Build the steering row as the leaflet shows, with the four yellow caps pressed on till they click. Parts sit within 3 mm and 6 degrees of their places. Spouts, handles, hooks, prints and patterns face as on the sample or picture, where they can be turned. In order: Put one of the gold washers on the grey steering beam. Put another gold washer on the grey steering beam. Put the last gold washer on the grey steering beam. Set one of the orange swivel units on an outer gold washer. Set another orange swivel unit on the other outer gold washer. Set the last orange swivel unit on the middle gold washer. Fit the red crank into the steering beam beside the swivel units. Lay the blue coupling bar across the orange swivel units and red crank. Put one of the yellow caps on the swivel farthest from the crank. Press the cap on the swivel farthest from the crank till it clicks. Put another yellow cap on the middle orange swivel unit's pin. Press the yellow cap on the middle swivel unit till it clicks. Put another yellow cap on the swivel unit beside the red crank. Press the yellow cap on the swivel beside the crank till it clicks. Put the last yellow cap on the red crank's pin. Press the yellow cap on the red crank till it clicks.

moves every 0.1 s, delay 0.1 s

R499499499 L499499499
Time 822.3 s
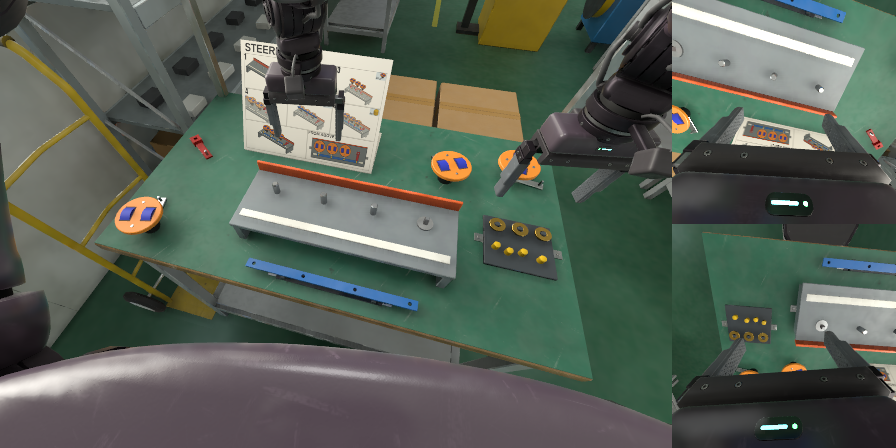C558 R577587317500600500401500510110e609503250 L483594360500600500400500510110e432510305

R499497499 L499498499
R499492499e498493503 L499493498e502495501
R499486499e499485503 L498486498e502487501
R498480498e498480504 L498480499e502482501
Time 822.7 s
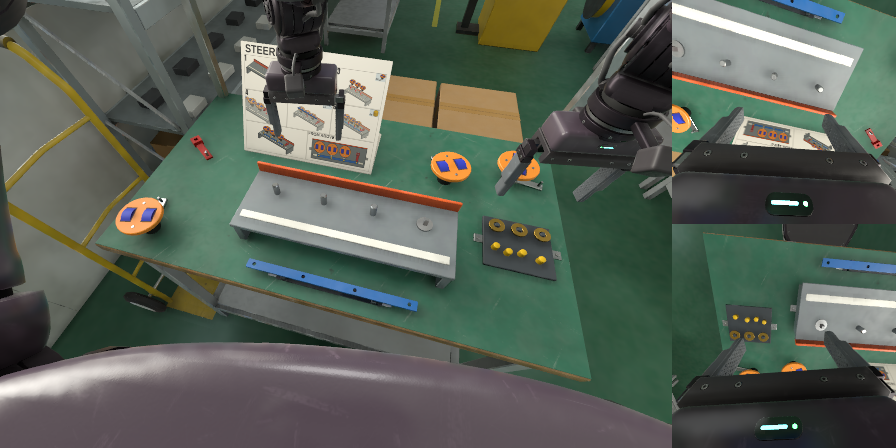C558 R577586317500600500401500510110e609504250 L483593360500600500400500510110e433511304

R498475498e498478503 L498476498e503480501
R499474499e497477502 L499474498e504479501
R499475499e497477503 L499476499e504480501
R499478498e498479503 L499479499e503481501
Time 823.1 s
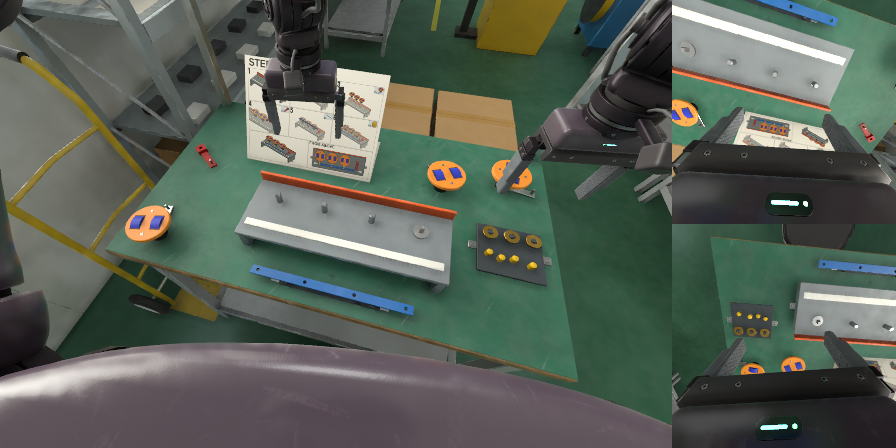C558 R577585317500600500401500510110e609503249 L483592360500600500400500510110e433510304

R499480499e498480504 L499480499e503482501
R499482499e499481504 L499481498e503483502
R498481498e499480504 L499481498e503482502
R498479498e498479503 L498480498e503481501
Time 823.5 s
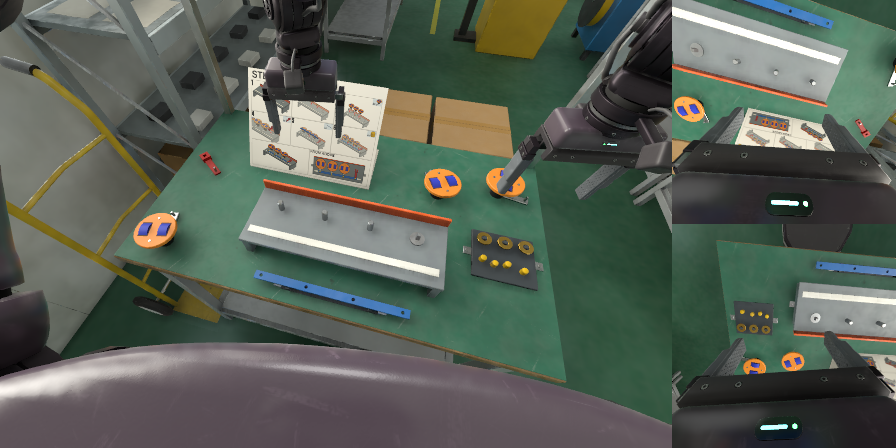C558 R577585317500600500401500510110e608503249 L483592360500600500400500510110e433510304

R499479499e498480503 L498480498e503482501
R499480499e498480504 L499480499e503483502
R499480498e498479504 L499480499e503482502
R499480498e498479504 L499480499e503481502
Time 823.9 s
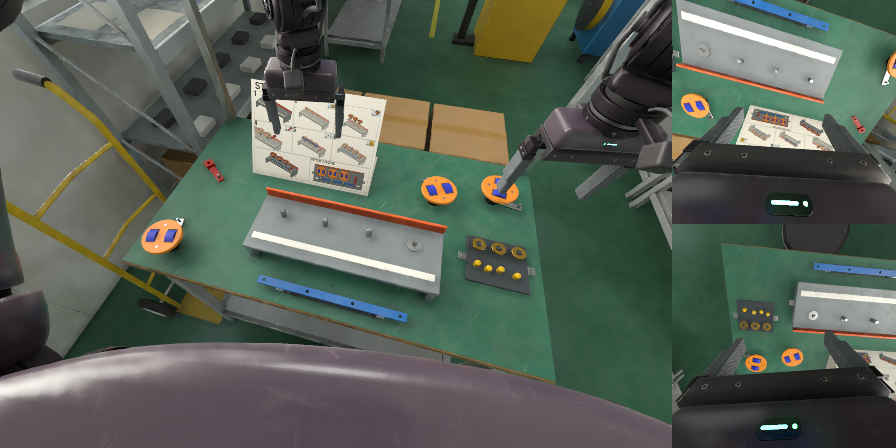C558 R577585317500600500401500510110e608503249 L483592360500600500400500510110e433510304

R498483499e499481505 L498484498e502483502
R498489499e499486505 L499490498e502488503
hold
hold
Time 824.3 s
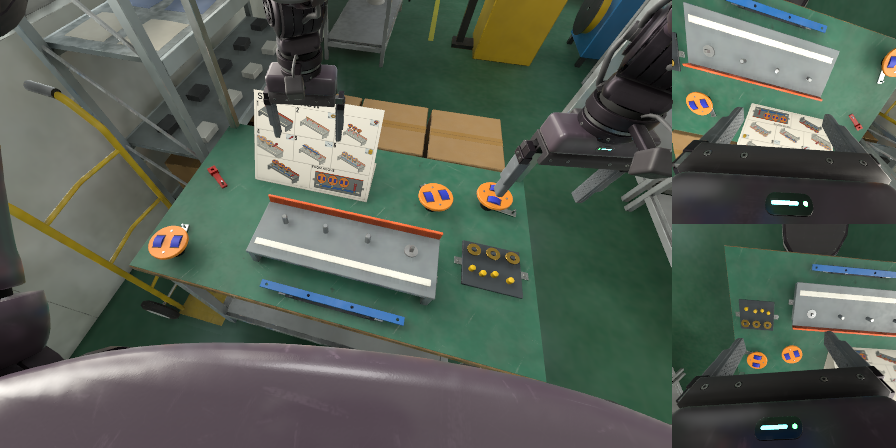C558 R577587317500600500401500510110e609503250 L483594360500600500400500510110e432510305

R499499499 L498499499
hold
hold
B501501502
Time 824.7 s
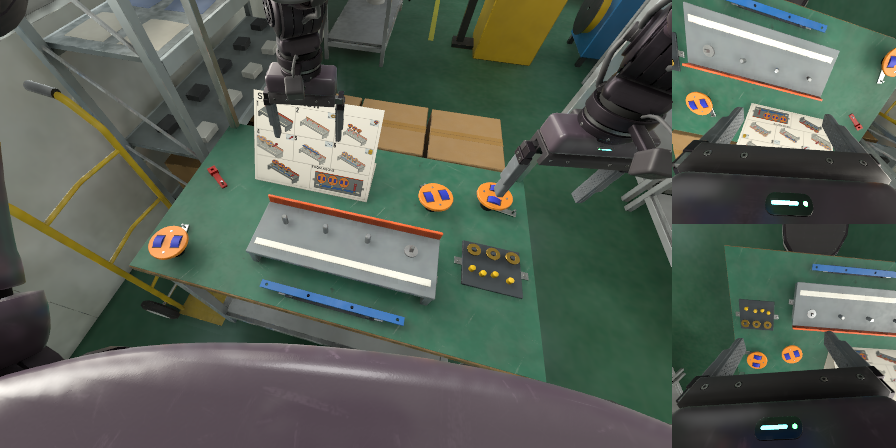C558 R577587317500600500401500510110e609503250 L483594360500600500400500510110e432510305

B504504513
B508509530
B512515547
B515519557
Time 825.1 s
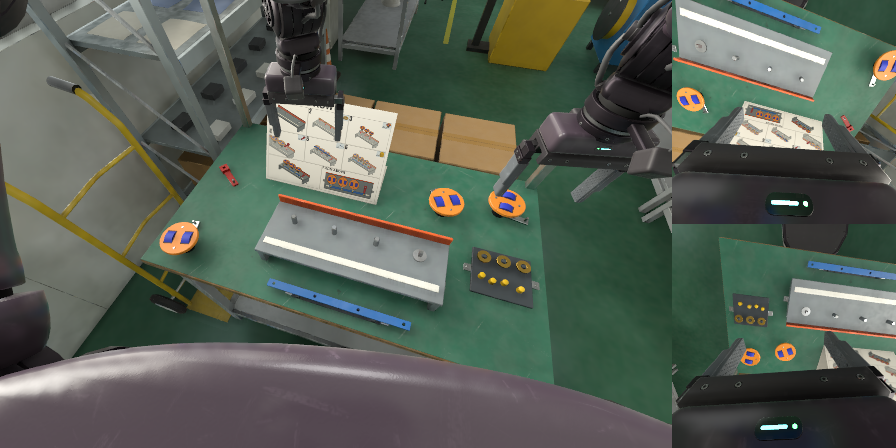C558 R576587317500600500401499510110e608503249 L482593361499600500400499510110e432510307

B517520561
B516519557
B512516546
B507510530
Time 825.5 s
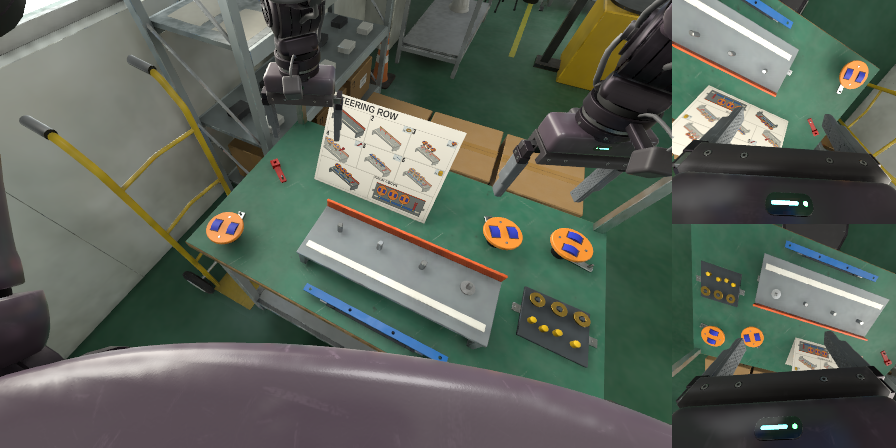C558 R577587316501600499401501510110e611502245 L483595359500600499400500509110e436510303

B503503513
hold
hold
hold
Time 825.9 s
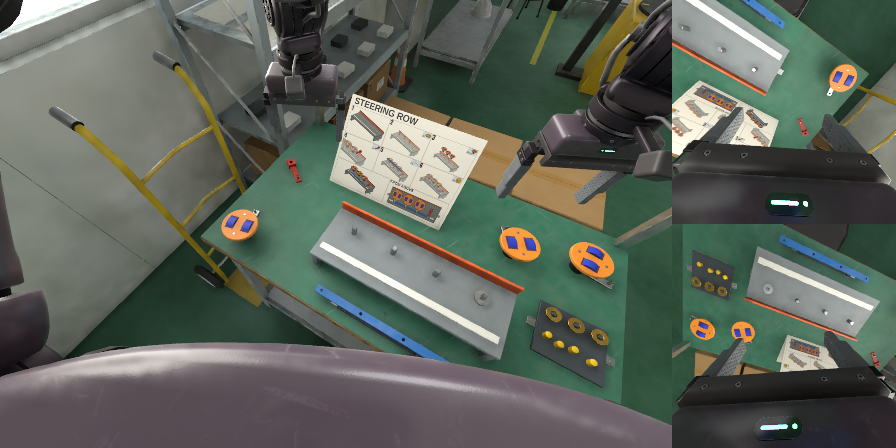C558 R577586316500600500401500510110e610503249 L484593359500600500400500510110e432510305

hold
hold
hold
hold
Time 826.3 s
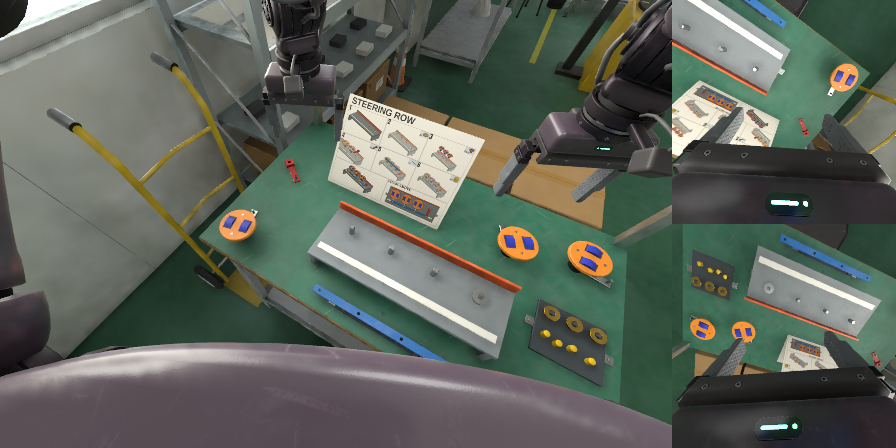C558 R576587317500600500401500510110e608503250 L483594360500600500400500510110e432510304

hold
hold
hold
R500500500
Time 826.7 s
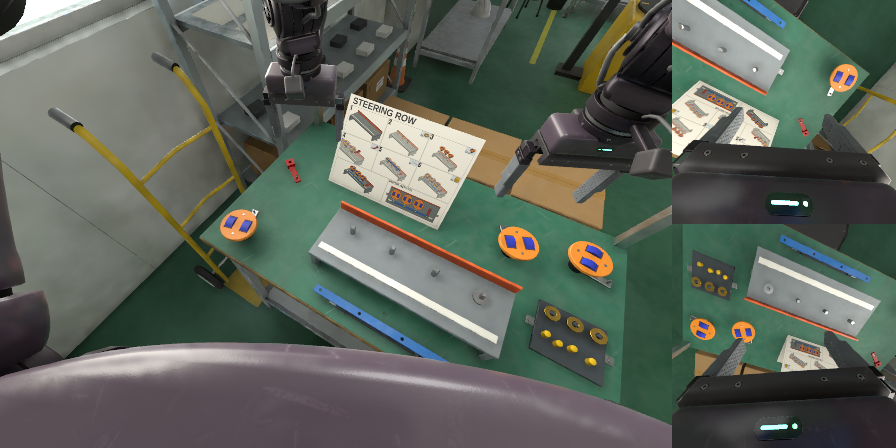C558 R577587317500600500401500510110e609503250 L483594360500600500400500510110e432510305

R502499501
R507498500501501500500 L497500499
R512497500502502500500e501500495
R518497499503502499500e501499493
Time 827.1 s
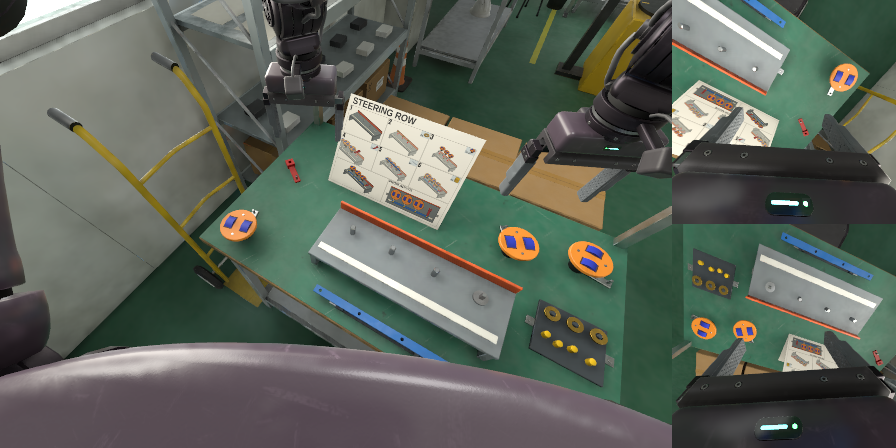C558 R580586317500600501401500511110e610503249 L483594360500600500400500510110e433510304

R522496499503502499500e502499491
R526497499503503500500e504501490
R530497500504503500500e505502488
R533498499504503500500e505503486
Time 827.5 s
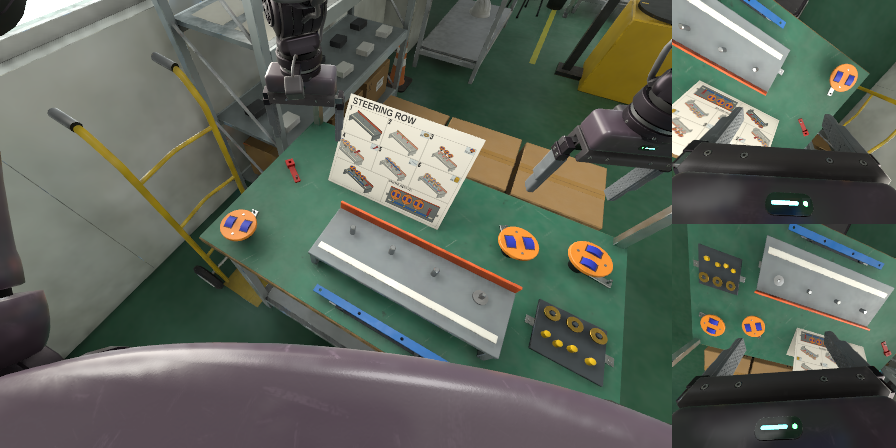C558 R590586318500600505401499515110e611504243 L483594360500600500400500510110e432510305

R536499496504503500500e505504484
R539501493504503499500e506506483
R540503491504503499500e507508483
R540506488504503500500e508510482
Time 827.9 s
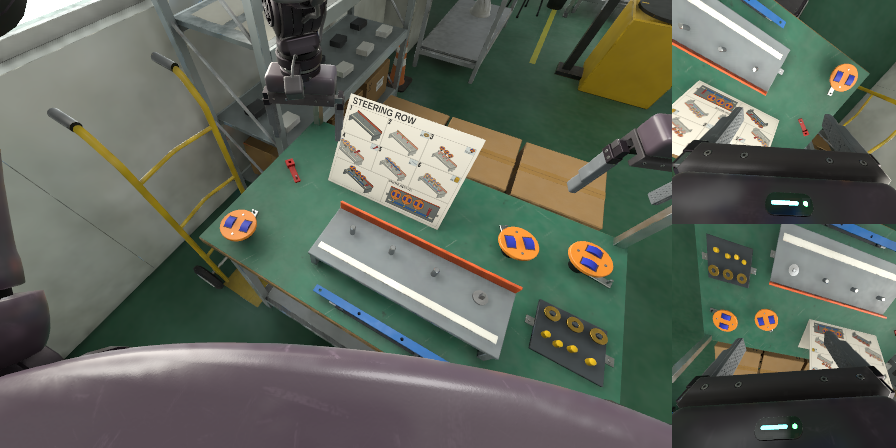C558 R607586316500599512402498519110e614506234 L483594360500600500400500510110e432510305

R540509486504502500500e508513482
R539513485504502501500e508515483
R536518483503501501500e508517485
R533522482502500501500e508519487
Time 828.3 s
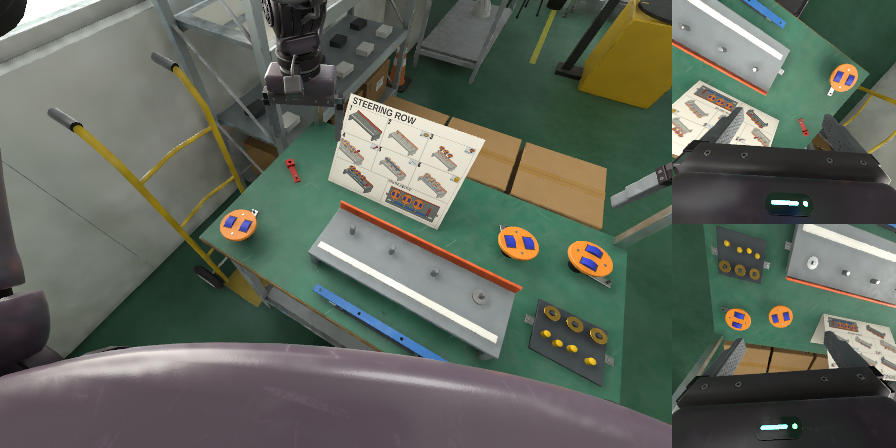C558 R625591311499598518403495522110e618513225 L483594360500600500400500510110e432510305

R530526481502500501500e509523488
R526530481501499501500e509524490
R520534482500497501500e508524494
R516537483500495501500e508526496
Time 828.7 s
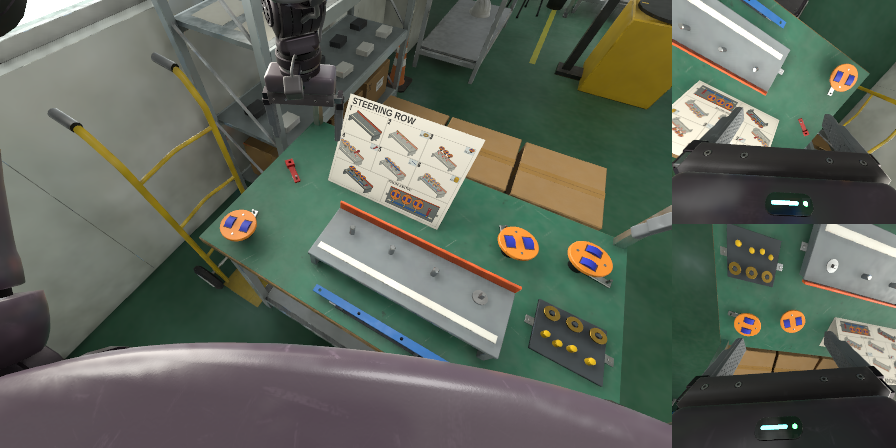C558 R638604303496598520402492520110e622522218 L483594360500600500400500510110e432510305

R511538485500494501500e508528498
R506540487499493500500e507527501
R503540489499492500500e507529503
R500538491498491500500e506527507
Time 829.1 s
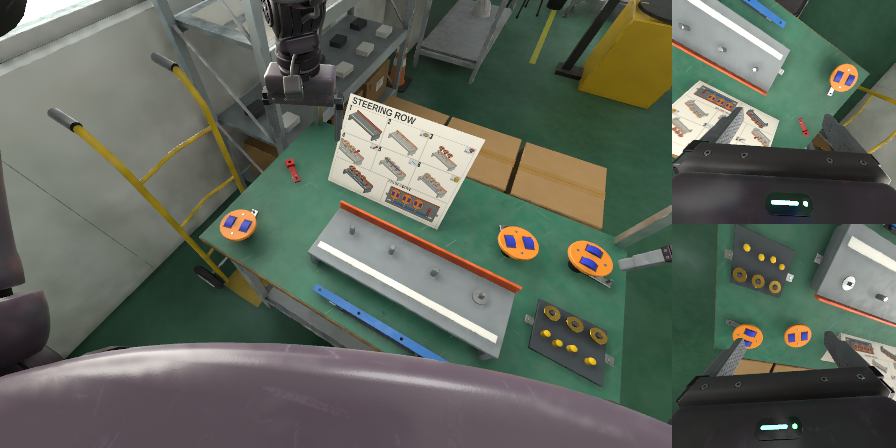C558 R643622298492598519401490510110e624532216 L483594360500600500400500510110e432510305

R497537494498490500500e505523512
R495536494497490499500e505523511
R495532496498489498500e504521512
R495529497498488498500e503517515
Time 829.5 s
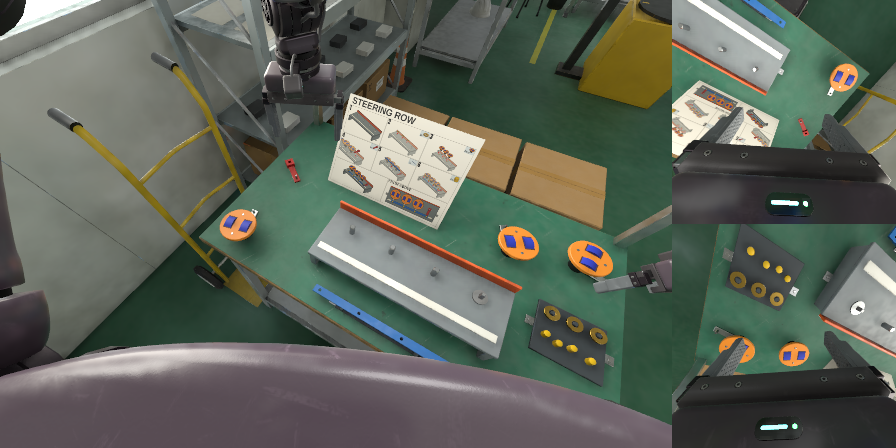C558 R642638296490599514401491495110e626543219 L482594360500600500400500510110e432510305

R496526498497488498500e502514517
R496523498497488497500e502513517
R497520498497488497500
R498516499498489497500
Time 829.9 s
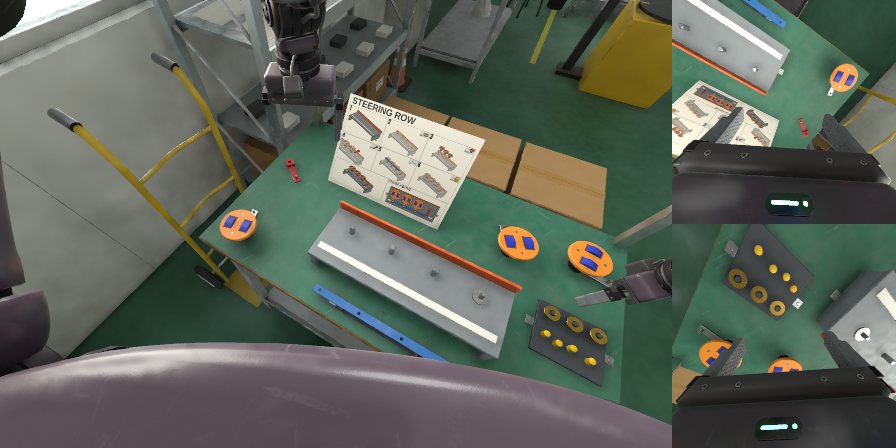C558 R641650295491599508403493476110e627548224 L482594360500600500400500510110e432510305

R500514500498490496500
R500511500498491496500e501508514
R501508500498492496500e500503514 Le504500501
R502506500498492497500e500503513
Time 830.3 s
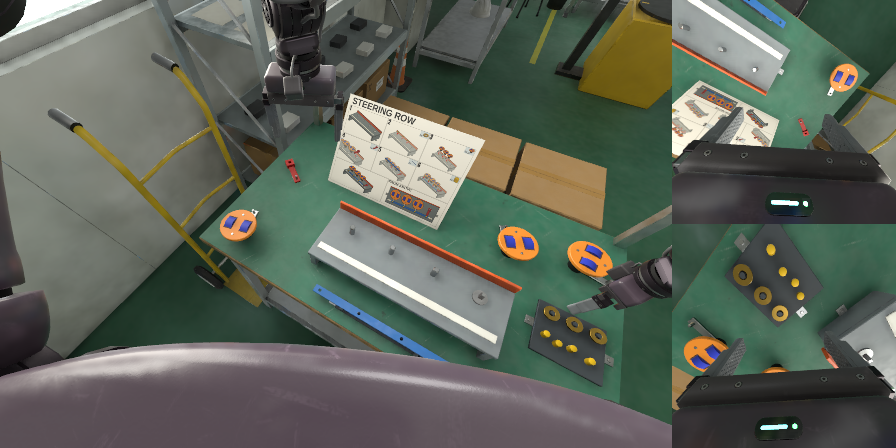C558 R641657296495600503407497462110e627552229 L483594360500600500400500510110e432510305

R503505501498492497500e500503512
R502503499498495497500e500501510
R501502499499497498500
R500501499500498499500
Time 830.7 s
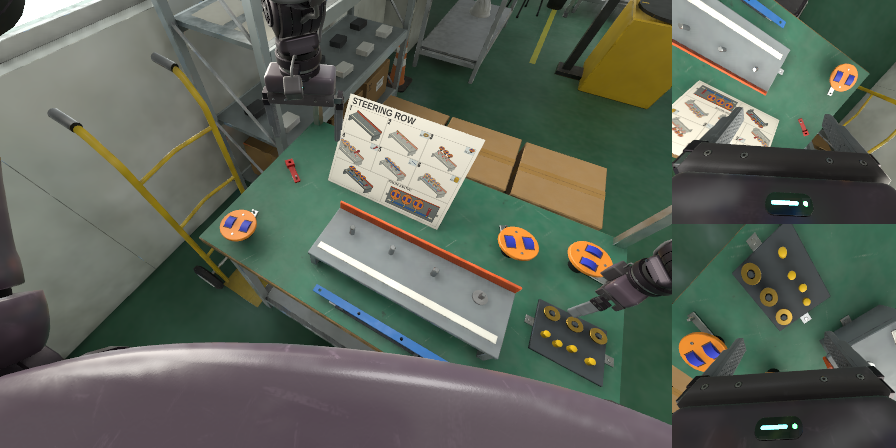C558 R643659296499600500411499454110e627553232 L483594360500600500400500510110e432510305

hold
hold
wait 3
R498498499
R497497498
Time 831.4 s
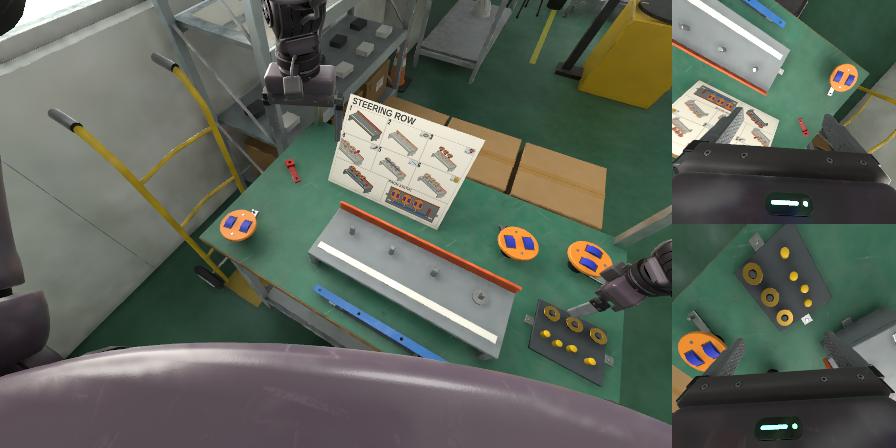C558 R643659296500600500412500453110e627553233 L483594360500600500400500510110e432510305

hold
hold
hold
R499509500500499500460 L488507498500501500500
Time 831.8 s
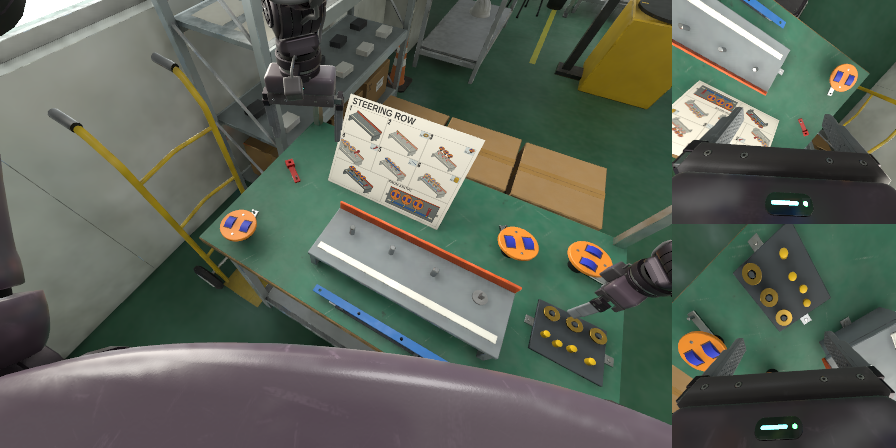C558 R642659296500600500412500453110e627552232 L483594360500600500400500510110e432510305

R499521500500499500460 L477516498500502500500
R499530499500500499460 L467524498500503500500
R499535499 L461528497500504499500
R499533499e497510524 L458530496500504499500
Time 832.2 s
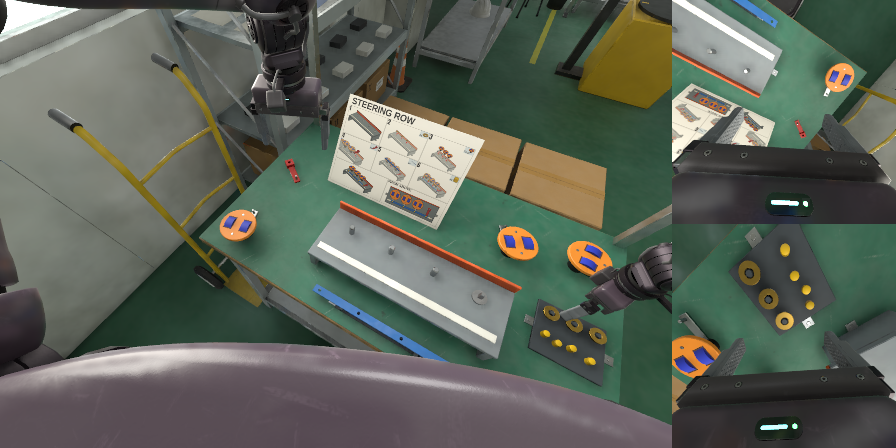C558 R642668296500600500412500452110e627555237 L474601360499600500401499513110e424512305

R499527498500500500460e496509521 L458530496500504500500
R500518500500500499467 L459529496500504500500e474519499
R499514497 L459529497501504500500e472525499
R499506499 L458531497501504500500e474525497
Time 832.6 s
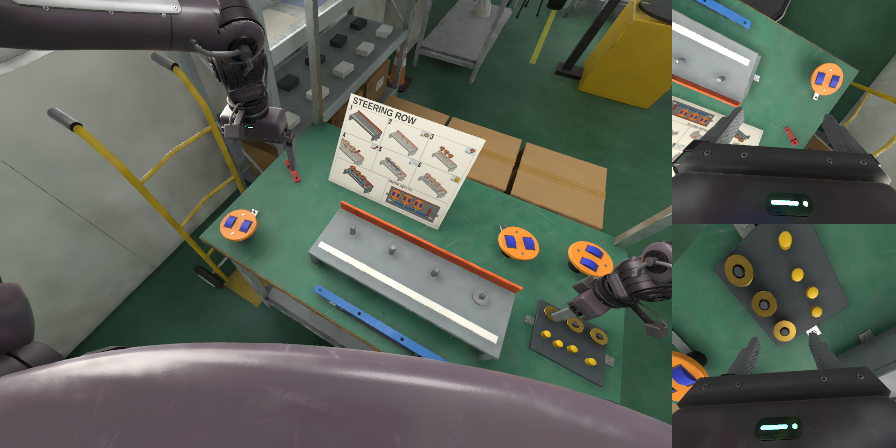C558 R643680296500600499412500452060e626559244 L457614359500600500402500519110e411519303

R499501499 L459530496500504500500e476525495
L459529496500504500500e479524495
L460529497500504500500e481523494
L464526498500504500500e484522494
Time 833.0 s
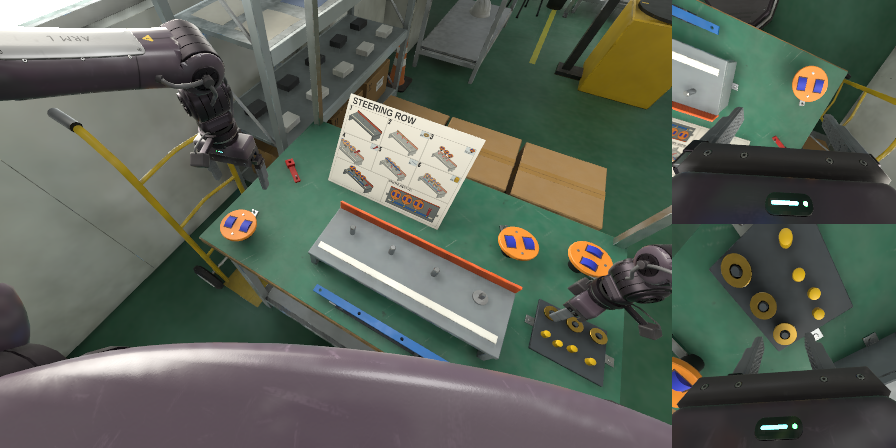C558 R643682296501600499412500452056e626560245 L439628358500600500403500525110e399530300

R499499499 L470521498501503500500
L478515498501502500500
L485510498e496512499
L493505498500501500500e499510501
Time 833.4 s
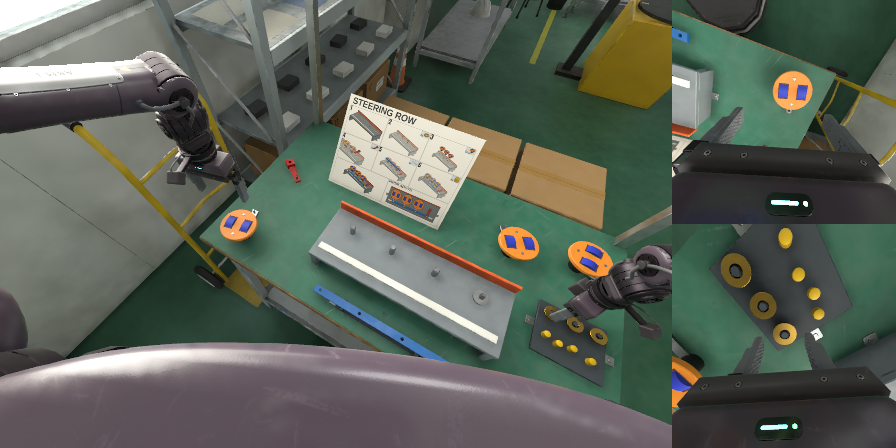C558 R643682296501600499412500452056e626560245 L426637357501600500405500530110e393537297

Le502503502
hold
hold
hold
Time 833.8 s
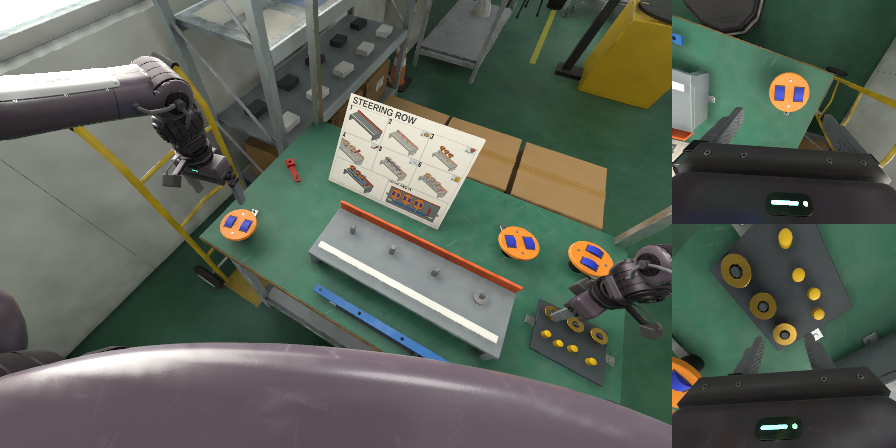C558 R643682296501600499412500452056e626559245 L424639357500600500405500531110e391539297

hold
L498499498
L497499498
hold
hold
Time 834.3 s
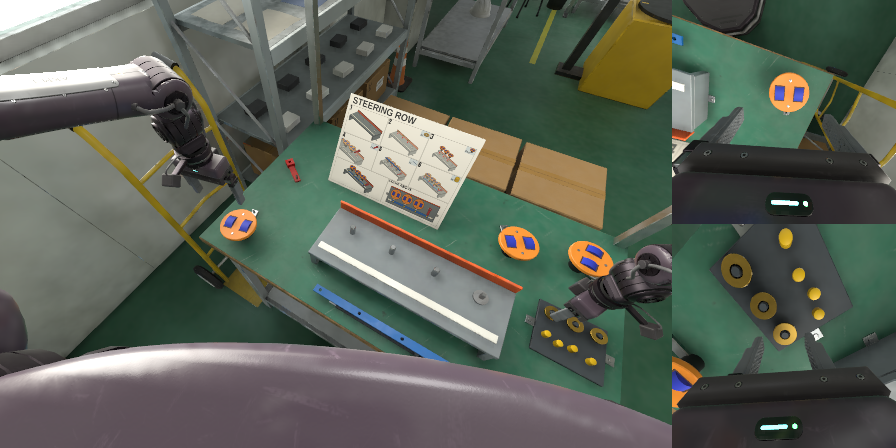C558 R643682296501600499412500452056e626559245 L424638357500600500405500531110e391538296

hold
R498505501
R496510503
R497512502
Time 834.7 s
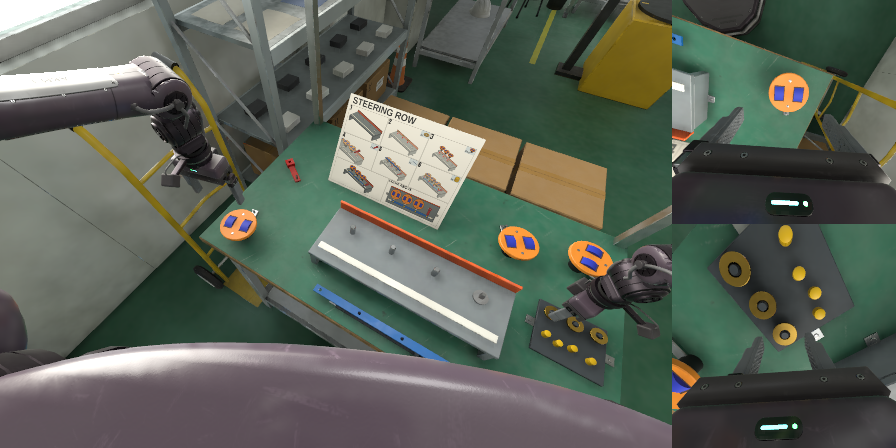C558 R643684297501600499412500452056e626560246 L424638357500600500405500531110e391538297

R498512501
R499512499
R499511499501499500469
R500507498
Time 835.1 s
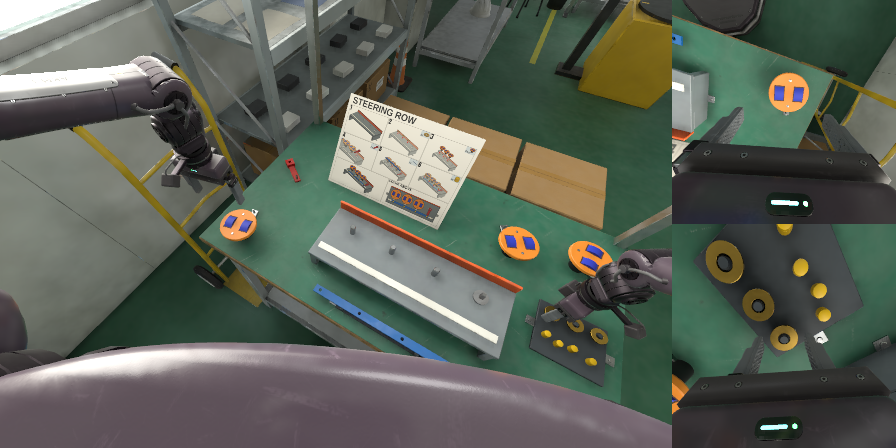C558 R642689297501600499412500452056e624563249 L424638357500600500405500531110e391538296

R499502499
hold
hold
hold
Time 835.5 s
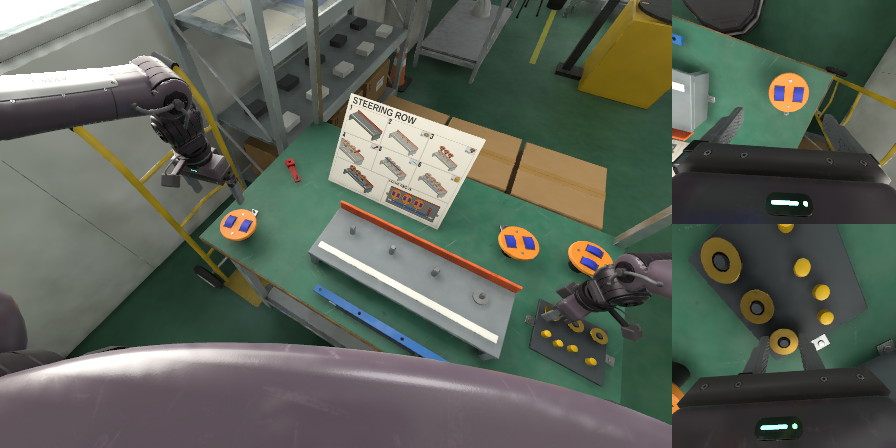C558 R642691297500600500413500451039e624565250 L424638357500600500405500531110e391538296

hold
R499486499
R496472500
R486463505
R474461509
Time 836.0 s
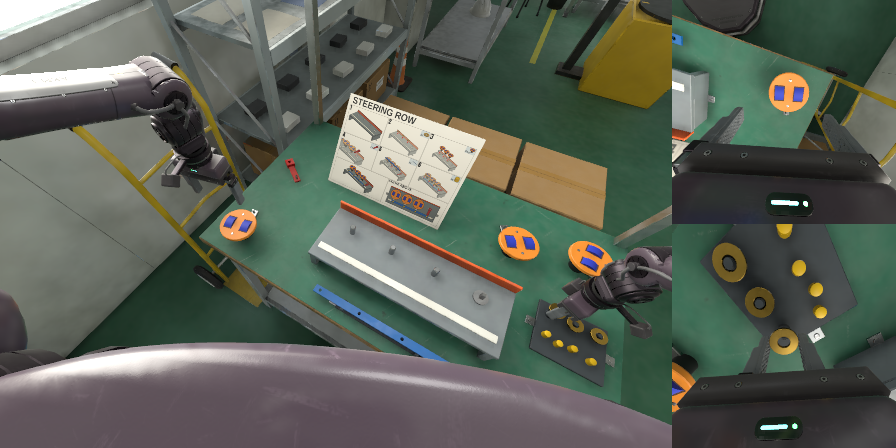C558 R641683297501600500413501452039e625561246 L424638357500600500405500531110e391538296

R465464513
R459469516500501501500
R456475517 L499500499
R455482517499500500500e497497517
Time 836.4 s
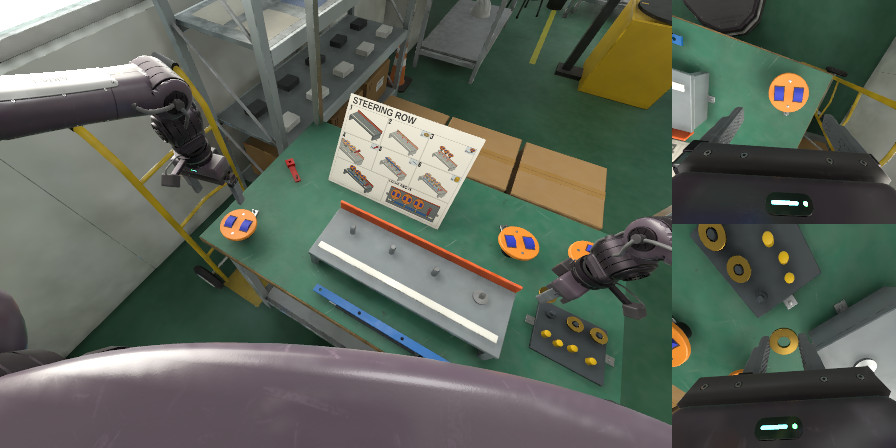C558 R626668304500600501412500452039e627556242 L424638357500600500405500531110e391538297

R453488518
R451492519
R450496518
R451497518
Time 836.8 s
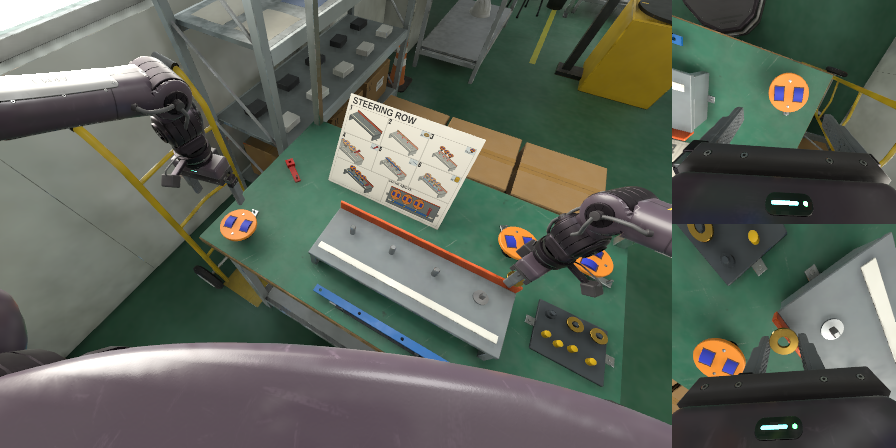C558 R605664312501600500412500452039e625556250 L424639357500600500405500531110e391538296

R452497518
R451497519e483504536
R451498519
R451497519
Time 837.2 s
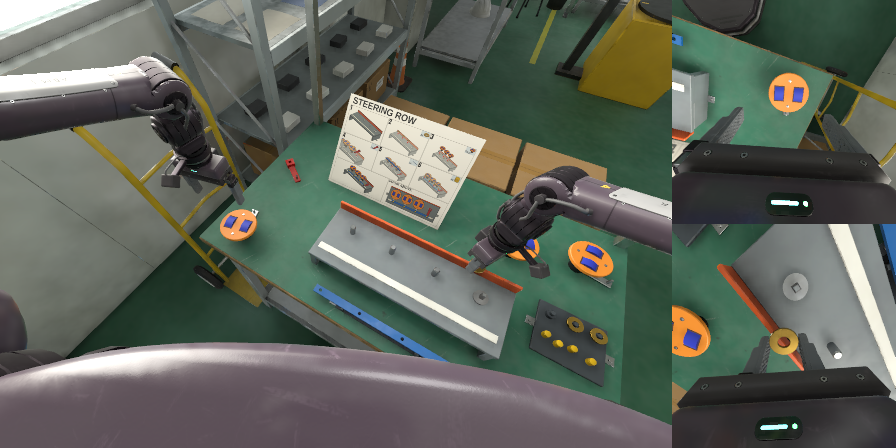C558 R584663321501600500412500452039e619559264 L424639357500600500405500531110e391539296

R451497518
R452497518
R452497518
R452497518e466505532
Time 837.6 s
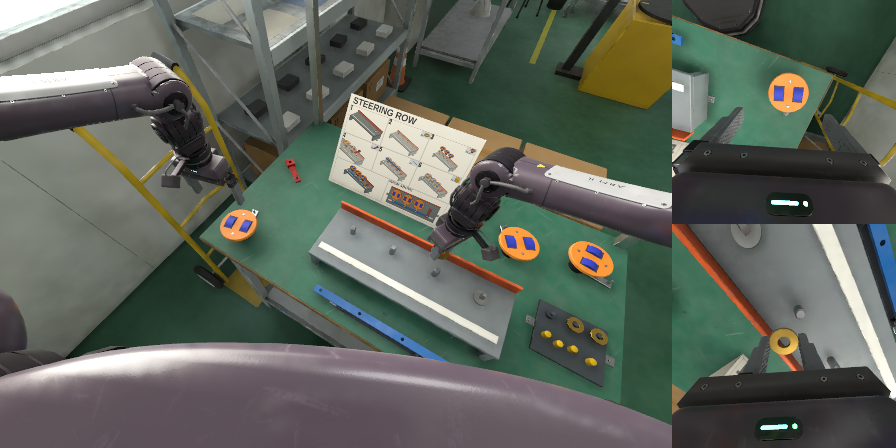C558 R562662330501600500412500452039e609562278 L424639356500600500405500531110e391539296

R452498518e463502531
R452497519
R452497518
R453497518
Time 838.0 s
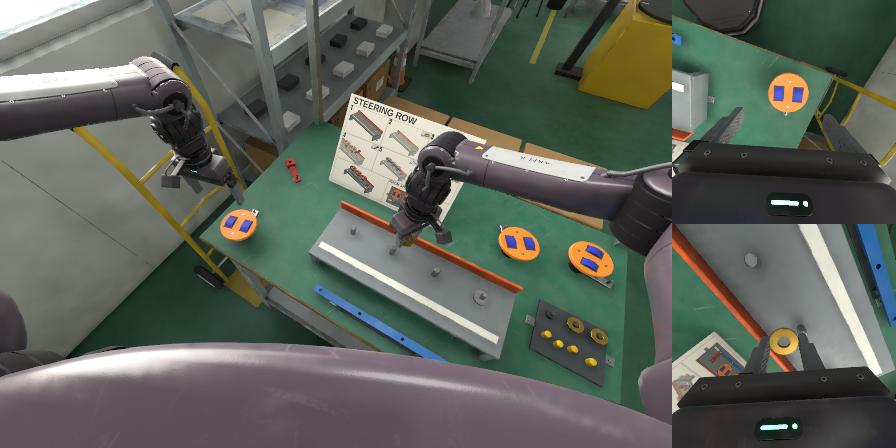C558 R541661338501600500412500452039e594564291 L424639356501600500405500531110e391539296

R453498518
R454497517
R459497515501500501500
R467497513
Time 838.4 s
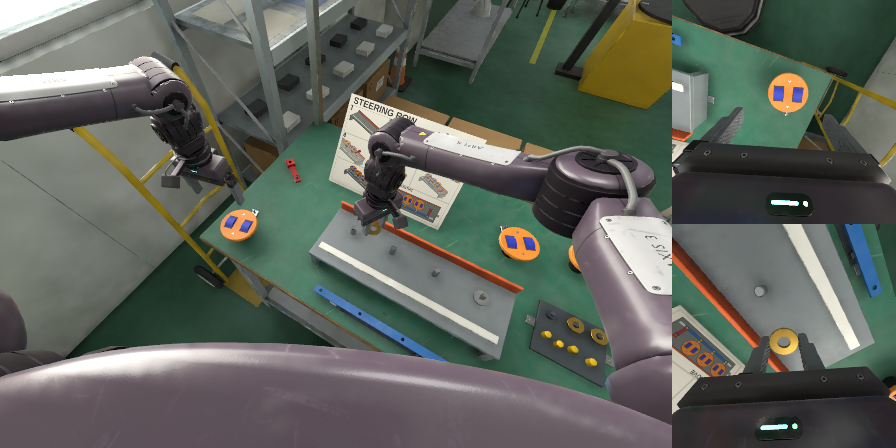C558 R520661347501600499412500452039e574566300 L424639356501600500405501531110e392538296

R477498509
R485498505
R493499502
hold
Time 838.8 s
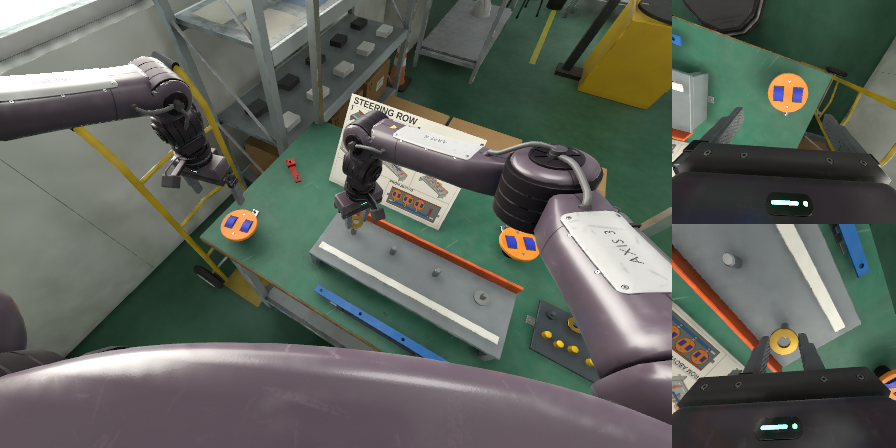C558 R510660351500600500412500452039e562567302 L424639356501600500405501531110e392538296

R501499498
hold
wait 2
R502499498
R503499497
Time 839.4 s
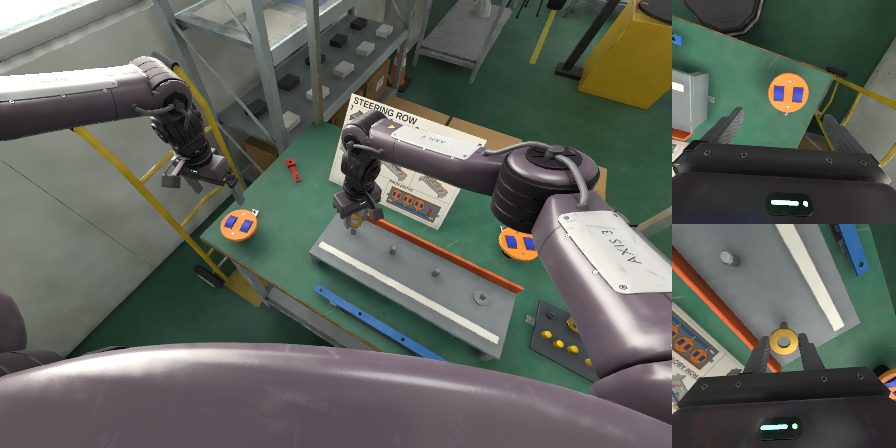C558 R510660351500600500412500452039e561567302 L424639356501600500405501531110e392538296

hold
R502499498
hold
hold
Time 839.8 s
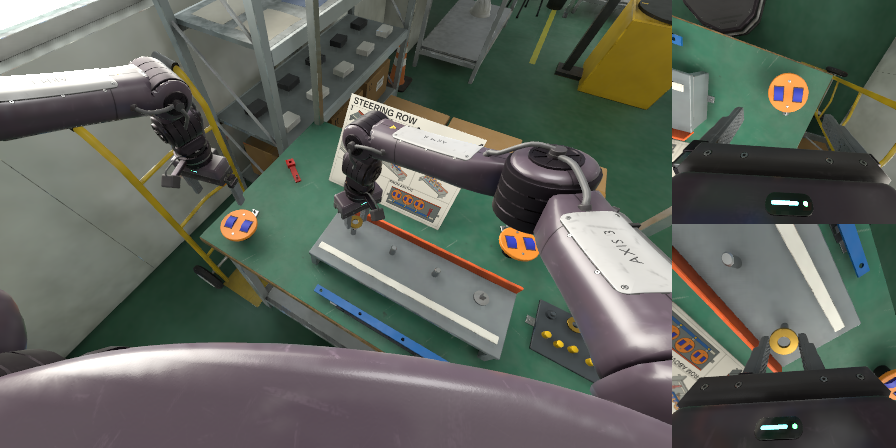C558 R510660351500600500412500452039e561567302 L424639356501600500405501531110e392538296

R500507499
R500515499
R500520499
R501521498
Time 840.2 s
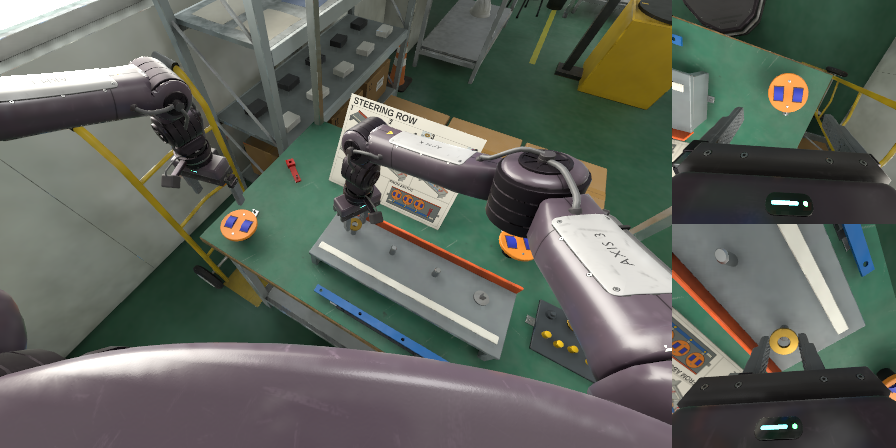C558 R510665351500600500412500452039e560568302 L424639356501600500405501531110e392538296

R501520498e485509499
R502520498e484506499
R502514498e486506499
R502507497e491506499
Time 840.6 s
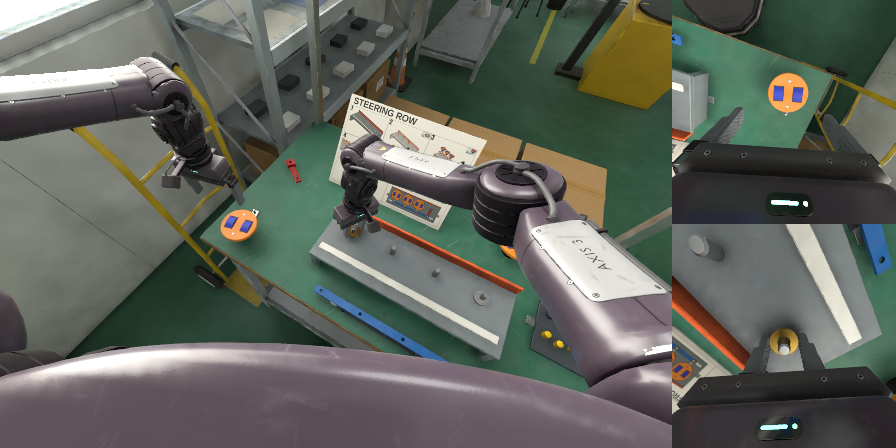C558 R510674351500600500412500452039e556572301 L424639356501600500405501531110e392538296

hold
hold
R501499498
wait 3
R501499498500500500511
hold
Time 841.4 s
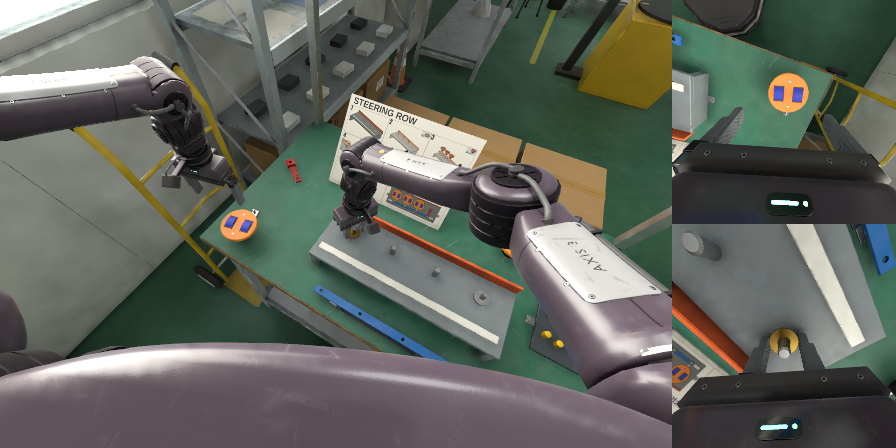C558 R510675351500600500412500452039e555573301 L424639356501600500405501531110e392538296

hold
hold
hold
hold
R502494498
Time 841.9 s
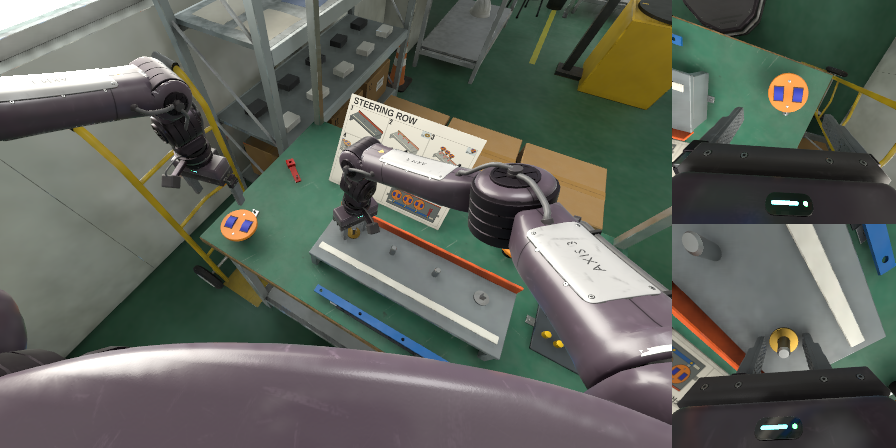C558 R510675351500600500412500452050e554573301 L424639356501600500405501531110e392538296

R502483498
R508475495
R522475489
R537481483
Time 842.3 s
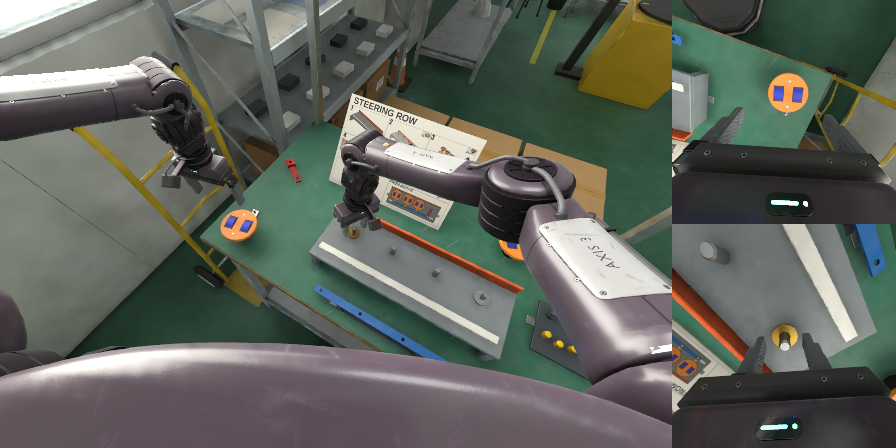C558 R511669350500600500412500452050e559570301 L424639356501600500405501531110e392538296

R545490480
R549497478499500500506e544495488
R549500478e542493485
R548500479
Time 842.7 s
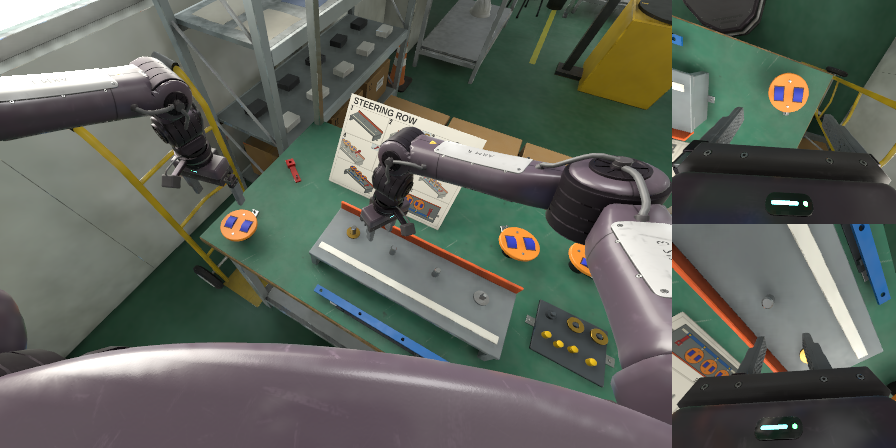C558 R529664343500600500412500452050e581567297 L424639356501600500405501531110e391538296

R548499479
R549499478
R549500478
R549500478
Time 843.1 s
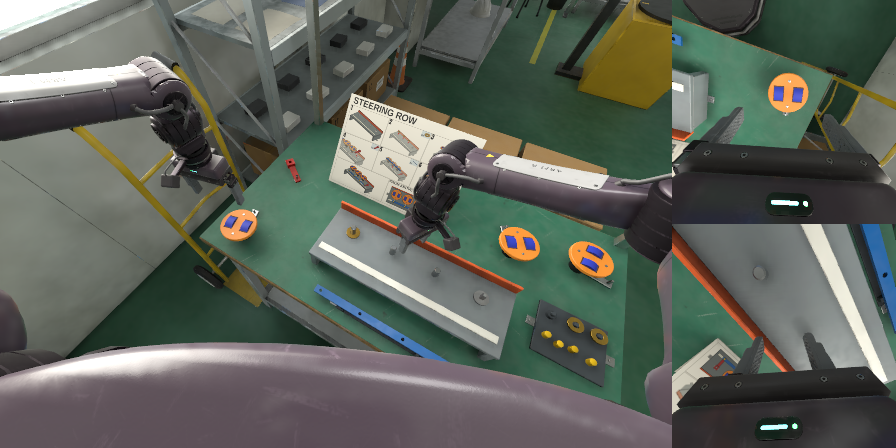C558 R550664334500600500412500452056e600564287 L424639356501600500405501531110e391538296

R549500478
R549500478e526491471
R549500479e523490471
R548500480e521492469
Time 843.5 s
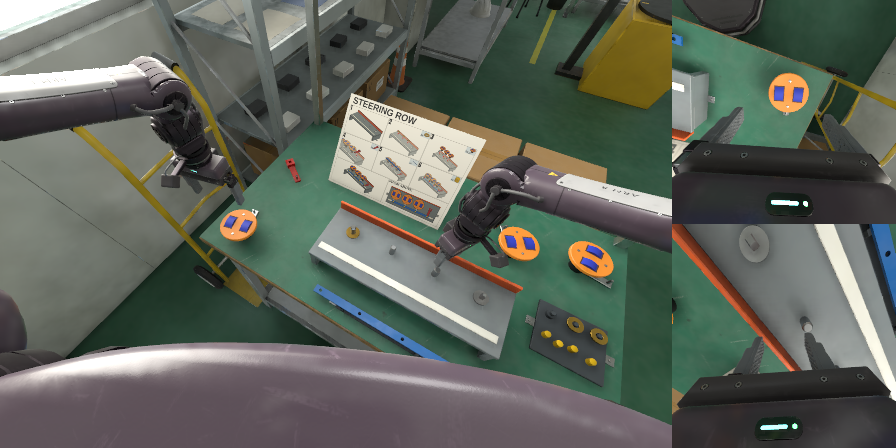C558 R572664324500600499412500452056e613561273 L424639356501600500405501531110e391538296

R548500478e518494469
R548500478e516494468
R548501478e513494470
R548501478e510493474
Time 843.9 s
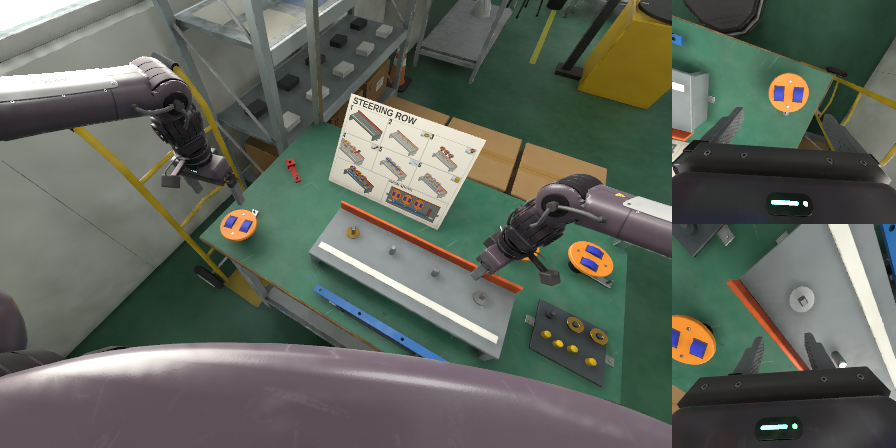C558 R593664316500600500412500452056e622558258 L424639357501600500405501531110e391539296

R548501479
R547503480
R547507479
R547510479
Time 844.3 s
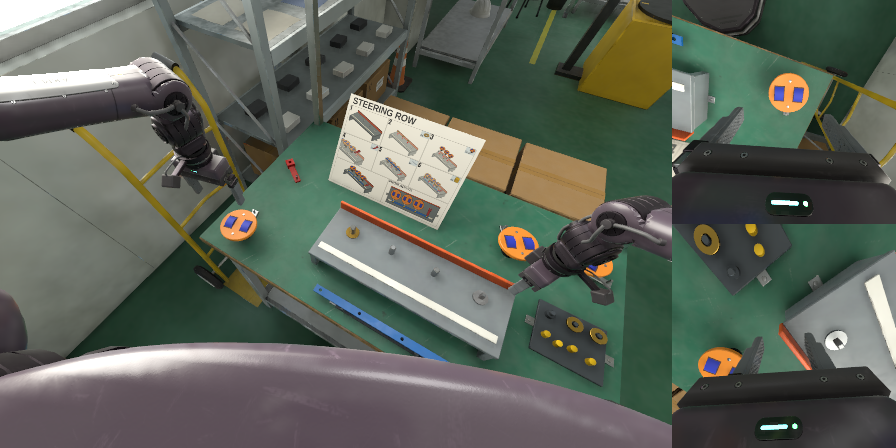C558 R614666307500600499412499452056e626555246 L424639357500600500405500531110e391539296

R546514479
R544517480
R543519481
R540519482501500499500
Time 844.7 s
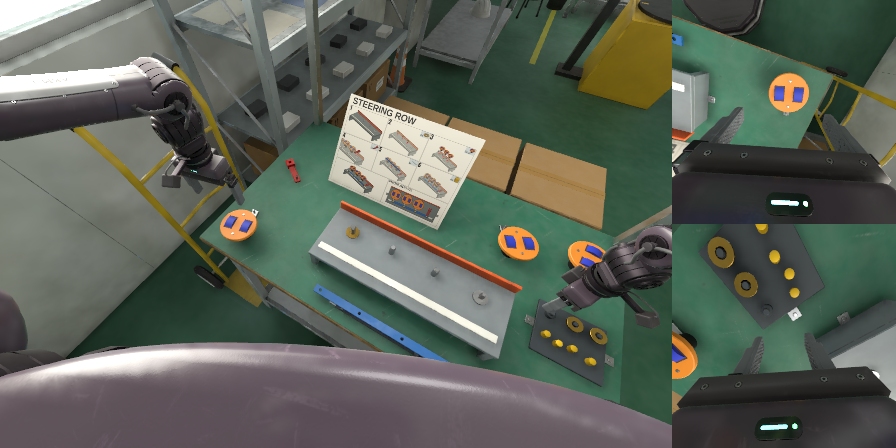C558 R635672298500600499412499452056e627556240 L424639357500600500405500531110e391539297

R535517484
R528513486
R520509490
R512505494
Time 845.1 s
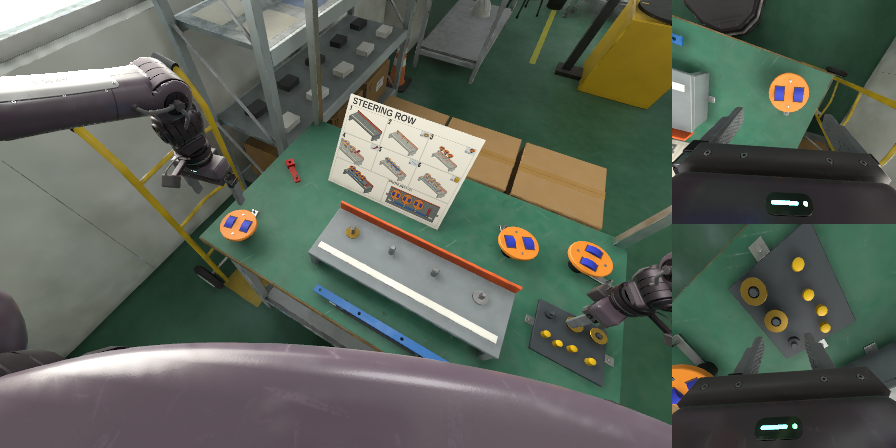C558 R651680291500600500412500452056e626559241 L424639357500600500405500531110e391539296

R505501497
hold
hold
hold
hold
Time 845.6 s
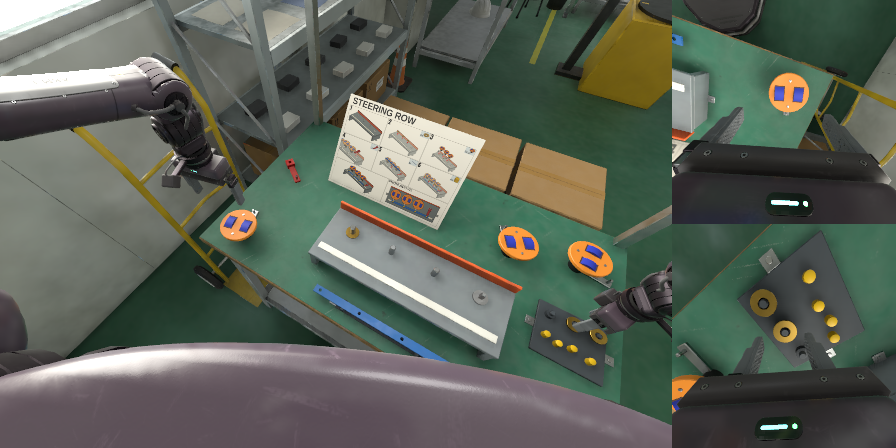C558 R655682290500600500412500452056e626560242 L424639357500600500405500531110e391539296

R498499499
R497499499
hold
hold
R499504499
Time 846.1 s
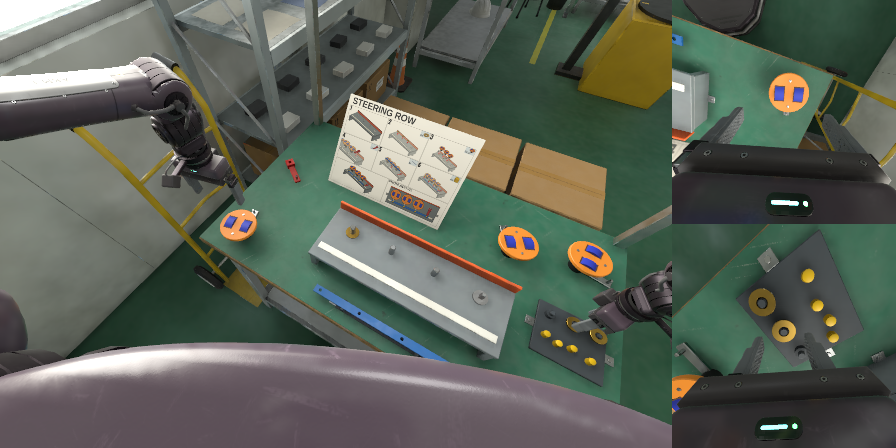C558 R654682290500600500412500452056e626560242 L424639357500600500405500531110e391539296

R499510499
R499513499
R499512500e496507513
R499512499
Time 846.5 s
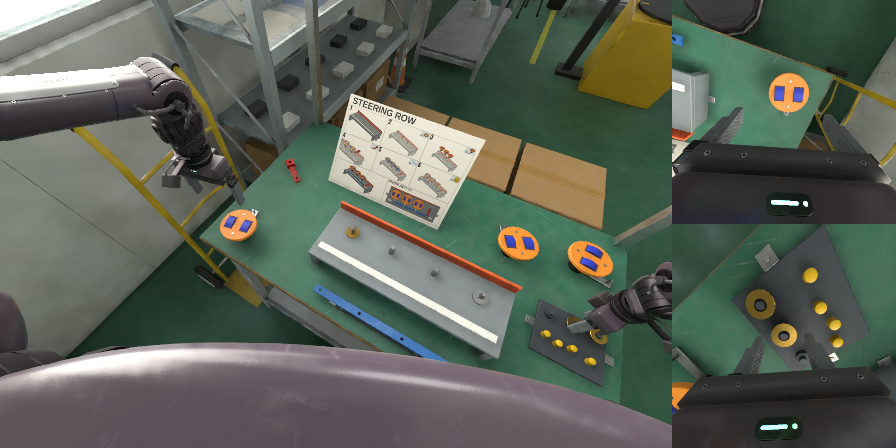C558 R654687290500600500412500452056e625562245 L424639357500600500405500531110e391539296

R499510500500500500470
R499507498
R499502499
hold
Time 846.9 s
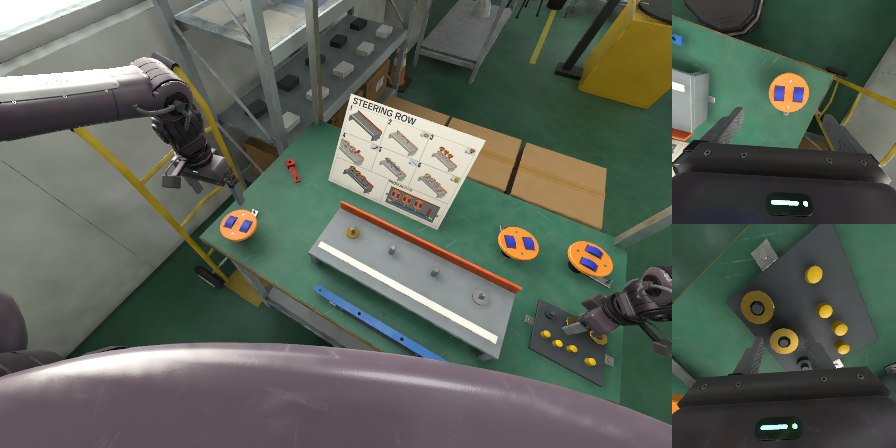C558 R654691290500600499412500452055e624565248 L424639357500600500405500531110e391539296

hold
hold
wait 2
R498485499
R494471501
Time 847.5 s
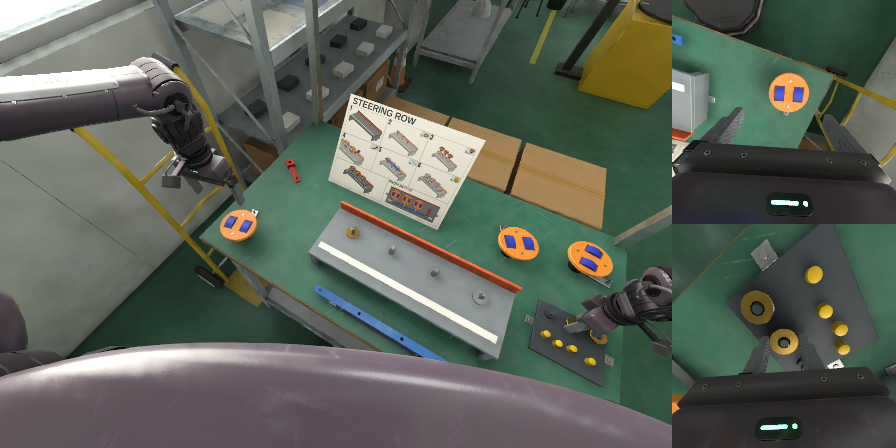C558 R654691290500600499412500452039e624565248 L424639357500600500405500531110e391539296

R481466505
R467467511
R458471515
R454477517
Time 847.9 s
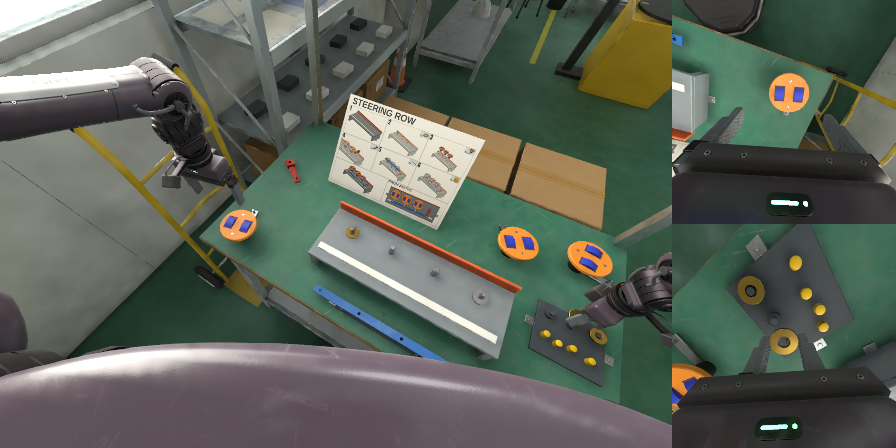C558 R647678293500600500412500452039e627557241 L424639357500600500405500531110e391539297

R452481518
R452482518
R451485517
R450487517e497500519
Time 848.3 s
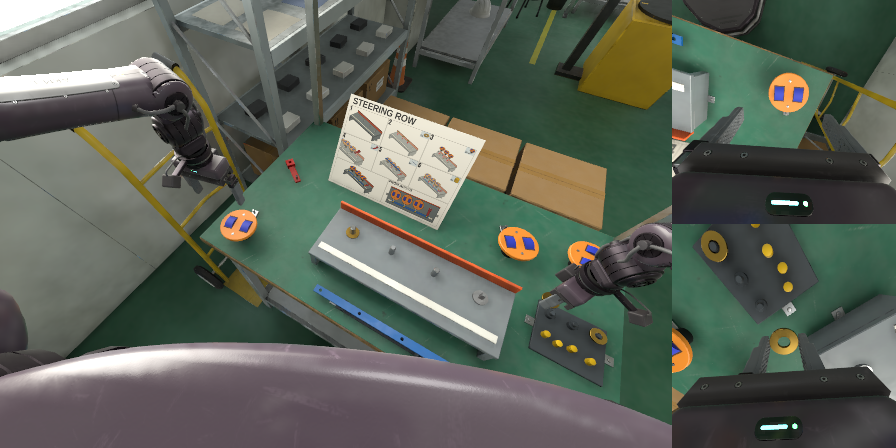C558 R626669301501600500412500452039e627556240 L424639357500600500405500531110e391539296

R450490518e495501525
R450493518e493503529
R449496517
R449496518
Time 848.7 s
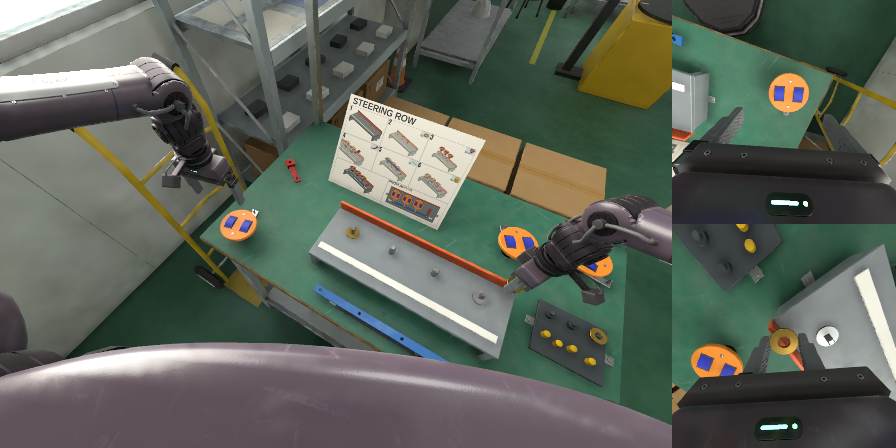C558 R605665309501600500412500452039e625556249 L424639357500600500405500531110e391539297

R449496518
R449496518
R450496518e479504539
R450496518
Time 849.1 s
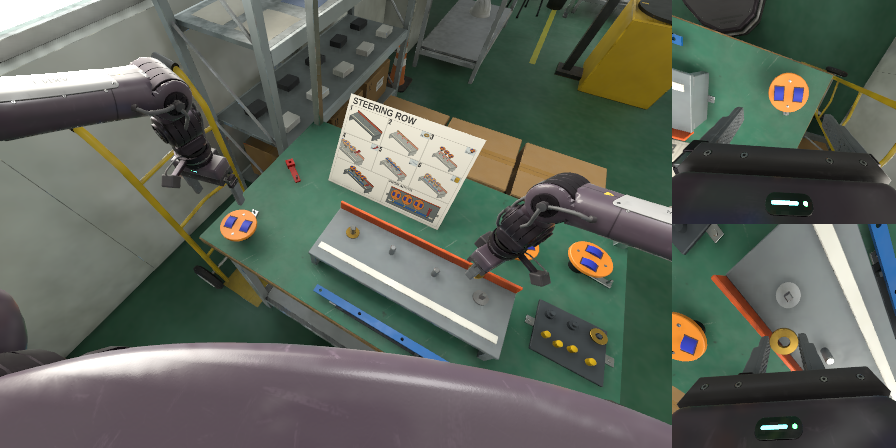C558 R582663317501600500412500452039e620559263 L424639357500600500405500531110e391539296

R450495518
R450495518
R451496517
R452496517
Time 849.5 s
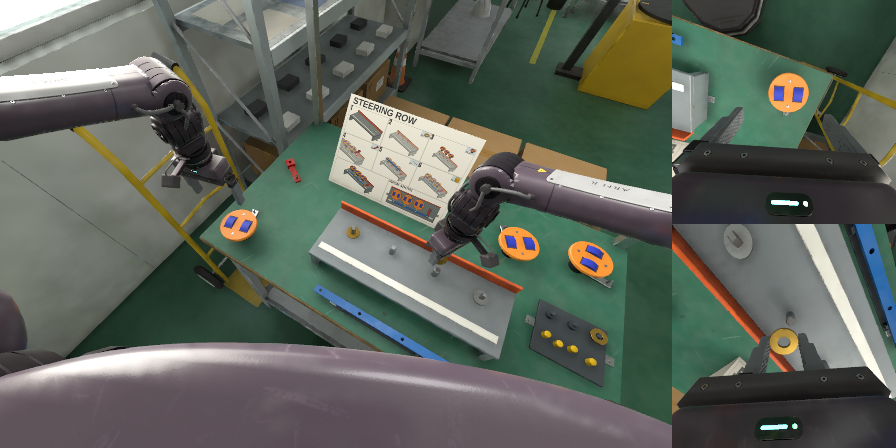C558 R560661326501600500412500452039e609562279 L424639357501600500405500531110e391539296

R457497515
R463497512e469501523
R473497509
R483497506
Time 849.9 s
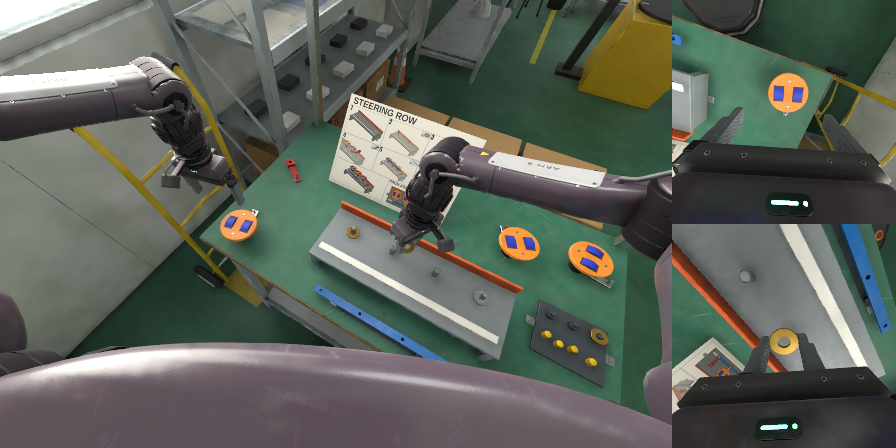C558 R541660333501600499412500452039e595564291 L424639356501600500405501531110e392539296

R492498502
hold
hold
hold
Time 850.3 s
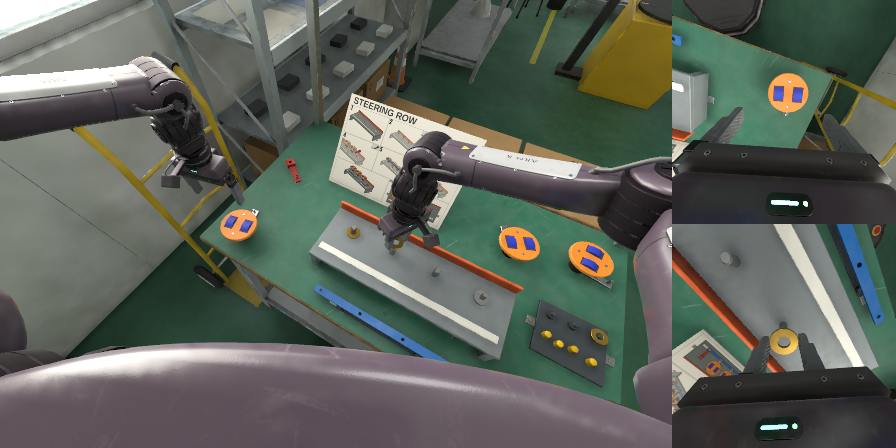C558 R536660335501600500412500452039e591564293 L424639356501600500405501531110e392538296

hold
hold
R502500499
hold
hold
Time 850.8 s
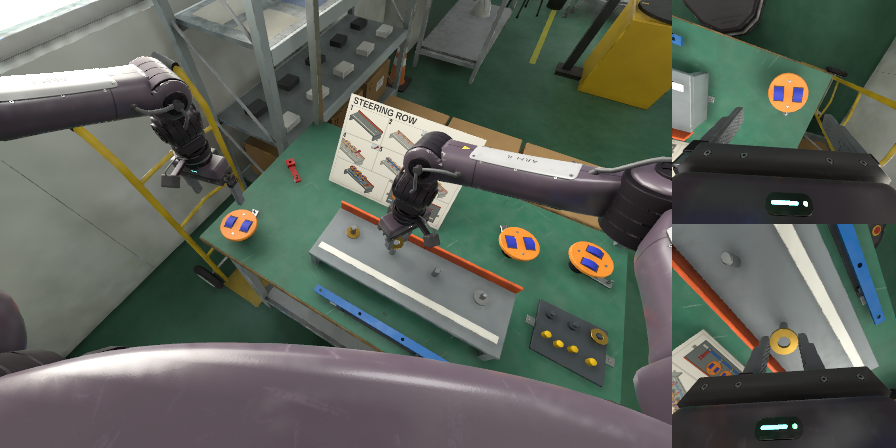C558 R536660335501600500412500452039e591564293 L424639356501600500405501531110e392538296

hold
R501507498
R501515498500501501500
R501517498
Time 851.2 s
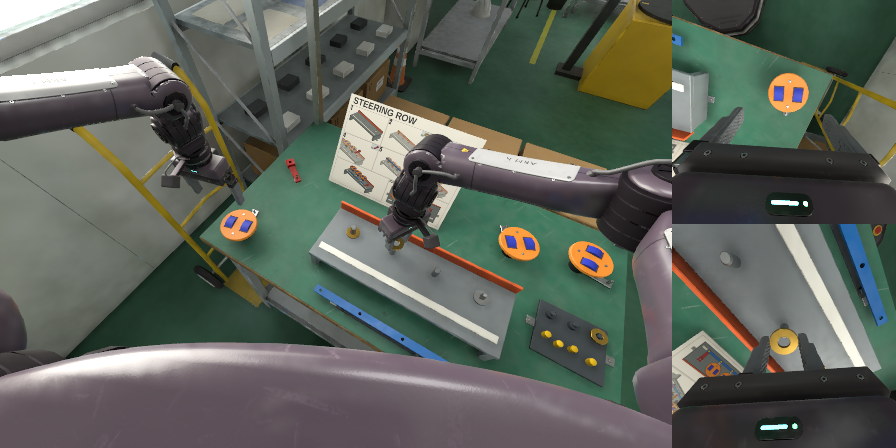C558 R537662335500600500412500452039e591564293 L424639356501600500405501531110e391538296

R501515499
R501514499
R501514498
R502515498
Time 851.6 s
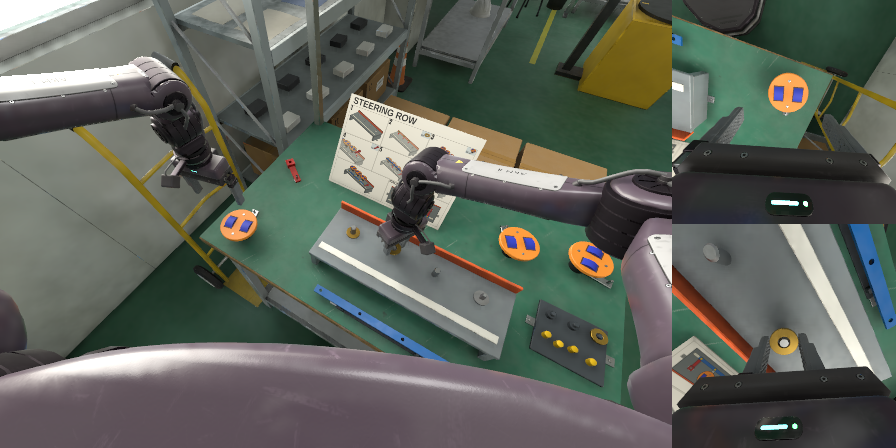C558 R536669335500600500412499453039e590568293 L424639356501600500405501531110e392538296

R502514498
R502510498
R502506498
R502503498
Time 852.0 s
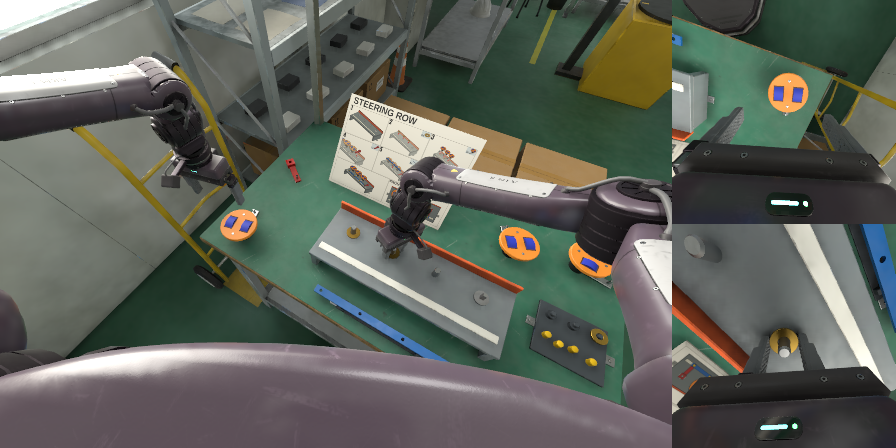C558 R536675335499600500412499453039e588571292 L424639356501600500405501531110e392538296

hold
hold
R501499499
hold
hold
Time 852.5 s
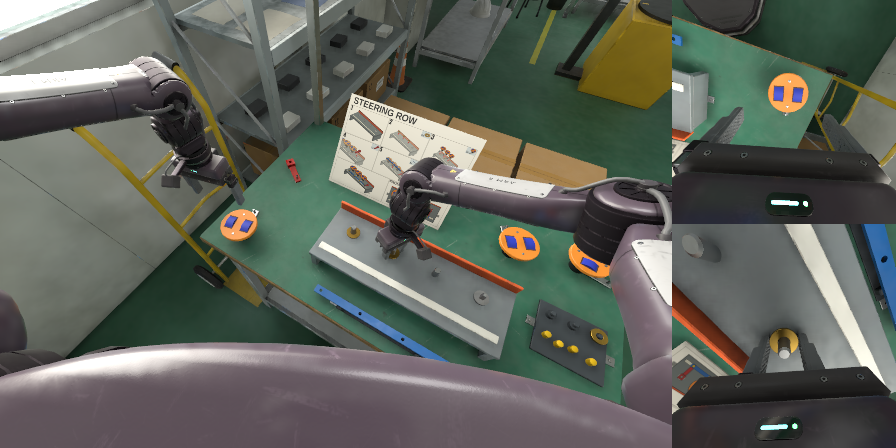C558 R536675335500600500412500453039e588571293 L424639356501600500405501531110e392538296

hold
R501499499500500500511
hold
hold
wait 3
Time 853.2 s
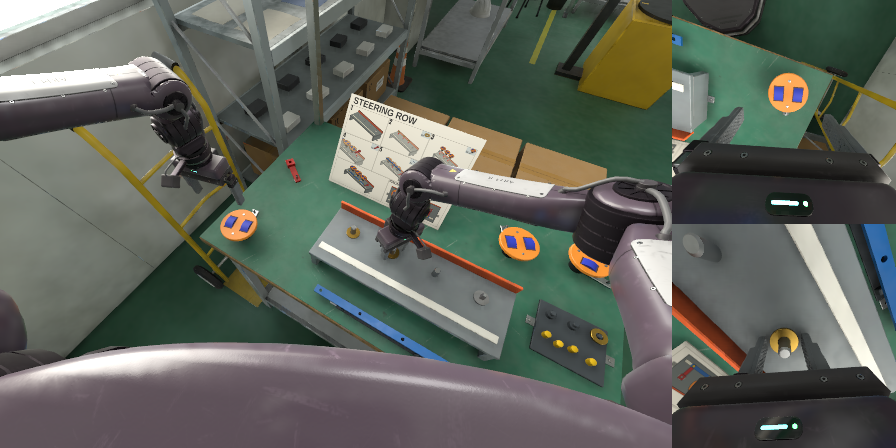C558 R536675335500600499412500453050e588571293 L424639356501600500405501531110e392538296

R501499498
R501489498
R503476497501500500500
R516473492
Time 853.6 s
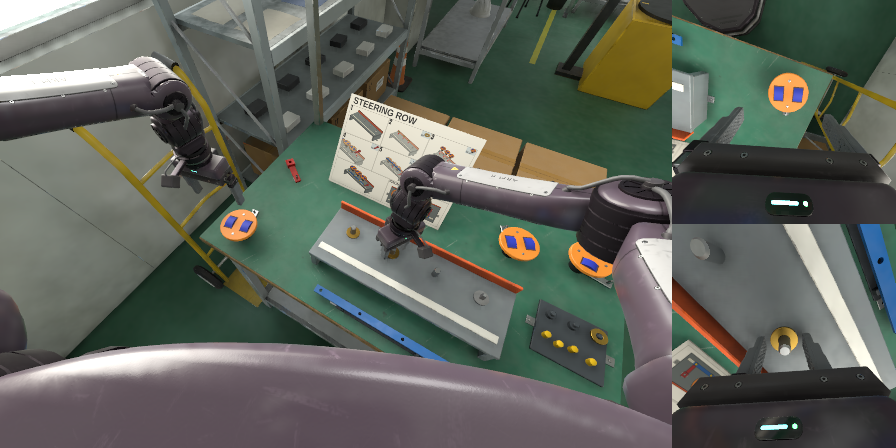C558 R537671335500600500412500453050e588571293 L424639356501600500405501531110e392538296

R533479485
R544488481
R550495480500500500506e534490474
R551500479e532491471
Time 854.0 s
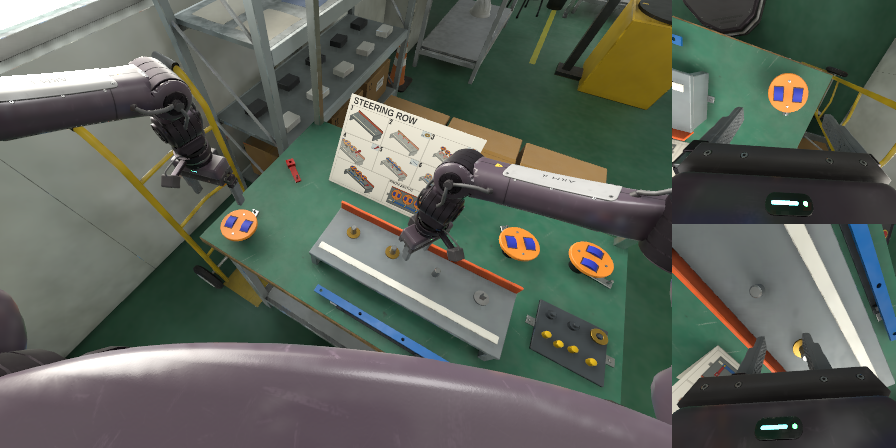C558 R551664329500600501412500453050e601565285 L424639356501600500405501531110e392538296

R550500479e529493469
R550501478e526491469
R550501478
R550500479
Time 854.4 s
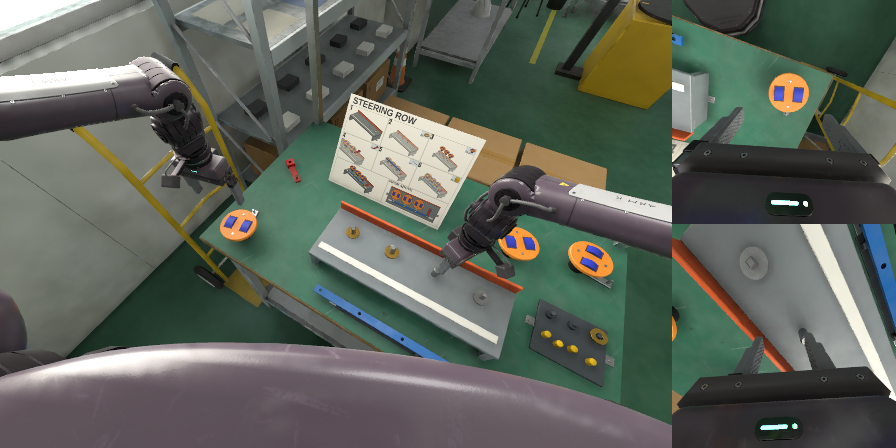C558 R573664320500600500412500453056e615561271 L424639356501600500405501531110e391538296

R550501479
R551502479
R551502479
R550503479
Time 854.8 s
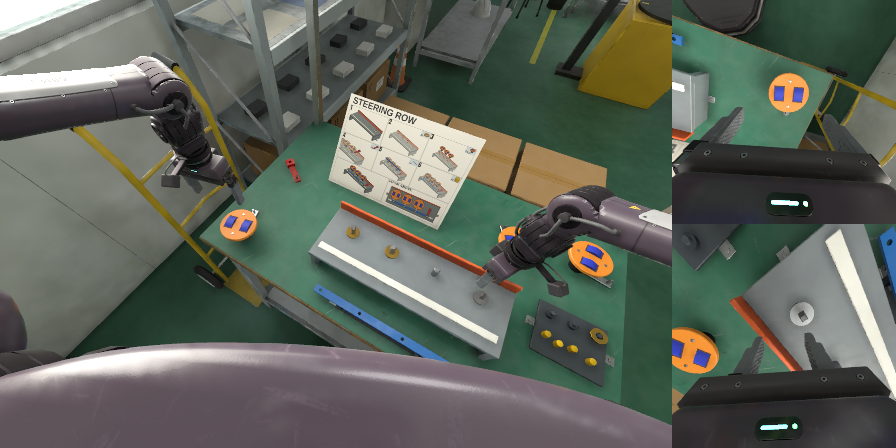C558 R596665311500600500412500453056e623558255 L424638357501600500405500531110e391538296

R549505479
R549507479
R549509479
R548511479
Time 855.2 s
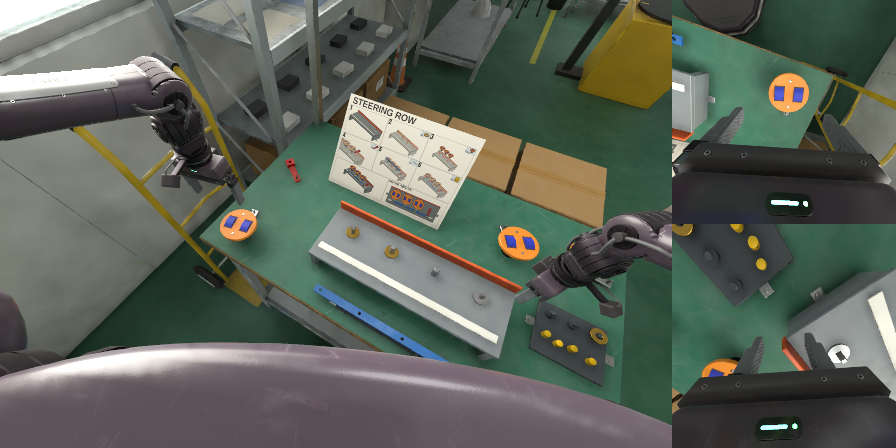C558 R618668302500600500412500453056e627556242 L424638357500600500405500531110e391539296

R548513480500499499500
R548513479
R547513479
R547513480e499502506
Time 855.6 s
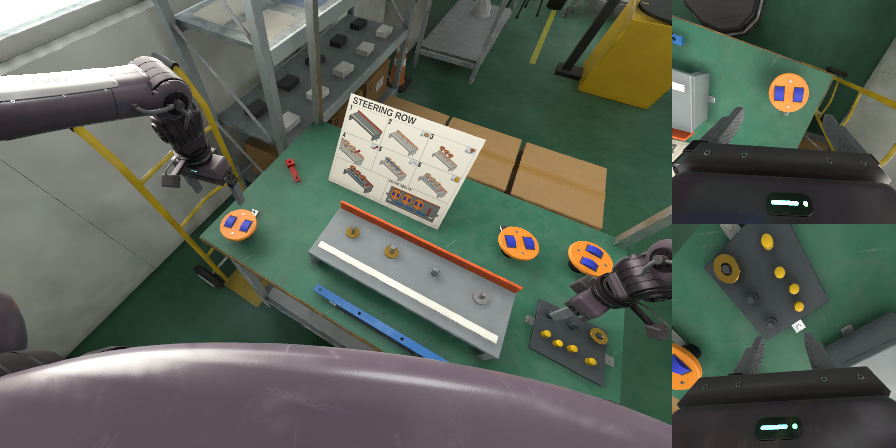C558 R639674293500600500412500452056e627556237 L424638357500600500405500531110e391539296

R547512480
R543510483
R536510483
R527507488
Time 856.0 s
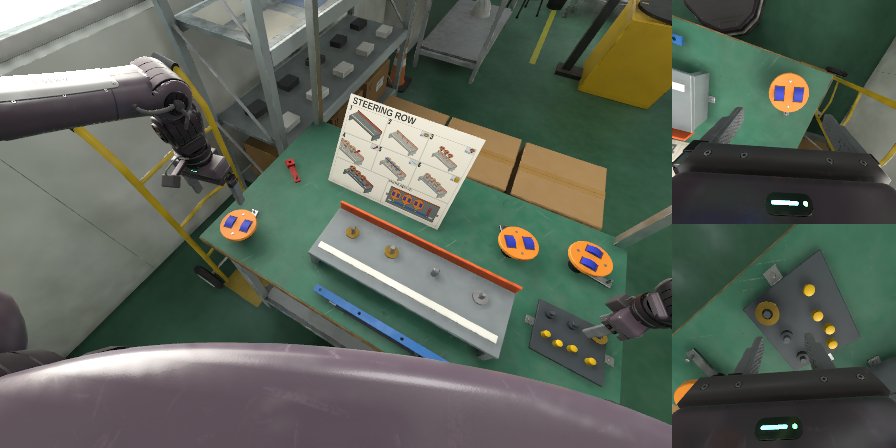C558 R659680285500600500412500452056e627558240 L424639357500600500405500531110e391539297

R519504491
R509501495
hold
hold
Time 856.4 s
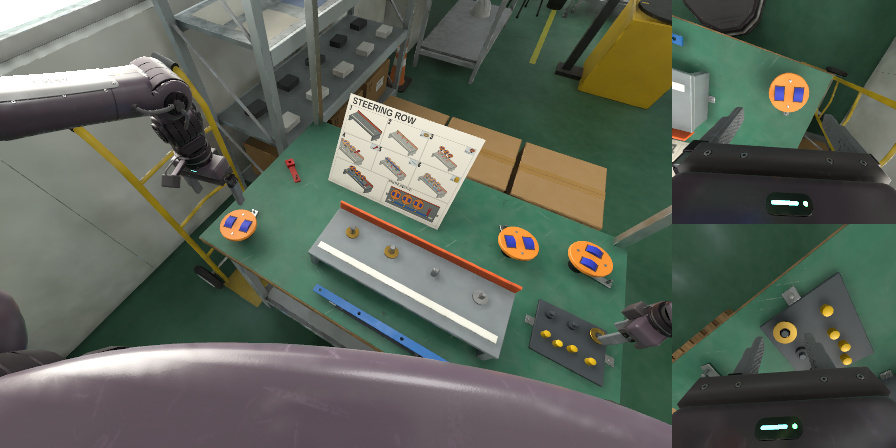C558 R667682282500600500412500452056e626561243 L424639357500600500405500531110e391539296

R499499499
hold
R498504499
R498509499
R498511499
R498511499
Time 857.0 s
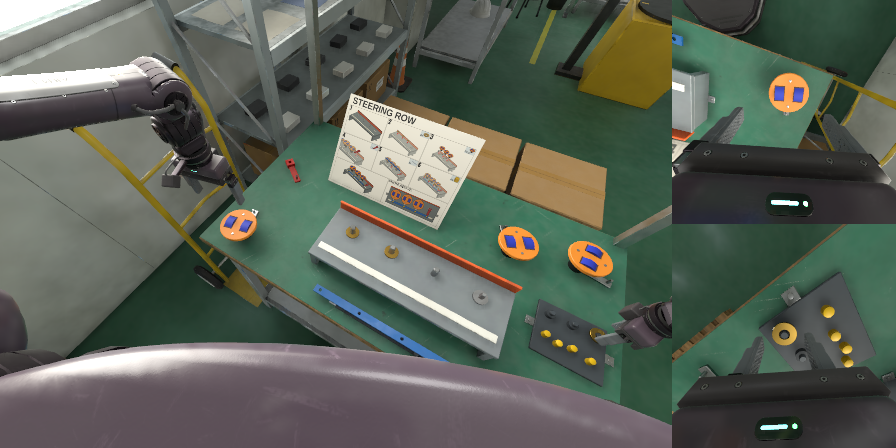C558 R667684282500600500412500452056e625562244 L424639357500600500405500531110e391539297

R499512500
R499511499500500500470
R499507499
R499503499
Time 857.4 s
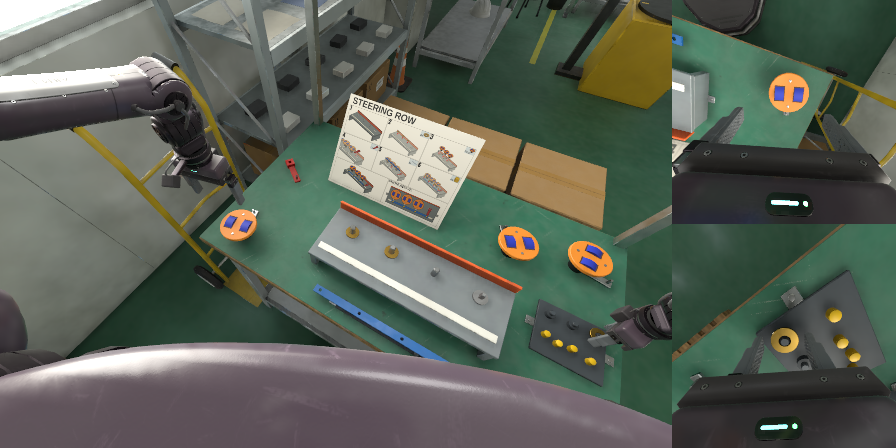C558 R666690282500600500412500452056e624567247 L424639357500600500405500531110e391539296

hold
hold
hold
hold
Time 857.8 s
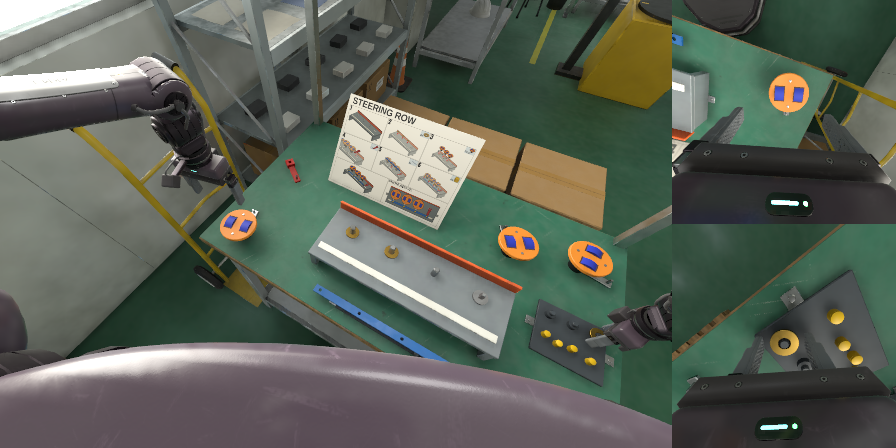C558 R666691282500600500412500452056e623568247 L424639357500600500405500531110e391539296

hold
hold
hold
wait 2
R497498499
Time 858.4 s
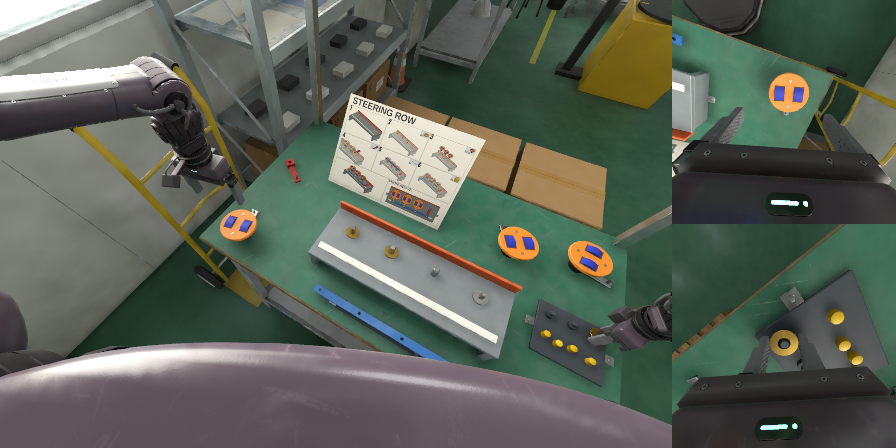C558 R667691282500600500412500452039e623568247 L424639357500600500405500531110e391539296

hold
hold
R497486500
R494473501
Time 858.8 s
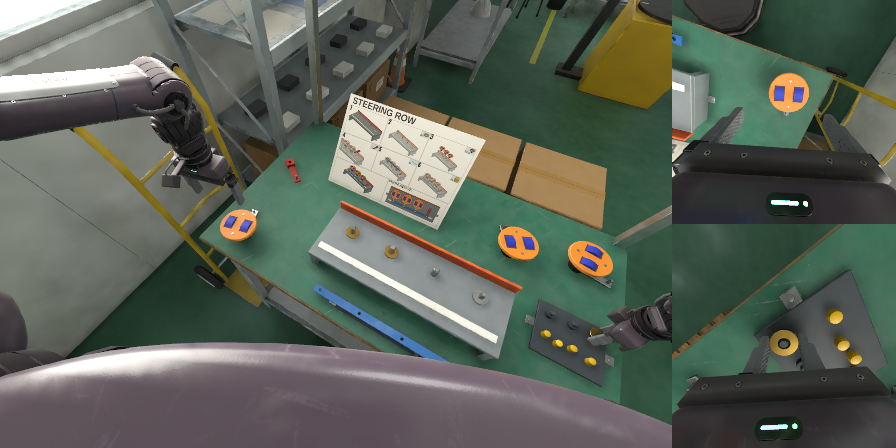C558 R666691282500600500412500452039e624567247 L424639357500600500405500531110e391539296

R482468505
R467470509
R457476514
R453482515
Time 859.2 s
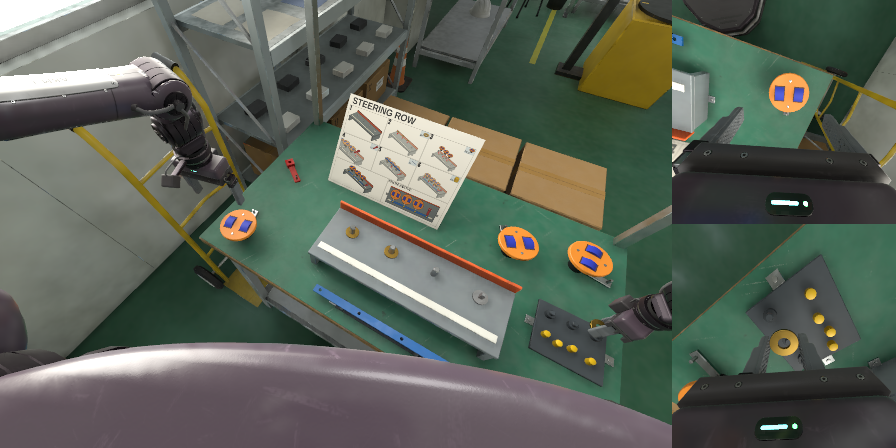C558 R656678286500600500412500452039e627558239 L423639357500600500405500531110e391539297

R452485516
R453485516
R453486516
R453486515
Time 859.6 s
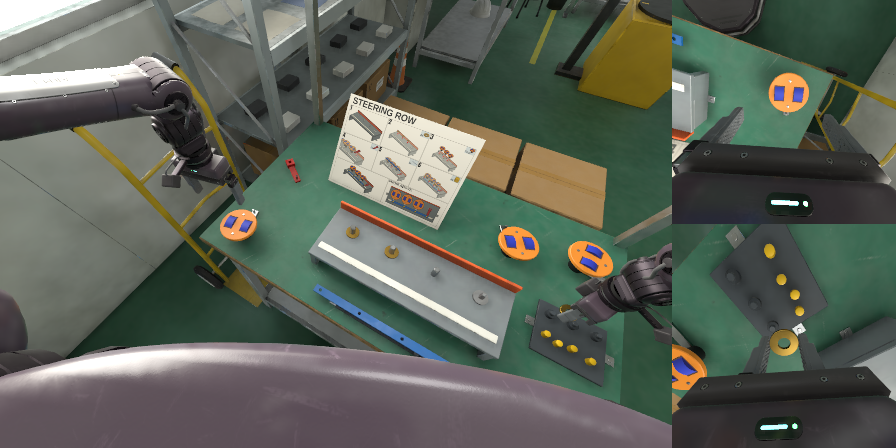C558 R636671293500600500412500452039e628555235 L424639357500600500405500531110e391539296

R452487515e500498514
R451489515
R451490517
R451492516
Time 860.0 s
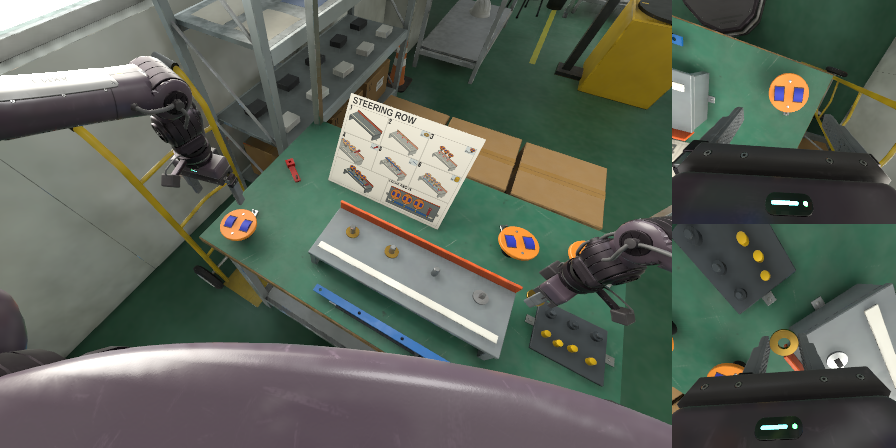C558 R615666300501600500412500452039e627554239 L424638357500600500405500531110e391538297

R452493516
R451494516
R451494516
R452494515
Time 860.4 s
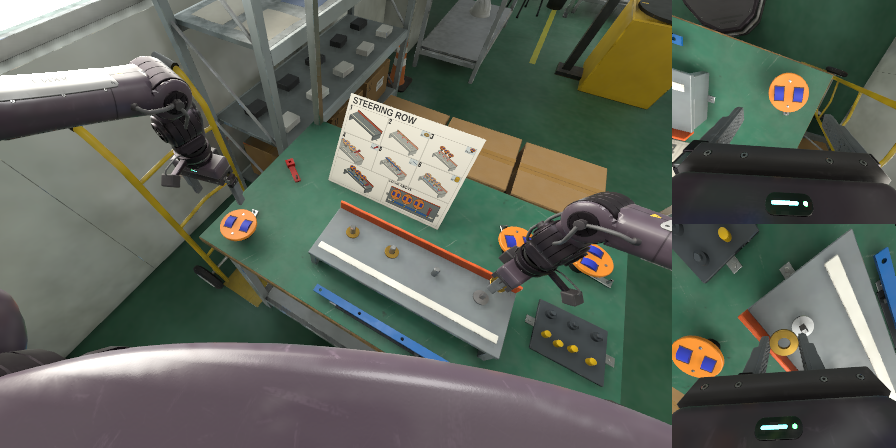C558 R593663308500600500412500452039e625556250 L424638357500600500405500531110e391538296

R452494515
R453494515500500501500e482504537
R458495513
R465496511
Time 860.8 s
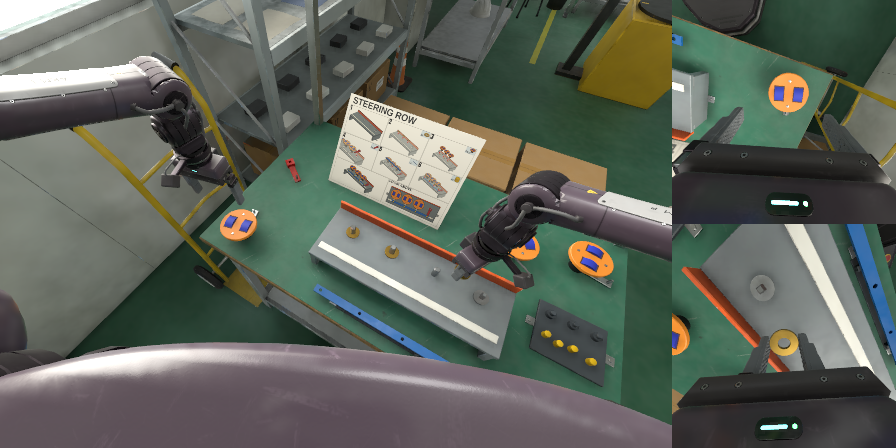C558 R573661315500600500412500452039e619559264 L424638357500600500405500531110e391538296

R475496508
R483497505
R492498502
hold
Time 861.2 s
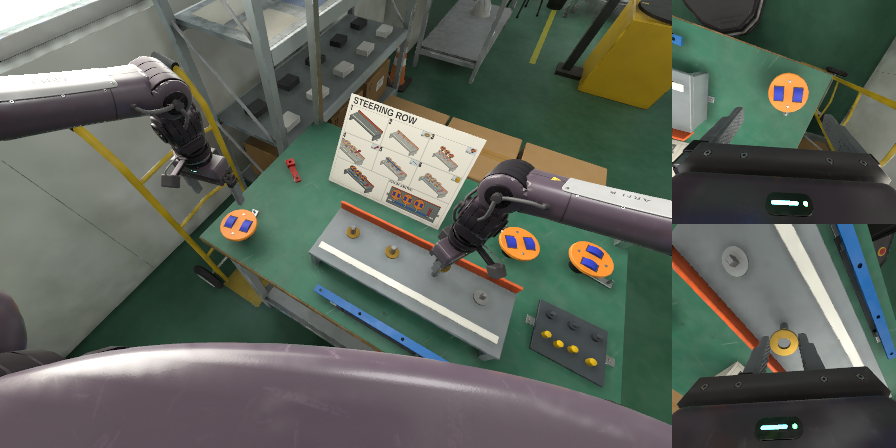C558 R563659319500600500412500452039e614560273 L424639356501600500405501531110e391538296

hold
hold
hold
R501500499
R502500499
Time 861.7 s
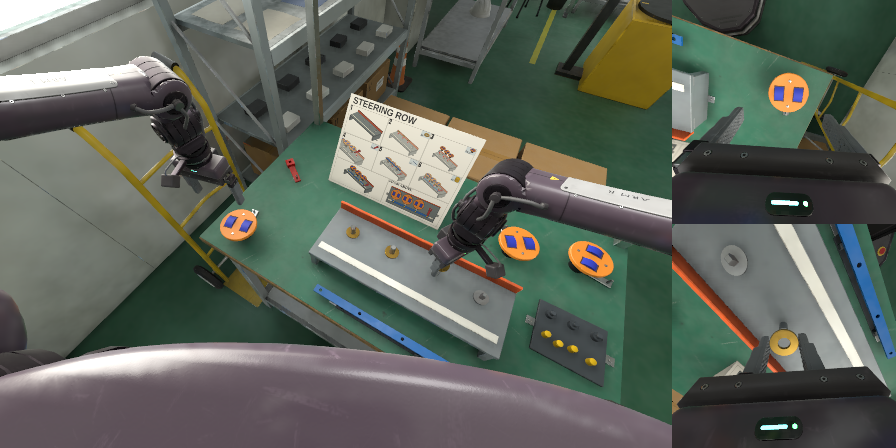C558 R563659319500600500412500452039e613560273 L424638357501600500405500531110e391538296

R501500498
hold
hold
R500507498
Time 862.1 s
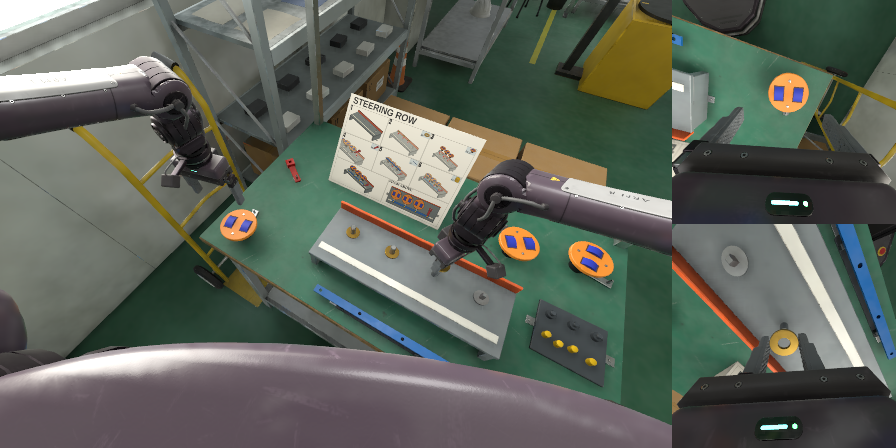C558 R563660318500600500412500452039e614560273 L424639357501600500405500531110e391538296

R500516498500501499500
R500520498
R500521499
R500522499
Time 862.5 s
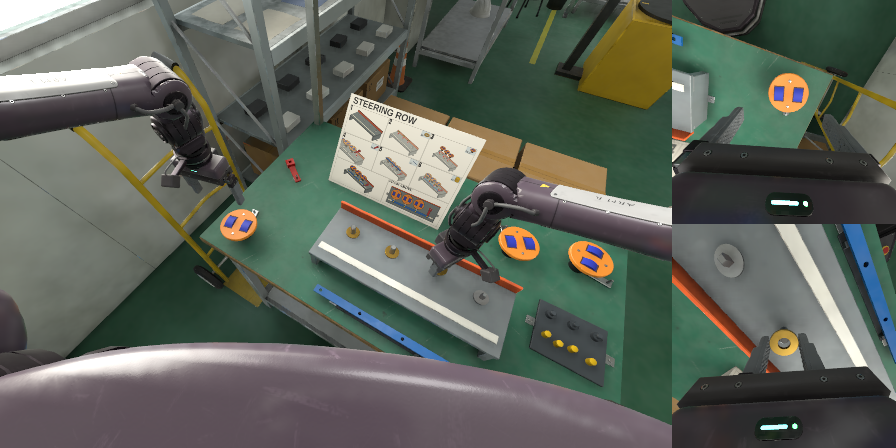C558 R563666318501600500412500453039e612563274 L424639357501600500405500531110e391538296

R501520498
R501514498
R501508498
hold
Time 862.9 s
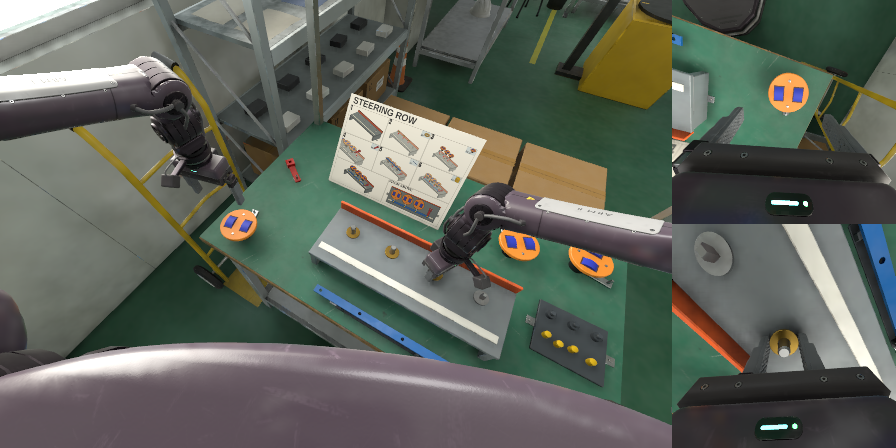C558 R563674318500600500412500453039e611567275 L424639356501600500405501531110e391538296

hold
hold
R501500498500500500511
hold
hold
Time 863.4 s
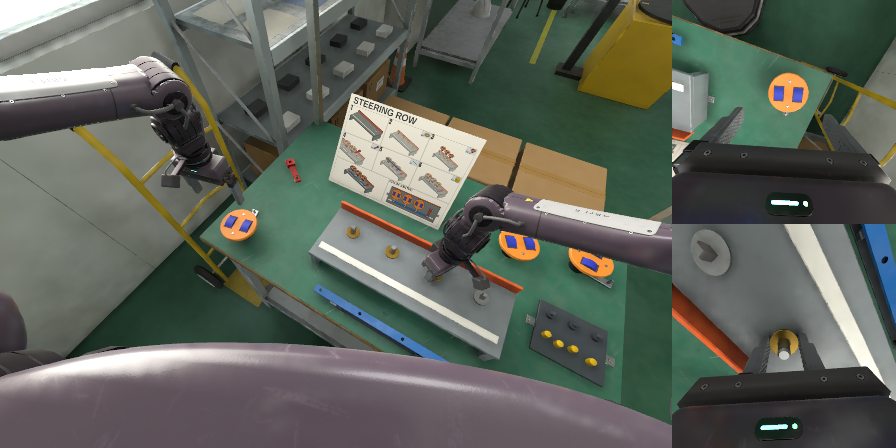C558 R563675318500600500412500453039e611567275 L424639357501600500405501531110e391538296

hold
R499498498500499500500 L500501499500500500482
R501487498500498500500e501491502 L499513501
R504473500500495500500 L498528503
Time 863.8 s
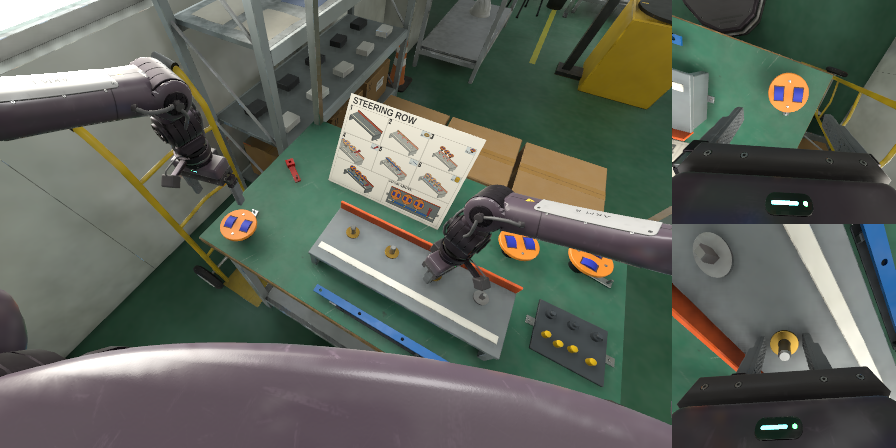C558 R563674318500600500412500452050e610567275 L424640357501600500405501531110e391539296

R515463501500484500500 L496541506
R526460502500472500500 L496548508
R531462502500467500500 L497545507
R532466502500466500500 L498539506
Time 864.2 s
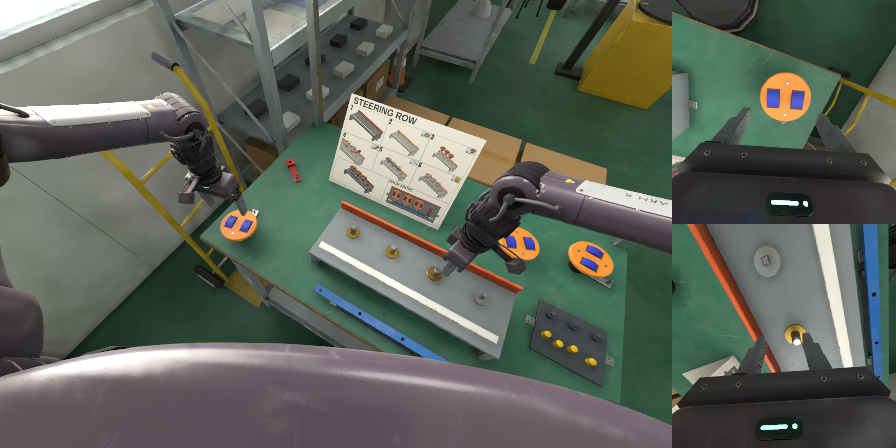C558 R571658319500600500431501428050e616559270 L422659360501600499405501531092e396547301

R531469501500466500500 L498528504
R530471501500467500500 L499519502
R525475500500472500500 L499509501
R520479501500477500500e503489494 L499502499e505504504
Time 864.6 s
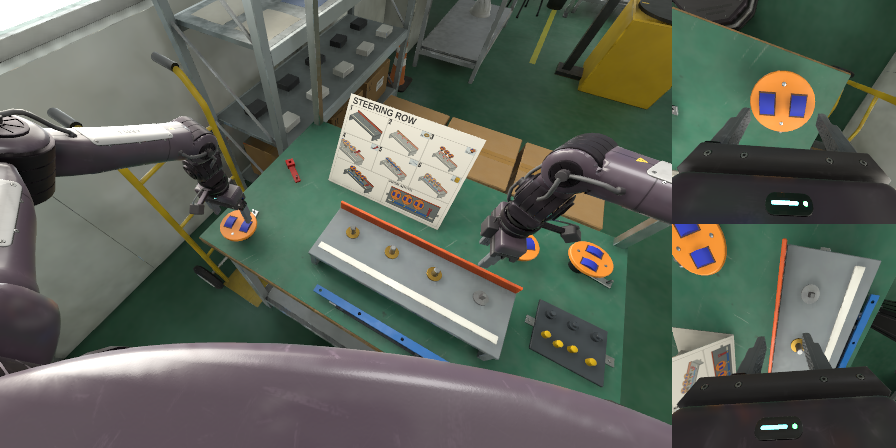C558 R585645320500600500474500403050e621552261 L421670362501600500405501531092e401556304

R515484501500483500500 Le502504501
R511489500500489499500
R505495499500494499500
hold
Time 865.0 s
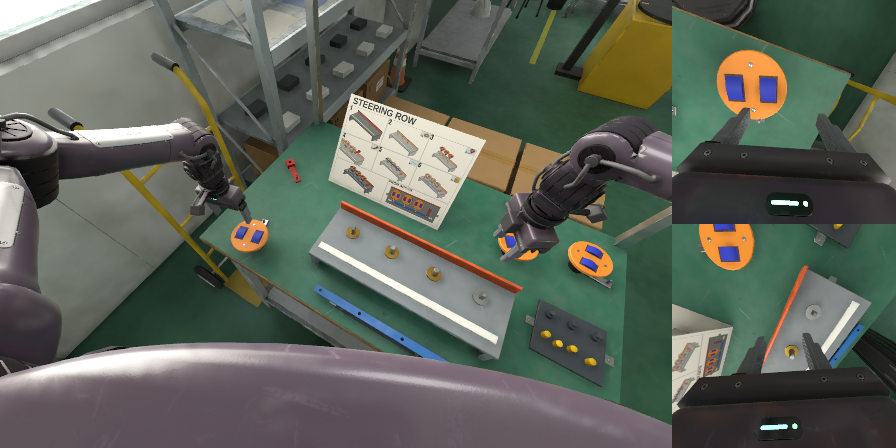C558 R591639321500600500497500400050e623548258 L421671362501600500405501531092e401557304

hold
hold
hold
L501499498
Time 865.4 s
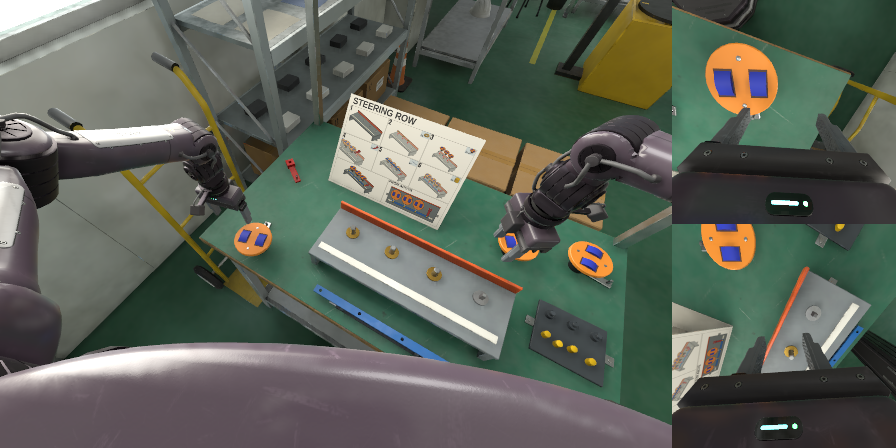C558 R591639321500600500498500400050e623548258 L421671362501600500405501531092e401557304

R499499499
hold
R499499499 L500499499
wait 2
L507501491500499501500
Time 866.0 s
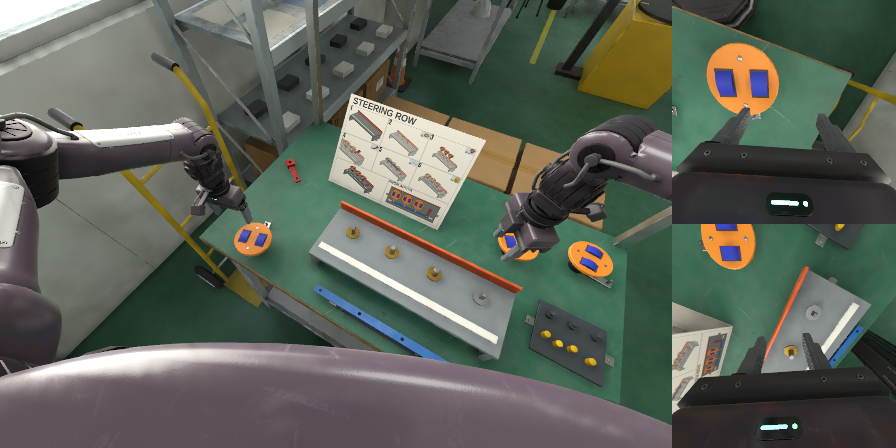C558 R590639321500600500497500400050e623548258 L422671362501600500405501531092e401557304

L516504483500498501500
L522506478500497500500
L524507476500496500500
L522506478500497500500
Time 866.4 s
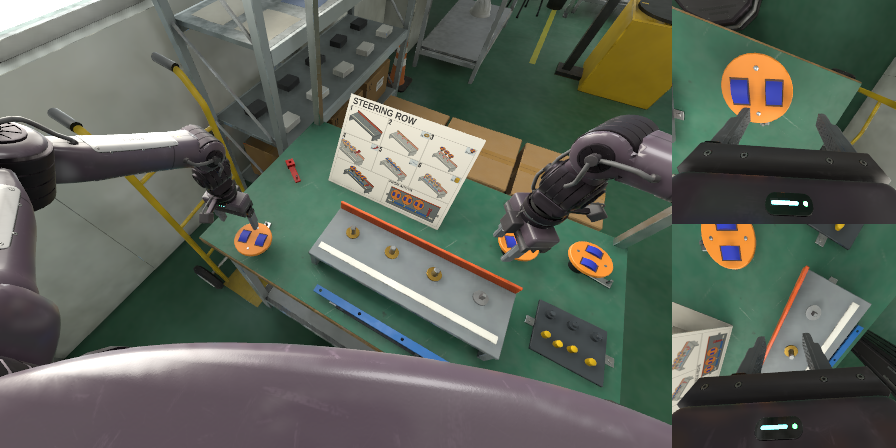C558 R590639321500600500498500400050e623548258 L428672356500600500404500528092e400558303

L516506482500498500500
L509511490
L502515497500499499471
L499511499
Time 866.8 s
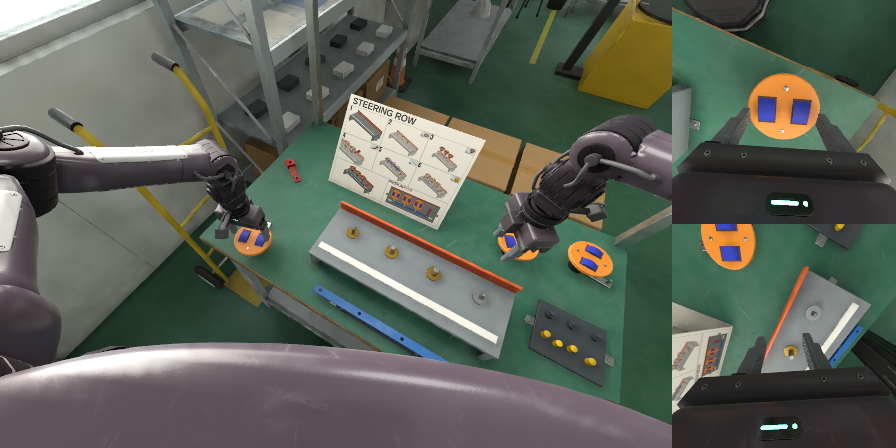C558 R590639321500600500497500400050e623548258 L435676350500600500403500525092e400560303

L500504500
R499499498 L500501499
Le505498504
hold
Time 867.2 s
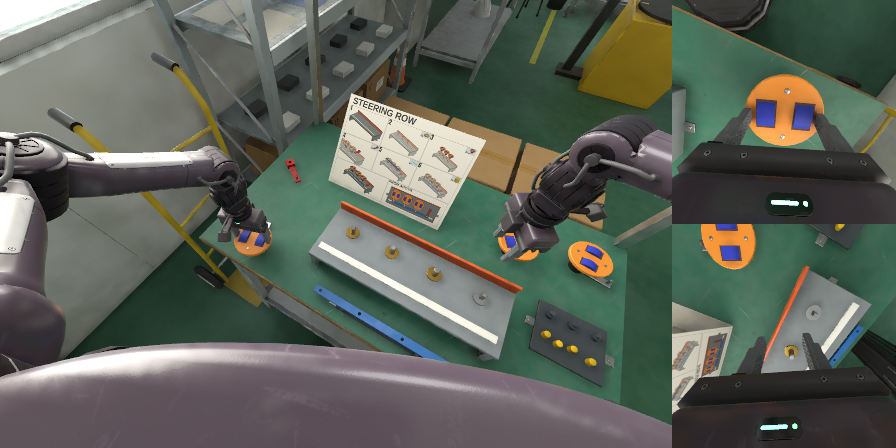C558 R590639321500600500498500400050e623548258 L435680349500600500403501524081e401562303

hold
hold
hold
L502486499500504500500
L506474499500509500500
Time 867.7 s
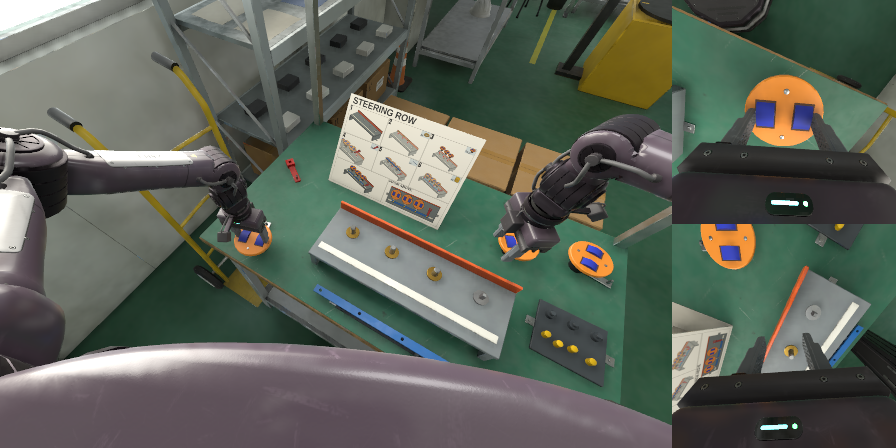C558 R590639321500600500497500400050e623548258 L435679349500600500403500524076e401561303

L515470500501519500500
L522472499501529500500
L526475500500533500500
L526480500500533500500e518484512
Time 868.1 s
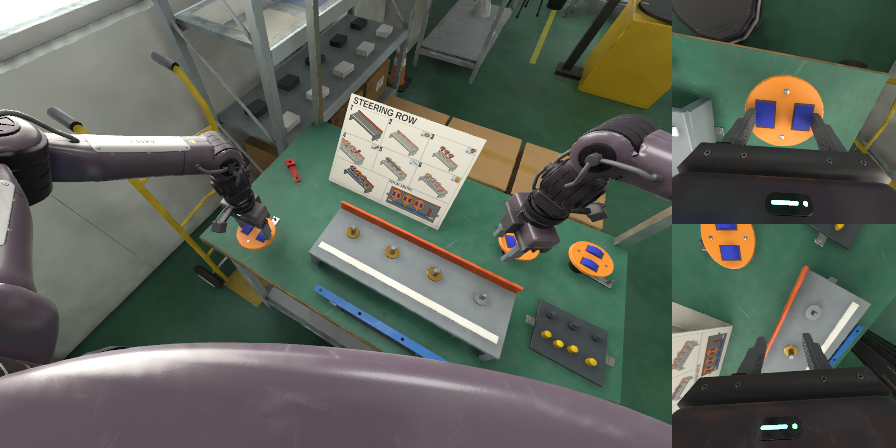C558 R590639321500600500498500400050e623548258 L441668349500600500414500551076e401554304

L525483500500534500500
L525483500501534500500
L525484499501534500500
L525486499500534500500
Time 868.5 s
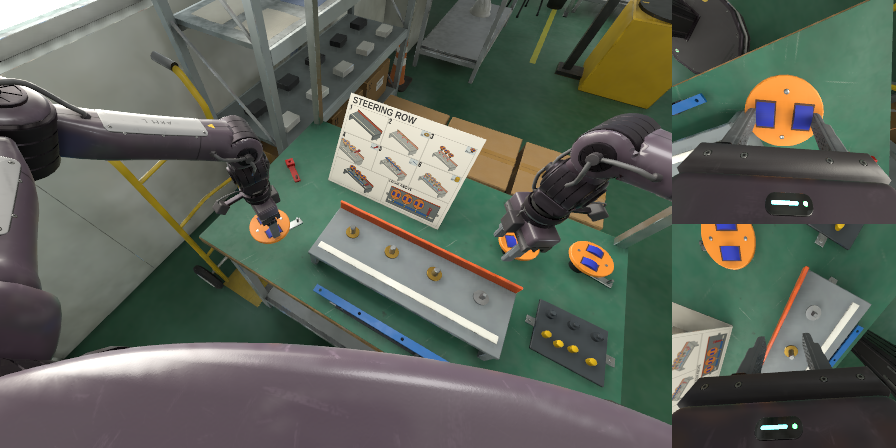C558 R590639320500600500498500400050e623548257 L452661350500600500451500587076e407547308

L525487499500534500500
L525487500501533500500e519496507
L525489499500534500500e520496507
L525490500500534500500e523492507
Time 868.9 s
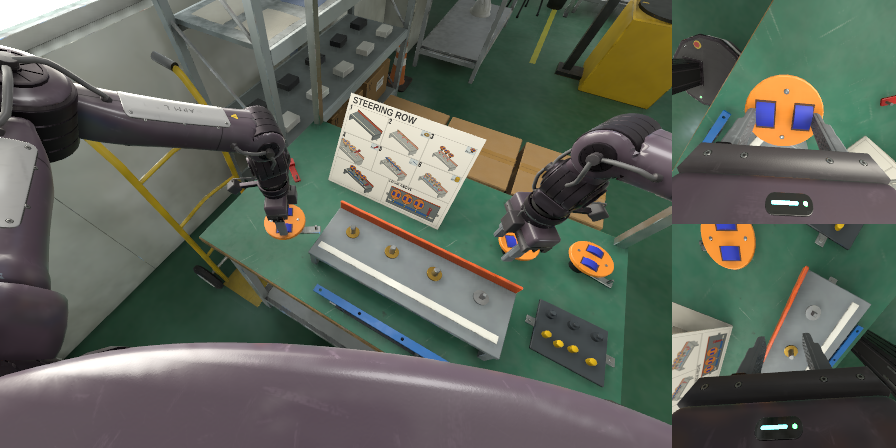C558 R590639320500600500497500400050e623548258 L464655350500600500501500600076e415544311

L525491500501534500500e527492507
L524491499500534500500e522496505
L524491500500534499500e520499504
L524491499500533499500
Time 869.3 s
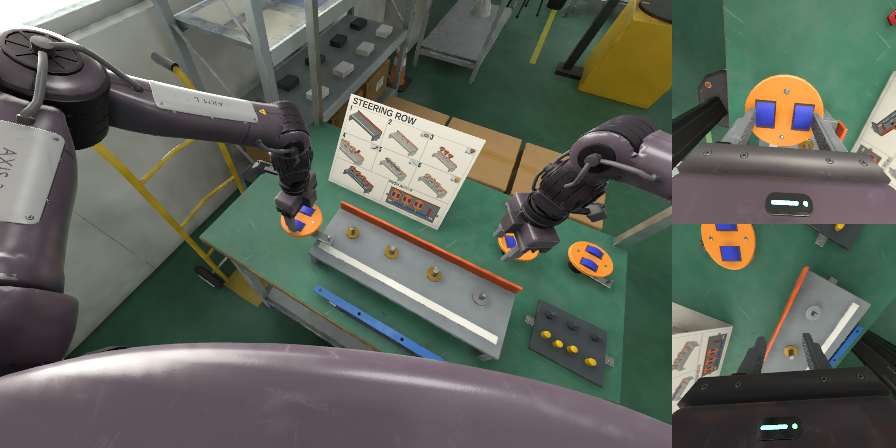C558 R590639320500600500498500400050e622548258 L475652350500600500552500586076e424541314

L525491500501534500500
L524492499501534500500e523500503
L524491499500534500500e522500502
L524491500500534500500
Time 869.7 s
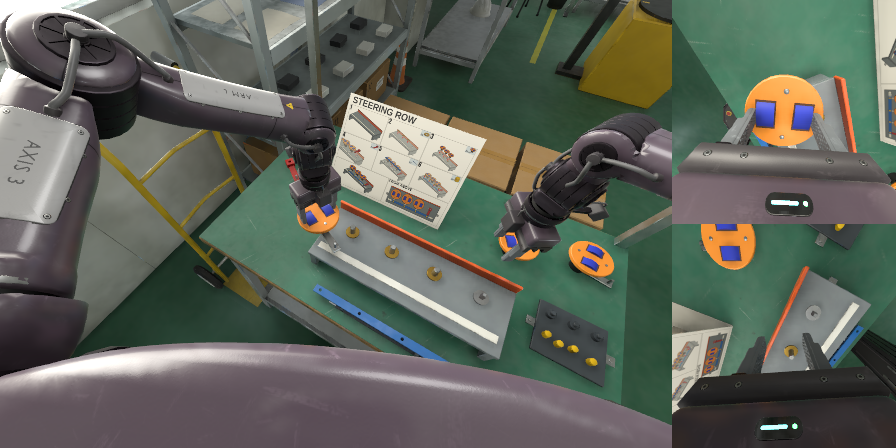C558 R590639320500600500498500400050e622548257 L487649351500600500588500548076e433539315

L524491500500534500500
L524491499500534500500e524500500
L523492499500533499500
L522493499500531499500
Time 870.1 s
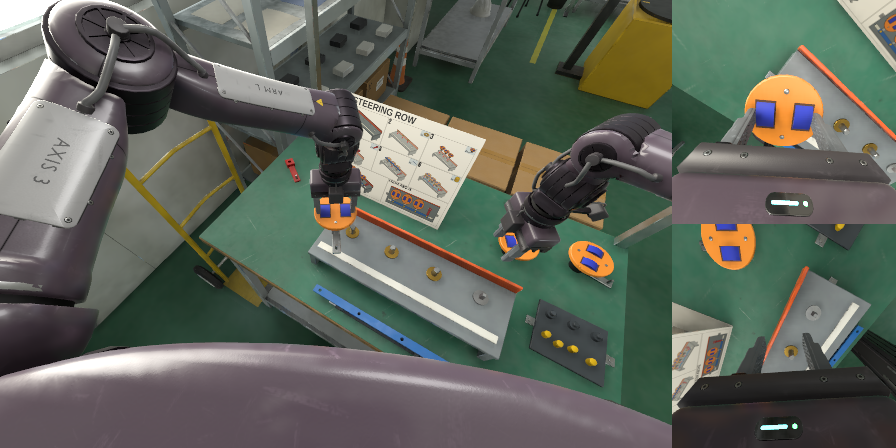C558 R590639320500600500498500400050e622548258 L498646351499600500600501497076e444537315

L519493499501527500500
L515493499501522500500e519503498
L511494499500516500500e512506499
L506496499500511500500
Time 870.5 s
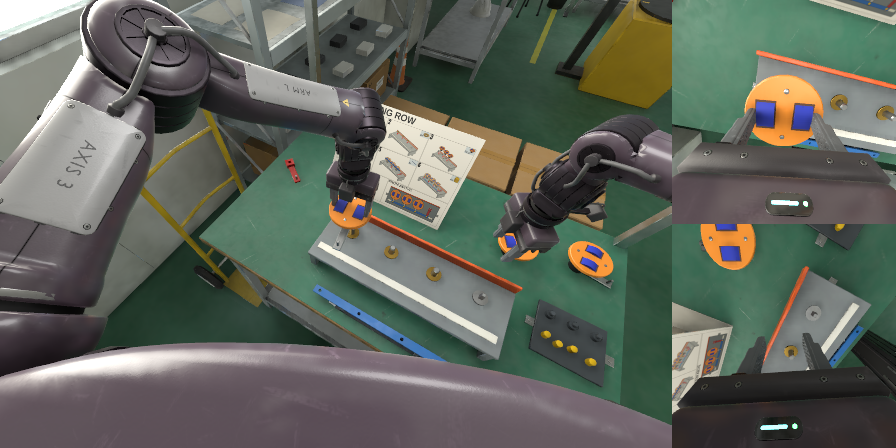C558 R590639320500600500498500400050e622548258 L507644351500600501590501457076e452537314

L502498499500505499500
hold
L498498498500500500500
hold
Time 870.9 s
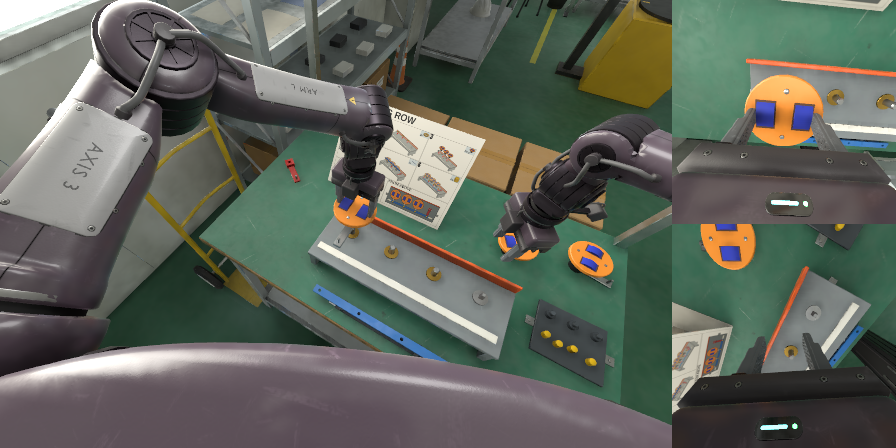C558 R590639320500600500498500400050e622548258 L509644351500600500586500448076e453537314

hold
hold
hold
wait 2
L497506498
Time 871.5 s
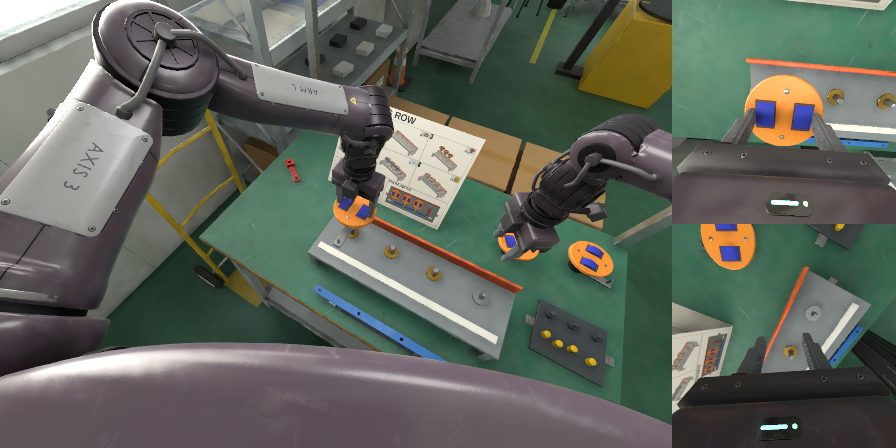C558 R590639320500600500497500400050e622548258 L509644351500600500585500448076e453537314

L496514498
L497518498
L499518499
L499518498e505522500
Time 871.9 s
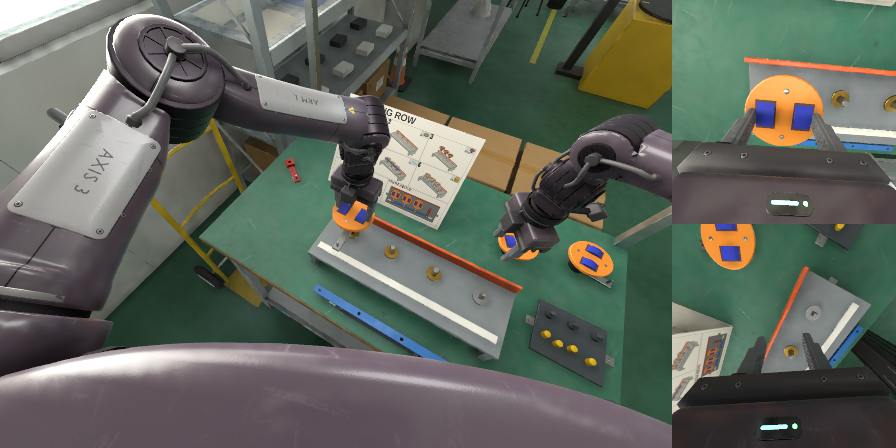C558 R590639320500600500498500400050e622548258 L508649351500600500586500448076e454541314

L499516498
L498513498
L498507498
L498502498
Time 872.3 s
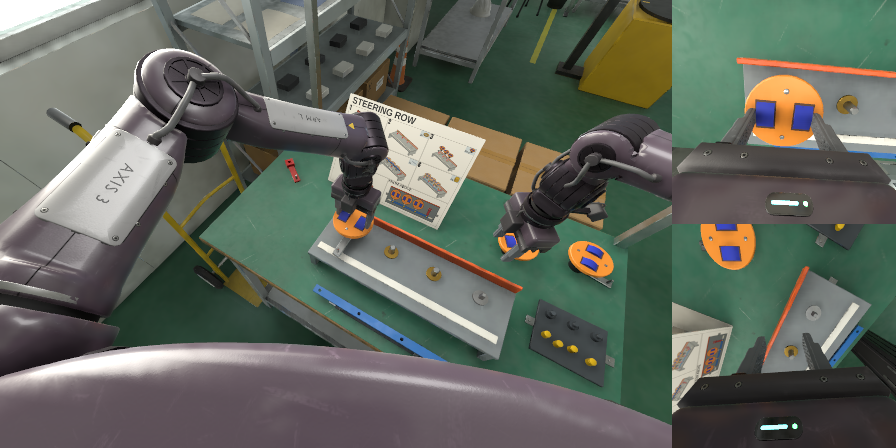C558 R590639320500600500498500400050e622548258 L508657351500600500585500448076e455548314

hold
hold
hold
L499498499
hold
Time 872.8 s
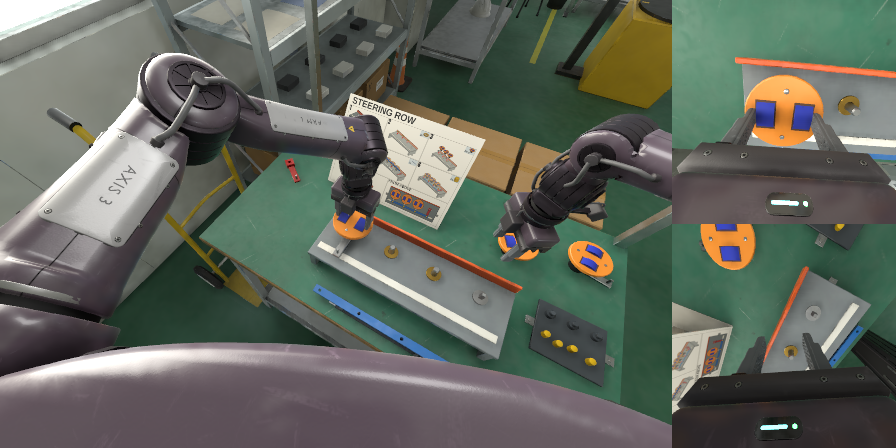C558 R590639321500600500498500400050e622548258 L508658351500600500585500448076e455548315

hold
hold
L498499499501500500512
hold
hold
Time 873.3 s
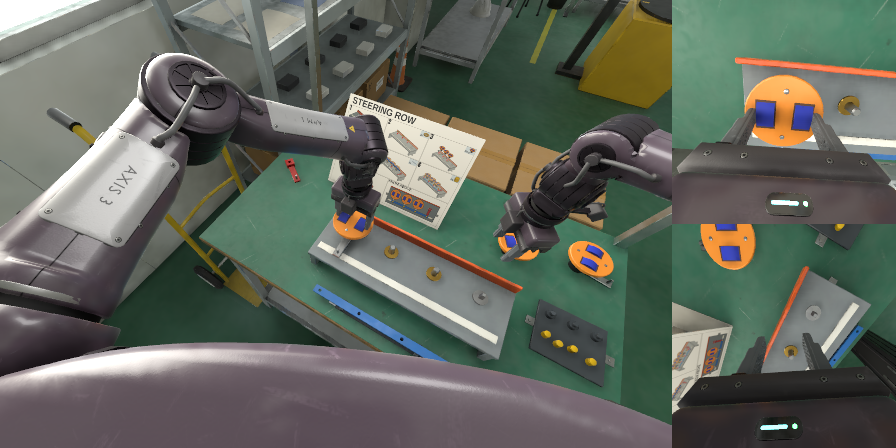C558 R590639321500600500498500400050e622548258 L508658351500600501585500448076e455548314

hold
hold
hold
hold
L499499498
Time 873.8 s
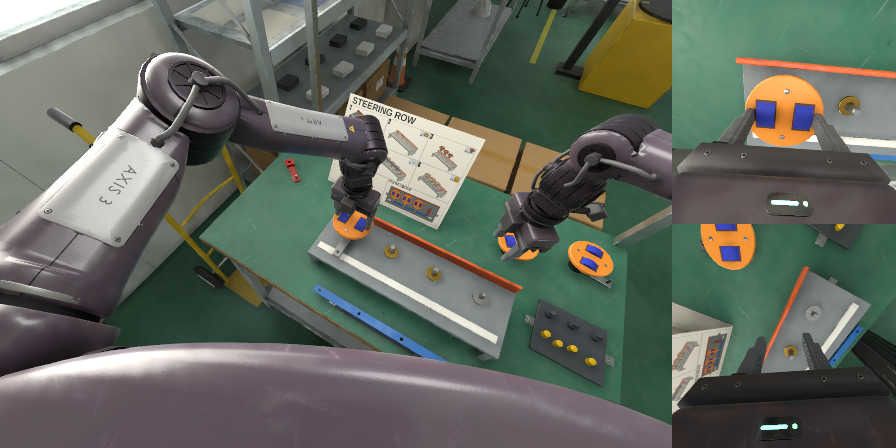C558 R590639321500600500498500400050e622548258 L508658351500600501585501448087e455548315

hold
L499489498499500500500
L499475498
L498466499
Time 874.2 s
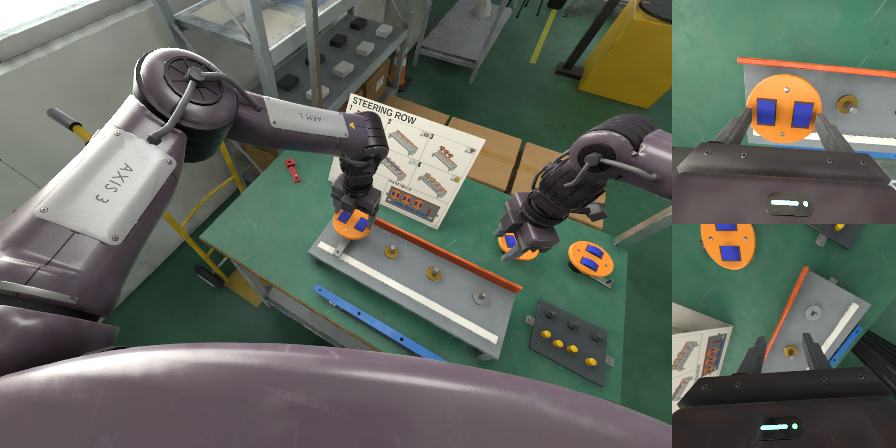C558 R590639321500600500498500400050e622548258 L508655351500600500585500448088e455547314

L498463499
L498468498
L499477498
L499488498
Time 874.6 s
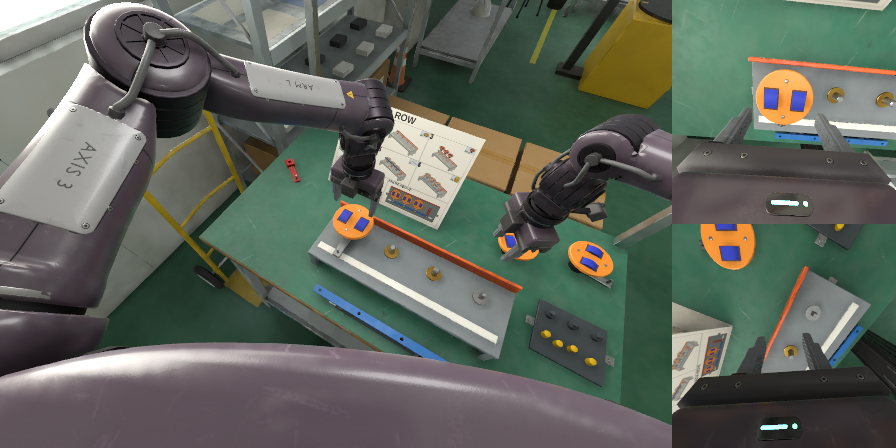C558 R590639321500600500498500400050e622548258 L508641351500600500586500448088e451538314

L499496499
hold
hold
hold
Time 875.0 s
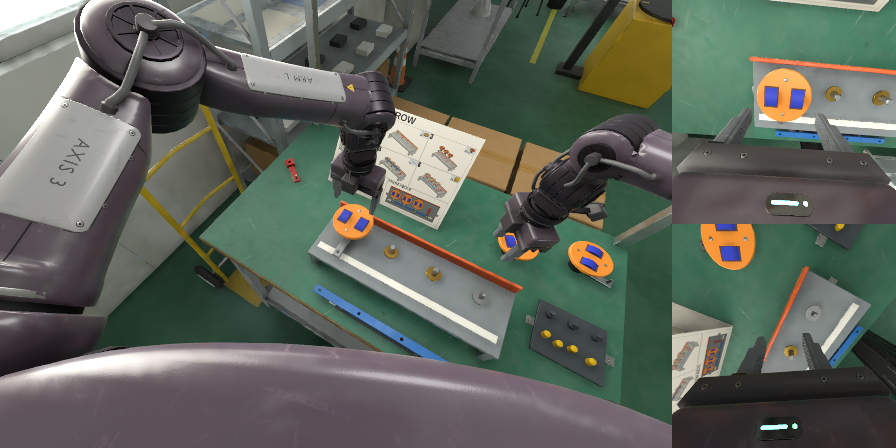C558 R590639321500600500497500400050e622548258 L508639351500600500585500448088e451536314

B497496504
B491488513
B483477525
B477468535
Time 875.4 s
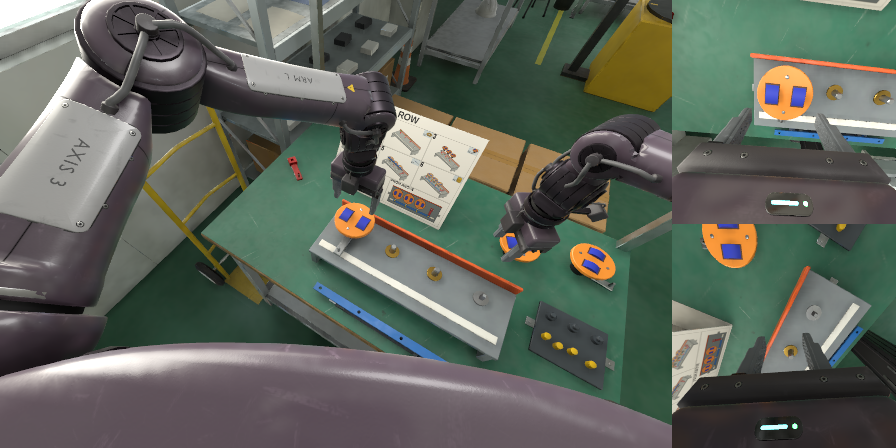C558 R591639320501600500498500400050e623548256 L509639350500600499586500448088e452536314

B471460543
B467454549
B465450553
B465448555
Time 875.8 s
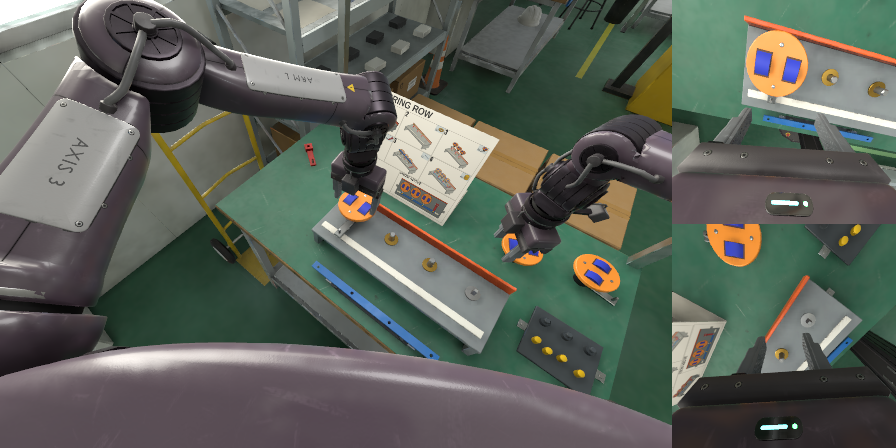C558 R590639320500600500497501400050e621548257 L509639351500600500585500448088e451536318

B466449554
B468453551
B471458546
B475465539
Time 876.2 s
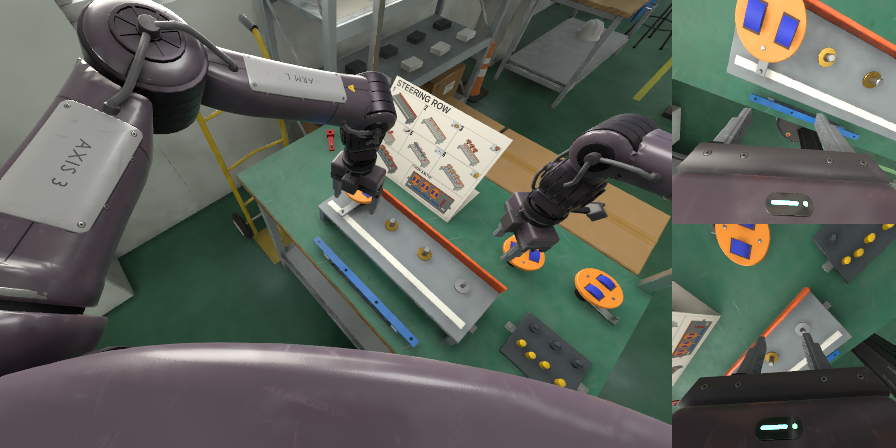C558 R590639321500600500497500400050e620548259 L508639352499600500585500448088e450536318

B481473529
B487483519
hold
hold
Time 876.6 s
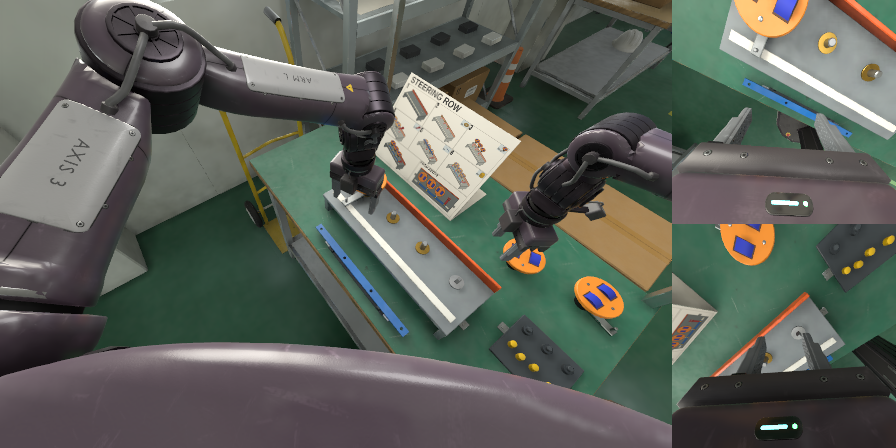C558 R589639322500600500498500400050e620548260 L507639352499600500585500448088e450536316

hold
hold
hold
hold
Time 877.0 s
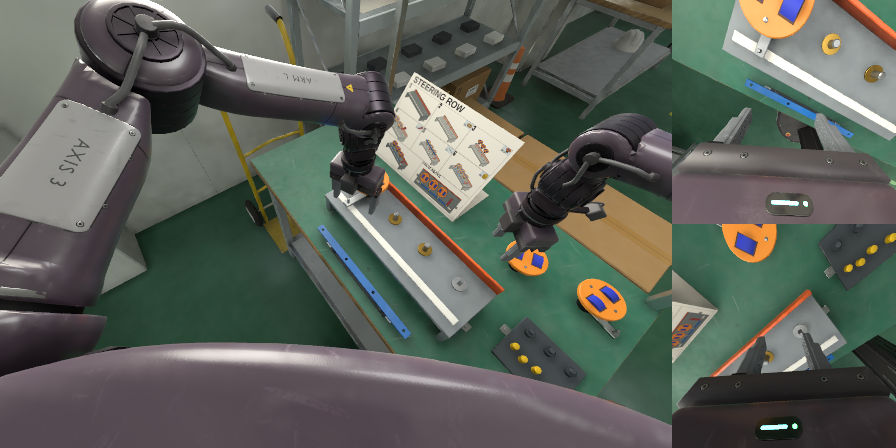C558 R590639320501600500498500400050e623548257 L508639351500600500586500448088e452536313

hold
hold
hold
hold
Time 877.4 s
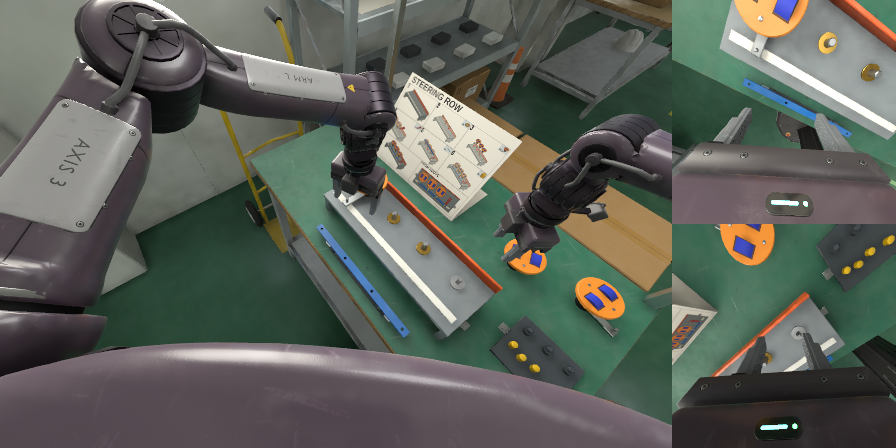C558 R590639321500600500497500400050e622548258 L508639351500600500585500448088e451536315

R510503497500492500540 L486499492
R524508493500482500540 L474499483
R535513490500474500540 L463499477
R543516488500468500537 L455499473
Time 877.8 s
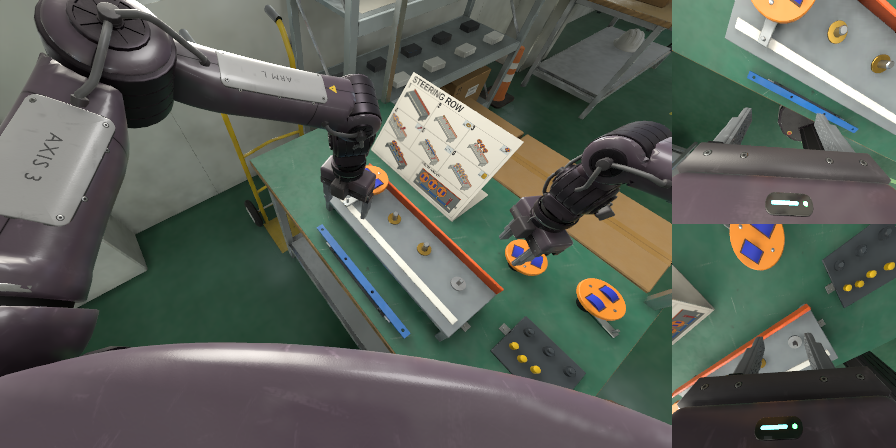C558 R597642319500600500516500401062e623548255 L501639346500600500585500448088e444535314

R547517489501464500500 L452499472
R548518489501463499500 L451500473
R548518489500464499500 L452500473e458494488
R548518489500464499500 L453500473e457492484
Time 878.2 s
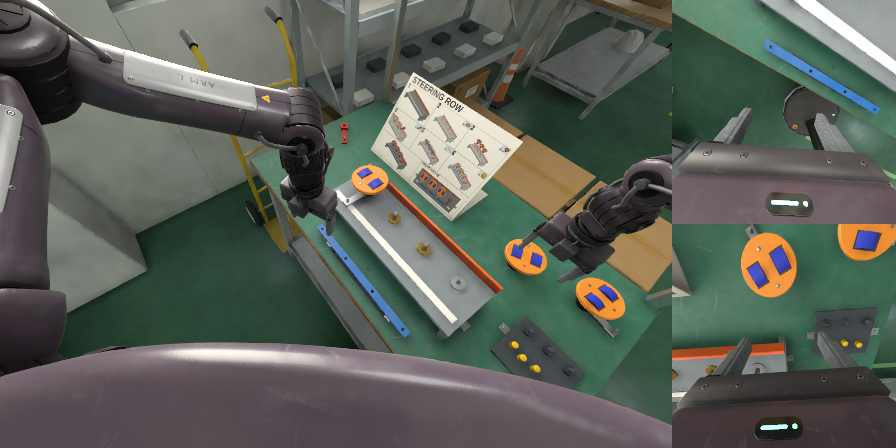C558 R618650315500600500564500423092e626550248 L480639335500600500586500448088e423532312

R549517490501463500500 L452500472e456498481
R548517489500463500500 L452500472e451508477
R547517489500463499500 L452500473e451516473
R547517490501463499500 L451500473e452517467
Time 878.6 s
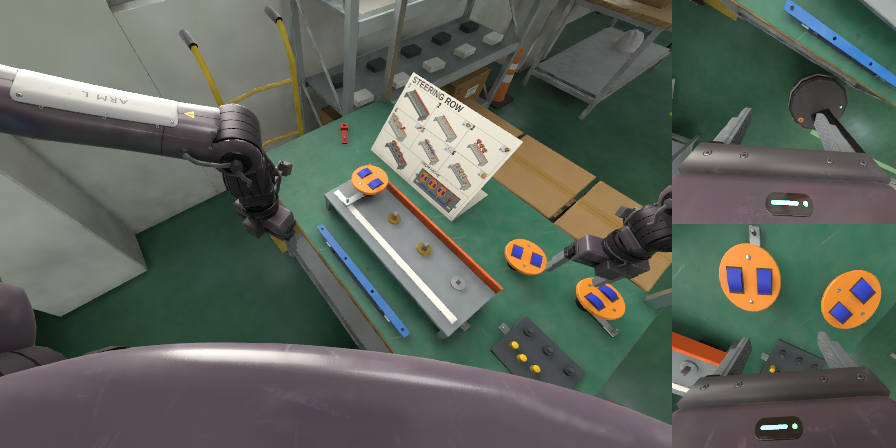C558 R640659311500600500595500469092e626551247 L460639324500600500585500448088e402531303

R547516490501464499500 L452500473e452518460
R545516490500465499500 L453500473e458520456
R539514491500470499500e491518523 L458500476e466515456
R532511493500475500500 L464500480e476510462
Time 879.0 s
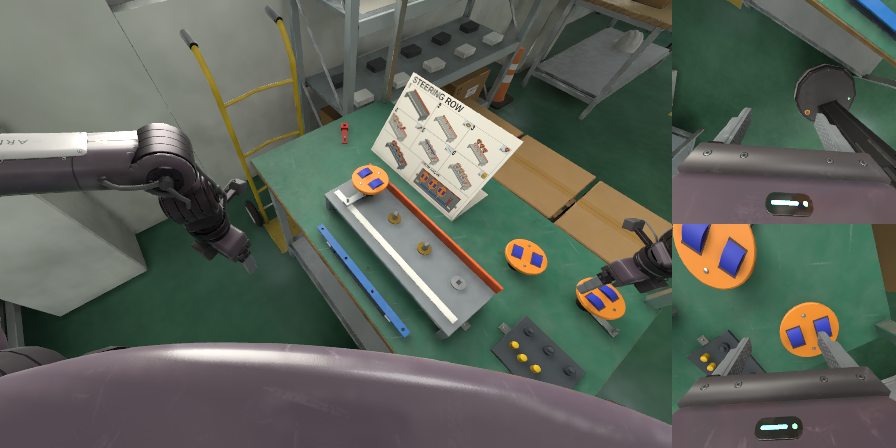C558 R661666307500600500598500522092e624554254 L439639312500600500585500448088e380540285

R524508493500482500500 L473500484
R516504497501488499500 L482500489
R507502498501494499500 L491500494
R501500499 L496500498500500500500
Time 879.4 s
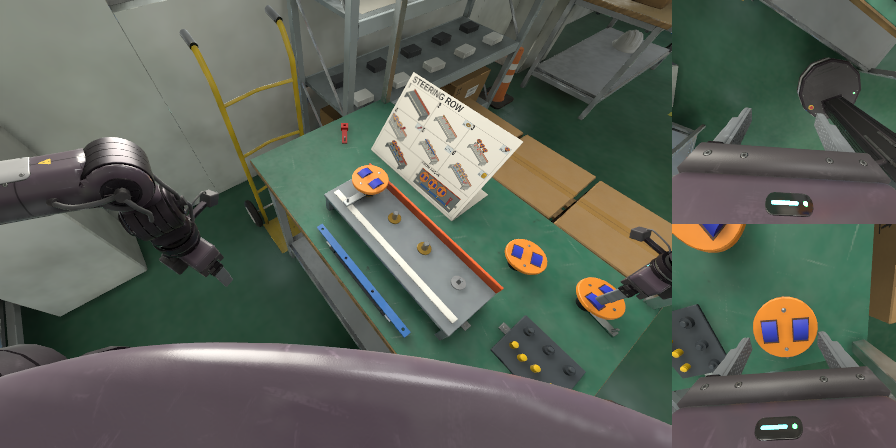C558 R671670305500600500589500545092e621561261 L429639306500600500585500448088e371544270

hold
hold
hold
R499498498
R499503498500501500500
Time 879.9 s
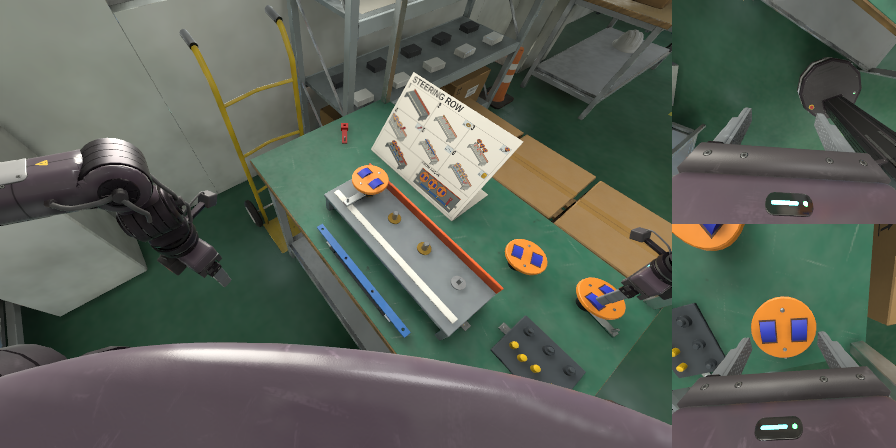C558 R671670305500600501589500545092e620561261 L429639306500600500585500448088e371544269

R498511498499503500500
R498517498
R498518499500501500500
R498514499501500500471
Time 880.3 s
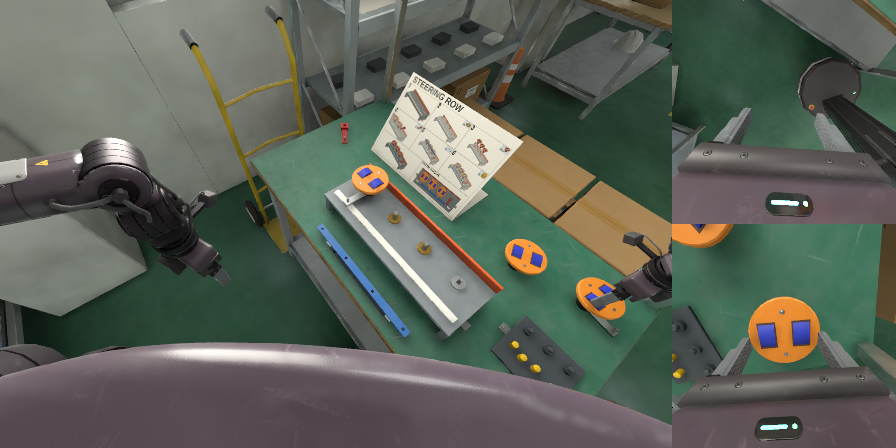C558 R671676305500600500590500543092e618566263 L429639307500600500585500448088e371544269

R499507499
hold
hold
hold
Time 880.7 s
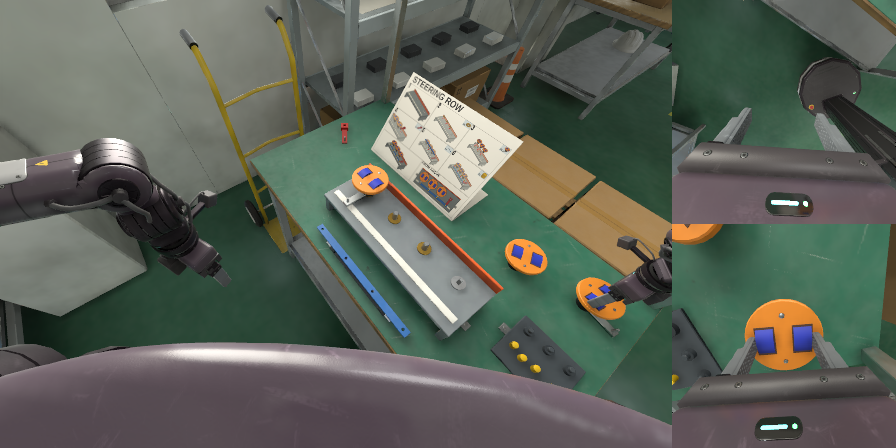C558 R671679305500600500590500543076e616570265 L429639306500600500585500448088e371544269

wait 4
R498497498
hold
R498497499
hold
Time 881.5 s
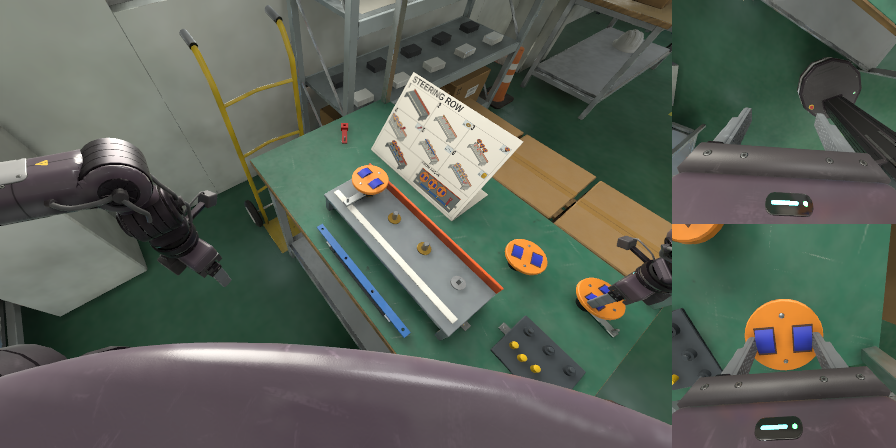C558 R671679304500600500590500543076e617569264 L429639306500600500585500448088e371544269

hold
R494484500500502499500
R488472501500504500500
R474469505500509500500
R459470510500514500500
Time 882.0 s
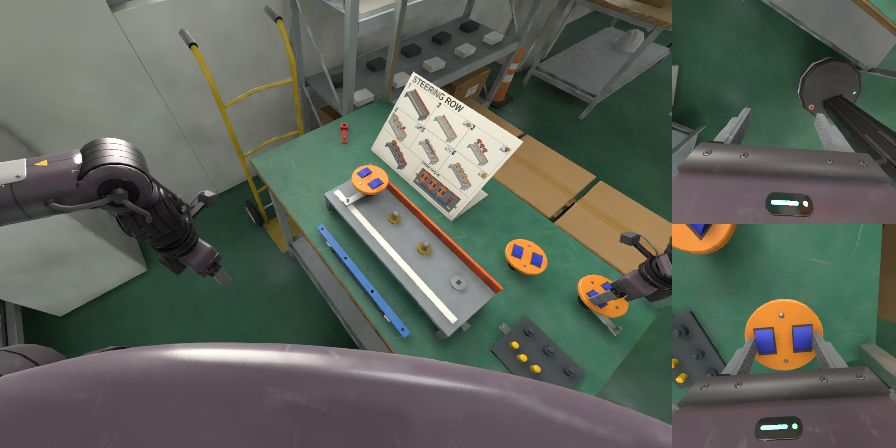C558 R669674305500600500592500540076e620563260 L429639306500600500585500448088e371544268

R451473514500516500500
R450478514500517501500
R450481514500517501500
R450482514500518500500
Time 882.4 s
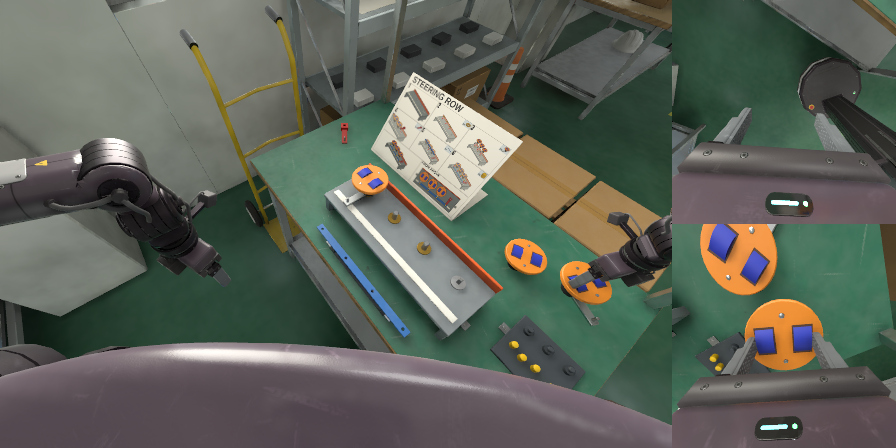C558 R650663311501600500598499518076e625554252 L429639307500600500585500448088e371544269

R450481514500518500500
R450481513500517501500
R449481513500517501500
R449482514500518500500
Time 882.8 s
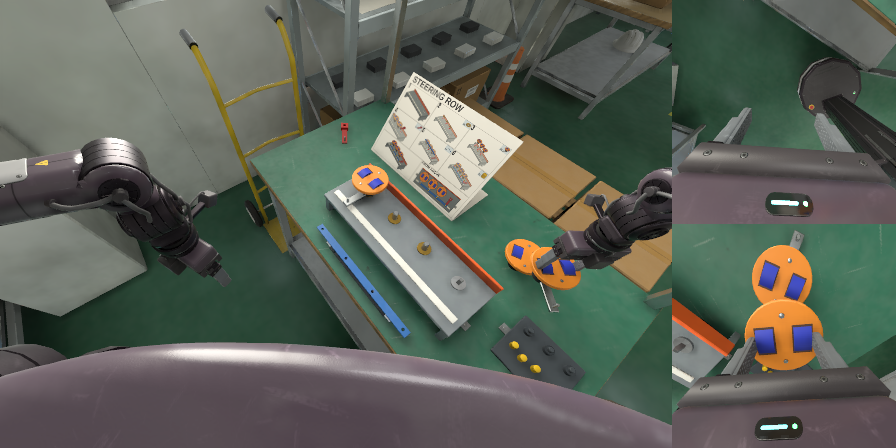C558 R628655317500600500600500491076e625553250 L429639306500600500585500448088e371544269

R449484514500518500500
R449486514500518500500
R449489514500518500500e490499525
R448491514500518500500e487499529
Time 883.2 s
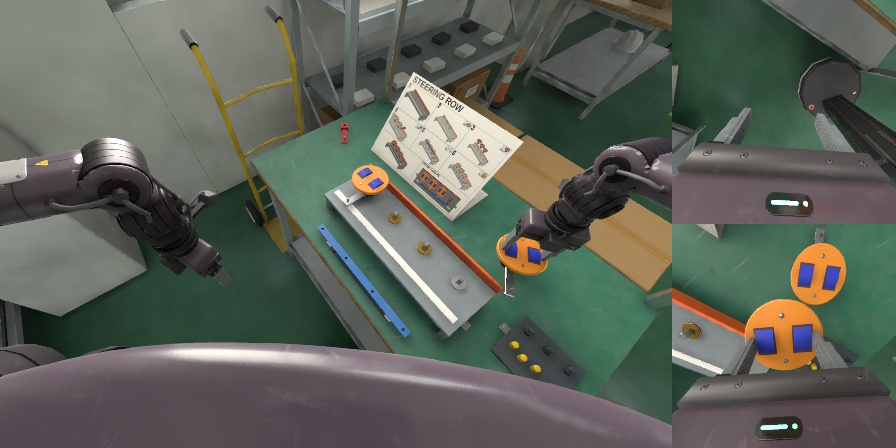C558 R606649324501600500593499464076e623553257 L429639306500600500585500448088e371544269

R448491514500518500500e485502529
R448492514500518501500e482502532
R448493514500518501500e479500533
R450492513500518500500e476496534
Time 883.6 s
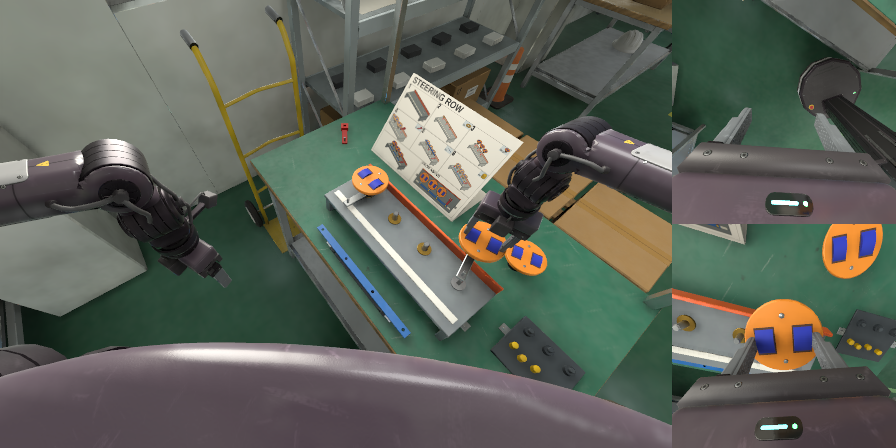C558 R584646331500600500580500440076e617553269 L429639306500600500585500448088e371544269

R455492512500516500500e475490533
R463494510500514500500e477492527
R473494507501510500500e482493519 Le501501502
R482495504501507500500e486490513
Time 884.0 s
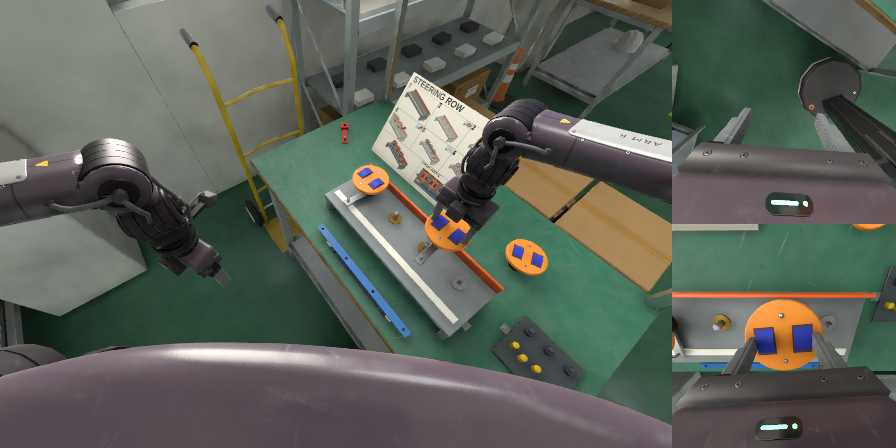C558 R564644336501600499563499422076e608550282 L429639306500600500585500448088e372544268

R491497501
hold
hold
hold
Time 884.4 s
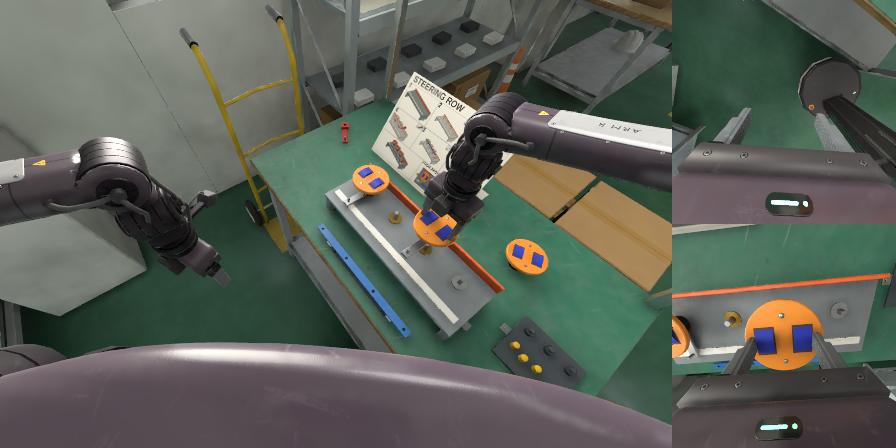C558 R559643338501600500558500419076e604548285 L429638306500600500585500448088e372544268

hold
hold
R501499498
R502499498
hold
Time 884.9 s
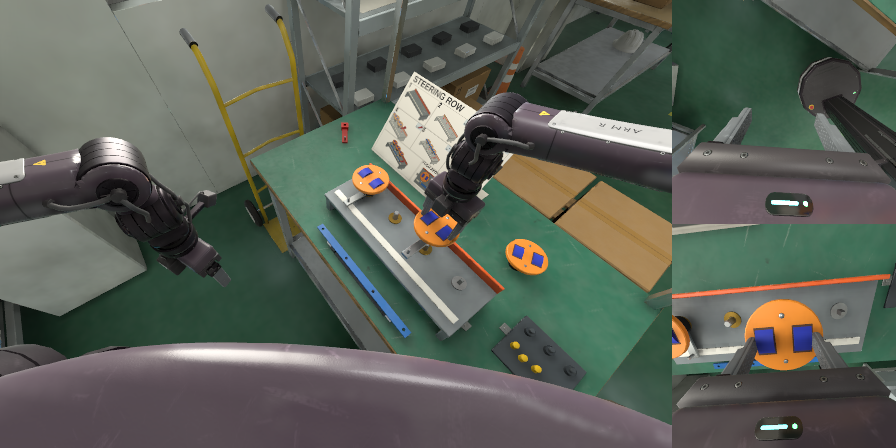C558 R559643338501600500558500419076e604548285 L429638306500600500585500448088e371544268

hold
R502506499
R502514499500501501500
R501518498
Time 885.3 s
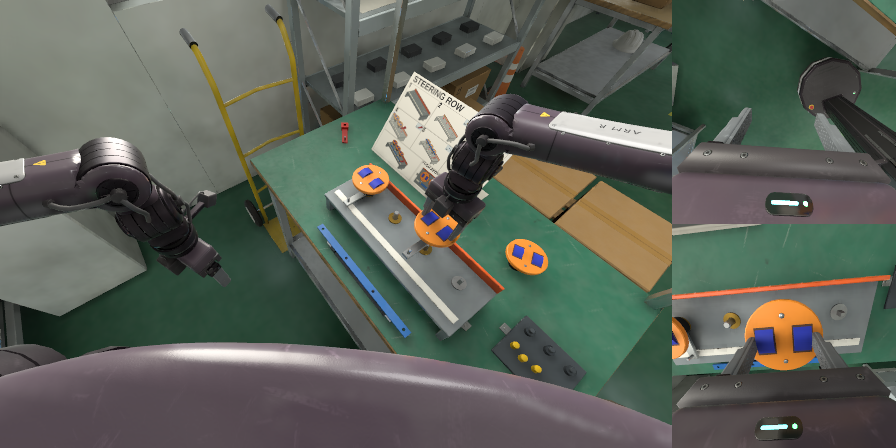C558 R560644338501600500558500419076e604548285 L429638306500600500585500448088e371544268

R501518499500500500500
R501518498
R501517498
R500513498
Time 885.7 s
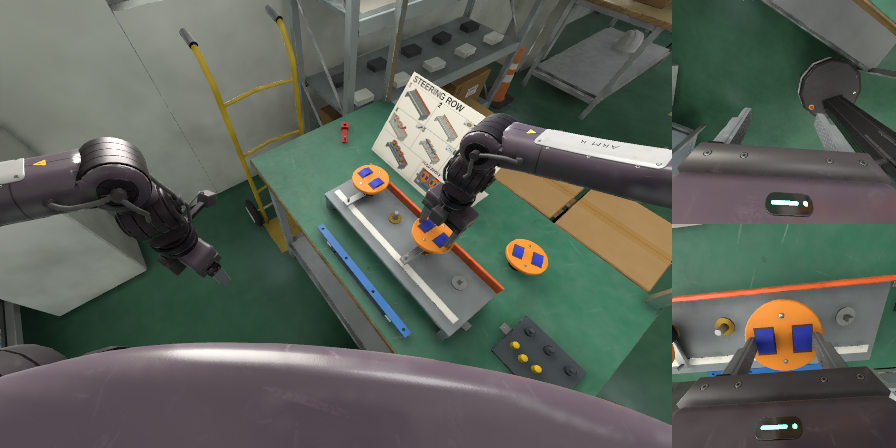C558 R560653338500600500558500418076e603553286 L429638306500600500585500448088e371544268

R500508498
R501503499
hold
hold
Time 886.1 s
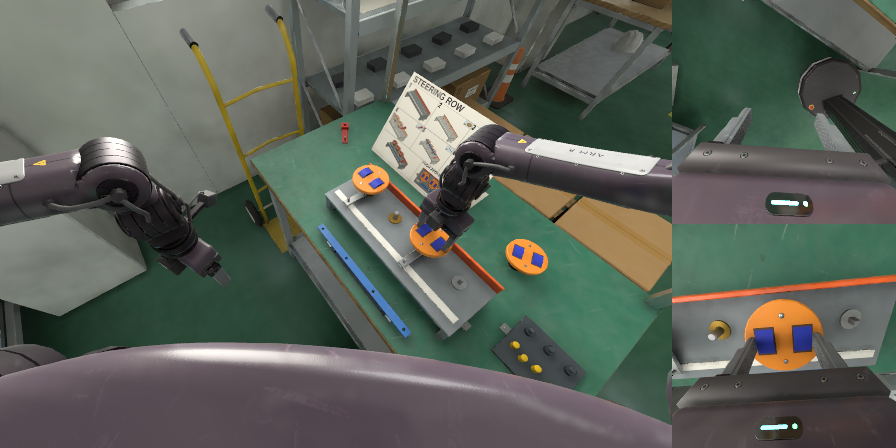C558 R560657338500600500558500418076e602555287 L429639306500600500585500448088e372544268

R501501499
hold
R501500499
R501500499500500500512
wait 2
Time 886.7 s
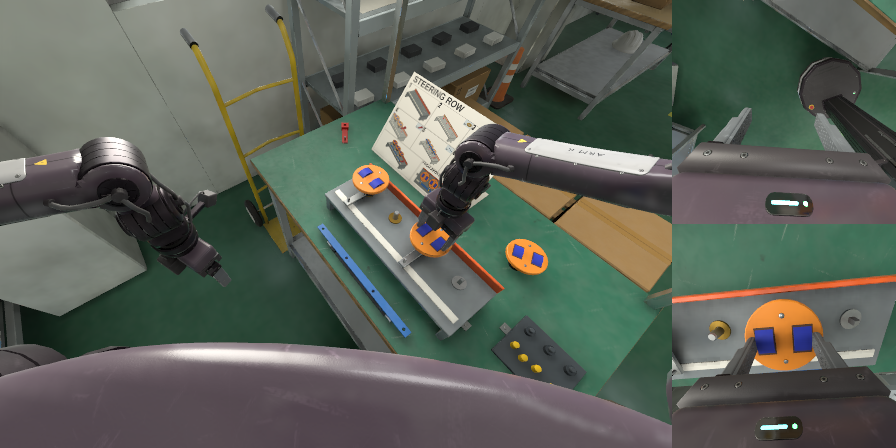C558 R560657338500600500558500418076e602555287 L429639306500600500585500448088e372544269

hold
hold
R501499498
R501497498
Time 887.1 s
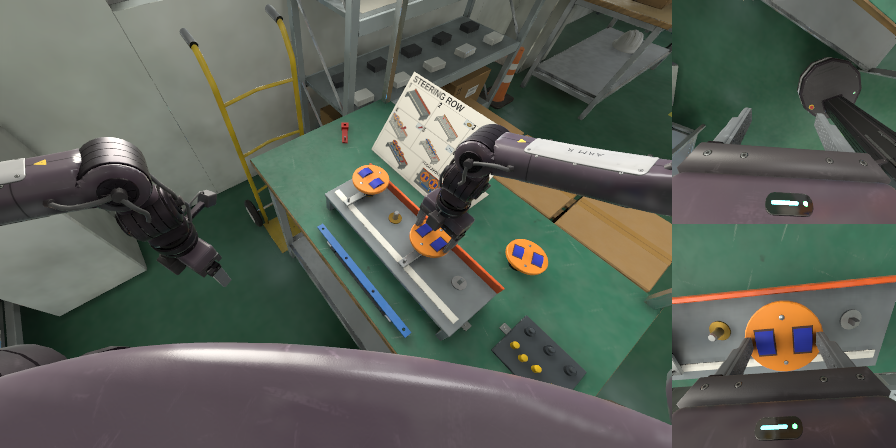C558 R560657338500600500558500418088e602555287 L429639306500600500585500448088e372544268

R502487498
R507479498500499500500
R524484498500496500500e511489490
R540494497500493500500e515490484
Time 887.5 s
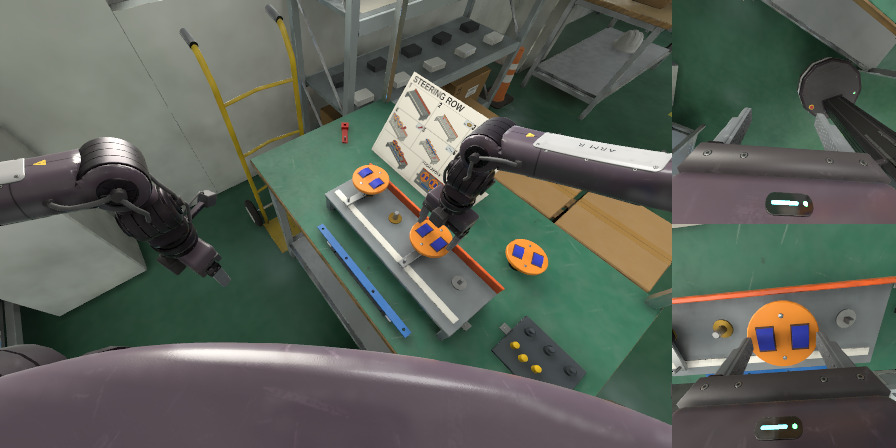C558 R561652338500600500558500419088e604553285 L429639306500600500585500448088e372544268

R549504496500492501500
R550510497500492500504
R549513496500492500500
R547513496500492500500
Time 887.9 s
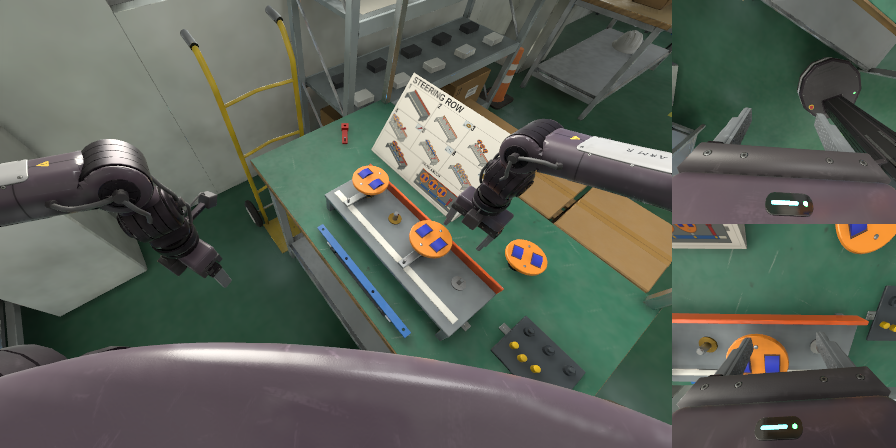C558 R581654337500600500567500426088e611551278 L429639306500600500585500448088e371544269

R547513496501492500500
R546513497501492500500
R547514496500492499500
R547514496500492499500e499504502
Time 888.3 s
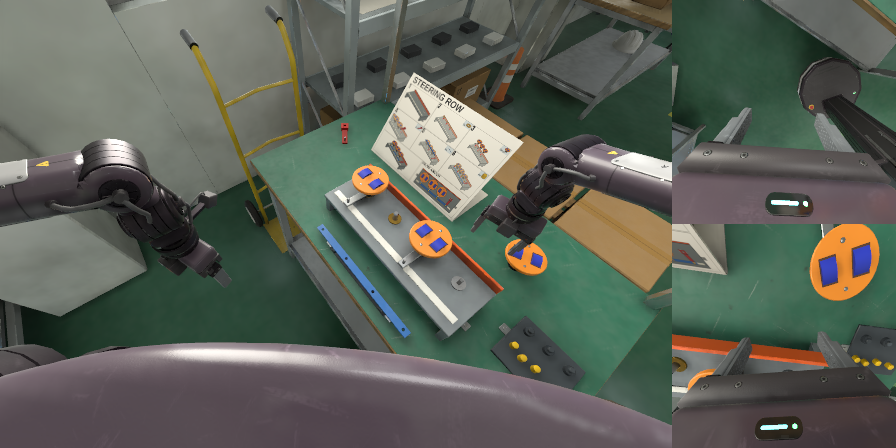C558 R601660336499600500576500435092e615553273 L429639306500600500585500448088e371544269

R546513497501492500500e498503502
R544512498501493500500
R539511497500494499500
R532509497500494499500
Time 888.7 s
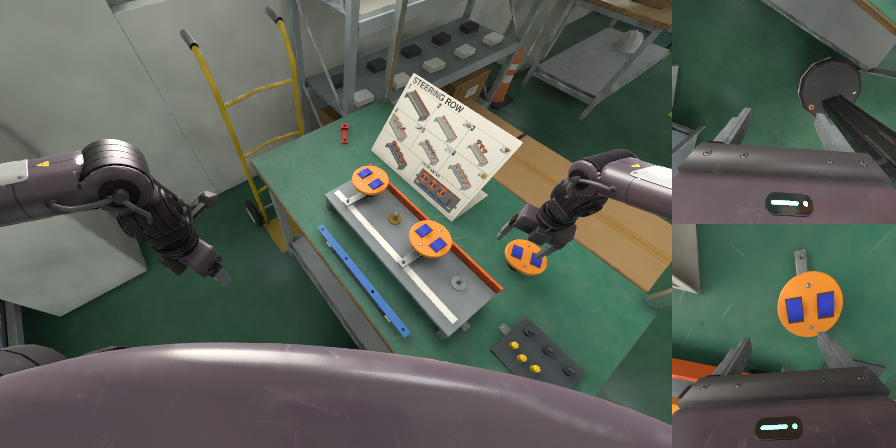C558 R622667335499600500583500444092e615555273 L429639306500600500585500448088e371544269

R523506498e495513506
R516504498500498500500
R508502497500498500500
hold
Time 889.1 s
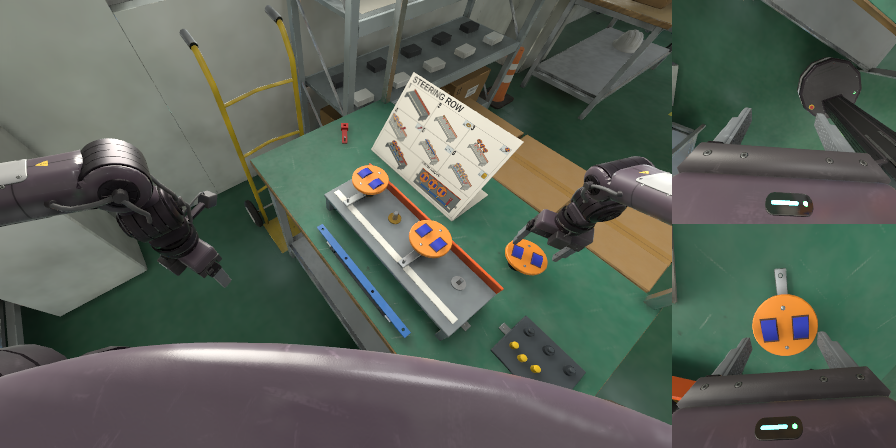C558 R633670334500600499586500449092e613559274 L429639306500600500585500448088e371544268

hold
hold
hold
hold
R498498499
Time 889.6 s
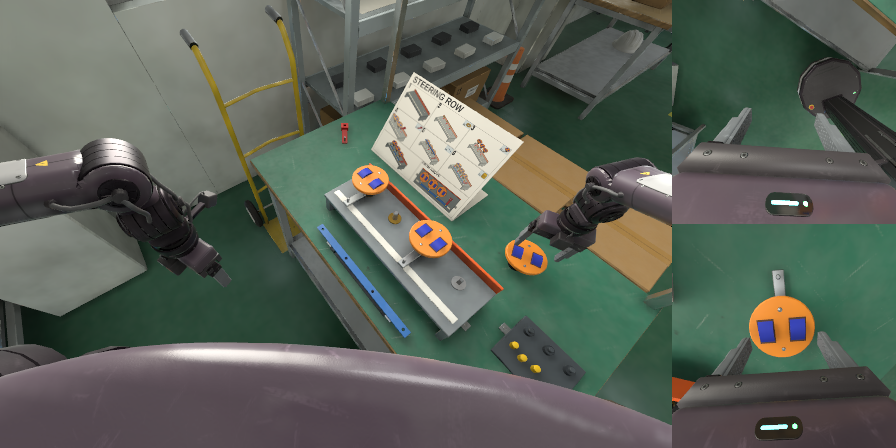C558 R634670334500600500587500450092e613559274 L429639306500600500585500448088e371544269

hold
hold
hold
R498507499
R498516500
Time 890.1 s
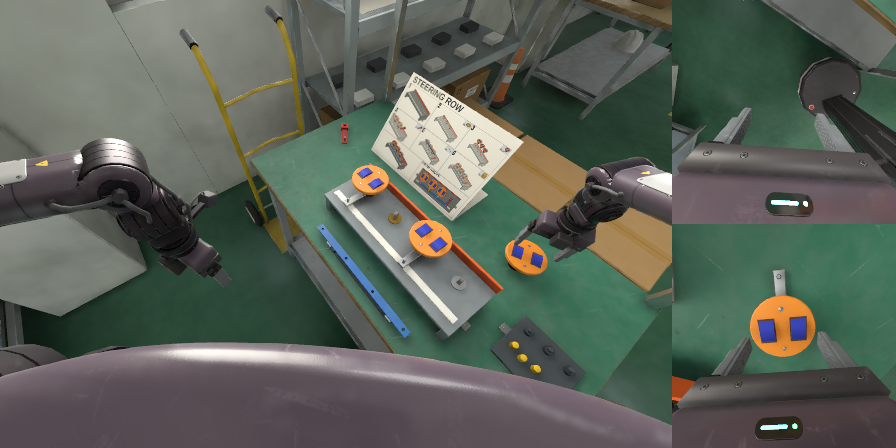C558 R634670334500600500587500450092e613559274 L429639306500600500585500448088e371544269

R498520499500501500500
R499518499501501500471
R499510499
R500503498
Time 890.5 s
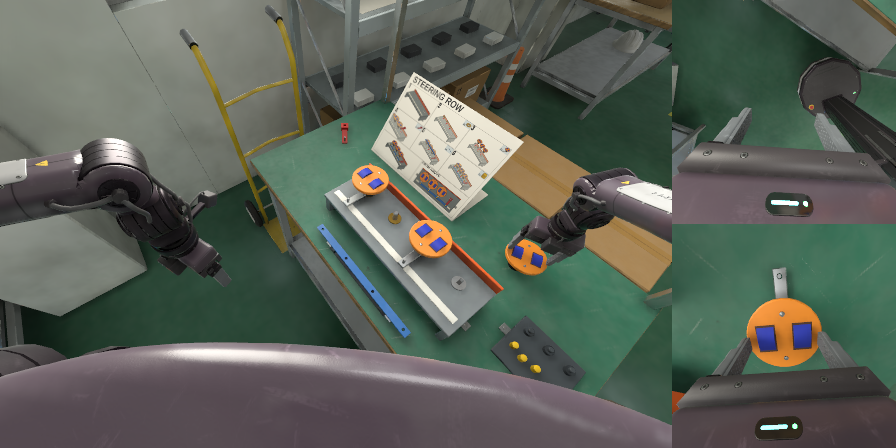C558 R633678335500600500586500450092e610564277 L429639306500600500585500448088e371544268

hold
R499499498
hold
hold
hold
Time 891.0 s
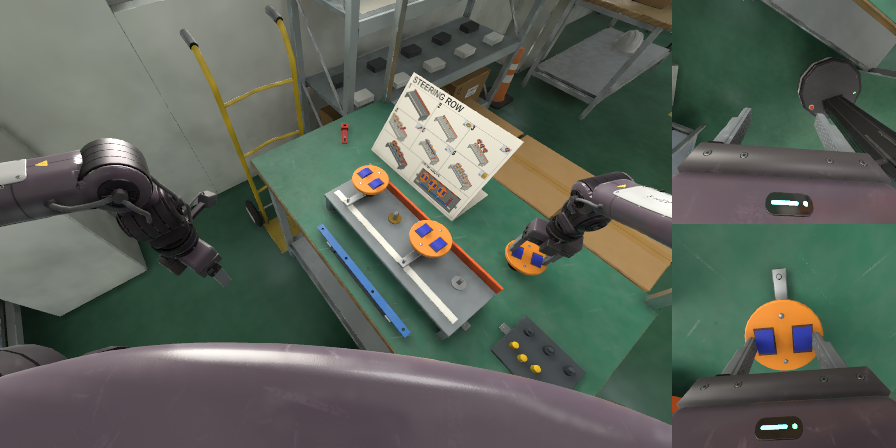C558 R633679335500600500586500450076e610565277 L429639306500600500585500448088e371544268

hold
R496486499500497500500
R490473501500492500500
R477466507500482500500
R464465510500471500500
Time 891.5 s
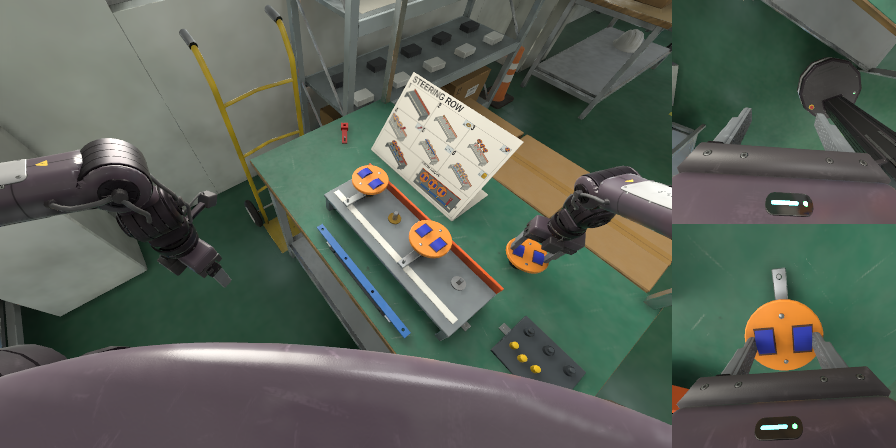C558 R631674335500600500589500455076e612561275 L429639306500600500585500448088e371544268

R457468512500466500500e498482504
R457473512500465500500
R457476513500465500500 L499500499
R458476513500465500500
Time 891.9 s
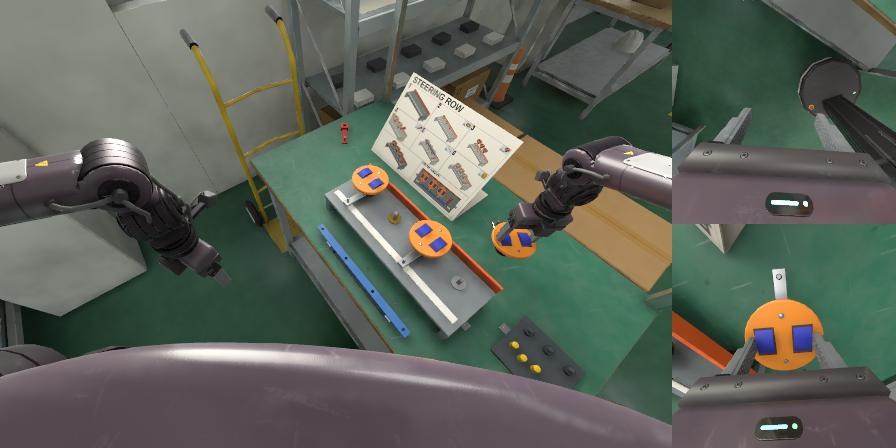C558 R615661340500600500600500502076e613552276 L429639306500600500585500448088e371544268

R458476512500465500500
R458476511500466501500
R457476511500466501500e487493514
R458476511500465500500e483492516
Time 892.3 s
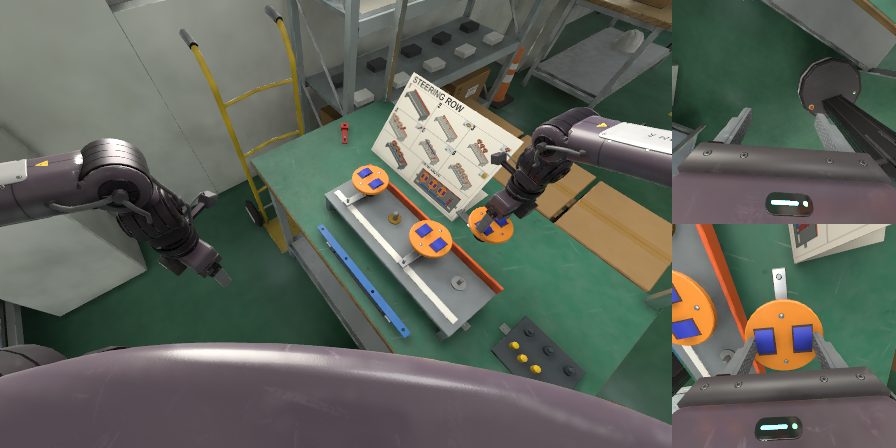C558 R596651346500600500585500553076e608545281 L429639306500600500585500448088e371544268

R458477511500465500500
R458477512500465500500
R458482512501465500500
R458488512501465501500
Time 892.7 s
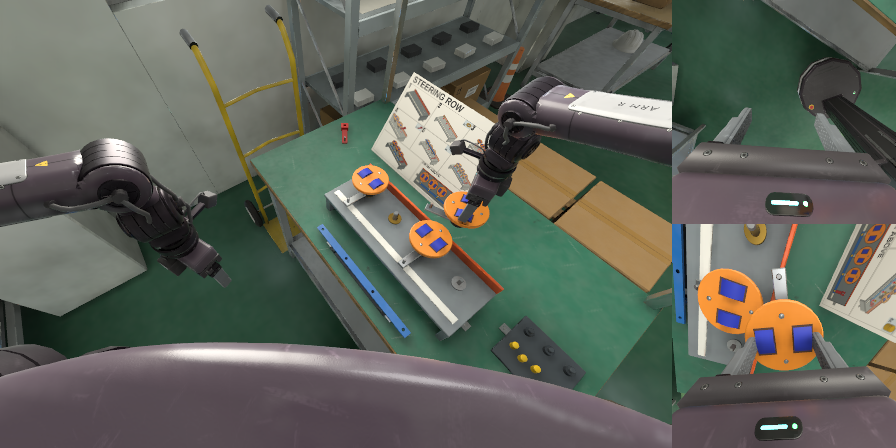C558 R578642351501600499545500589076e600540288 L429639306500600500585500448088e371544268

R459494511500466501500
R460497511500466500500
R460501511500466500500
R462504511501468500500
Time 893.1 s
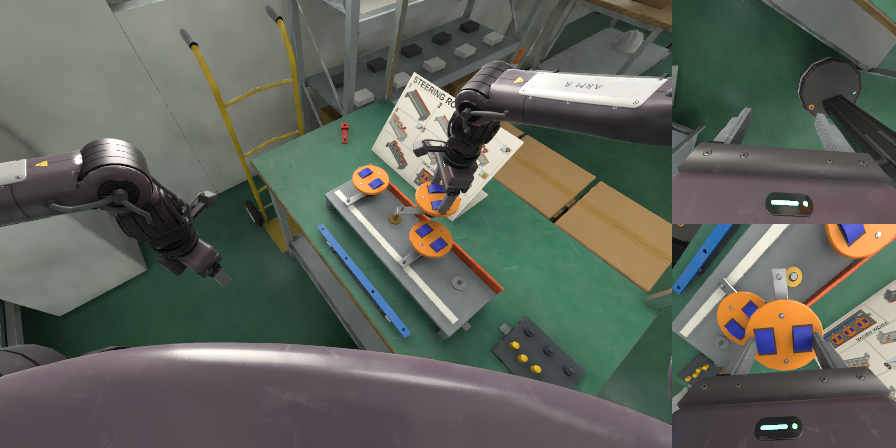C558 R560639357500600500493500600076e588537295 L429639306500600500585500448088e371544268

R467506509501472500500
R473505506500477500500
R482504504500483500500
R489502502500489501500
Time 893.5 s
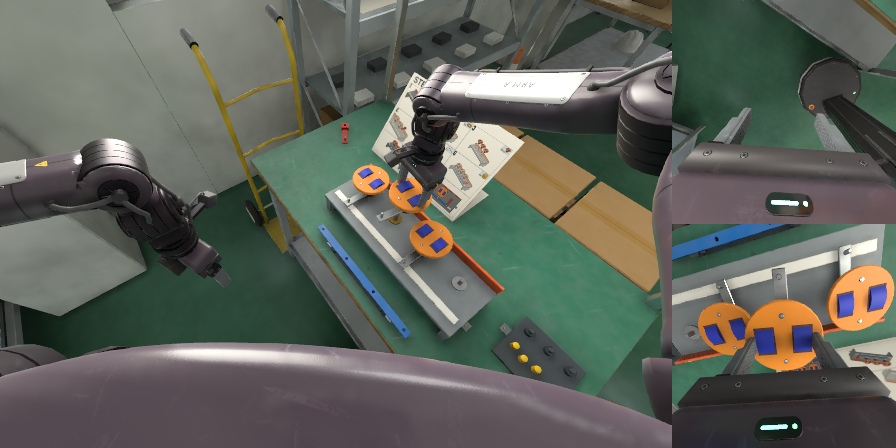C558 R545642362501600500451501587076e575538301 L429639306500600500585500448088e372544268

R496500500500495501500
hold
R501498498501500500500
hold
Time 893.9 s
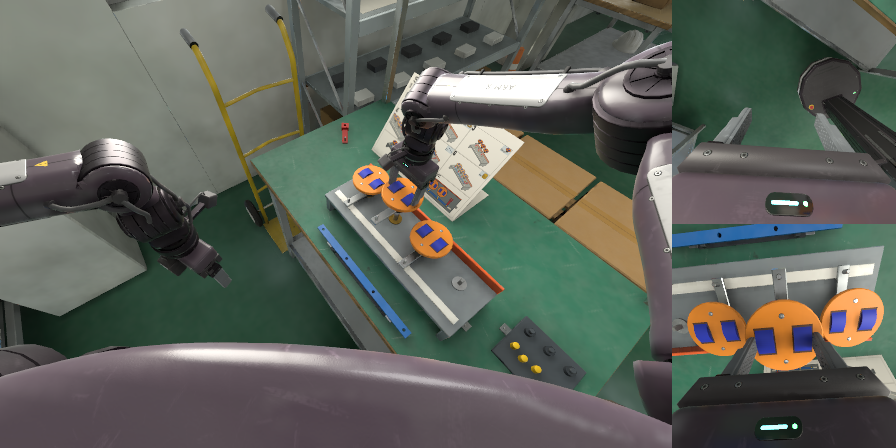C558 R541643363500600500442500582076e572539302 L430639306500600500585500448088e372544268

R500497498500500500500
hold
R501499499
R502506498
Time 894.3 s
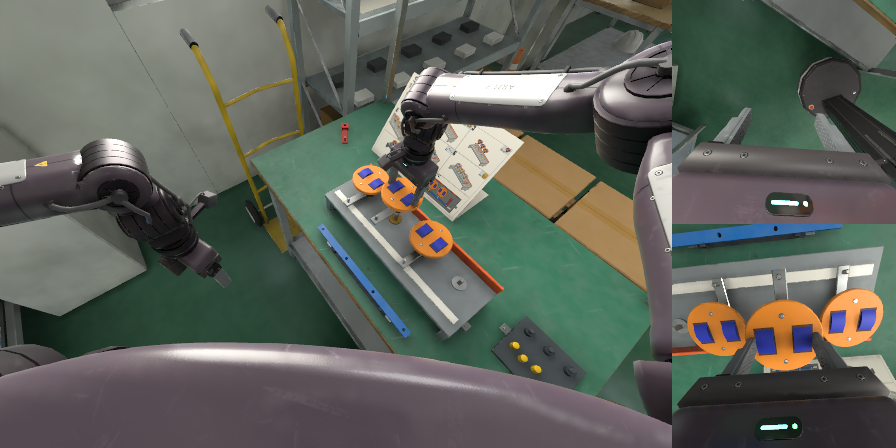C558 R541643363500600500442500582076e572539302 L429639306500600500585500448088e372544268

R502513497
R502517497
R502518498
R501518498
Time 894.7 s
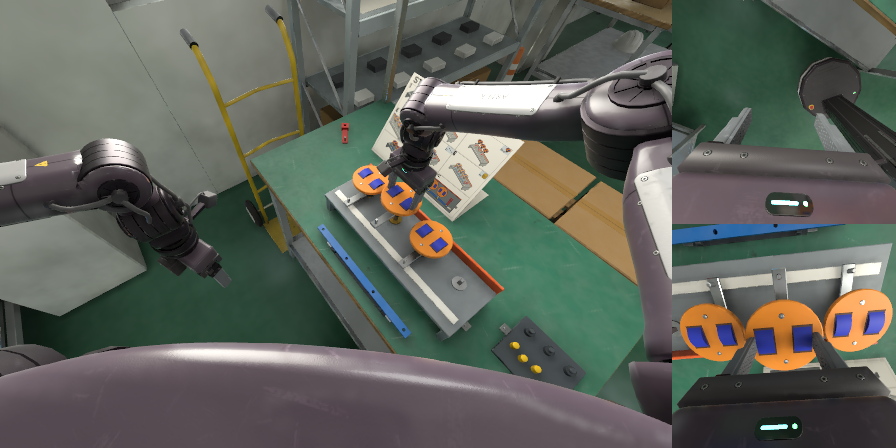C558 R541649363500600500442500582076e571542303 L429639306500600500585500448088e372544268

R501517498
R501513498
R501507498
R501502498
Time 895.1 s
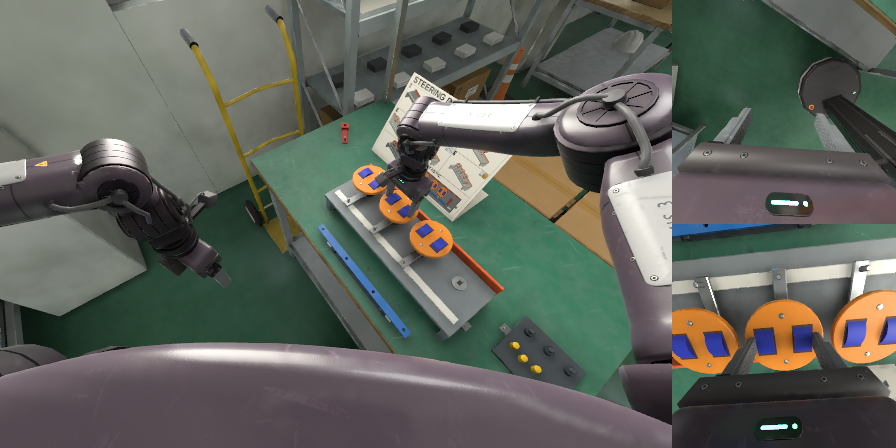C558 R542657363500600500442500582076e569547303 L429639306500600500585500448088e372544268

hold
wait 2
R501501498500500500512
hold
hold
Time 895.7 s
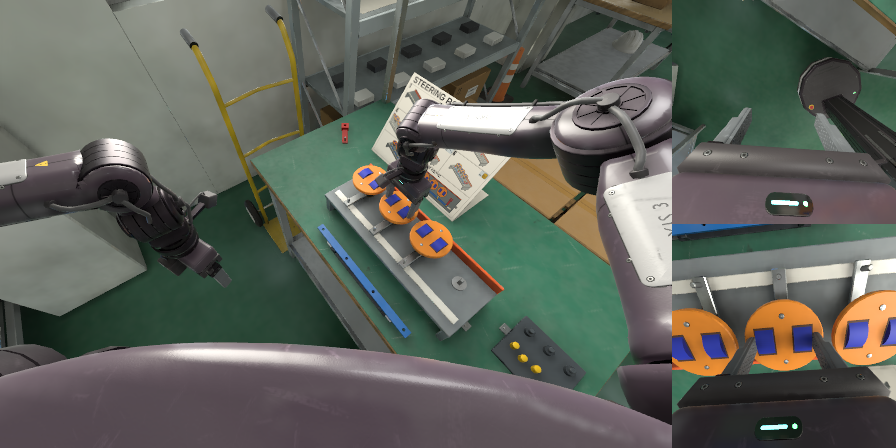C558 R542658363500600500442500582076e569548304 L429639306500600500585500448088e372544268

hold
hold
hold
R502493498500501500500
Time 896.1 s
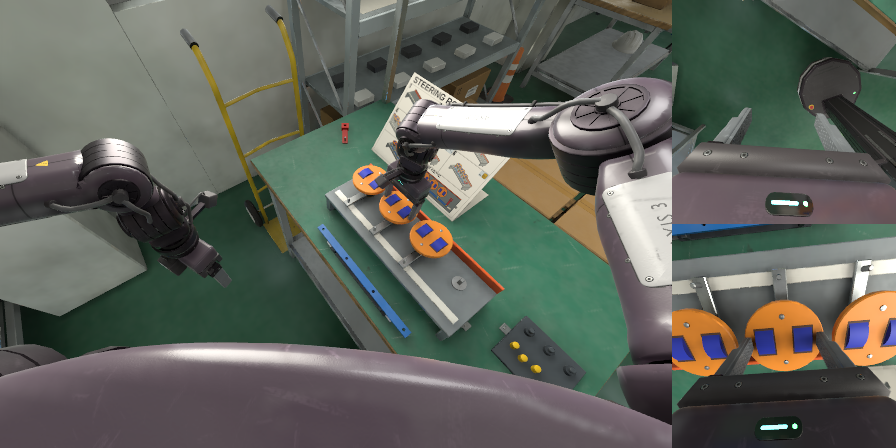C558 R542658363500600500442500582088e569548304 L430639306500600500585500448088e372544269

R505480497500503500500
R515476494500512500500
R529484489500525500500
R540495485500533500500
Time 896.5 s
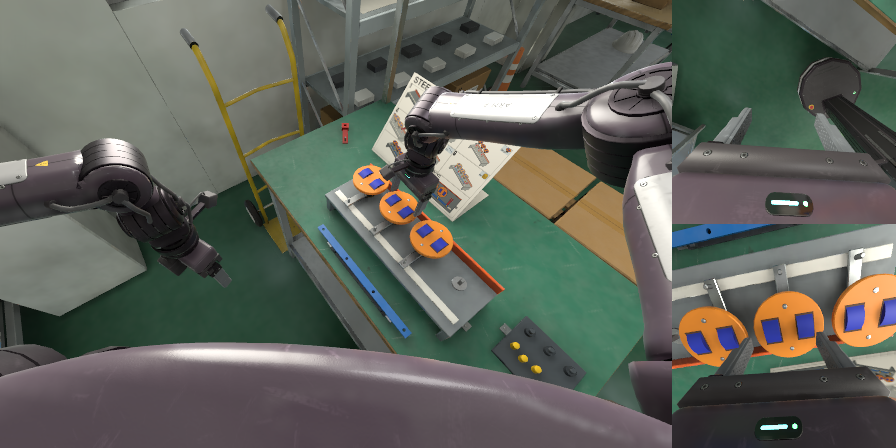C558 R546651361501600500454500589088e573544302 L430639306500600500585500448088e372544268

R543501485500535500500
R542505485500535500462
R542505485500536500500
R541505485500536500500
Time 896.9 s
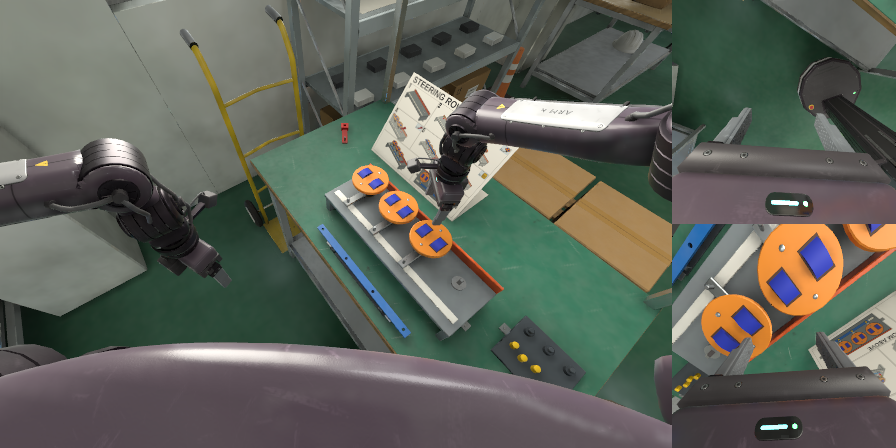C558 R564652356500600500507500600088e588545296 L429639306500600500585500448088e371544268

R541506485500536500500
R541506485500535500500
R541507485500535500500
R542508485500535500500
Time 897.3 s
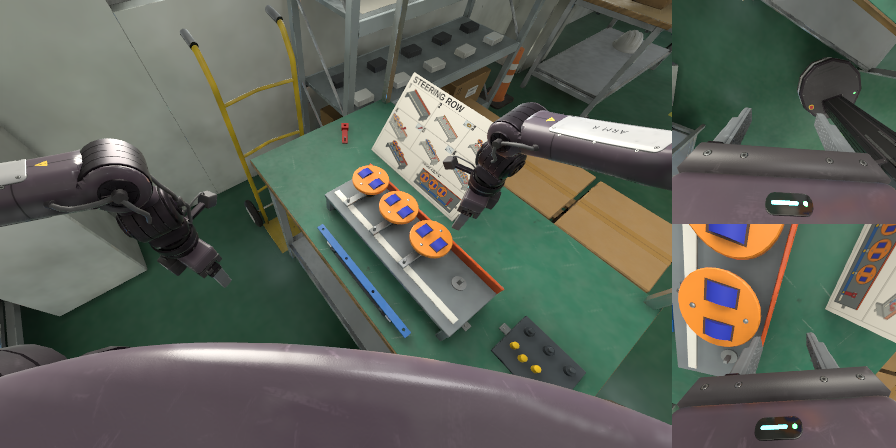C558 R582655349500600500558500581054e601548288 L429639306500600500585500448088e372544268

R542510485500535500500
R541510486500535500500
R539511486500535500500
R535510487500531500500
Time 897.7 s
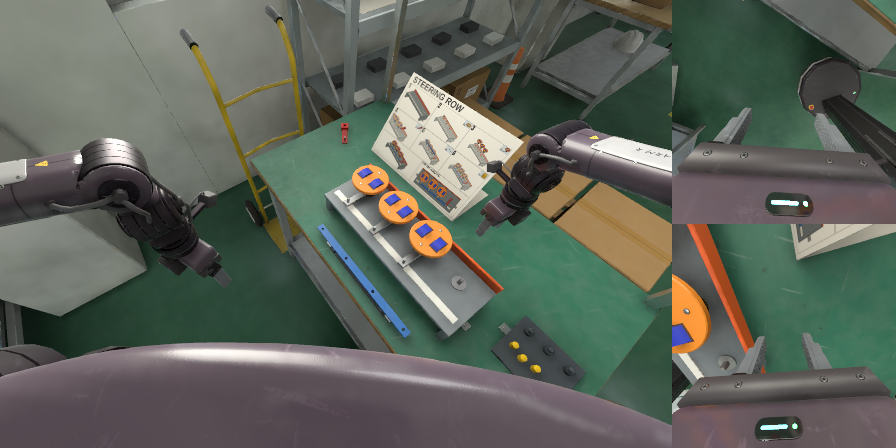C558 R600659344500600500592500539050e609553280 L429639306500600500585500448088e371544268

R530509488500526499500
R523506491500520499500
R516504494500515500500
R509502496501509500500
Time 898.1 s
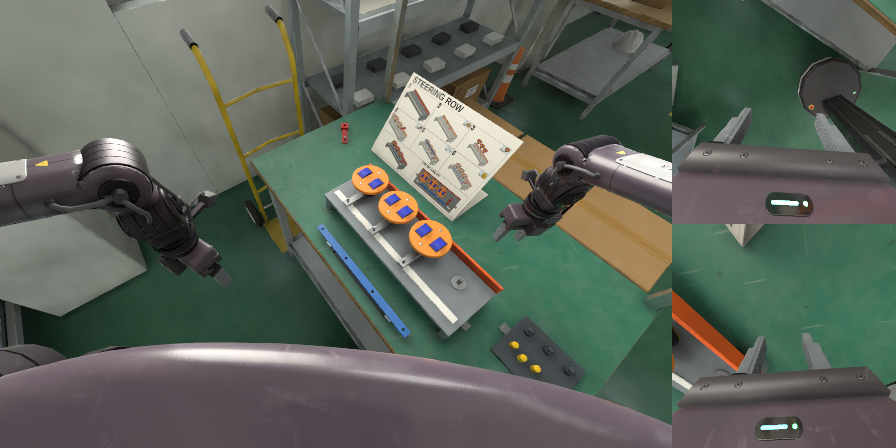C558 R612663340500600499600500503050e613556275 L429639306500600500585500448088e371544269

hold
hold
R499499499
hold
B501501500
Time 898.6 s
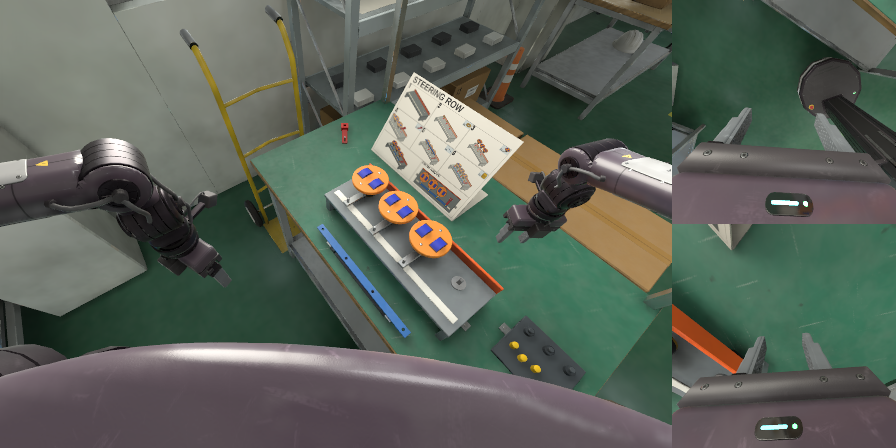C558 R614664339500600500600500498050e614557274 L429639306500600500585500448088e371544269

B504503500
B508506500
B512510500
B516514500
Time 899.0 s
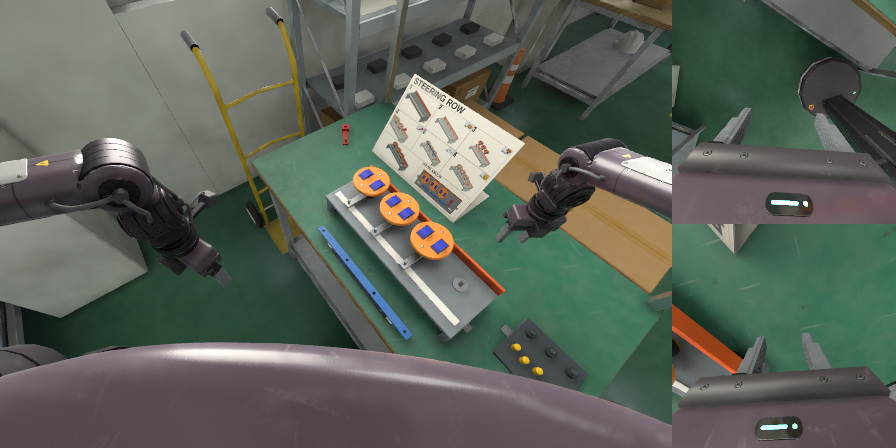C558 R614664340500600500600500498050e613557274 L429639307500600500585500448088e371544269

B520517500
B524520500
B527522501
B530525501
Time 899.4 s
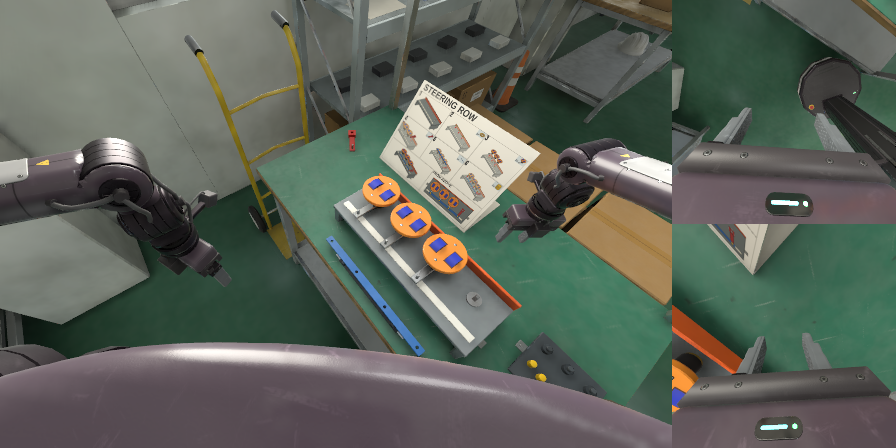C558 R614664340500600500600500498050e614557273 L429639307500600500585500448088e372544268

B534528500
B537531500
B540533500
B542535501
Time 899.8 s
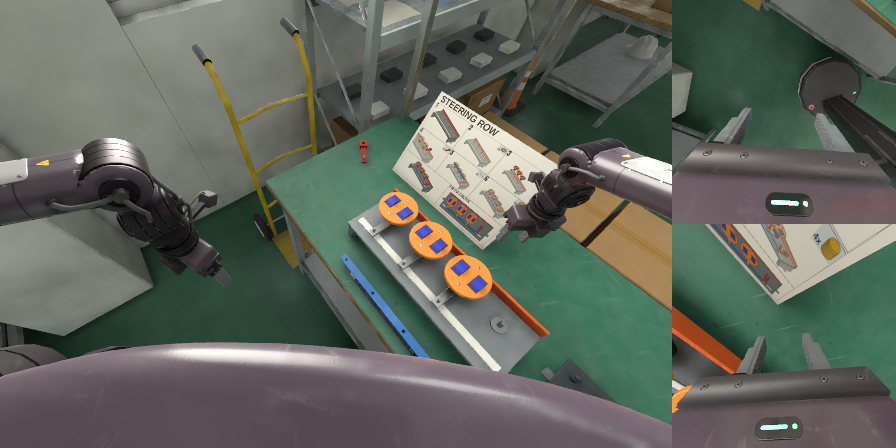C558 R614664340500600500600500498050e615557272 L429639307500600500585500448088e373544267

B544537501
B546538501
B548539500
B549541500
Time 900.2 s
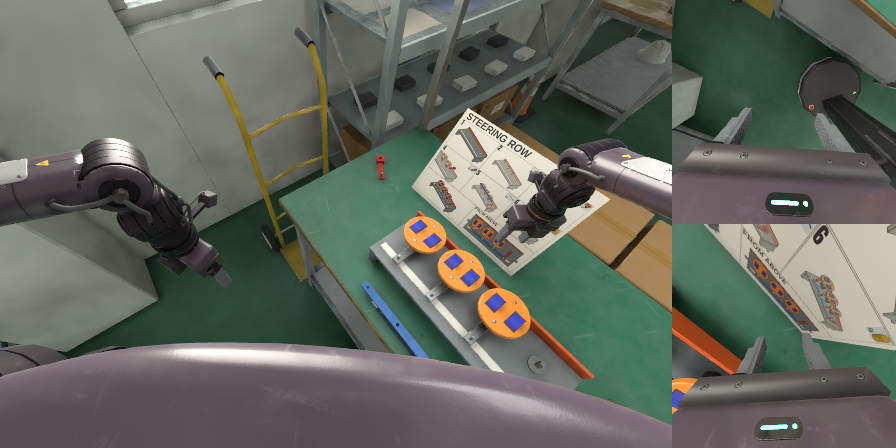C558 R614664339500600500600500498050e616557271 L429639306500600500585500448088e373544266

B550542501
B551542501
B552543501
B552543500
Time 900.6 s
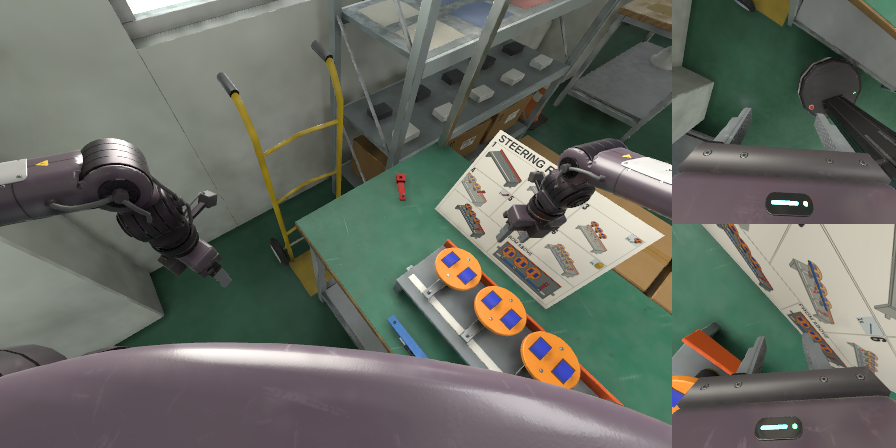C558 R614664339500600500600500498050e616557271 L429639306500600500585500448088e373544266

B551542500
B551542501
B549541501
B548540501
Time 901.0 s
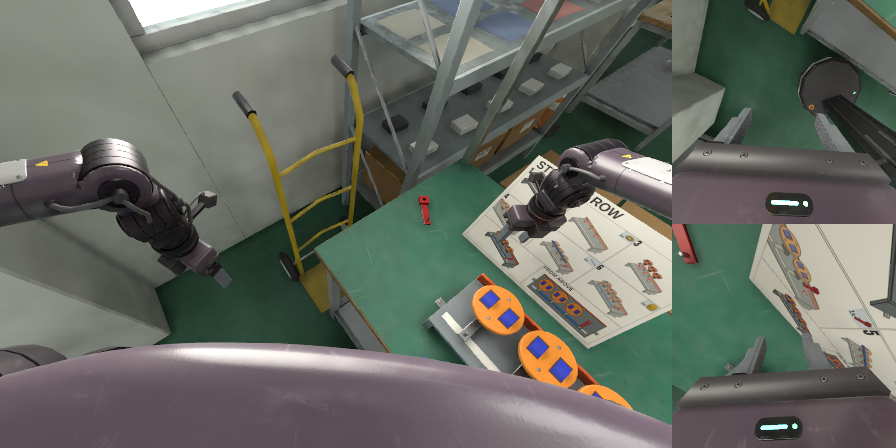C558 R614664339500600500600500498050e616557270 L429639306500600500585500448088e373544265

B547539500
B545537500
B543536500
B540534501
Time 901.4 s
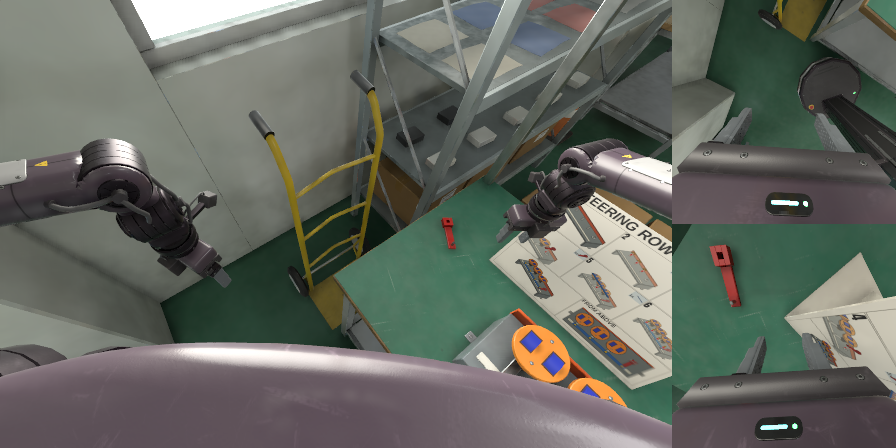C558 R614663339500600500600500498050e616557271 L429639306500600500585500448088e373544266

B538531501
B535528501
B532526500
B528524500
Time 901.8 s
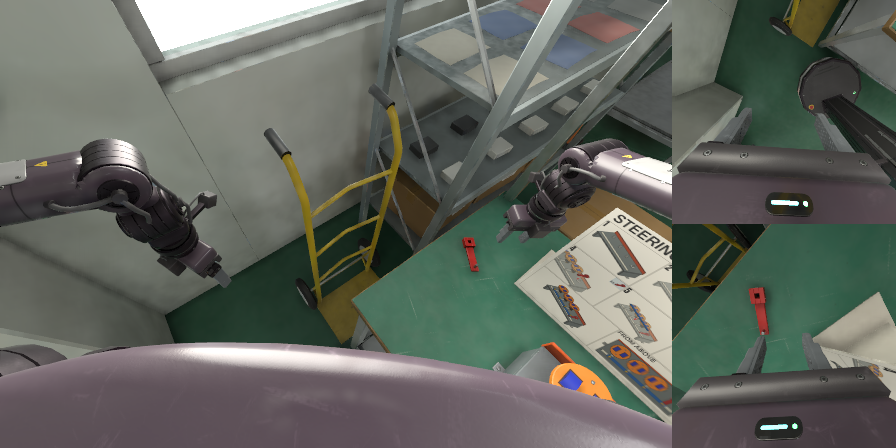C558 R614663339500600500600500498050e616557271 L429639306500600500585500448088e373544266

B524521500
B521517500
B517514500
B513511501
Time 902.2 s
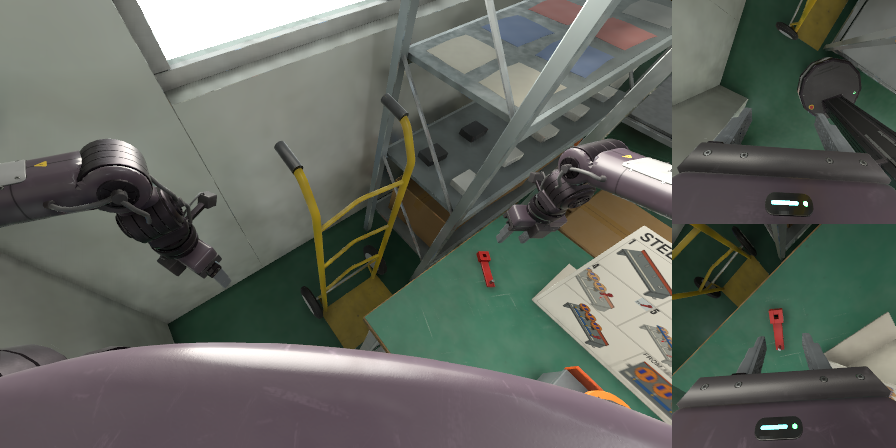C558 R614663339500600500600500498050e615557272 L429639306500600500585500448088e373544267

B509508500
B506504500
hold
hold
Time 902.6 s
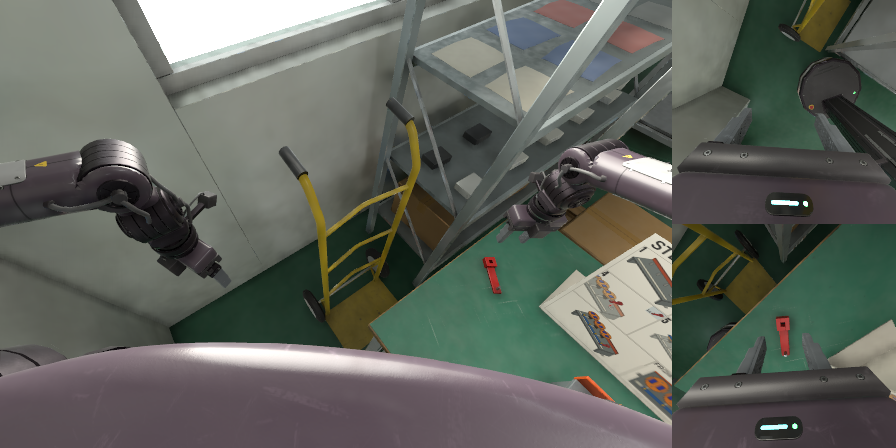C558 R614663339500600500600500498050e615557273 L429639306500600500585500448088e372544268

hold
hold
hold
hold
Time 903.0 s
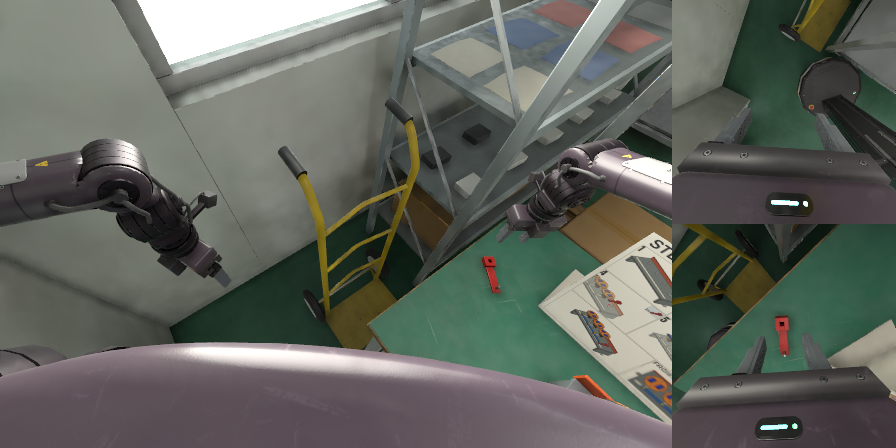C558 R614664339500600500600500498050e614557274 L429639306500600500585500448088e371544269

R499509498
R499519496
R499528494
R498533495
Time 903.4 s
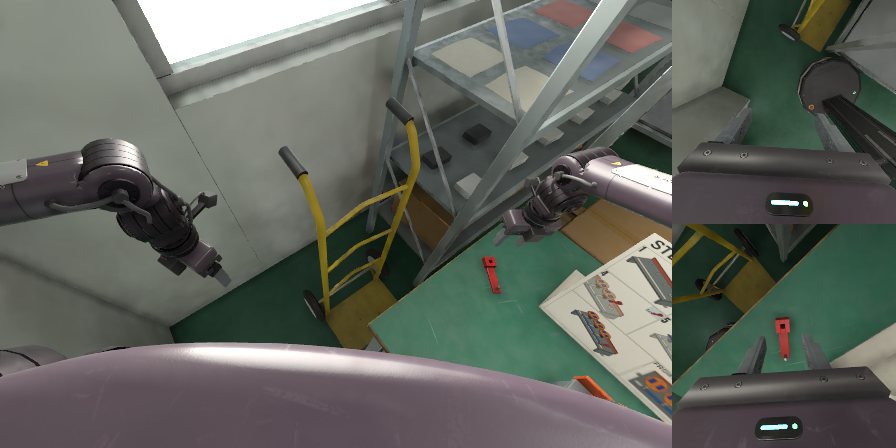C558 R614669338500600500600500498050e613559275 L429639306500600500585500448088e371544269

R498531495
R498525496
R499518497
R499512497
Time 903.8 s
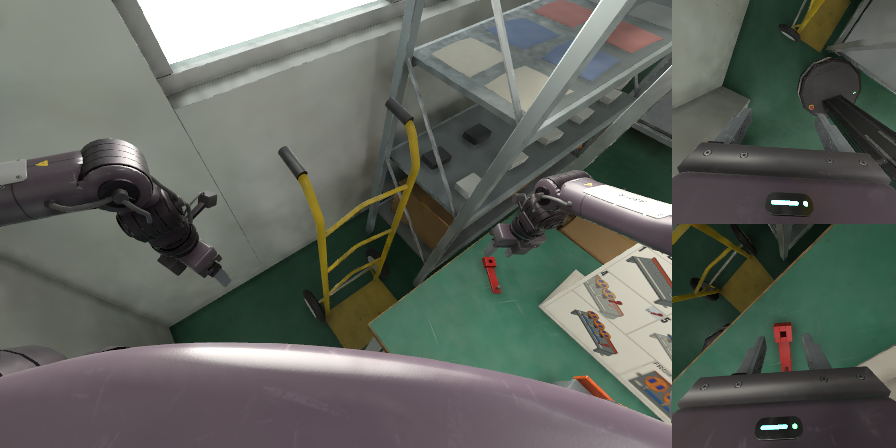C558 R613683337500600500600500498050e609566277 L429639306500600500585500448088e371544268

R499505498
hold
R500499499
hold
R500500498
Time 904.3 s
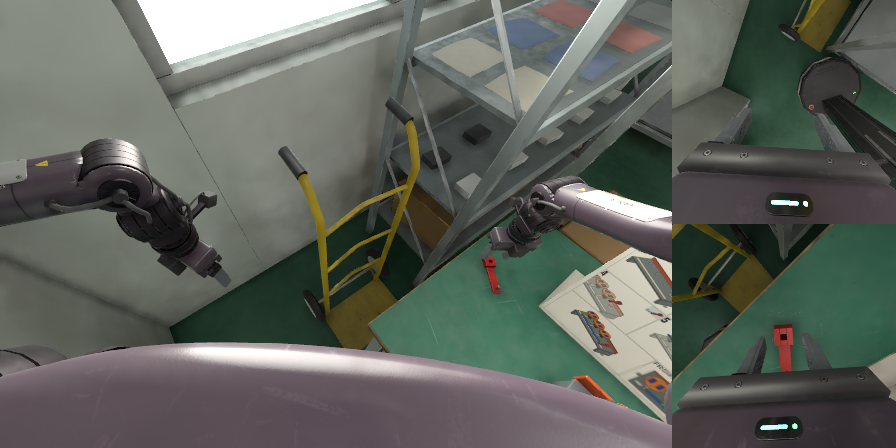C558 R613685337500600500600500498050e608568278 L429639306500600500585500448088e371544269

R499503496
R498507495500501500500
R499511496
R499513498
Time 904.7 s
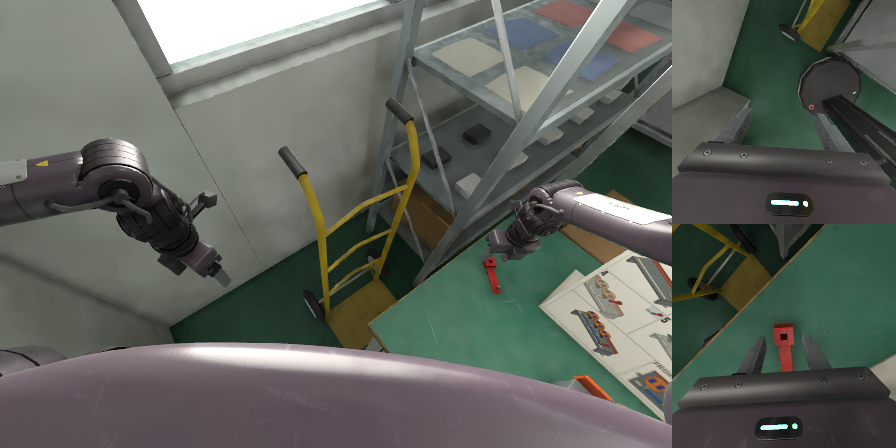C558 R613688336500600500600500497050e608569277 L429639306500600500585500448088e371544269

R500514498
R500512499500500500467
R499507499
R500502499
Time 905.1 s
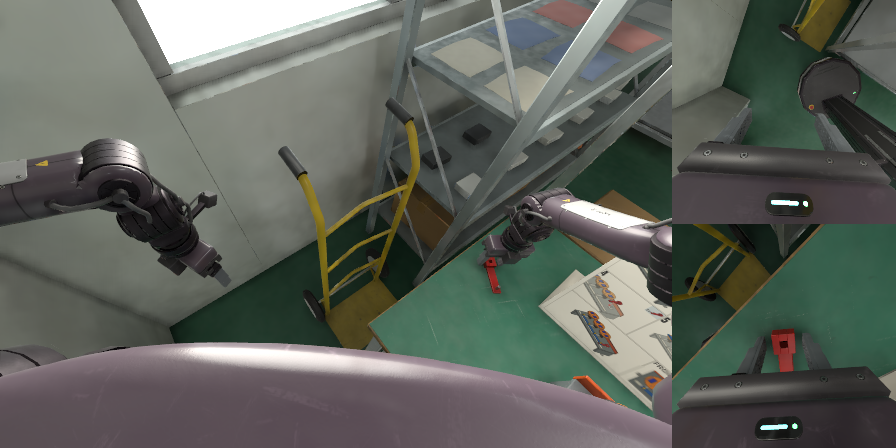C558 R613694336500600500600500497050e604574279 L429639306500600500585500448088e371544269

R500500498
hold
hold
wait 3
R499487498
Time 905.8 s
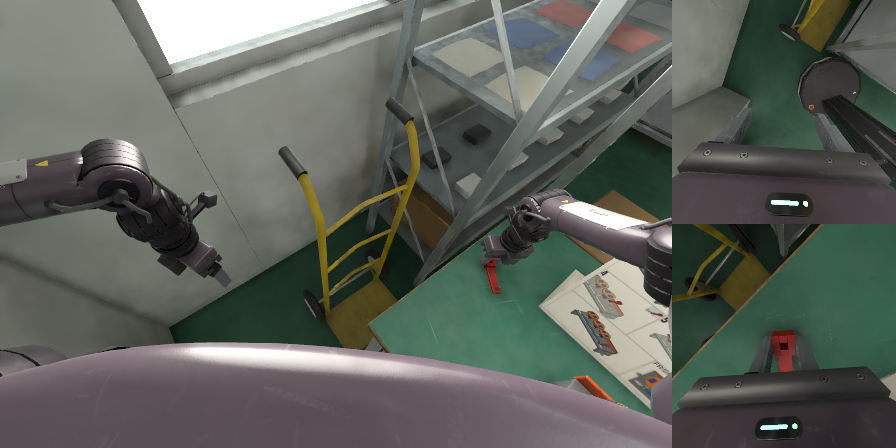C558 R613694335500600500600500497029e604574279 L429639306500600500585500448088e371544269

R497474496500502500500
R491463491500506500500
R485457484500509500500
R481455481500511500500
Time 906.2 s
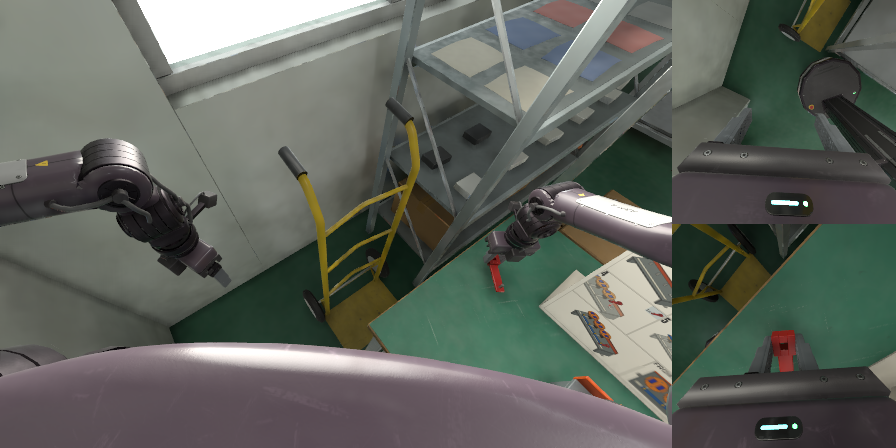C558 R611684333500600500600500493029e611568274 L429639306500600500585500448088e371544268

R479457480499512500500
R479458480499512501500e513481483
R479459480499512501500
R481465482499511500500
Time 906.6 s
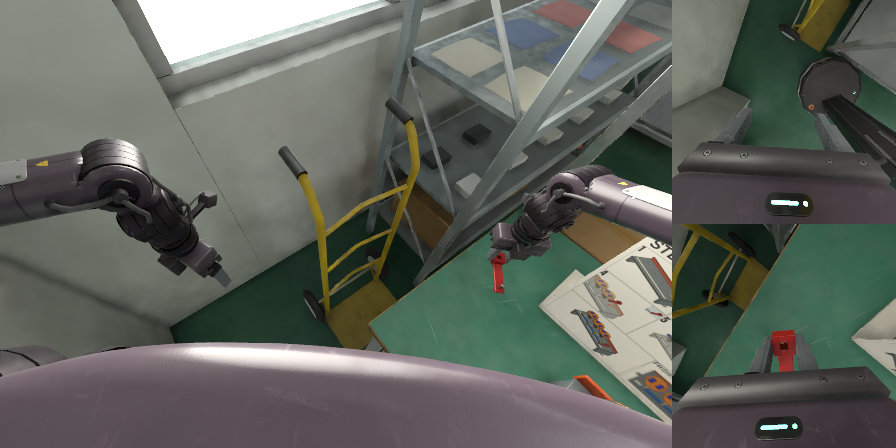C558 R602665326500600500597500476029e620558264 L429639306500600500585500448088e371544269

R485471485500509500500
R489478489500507500500
R492485491499505500500
R495492496
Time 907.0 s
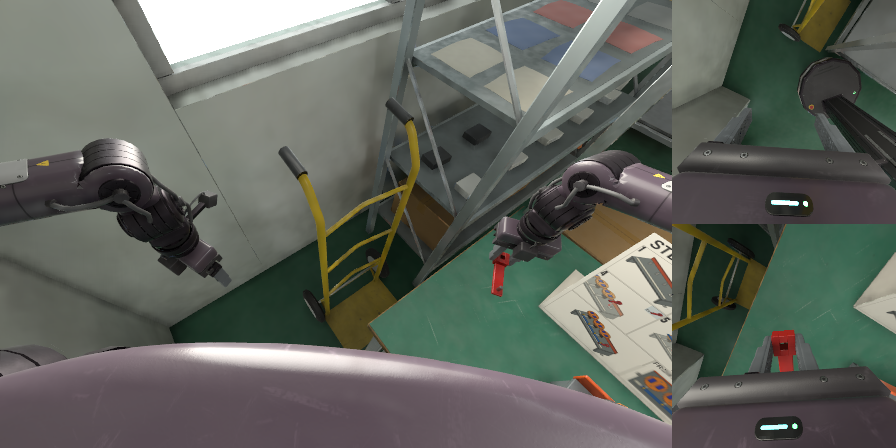C558 R596652319501600501593500462029e623554257 L429639306500600500585500448088e371544269

hold
R500499499
hold
R500499498
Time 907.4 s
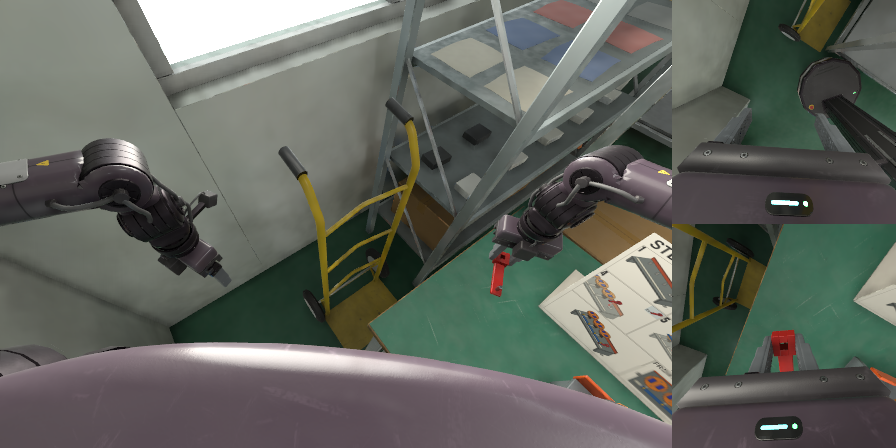C558 R595650319500600500592499460029e623553257 L429639306500600500585500448088e371544269

hold
R500500498
hold
hold
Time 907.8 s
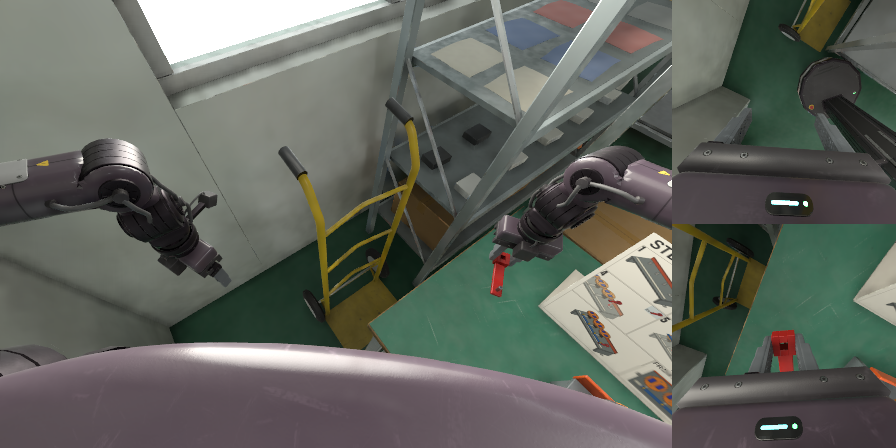C558 R595651318500600500592500461029e623553257 L429639306500600500585500448088e371544269

hold
B497498498
B490492490
B479483480
B469475471
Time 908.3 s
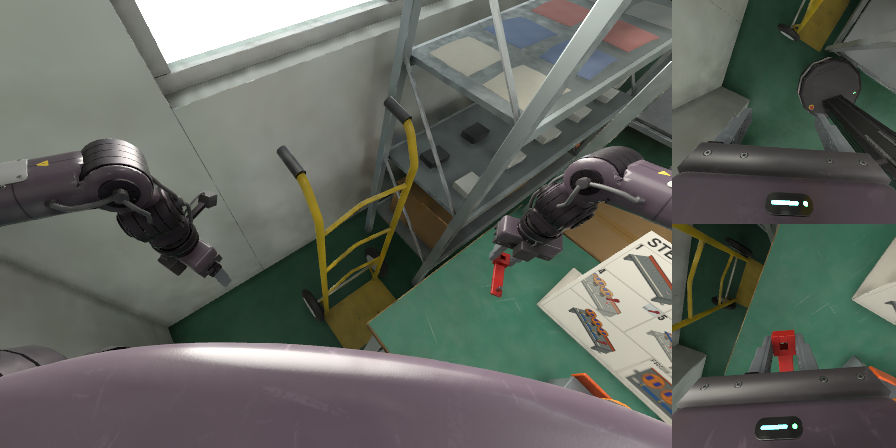C558 R595651318501600499592499461029e625553255 L430639306500600500585499448088e373544267

B461469463
B455465458
B452464456
B453464456
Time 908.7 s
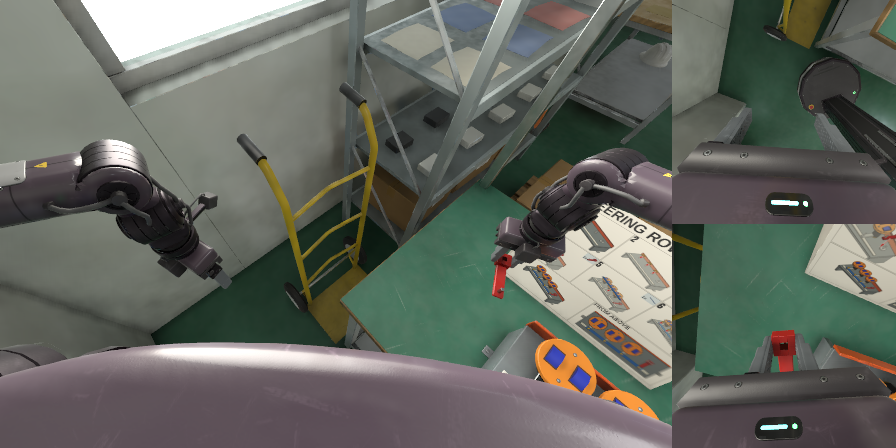C558 R595651317500600500592500460029e624553255 L430639305500600500585500448088e371544268

R496499502500500500500 B457467459
B463472465
B471478472
B481485481
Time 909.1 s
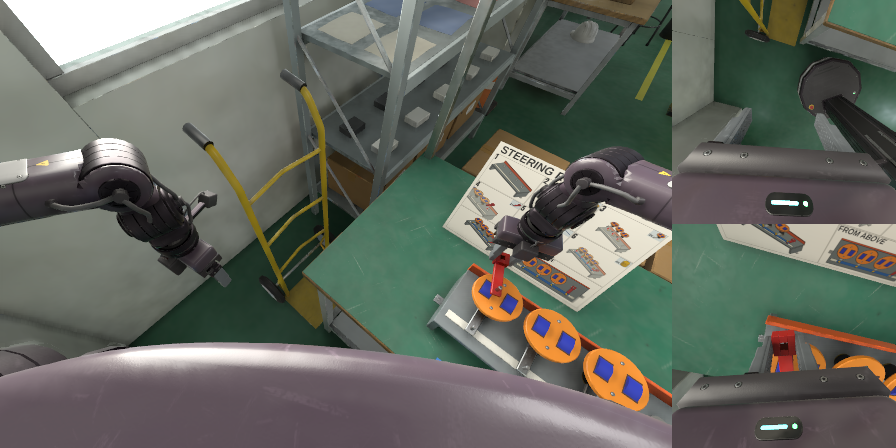C558 R594651319500600500592500460029e622553258 L429639307500600500585500448088e370544270

B491493491
B496494494
B492486488
B483475478
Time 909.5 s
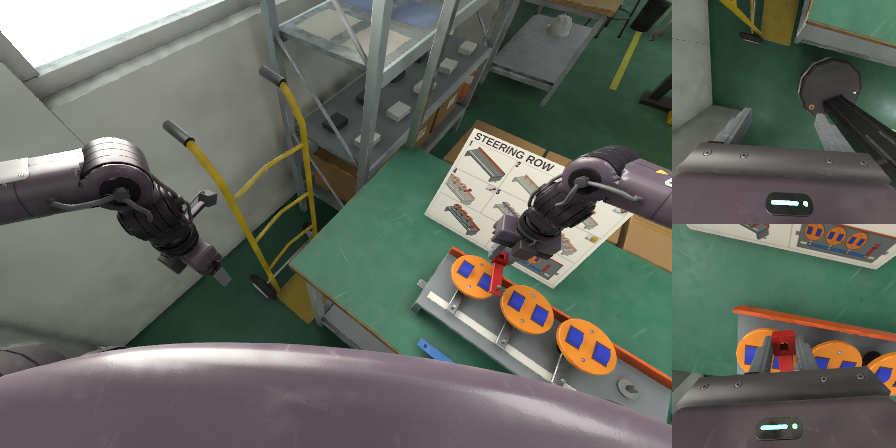C558 R594651320500600500592500460029e623553258 L429639307500600500585500448088e371544270

B475465469
R510499489 B469456462
B466451457
B465451456
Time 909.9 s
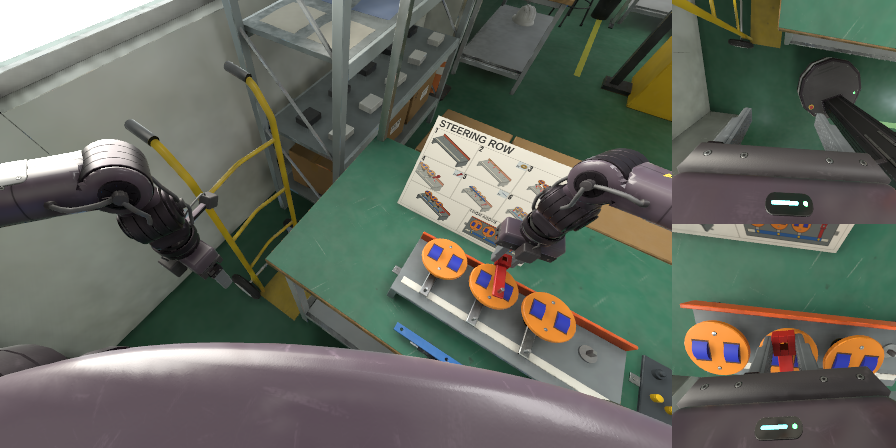C558 R597651317500600500592499460029e626553253 L431639305500600500585500448088e373544267

B466453457
B469457461
B475464467
B481473475
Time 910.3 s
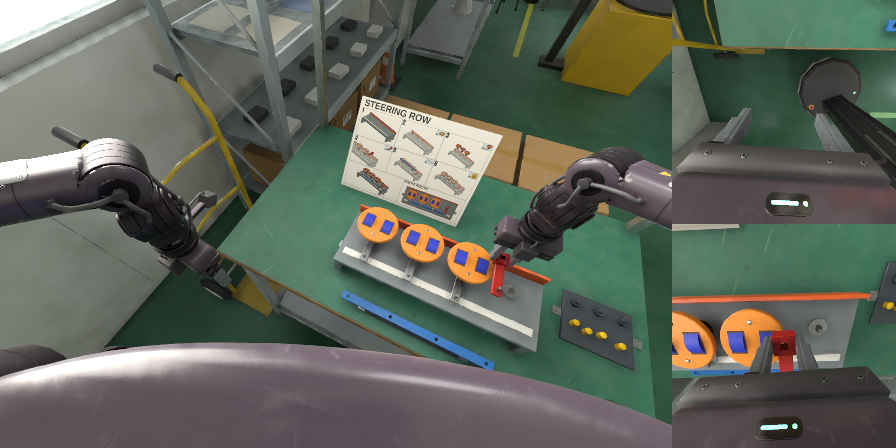C558 R594651319500600500592500460029e622553257 L428639307500600500585500448088e370544269

B489484485
B496494494
hold
hold
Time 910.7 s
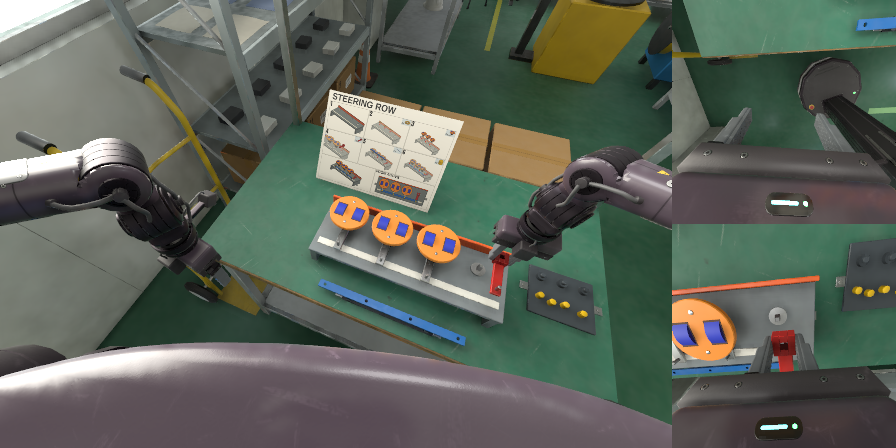C558 R594651320500600500592501460029e621553259 L428639308500600500585501448088e369544271

hold
hold
hold
hold
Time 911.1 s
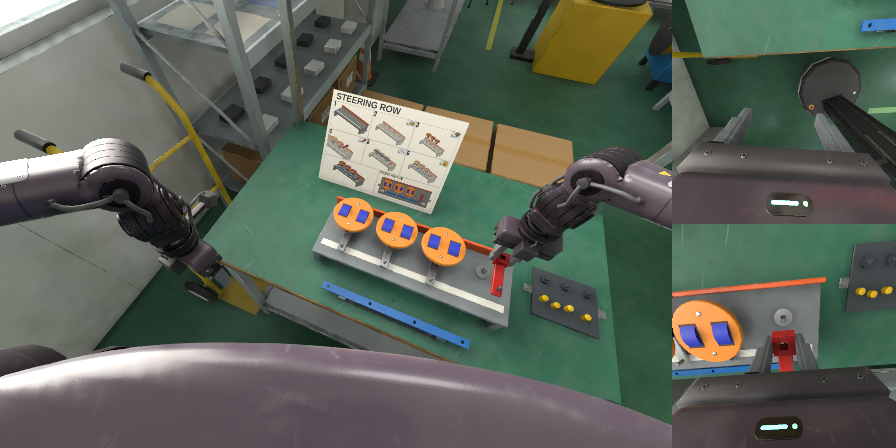C558 R595651318500600500592500460029e625553255 L430639306500600500585500448088e372544268

hold
hold
hold
R498509502
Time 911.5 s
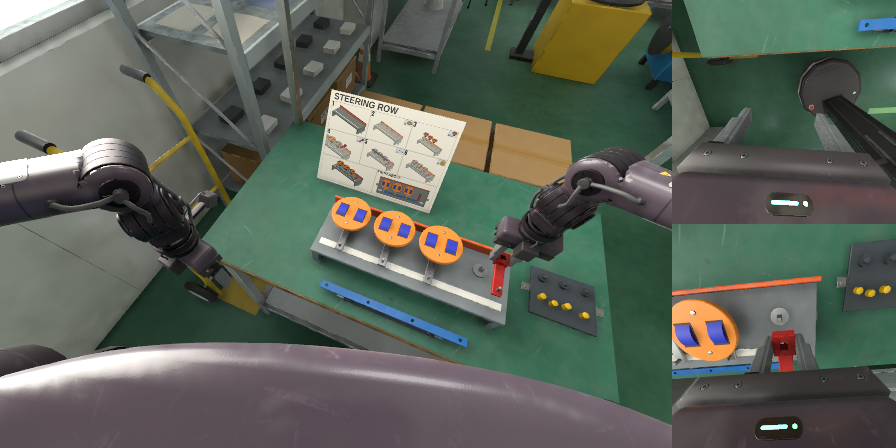C558 R595651319500600500592500460029e623553257 L429639307500600500585500448088e371544269

R498520504
R498524506
R498523506
R499521503
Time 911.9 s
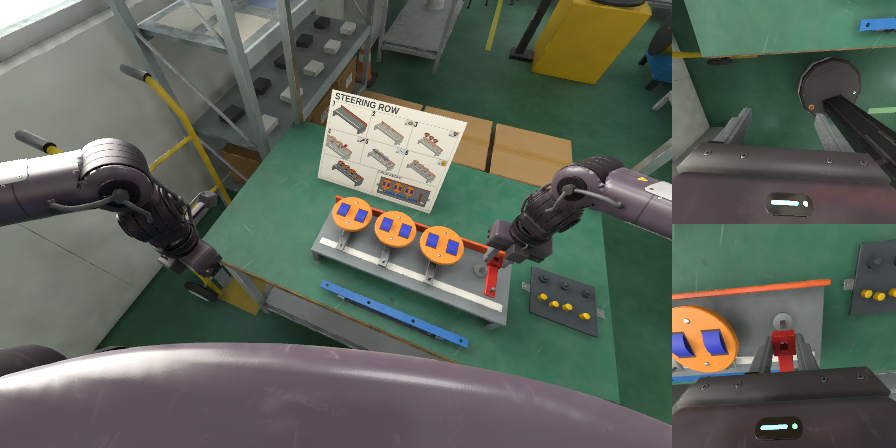C558 R594658321500600500592500460029e622556260 L429639306500600500585500448088e371544269

R499521500
R499521498
R500520498
R500517498
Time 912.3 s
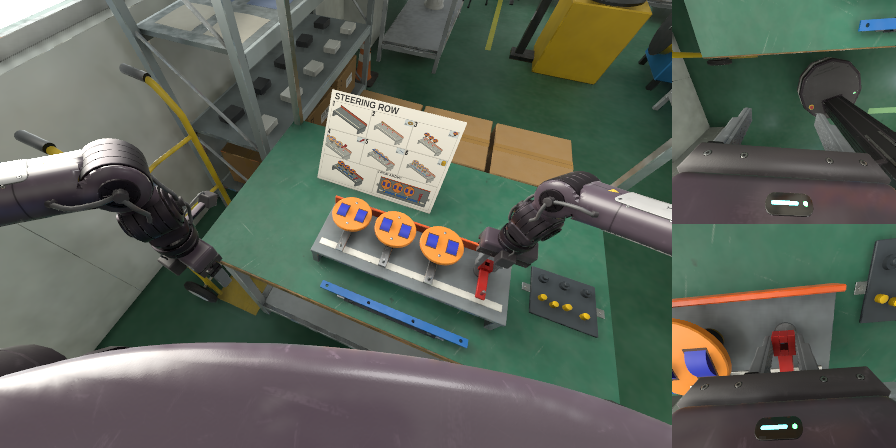C558 R594668322500600500592500460030e620560263 L429639306500600500585500448088e371544269

R500519498
R501515498
hold
hold
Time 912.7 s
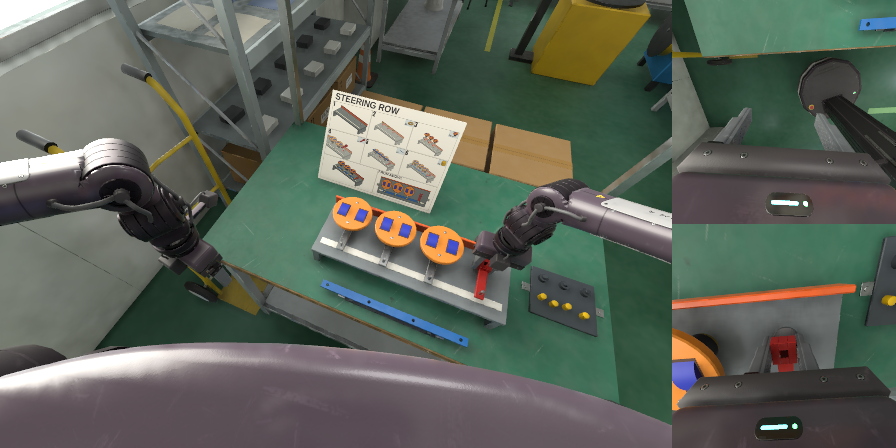C558 R594672323500600500592500460030e619562266 L430639307500600500585500448088e372544270

hold
R501502498
R501498498
R501496498
hold
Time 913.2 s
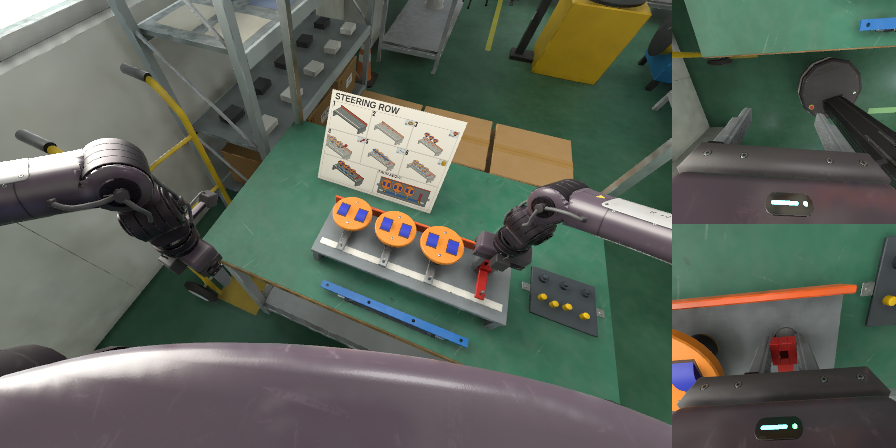C558 R594672322500600500592500460030e619562265 L429639307500600500585500448088e372544269

hold
hold
hold
hold
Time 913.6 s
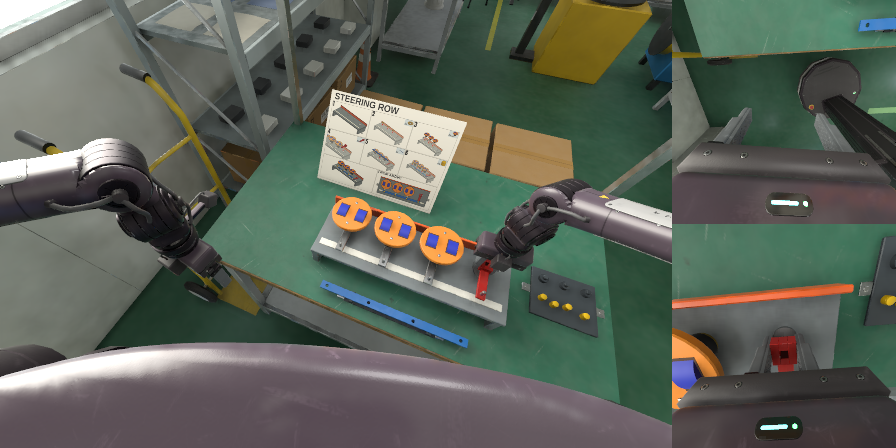C558 R594671322500600500592500460030e619561264 L429639306500600500585500448088e371544269

hold
hold
hold
R500498499
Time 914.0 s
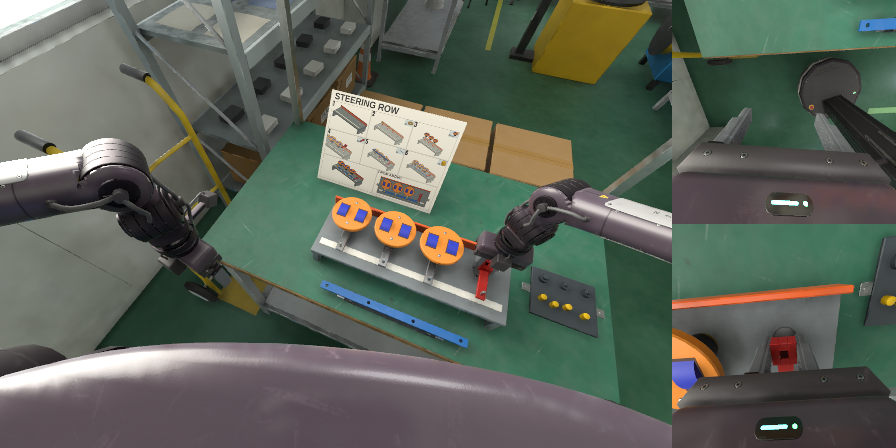C558 R594671322500600500592500460030e619561264 L429639306500600500585500448088e371544269

hold
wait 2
R500500498500499500500
hold
R500501498
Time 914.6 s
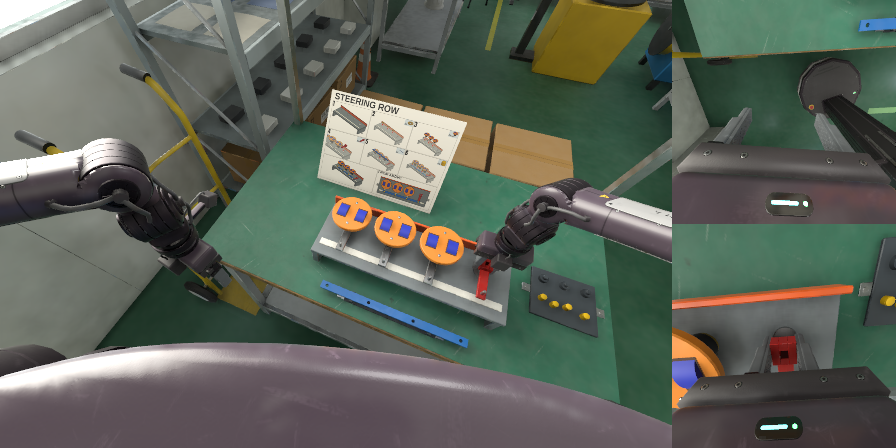C558 R594671322500600500592500461030e619561264 L429639306500600500585500448088e371544269

R500502498
R500503498
R500503499
R500502499
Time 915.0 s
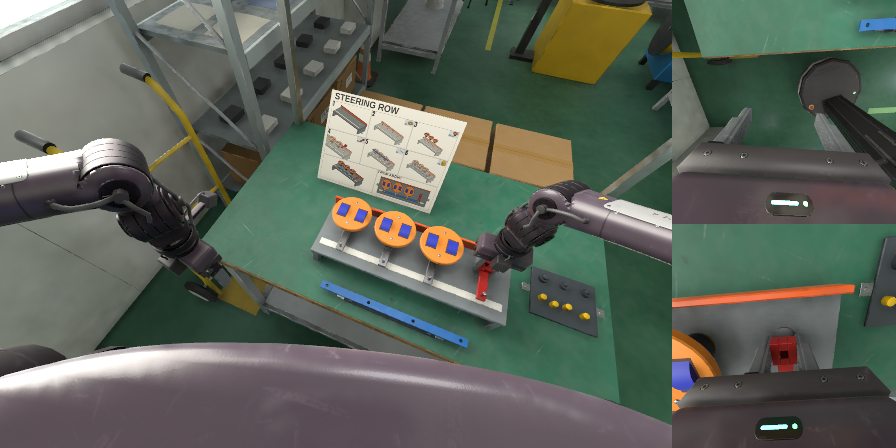C558 R594673321500600500592500461030e619562264 L429639306500600500585500448088e371544269

R500502499
hold
hold
hold
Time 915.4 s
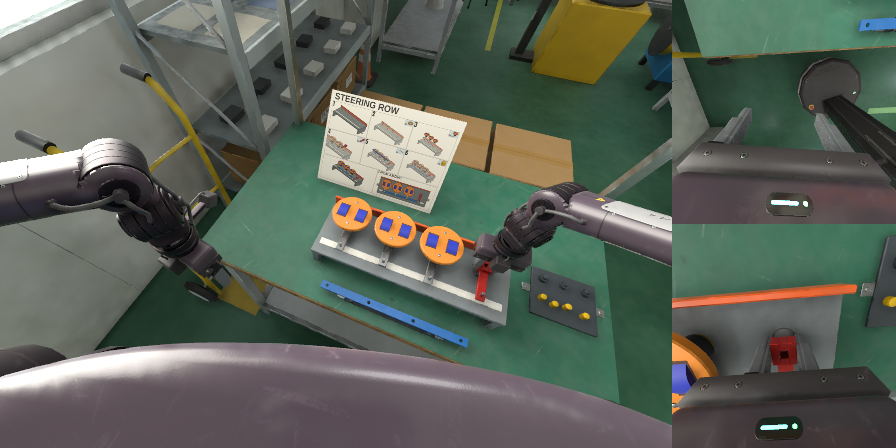C558 R594673321500600500592500461030e619562265 L429639307500600500585500448088e372544269

R500501499
R500502499500500500510
R500502499500500500506
hold
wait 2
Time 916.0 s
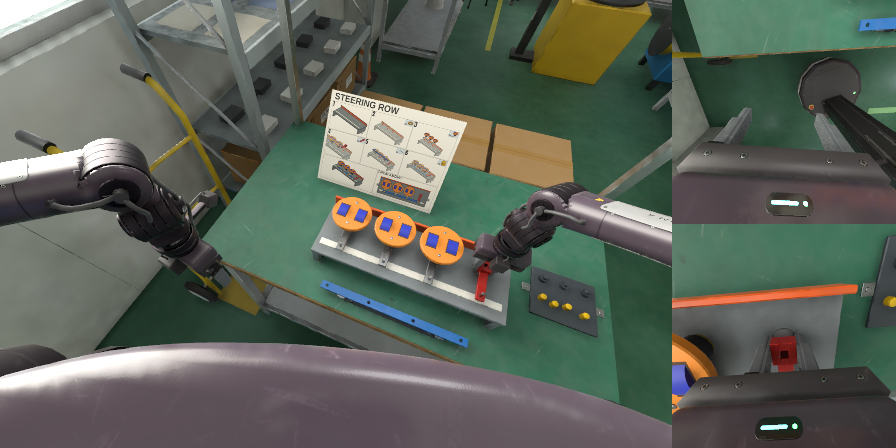C558 R594674322500600500592500461030e619562265 L429639307500600500585500448088e372544269

R500501499
hold
hold
R500497499505500498500
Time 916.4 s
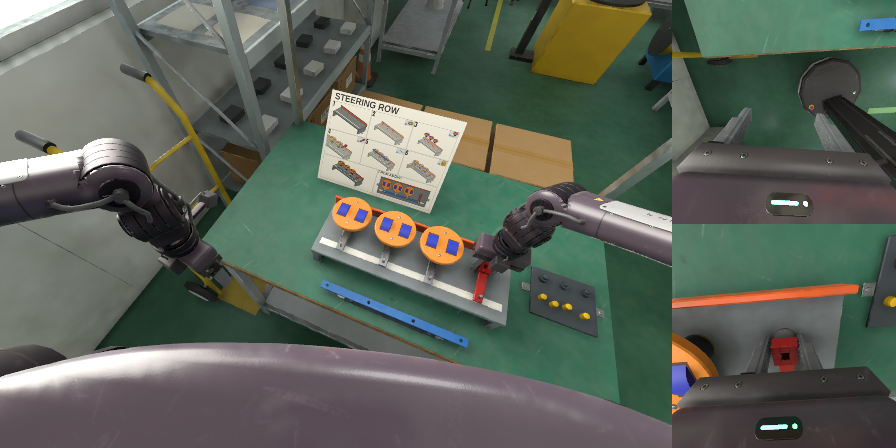C558 R594674322500600500592500461036e619562265 L429639307500600500585500448088e372544269

R500492498509500496500
R500488498510500496500
R499487498510500496500
R499492498
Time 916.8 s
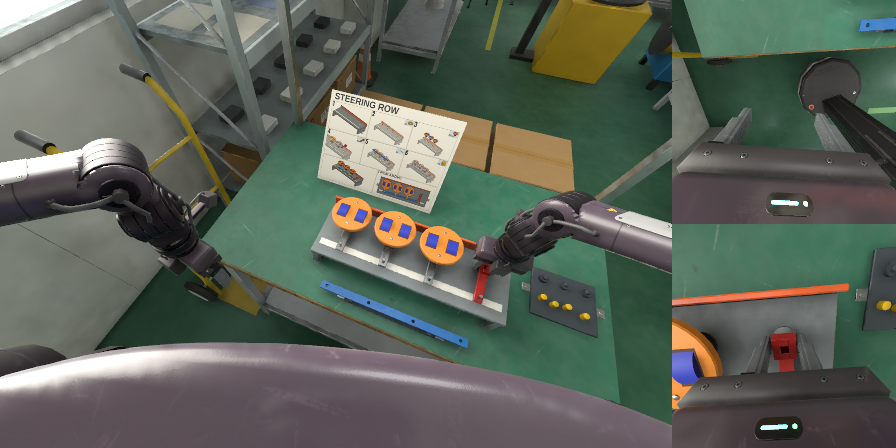C558 R594670321505599512592500461036e621561259 L429639306500600500585500448088e371544269

R499497499502500499500
hold
R500500500500500500464
R500500499
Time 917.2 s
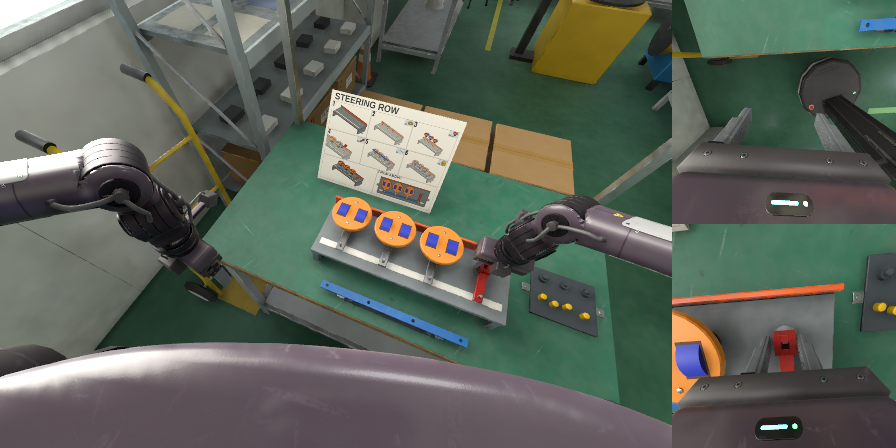C558 R594669321507599516592499461036e623560257 L429639307500600500585500448088e372544269

hold
hold
hold
hold
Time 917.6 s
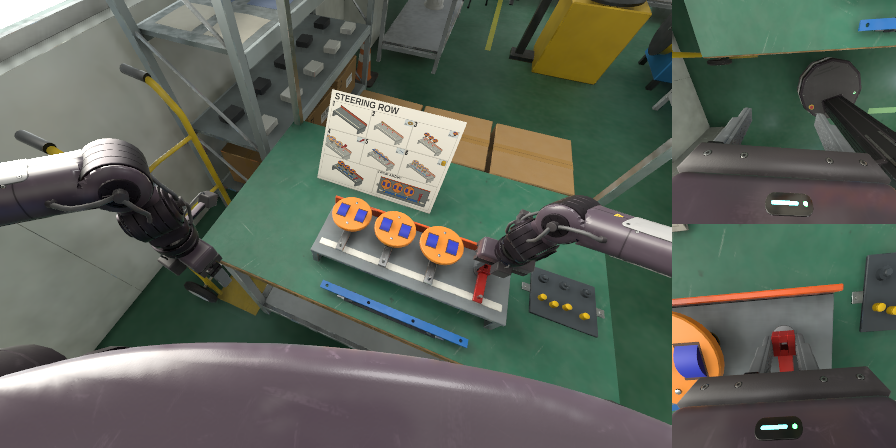C558 R594669321507598516592499461030e623560257 L429639306500600500585500448088e371544269

hold
hold
R499499499496500502500
R500499499492500504500
R500499500491500504500e493498517
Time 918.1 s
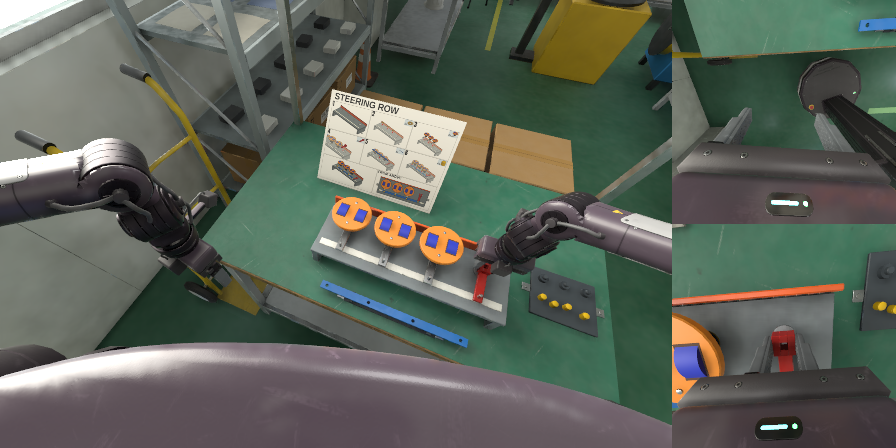C558 R594669321505599511592500461029e622560258 L429639307500600500585500448088e371544269

R500500500492500504500
R500501500
R500503499499500501500
R500506499
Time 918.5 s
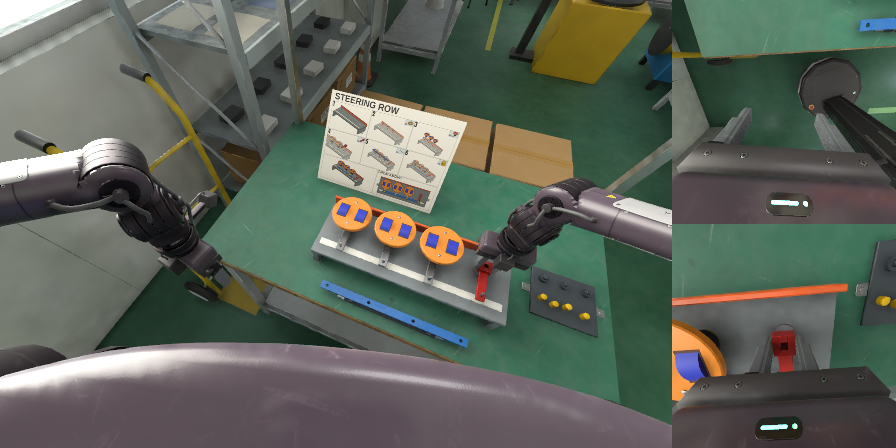C558 R594669321501600502592500461029e620560263 L429639306500600500585500448088e372544269

R500508499
R500510499
R500510499
R500507499
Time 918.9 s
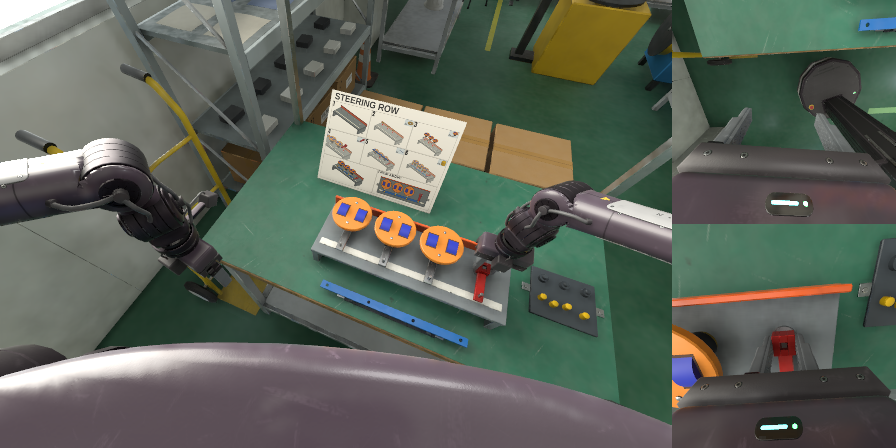C558 R594672322501600502592500461029e620561264 L429639307500600500585500448088e372544269

hold
hold
R500501499
R500500499500500500515
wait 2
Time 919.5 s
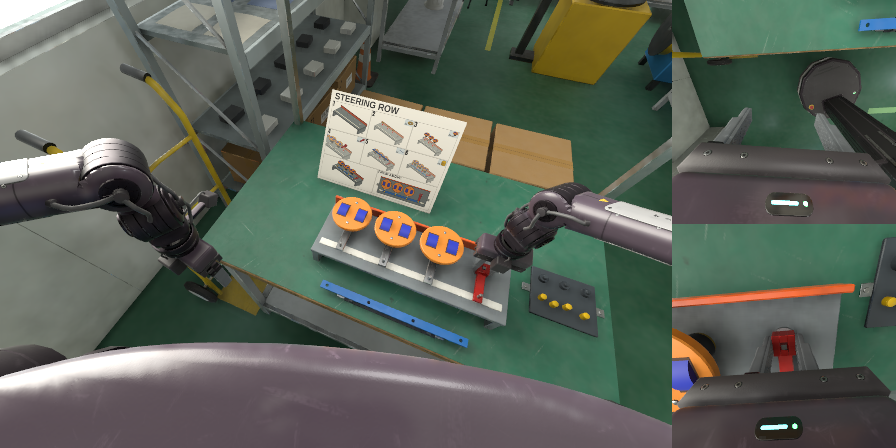C558 R594672321500600502592500461029e619561264 L429639307500600500585500448088e372544269

hold
hold
R500499499
R500497499
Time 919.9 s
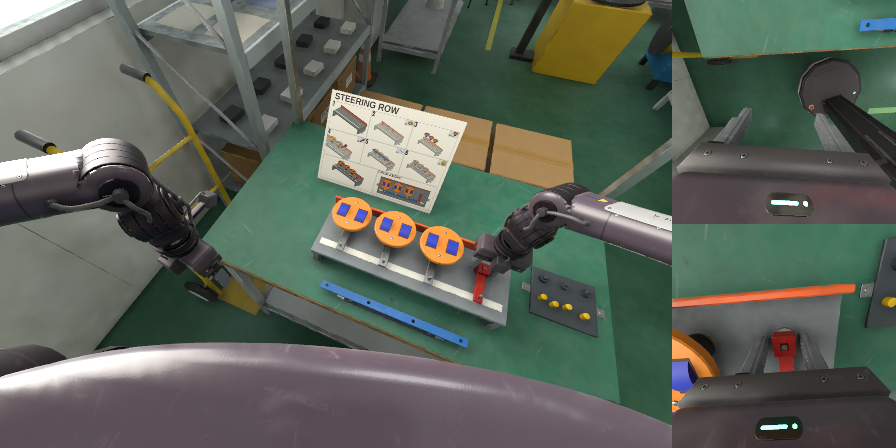C558 R594673321500600502592500461044e619561264 L429639306500600500585500448088e371544269

R500487499
R498475498500498500500
R486466494500490500500
R473463489500481500500
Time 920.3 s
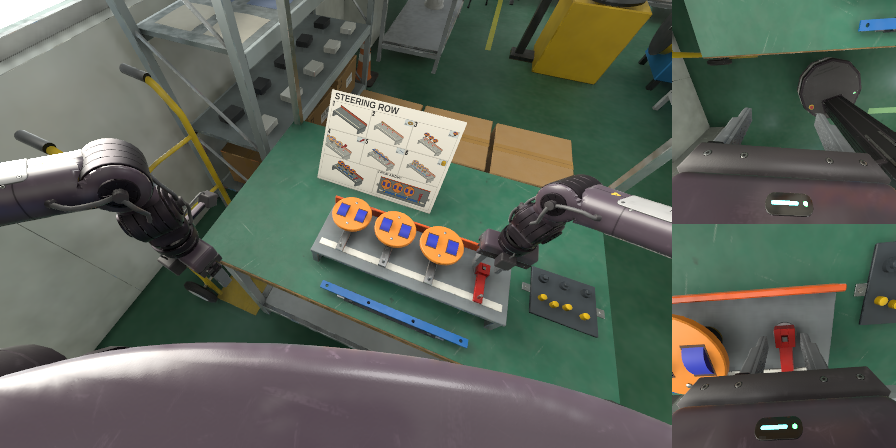C558 R593665321500600502593500464044e620559262 L429639306500600500585500448088e371544269

R463474485499474499500
R458488483499469499494
R455502483499467500500
R455510483499467500500e488505522
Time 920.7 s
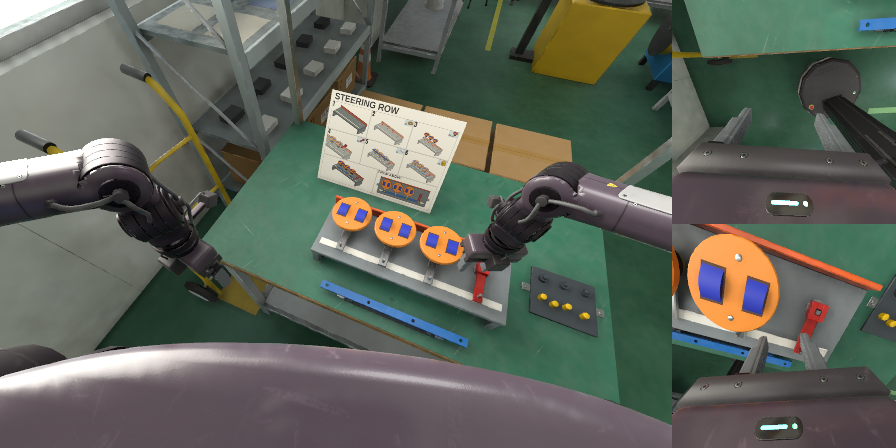C558 R577656315501600501600499506044e621556263 L429639307500600500585500448088e372544269

R456514482500468500500e485504525
R456515482500468500500e481508527
R456517481499467500500
R456519481499468501500
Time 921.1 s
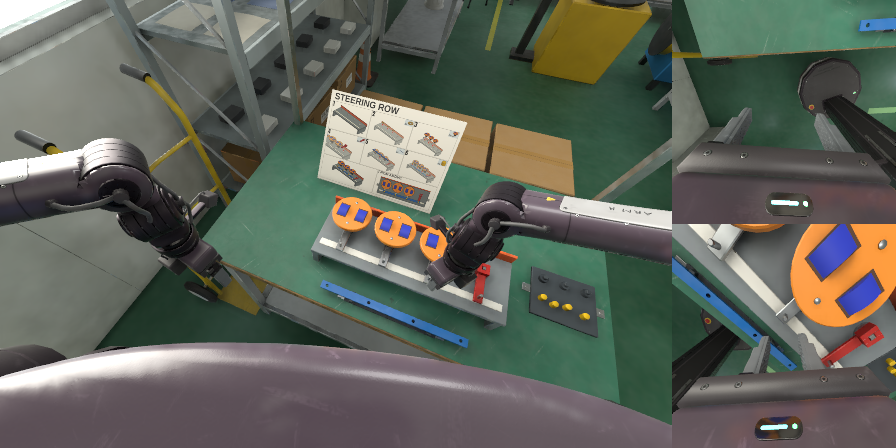C558 R557663307501600501585499553038e615558273 L429639306500600500585500448088e372544269

R458524483500470501500
R463529485500472500500
R471529488500478500500
R478526491500484501500
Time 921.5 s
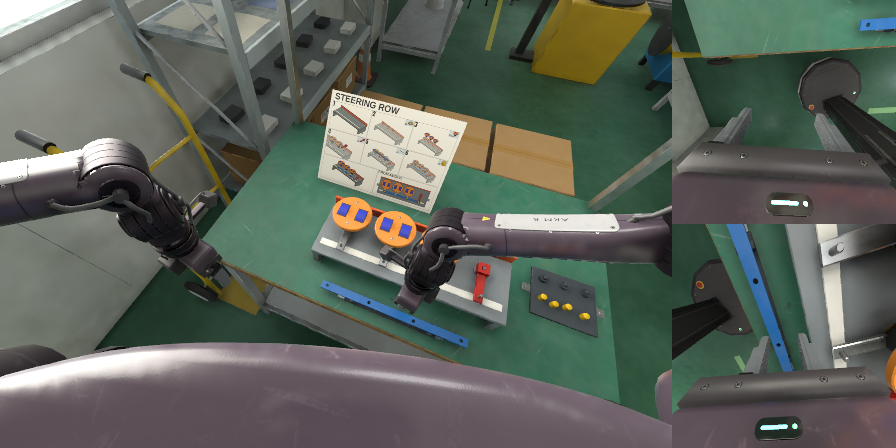C558 R540674300501600500553500585038e603566284 L429639306500600500585500448088e372544269

R486520493500489501500
R492513495500493500500
R497506497
hold
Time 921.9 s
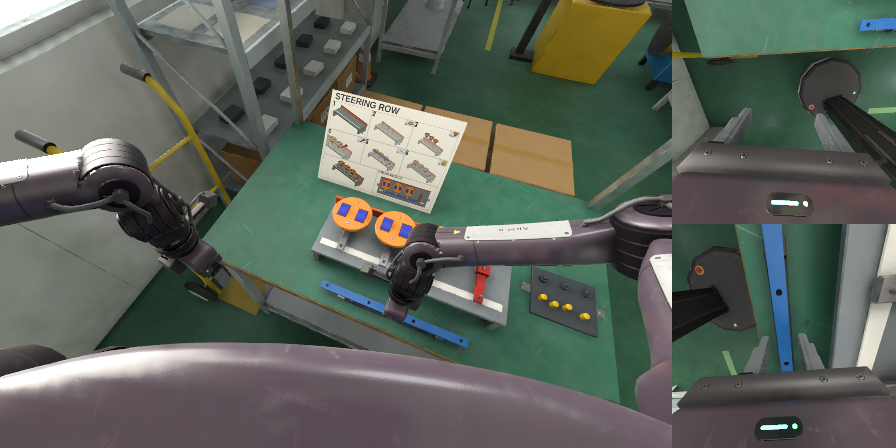C558 R534682298501600500539500592038e596572288 L429639306500600500585500448088e372544269

R501500499
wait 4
R502499499
hold
hold
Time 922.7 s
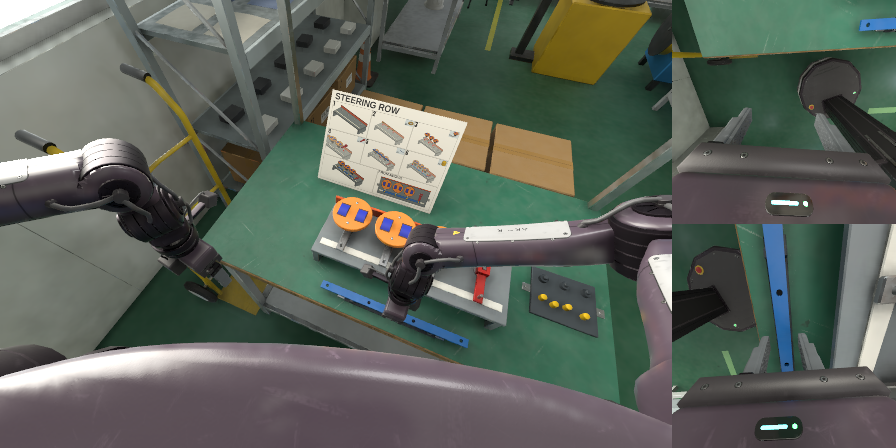C558 R534682298501600500540500592038e595572288 L429639306500600500585500448088e372544269

hold
R501506498
R502513498
R502519498
R501520499501499501471
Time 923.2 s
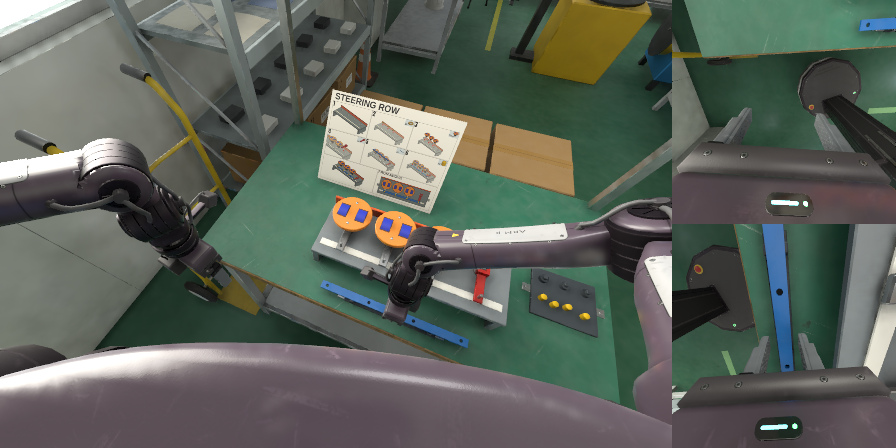C558 R534685298501600500540500592038e595574288 L429639306500600500585500448088e372544269

R500513499
R501505499500500500500
hold
hold
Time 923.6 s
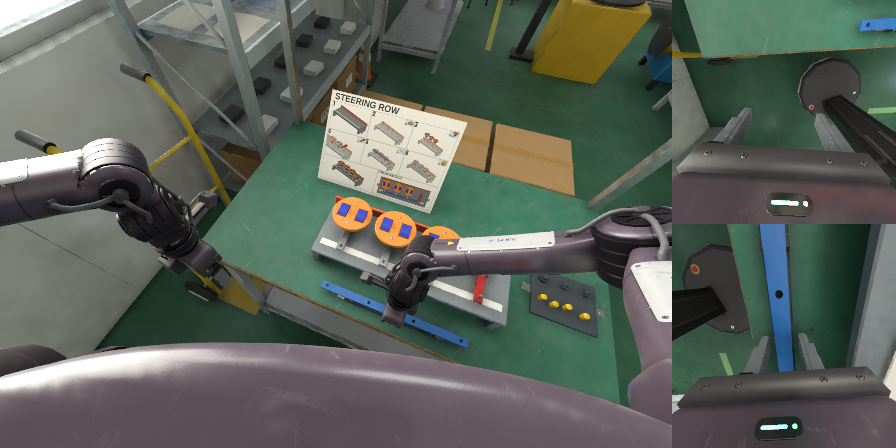C558 R534691298500600500539500592033e594577287 L429639306500600500585500448088e372544269

hold
hold
hold
R500488499
R501476501
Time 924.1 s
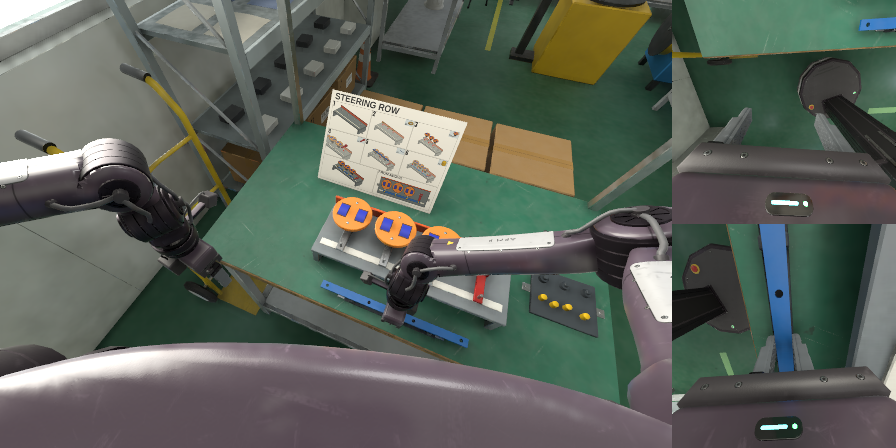C558 R534691298500600500539500592022e594577287 L429639306500600500585500448088e372544269

R504467507e508479503
R507462514
R509462521
R511467524
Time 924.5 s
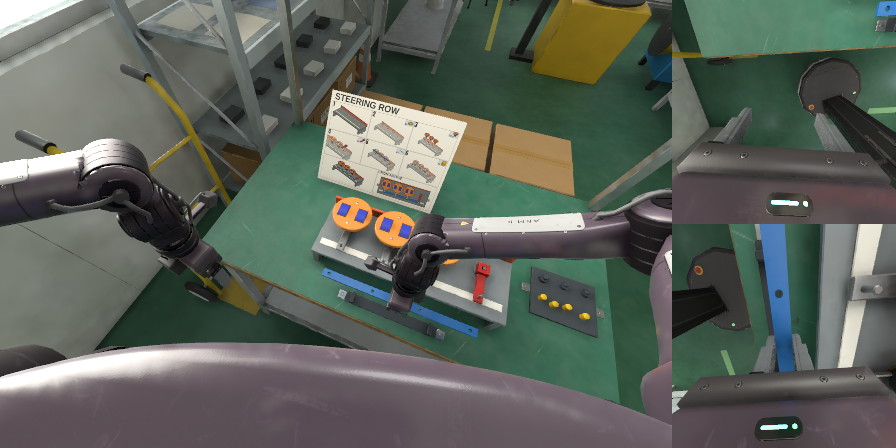C558 R536676303500600500539500592022e597569288 L429639306500600500585500448088e372544269

R510473523
R509478519
R507484514
R505489509
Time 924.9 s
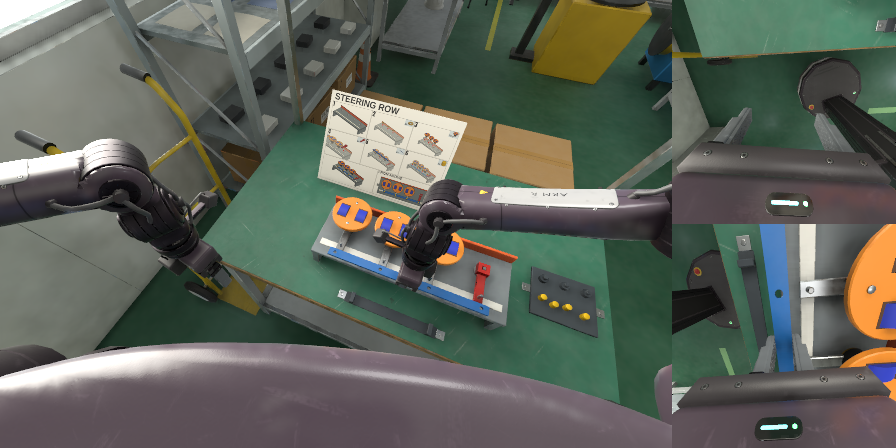C558 R540665312500600500539500592022e600561288 L429639306500600500585500448088e372544269

R503494504
hold
hold
hold
R506503511
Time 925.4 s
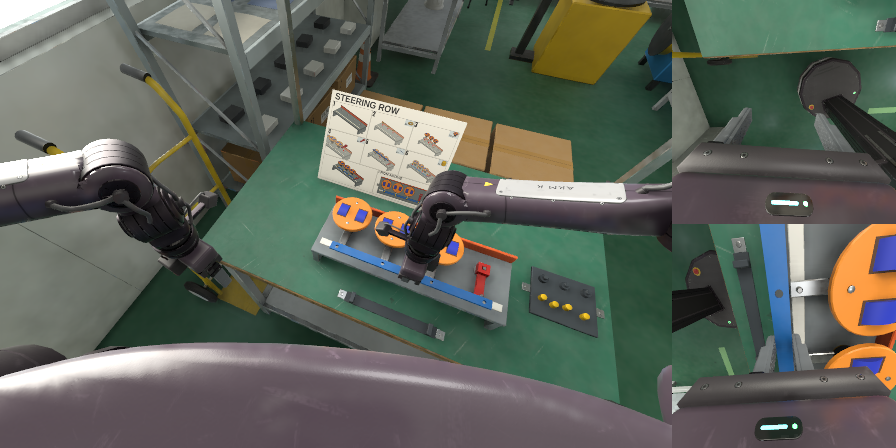C558 R541663314500600500539500592022e601559288 L429639306500600500585500448088e372544269

R510506520500500501500
R508508514
R503509504
R501509499501500500500
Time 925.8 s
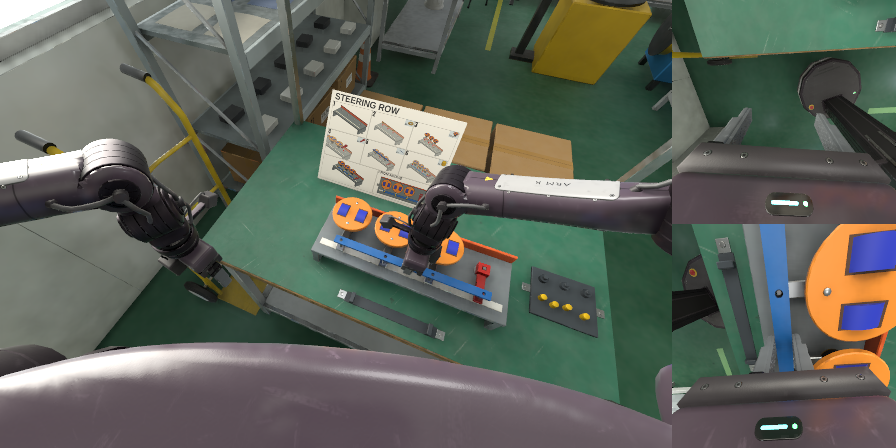C558 R544666320500600499539501592022e600560288 L429639306500600500585500448088e372544269

R500508498
R500508498
R501508499
R501508499
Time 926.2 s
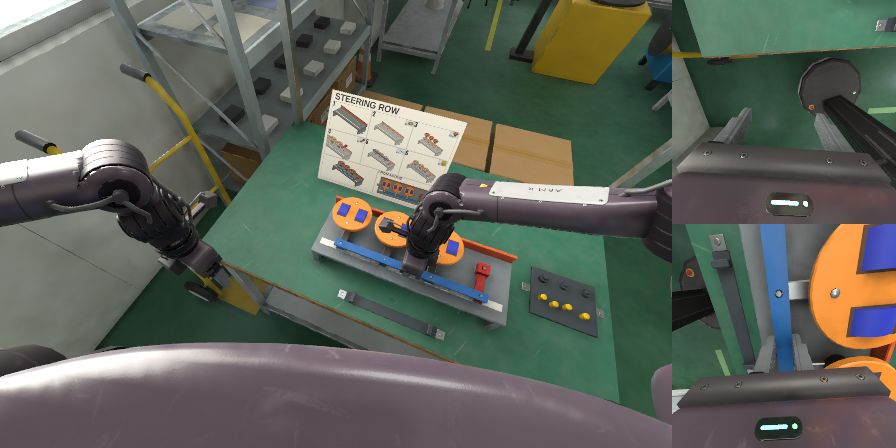C558 R544671320500600500539500592022e599562288 L429639306500600500585500448088e372544269

R501506499
R501503499
hold
hold
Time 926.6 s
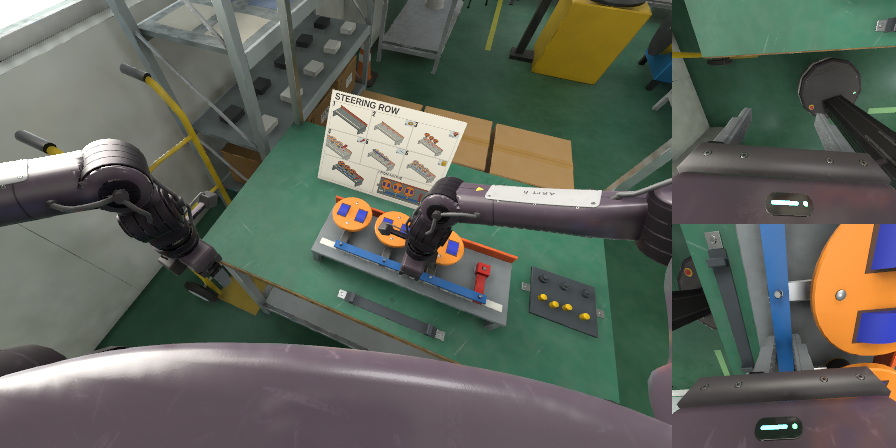C558 R544673320500600500539500592022e598564288 L429639306500600500585500448088e372544269

hold
R500500499500500500511
hold
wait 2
R501497499
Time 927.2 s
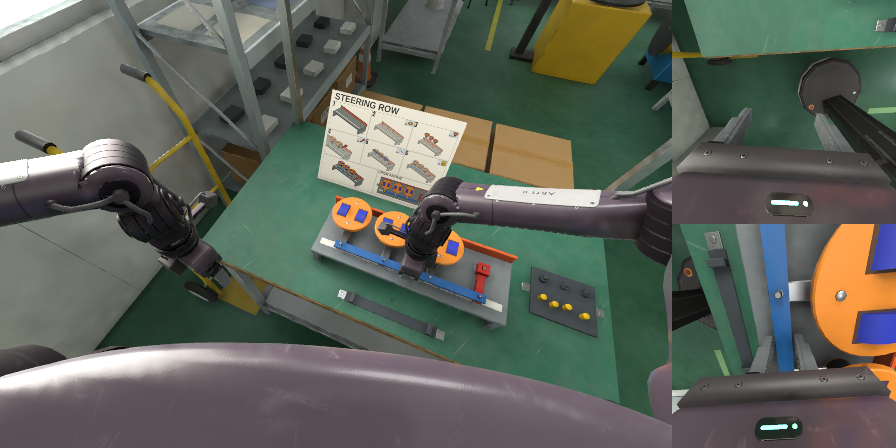C558 R544673320500600500539500592033e598564289 L429639306500600500585500448088e372544269

R501485498
R503471498
R513462498500502500500
R525460496500504500500
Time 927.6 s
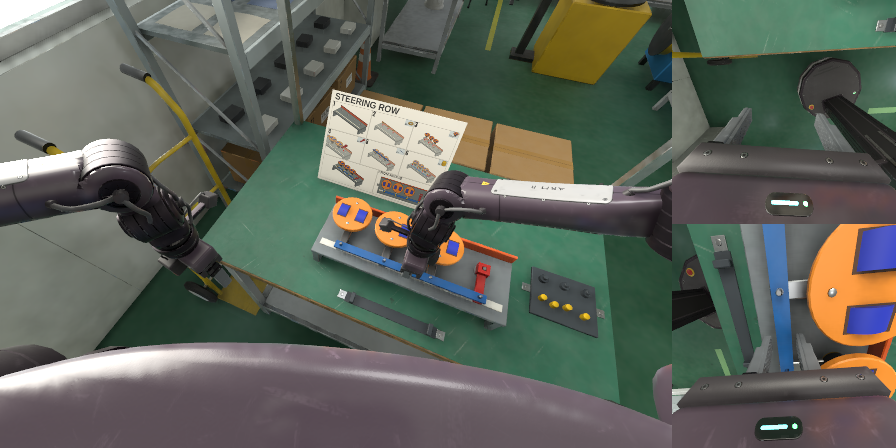C558 R544667320500600500539500592033e600561287 L429639306500600500585500448088e372544269

R539471494500506501500e527479476
R550485493500508501500e529486469
R554496492500508500500
R555502493500508500500
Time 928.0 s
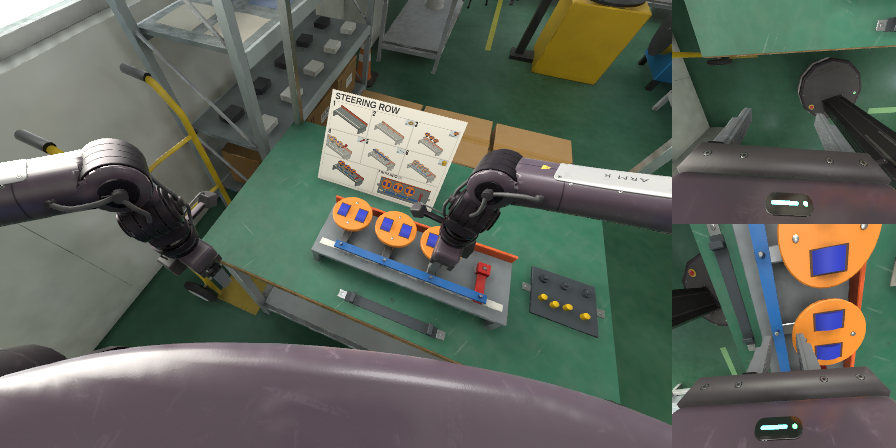C558 R560654318499600500547500588033e613552276 L429639306500600500585500448088e372544269

R553509493500508500500
R552516493500508499500
R551519493500508499500
R550519493500508500500
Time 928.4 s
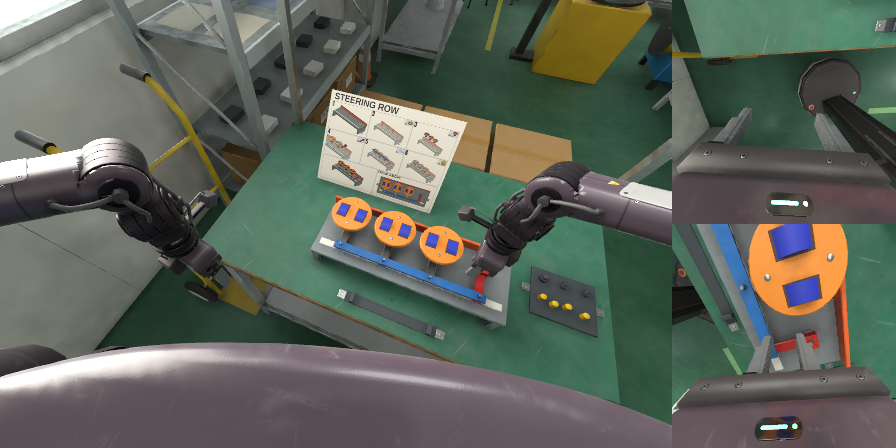C558 R583658316500600500558500582033e621553262 L429639306500600500585500448088e371544269

R550519492500508500500
R551519493500508499500
R550520493500508499500e501502496
R550520493500508500500
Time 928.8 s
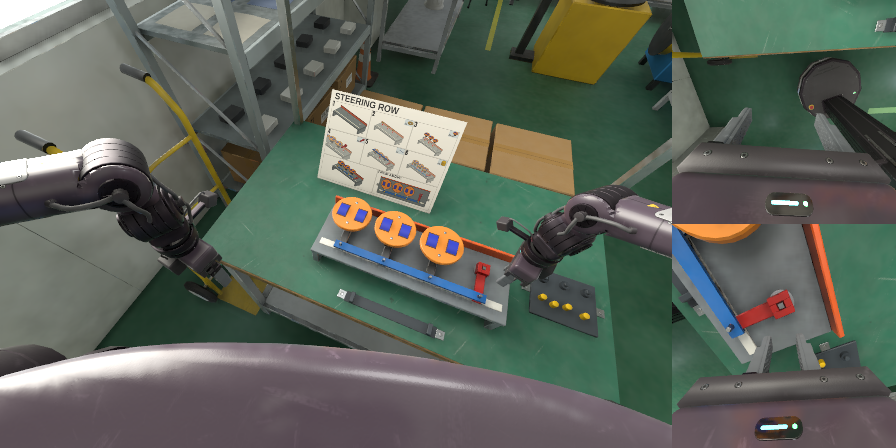C558 R606667313500600500567500574033e624555254 L429639307500600500585500448088e371544269

R549520493501507500500
R547521493501507500500
R542519494500507499500
R536516495500506499500
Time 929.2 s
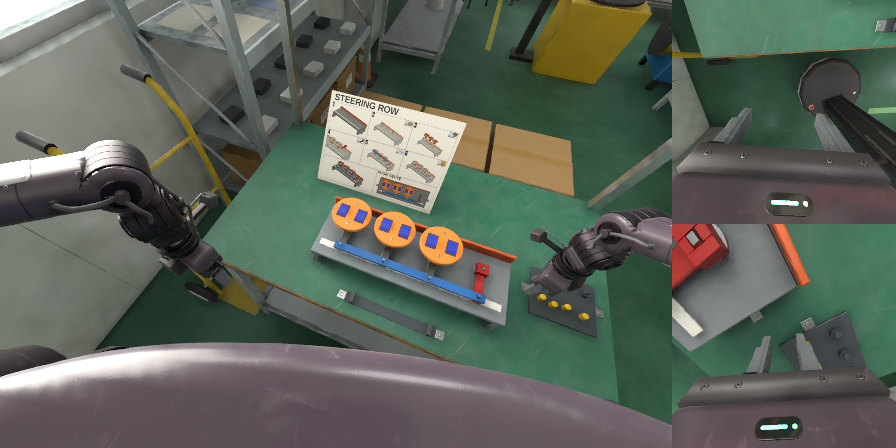C558 R628677310499600500576501565033e624558254 L429640307500600500585500448088e371544269

R526512497501504500500
R517508497
R508503498500501499500
hold
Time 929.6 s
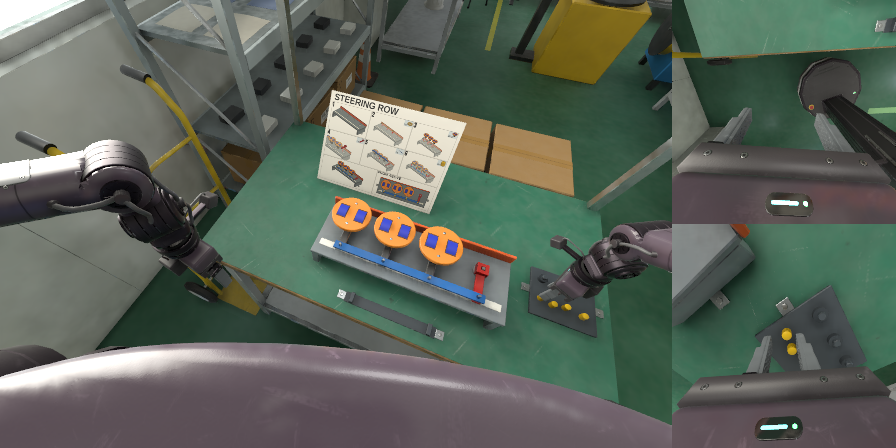C558 R640683309499600500580500560033e622562256 L429640306500600500585500448088e371544269

hold
hold
hold
hold
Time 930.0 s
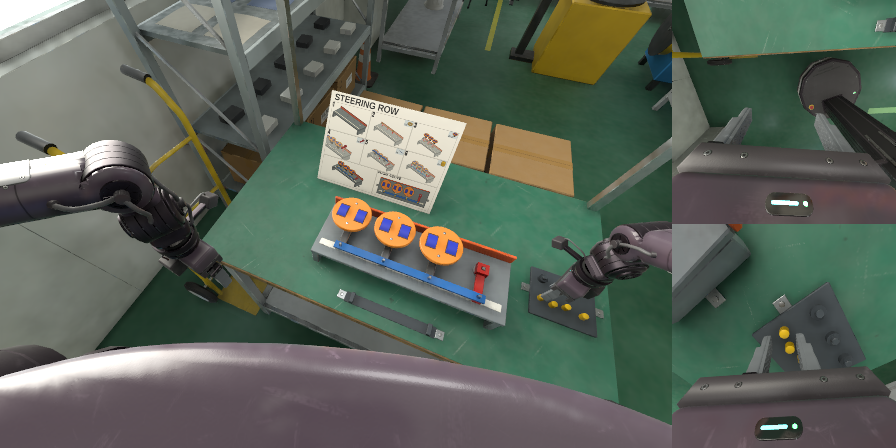C558 R641683309500600500580500560033e622562257 L429640306500600500585500448088e371544269

R498499499
hold
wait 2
R500505498
R501511498
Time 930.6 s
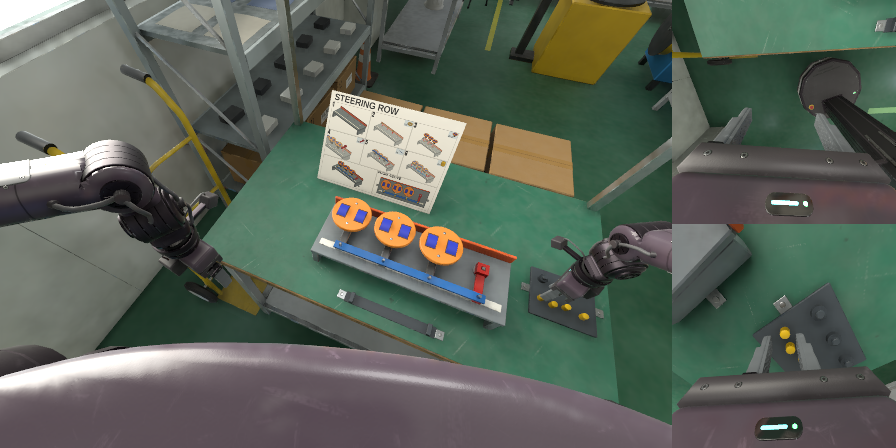C558 R640683309500600500580500560033e622562257 L429640306500600500585500448088e371544269

R500518498
R500520499500500500474
R499514499
hold
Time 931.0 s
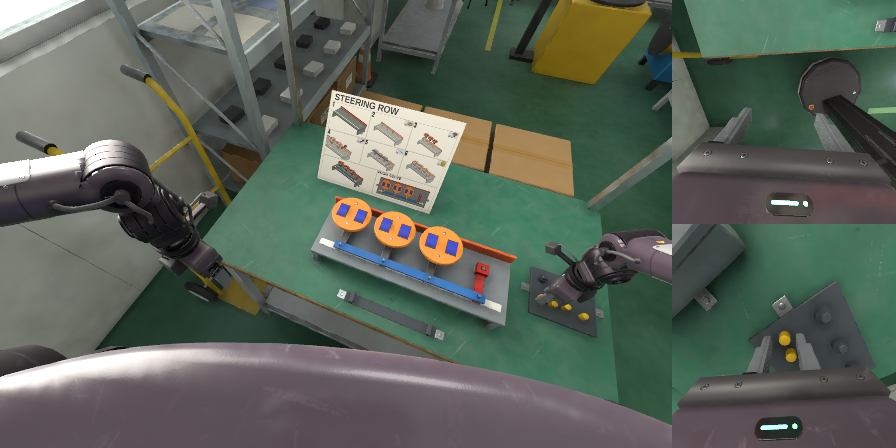C558 R641691308500600500580500560033e620567260 L429640307500600500585500448088e371544269

hold
R500499499
hold
R499499499
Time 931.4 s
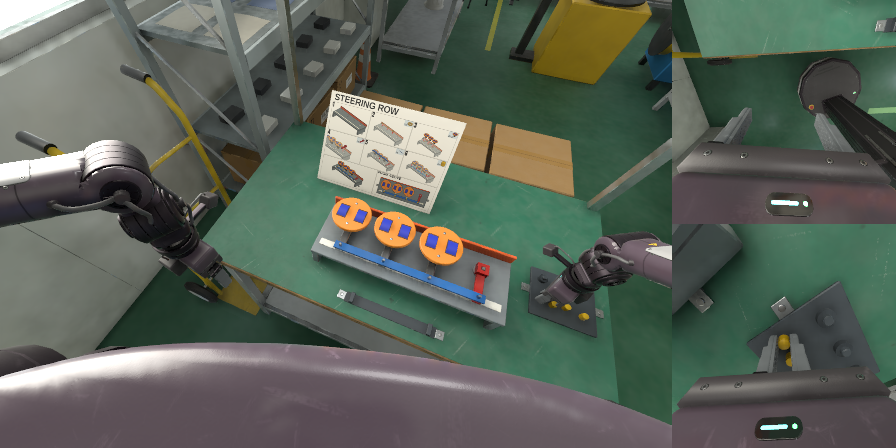C558 R641692308500600500580500560016e619568261 L429640306500600500585500448088e371544269

hold
hold
hold
R497486500
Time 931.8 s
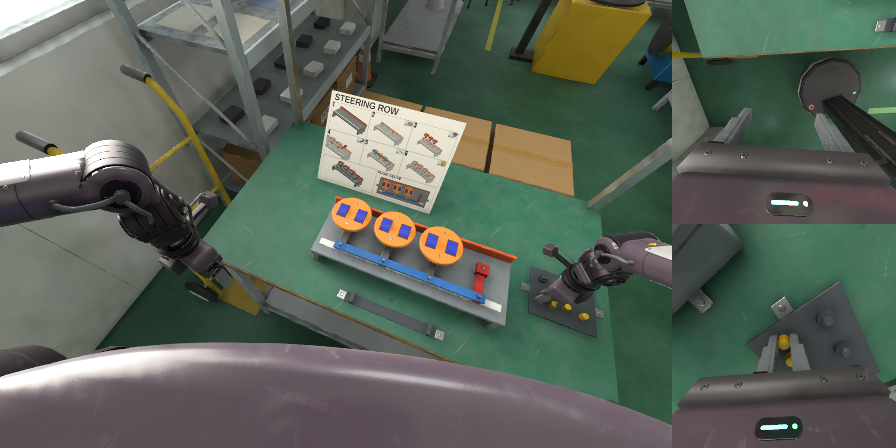C558 R641692308500600500580500560016e619568261 L429640306500600500585500448088e371544269

R491473501500501500500
R478468503500503500500
R464468506500504500500
R457470508500504500500
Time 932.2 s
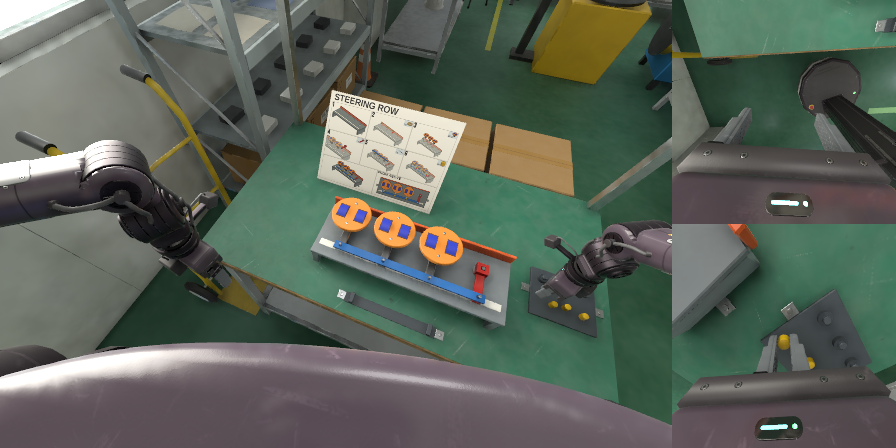C558 R634682310500600500582500558016e622562256 L429640306500600500585500448088e371544269

R454474509500505500500
R453476510500505501500e500492505
R453477510500505501500e498493509
R453478509499505500500e496495512
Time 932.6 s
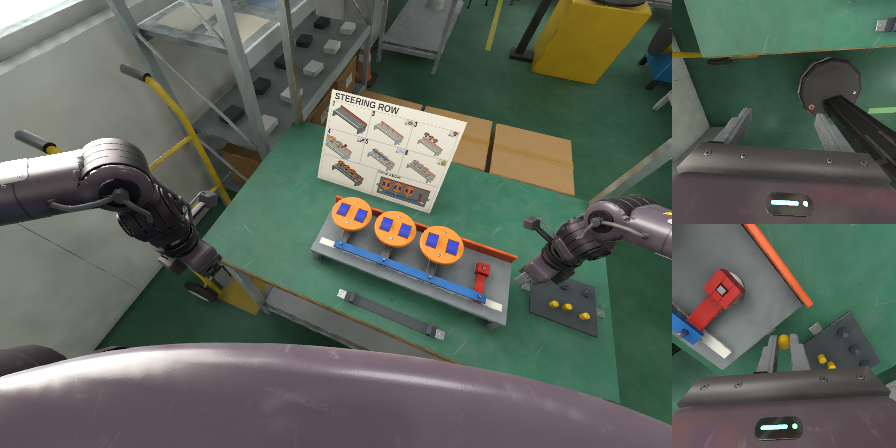C558 R614669314500600501586500552016e624555254 L429639306500600500585500448088e371544269

R452479509499505500500
R452480509500505500500
R452479509500505500500
R452479509500505500500
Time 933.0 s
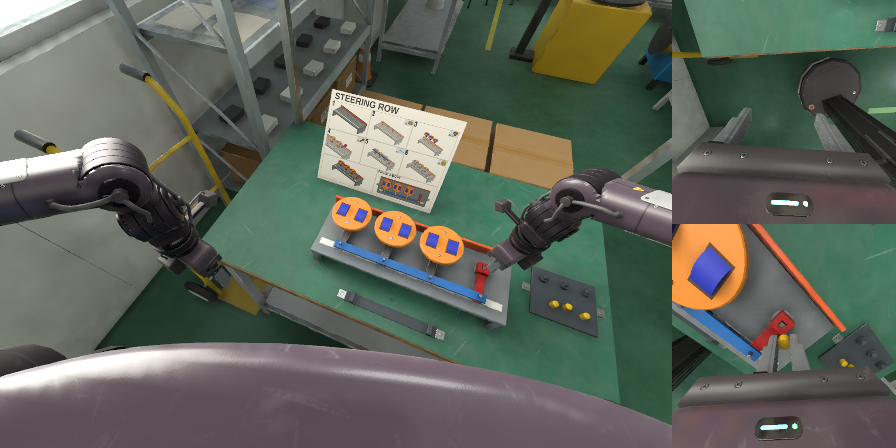C558 R594660319500600500589499545016e622554259 L429639306500600500585500448088e371544269

R452480509500505501500
R451485510500505501500
R450491510500505500500e478500534
R449496510500505500500e474500536
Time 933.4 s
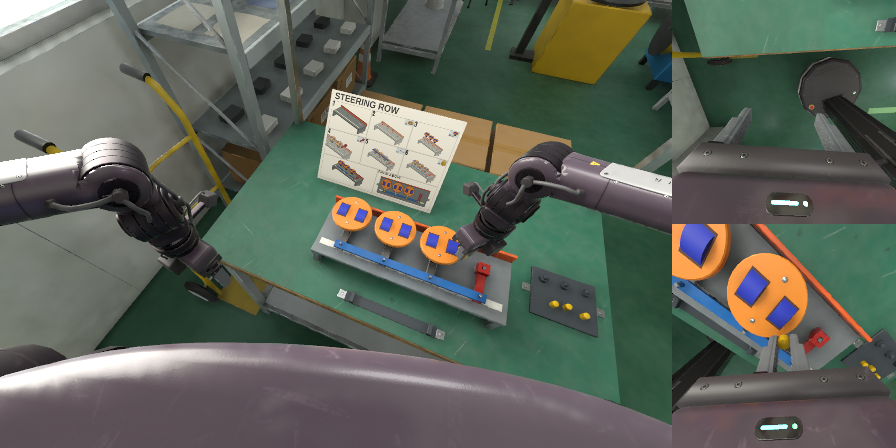C558 R572653323500600500593500538016e617554270 L429639306500600500585500448088e371544269

R449499510500506500500e471505534
R449501510500506500500e468508533
R449502510500505500500
R450502509500505501500
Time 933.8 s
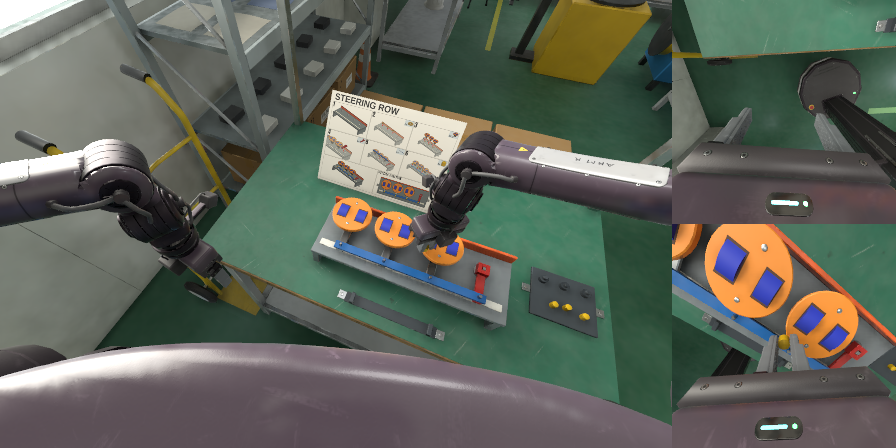C558 R549653328500600500596500530016e605556284 L429639306500600500585500448088e372544269

R449501510500506501500
R450501509500506500500
R450501509501505500500
R450502510501505500500e453504519
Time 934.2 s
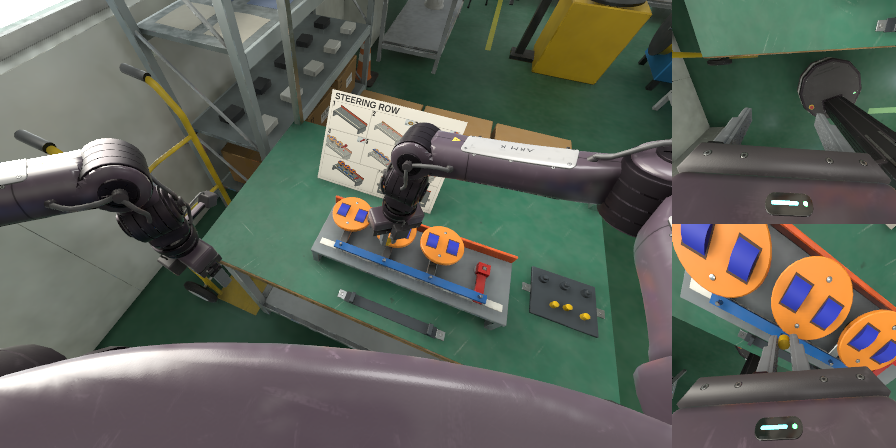C558 R527654333500600500598500521016e588559296 L429639306500600500585500448088e372544268

R451502510500505500500e450496517
R457503509500504500500e454497512
R465505507501504500500e461503507
R477508503
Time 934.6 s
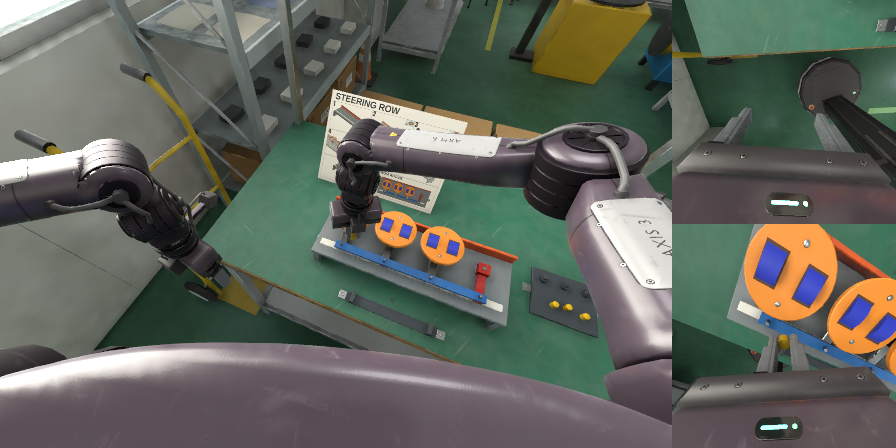C558 R506655338501600500599499514016e568559303 L430639306500600500585500448088e372544268

R487508502501502501500
R495505501
R499501499
hold
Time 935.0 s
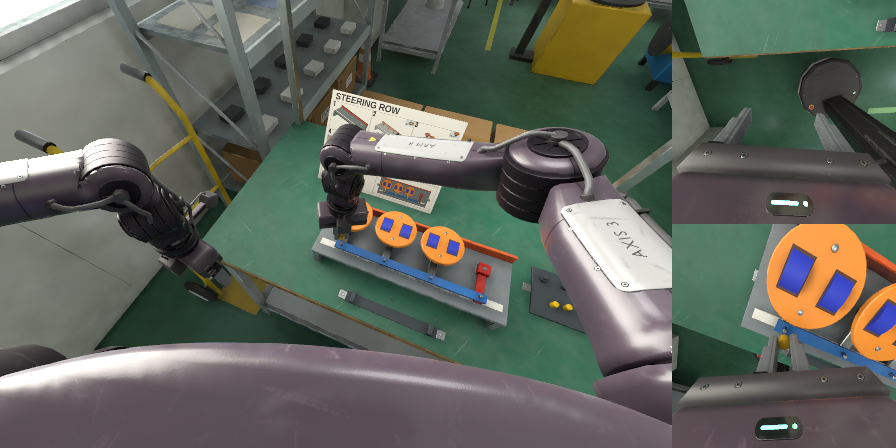C558 R501658339500600500599500511016e560562304 L430639306500600500585500448088e372544269

hold
hold
hold
R502500499
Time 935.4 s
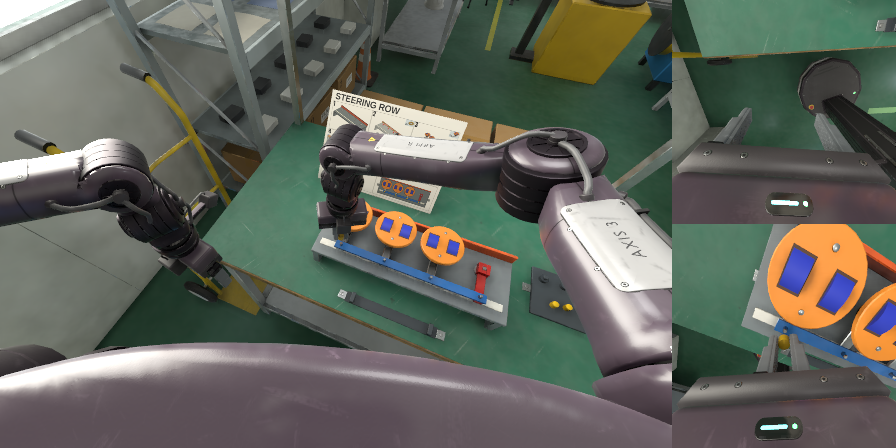C558 R500658339500600500599500512016e560562304 L430639306500600500585500448088e372544269

R503500499
R503499498
R502499498
hold
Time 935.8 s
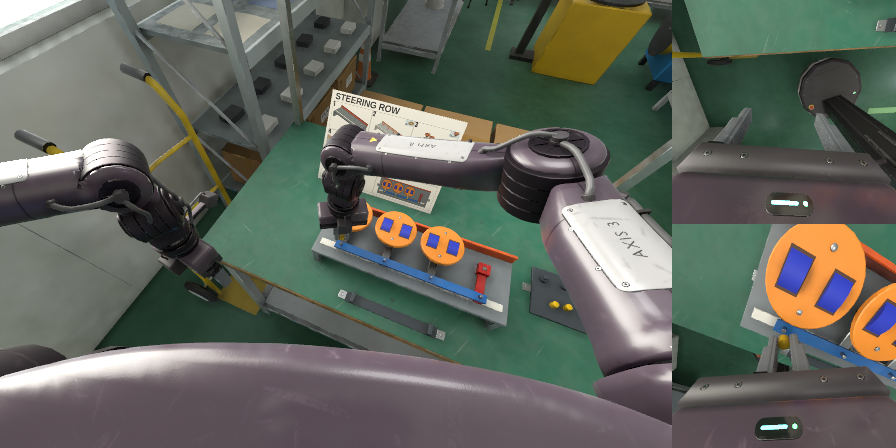C558 R501658339500600500599500512016e560562304 L430639306500600500585500448088e372544269

hold
R500507498
R501515498499500500500
R501514499
R501508499
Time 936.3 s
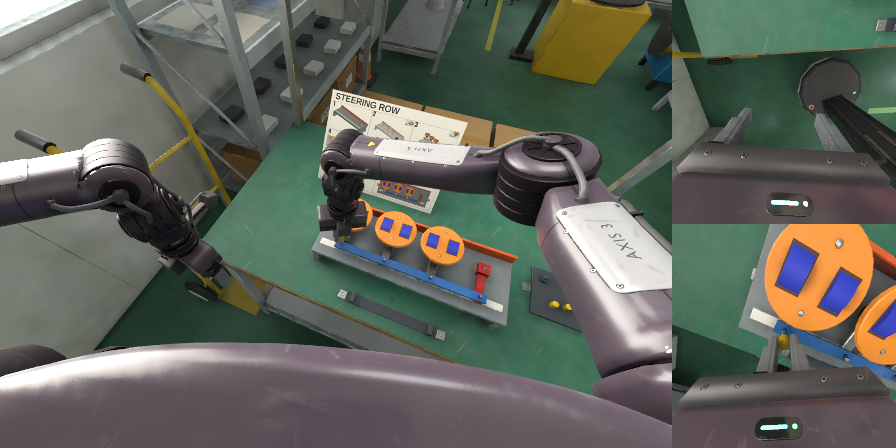C558 R501662339500600500599500512016e559564304 L430639306500600500585500448088e372544269

R501506499
R501506499
R501505498
R501504498
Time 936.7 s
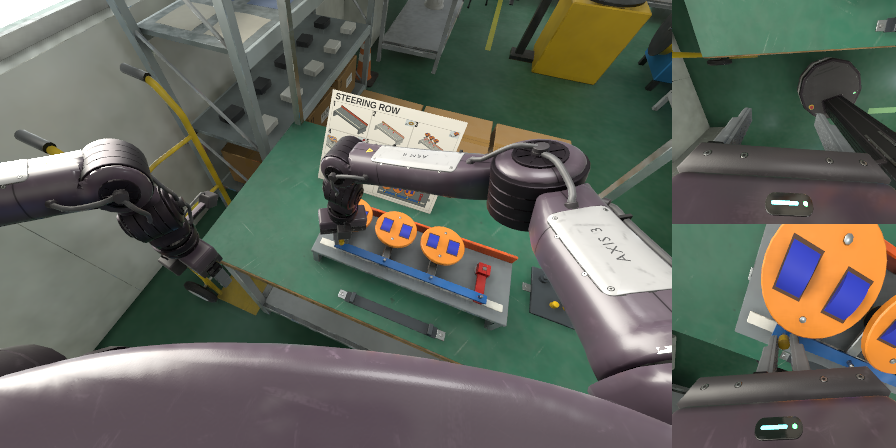C558 R501666339500600499599500512016e558566303 L430639306500600500585500448088e372544269

R501502499
hold
hold
R501503498
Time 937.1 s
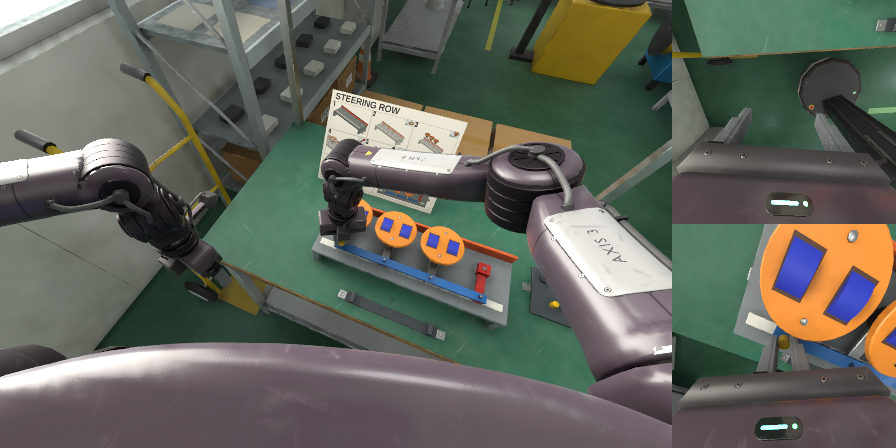C558 R501667339500600500599500512016e558566303 L430639306500600500585500448088e372544269

R501505498500500500510
R501503498500500500508
hold
R501500499
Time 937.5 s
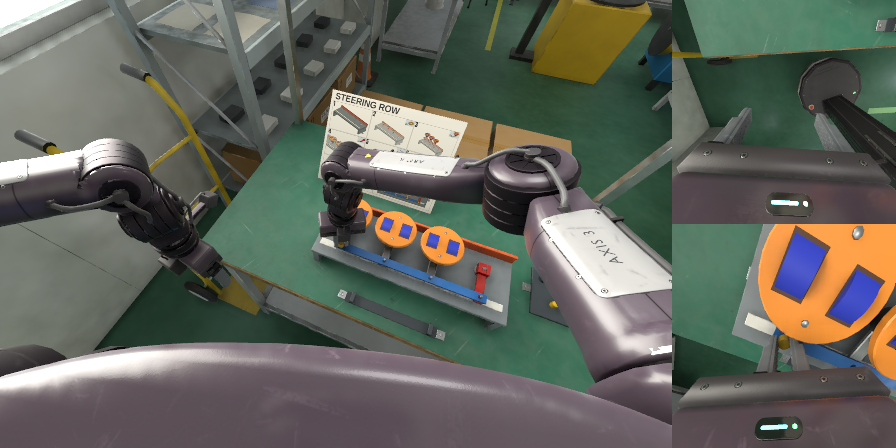C558 R501668339500600499599500512018e557567303 L430639306500600500585500448088e372544269

R502498499
R501492499
R501486499
R501489498
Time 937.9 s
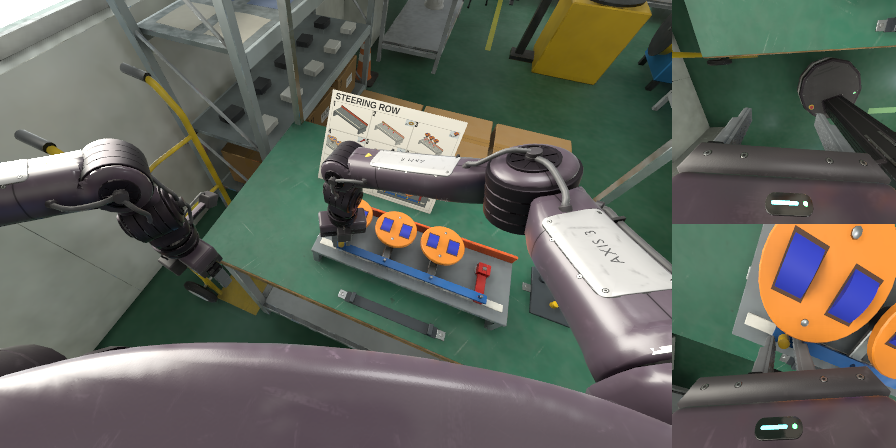C558 R501667339500600499599500512024e558567303 L430639306500600500585500448088e372544269

hold
hold
R501499499500500500476
hold
hold
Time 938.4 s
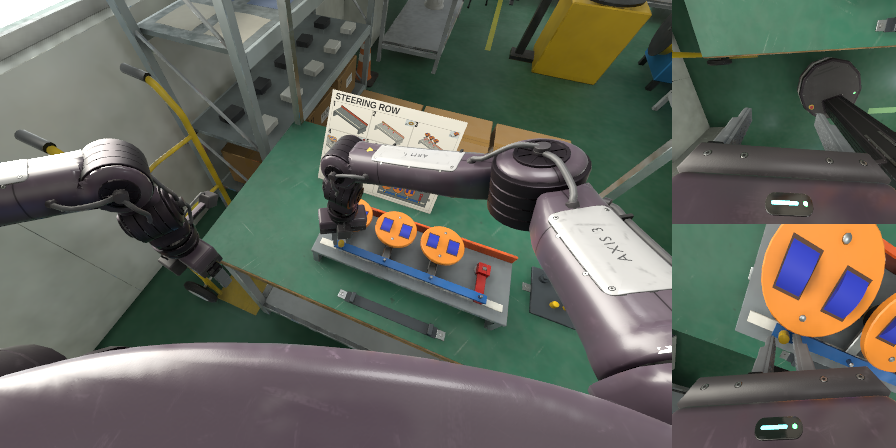C558 R501665339500600499599500511024e558565303 L430639306500600500585500448088e372544269

hold
hold
hold
hold
R501502498
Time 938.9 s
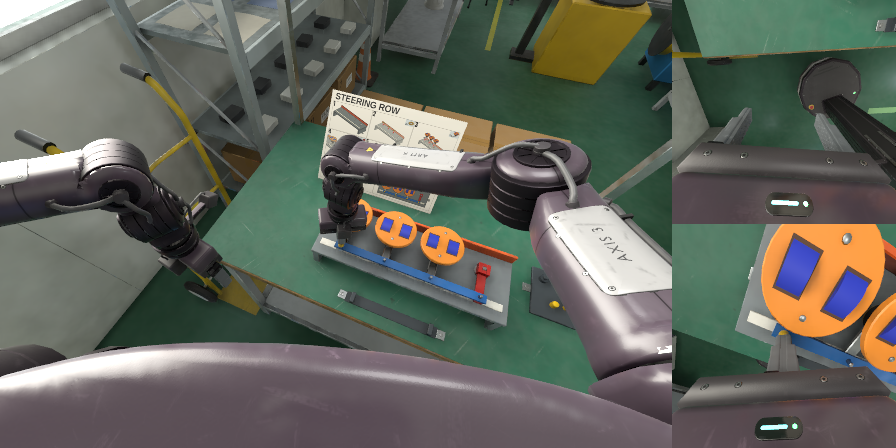C558 R501665339500600499599500511000e558565303 L430639306500600500585500448088e372544269

R501505498
R502509497
R503511496
R503513496
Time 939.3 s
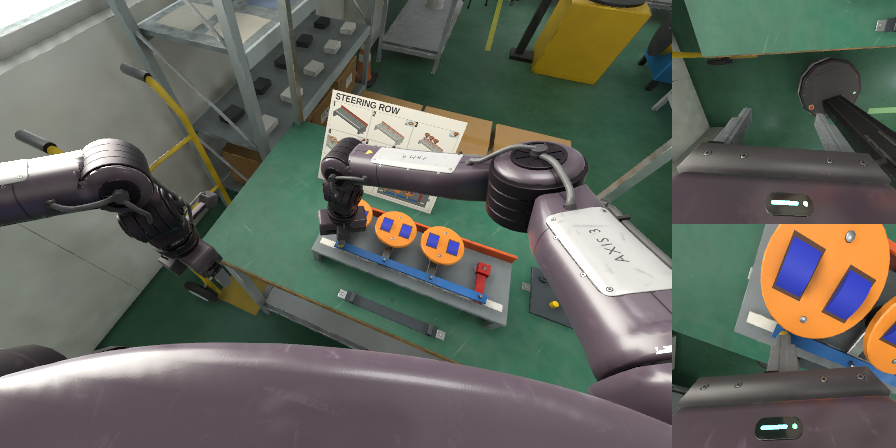C558 R501666339500600500599500511000e558566304 L430639306500600500585500448088e372544269

hold
hold
R502506497
R501499498
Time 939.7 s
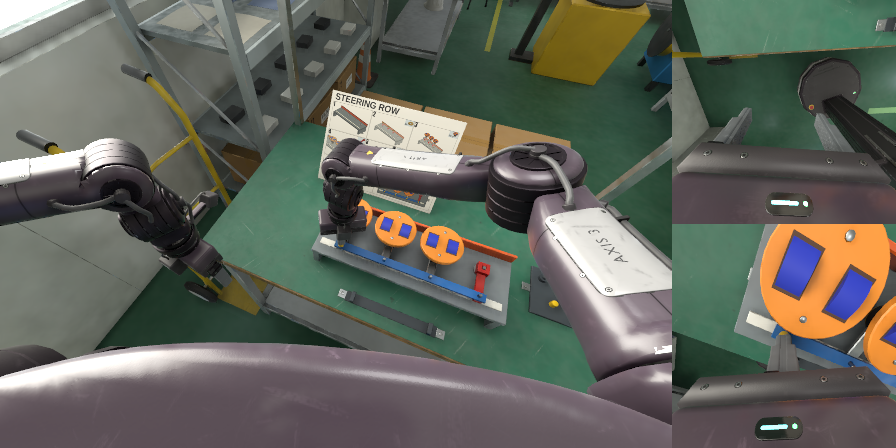C558 R501666340500600500599500511000e558566304 L430639307500600500585500448088e372544270

R501487498
R502473498500499500500
R512464495501498500500
R524465492500497500500
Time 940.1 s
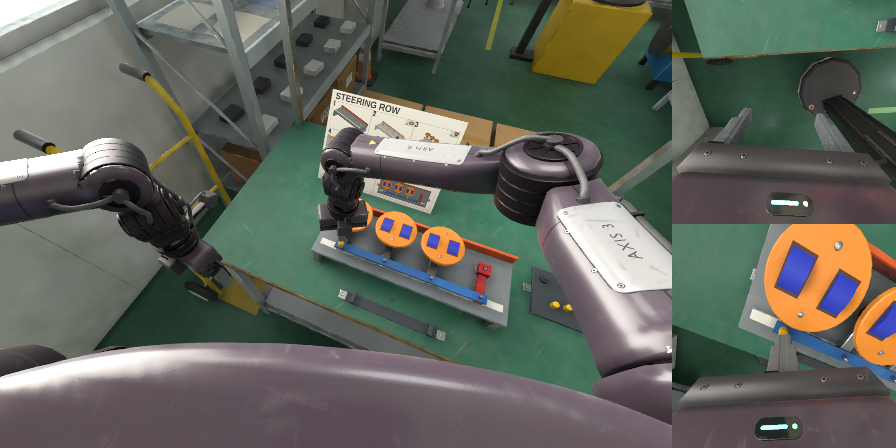C558 R501659338500600500599500513000e560563303 L430639306500600500585500448088e372544268

R538478490500495500500
R548492488500493500530
R552500487500492500500
R552502487499492500500
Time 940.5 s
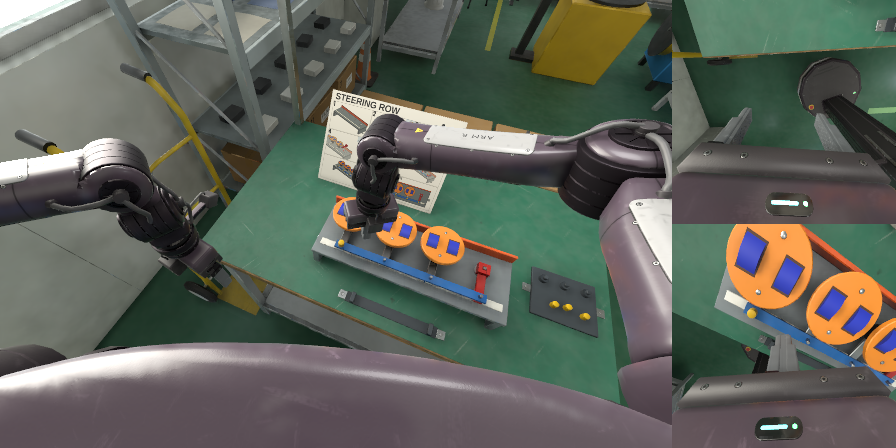C558 R519651334500600500598500521000e577557301 L430639306500600500585500448088e372544269

R551502486499492500500e540491481
R551502486500492500500
R551502486500492500500
R551502486500492500500
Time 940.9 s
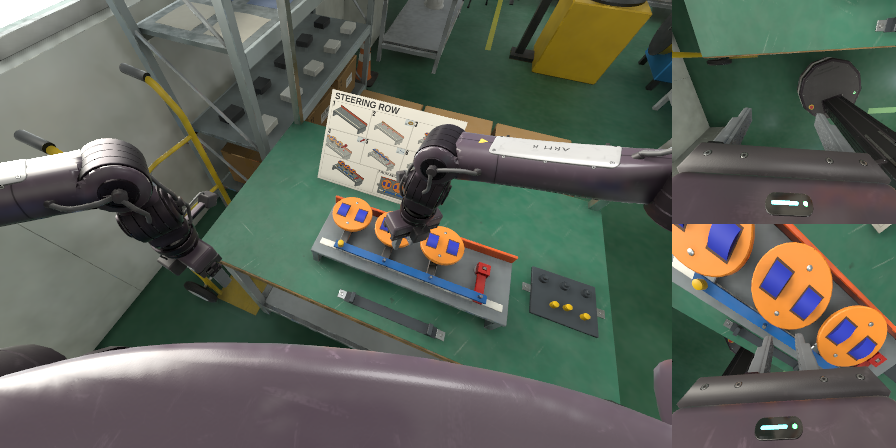C558 R541652329500600500594500533030e595554292 L429639306500600500585500448088e372544268

R552502487500492500500
R552502487500493500500
R551503487500493500500
R551504487500492500500
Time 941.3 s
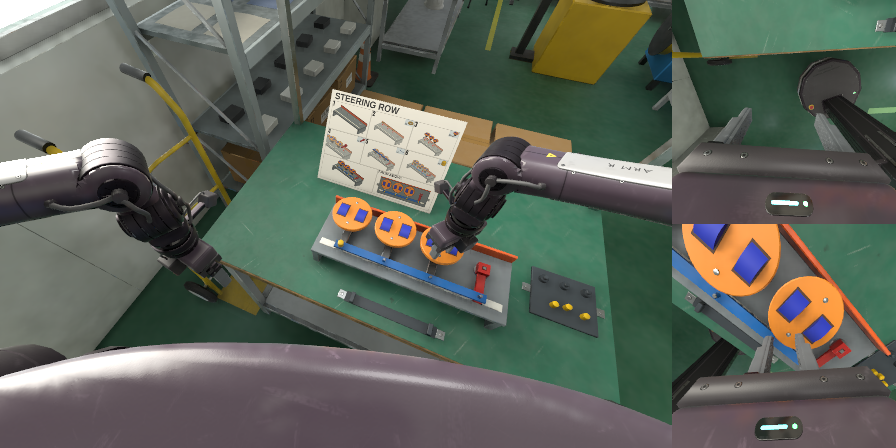C558 R563653323500600500590500544030e610552279 L429639306500600500585500448088e371544269

R550508487500492500500
R548513487500493500500e515499475
R548517487500493500500e512501477
R548518489501493499500e510503479
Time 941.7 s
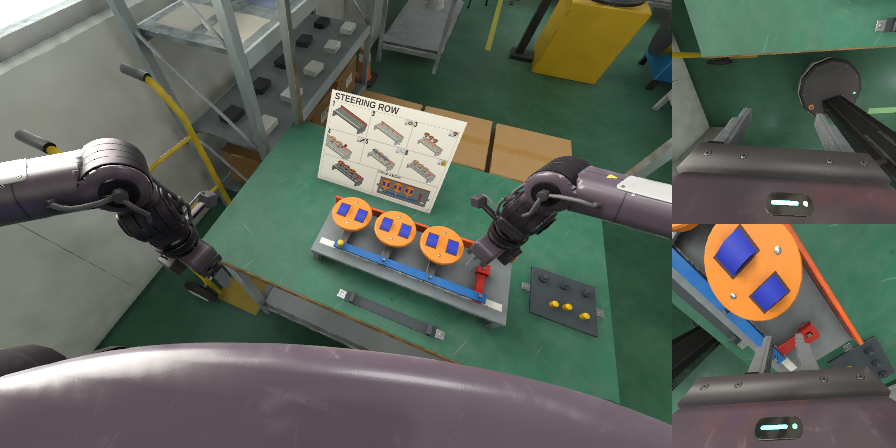C558 R585658318500600500584501554030e620551266 L429639306500600500585500448088e371544269

R548519487500492499500e507502484
R547518487500492500500
R547517488500493500500
R547518487500493500500
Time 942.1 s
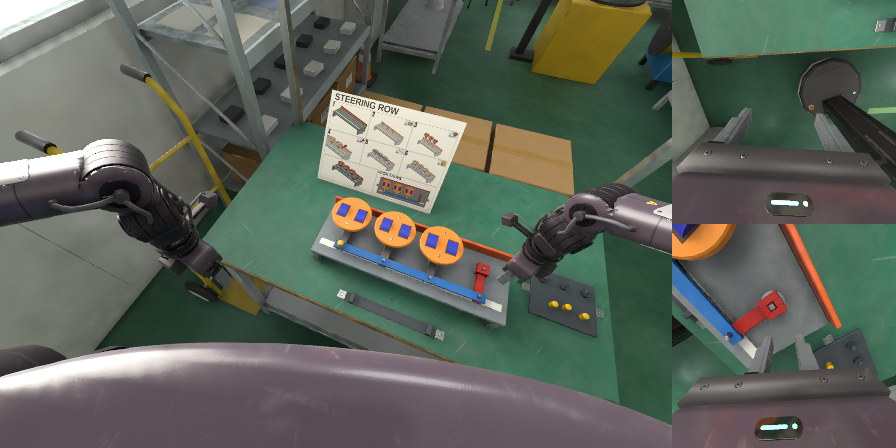C558 R606667313500600500577500563030e623553256 L429639306500600500585500448088e371544269

R547518488501493500500
R547518488501493499500
R546517488500493499500
R545517488500493500500
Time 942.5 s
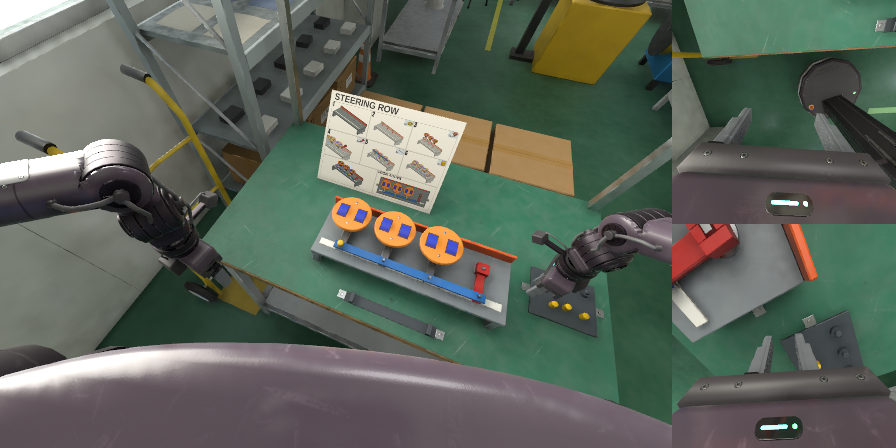C558 R627675308500600500570500571030e625555252 L429639307500600500585500448088e371544269

R540515489501493500500
R533512491501494500500
R525509493500496499500
R516505495500498499500
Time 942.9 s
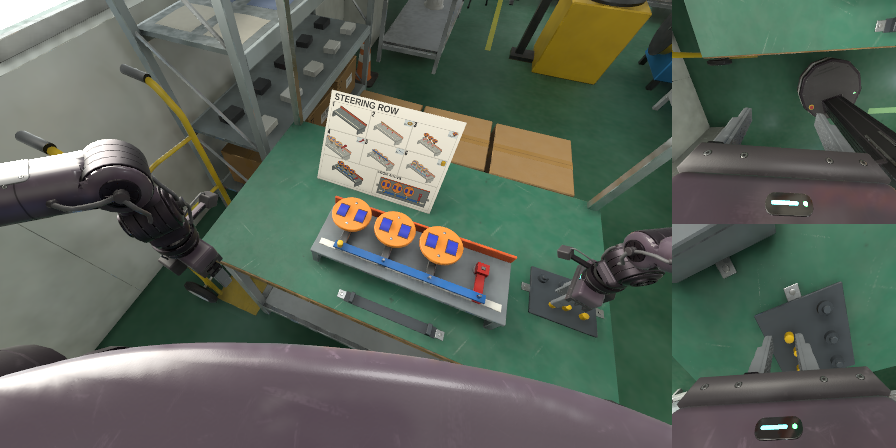C558 R644682304500600500563500578030e624558254 L429639307500600500585500448088e371544269

R507502497
hold
hold
hold
hold
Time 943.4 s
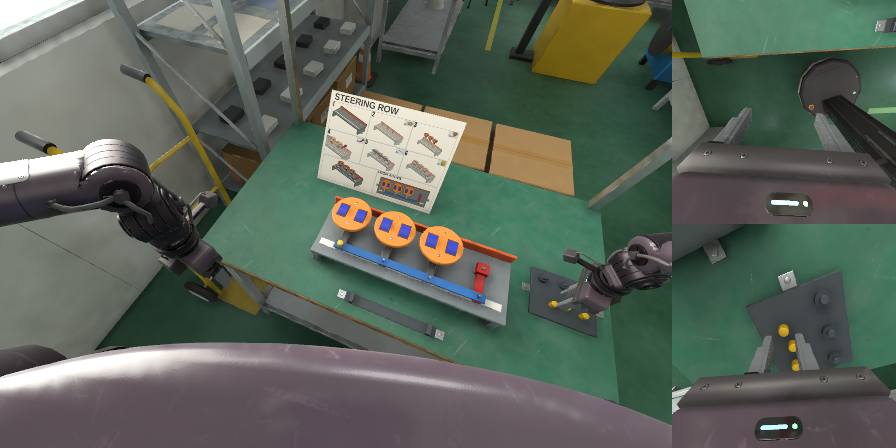C558 R647683303500600500562500578030e623560255 L429639307500600500585500448088e371544269

hold
R498499500
hold
R498498499500499500500
hold
R499499499
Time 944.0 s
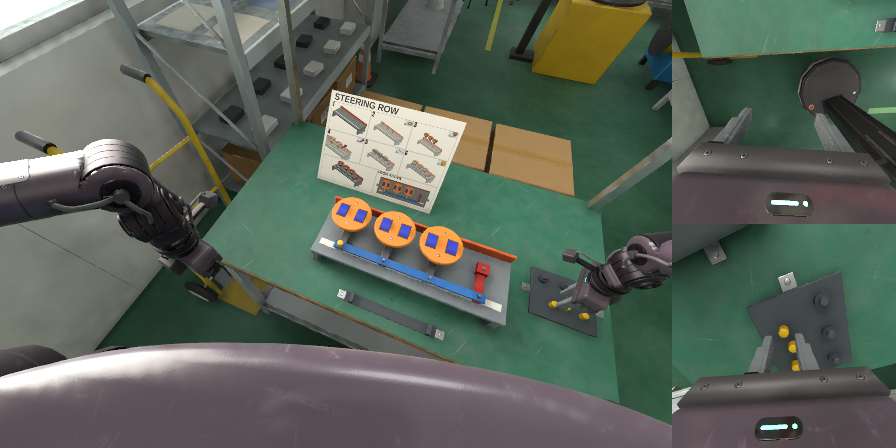C558 R647683304500600500562500579030e623560255 L429639307500600500585500448088e371544269

R499500499
R499505499
R499511499
R499518499
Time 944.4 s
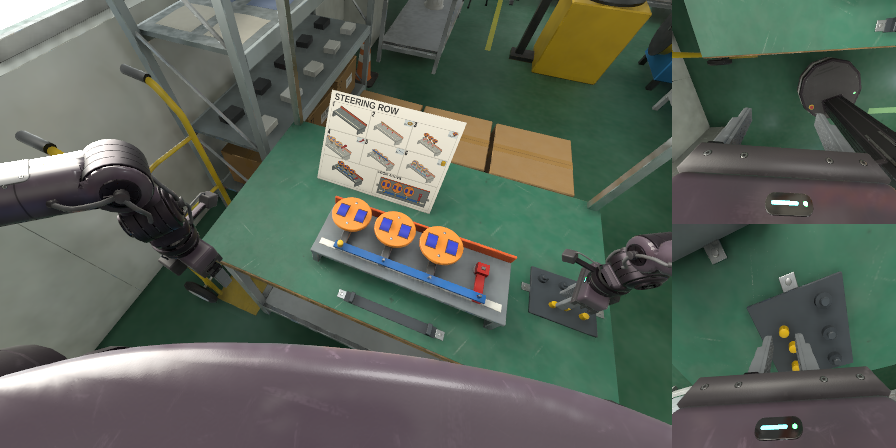C558 R647684303500600500562500579030e623560256 L429639307500600500585500448088e371544269

R500521498500500500476
R499514499
R499504499
hold
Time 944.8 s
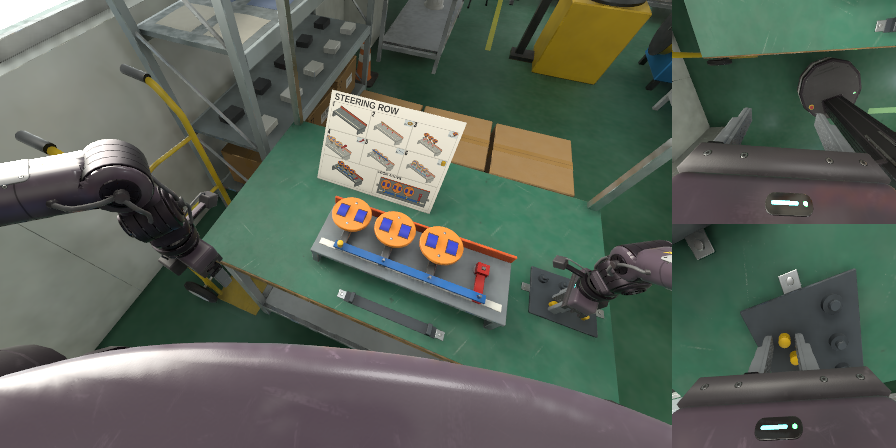C558 R647692303500600500562500579028e620566259 L429639306500600500585500448088e371544269

hold
R499499499
hold
hold
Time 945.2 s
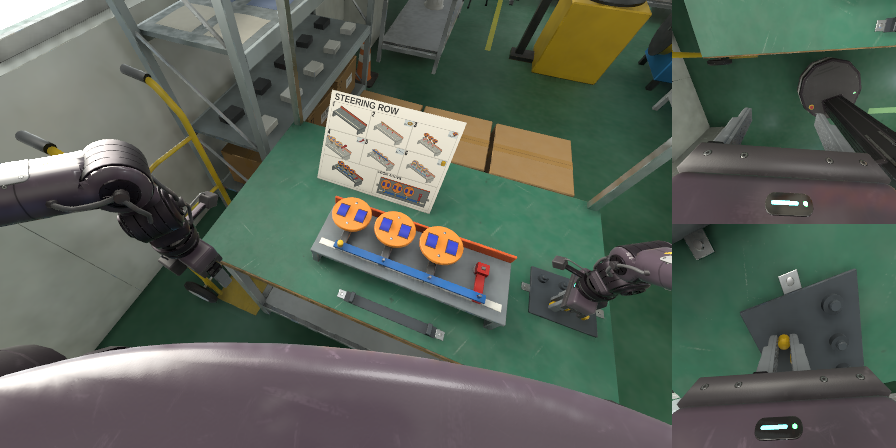C558 R647692303500600500562500579016e620566259 L429639307500600500585500448088e371544269

hold
hold
R496487499500501500500
R490475501500502500500
R477470504500505500500
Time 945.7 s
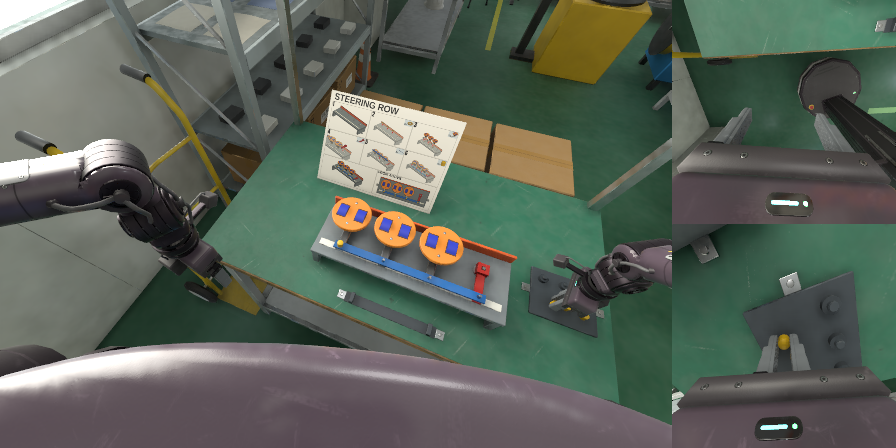C558 R646688303500600500562500578016e621564258 L429639306500600500585500448088e371544269

R463471506500507500500
R455475508500508500500
R452479508500509500500
R451480509500509500500
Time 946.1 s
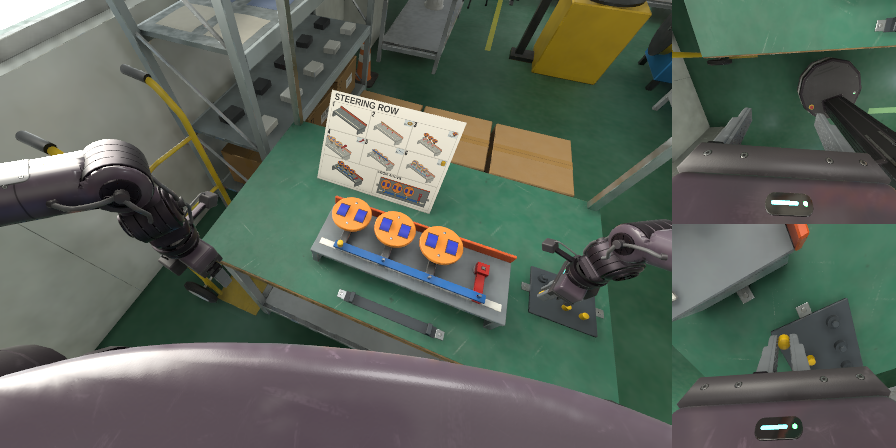C558 R630677307500600500570500571016e625557252 L429639307500600500585500448088e371544269

R452480509500509501500
R453480508500509501500
R452481508500509500500
R452481509499509500500
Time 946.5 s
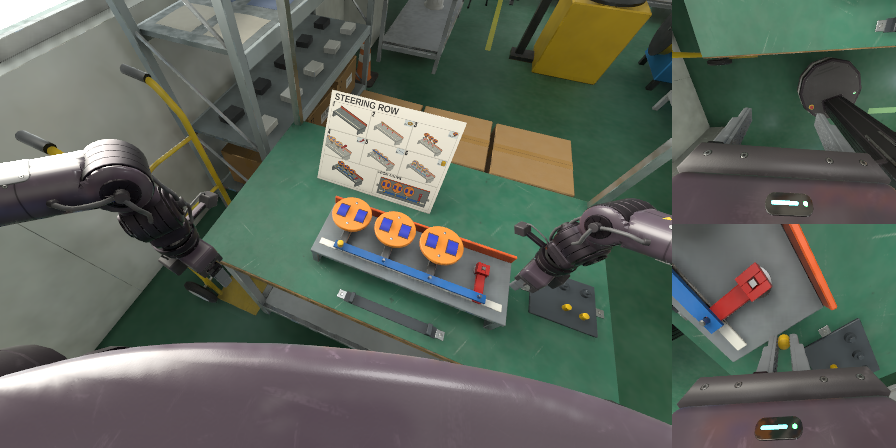C558 R609668311500600501580500560016e625555251 L429639307500600500585500448088e371544269

R452480509499509500500
R452480508500509500500
R452481508500509500500e490495525
R452482508500509501500
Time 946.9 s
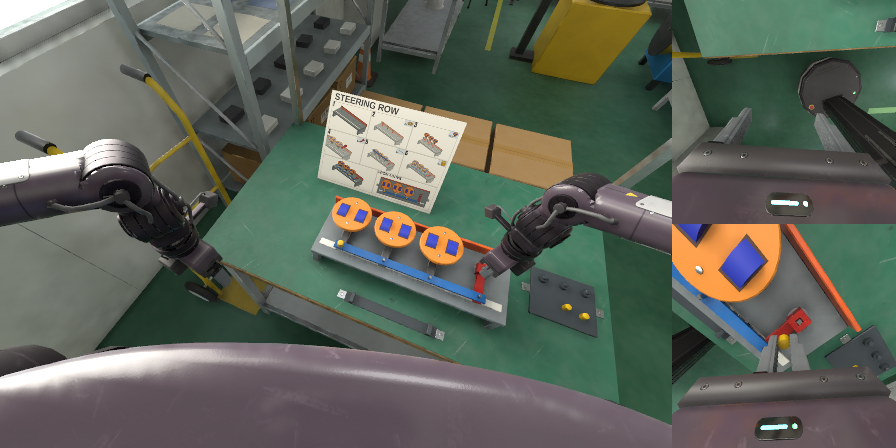C558 R588660315500600500587500549016e623555258 L429639306500600500585500448088e372544269

R452483508500509500500
R450490508500510500500
R450496509500510500500
R449500509500510501500
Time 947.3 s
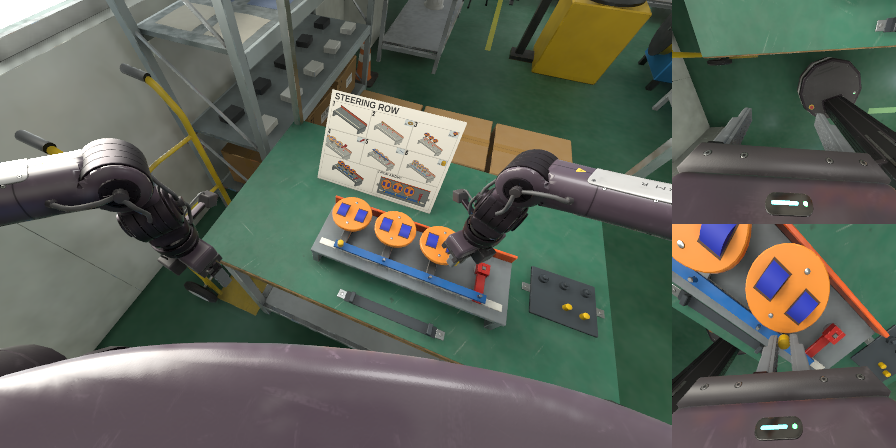C558 R566654319500600500593500536016e616554271 L429639306500600500585500448088e372544269

R449500509500510501500
R450501509500509500500
R452502509500509500500e464506531
R456504507500509500500
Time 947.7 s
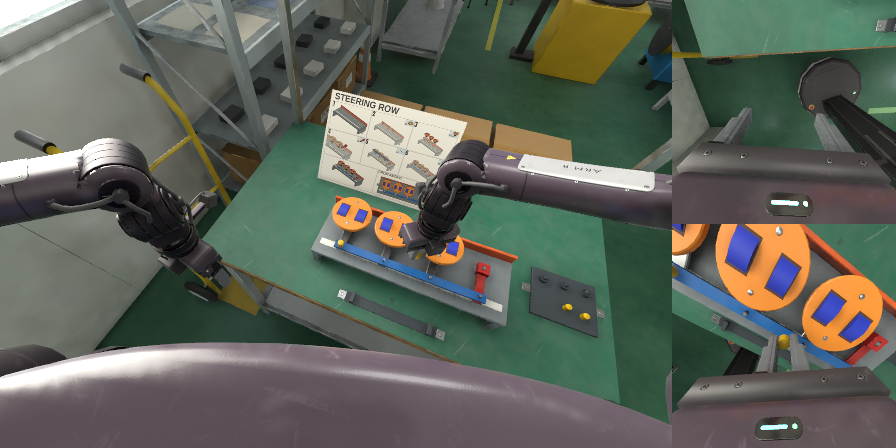C558 R544654324500600500598500522016e604558285 L429639306500600500585500448088e372544269

R464506505500507500500
R476508503500505500500
R487508502
R495505500501501501500
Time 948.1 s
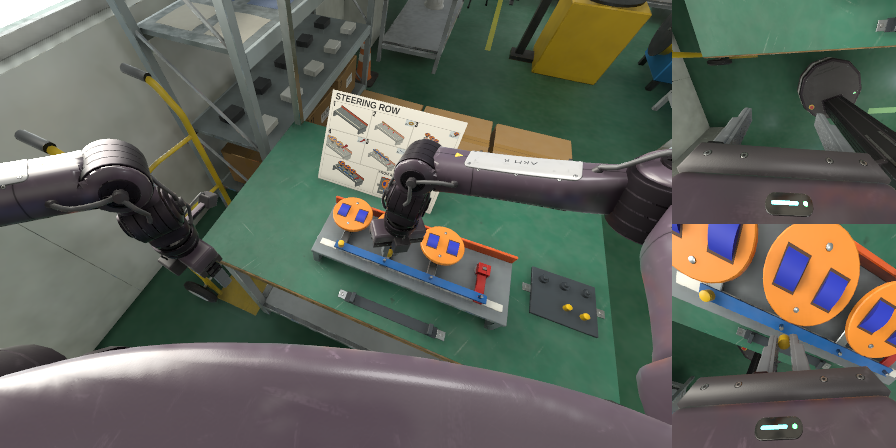C558 R530658326501600499599499512016e591561294 L430639306500600500585500448088e372544268

hold
hold
hold
hold
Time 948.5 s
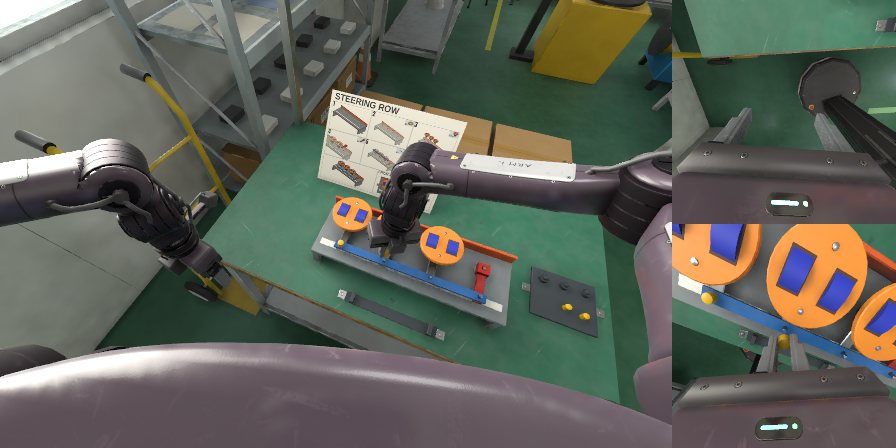C558 R529659326500600500599500512016e590562295 L429639306500600500585500448088e372544269

hold
hold
R502500499
hold
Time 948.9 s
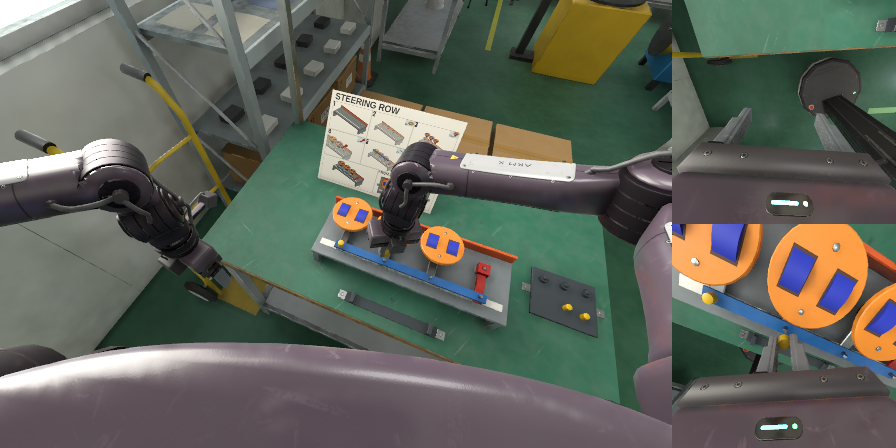C558 R529658326500600500599500512016e590562295 L429639306500600500585500448088e372544269

hold
hold
R502507498
R502515498
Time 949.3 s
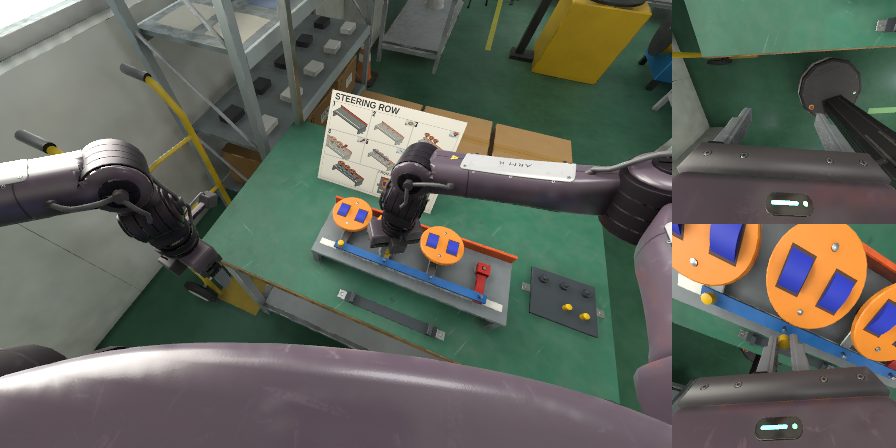C558 R529659327500600500599500512016e590562295 L429639306500600500585500448088e372544269

R502514498
R501508499
R501506499500500500500
R501506499
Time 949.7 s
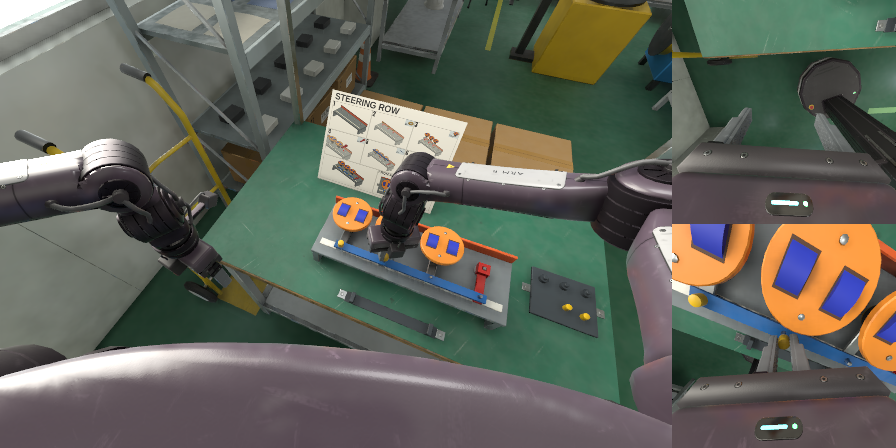C558 R529664326500600500599500512016e589565294 L429639306500600500585500448088e372544269

R501506499
R501505499
hold
hold
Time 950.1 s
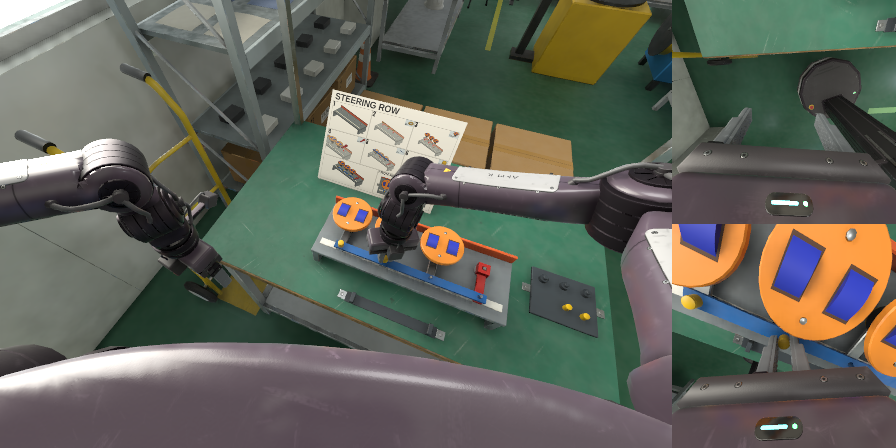C558 R529667326500600500599500512016e588566294 L429639306500600500585500448088e372544269

hold
R501503498
R501505498500500500510
R501504499500500500508
hold
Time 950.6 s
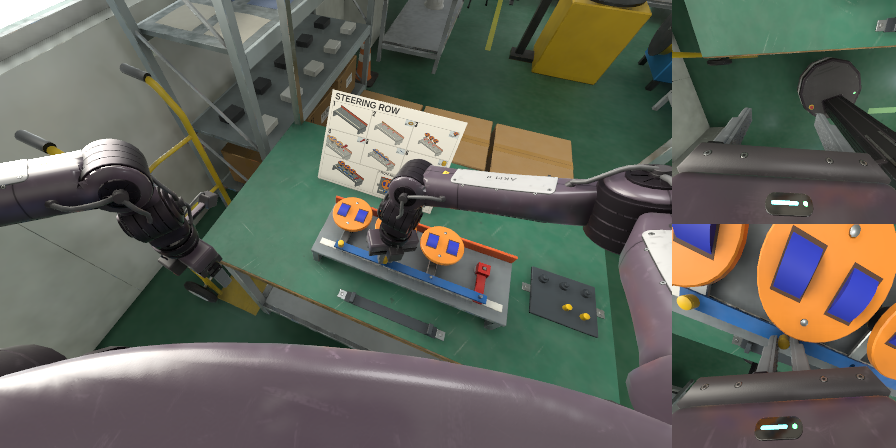C558 R530668326500600500599500512016e588567294 L429639306500600500585500448088e372544269

hold
R500498499
R500491499
R501486499
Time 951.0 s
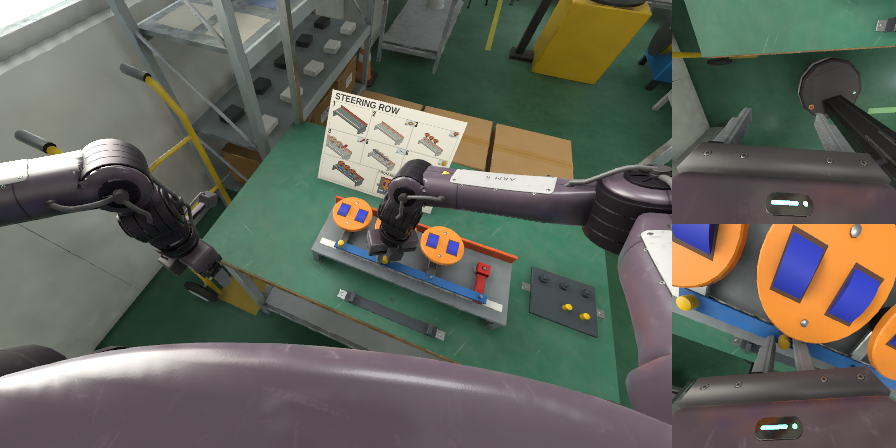C558 R529668326500600500599500512024e588567294 L429639306500600500585500448088e372544269

R502490498
R501496498
hold
R501499500500500500477
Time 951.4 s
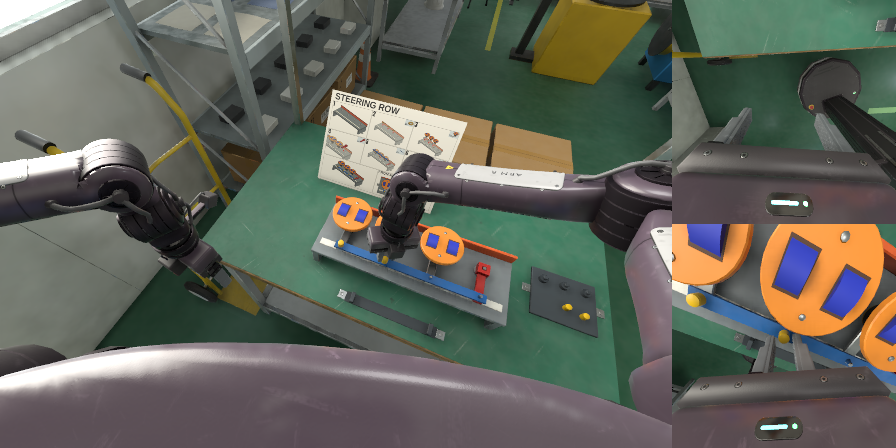C558 R529665326500600500599500512024e589565295 L429639306500600500585500448088e372544269

hold
hold
R500500498
hold
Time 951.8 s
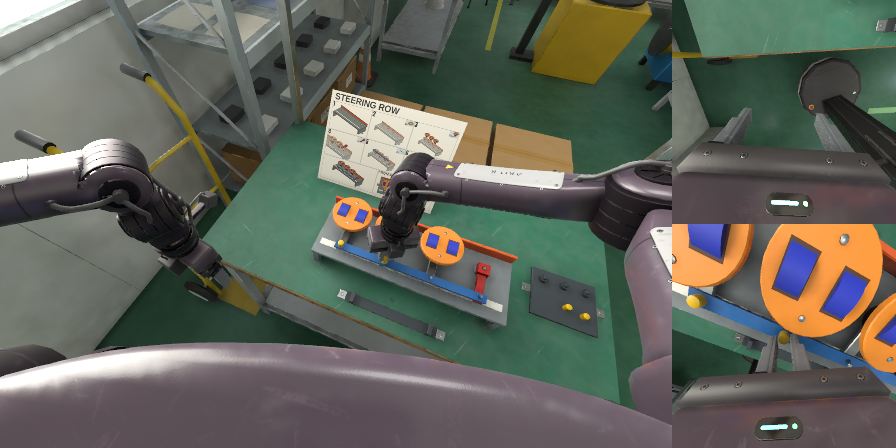C558 R530665327500600500599500512010e589565294 L429639306500600500585500448088e372544269

hold
hold
R501502499
R501505498
R502508497
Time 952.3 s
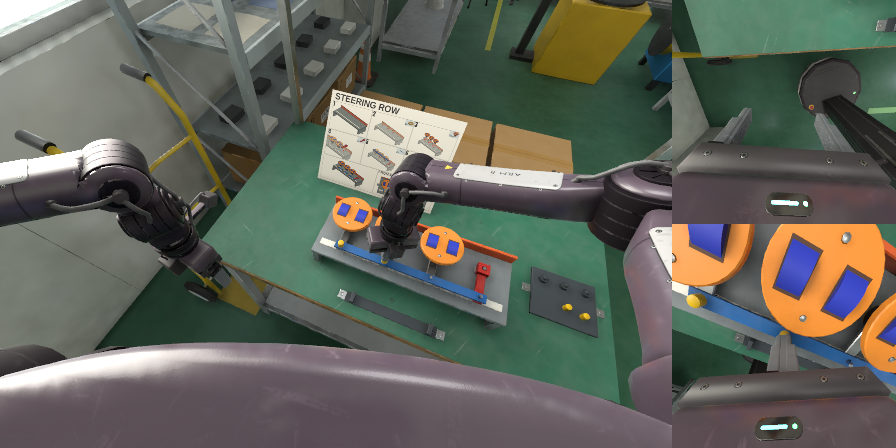C558 R529665326500600500599500512000e588565295 L429639306500600500585500448088e372544269

R503511497
R503512496
hold
hold
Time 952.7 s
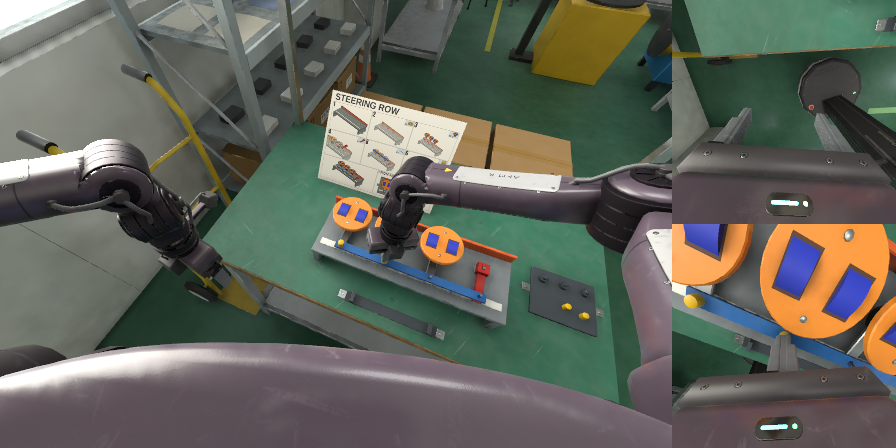C558 R530666327500600501599500512000e589566295 L430639307500600500585500448088e372544270

R502506498
R501499499
R501487499
R503473498
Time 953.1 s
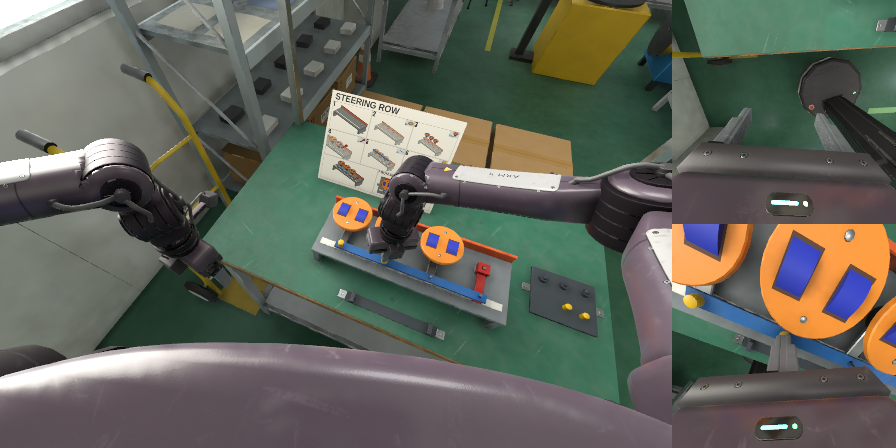C558 R529666327500600500599500512000e588566295 L430639307500600500585500448088e372544269

R512465495
R524467493e521472492
R538480491e528473485
R548495490500500500530e532487477
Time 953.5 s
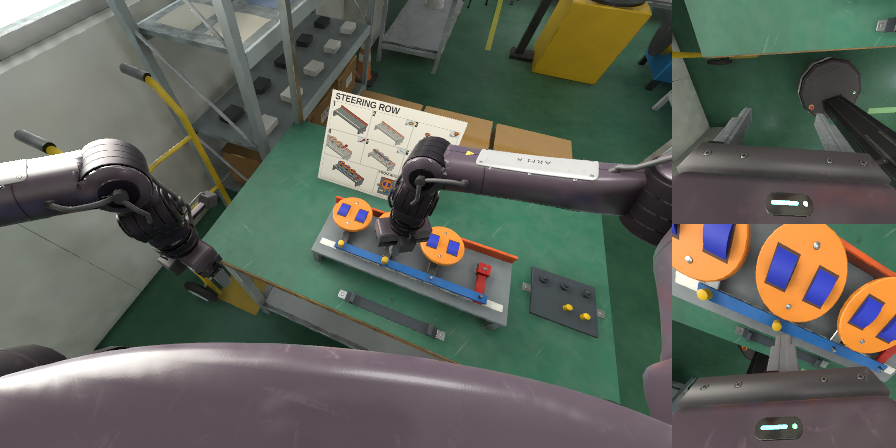C558 R535653325500600500599500512000e595557292 L430639306500600500585500448088e372544268

R552503489e533494472
R553505489
R552505489
R551505488
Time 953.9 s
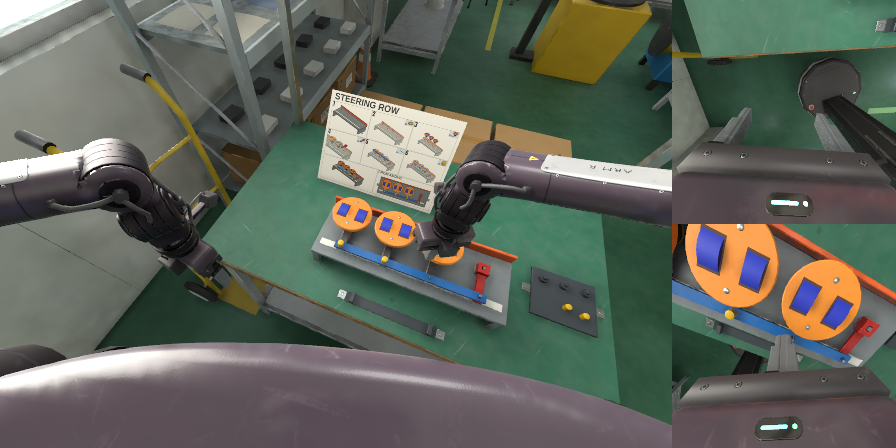C558 R556653321500600500599500512000e609553280 L429639306500600500585500448088e372544269

R550506489
R551508489
R551511489
R550513489
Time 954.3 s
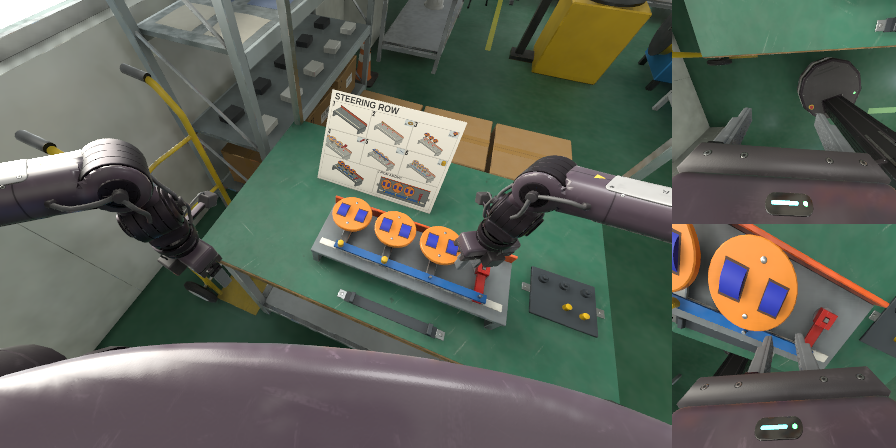C558 R579656317500600500599500512030e620553265 L429639306500600500585500448088e372544269

R549516489e509499479
R548517489
R548516490
R548516489
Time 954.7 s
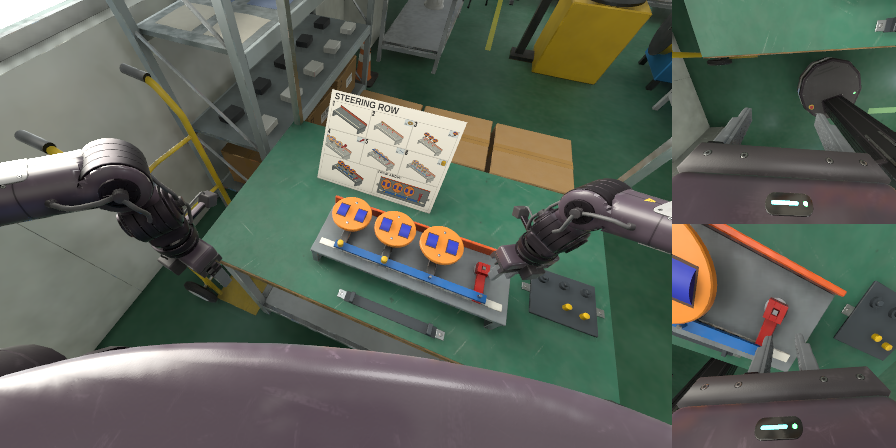C558 R600663312500600500599500512030e624553255 L429639306500600500585500448088e371544269

R548516489
R548517489
R548517489
R548516489
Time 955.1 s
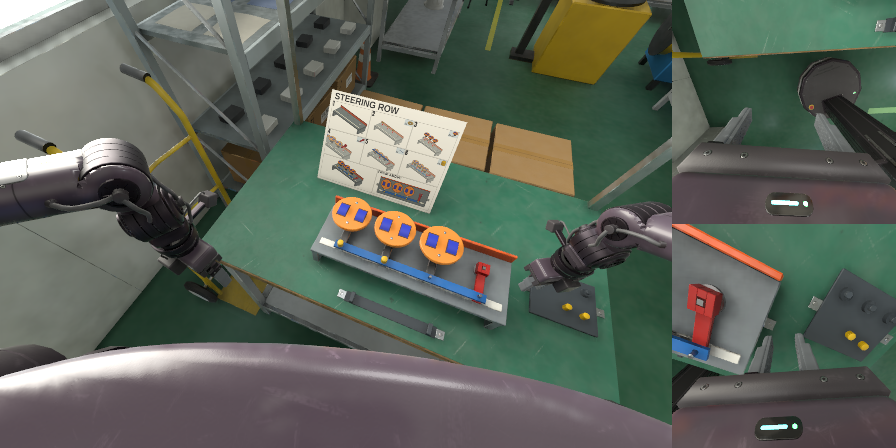C558 R622671308500600500599500512030e625555250 L429639307500600500585500448088e371544269

R547516490
R546515490
R541513491e495509513
R534511492e494508513
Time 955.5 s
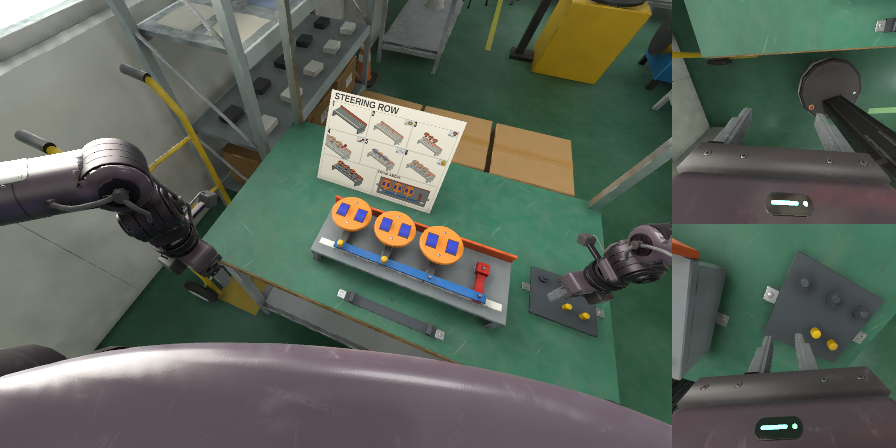C558 R643678304499600500599501512030e625558251 L429639307500600500585500448088e371544269

R524508494
R516505496
R508502497
hold
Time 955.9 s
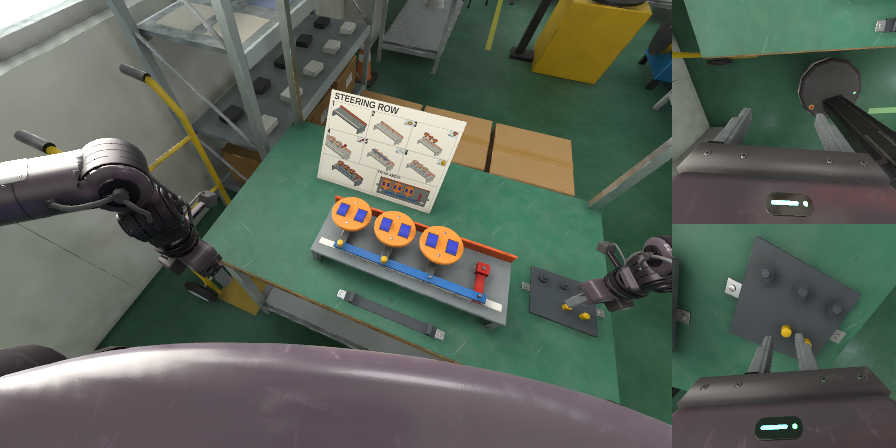C558 R655683301499600500599501512030e623561255 L429639306500600500585500448088e371544269

hold
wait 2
R498498499
hold
R498499499
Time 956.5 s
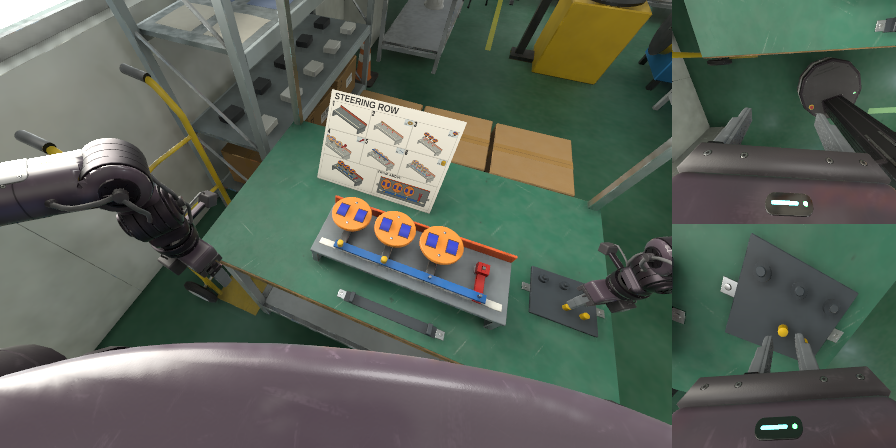C558 R656683301500600500599500512030e623562255 L429639307500600500585500448088e371544269

hold
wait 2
R499504500
R498511500
R498518500
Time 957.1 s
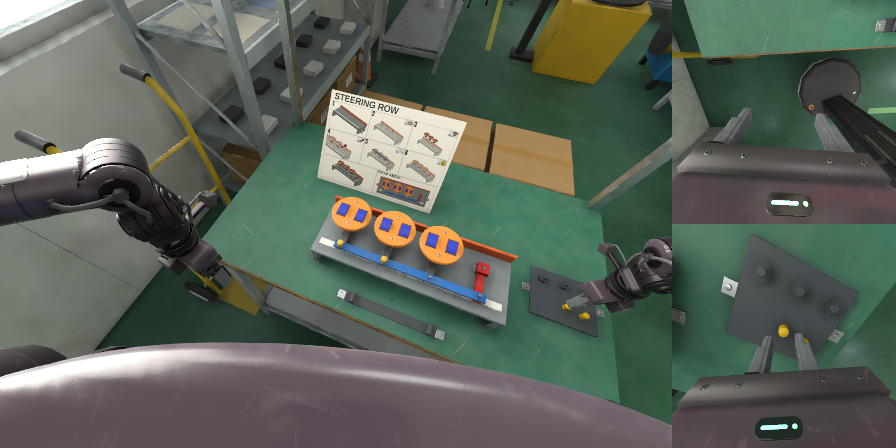C558 R655684301500600500599500512030e622562256 L429639307500600500585500448088e371544269

R499520500501500500476
R499513499
R500504499500500499500
hold
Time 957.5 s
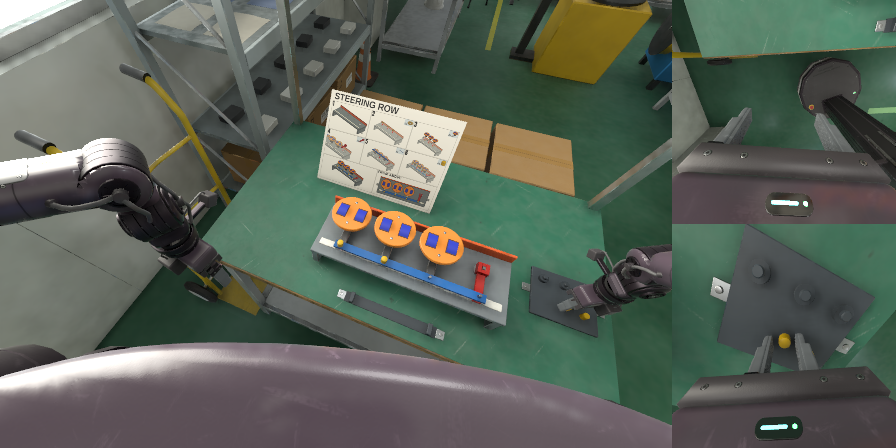C558 R655691301499600500599501512026e620568259 L429639306500600500585500448088e371544269

R499499499
hold
hold
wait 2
R495487499
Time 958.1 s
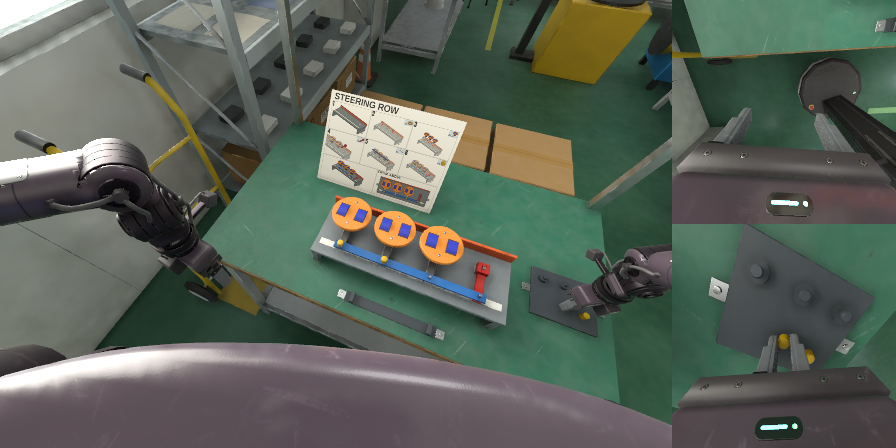C558 R655692302500600500599500512016e620568259 L429639307500600500585500448088e371544269

R489475500
R475472502
R461475504
R452478505
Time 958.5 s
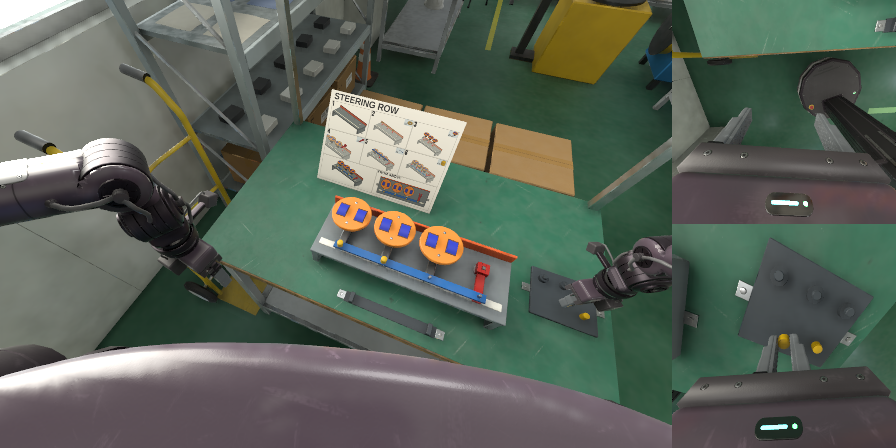C558 R647682302500600500599500512016e623561254 L429639306500600500585500448088e371544269

R450482505
R450485506
R450485506500500501500
R450485506e499494506
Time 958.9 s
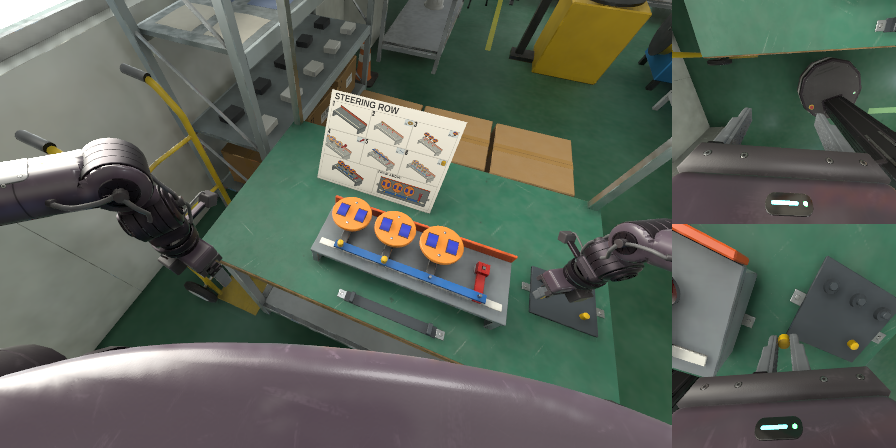C558 R626675305501600500599499512016e626556249 L429639307500600500585500448088e371544269

R450485505
R450484506
R450485505
R450485505
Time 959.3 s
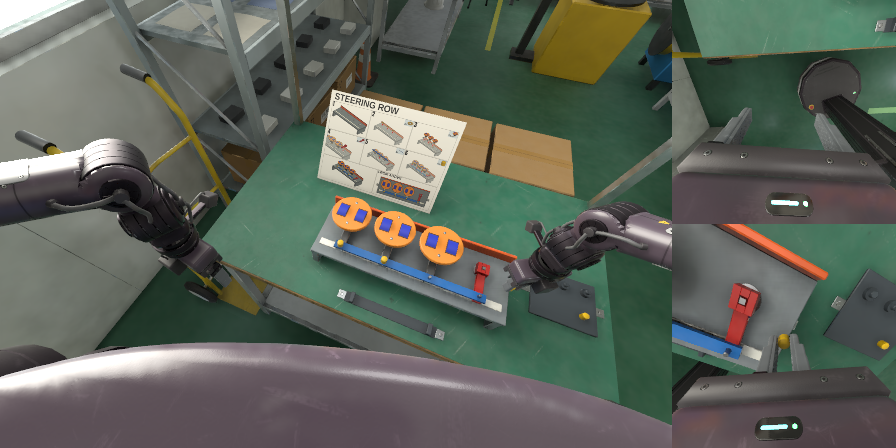C558 R604668308500600500599500512016e625554251 L429639307500600500585500448088e371544269

R451485505
R451484506
R450485506e488498529
R451485506e484497533
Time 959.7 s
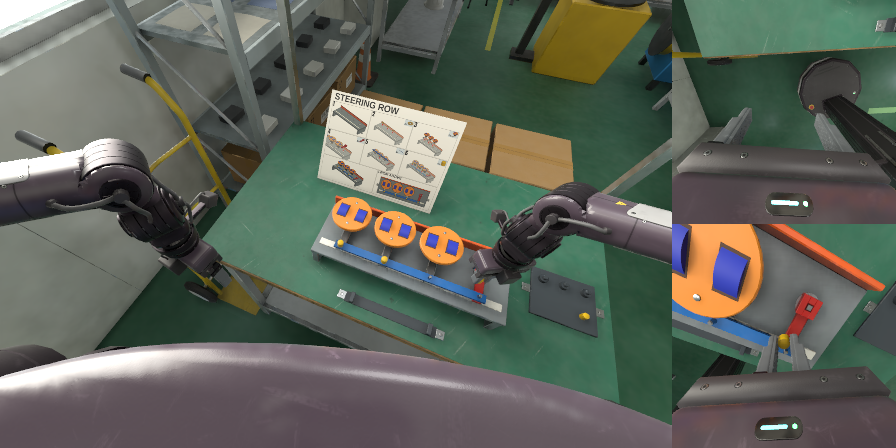C558 R582661311500600501599500512016e623555259 L429639307500600500585500448088e371544269

R453486505
R457489504
R464494503
R476502501
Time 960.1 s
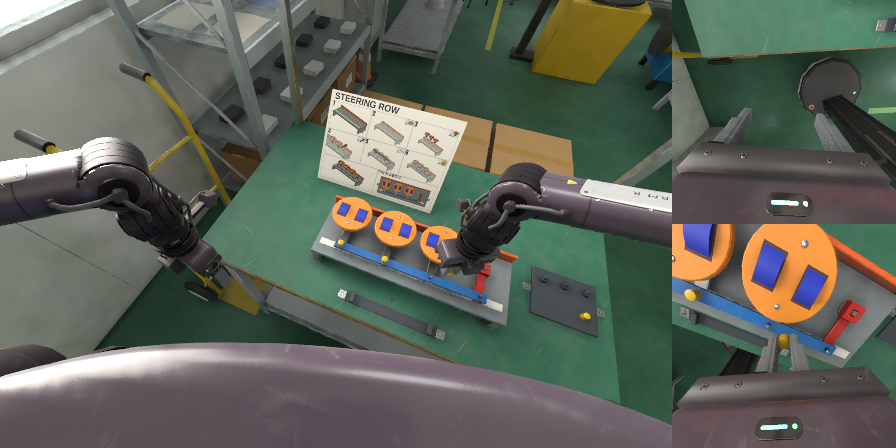C558 R563656313500600500599499512016e616554271 L429639306500600500585500448088e372544269

R487508500
R495506500
hold
R501500499
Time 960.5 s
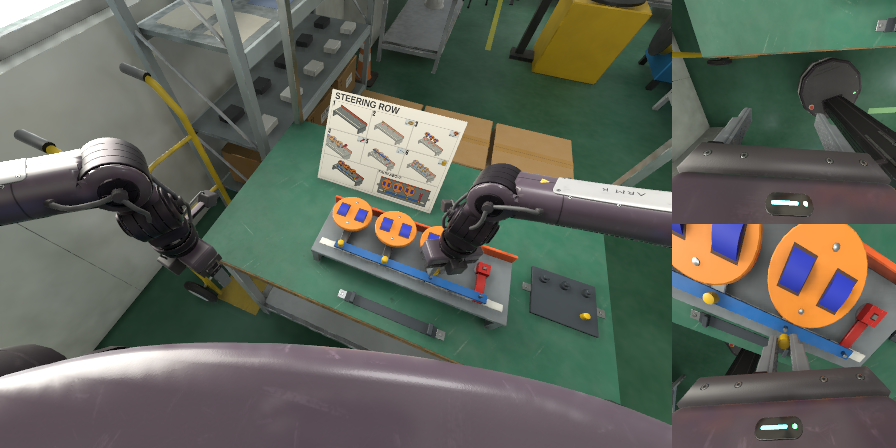C558 R557658314500600500599500512016e612555277 L429639306500600500585500448088e372544269

hold
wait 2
R501500499
R502500499
hold
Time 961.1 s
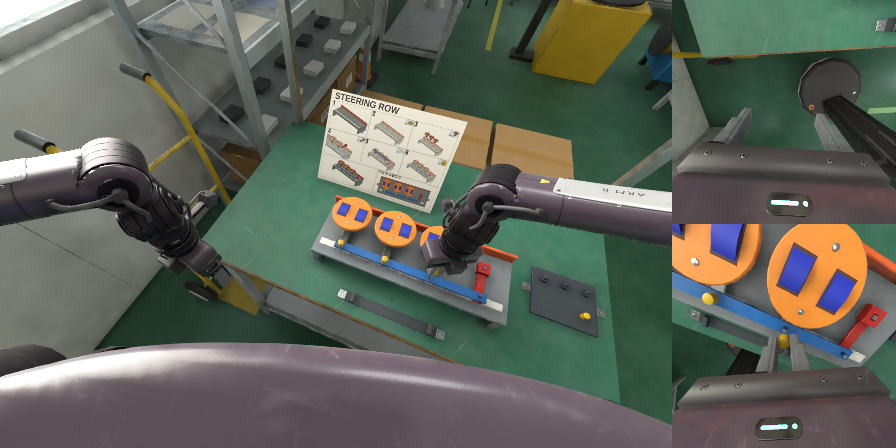C558 R558658314500600500599500512016e612556277 L429639306500600500585500448088e372544269

hold
hold
R501507499
R501515499
R500514498
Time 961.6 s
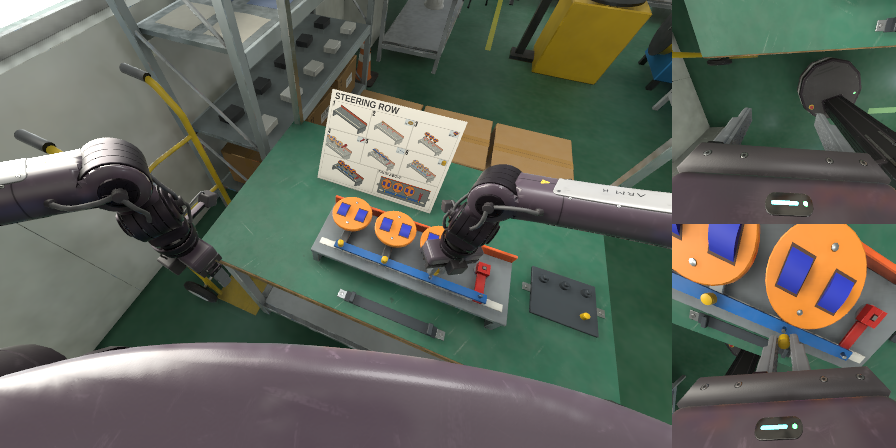C558 R558659314500600500599500512016e612556277 L429639306500600500585500448088e372544269

R500508499
R500506499
R500506499
R500505499
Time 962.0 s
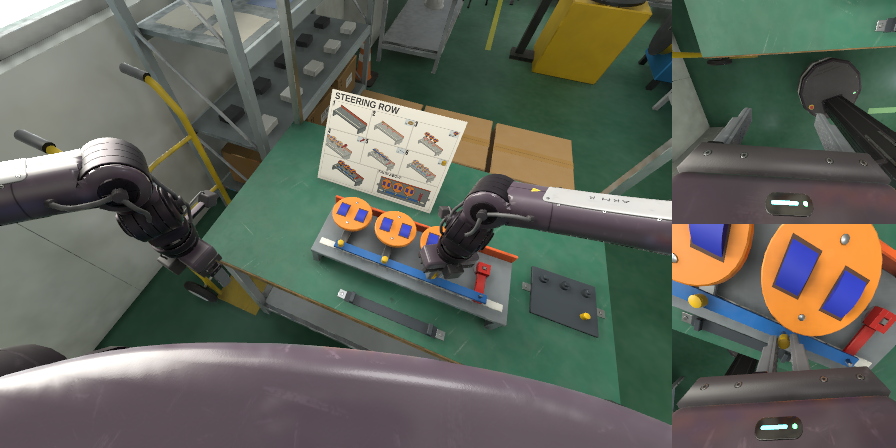C558 R558664314500600500599500512016e611559277 L429639306500600500585500448088e372544269

R500505499
hold
hold
hold
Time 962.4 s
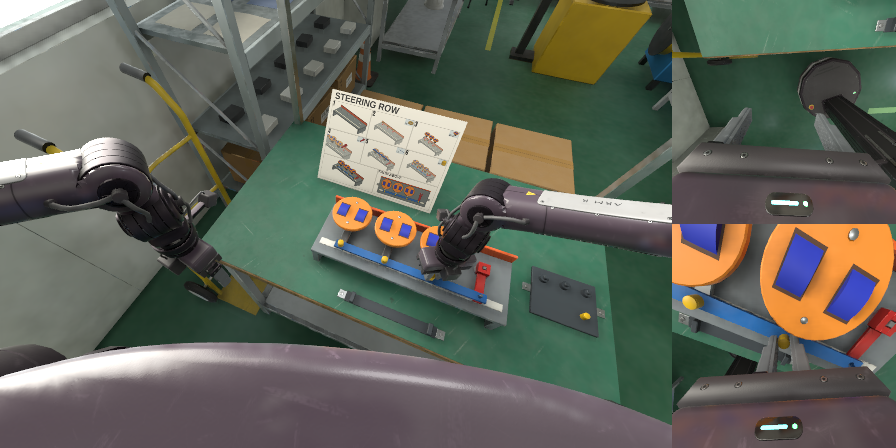C558 R558667314500600500599500512016e611560278 L429639306500600500585500448088e372544269

R501502499
R501505499500500500510
R500504498500500500508
hold
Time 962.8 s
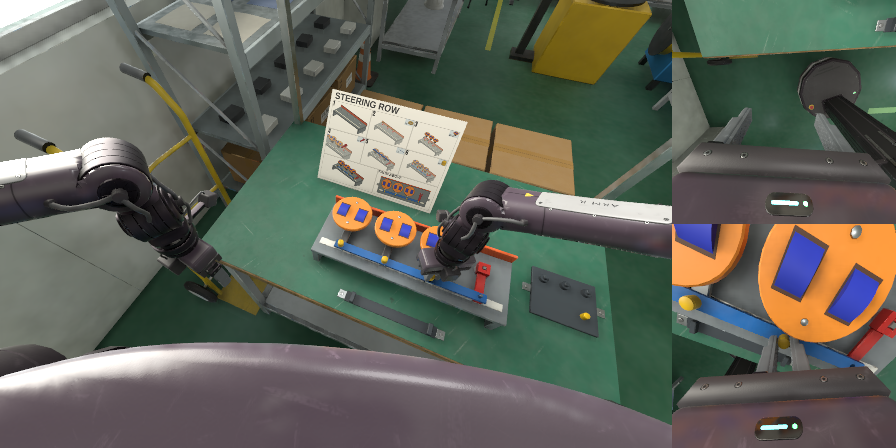C558 R558668314500600500599500512016e610560278 L429639306500600500585500448088e372544269

R501500499
hold
hold
R500498499
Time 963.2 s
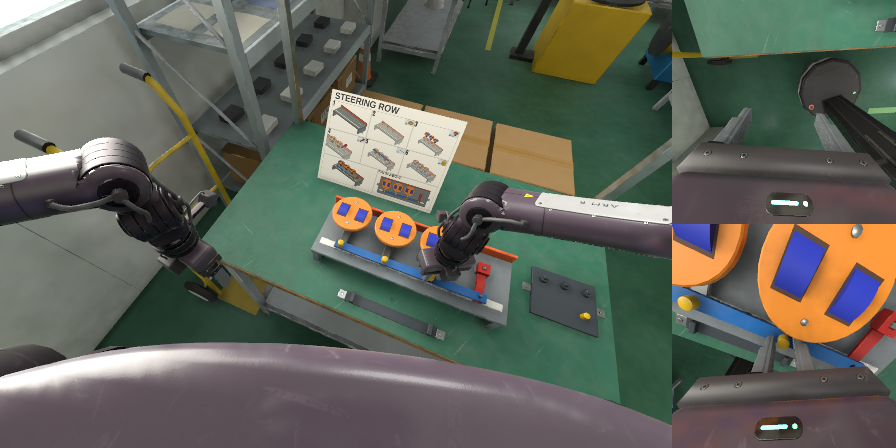C558 R558668314500600500599500512024e610560278 L429639306500600500585500448088e372544269

R500492499
R500487499
R500490499
hold
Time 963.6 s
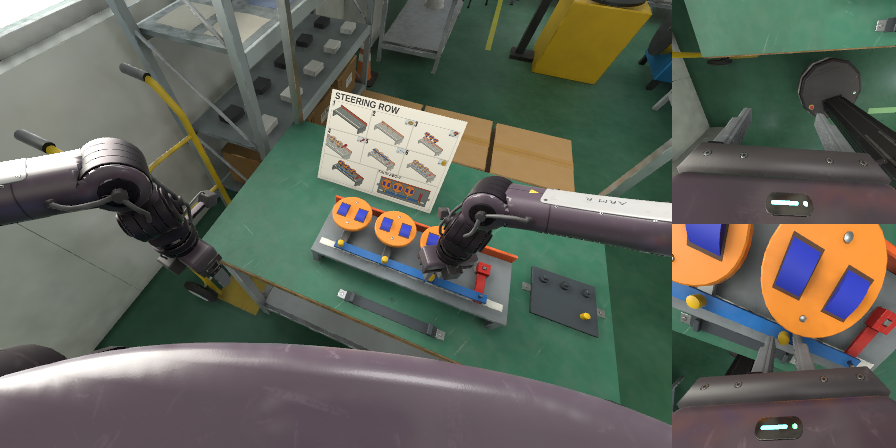C558 R558665314500600500599500512024e611559277 L429639306500600500585500448088e372544269

hold
R501500499500500500476
hold
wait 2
R500499499
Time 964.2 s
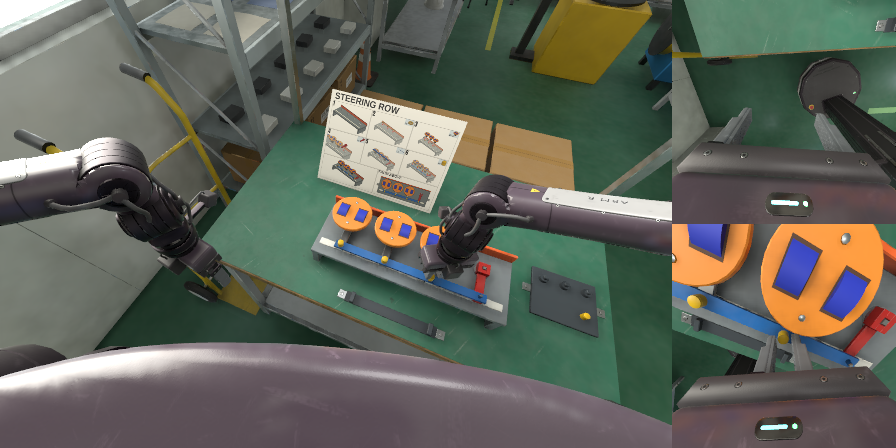C558 R558664314500600500599500512013e611559277 L429639306500600500585500448088e372544269

hold
hold
R500502499
R500505498
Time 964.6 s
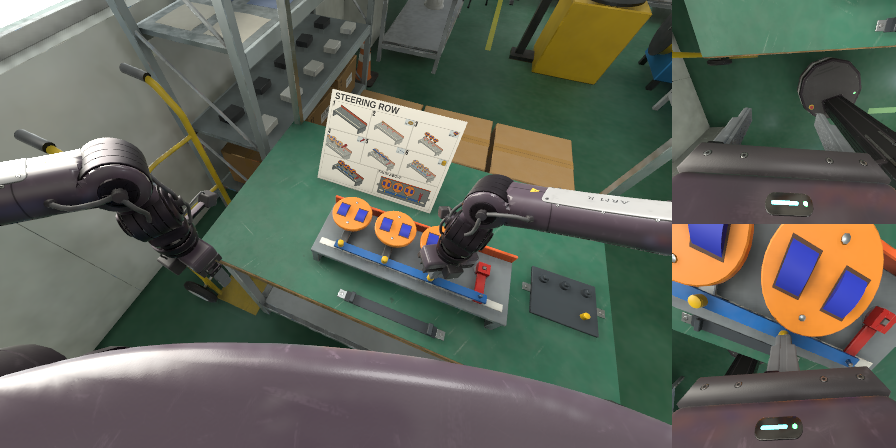C558 R558664314500600500599500512000e611559277 L429639306500600500585500448088e372544269

R501508497
R502510497
R502511496
R502510496
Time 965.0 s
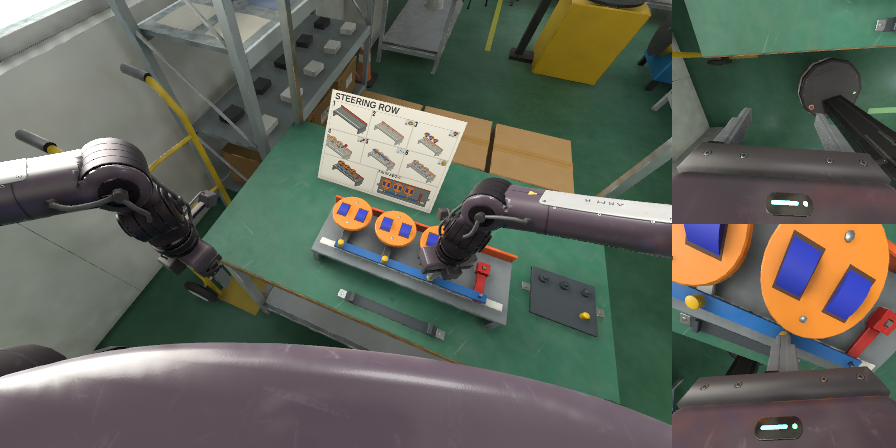C558 R558666315500600501599500512000e611560278 L429639307500600500585500448088e372544270

hold
hold
R501505497e497498504
R501499498e498496503
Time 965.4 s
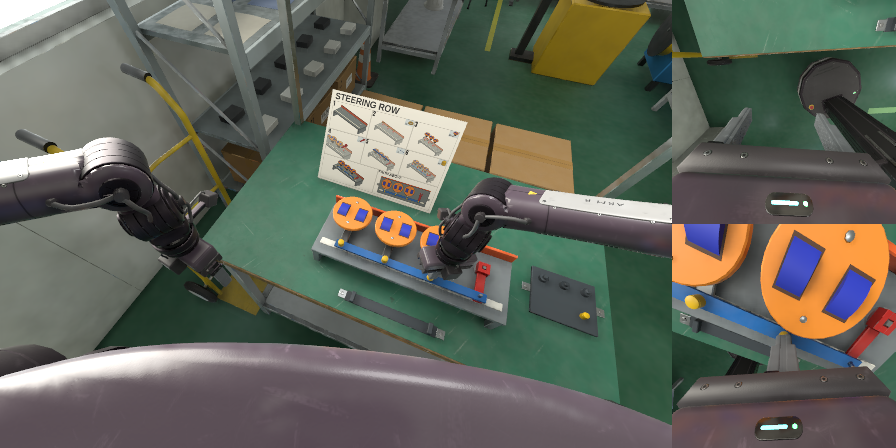C558 R558666315500600501599500512000e611560278 L430639307500600500585500448088e372544270

R501486499
R502473498
R513468496
R526472493
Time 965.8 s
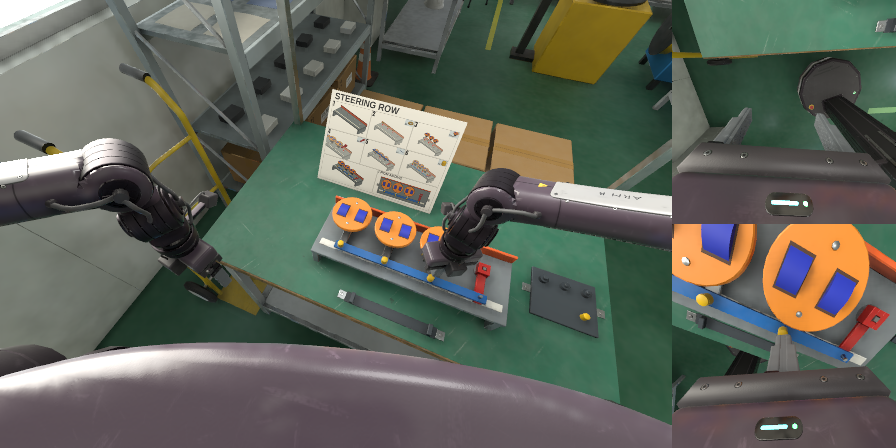C558 R559659314500600500599500512000e612556276 L429639306500600500585500448088e372544268

R539488492
R548505491499500500530
R552514491
R551516491
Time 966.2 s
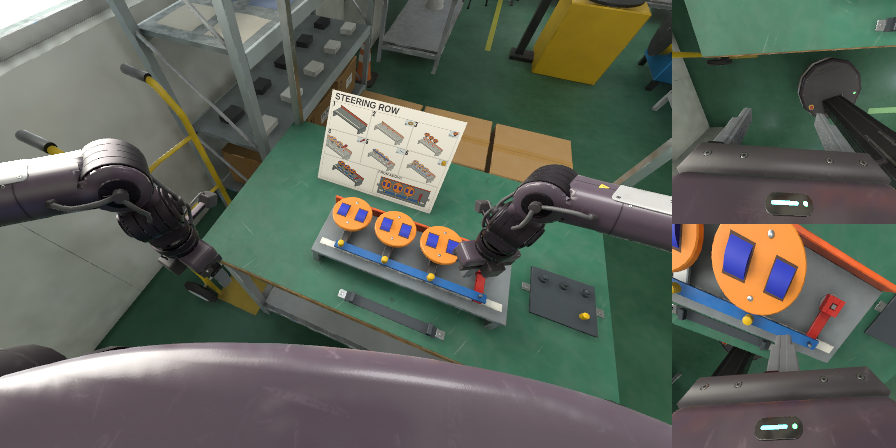C558 R577656311500600500599500512000e620553265 L429639307500600500585500448088e372544269

R550515490
R550514490501500500500
R550514489
R550515489e504499486
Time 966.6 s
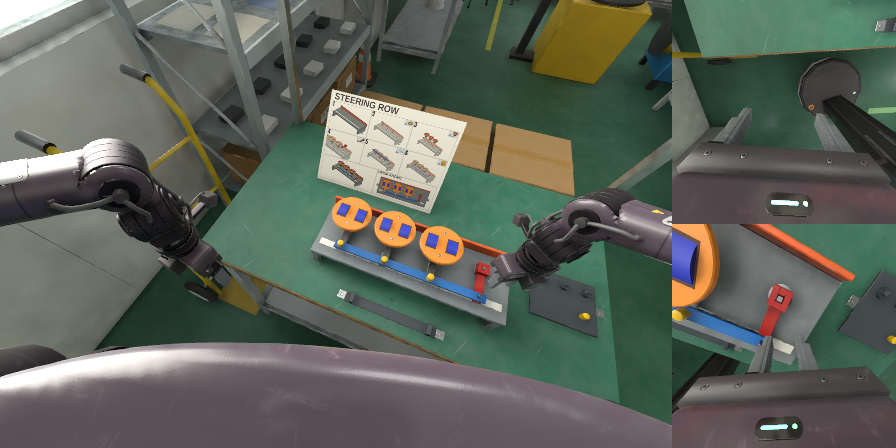C558 R599663307500600500599500512030e625554251 L429639306500600500585500448088e371544269

R550515491
R550514492
R549514490
R549514490
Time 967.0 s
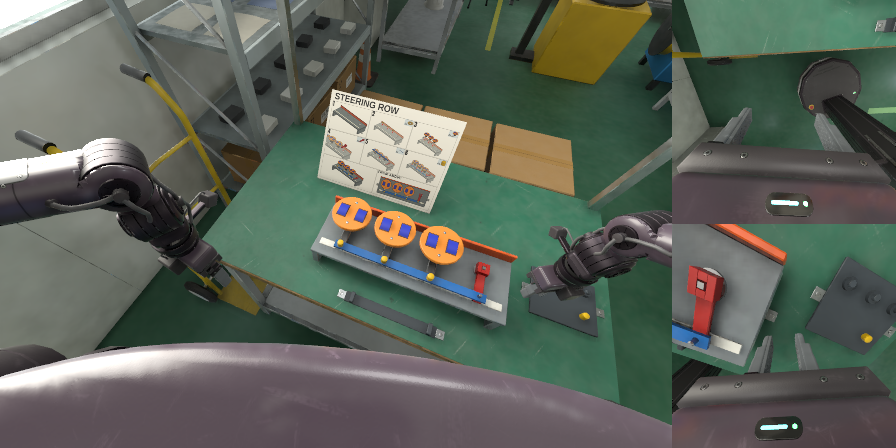C558 R621670303500600500599500512030e627554245 L429639307500600500585500448088e371544269

R549514489
R549514490
R549514491
R548513491
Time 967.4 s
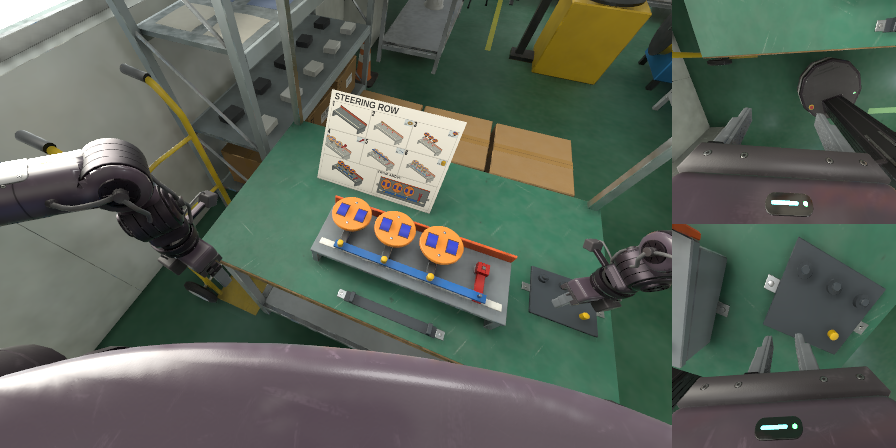C558 R643676299499600500599501512030e626556246 L429639307500600500585500448088e371544269

R542511492
R536510493
R526507494
R517504495
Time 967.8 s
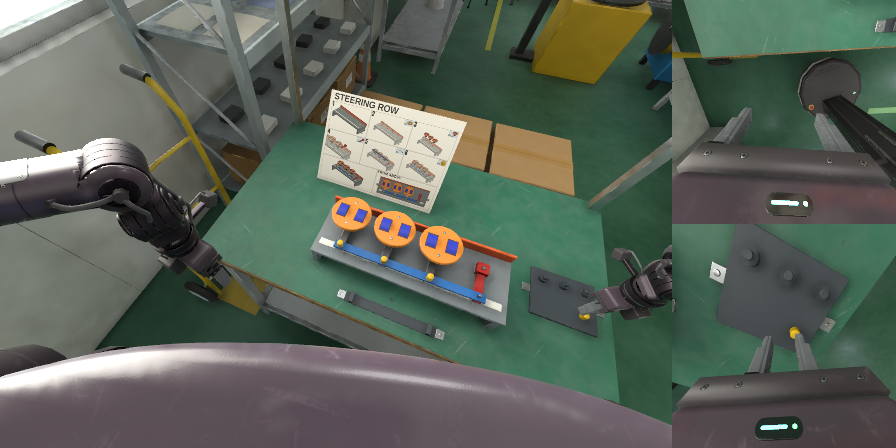C558 R661682296499600500599501512030e624561252 L429639307500600500585500448088e371544269

R508501497
hold
hold
hold
hold
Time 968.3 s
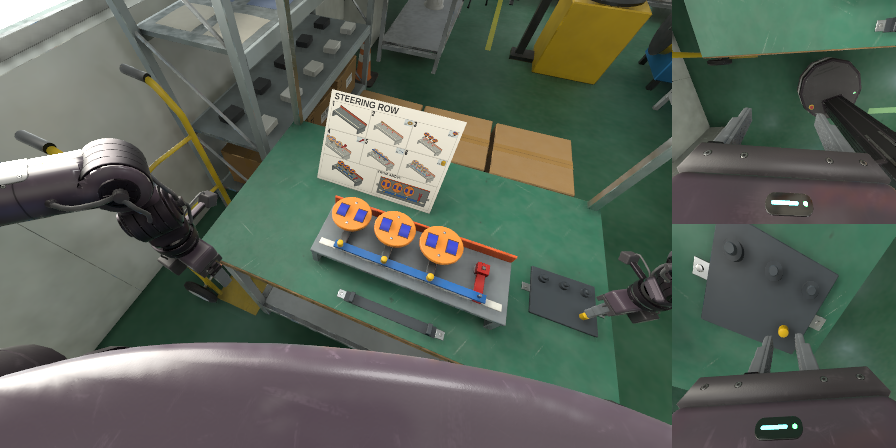C558 R665683295499600500599501512030e623564254 L429639307500600500585500448088e371544269

R498499500
R497498500
hold
hold
R499499498
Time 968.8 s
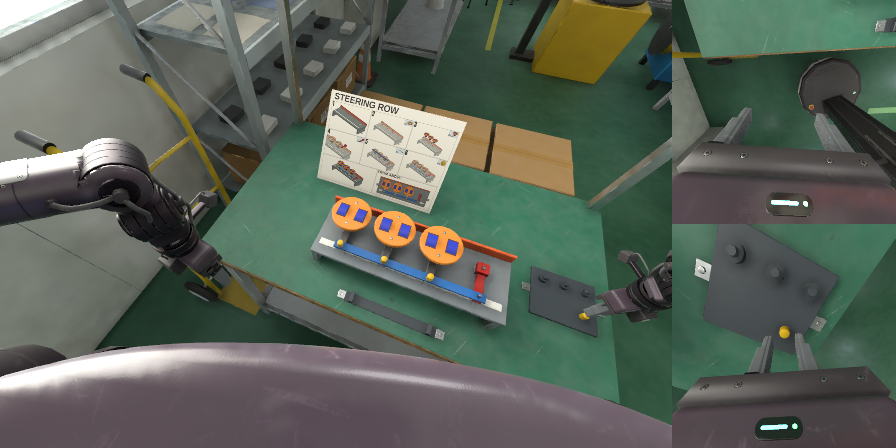C558 R664683296500600500599500512030e623564254 L429639307500600500585500448088e371544269

hold
R499502498
R499508498
R499514499
R499520499
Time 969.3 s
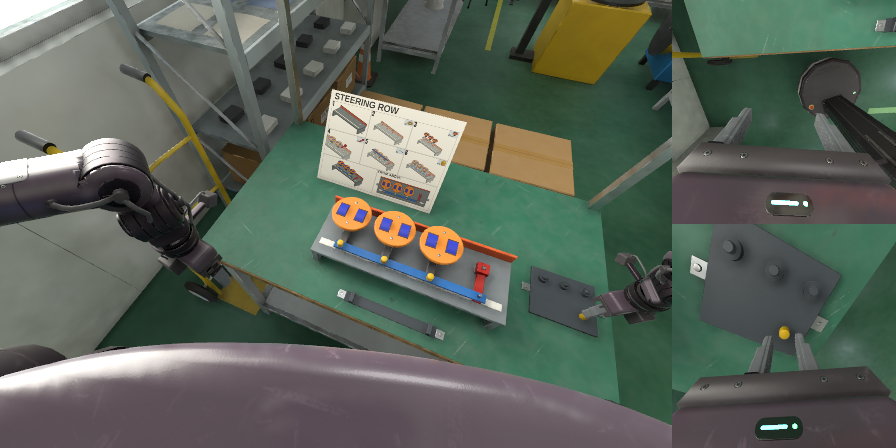C558 R664685295500600500599500511030e622565255 L429639307500600500585500448088e371544269

R499518499500500499476
R499509499
hold
hold
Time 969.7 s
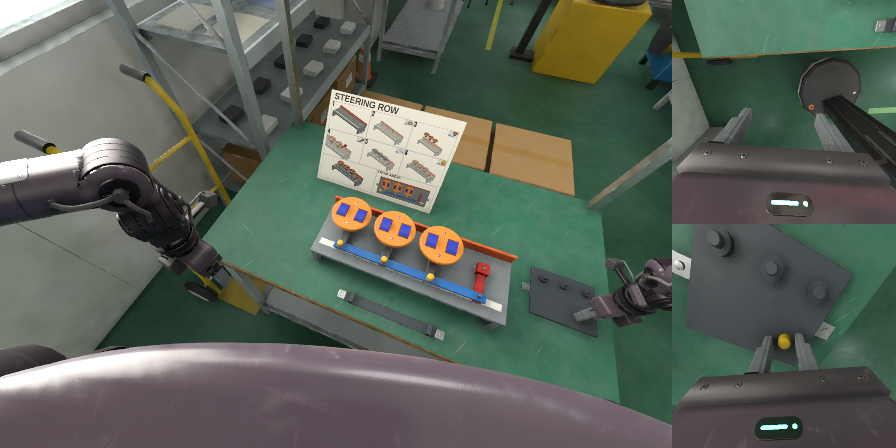C558 R664692295500600500599500511030e619571258 L429639306500600500585500448088e371544269

hold
hold
hold
hold
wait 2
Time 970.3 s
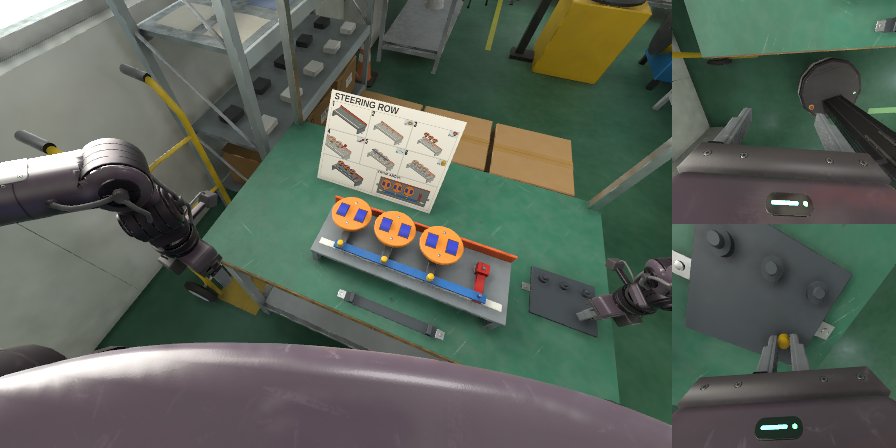C558 R664692295500600500599500511016e619571258 L429639307500600500585500448088e371544269

R495487499
R489475500
R474471500
R459474501500500501500
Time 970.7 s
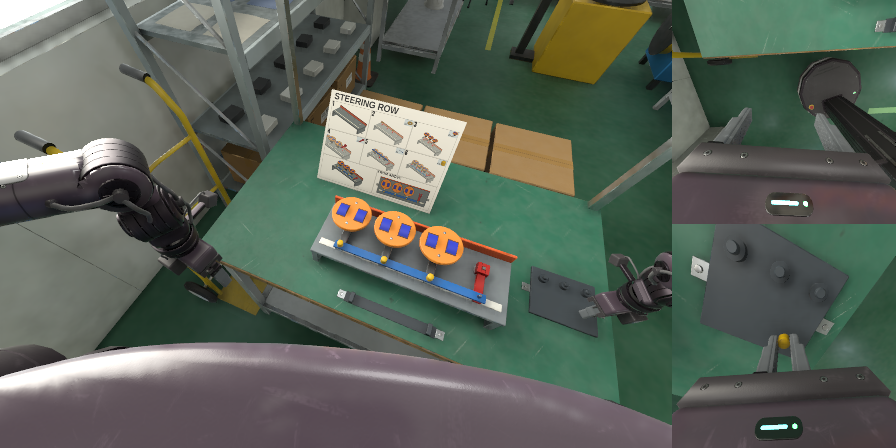C558 R661685296501600500599499511016e622565254 L429639306500600500585500448088e371544269

R452478503
R449481504
R449483504
R449484504
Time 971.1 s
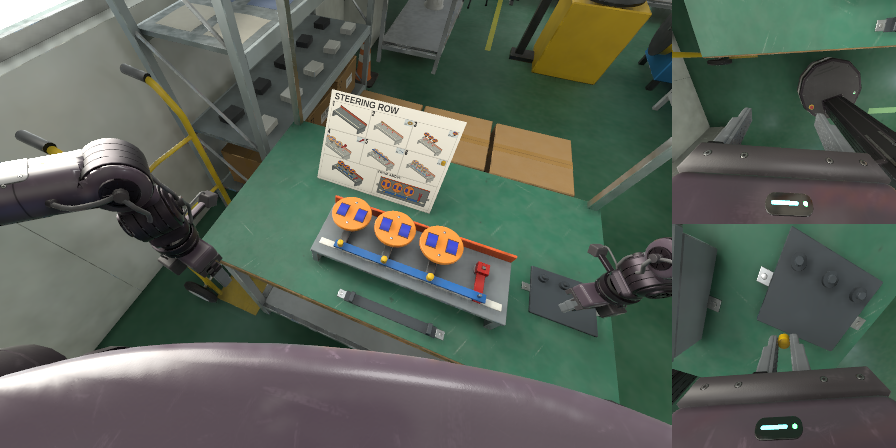C558 R640676298500600500599500512016e627557244 L429639307500600500585500448088e371544269

R449484503
R449484503
R449483504
R450484503
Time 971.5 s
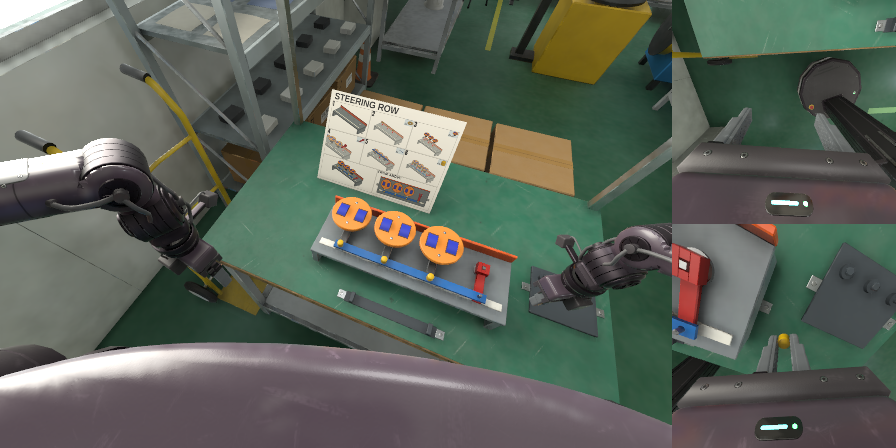C558 R618669299500600500599500512016e627555240 L429639307500600500585500448088e371544269

R450484503e498498514
R451484504
R456486503
R463488502
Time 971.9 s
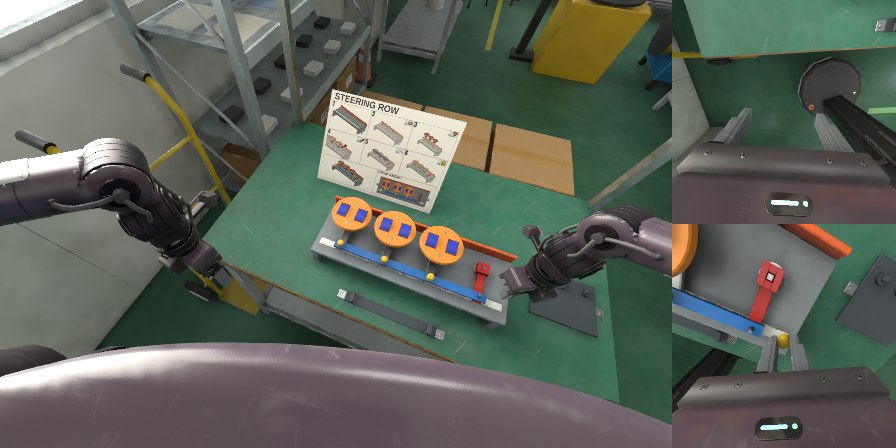C558 R597662301500600500599500512016e627554244 L429639307500600500585500448088e371544269

R473491501
R482494500
R491497499
hold
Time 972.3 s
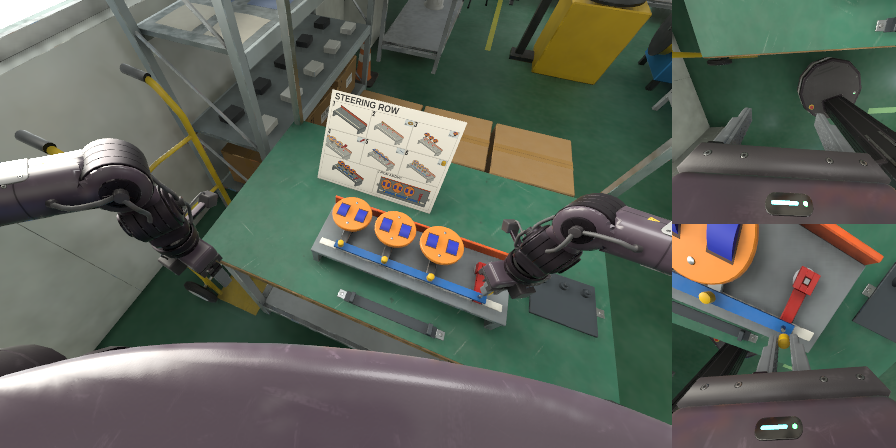C558 R586658302500600500599500512016e626554249 L429639306500600500585500448088e372544269

R500499499
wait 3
R501500499
hold
hold
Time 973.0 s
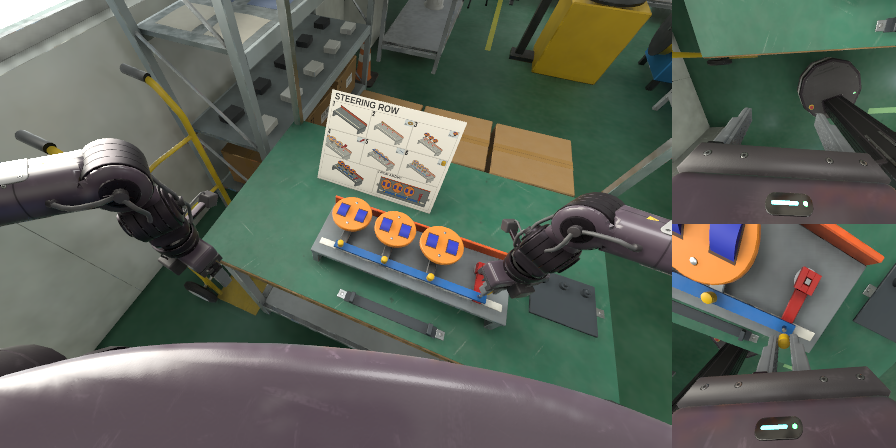C558 R586658302500600500599500512016e626554249 L429639307500600500585500448088e372544269

R500500499
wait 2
R500508499
R500515498
R500513498
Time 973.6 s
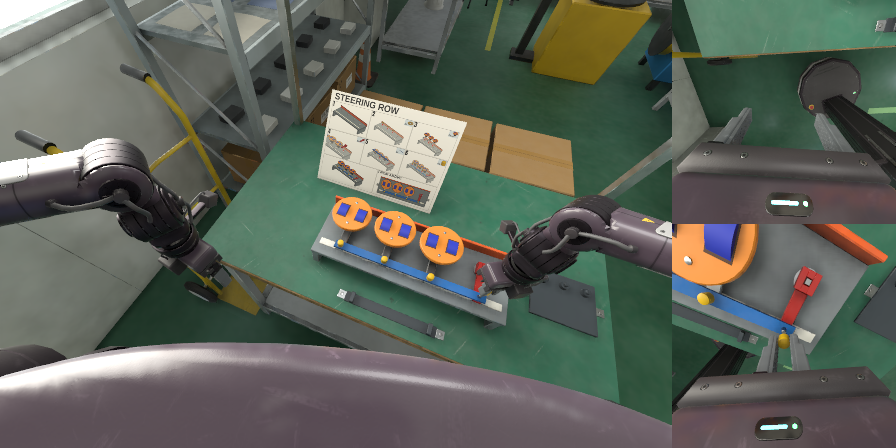C558 R587661302500600500599500512016e626555250 L429639307500600500585500448088e372544269

R500508499
R500506499
R500506499
R500506499
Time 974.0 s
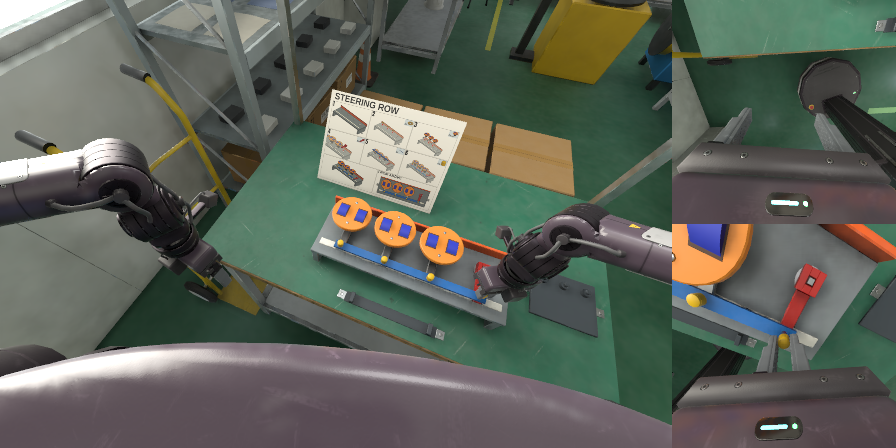C558 R586665302500600500599500512016e625556251 L429639307500600500585500448088e371544269

R500505499
hold
hold
hold
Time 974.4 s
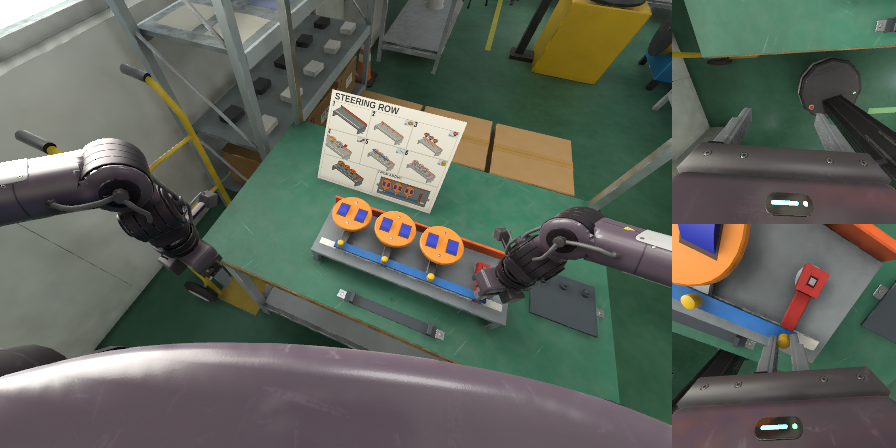C558 R586667302500600500599500512016e625557252 L429639307500600500585500448088e372544269

R500503499
R500505499500500500510
R499504499500500500508
hold
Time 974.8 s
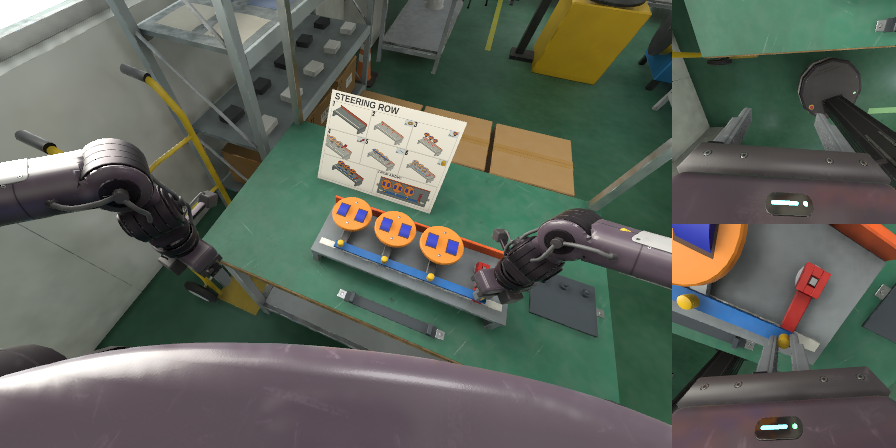C558 R586668302500600500599500512016e624558253 L429639307500600500585500448088e372544269

R500500499
R500498499
R500491499
R500486499
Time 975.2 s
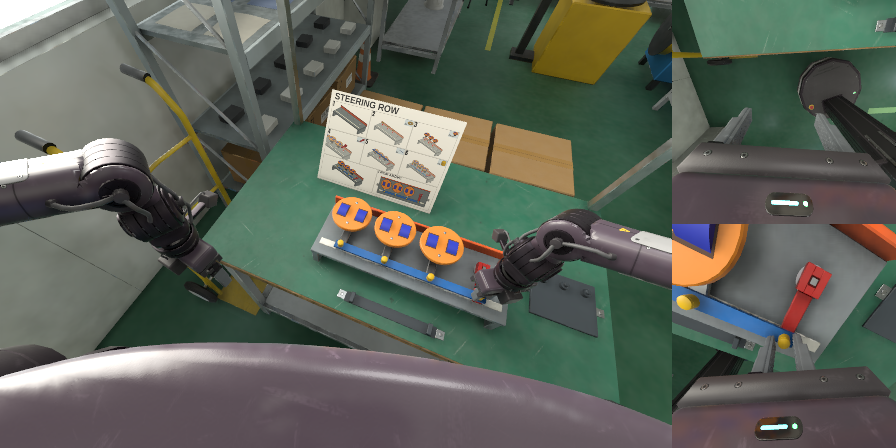C558 R586668302500600500599500512024e624558253 L429639307500600500585500448088e371544269

R500490499
R500496499
hold
R500499499500500500476
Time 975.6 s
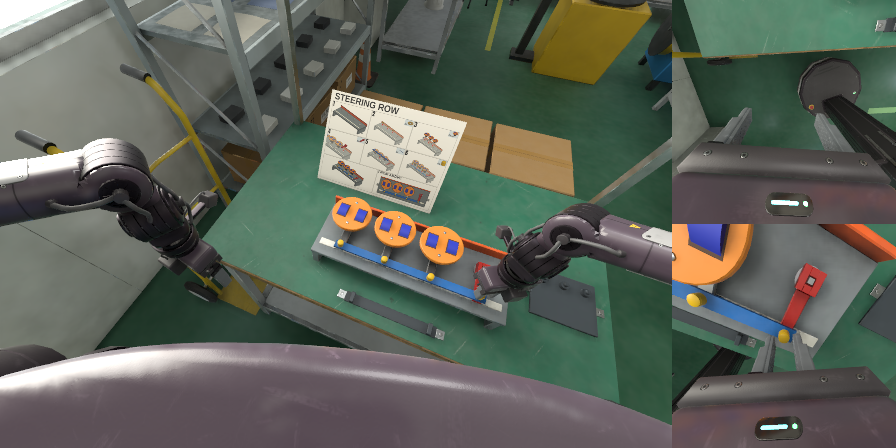C558 R586665302500600500599500512024e625556251 L429639307500600500585500448088e372544269

hold
hold
hold
hold
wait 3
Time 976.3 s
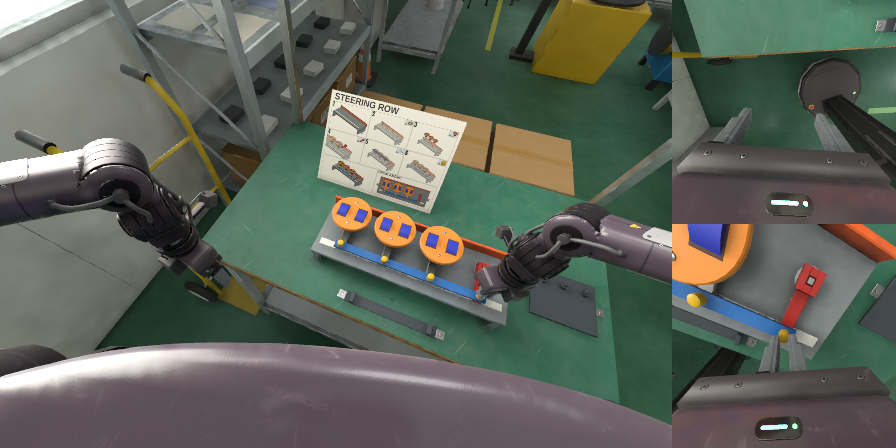C558 R586665302500600500599500512004e625556251 L429639307500600500585500448088e371544269

R500500499
R499502500
R499505499
R500508498
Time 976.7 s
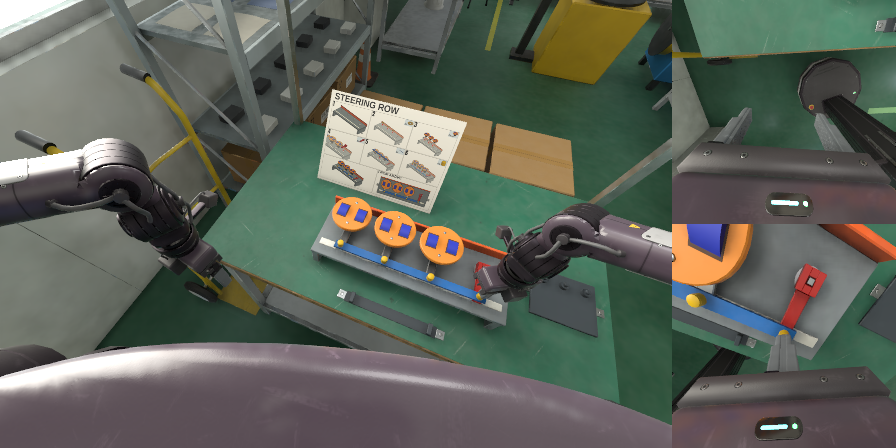C558 R586665302500600500599500512000e625557252 L429639307500600500585500448088e371544269

R500510497e498501506
R500511496
hold
hold
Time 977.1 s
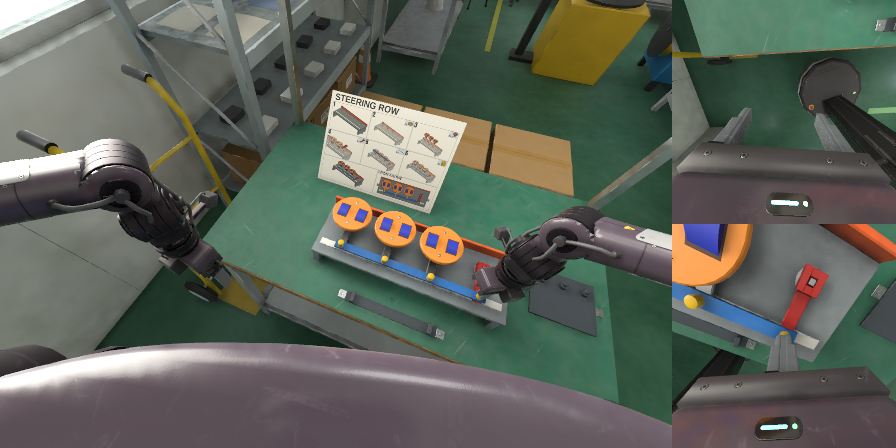C558 R587667303500600501599500512000e625557253 L430639307500600500585500448088e372544270

hold
R500505498
R500500498
R498491494
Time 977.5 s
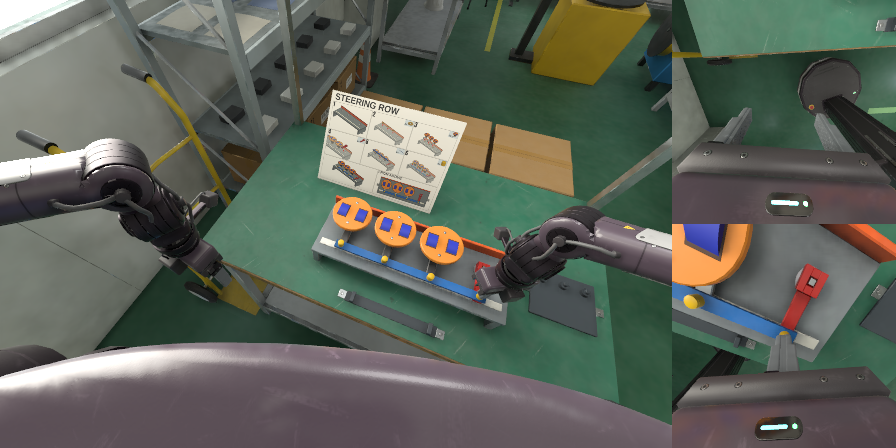C558 R587666303500600501599500512000e625557253 L429640307500600500585500448088e372544270

R495480488
R492470482
R491465478
R492467480
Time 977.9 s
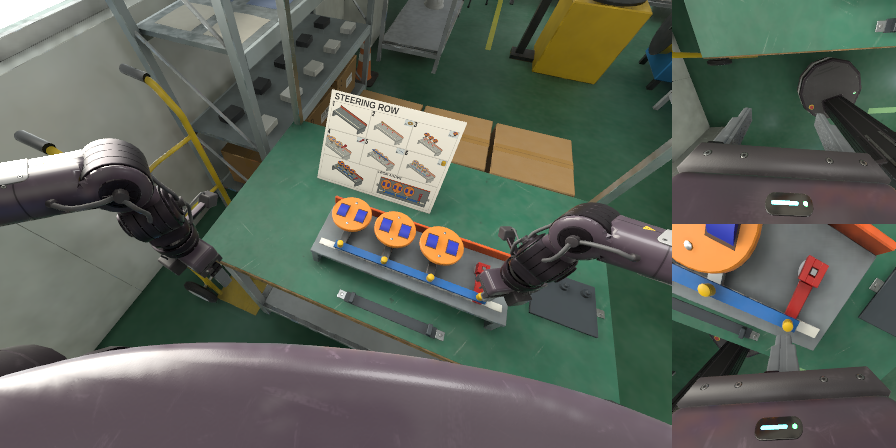C558 R584659297500600500599500512000e626554247 L429639306500600500585500448088e371544269

R494474484499500500540
R496481489499500500540
R497487493500500500540
R498493496500500500540
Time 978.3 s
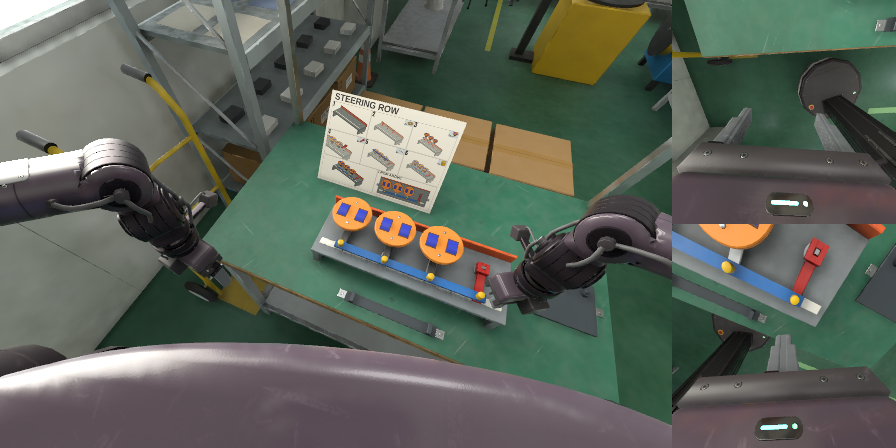C558 R582647291500600500599500512000e628552240 L429639307500600500585500448088e372544270

R500498497500500500540
R500500498500500500540
R500500498500500500540
R500500499500500500540
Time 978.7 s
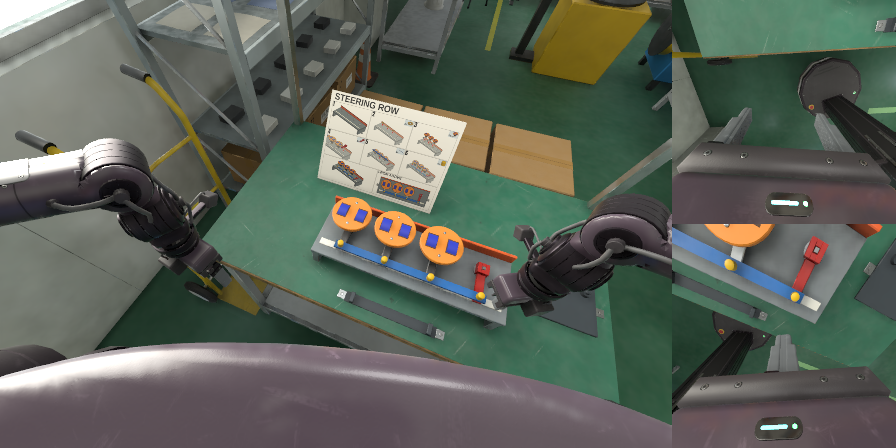C558 R581645290500600500599500512000e628551238 L429639307500600500585500448088e372544269

R500500499500500500540
R499499499500500500535
R499499499
hold
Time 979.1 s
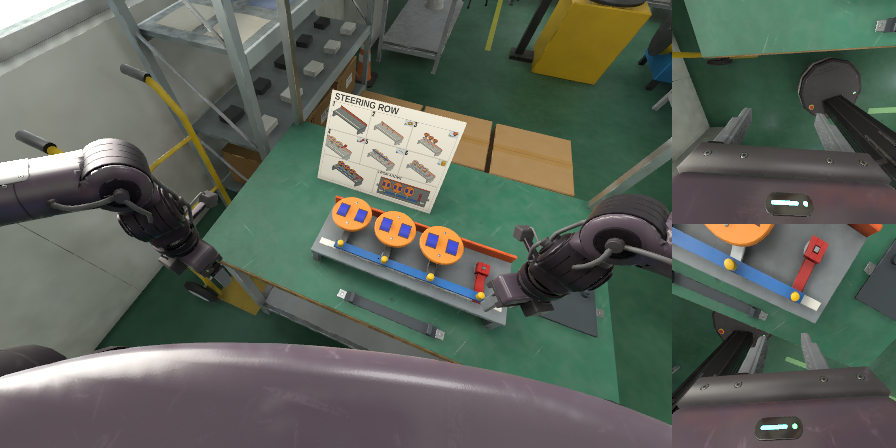C558 R581645290500600500599500512053e628551239 L429639307500600500585500448088e372544269

R500500499
hold
hold
hold
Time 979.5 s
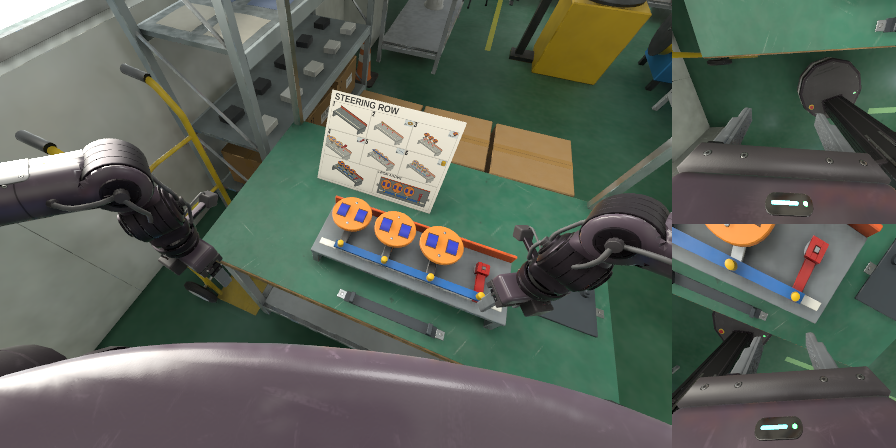C558 R581645290500600500599500512060e628551239 L429639307500600500585500448088e372544269

hold
hold
hold
hold
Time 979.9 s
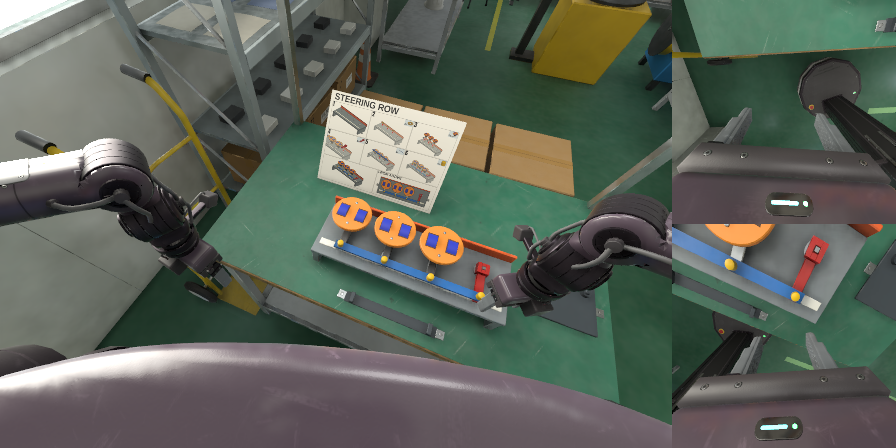C558 R581645290500600500599500512060e628551239 L429639307500600500585500448088e372544269

done
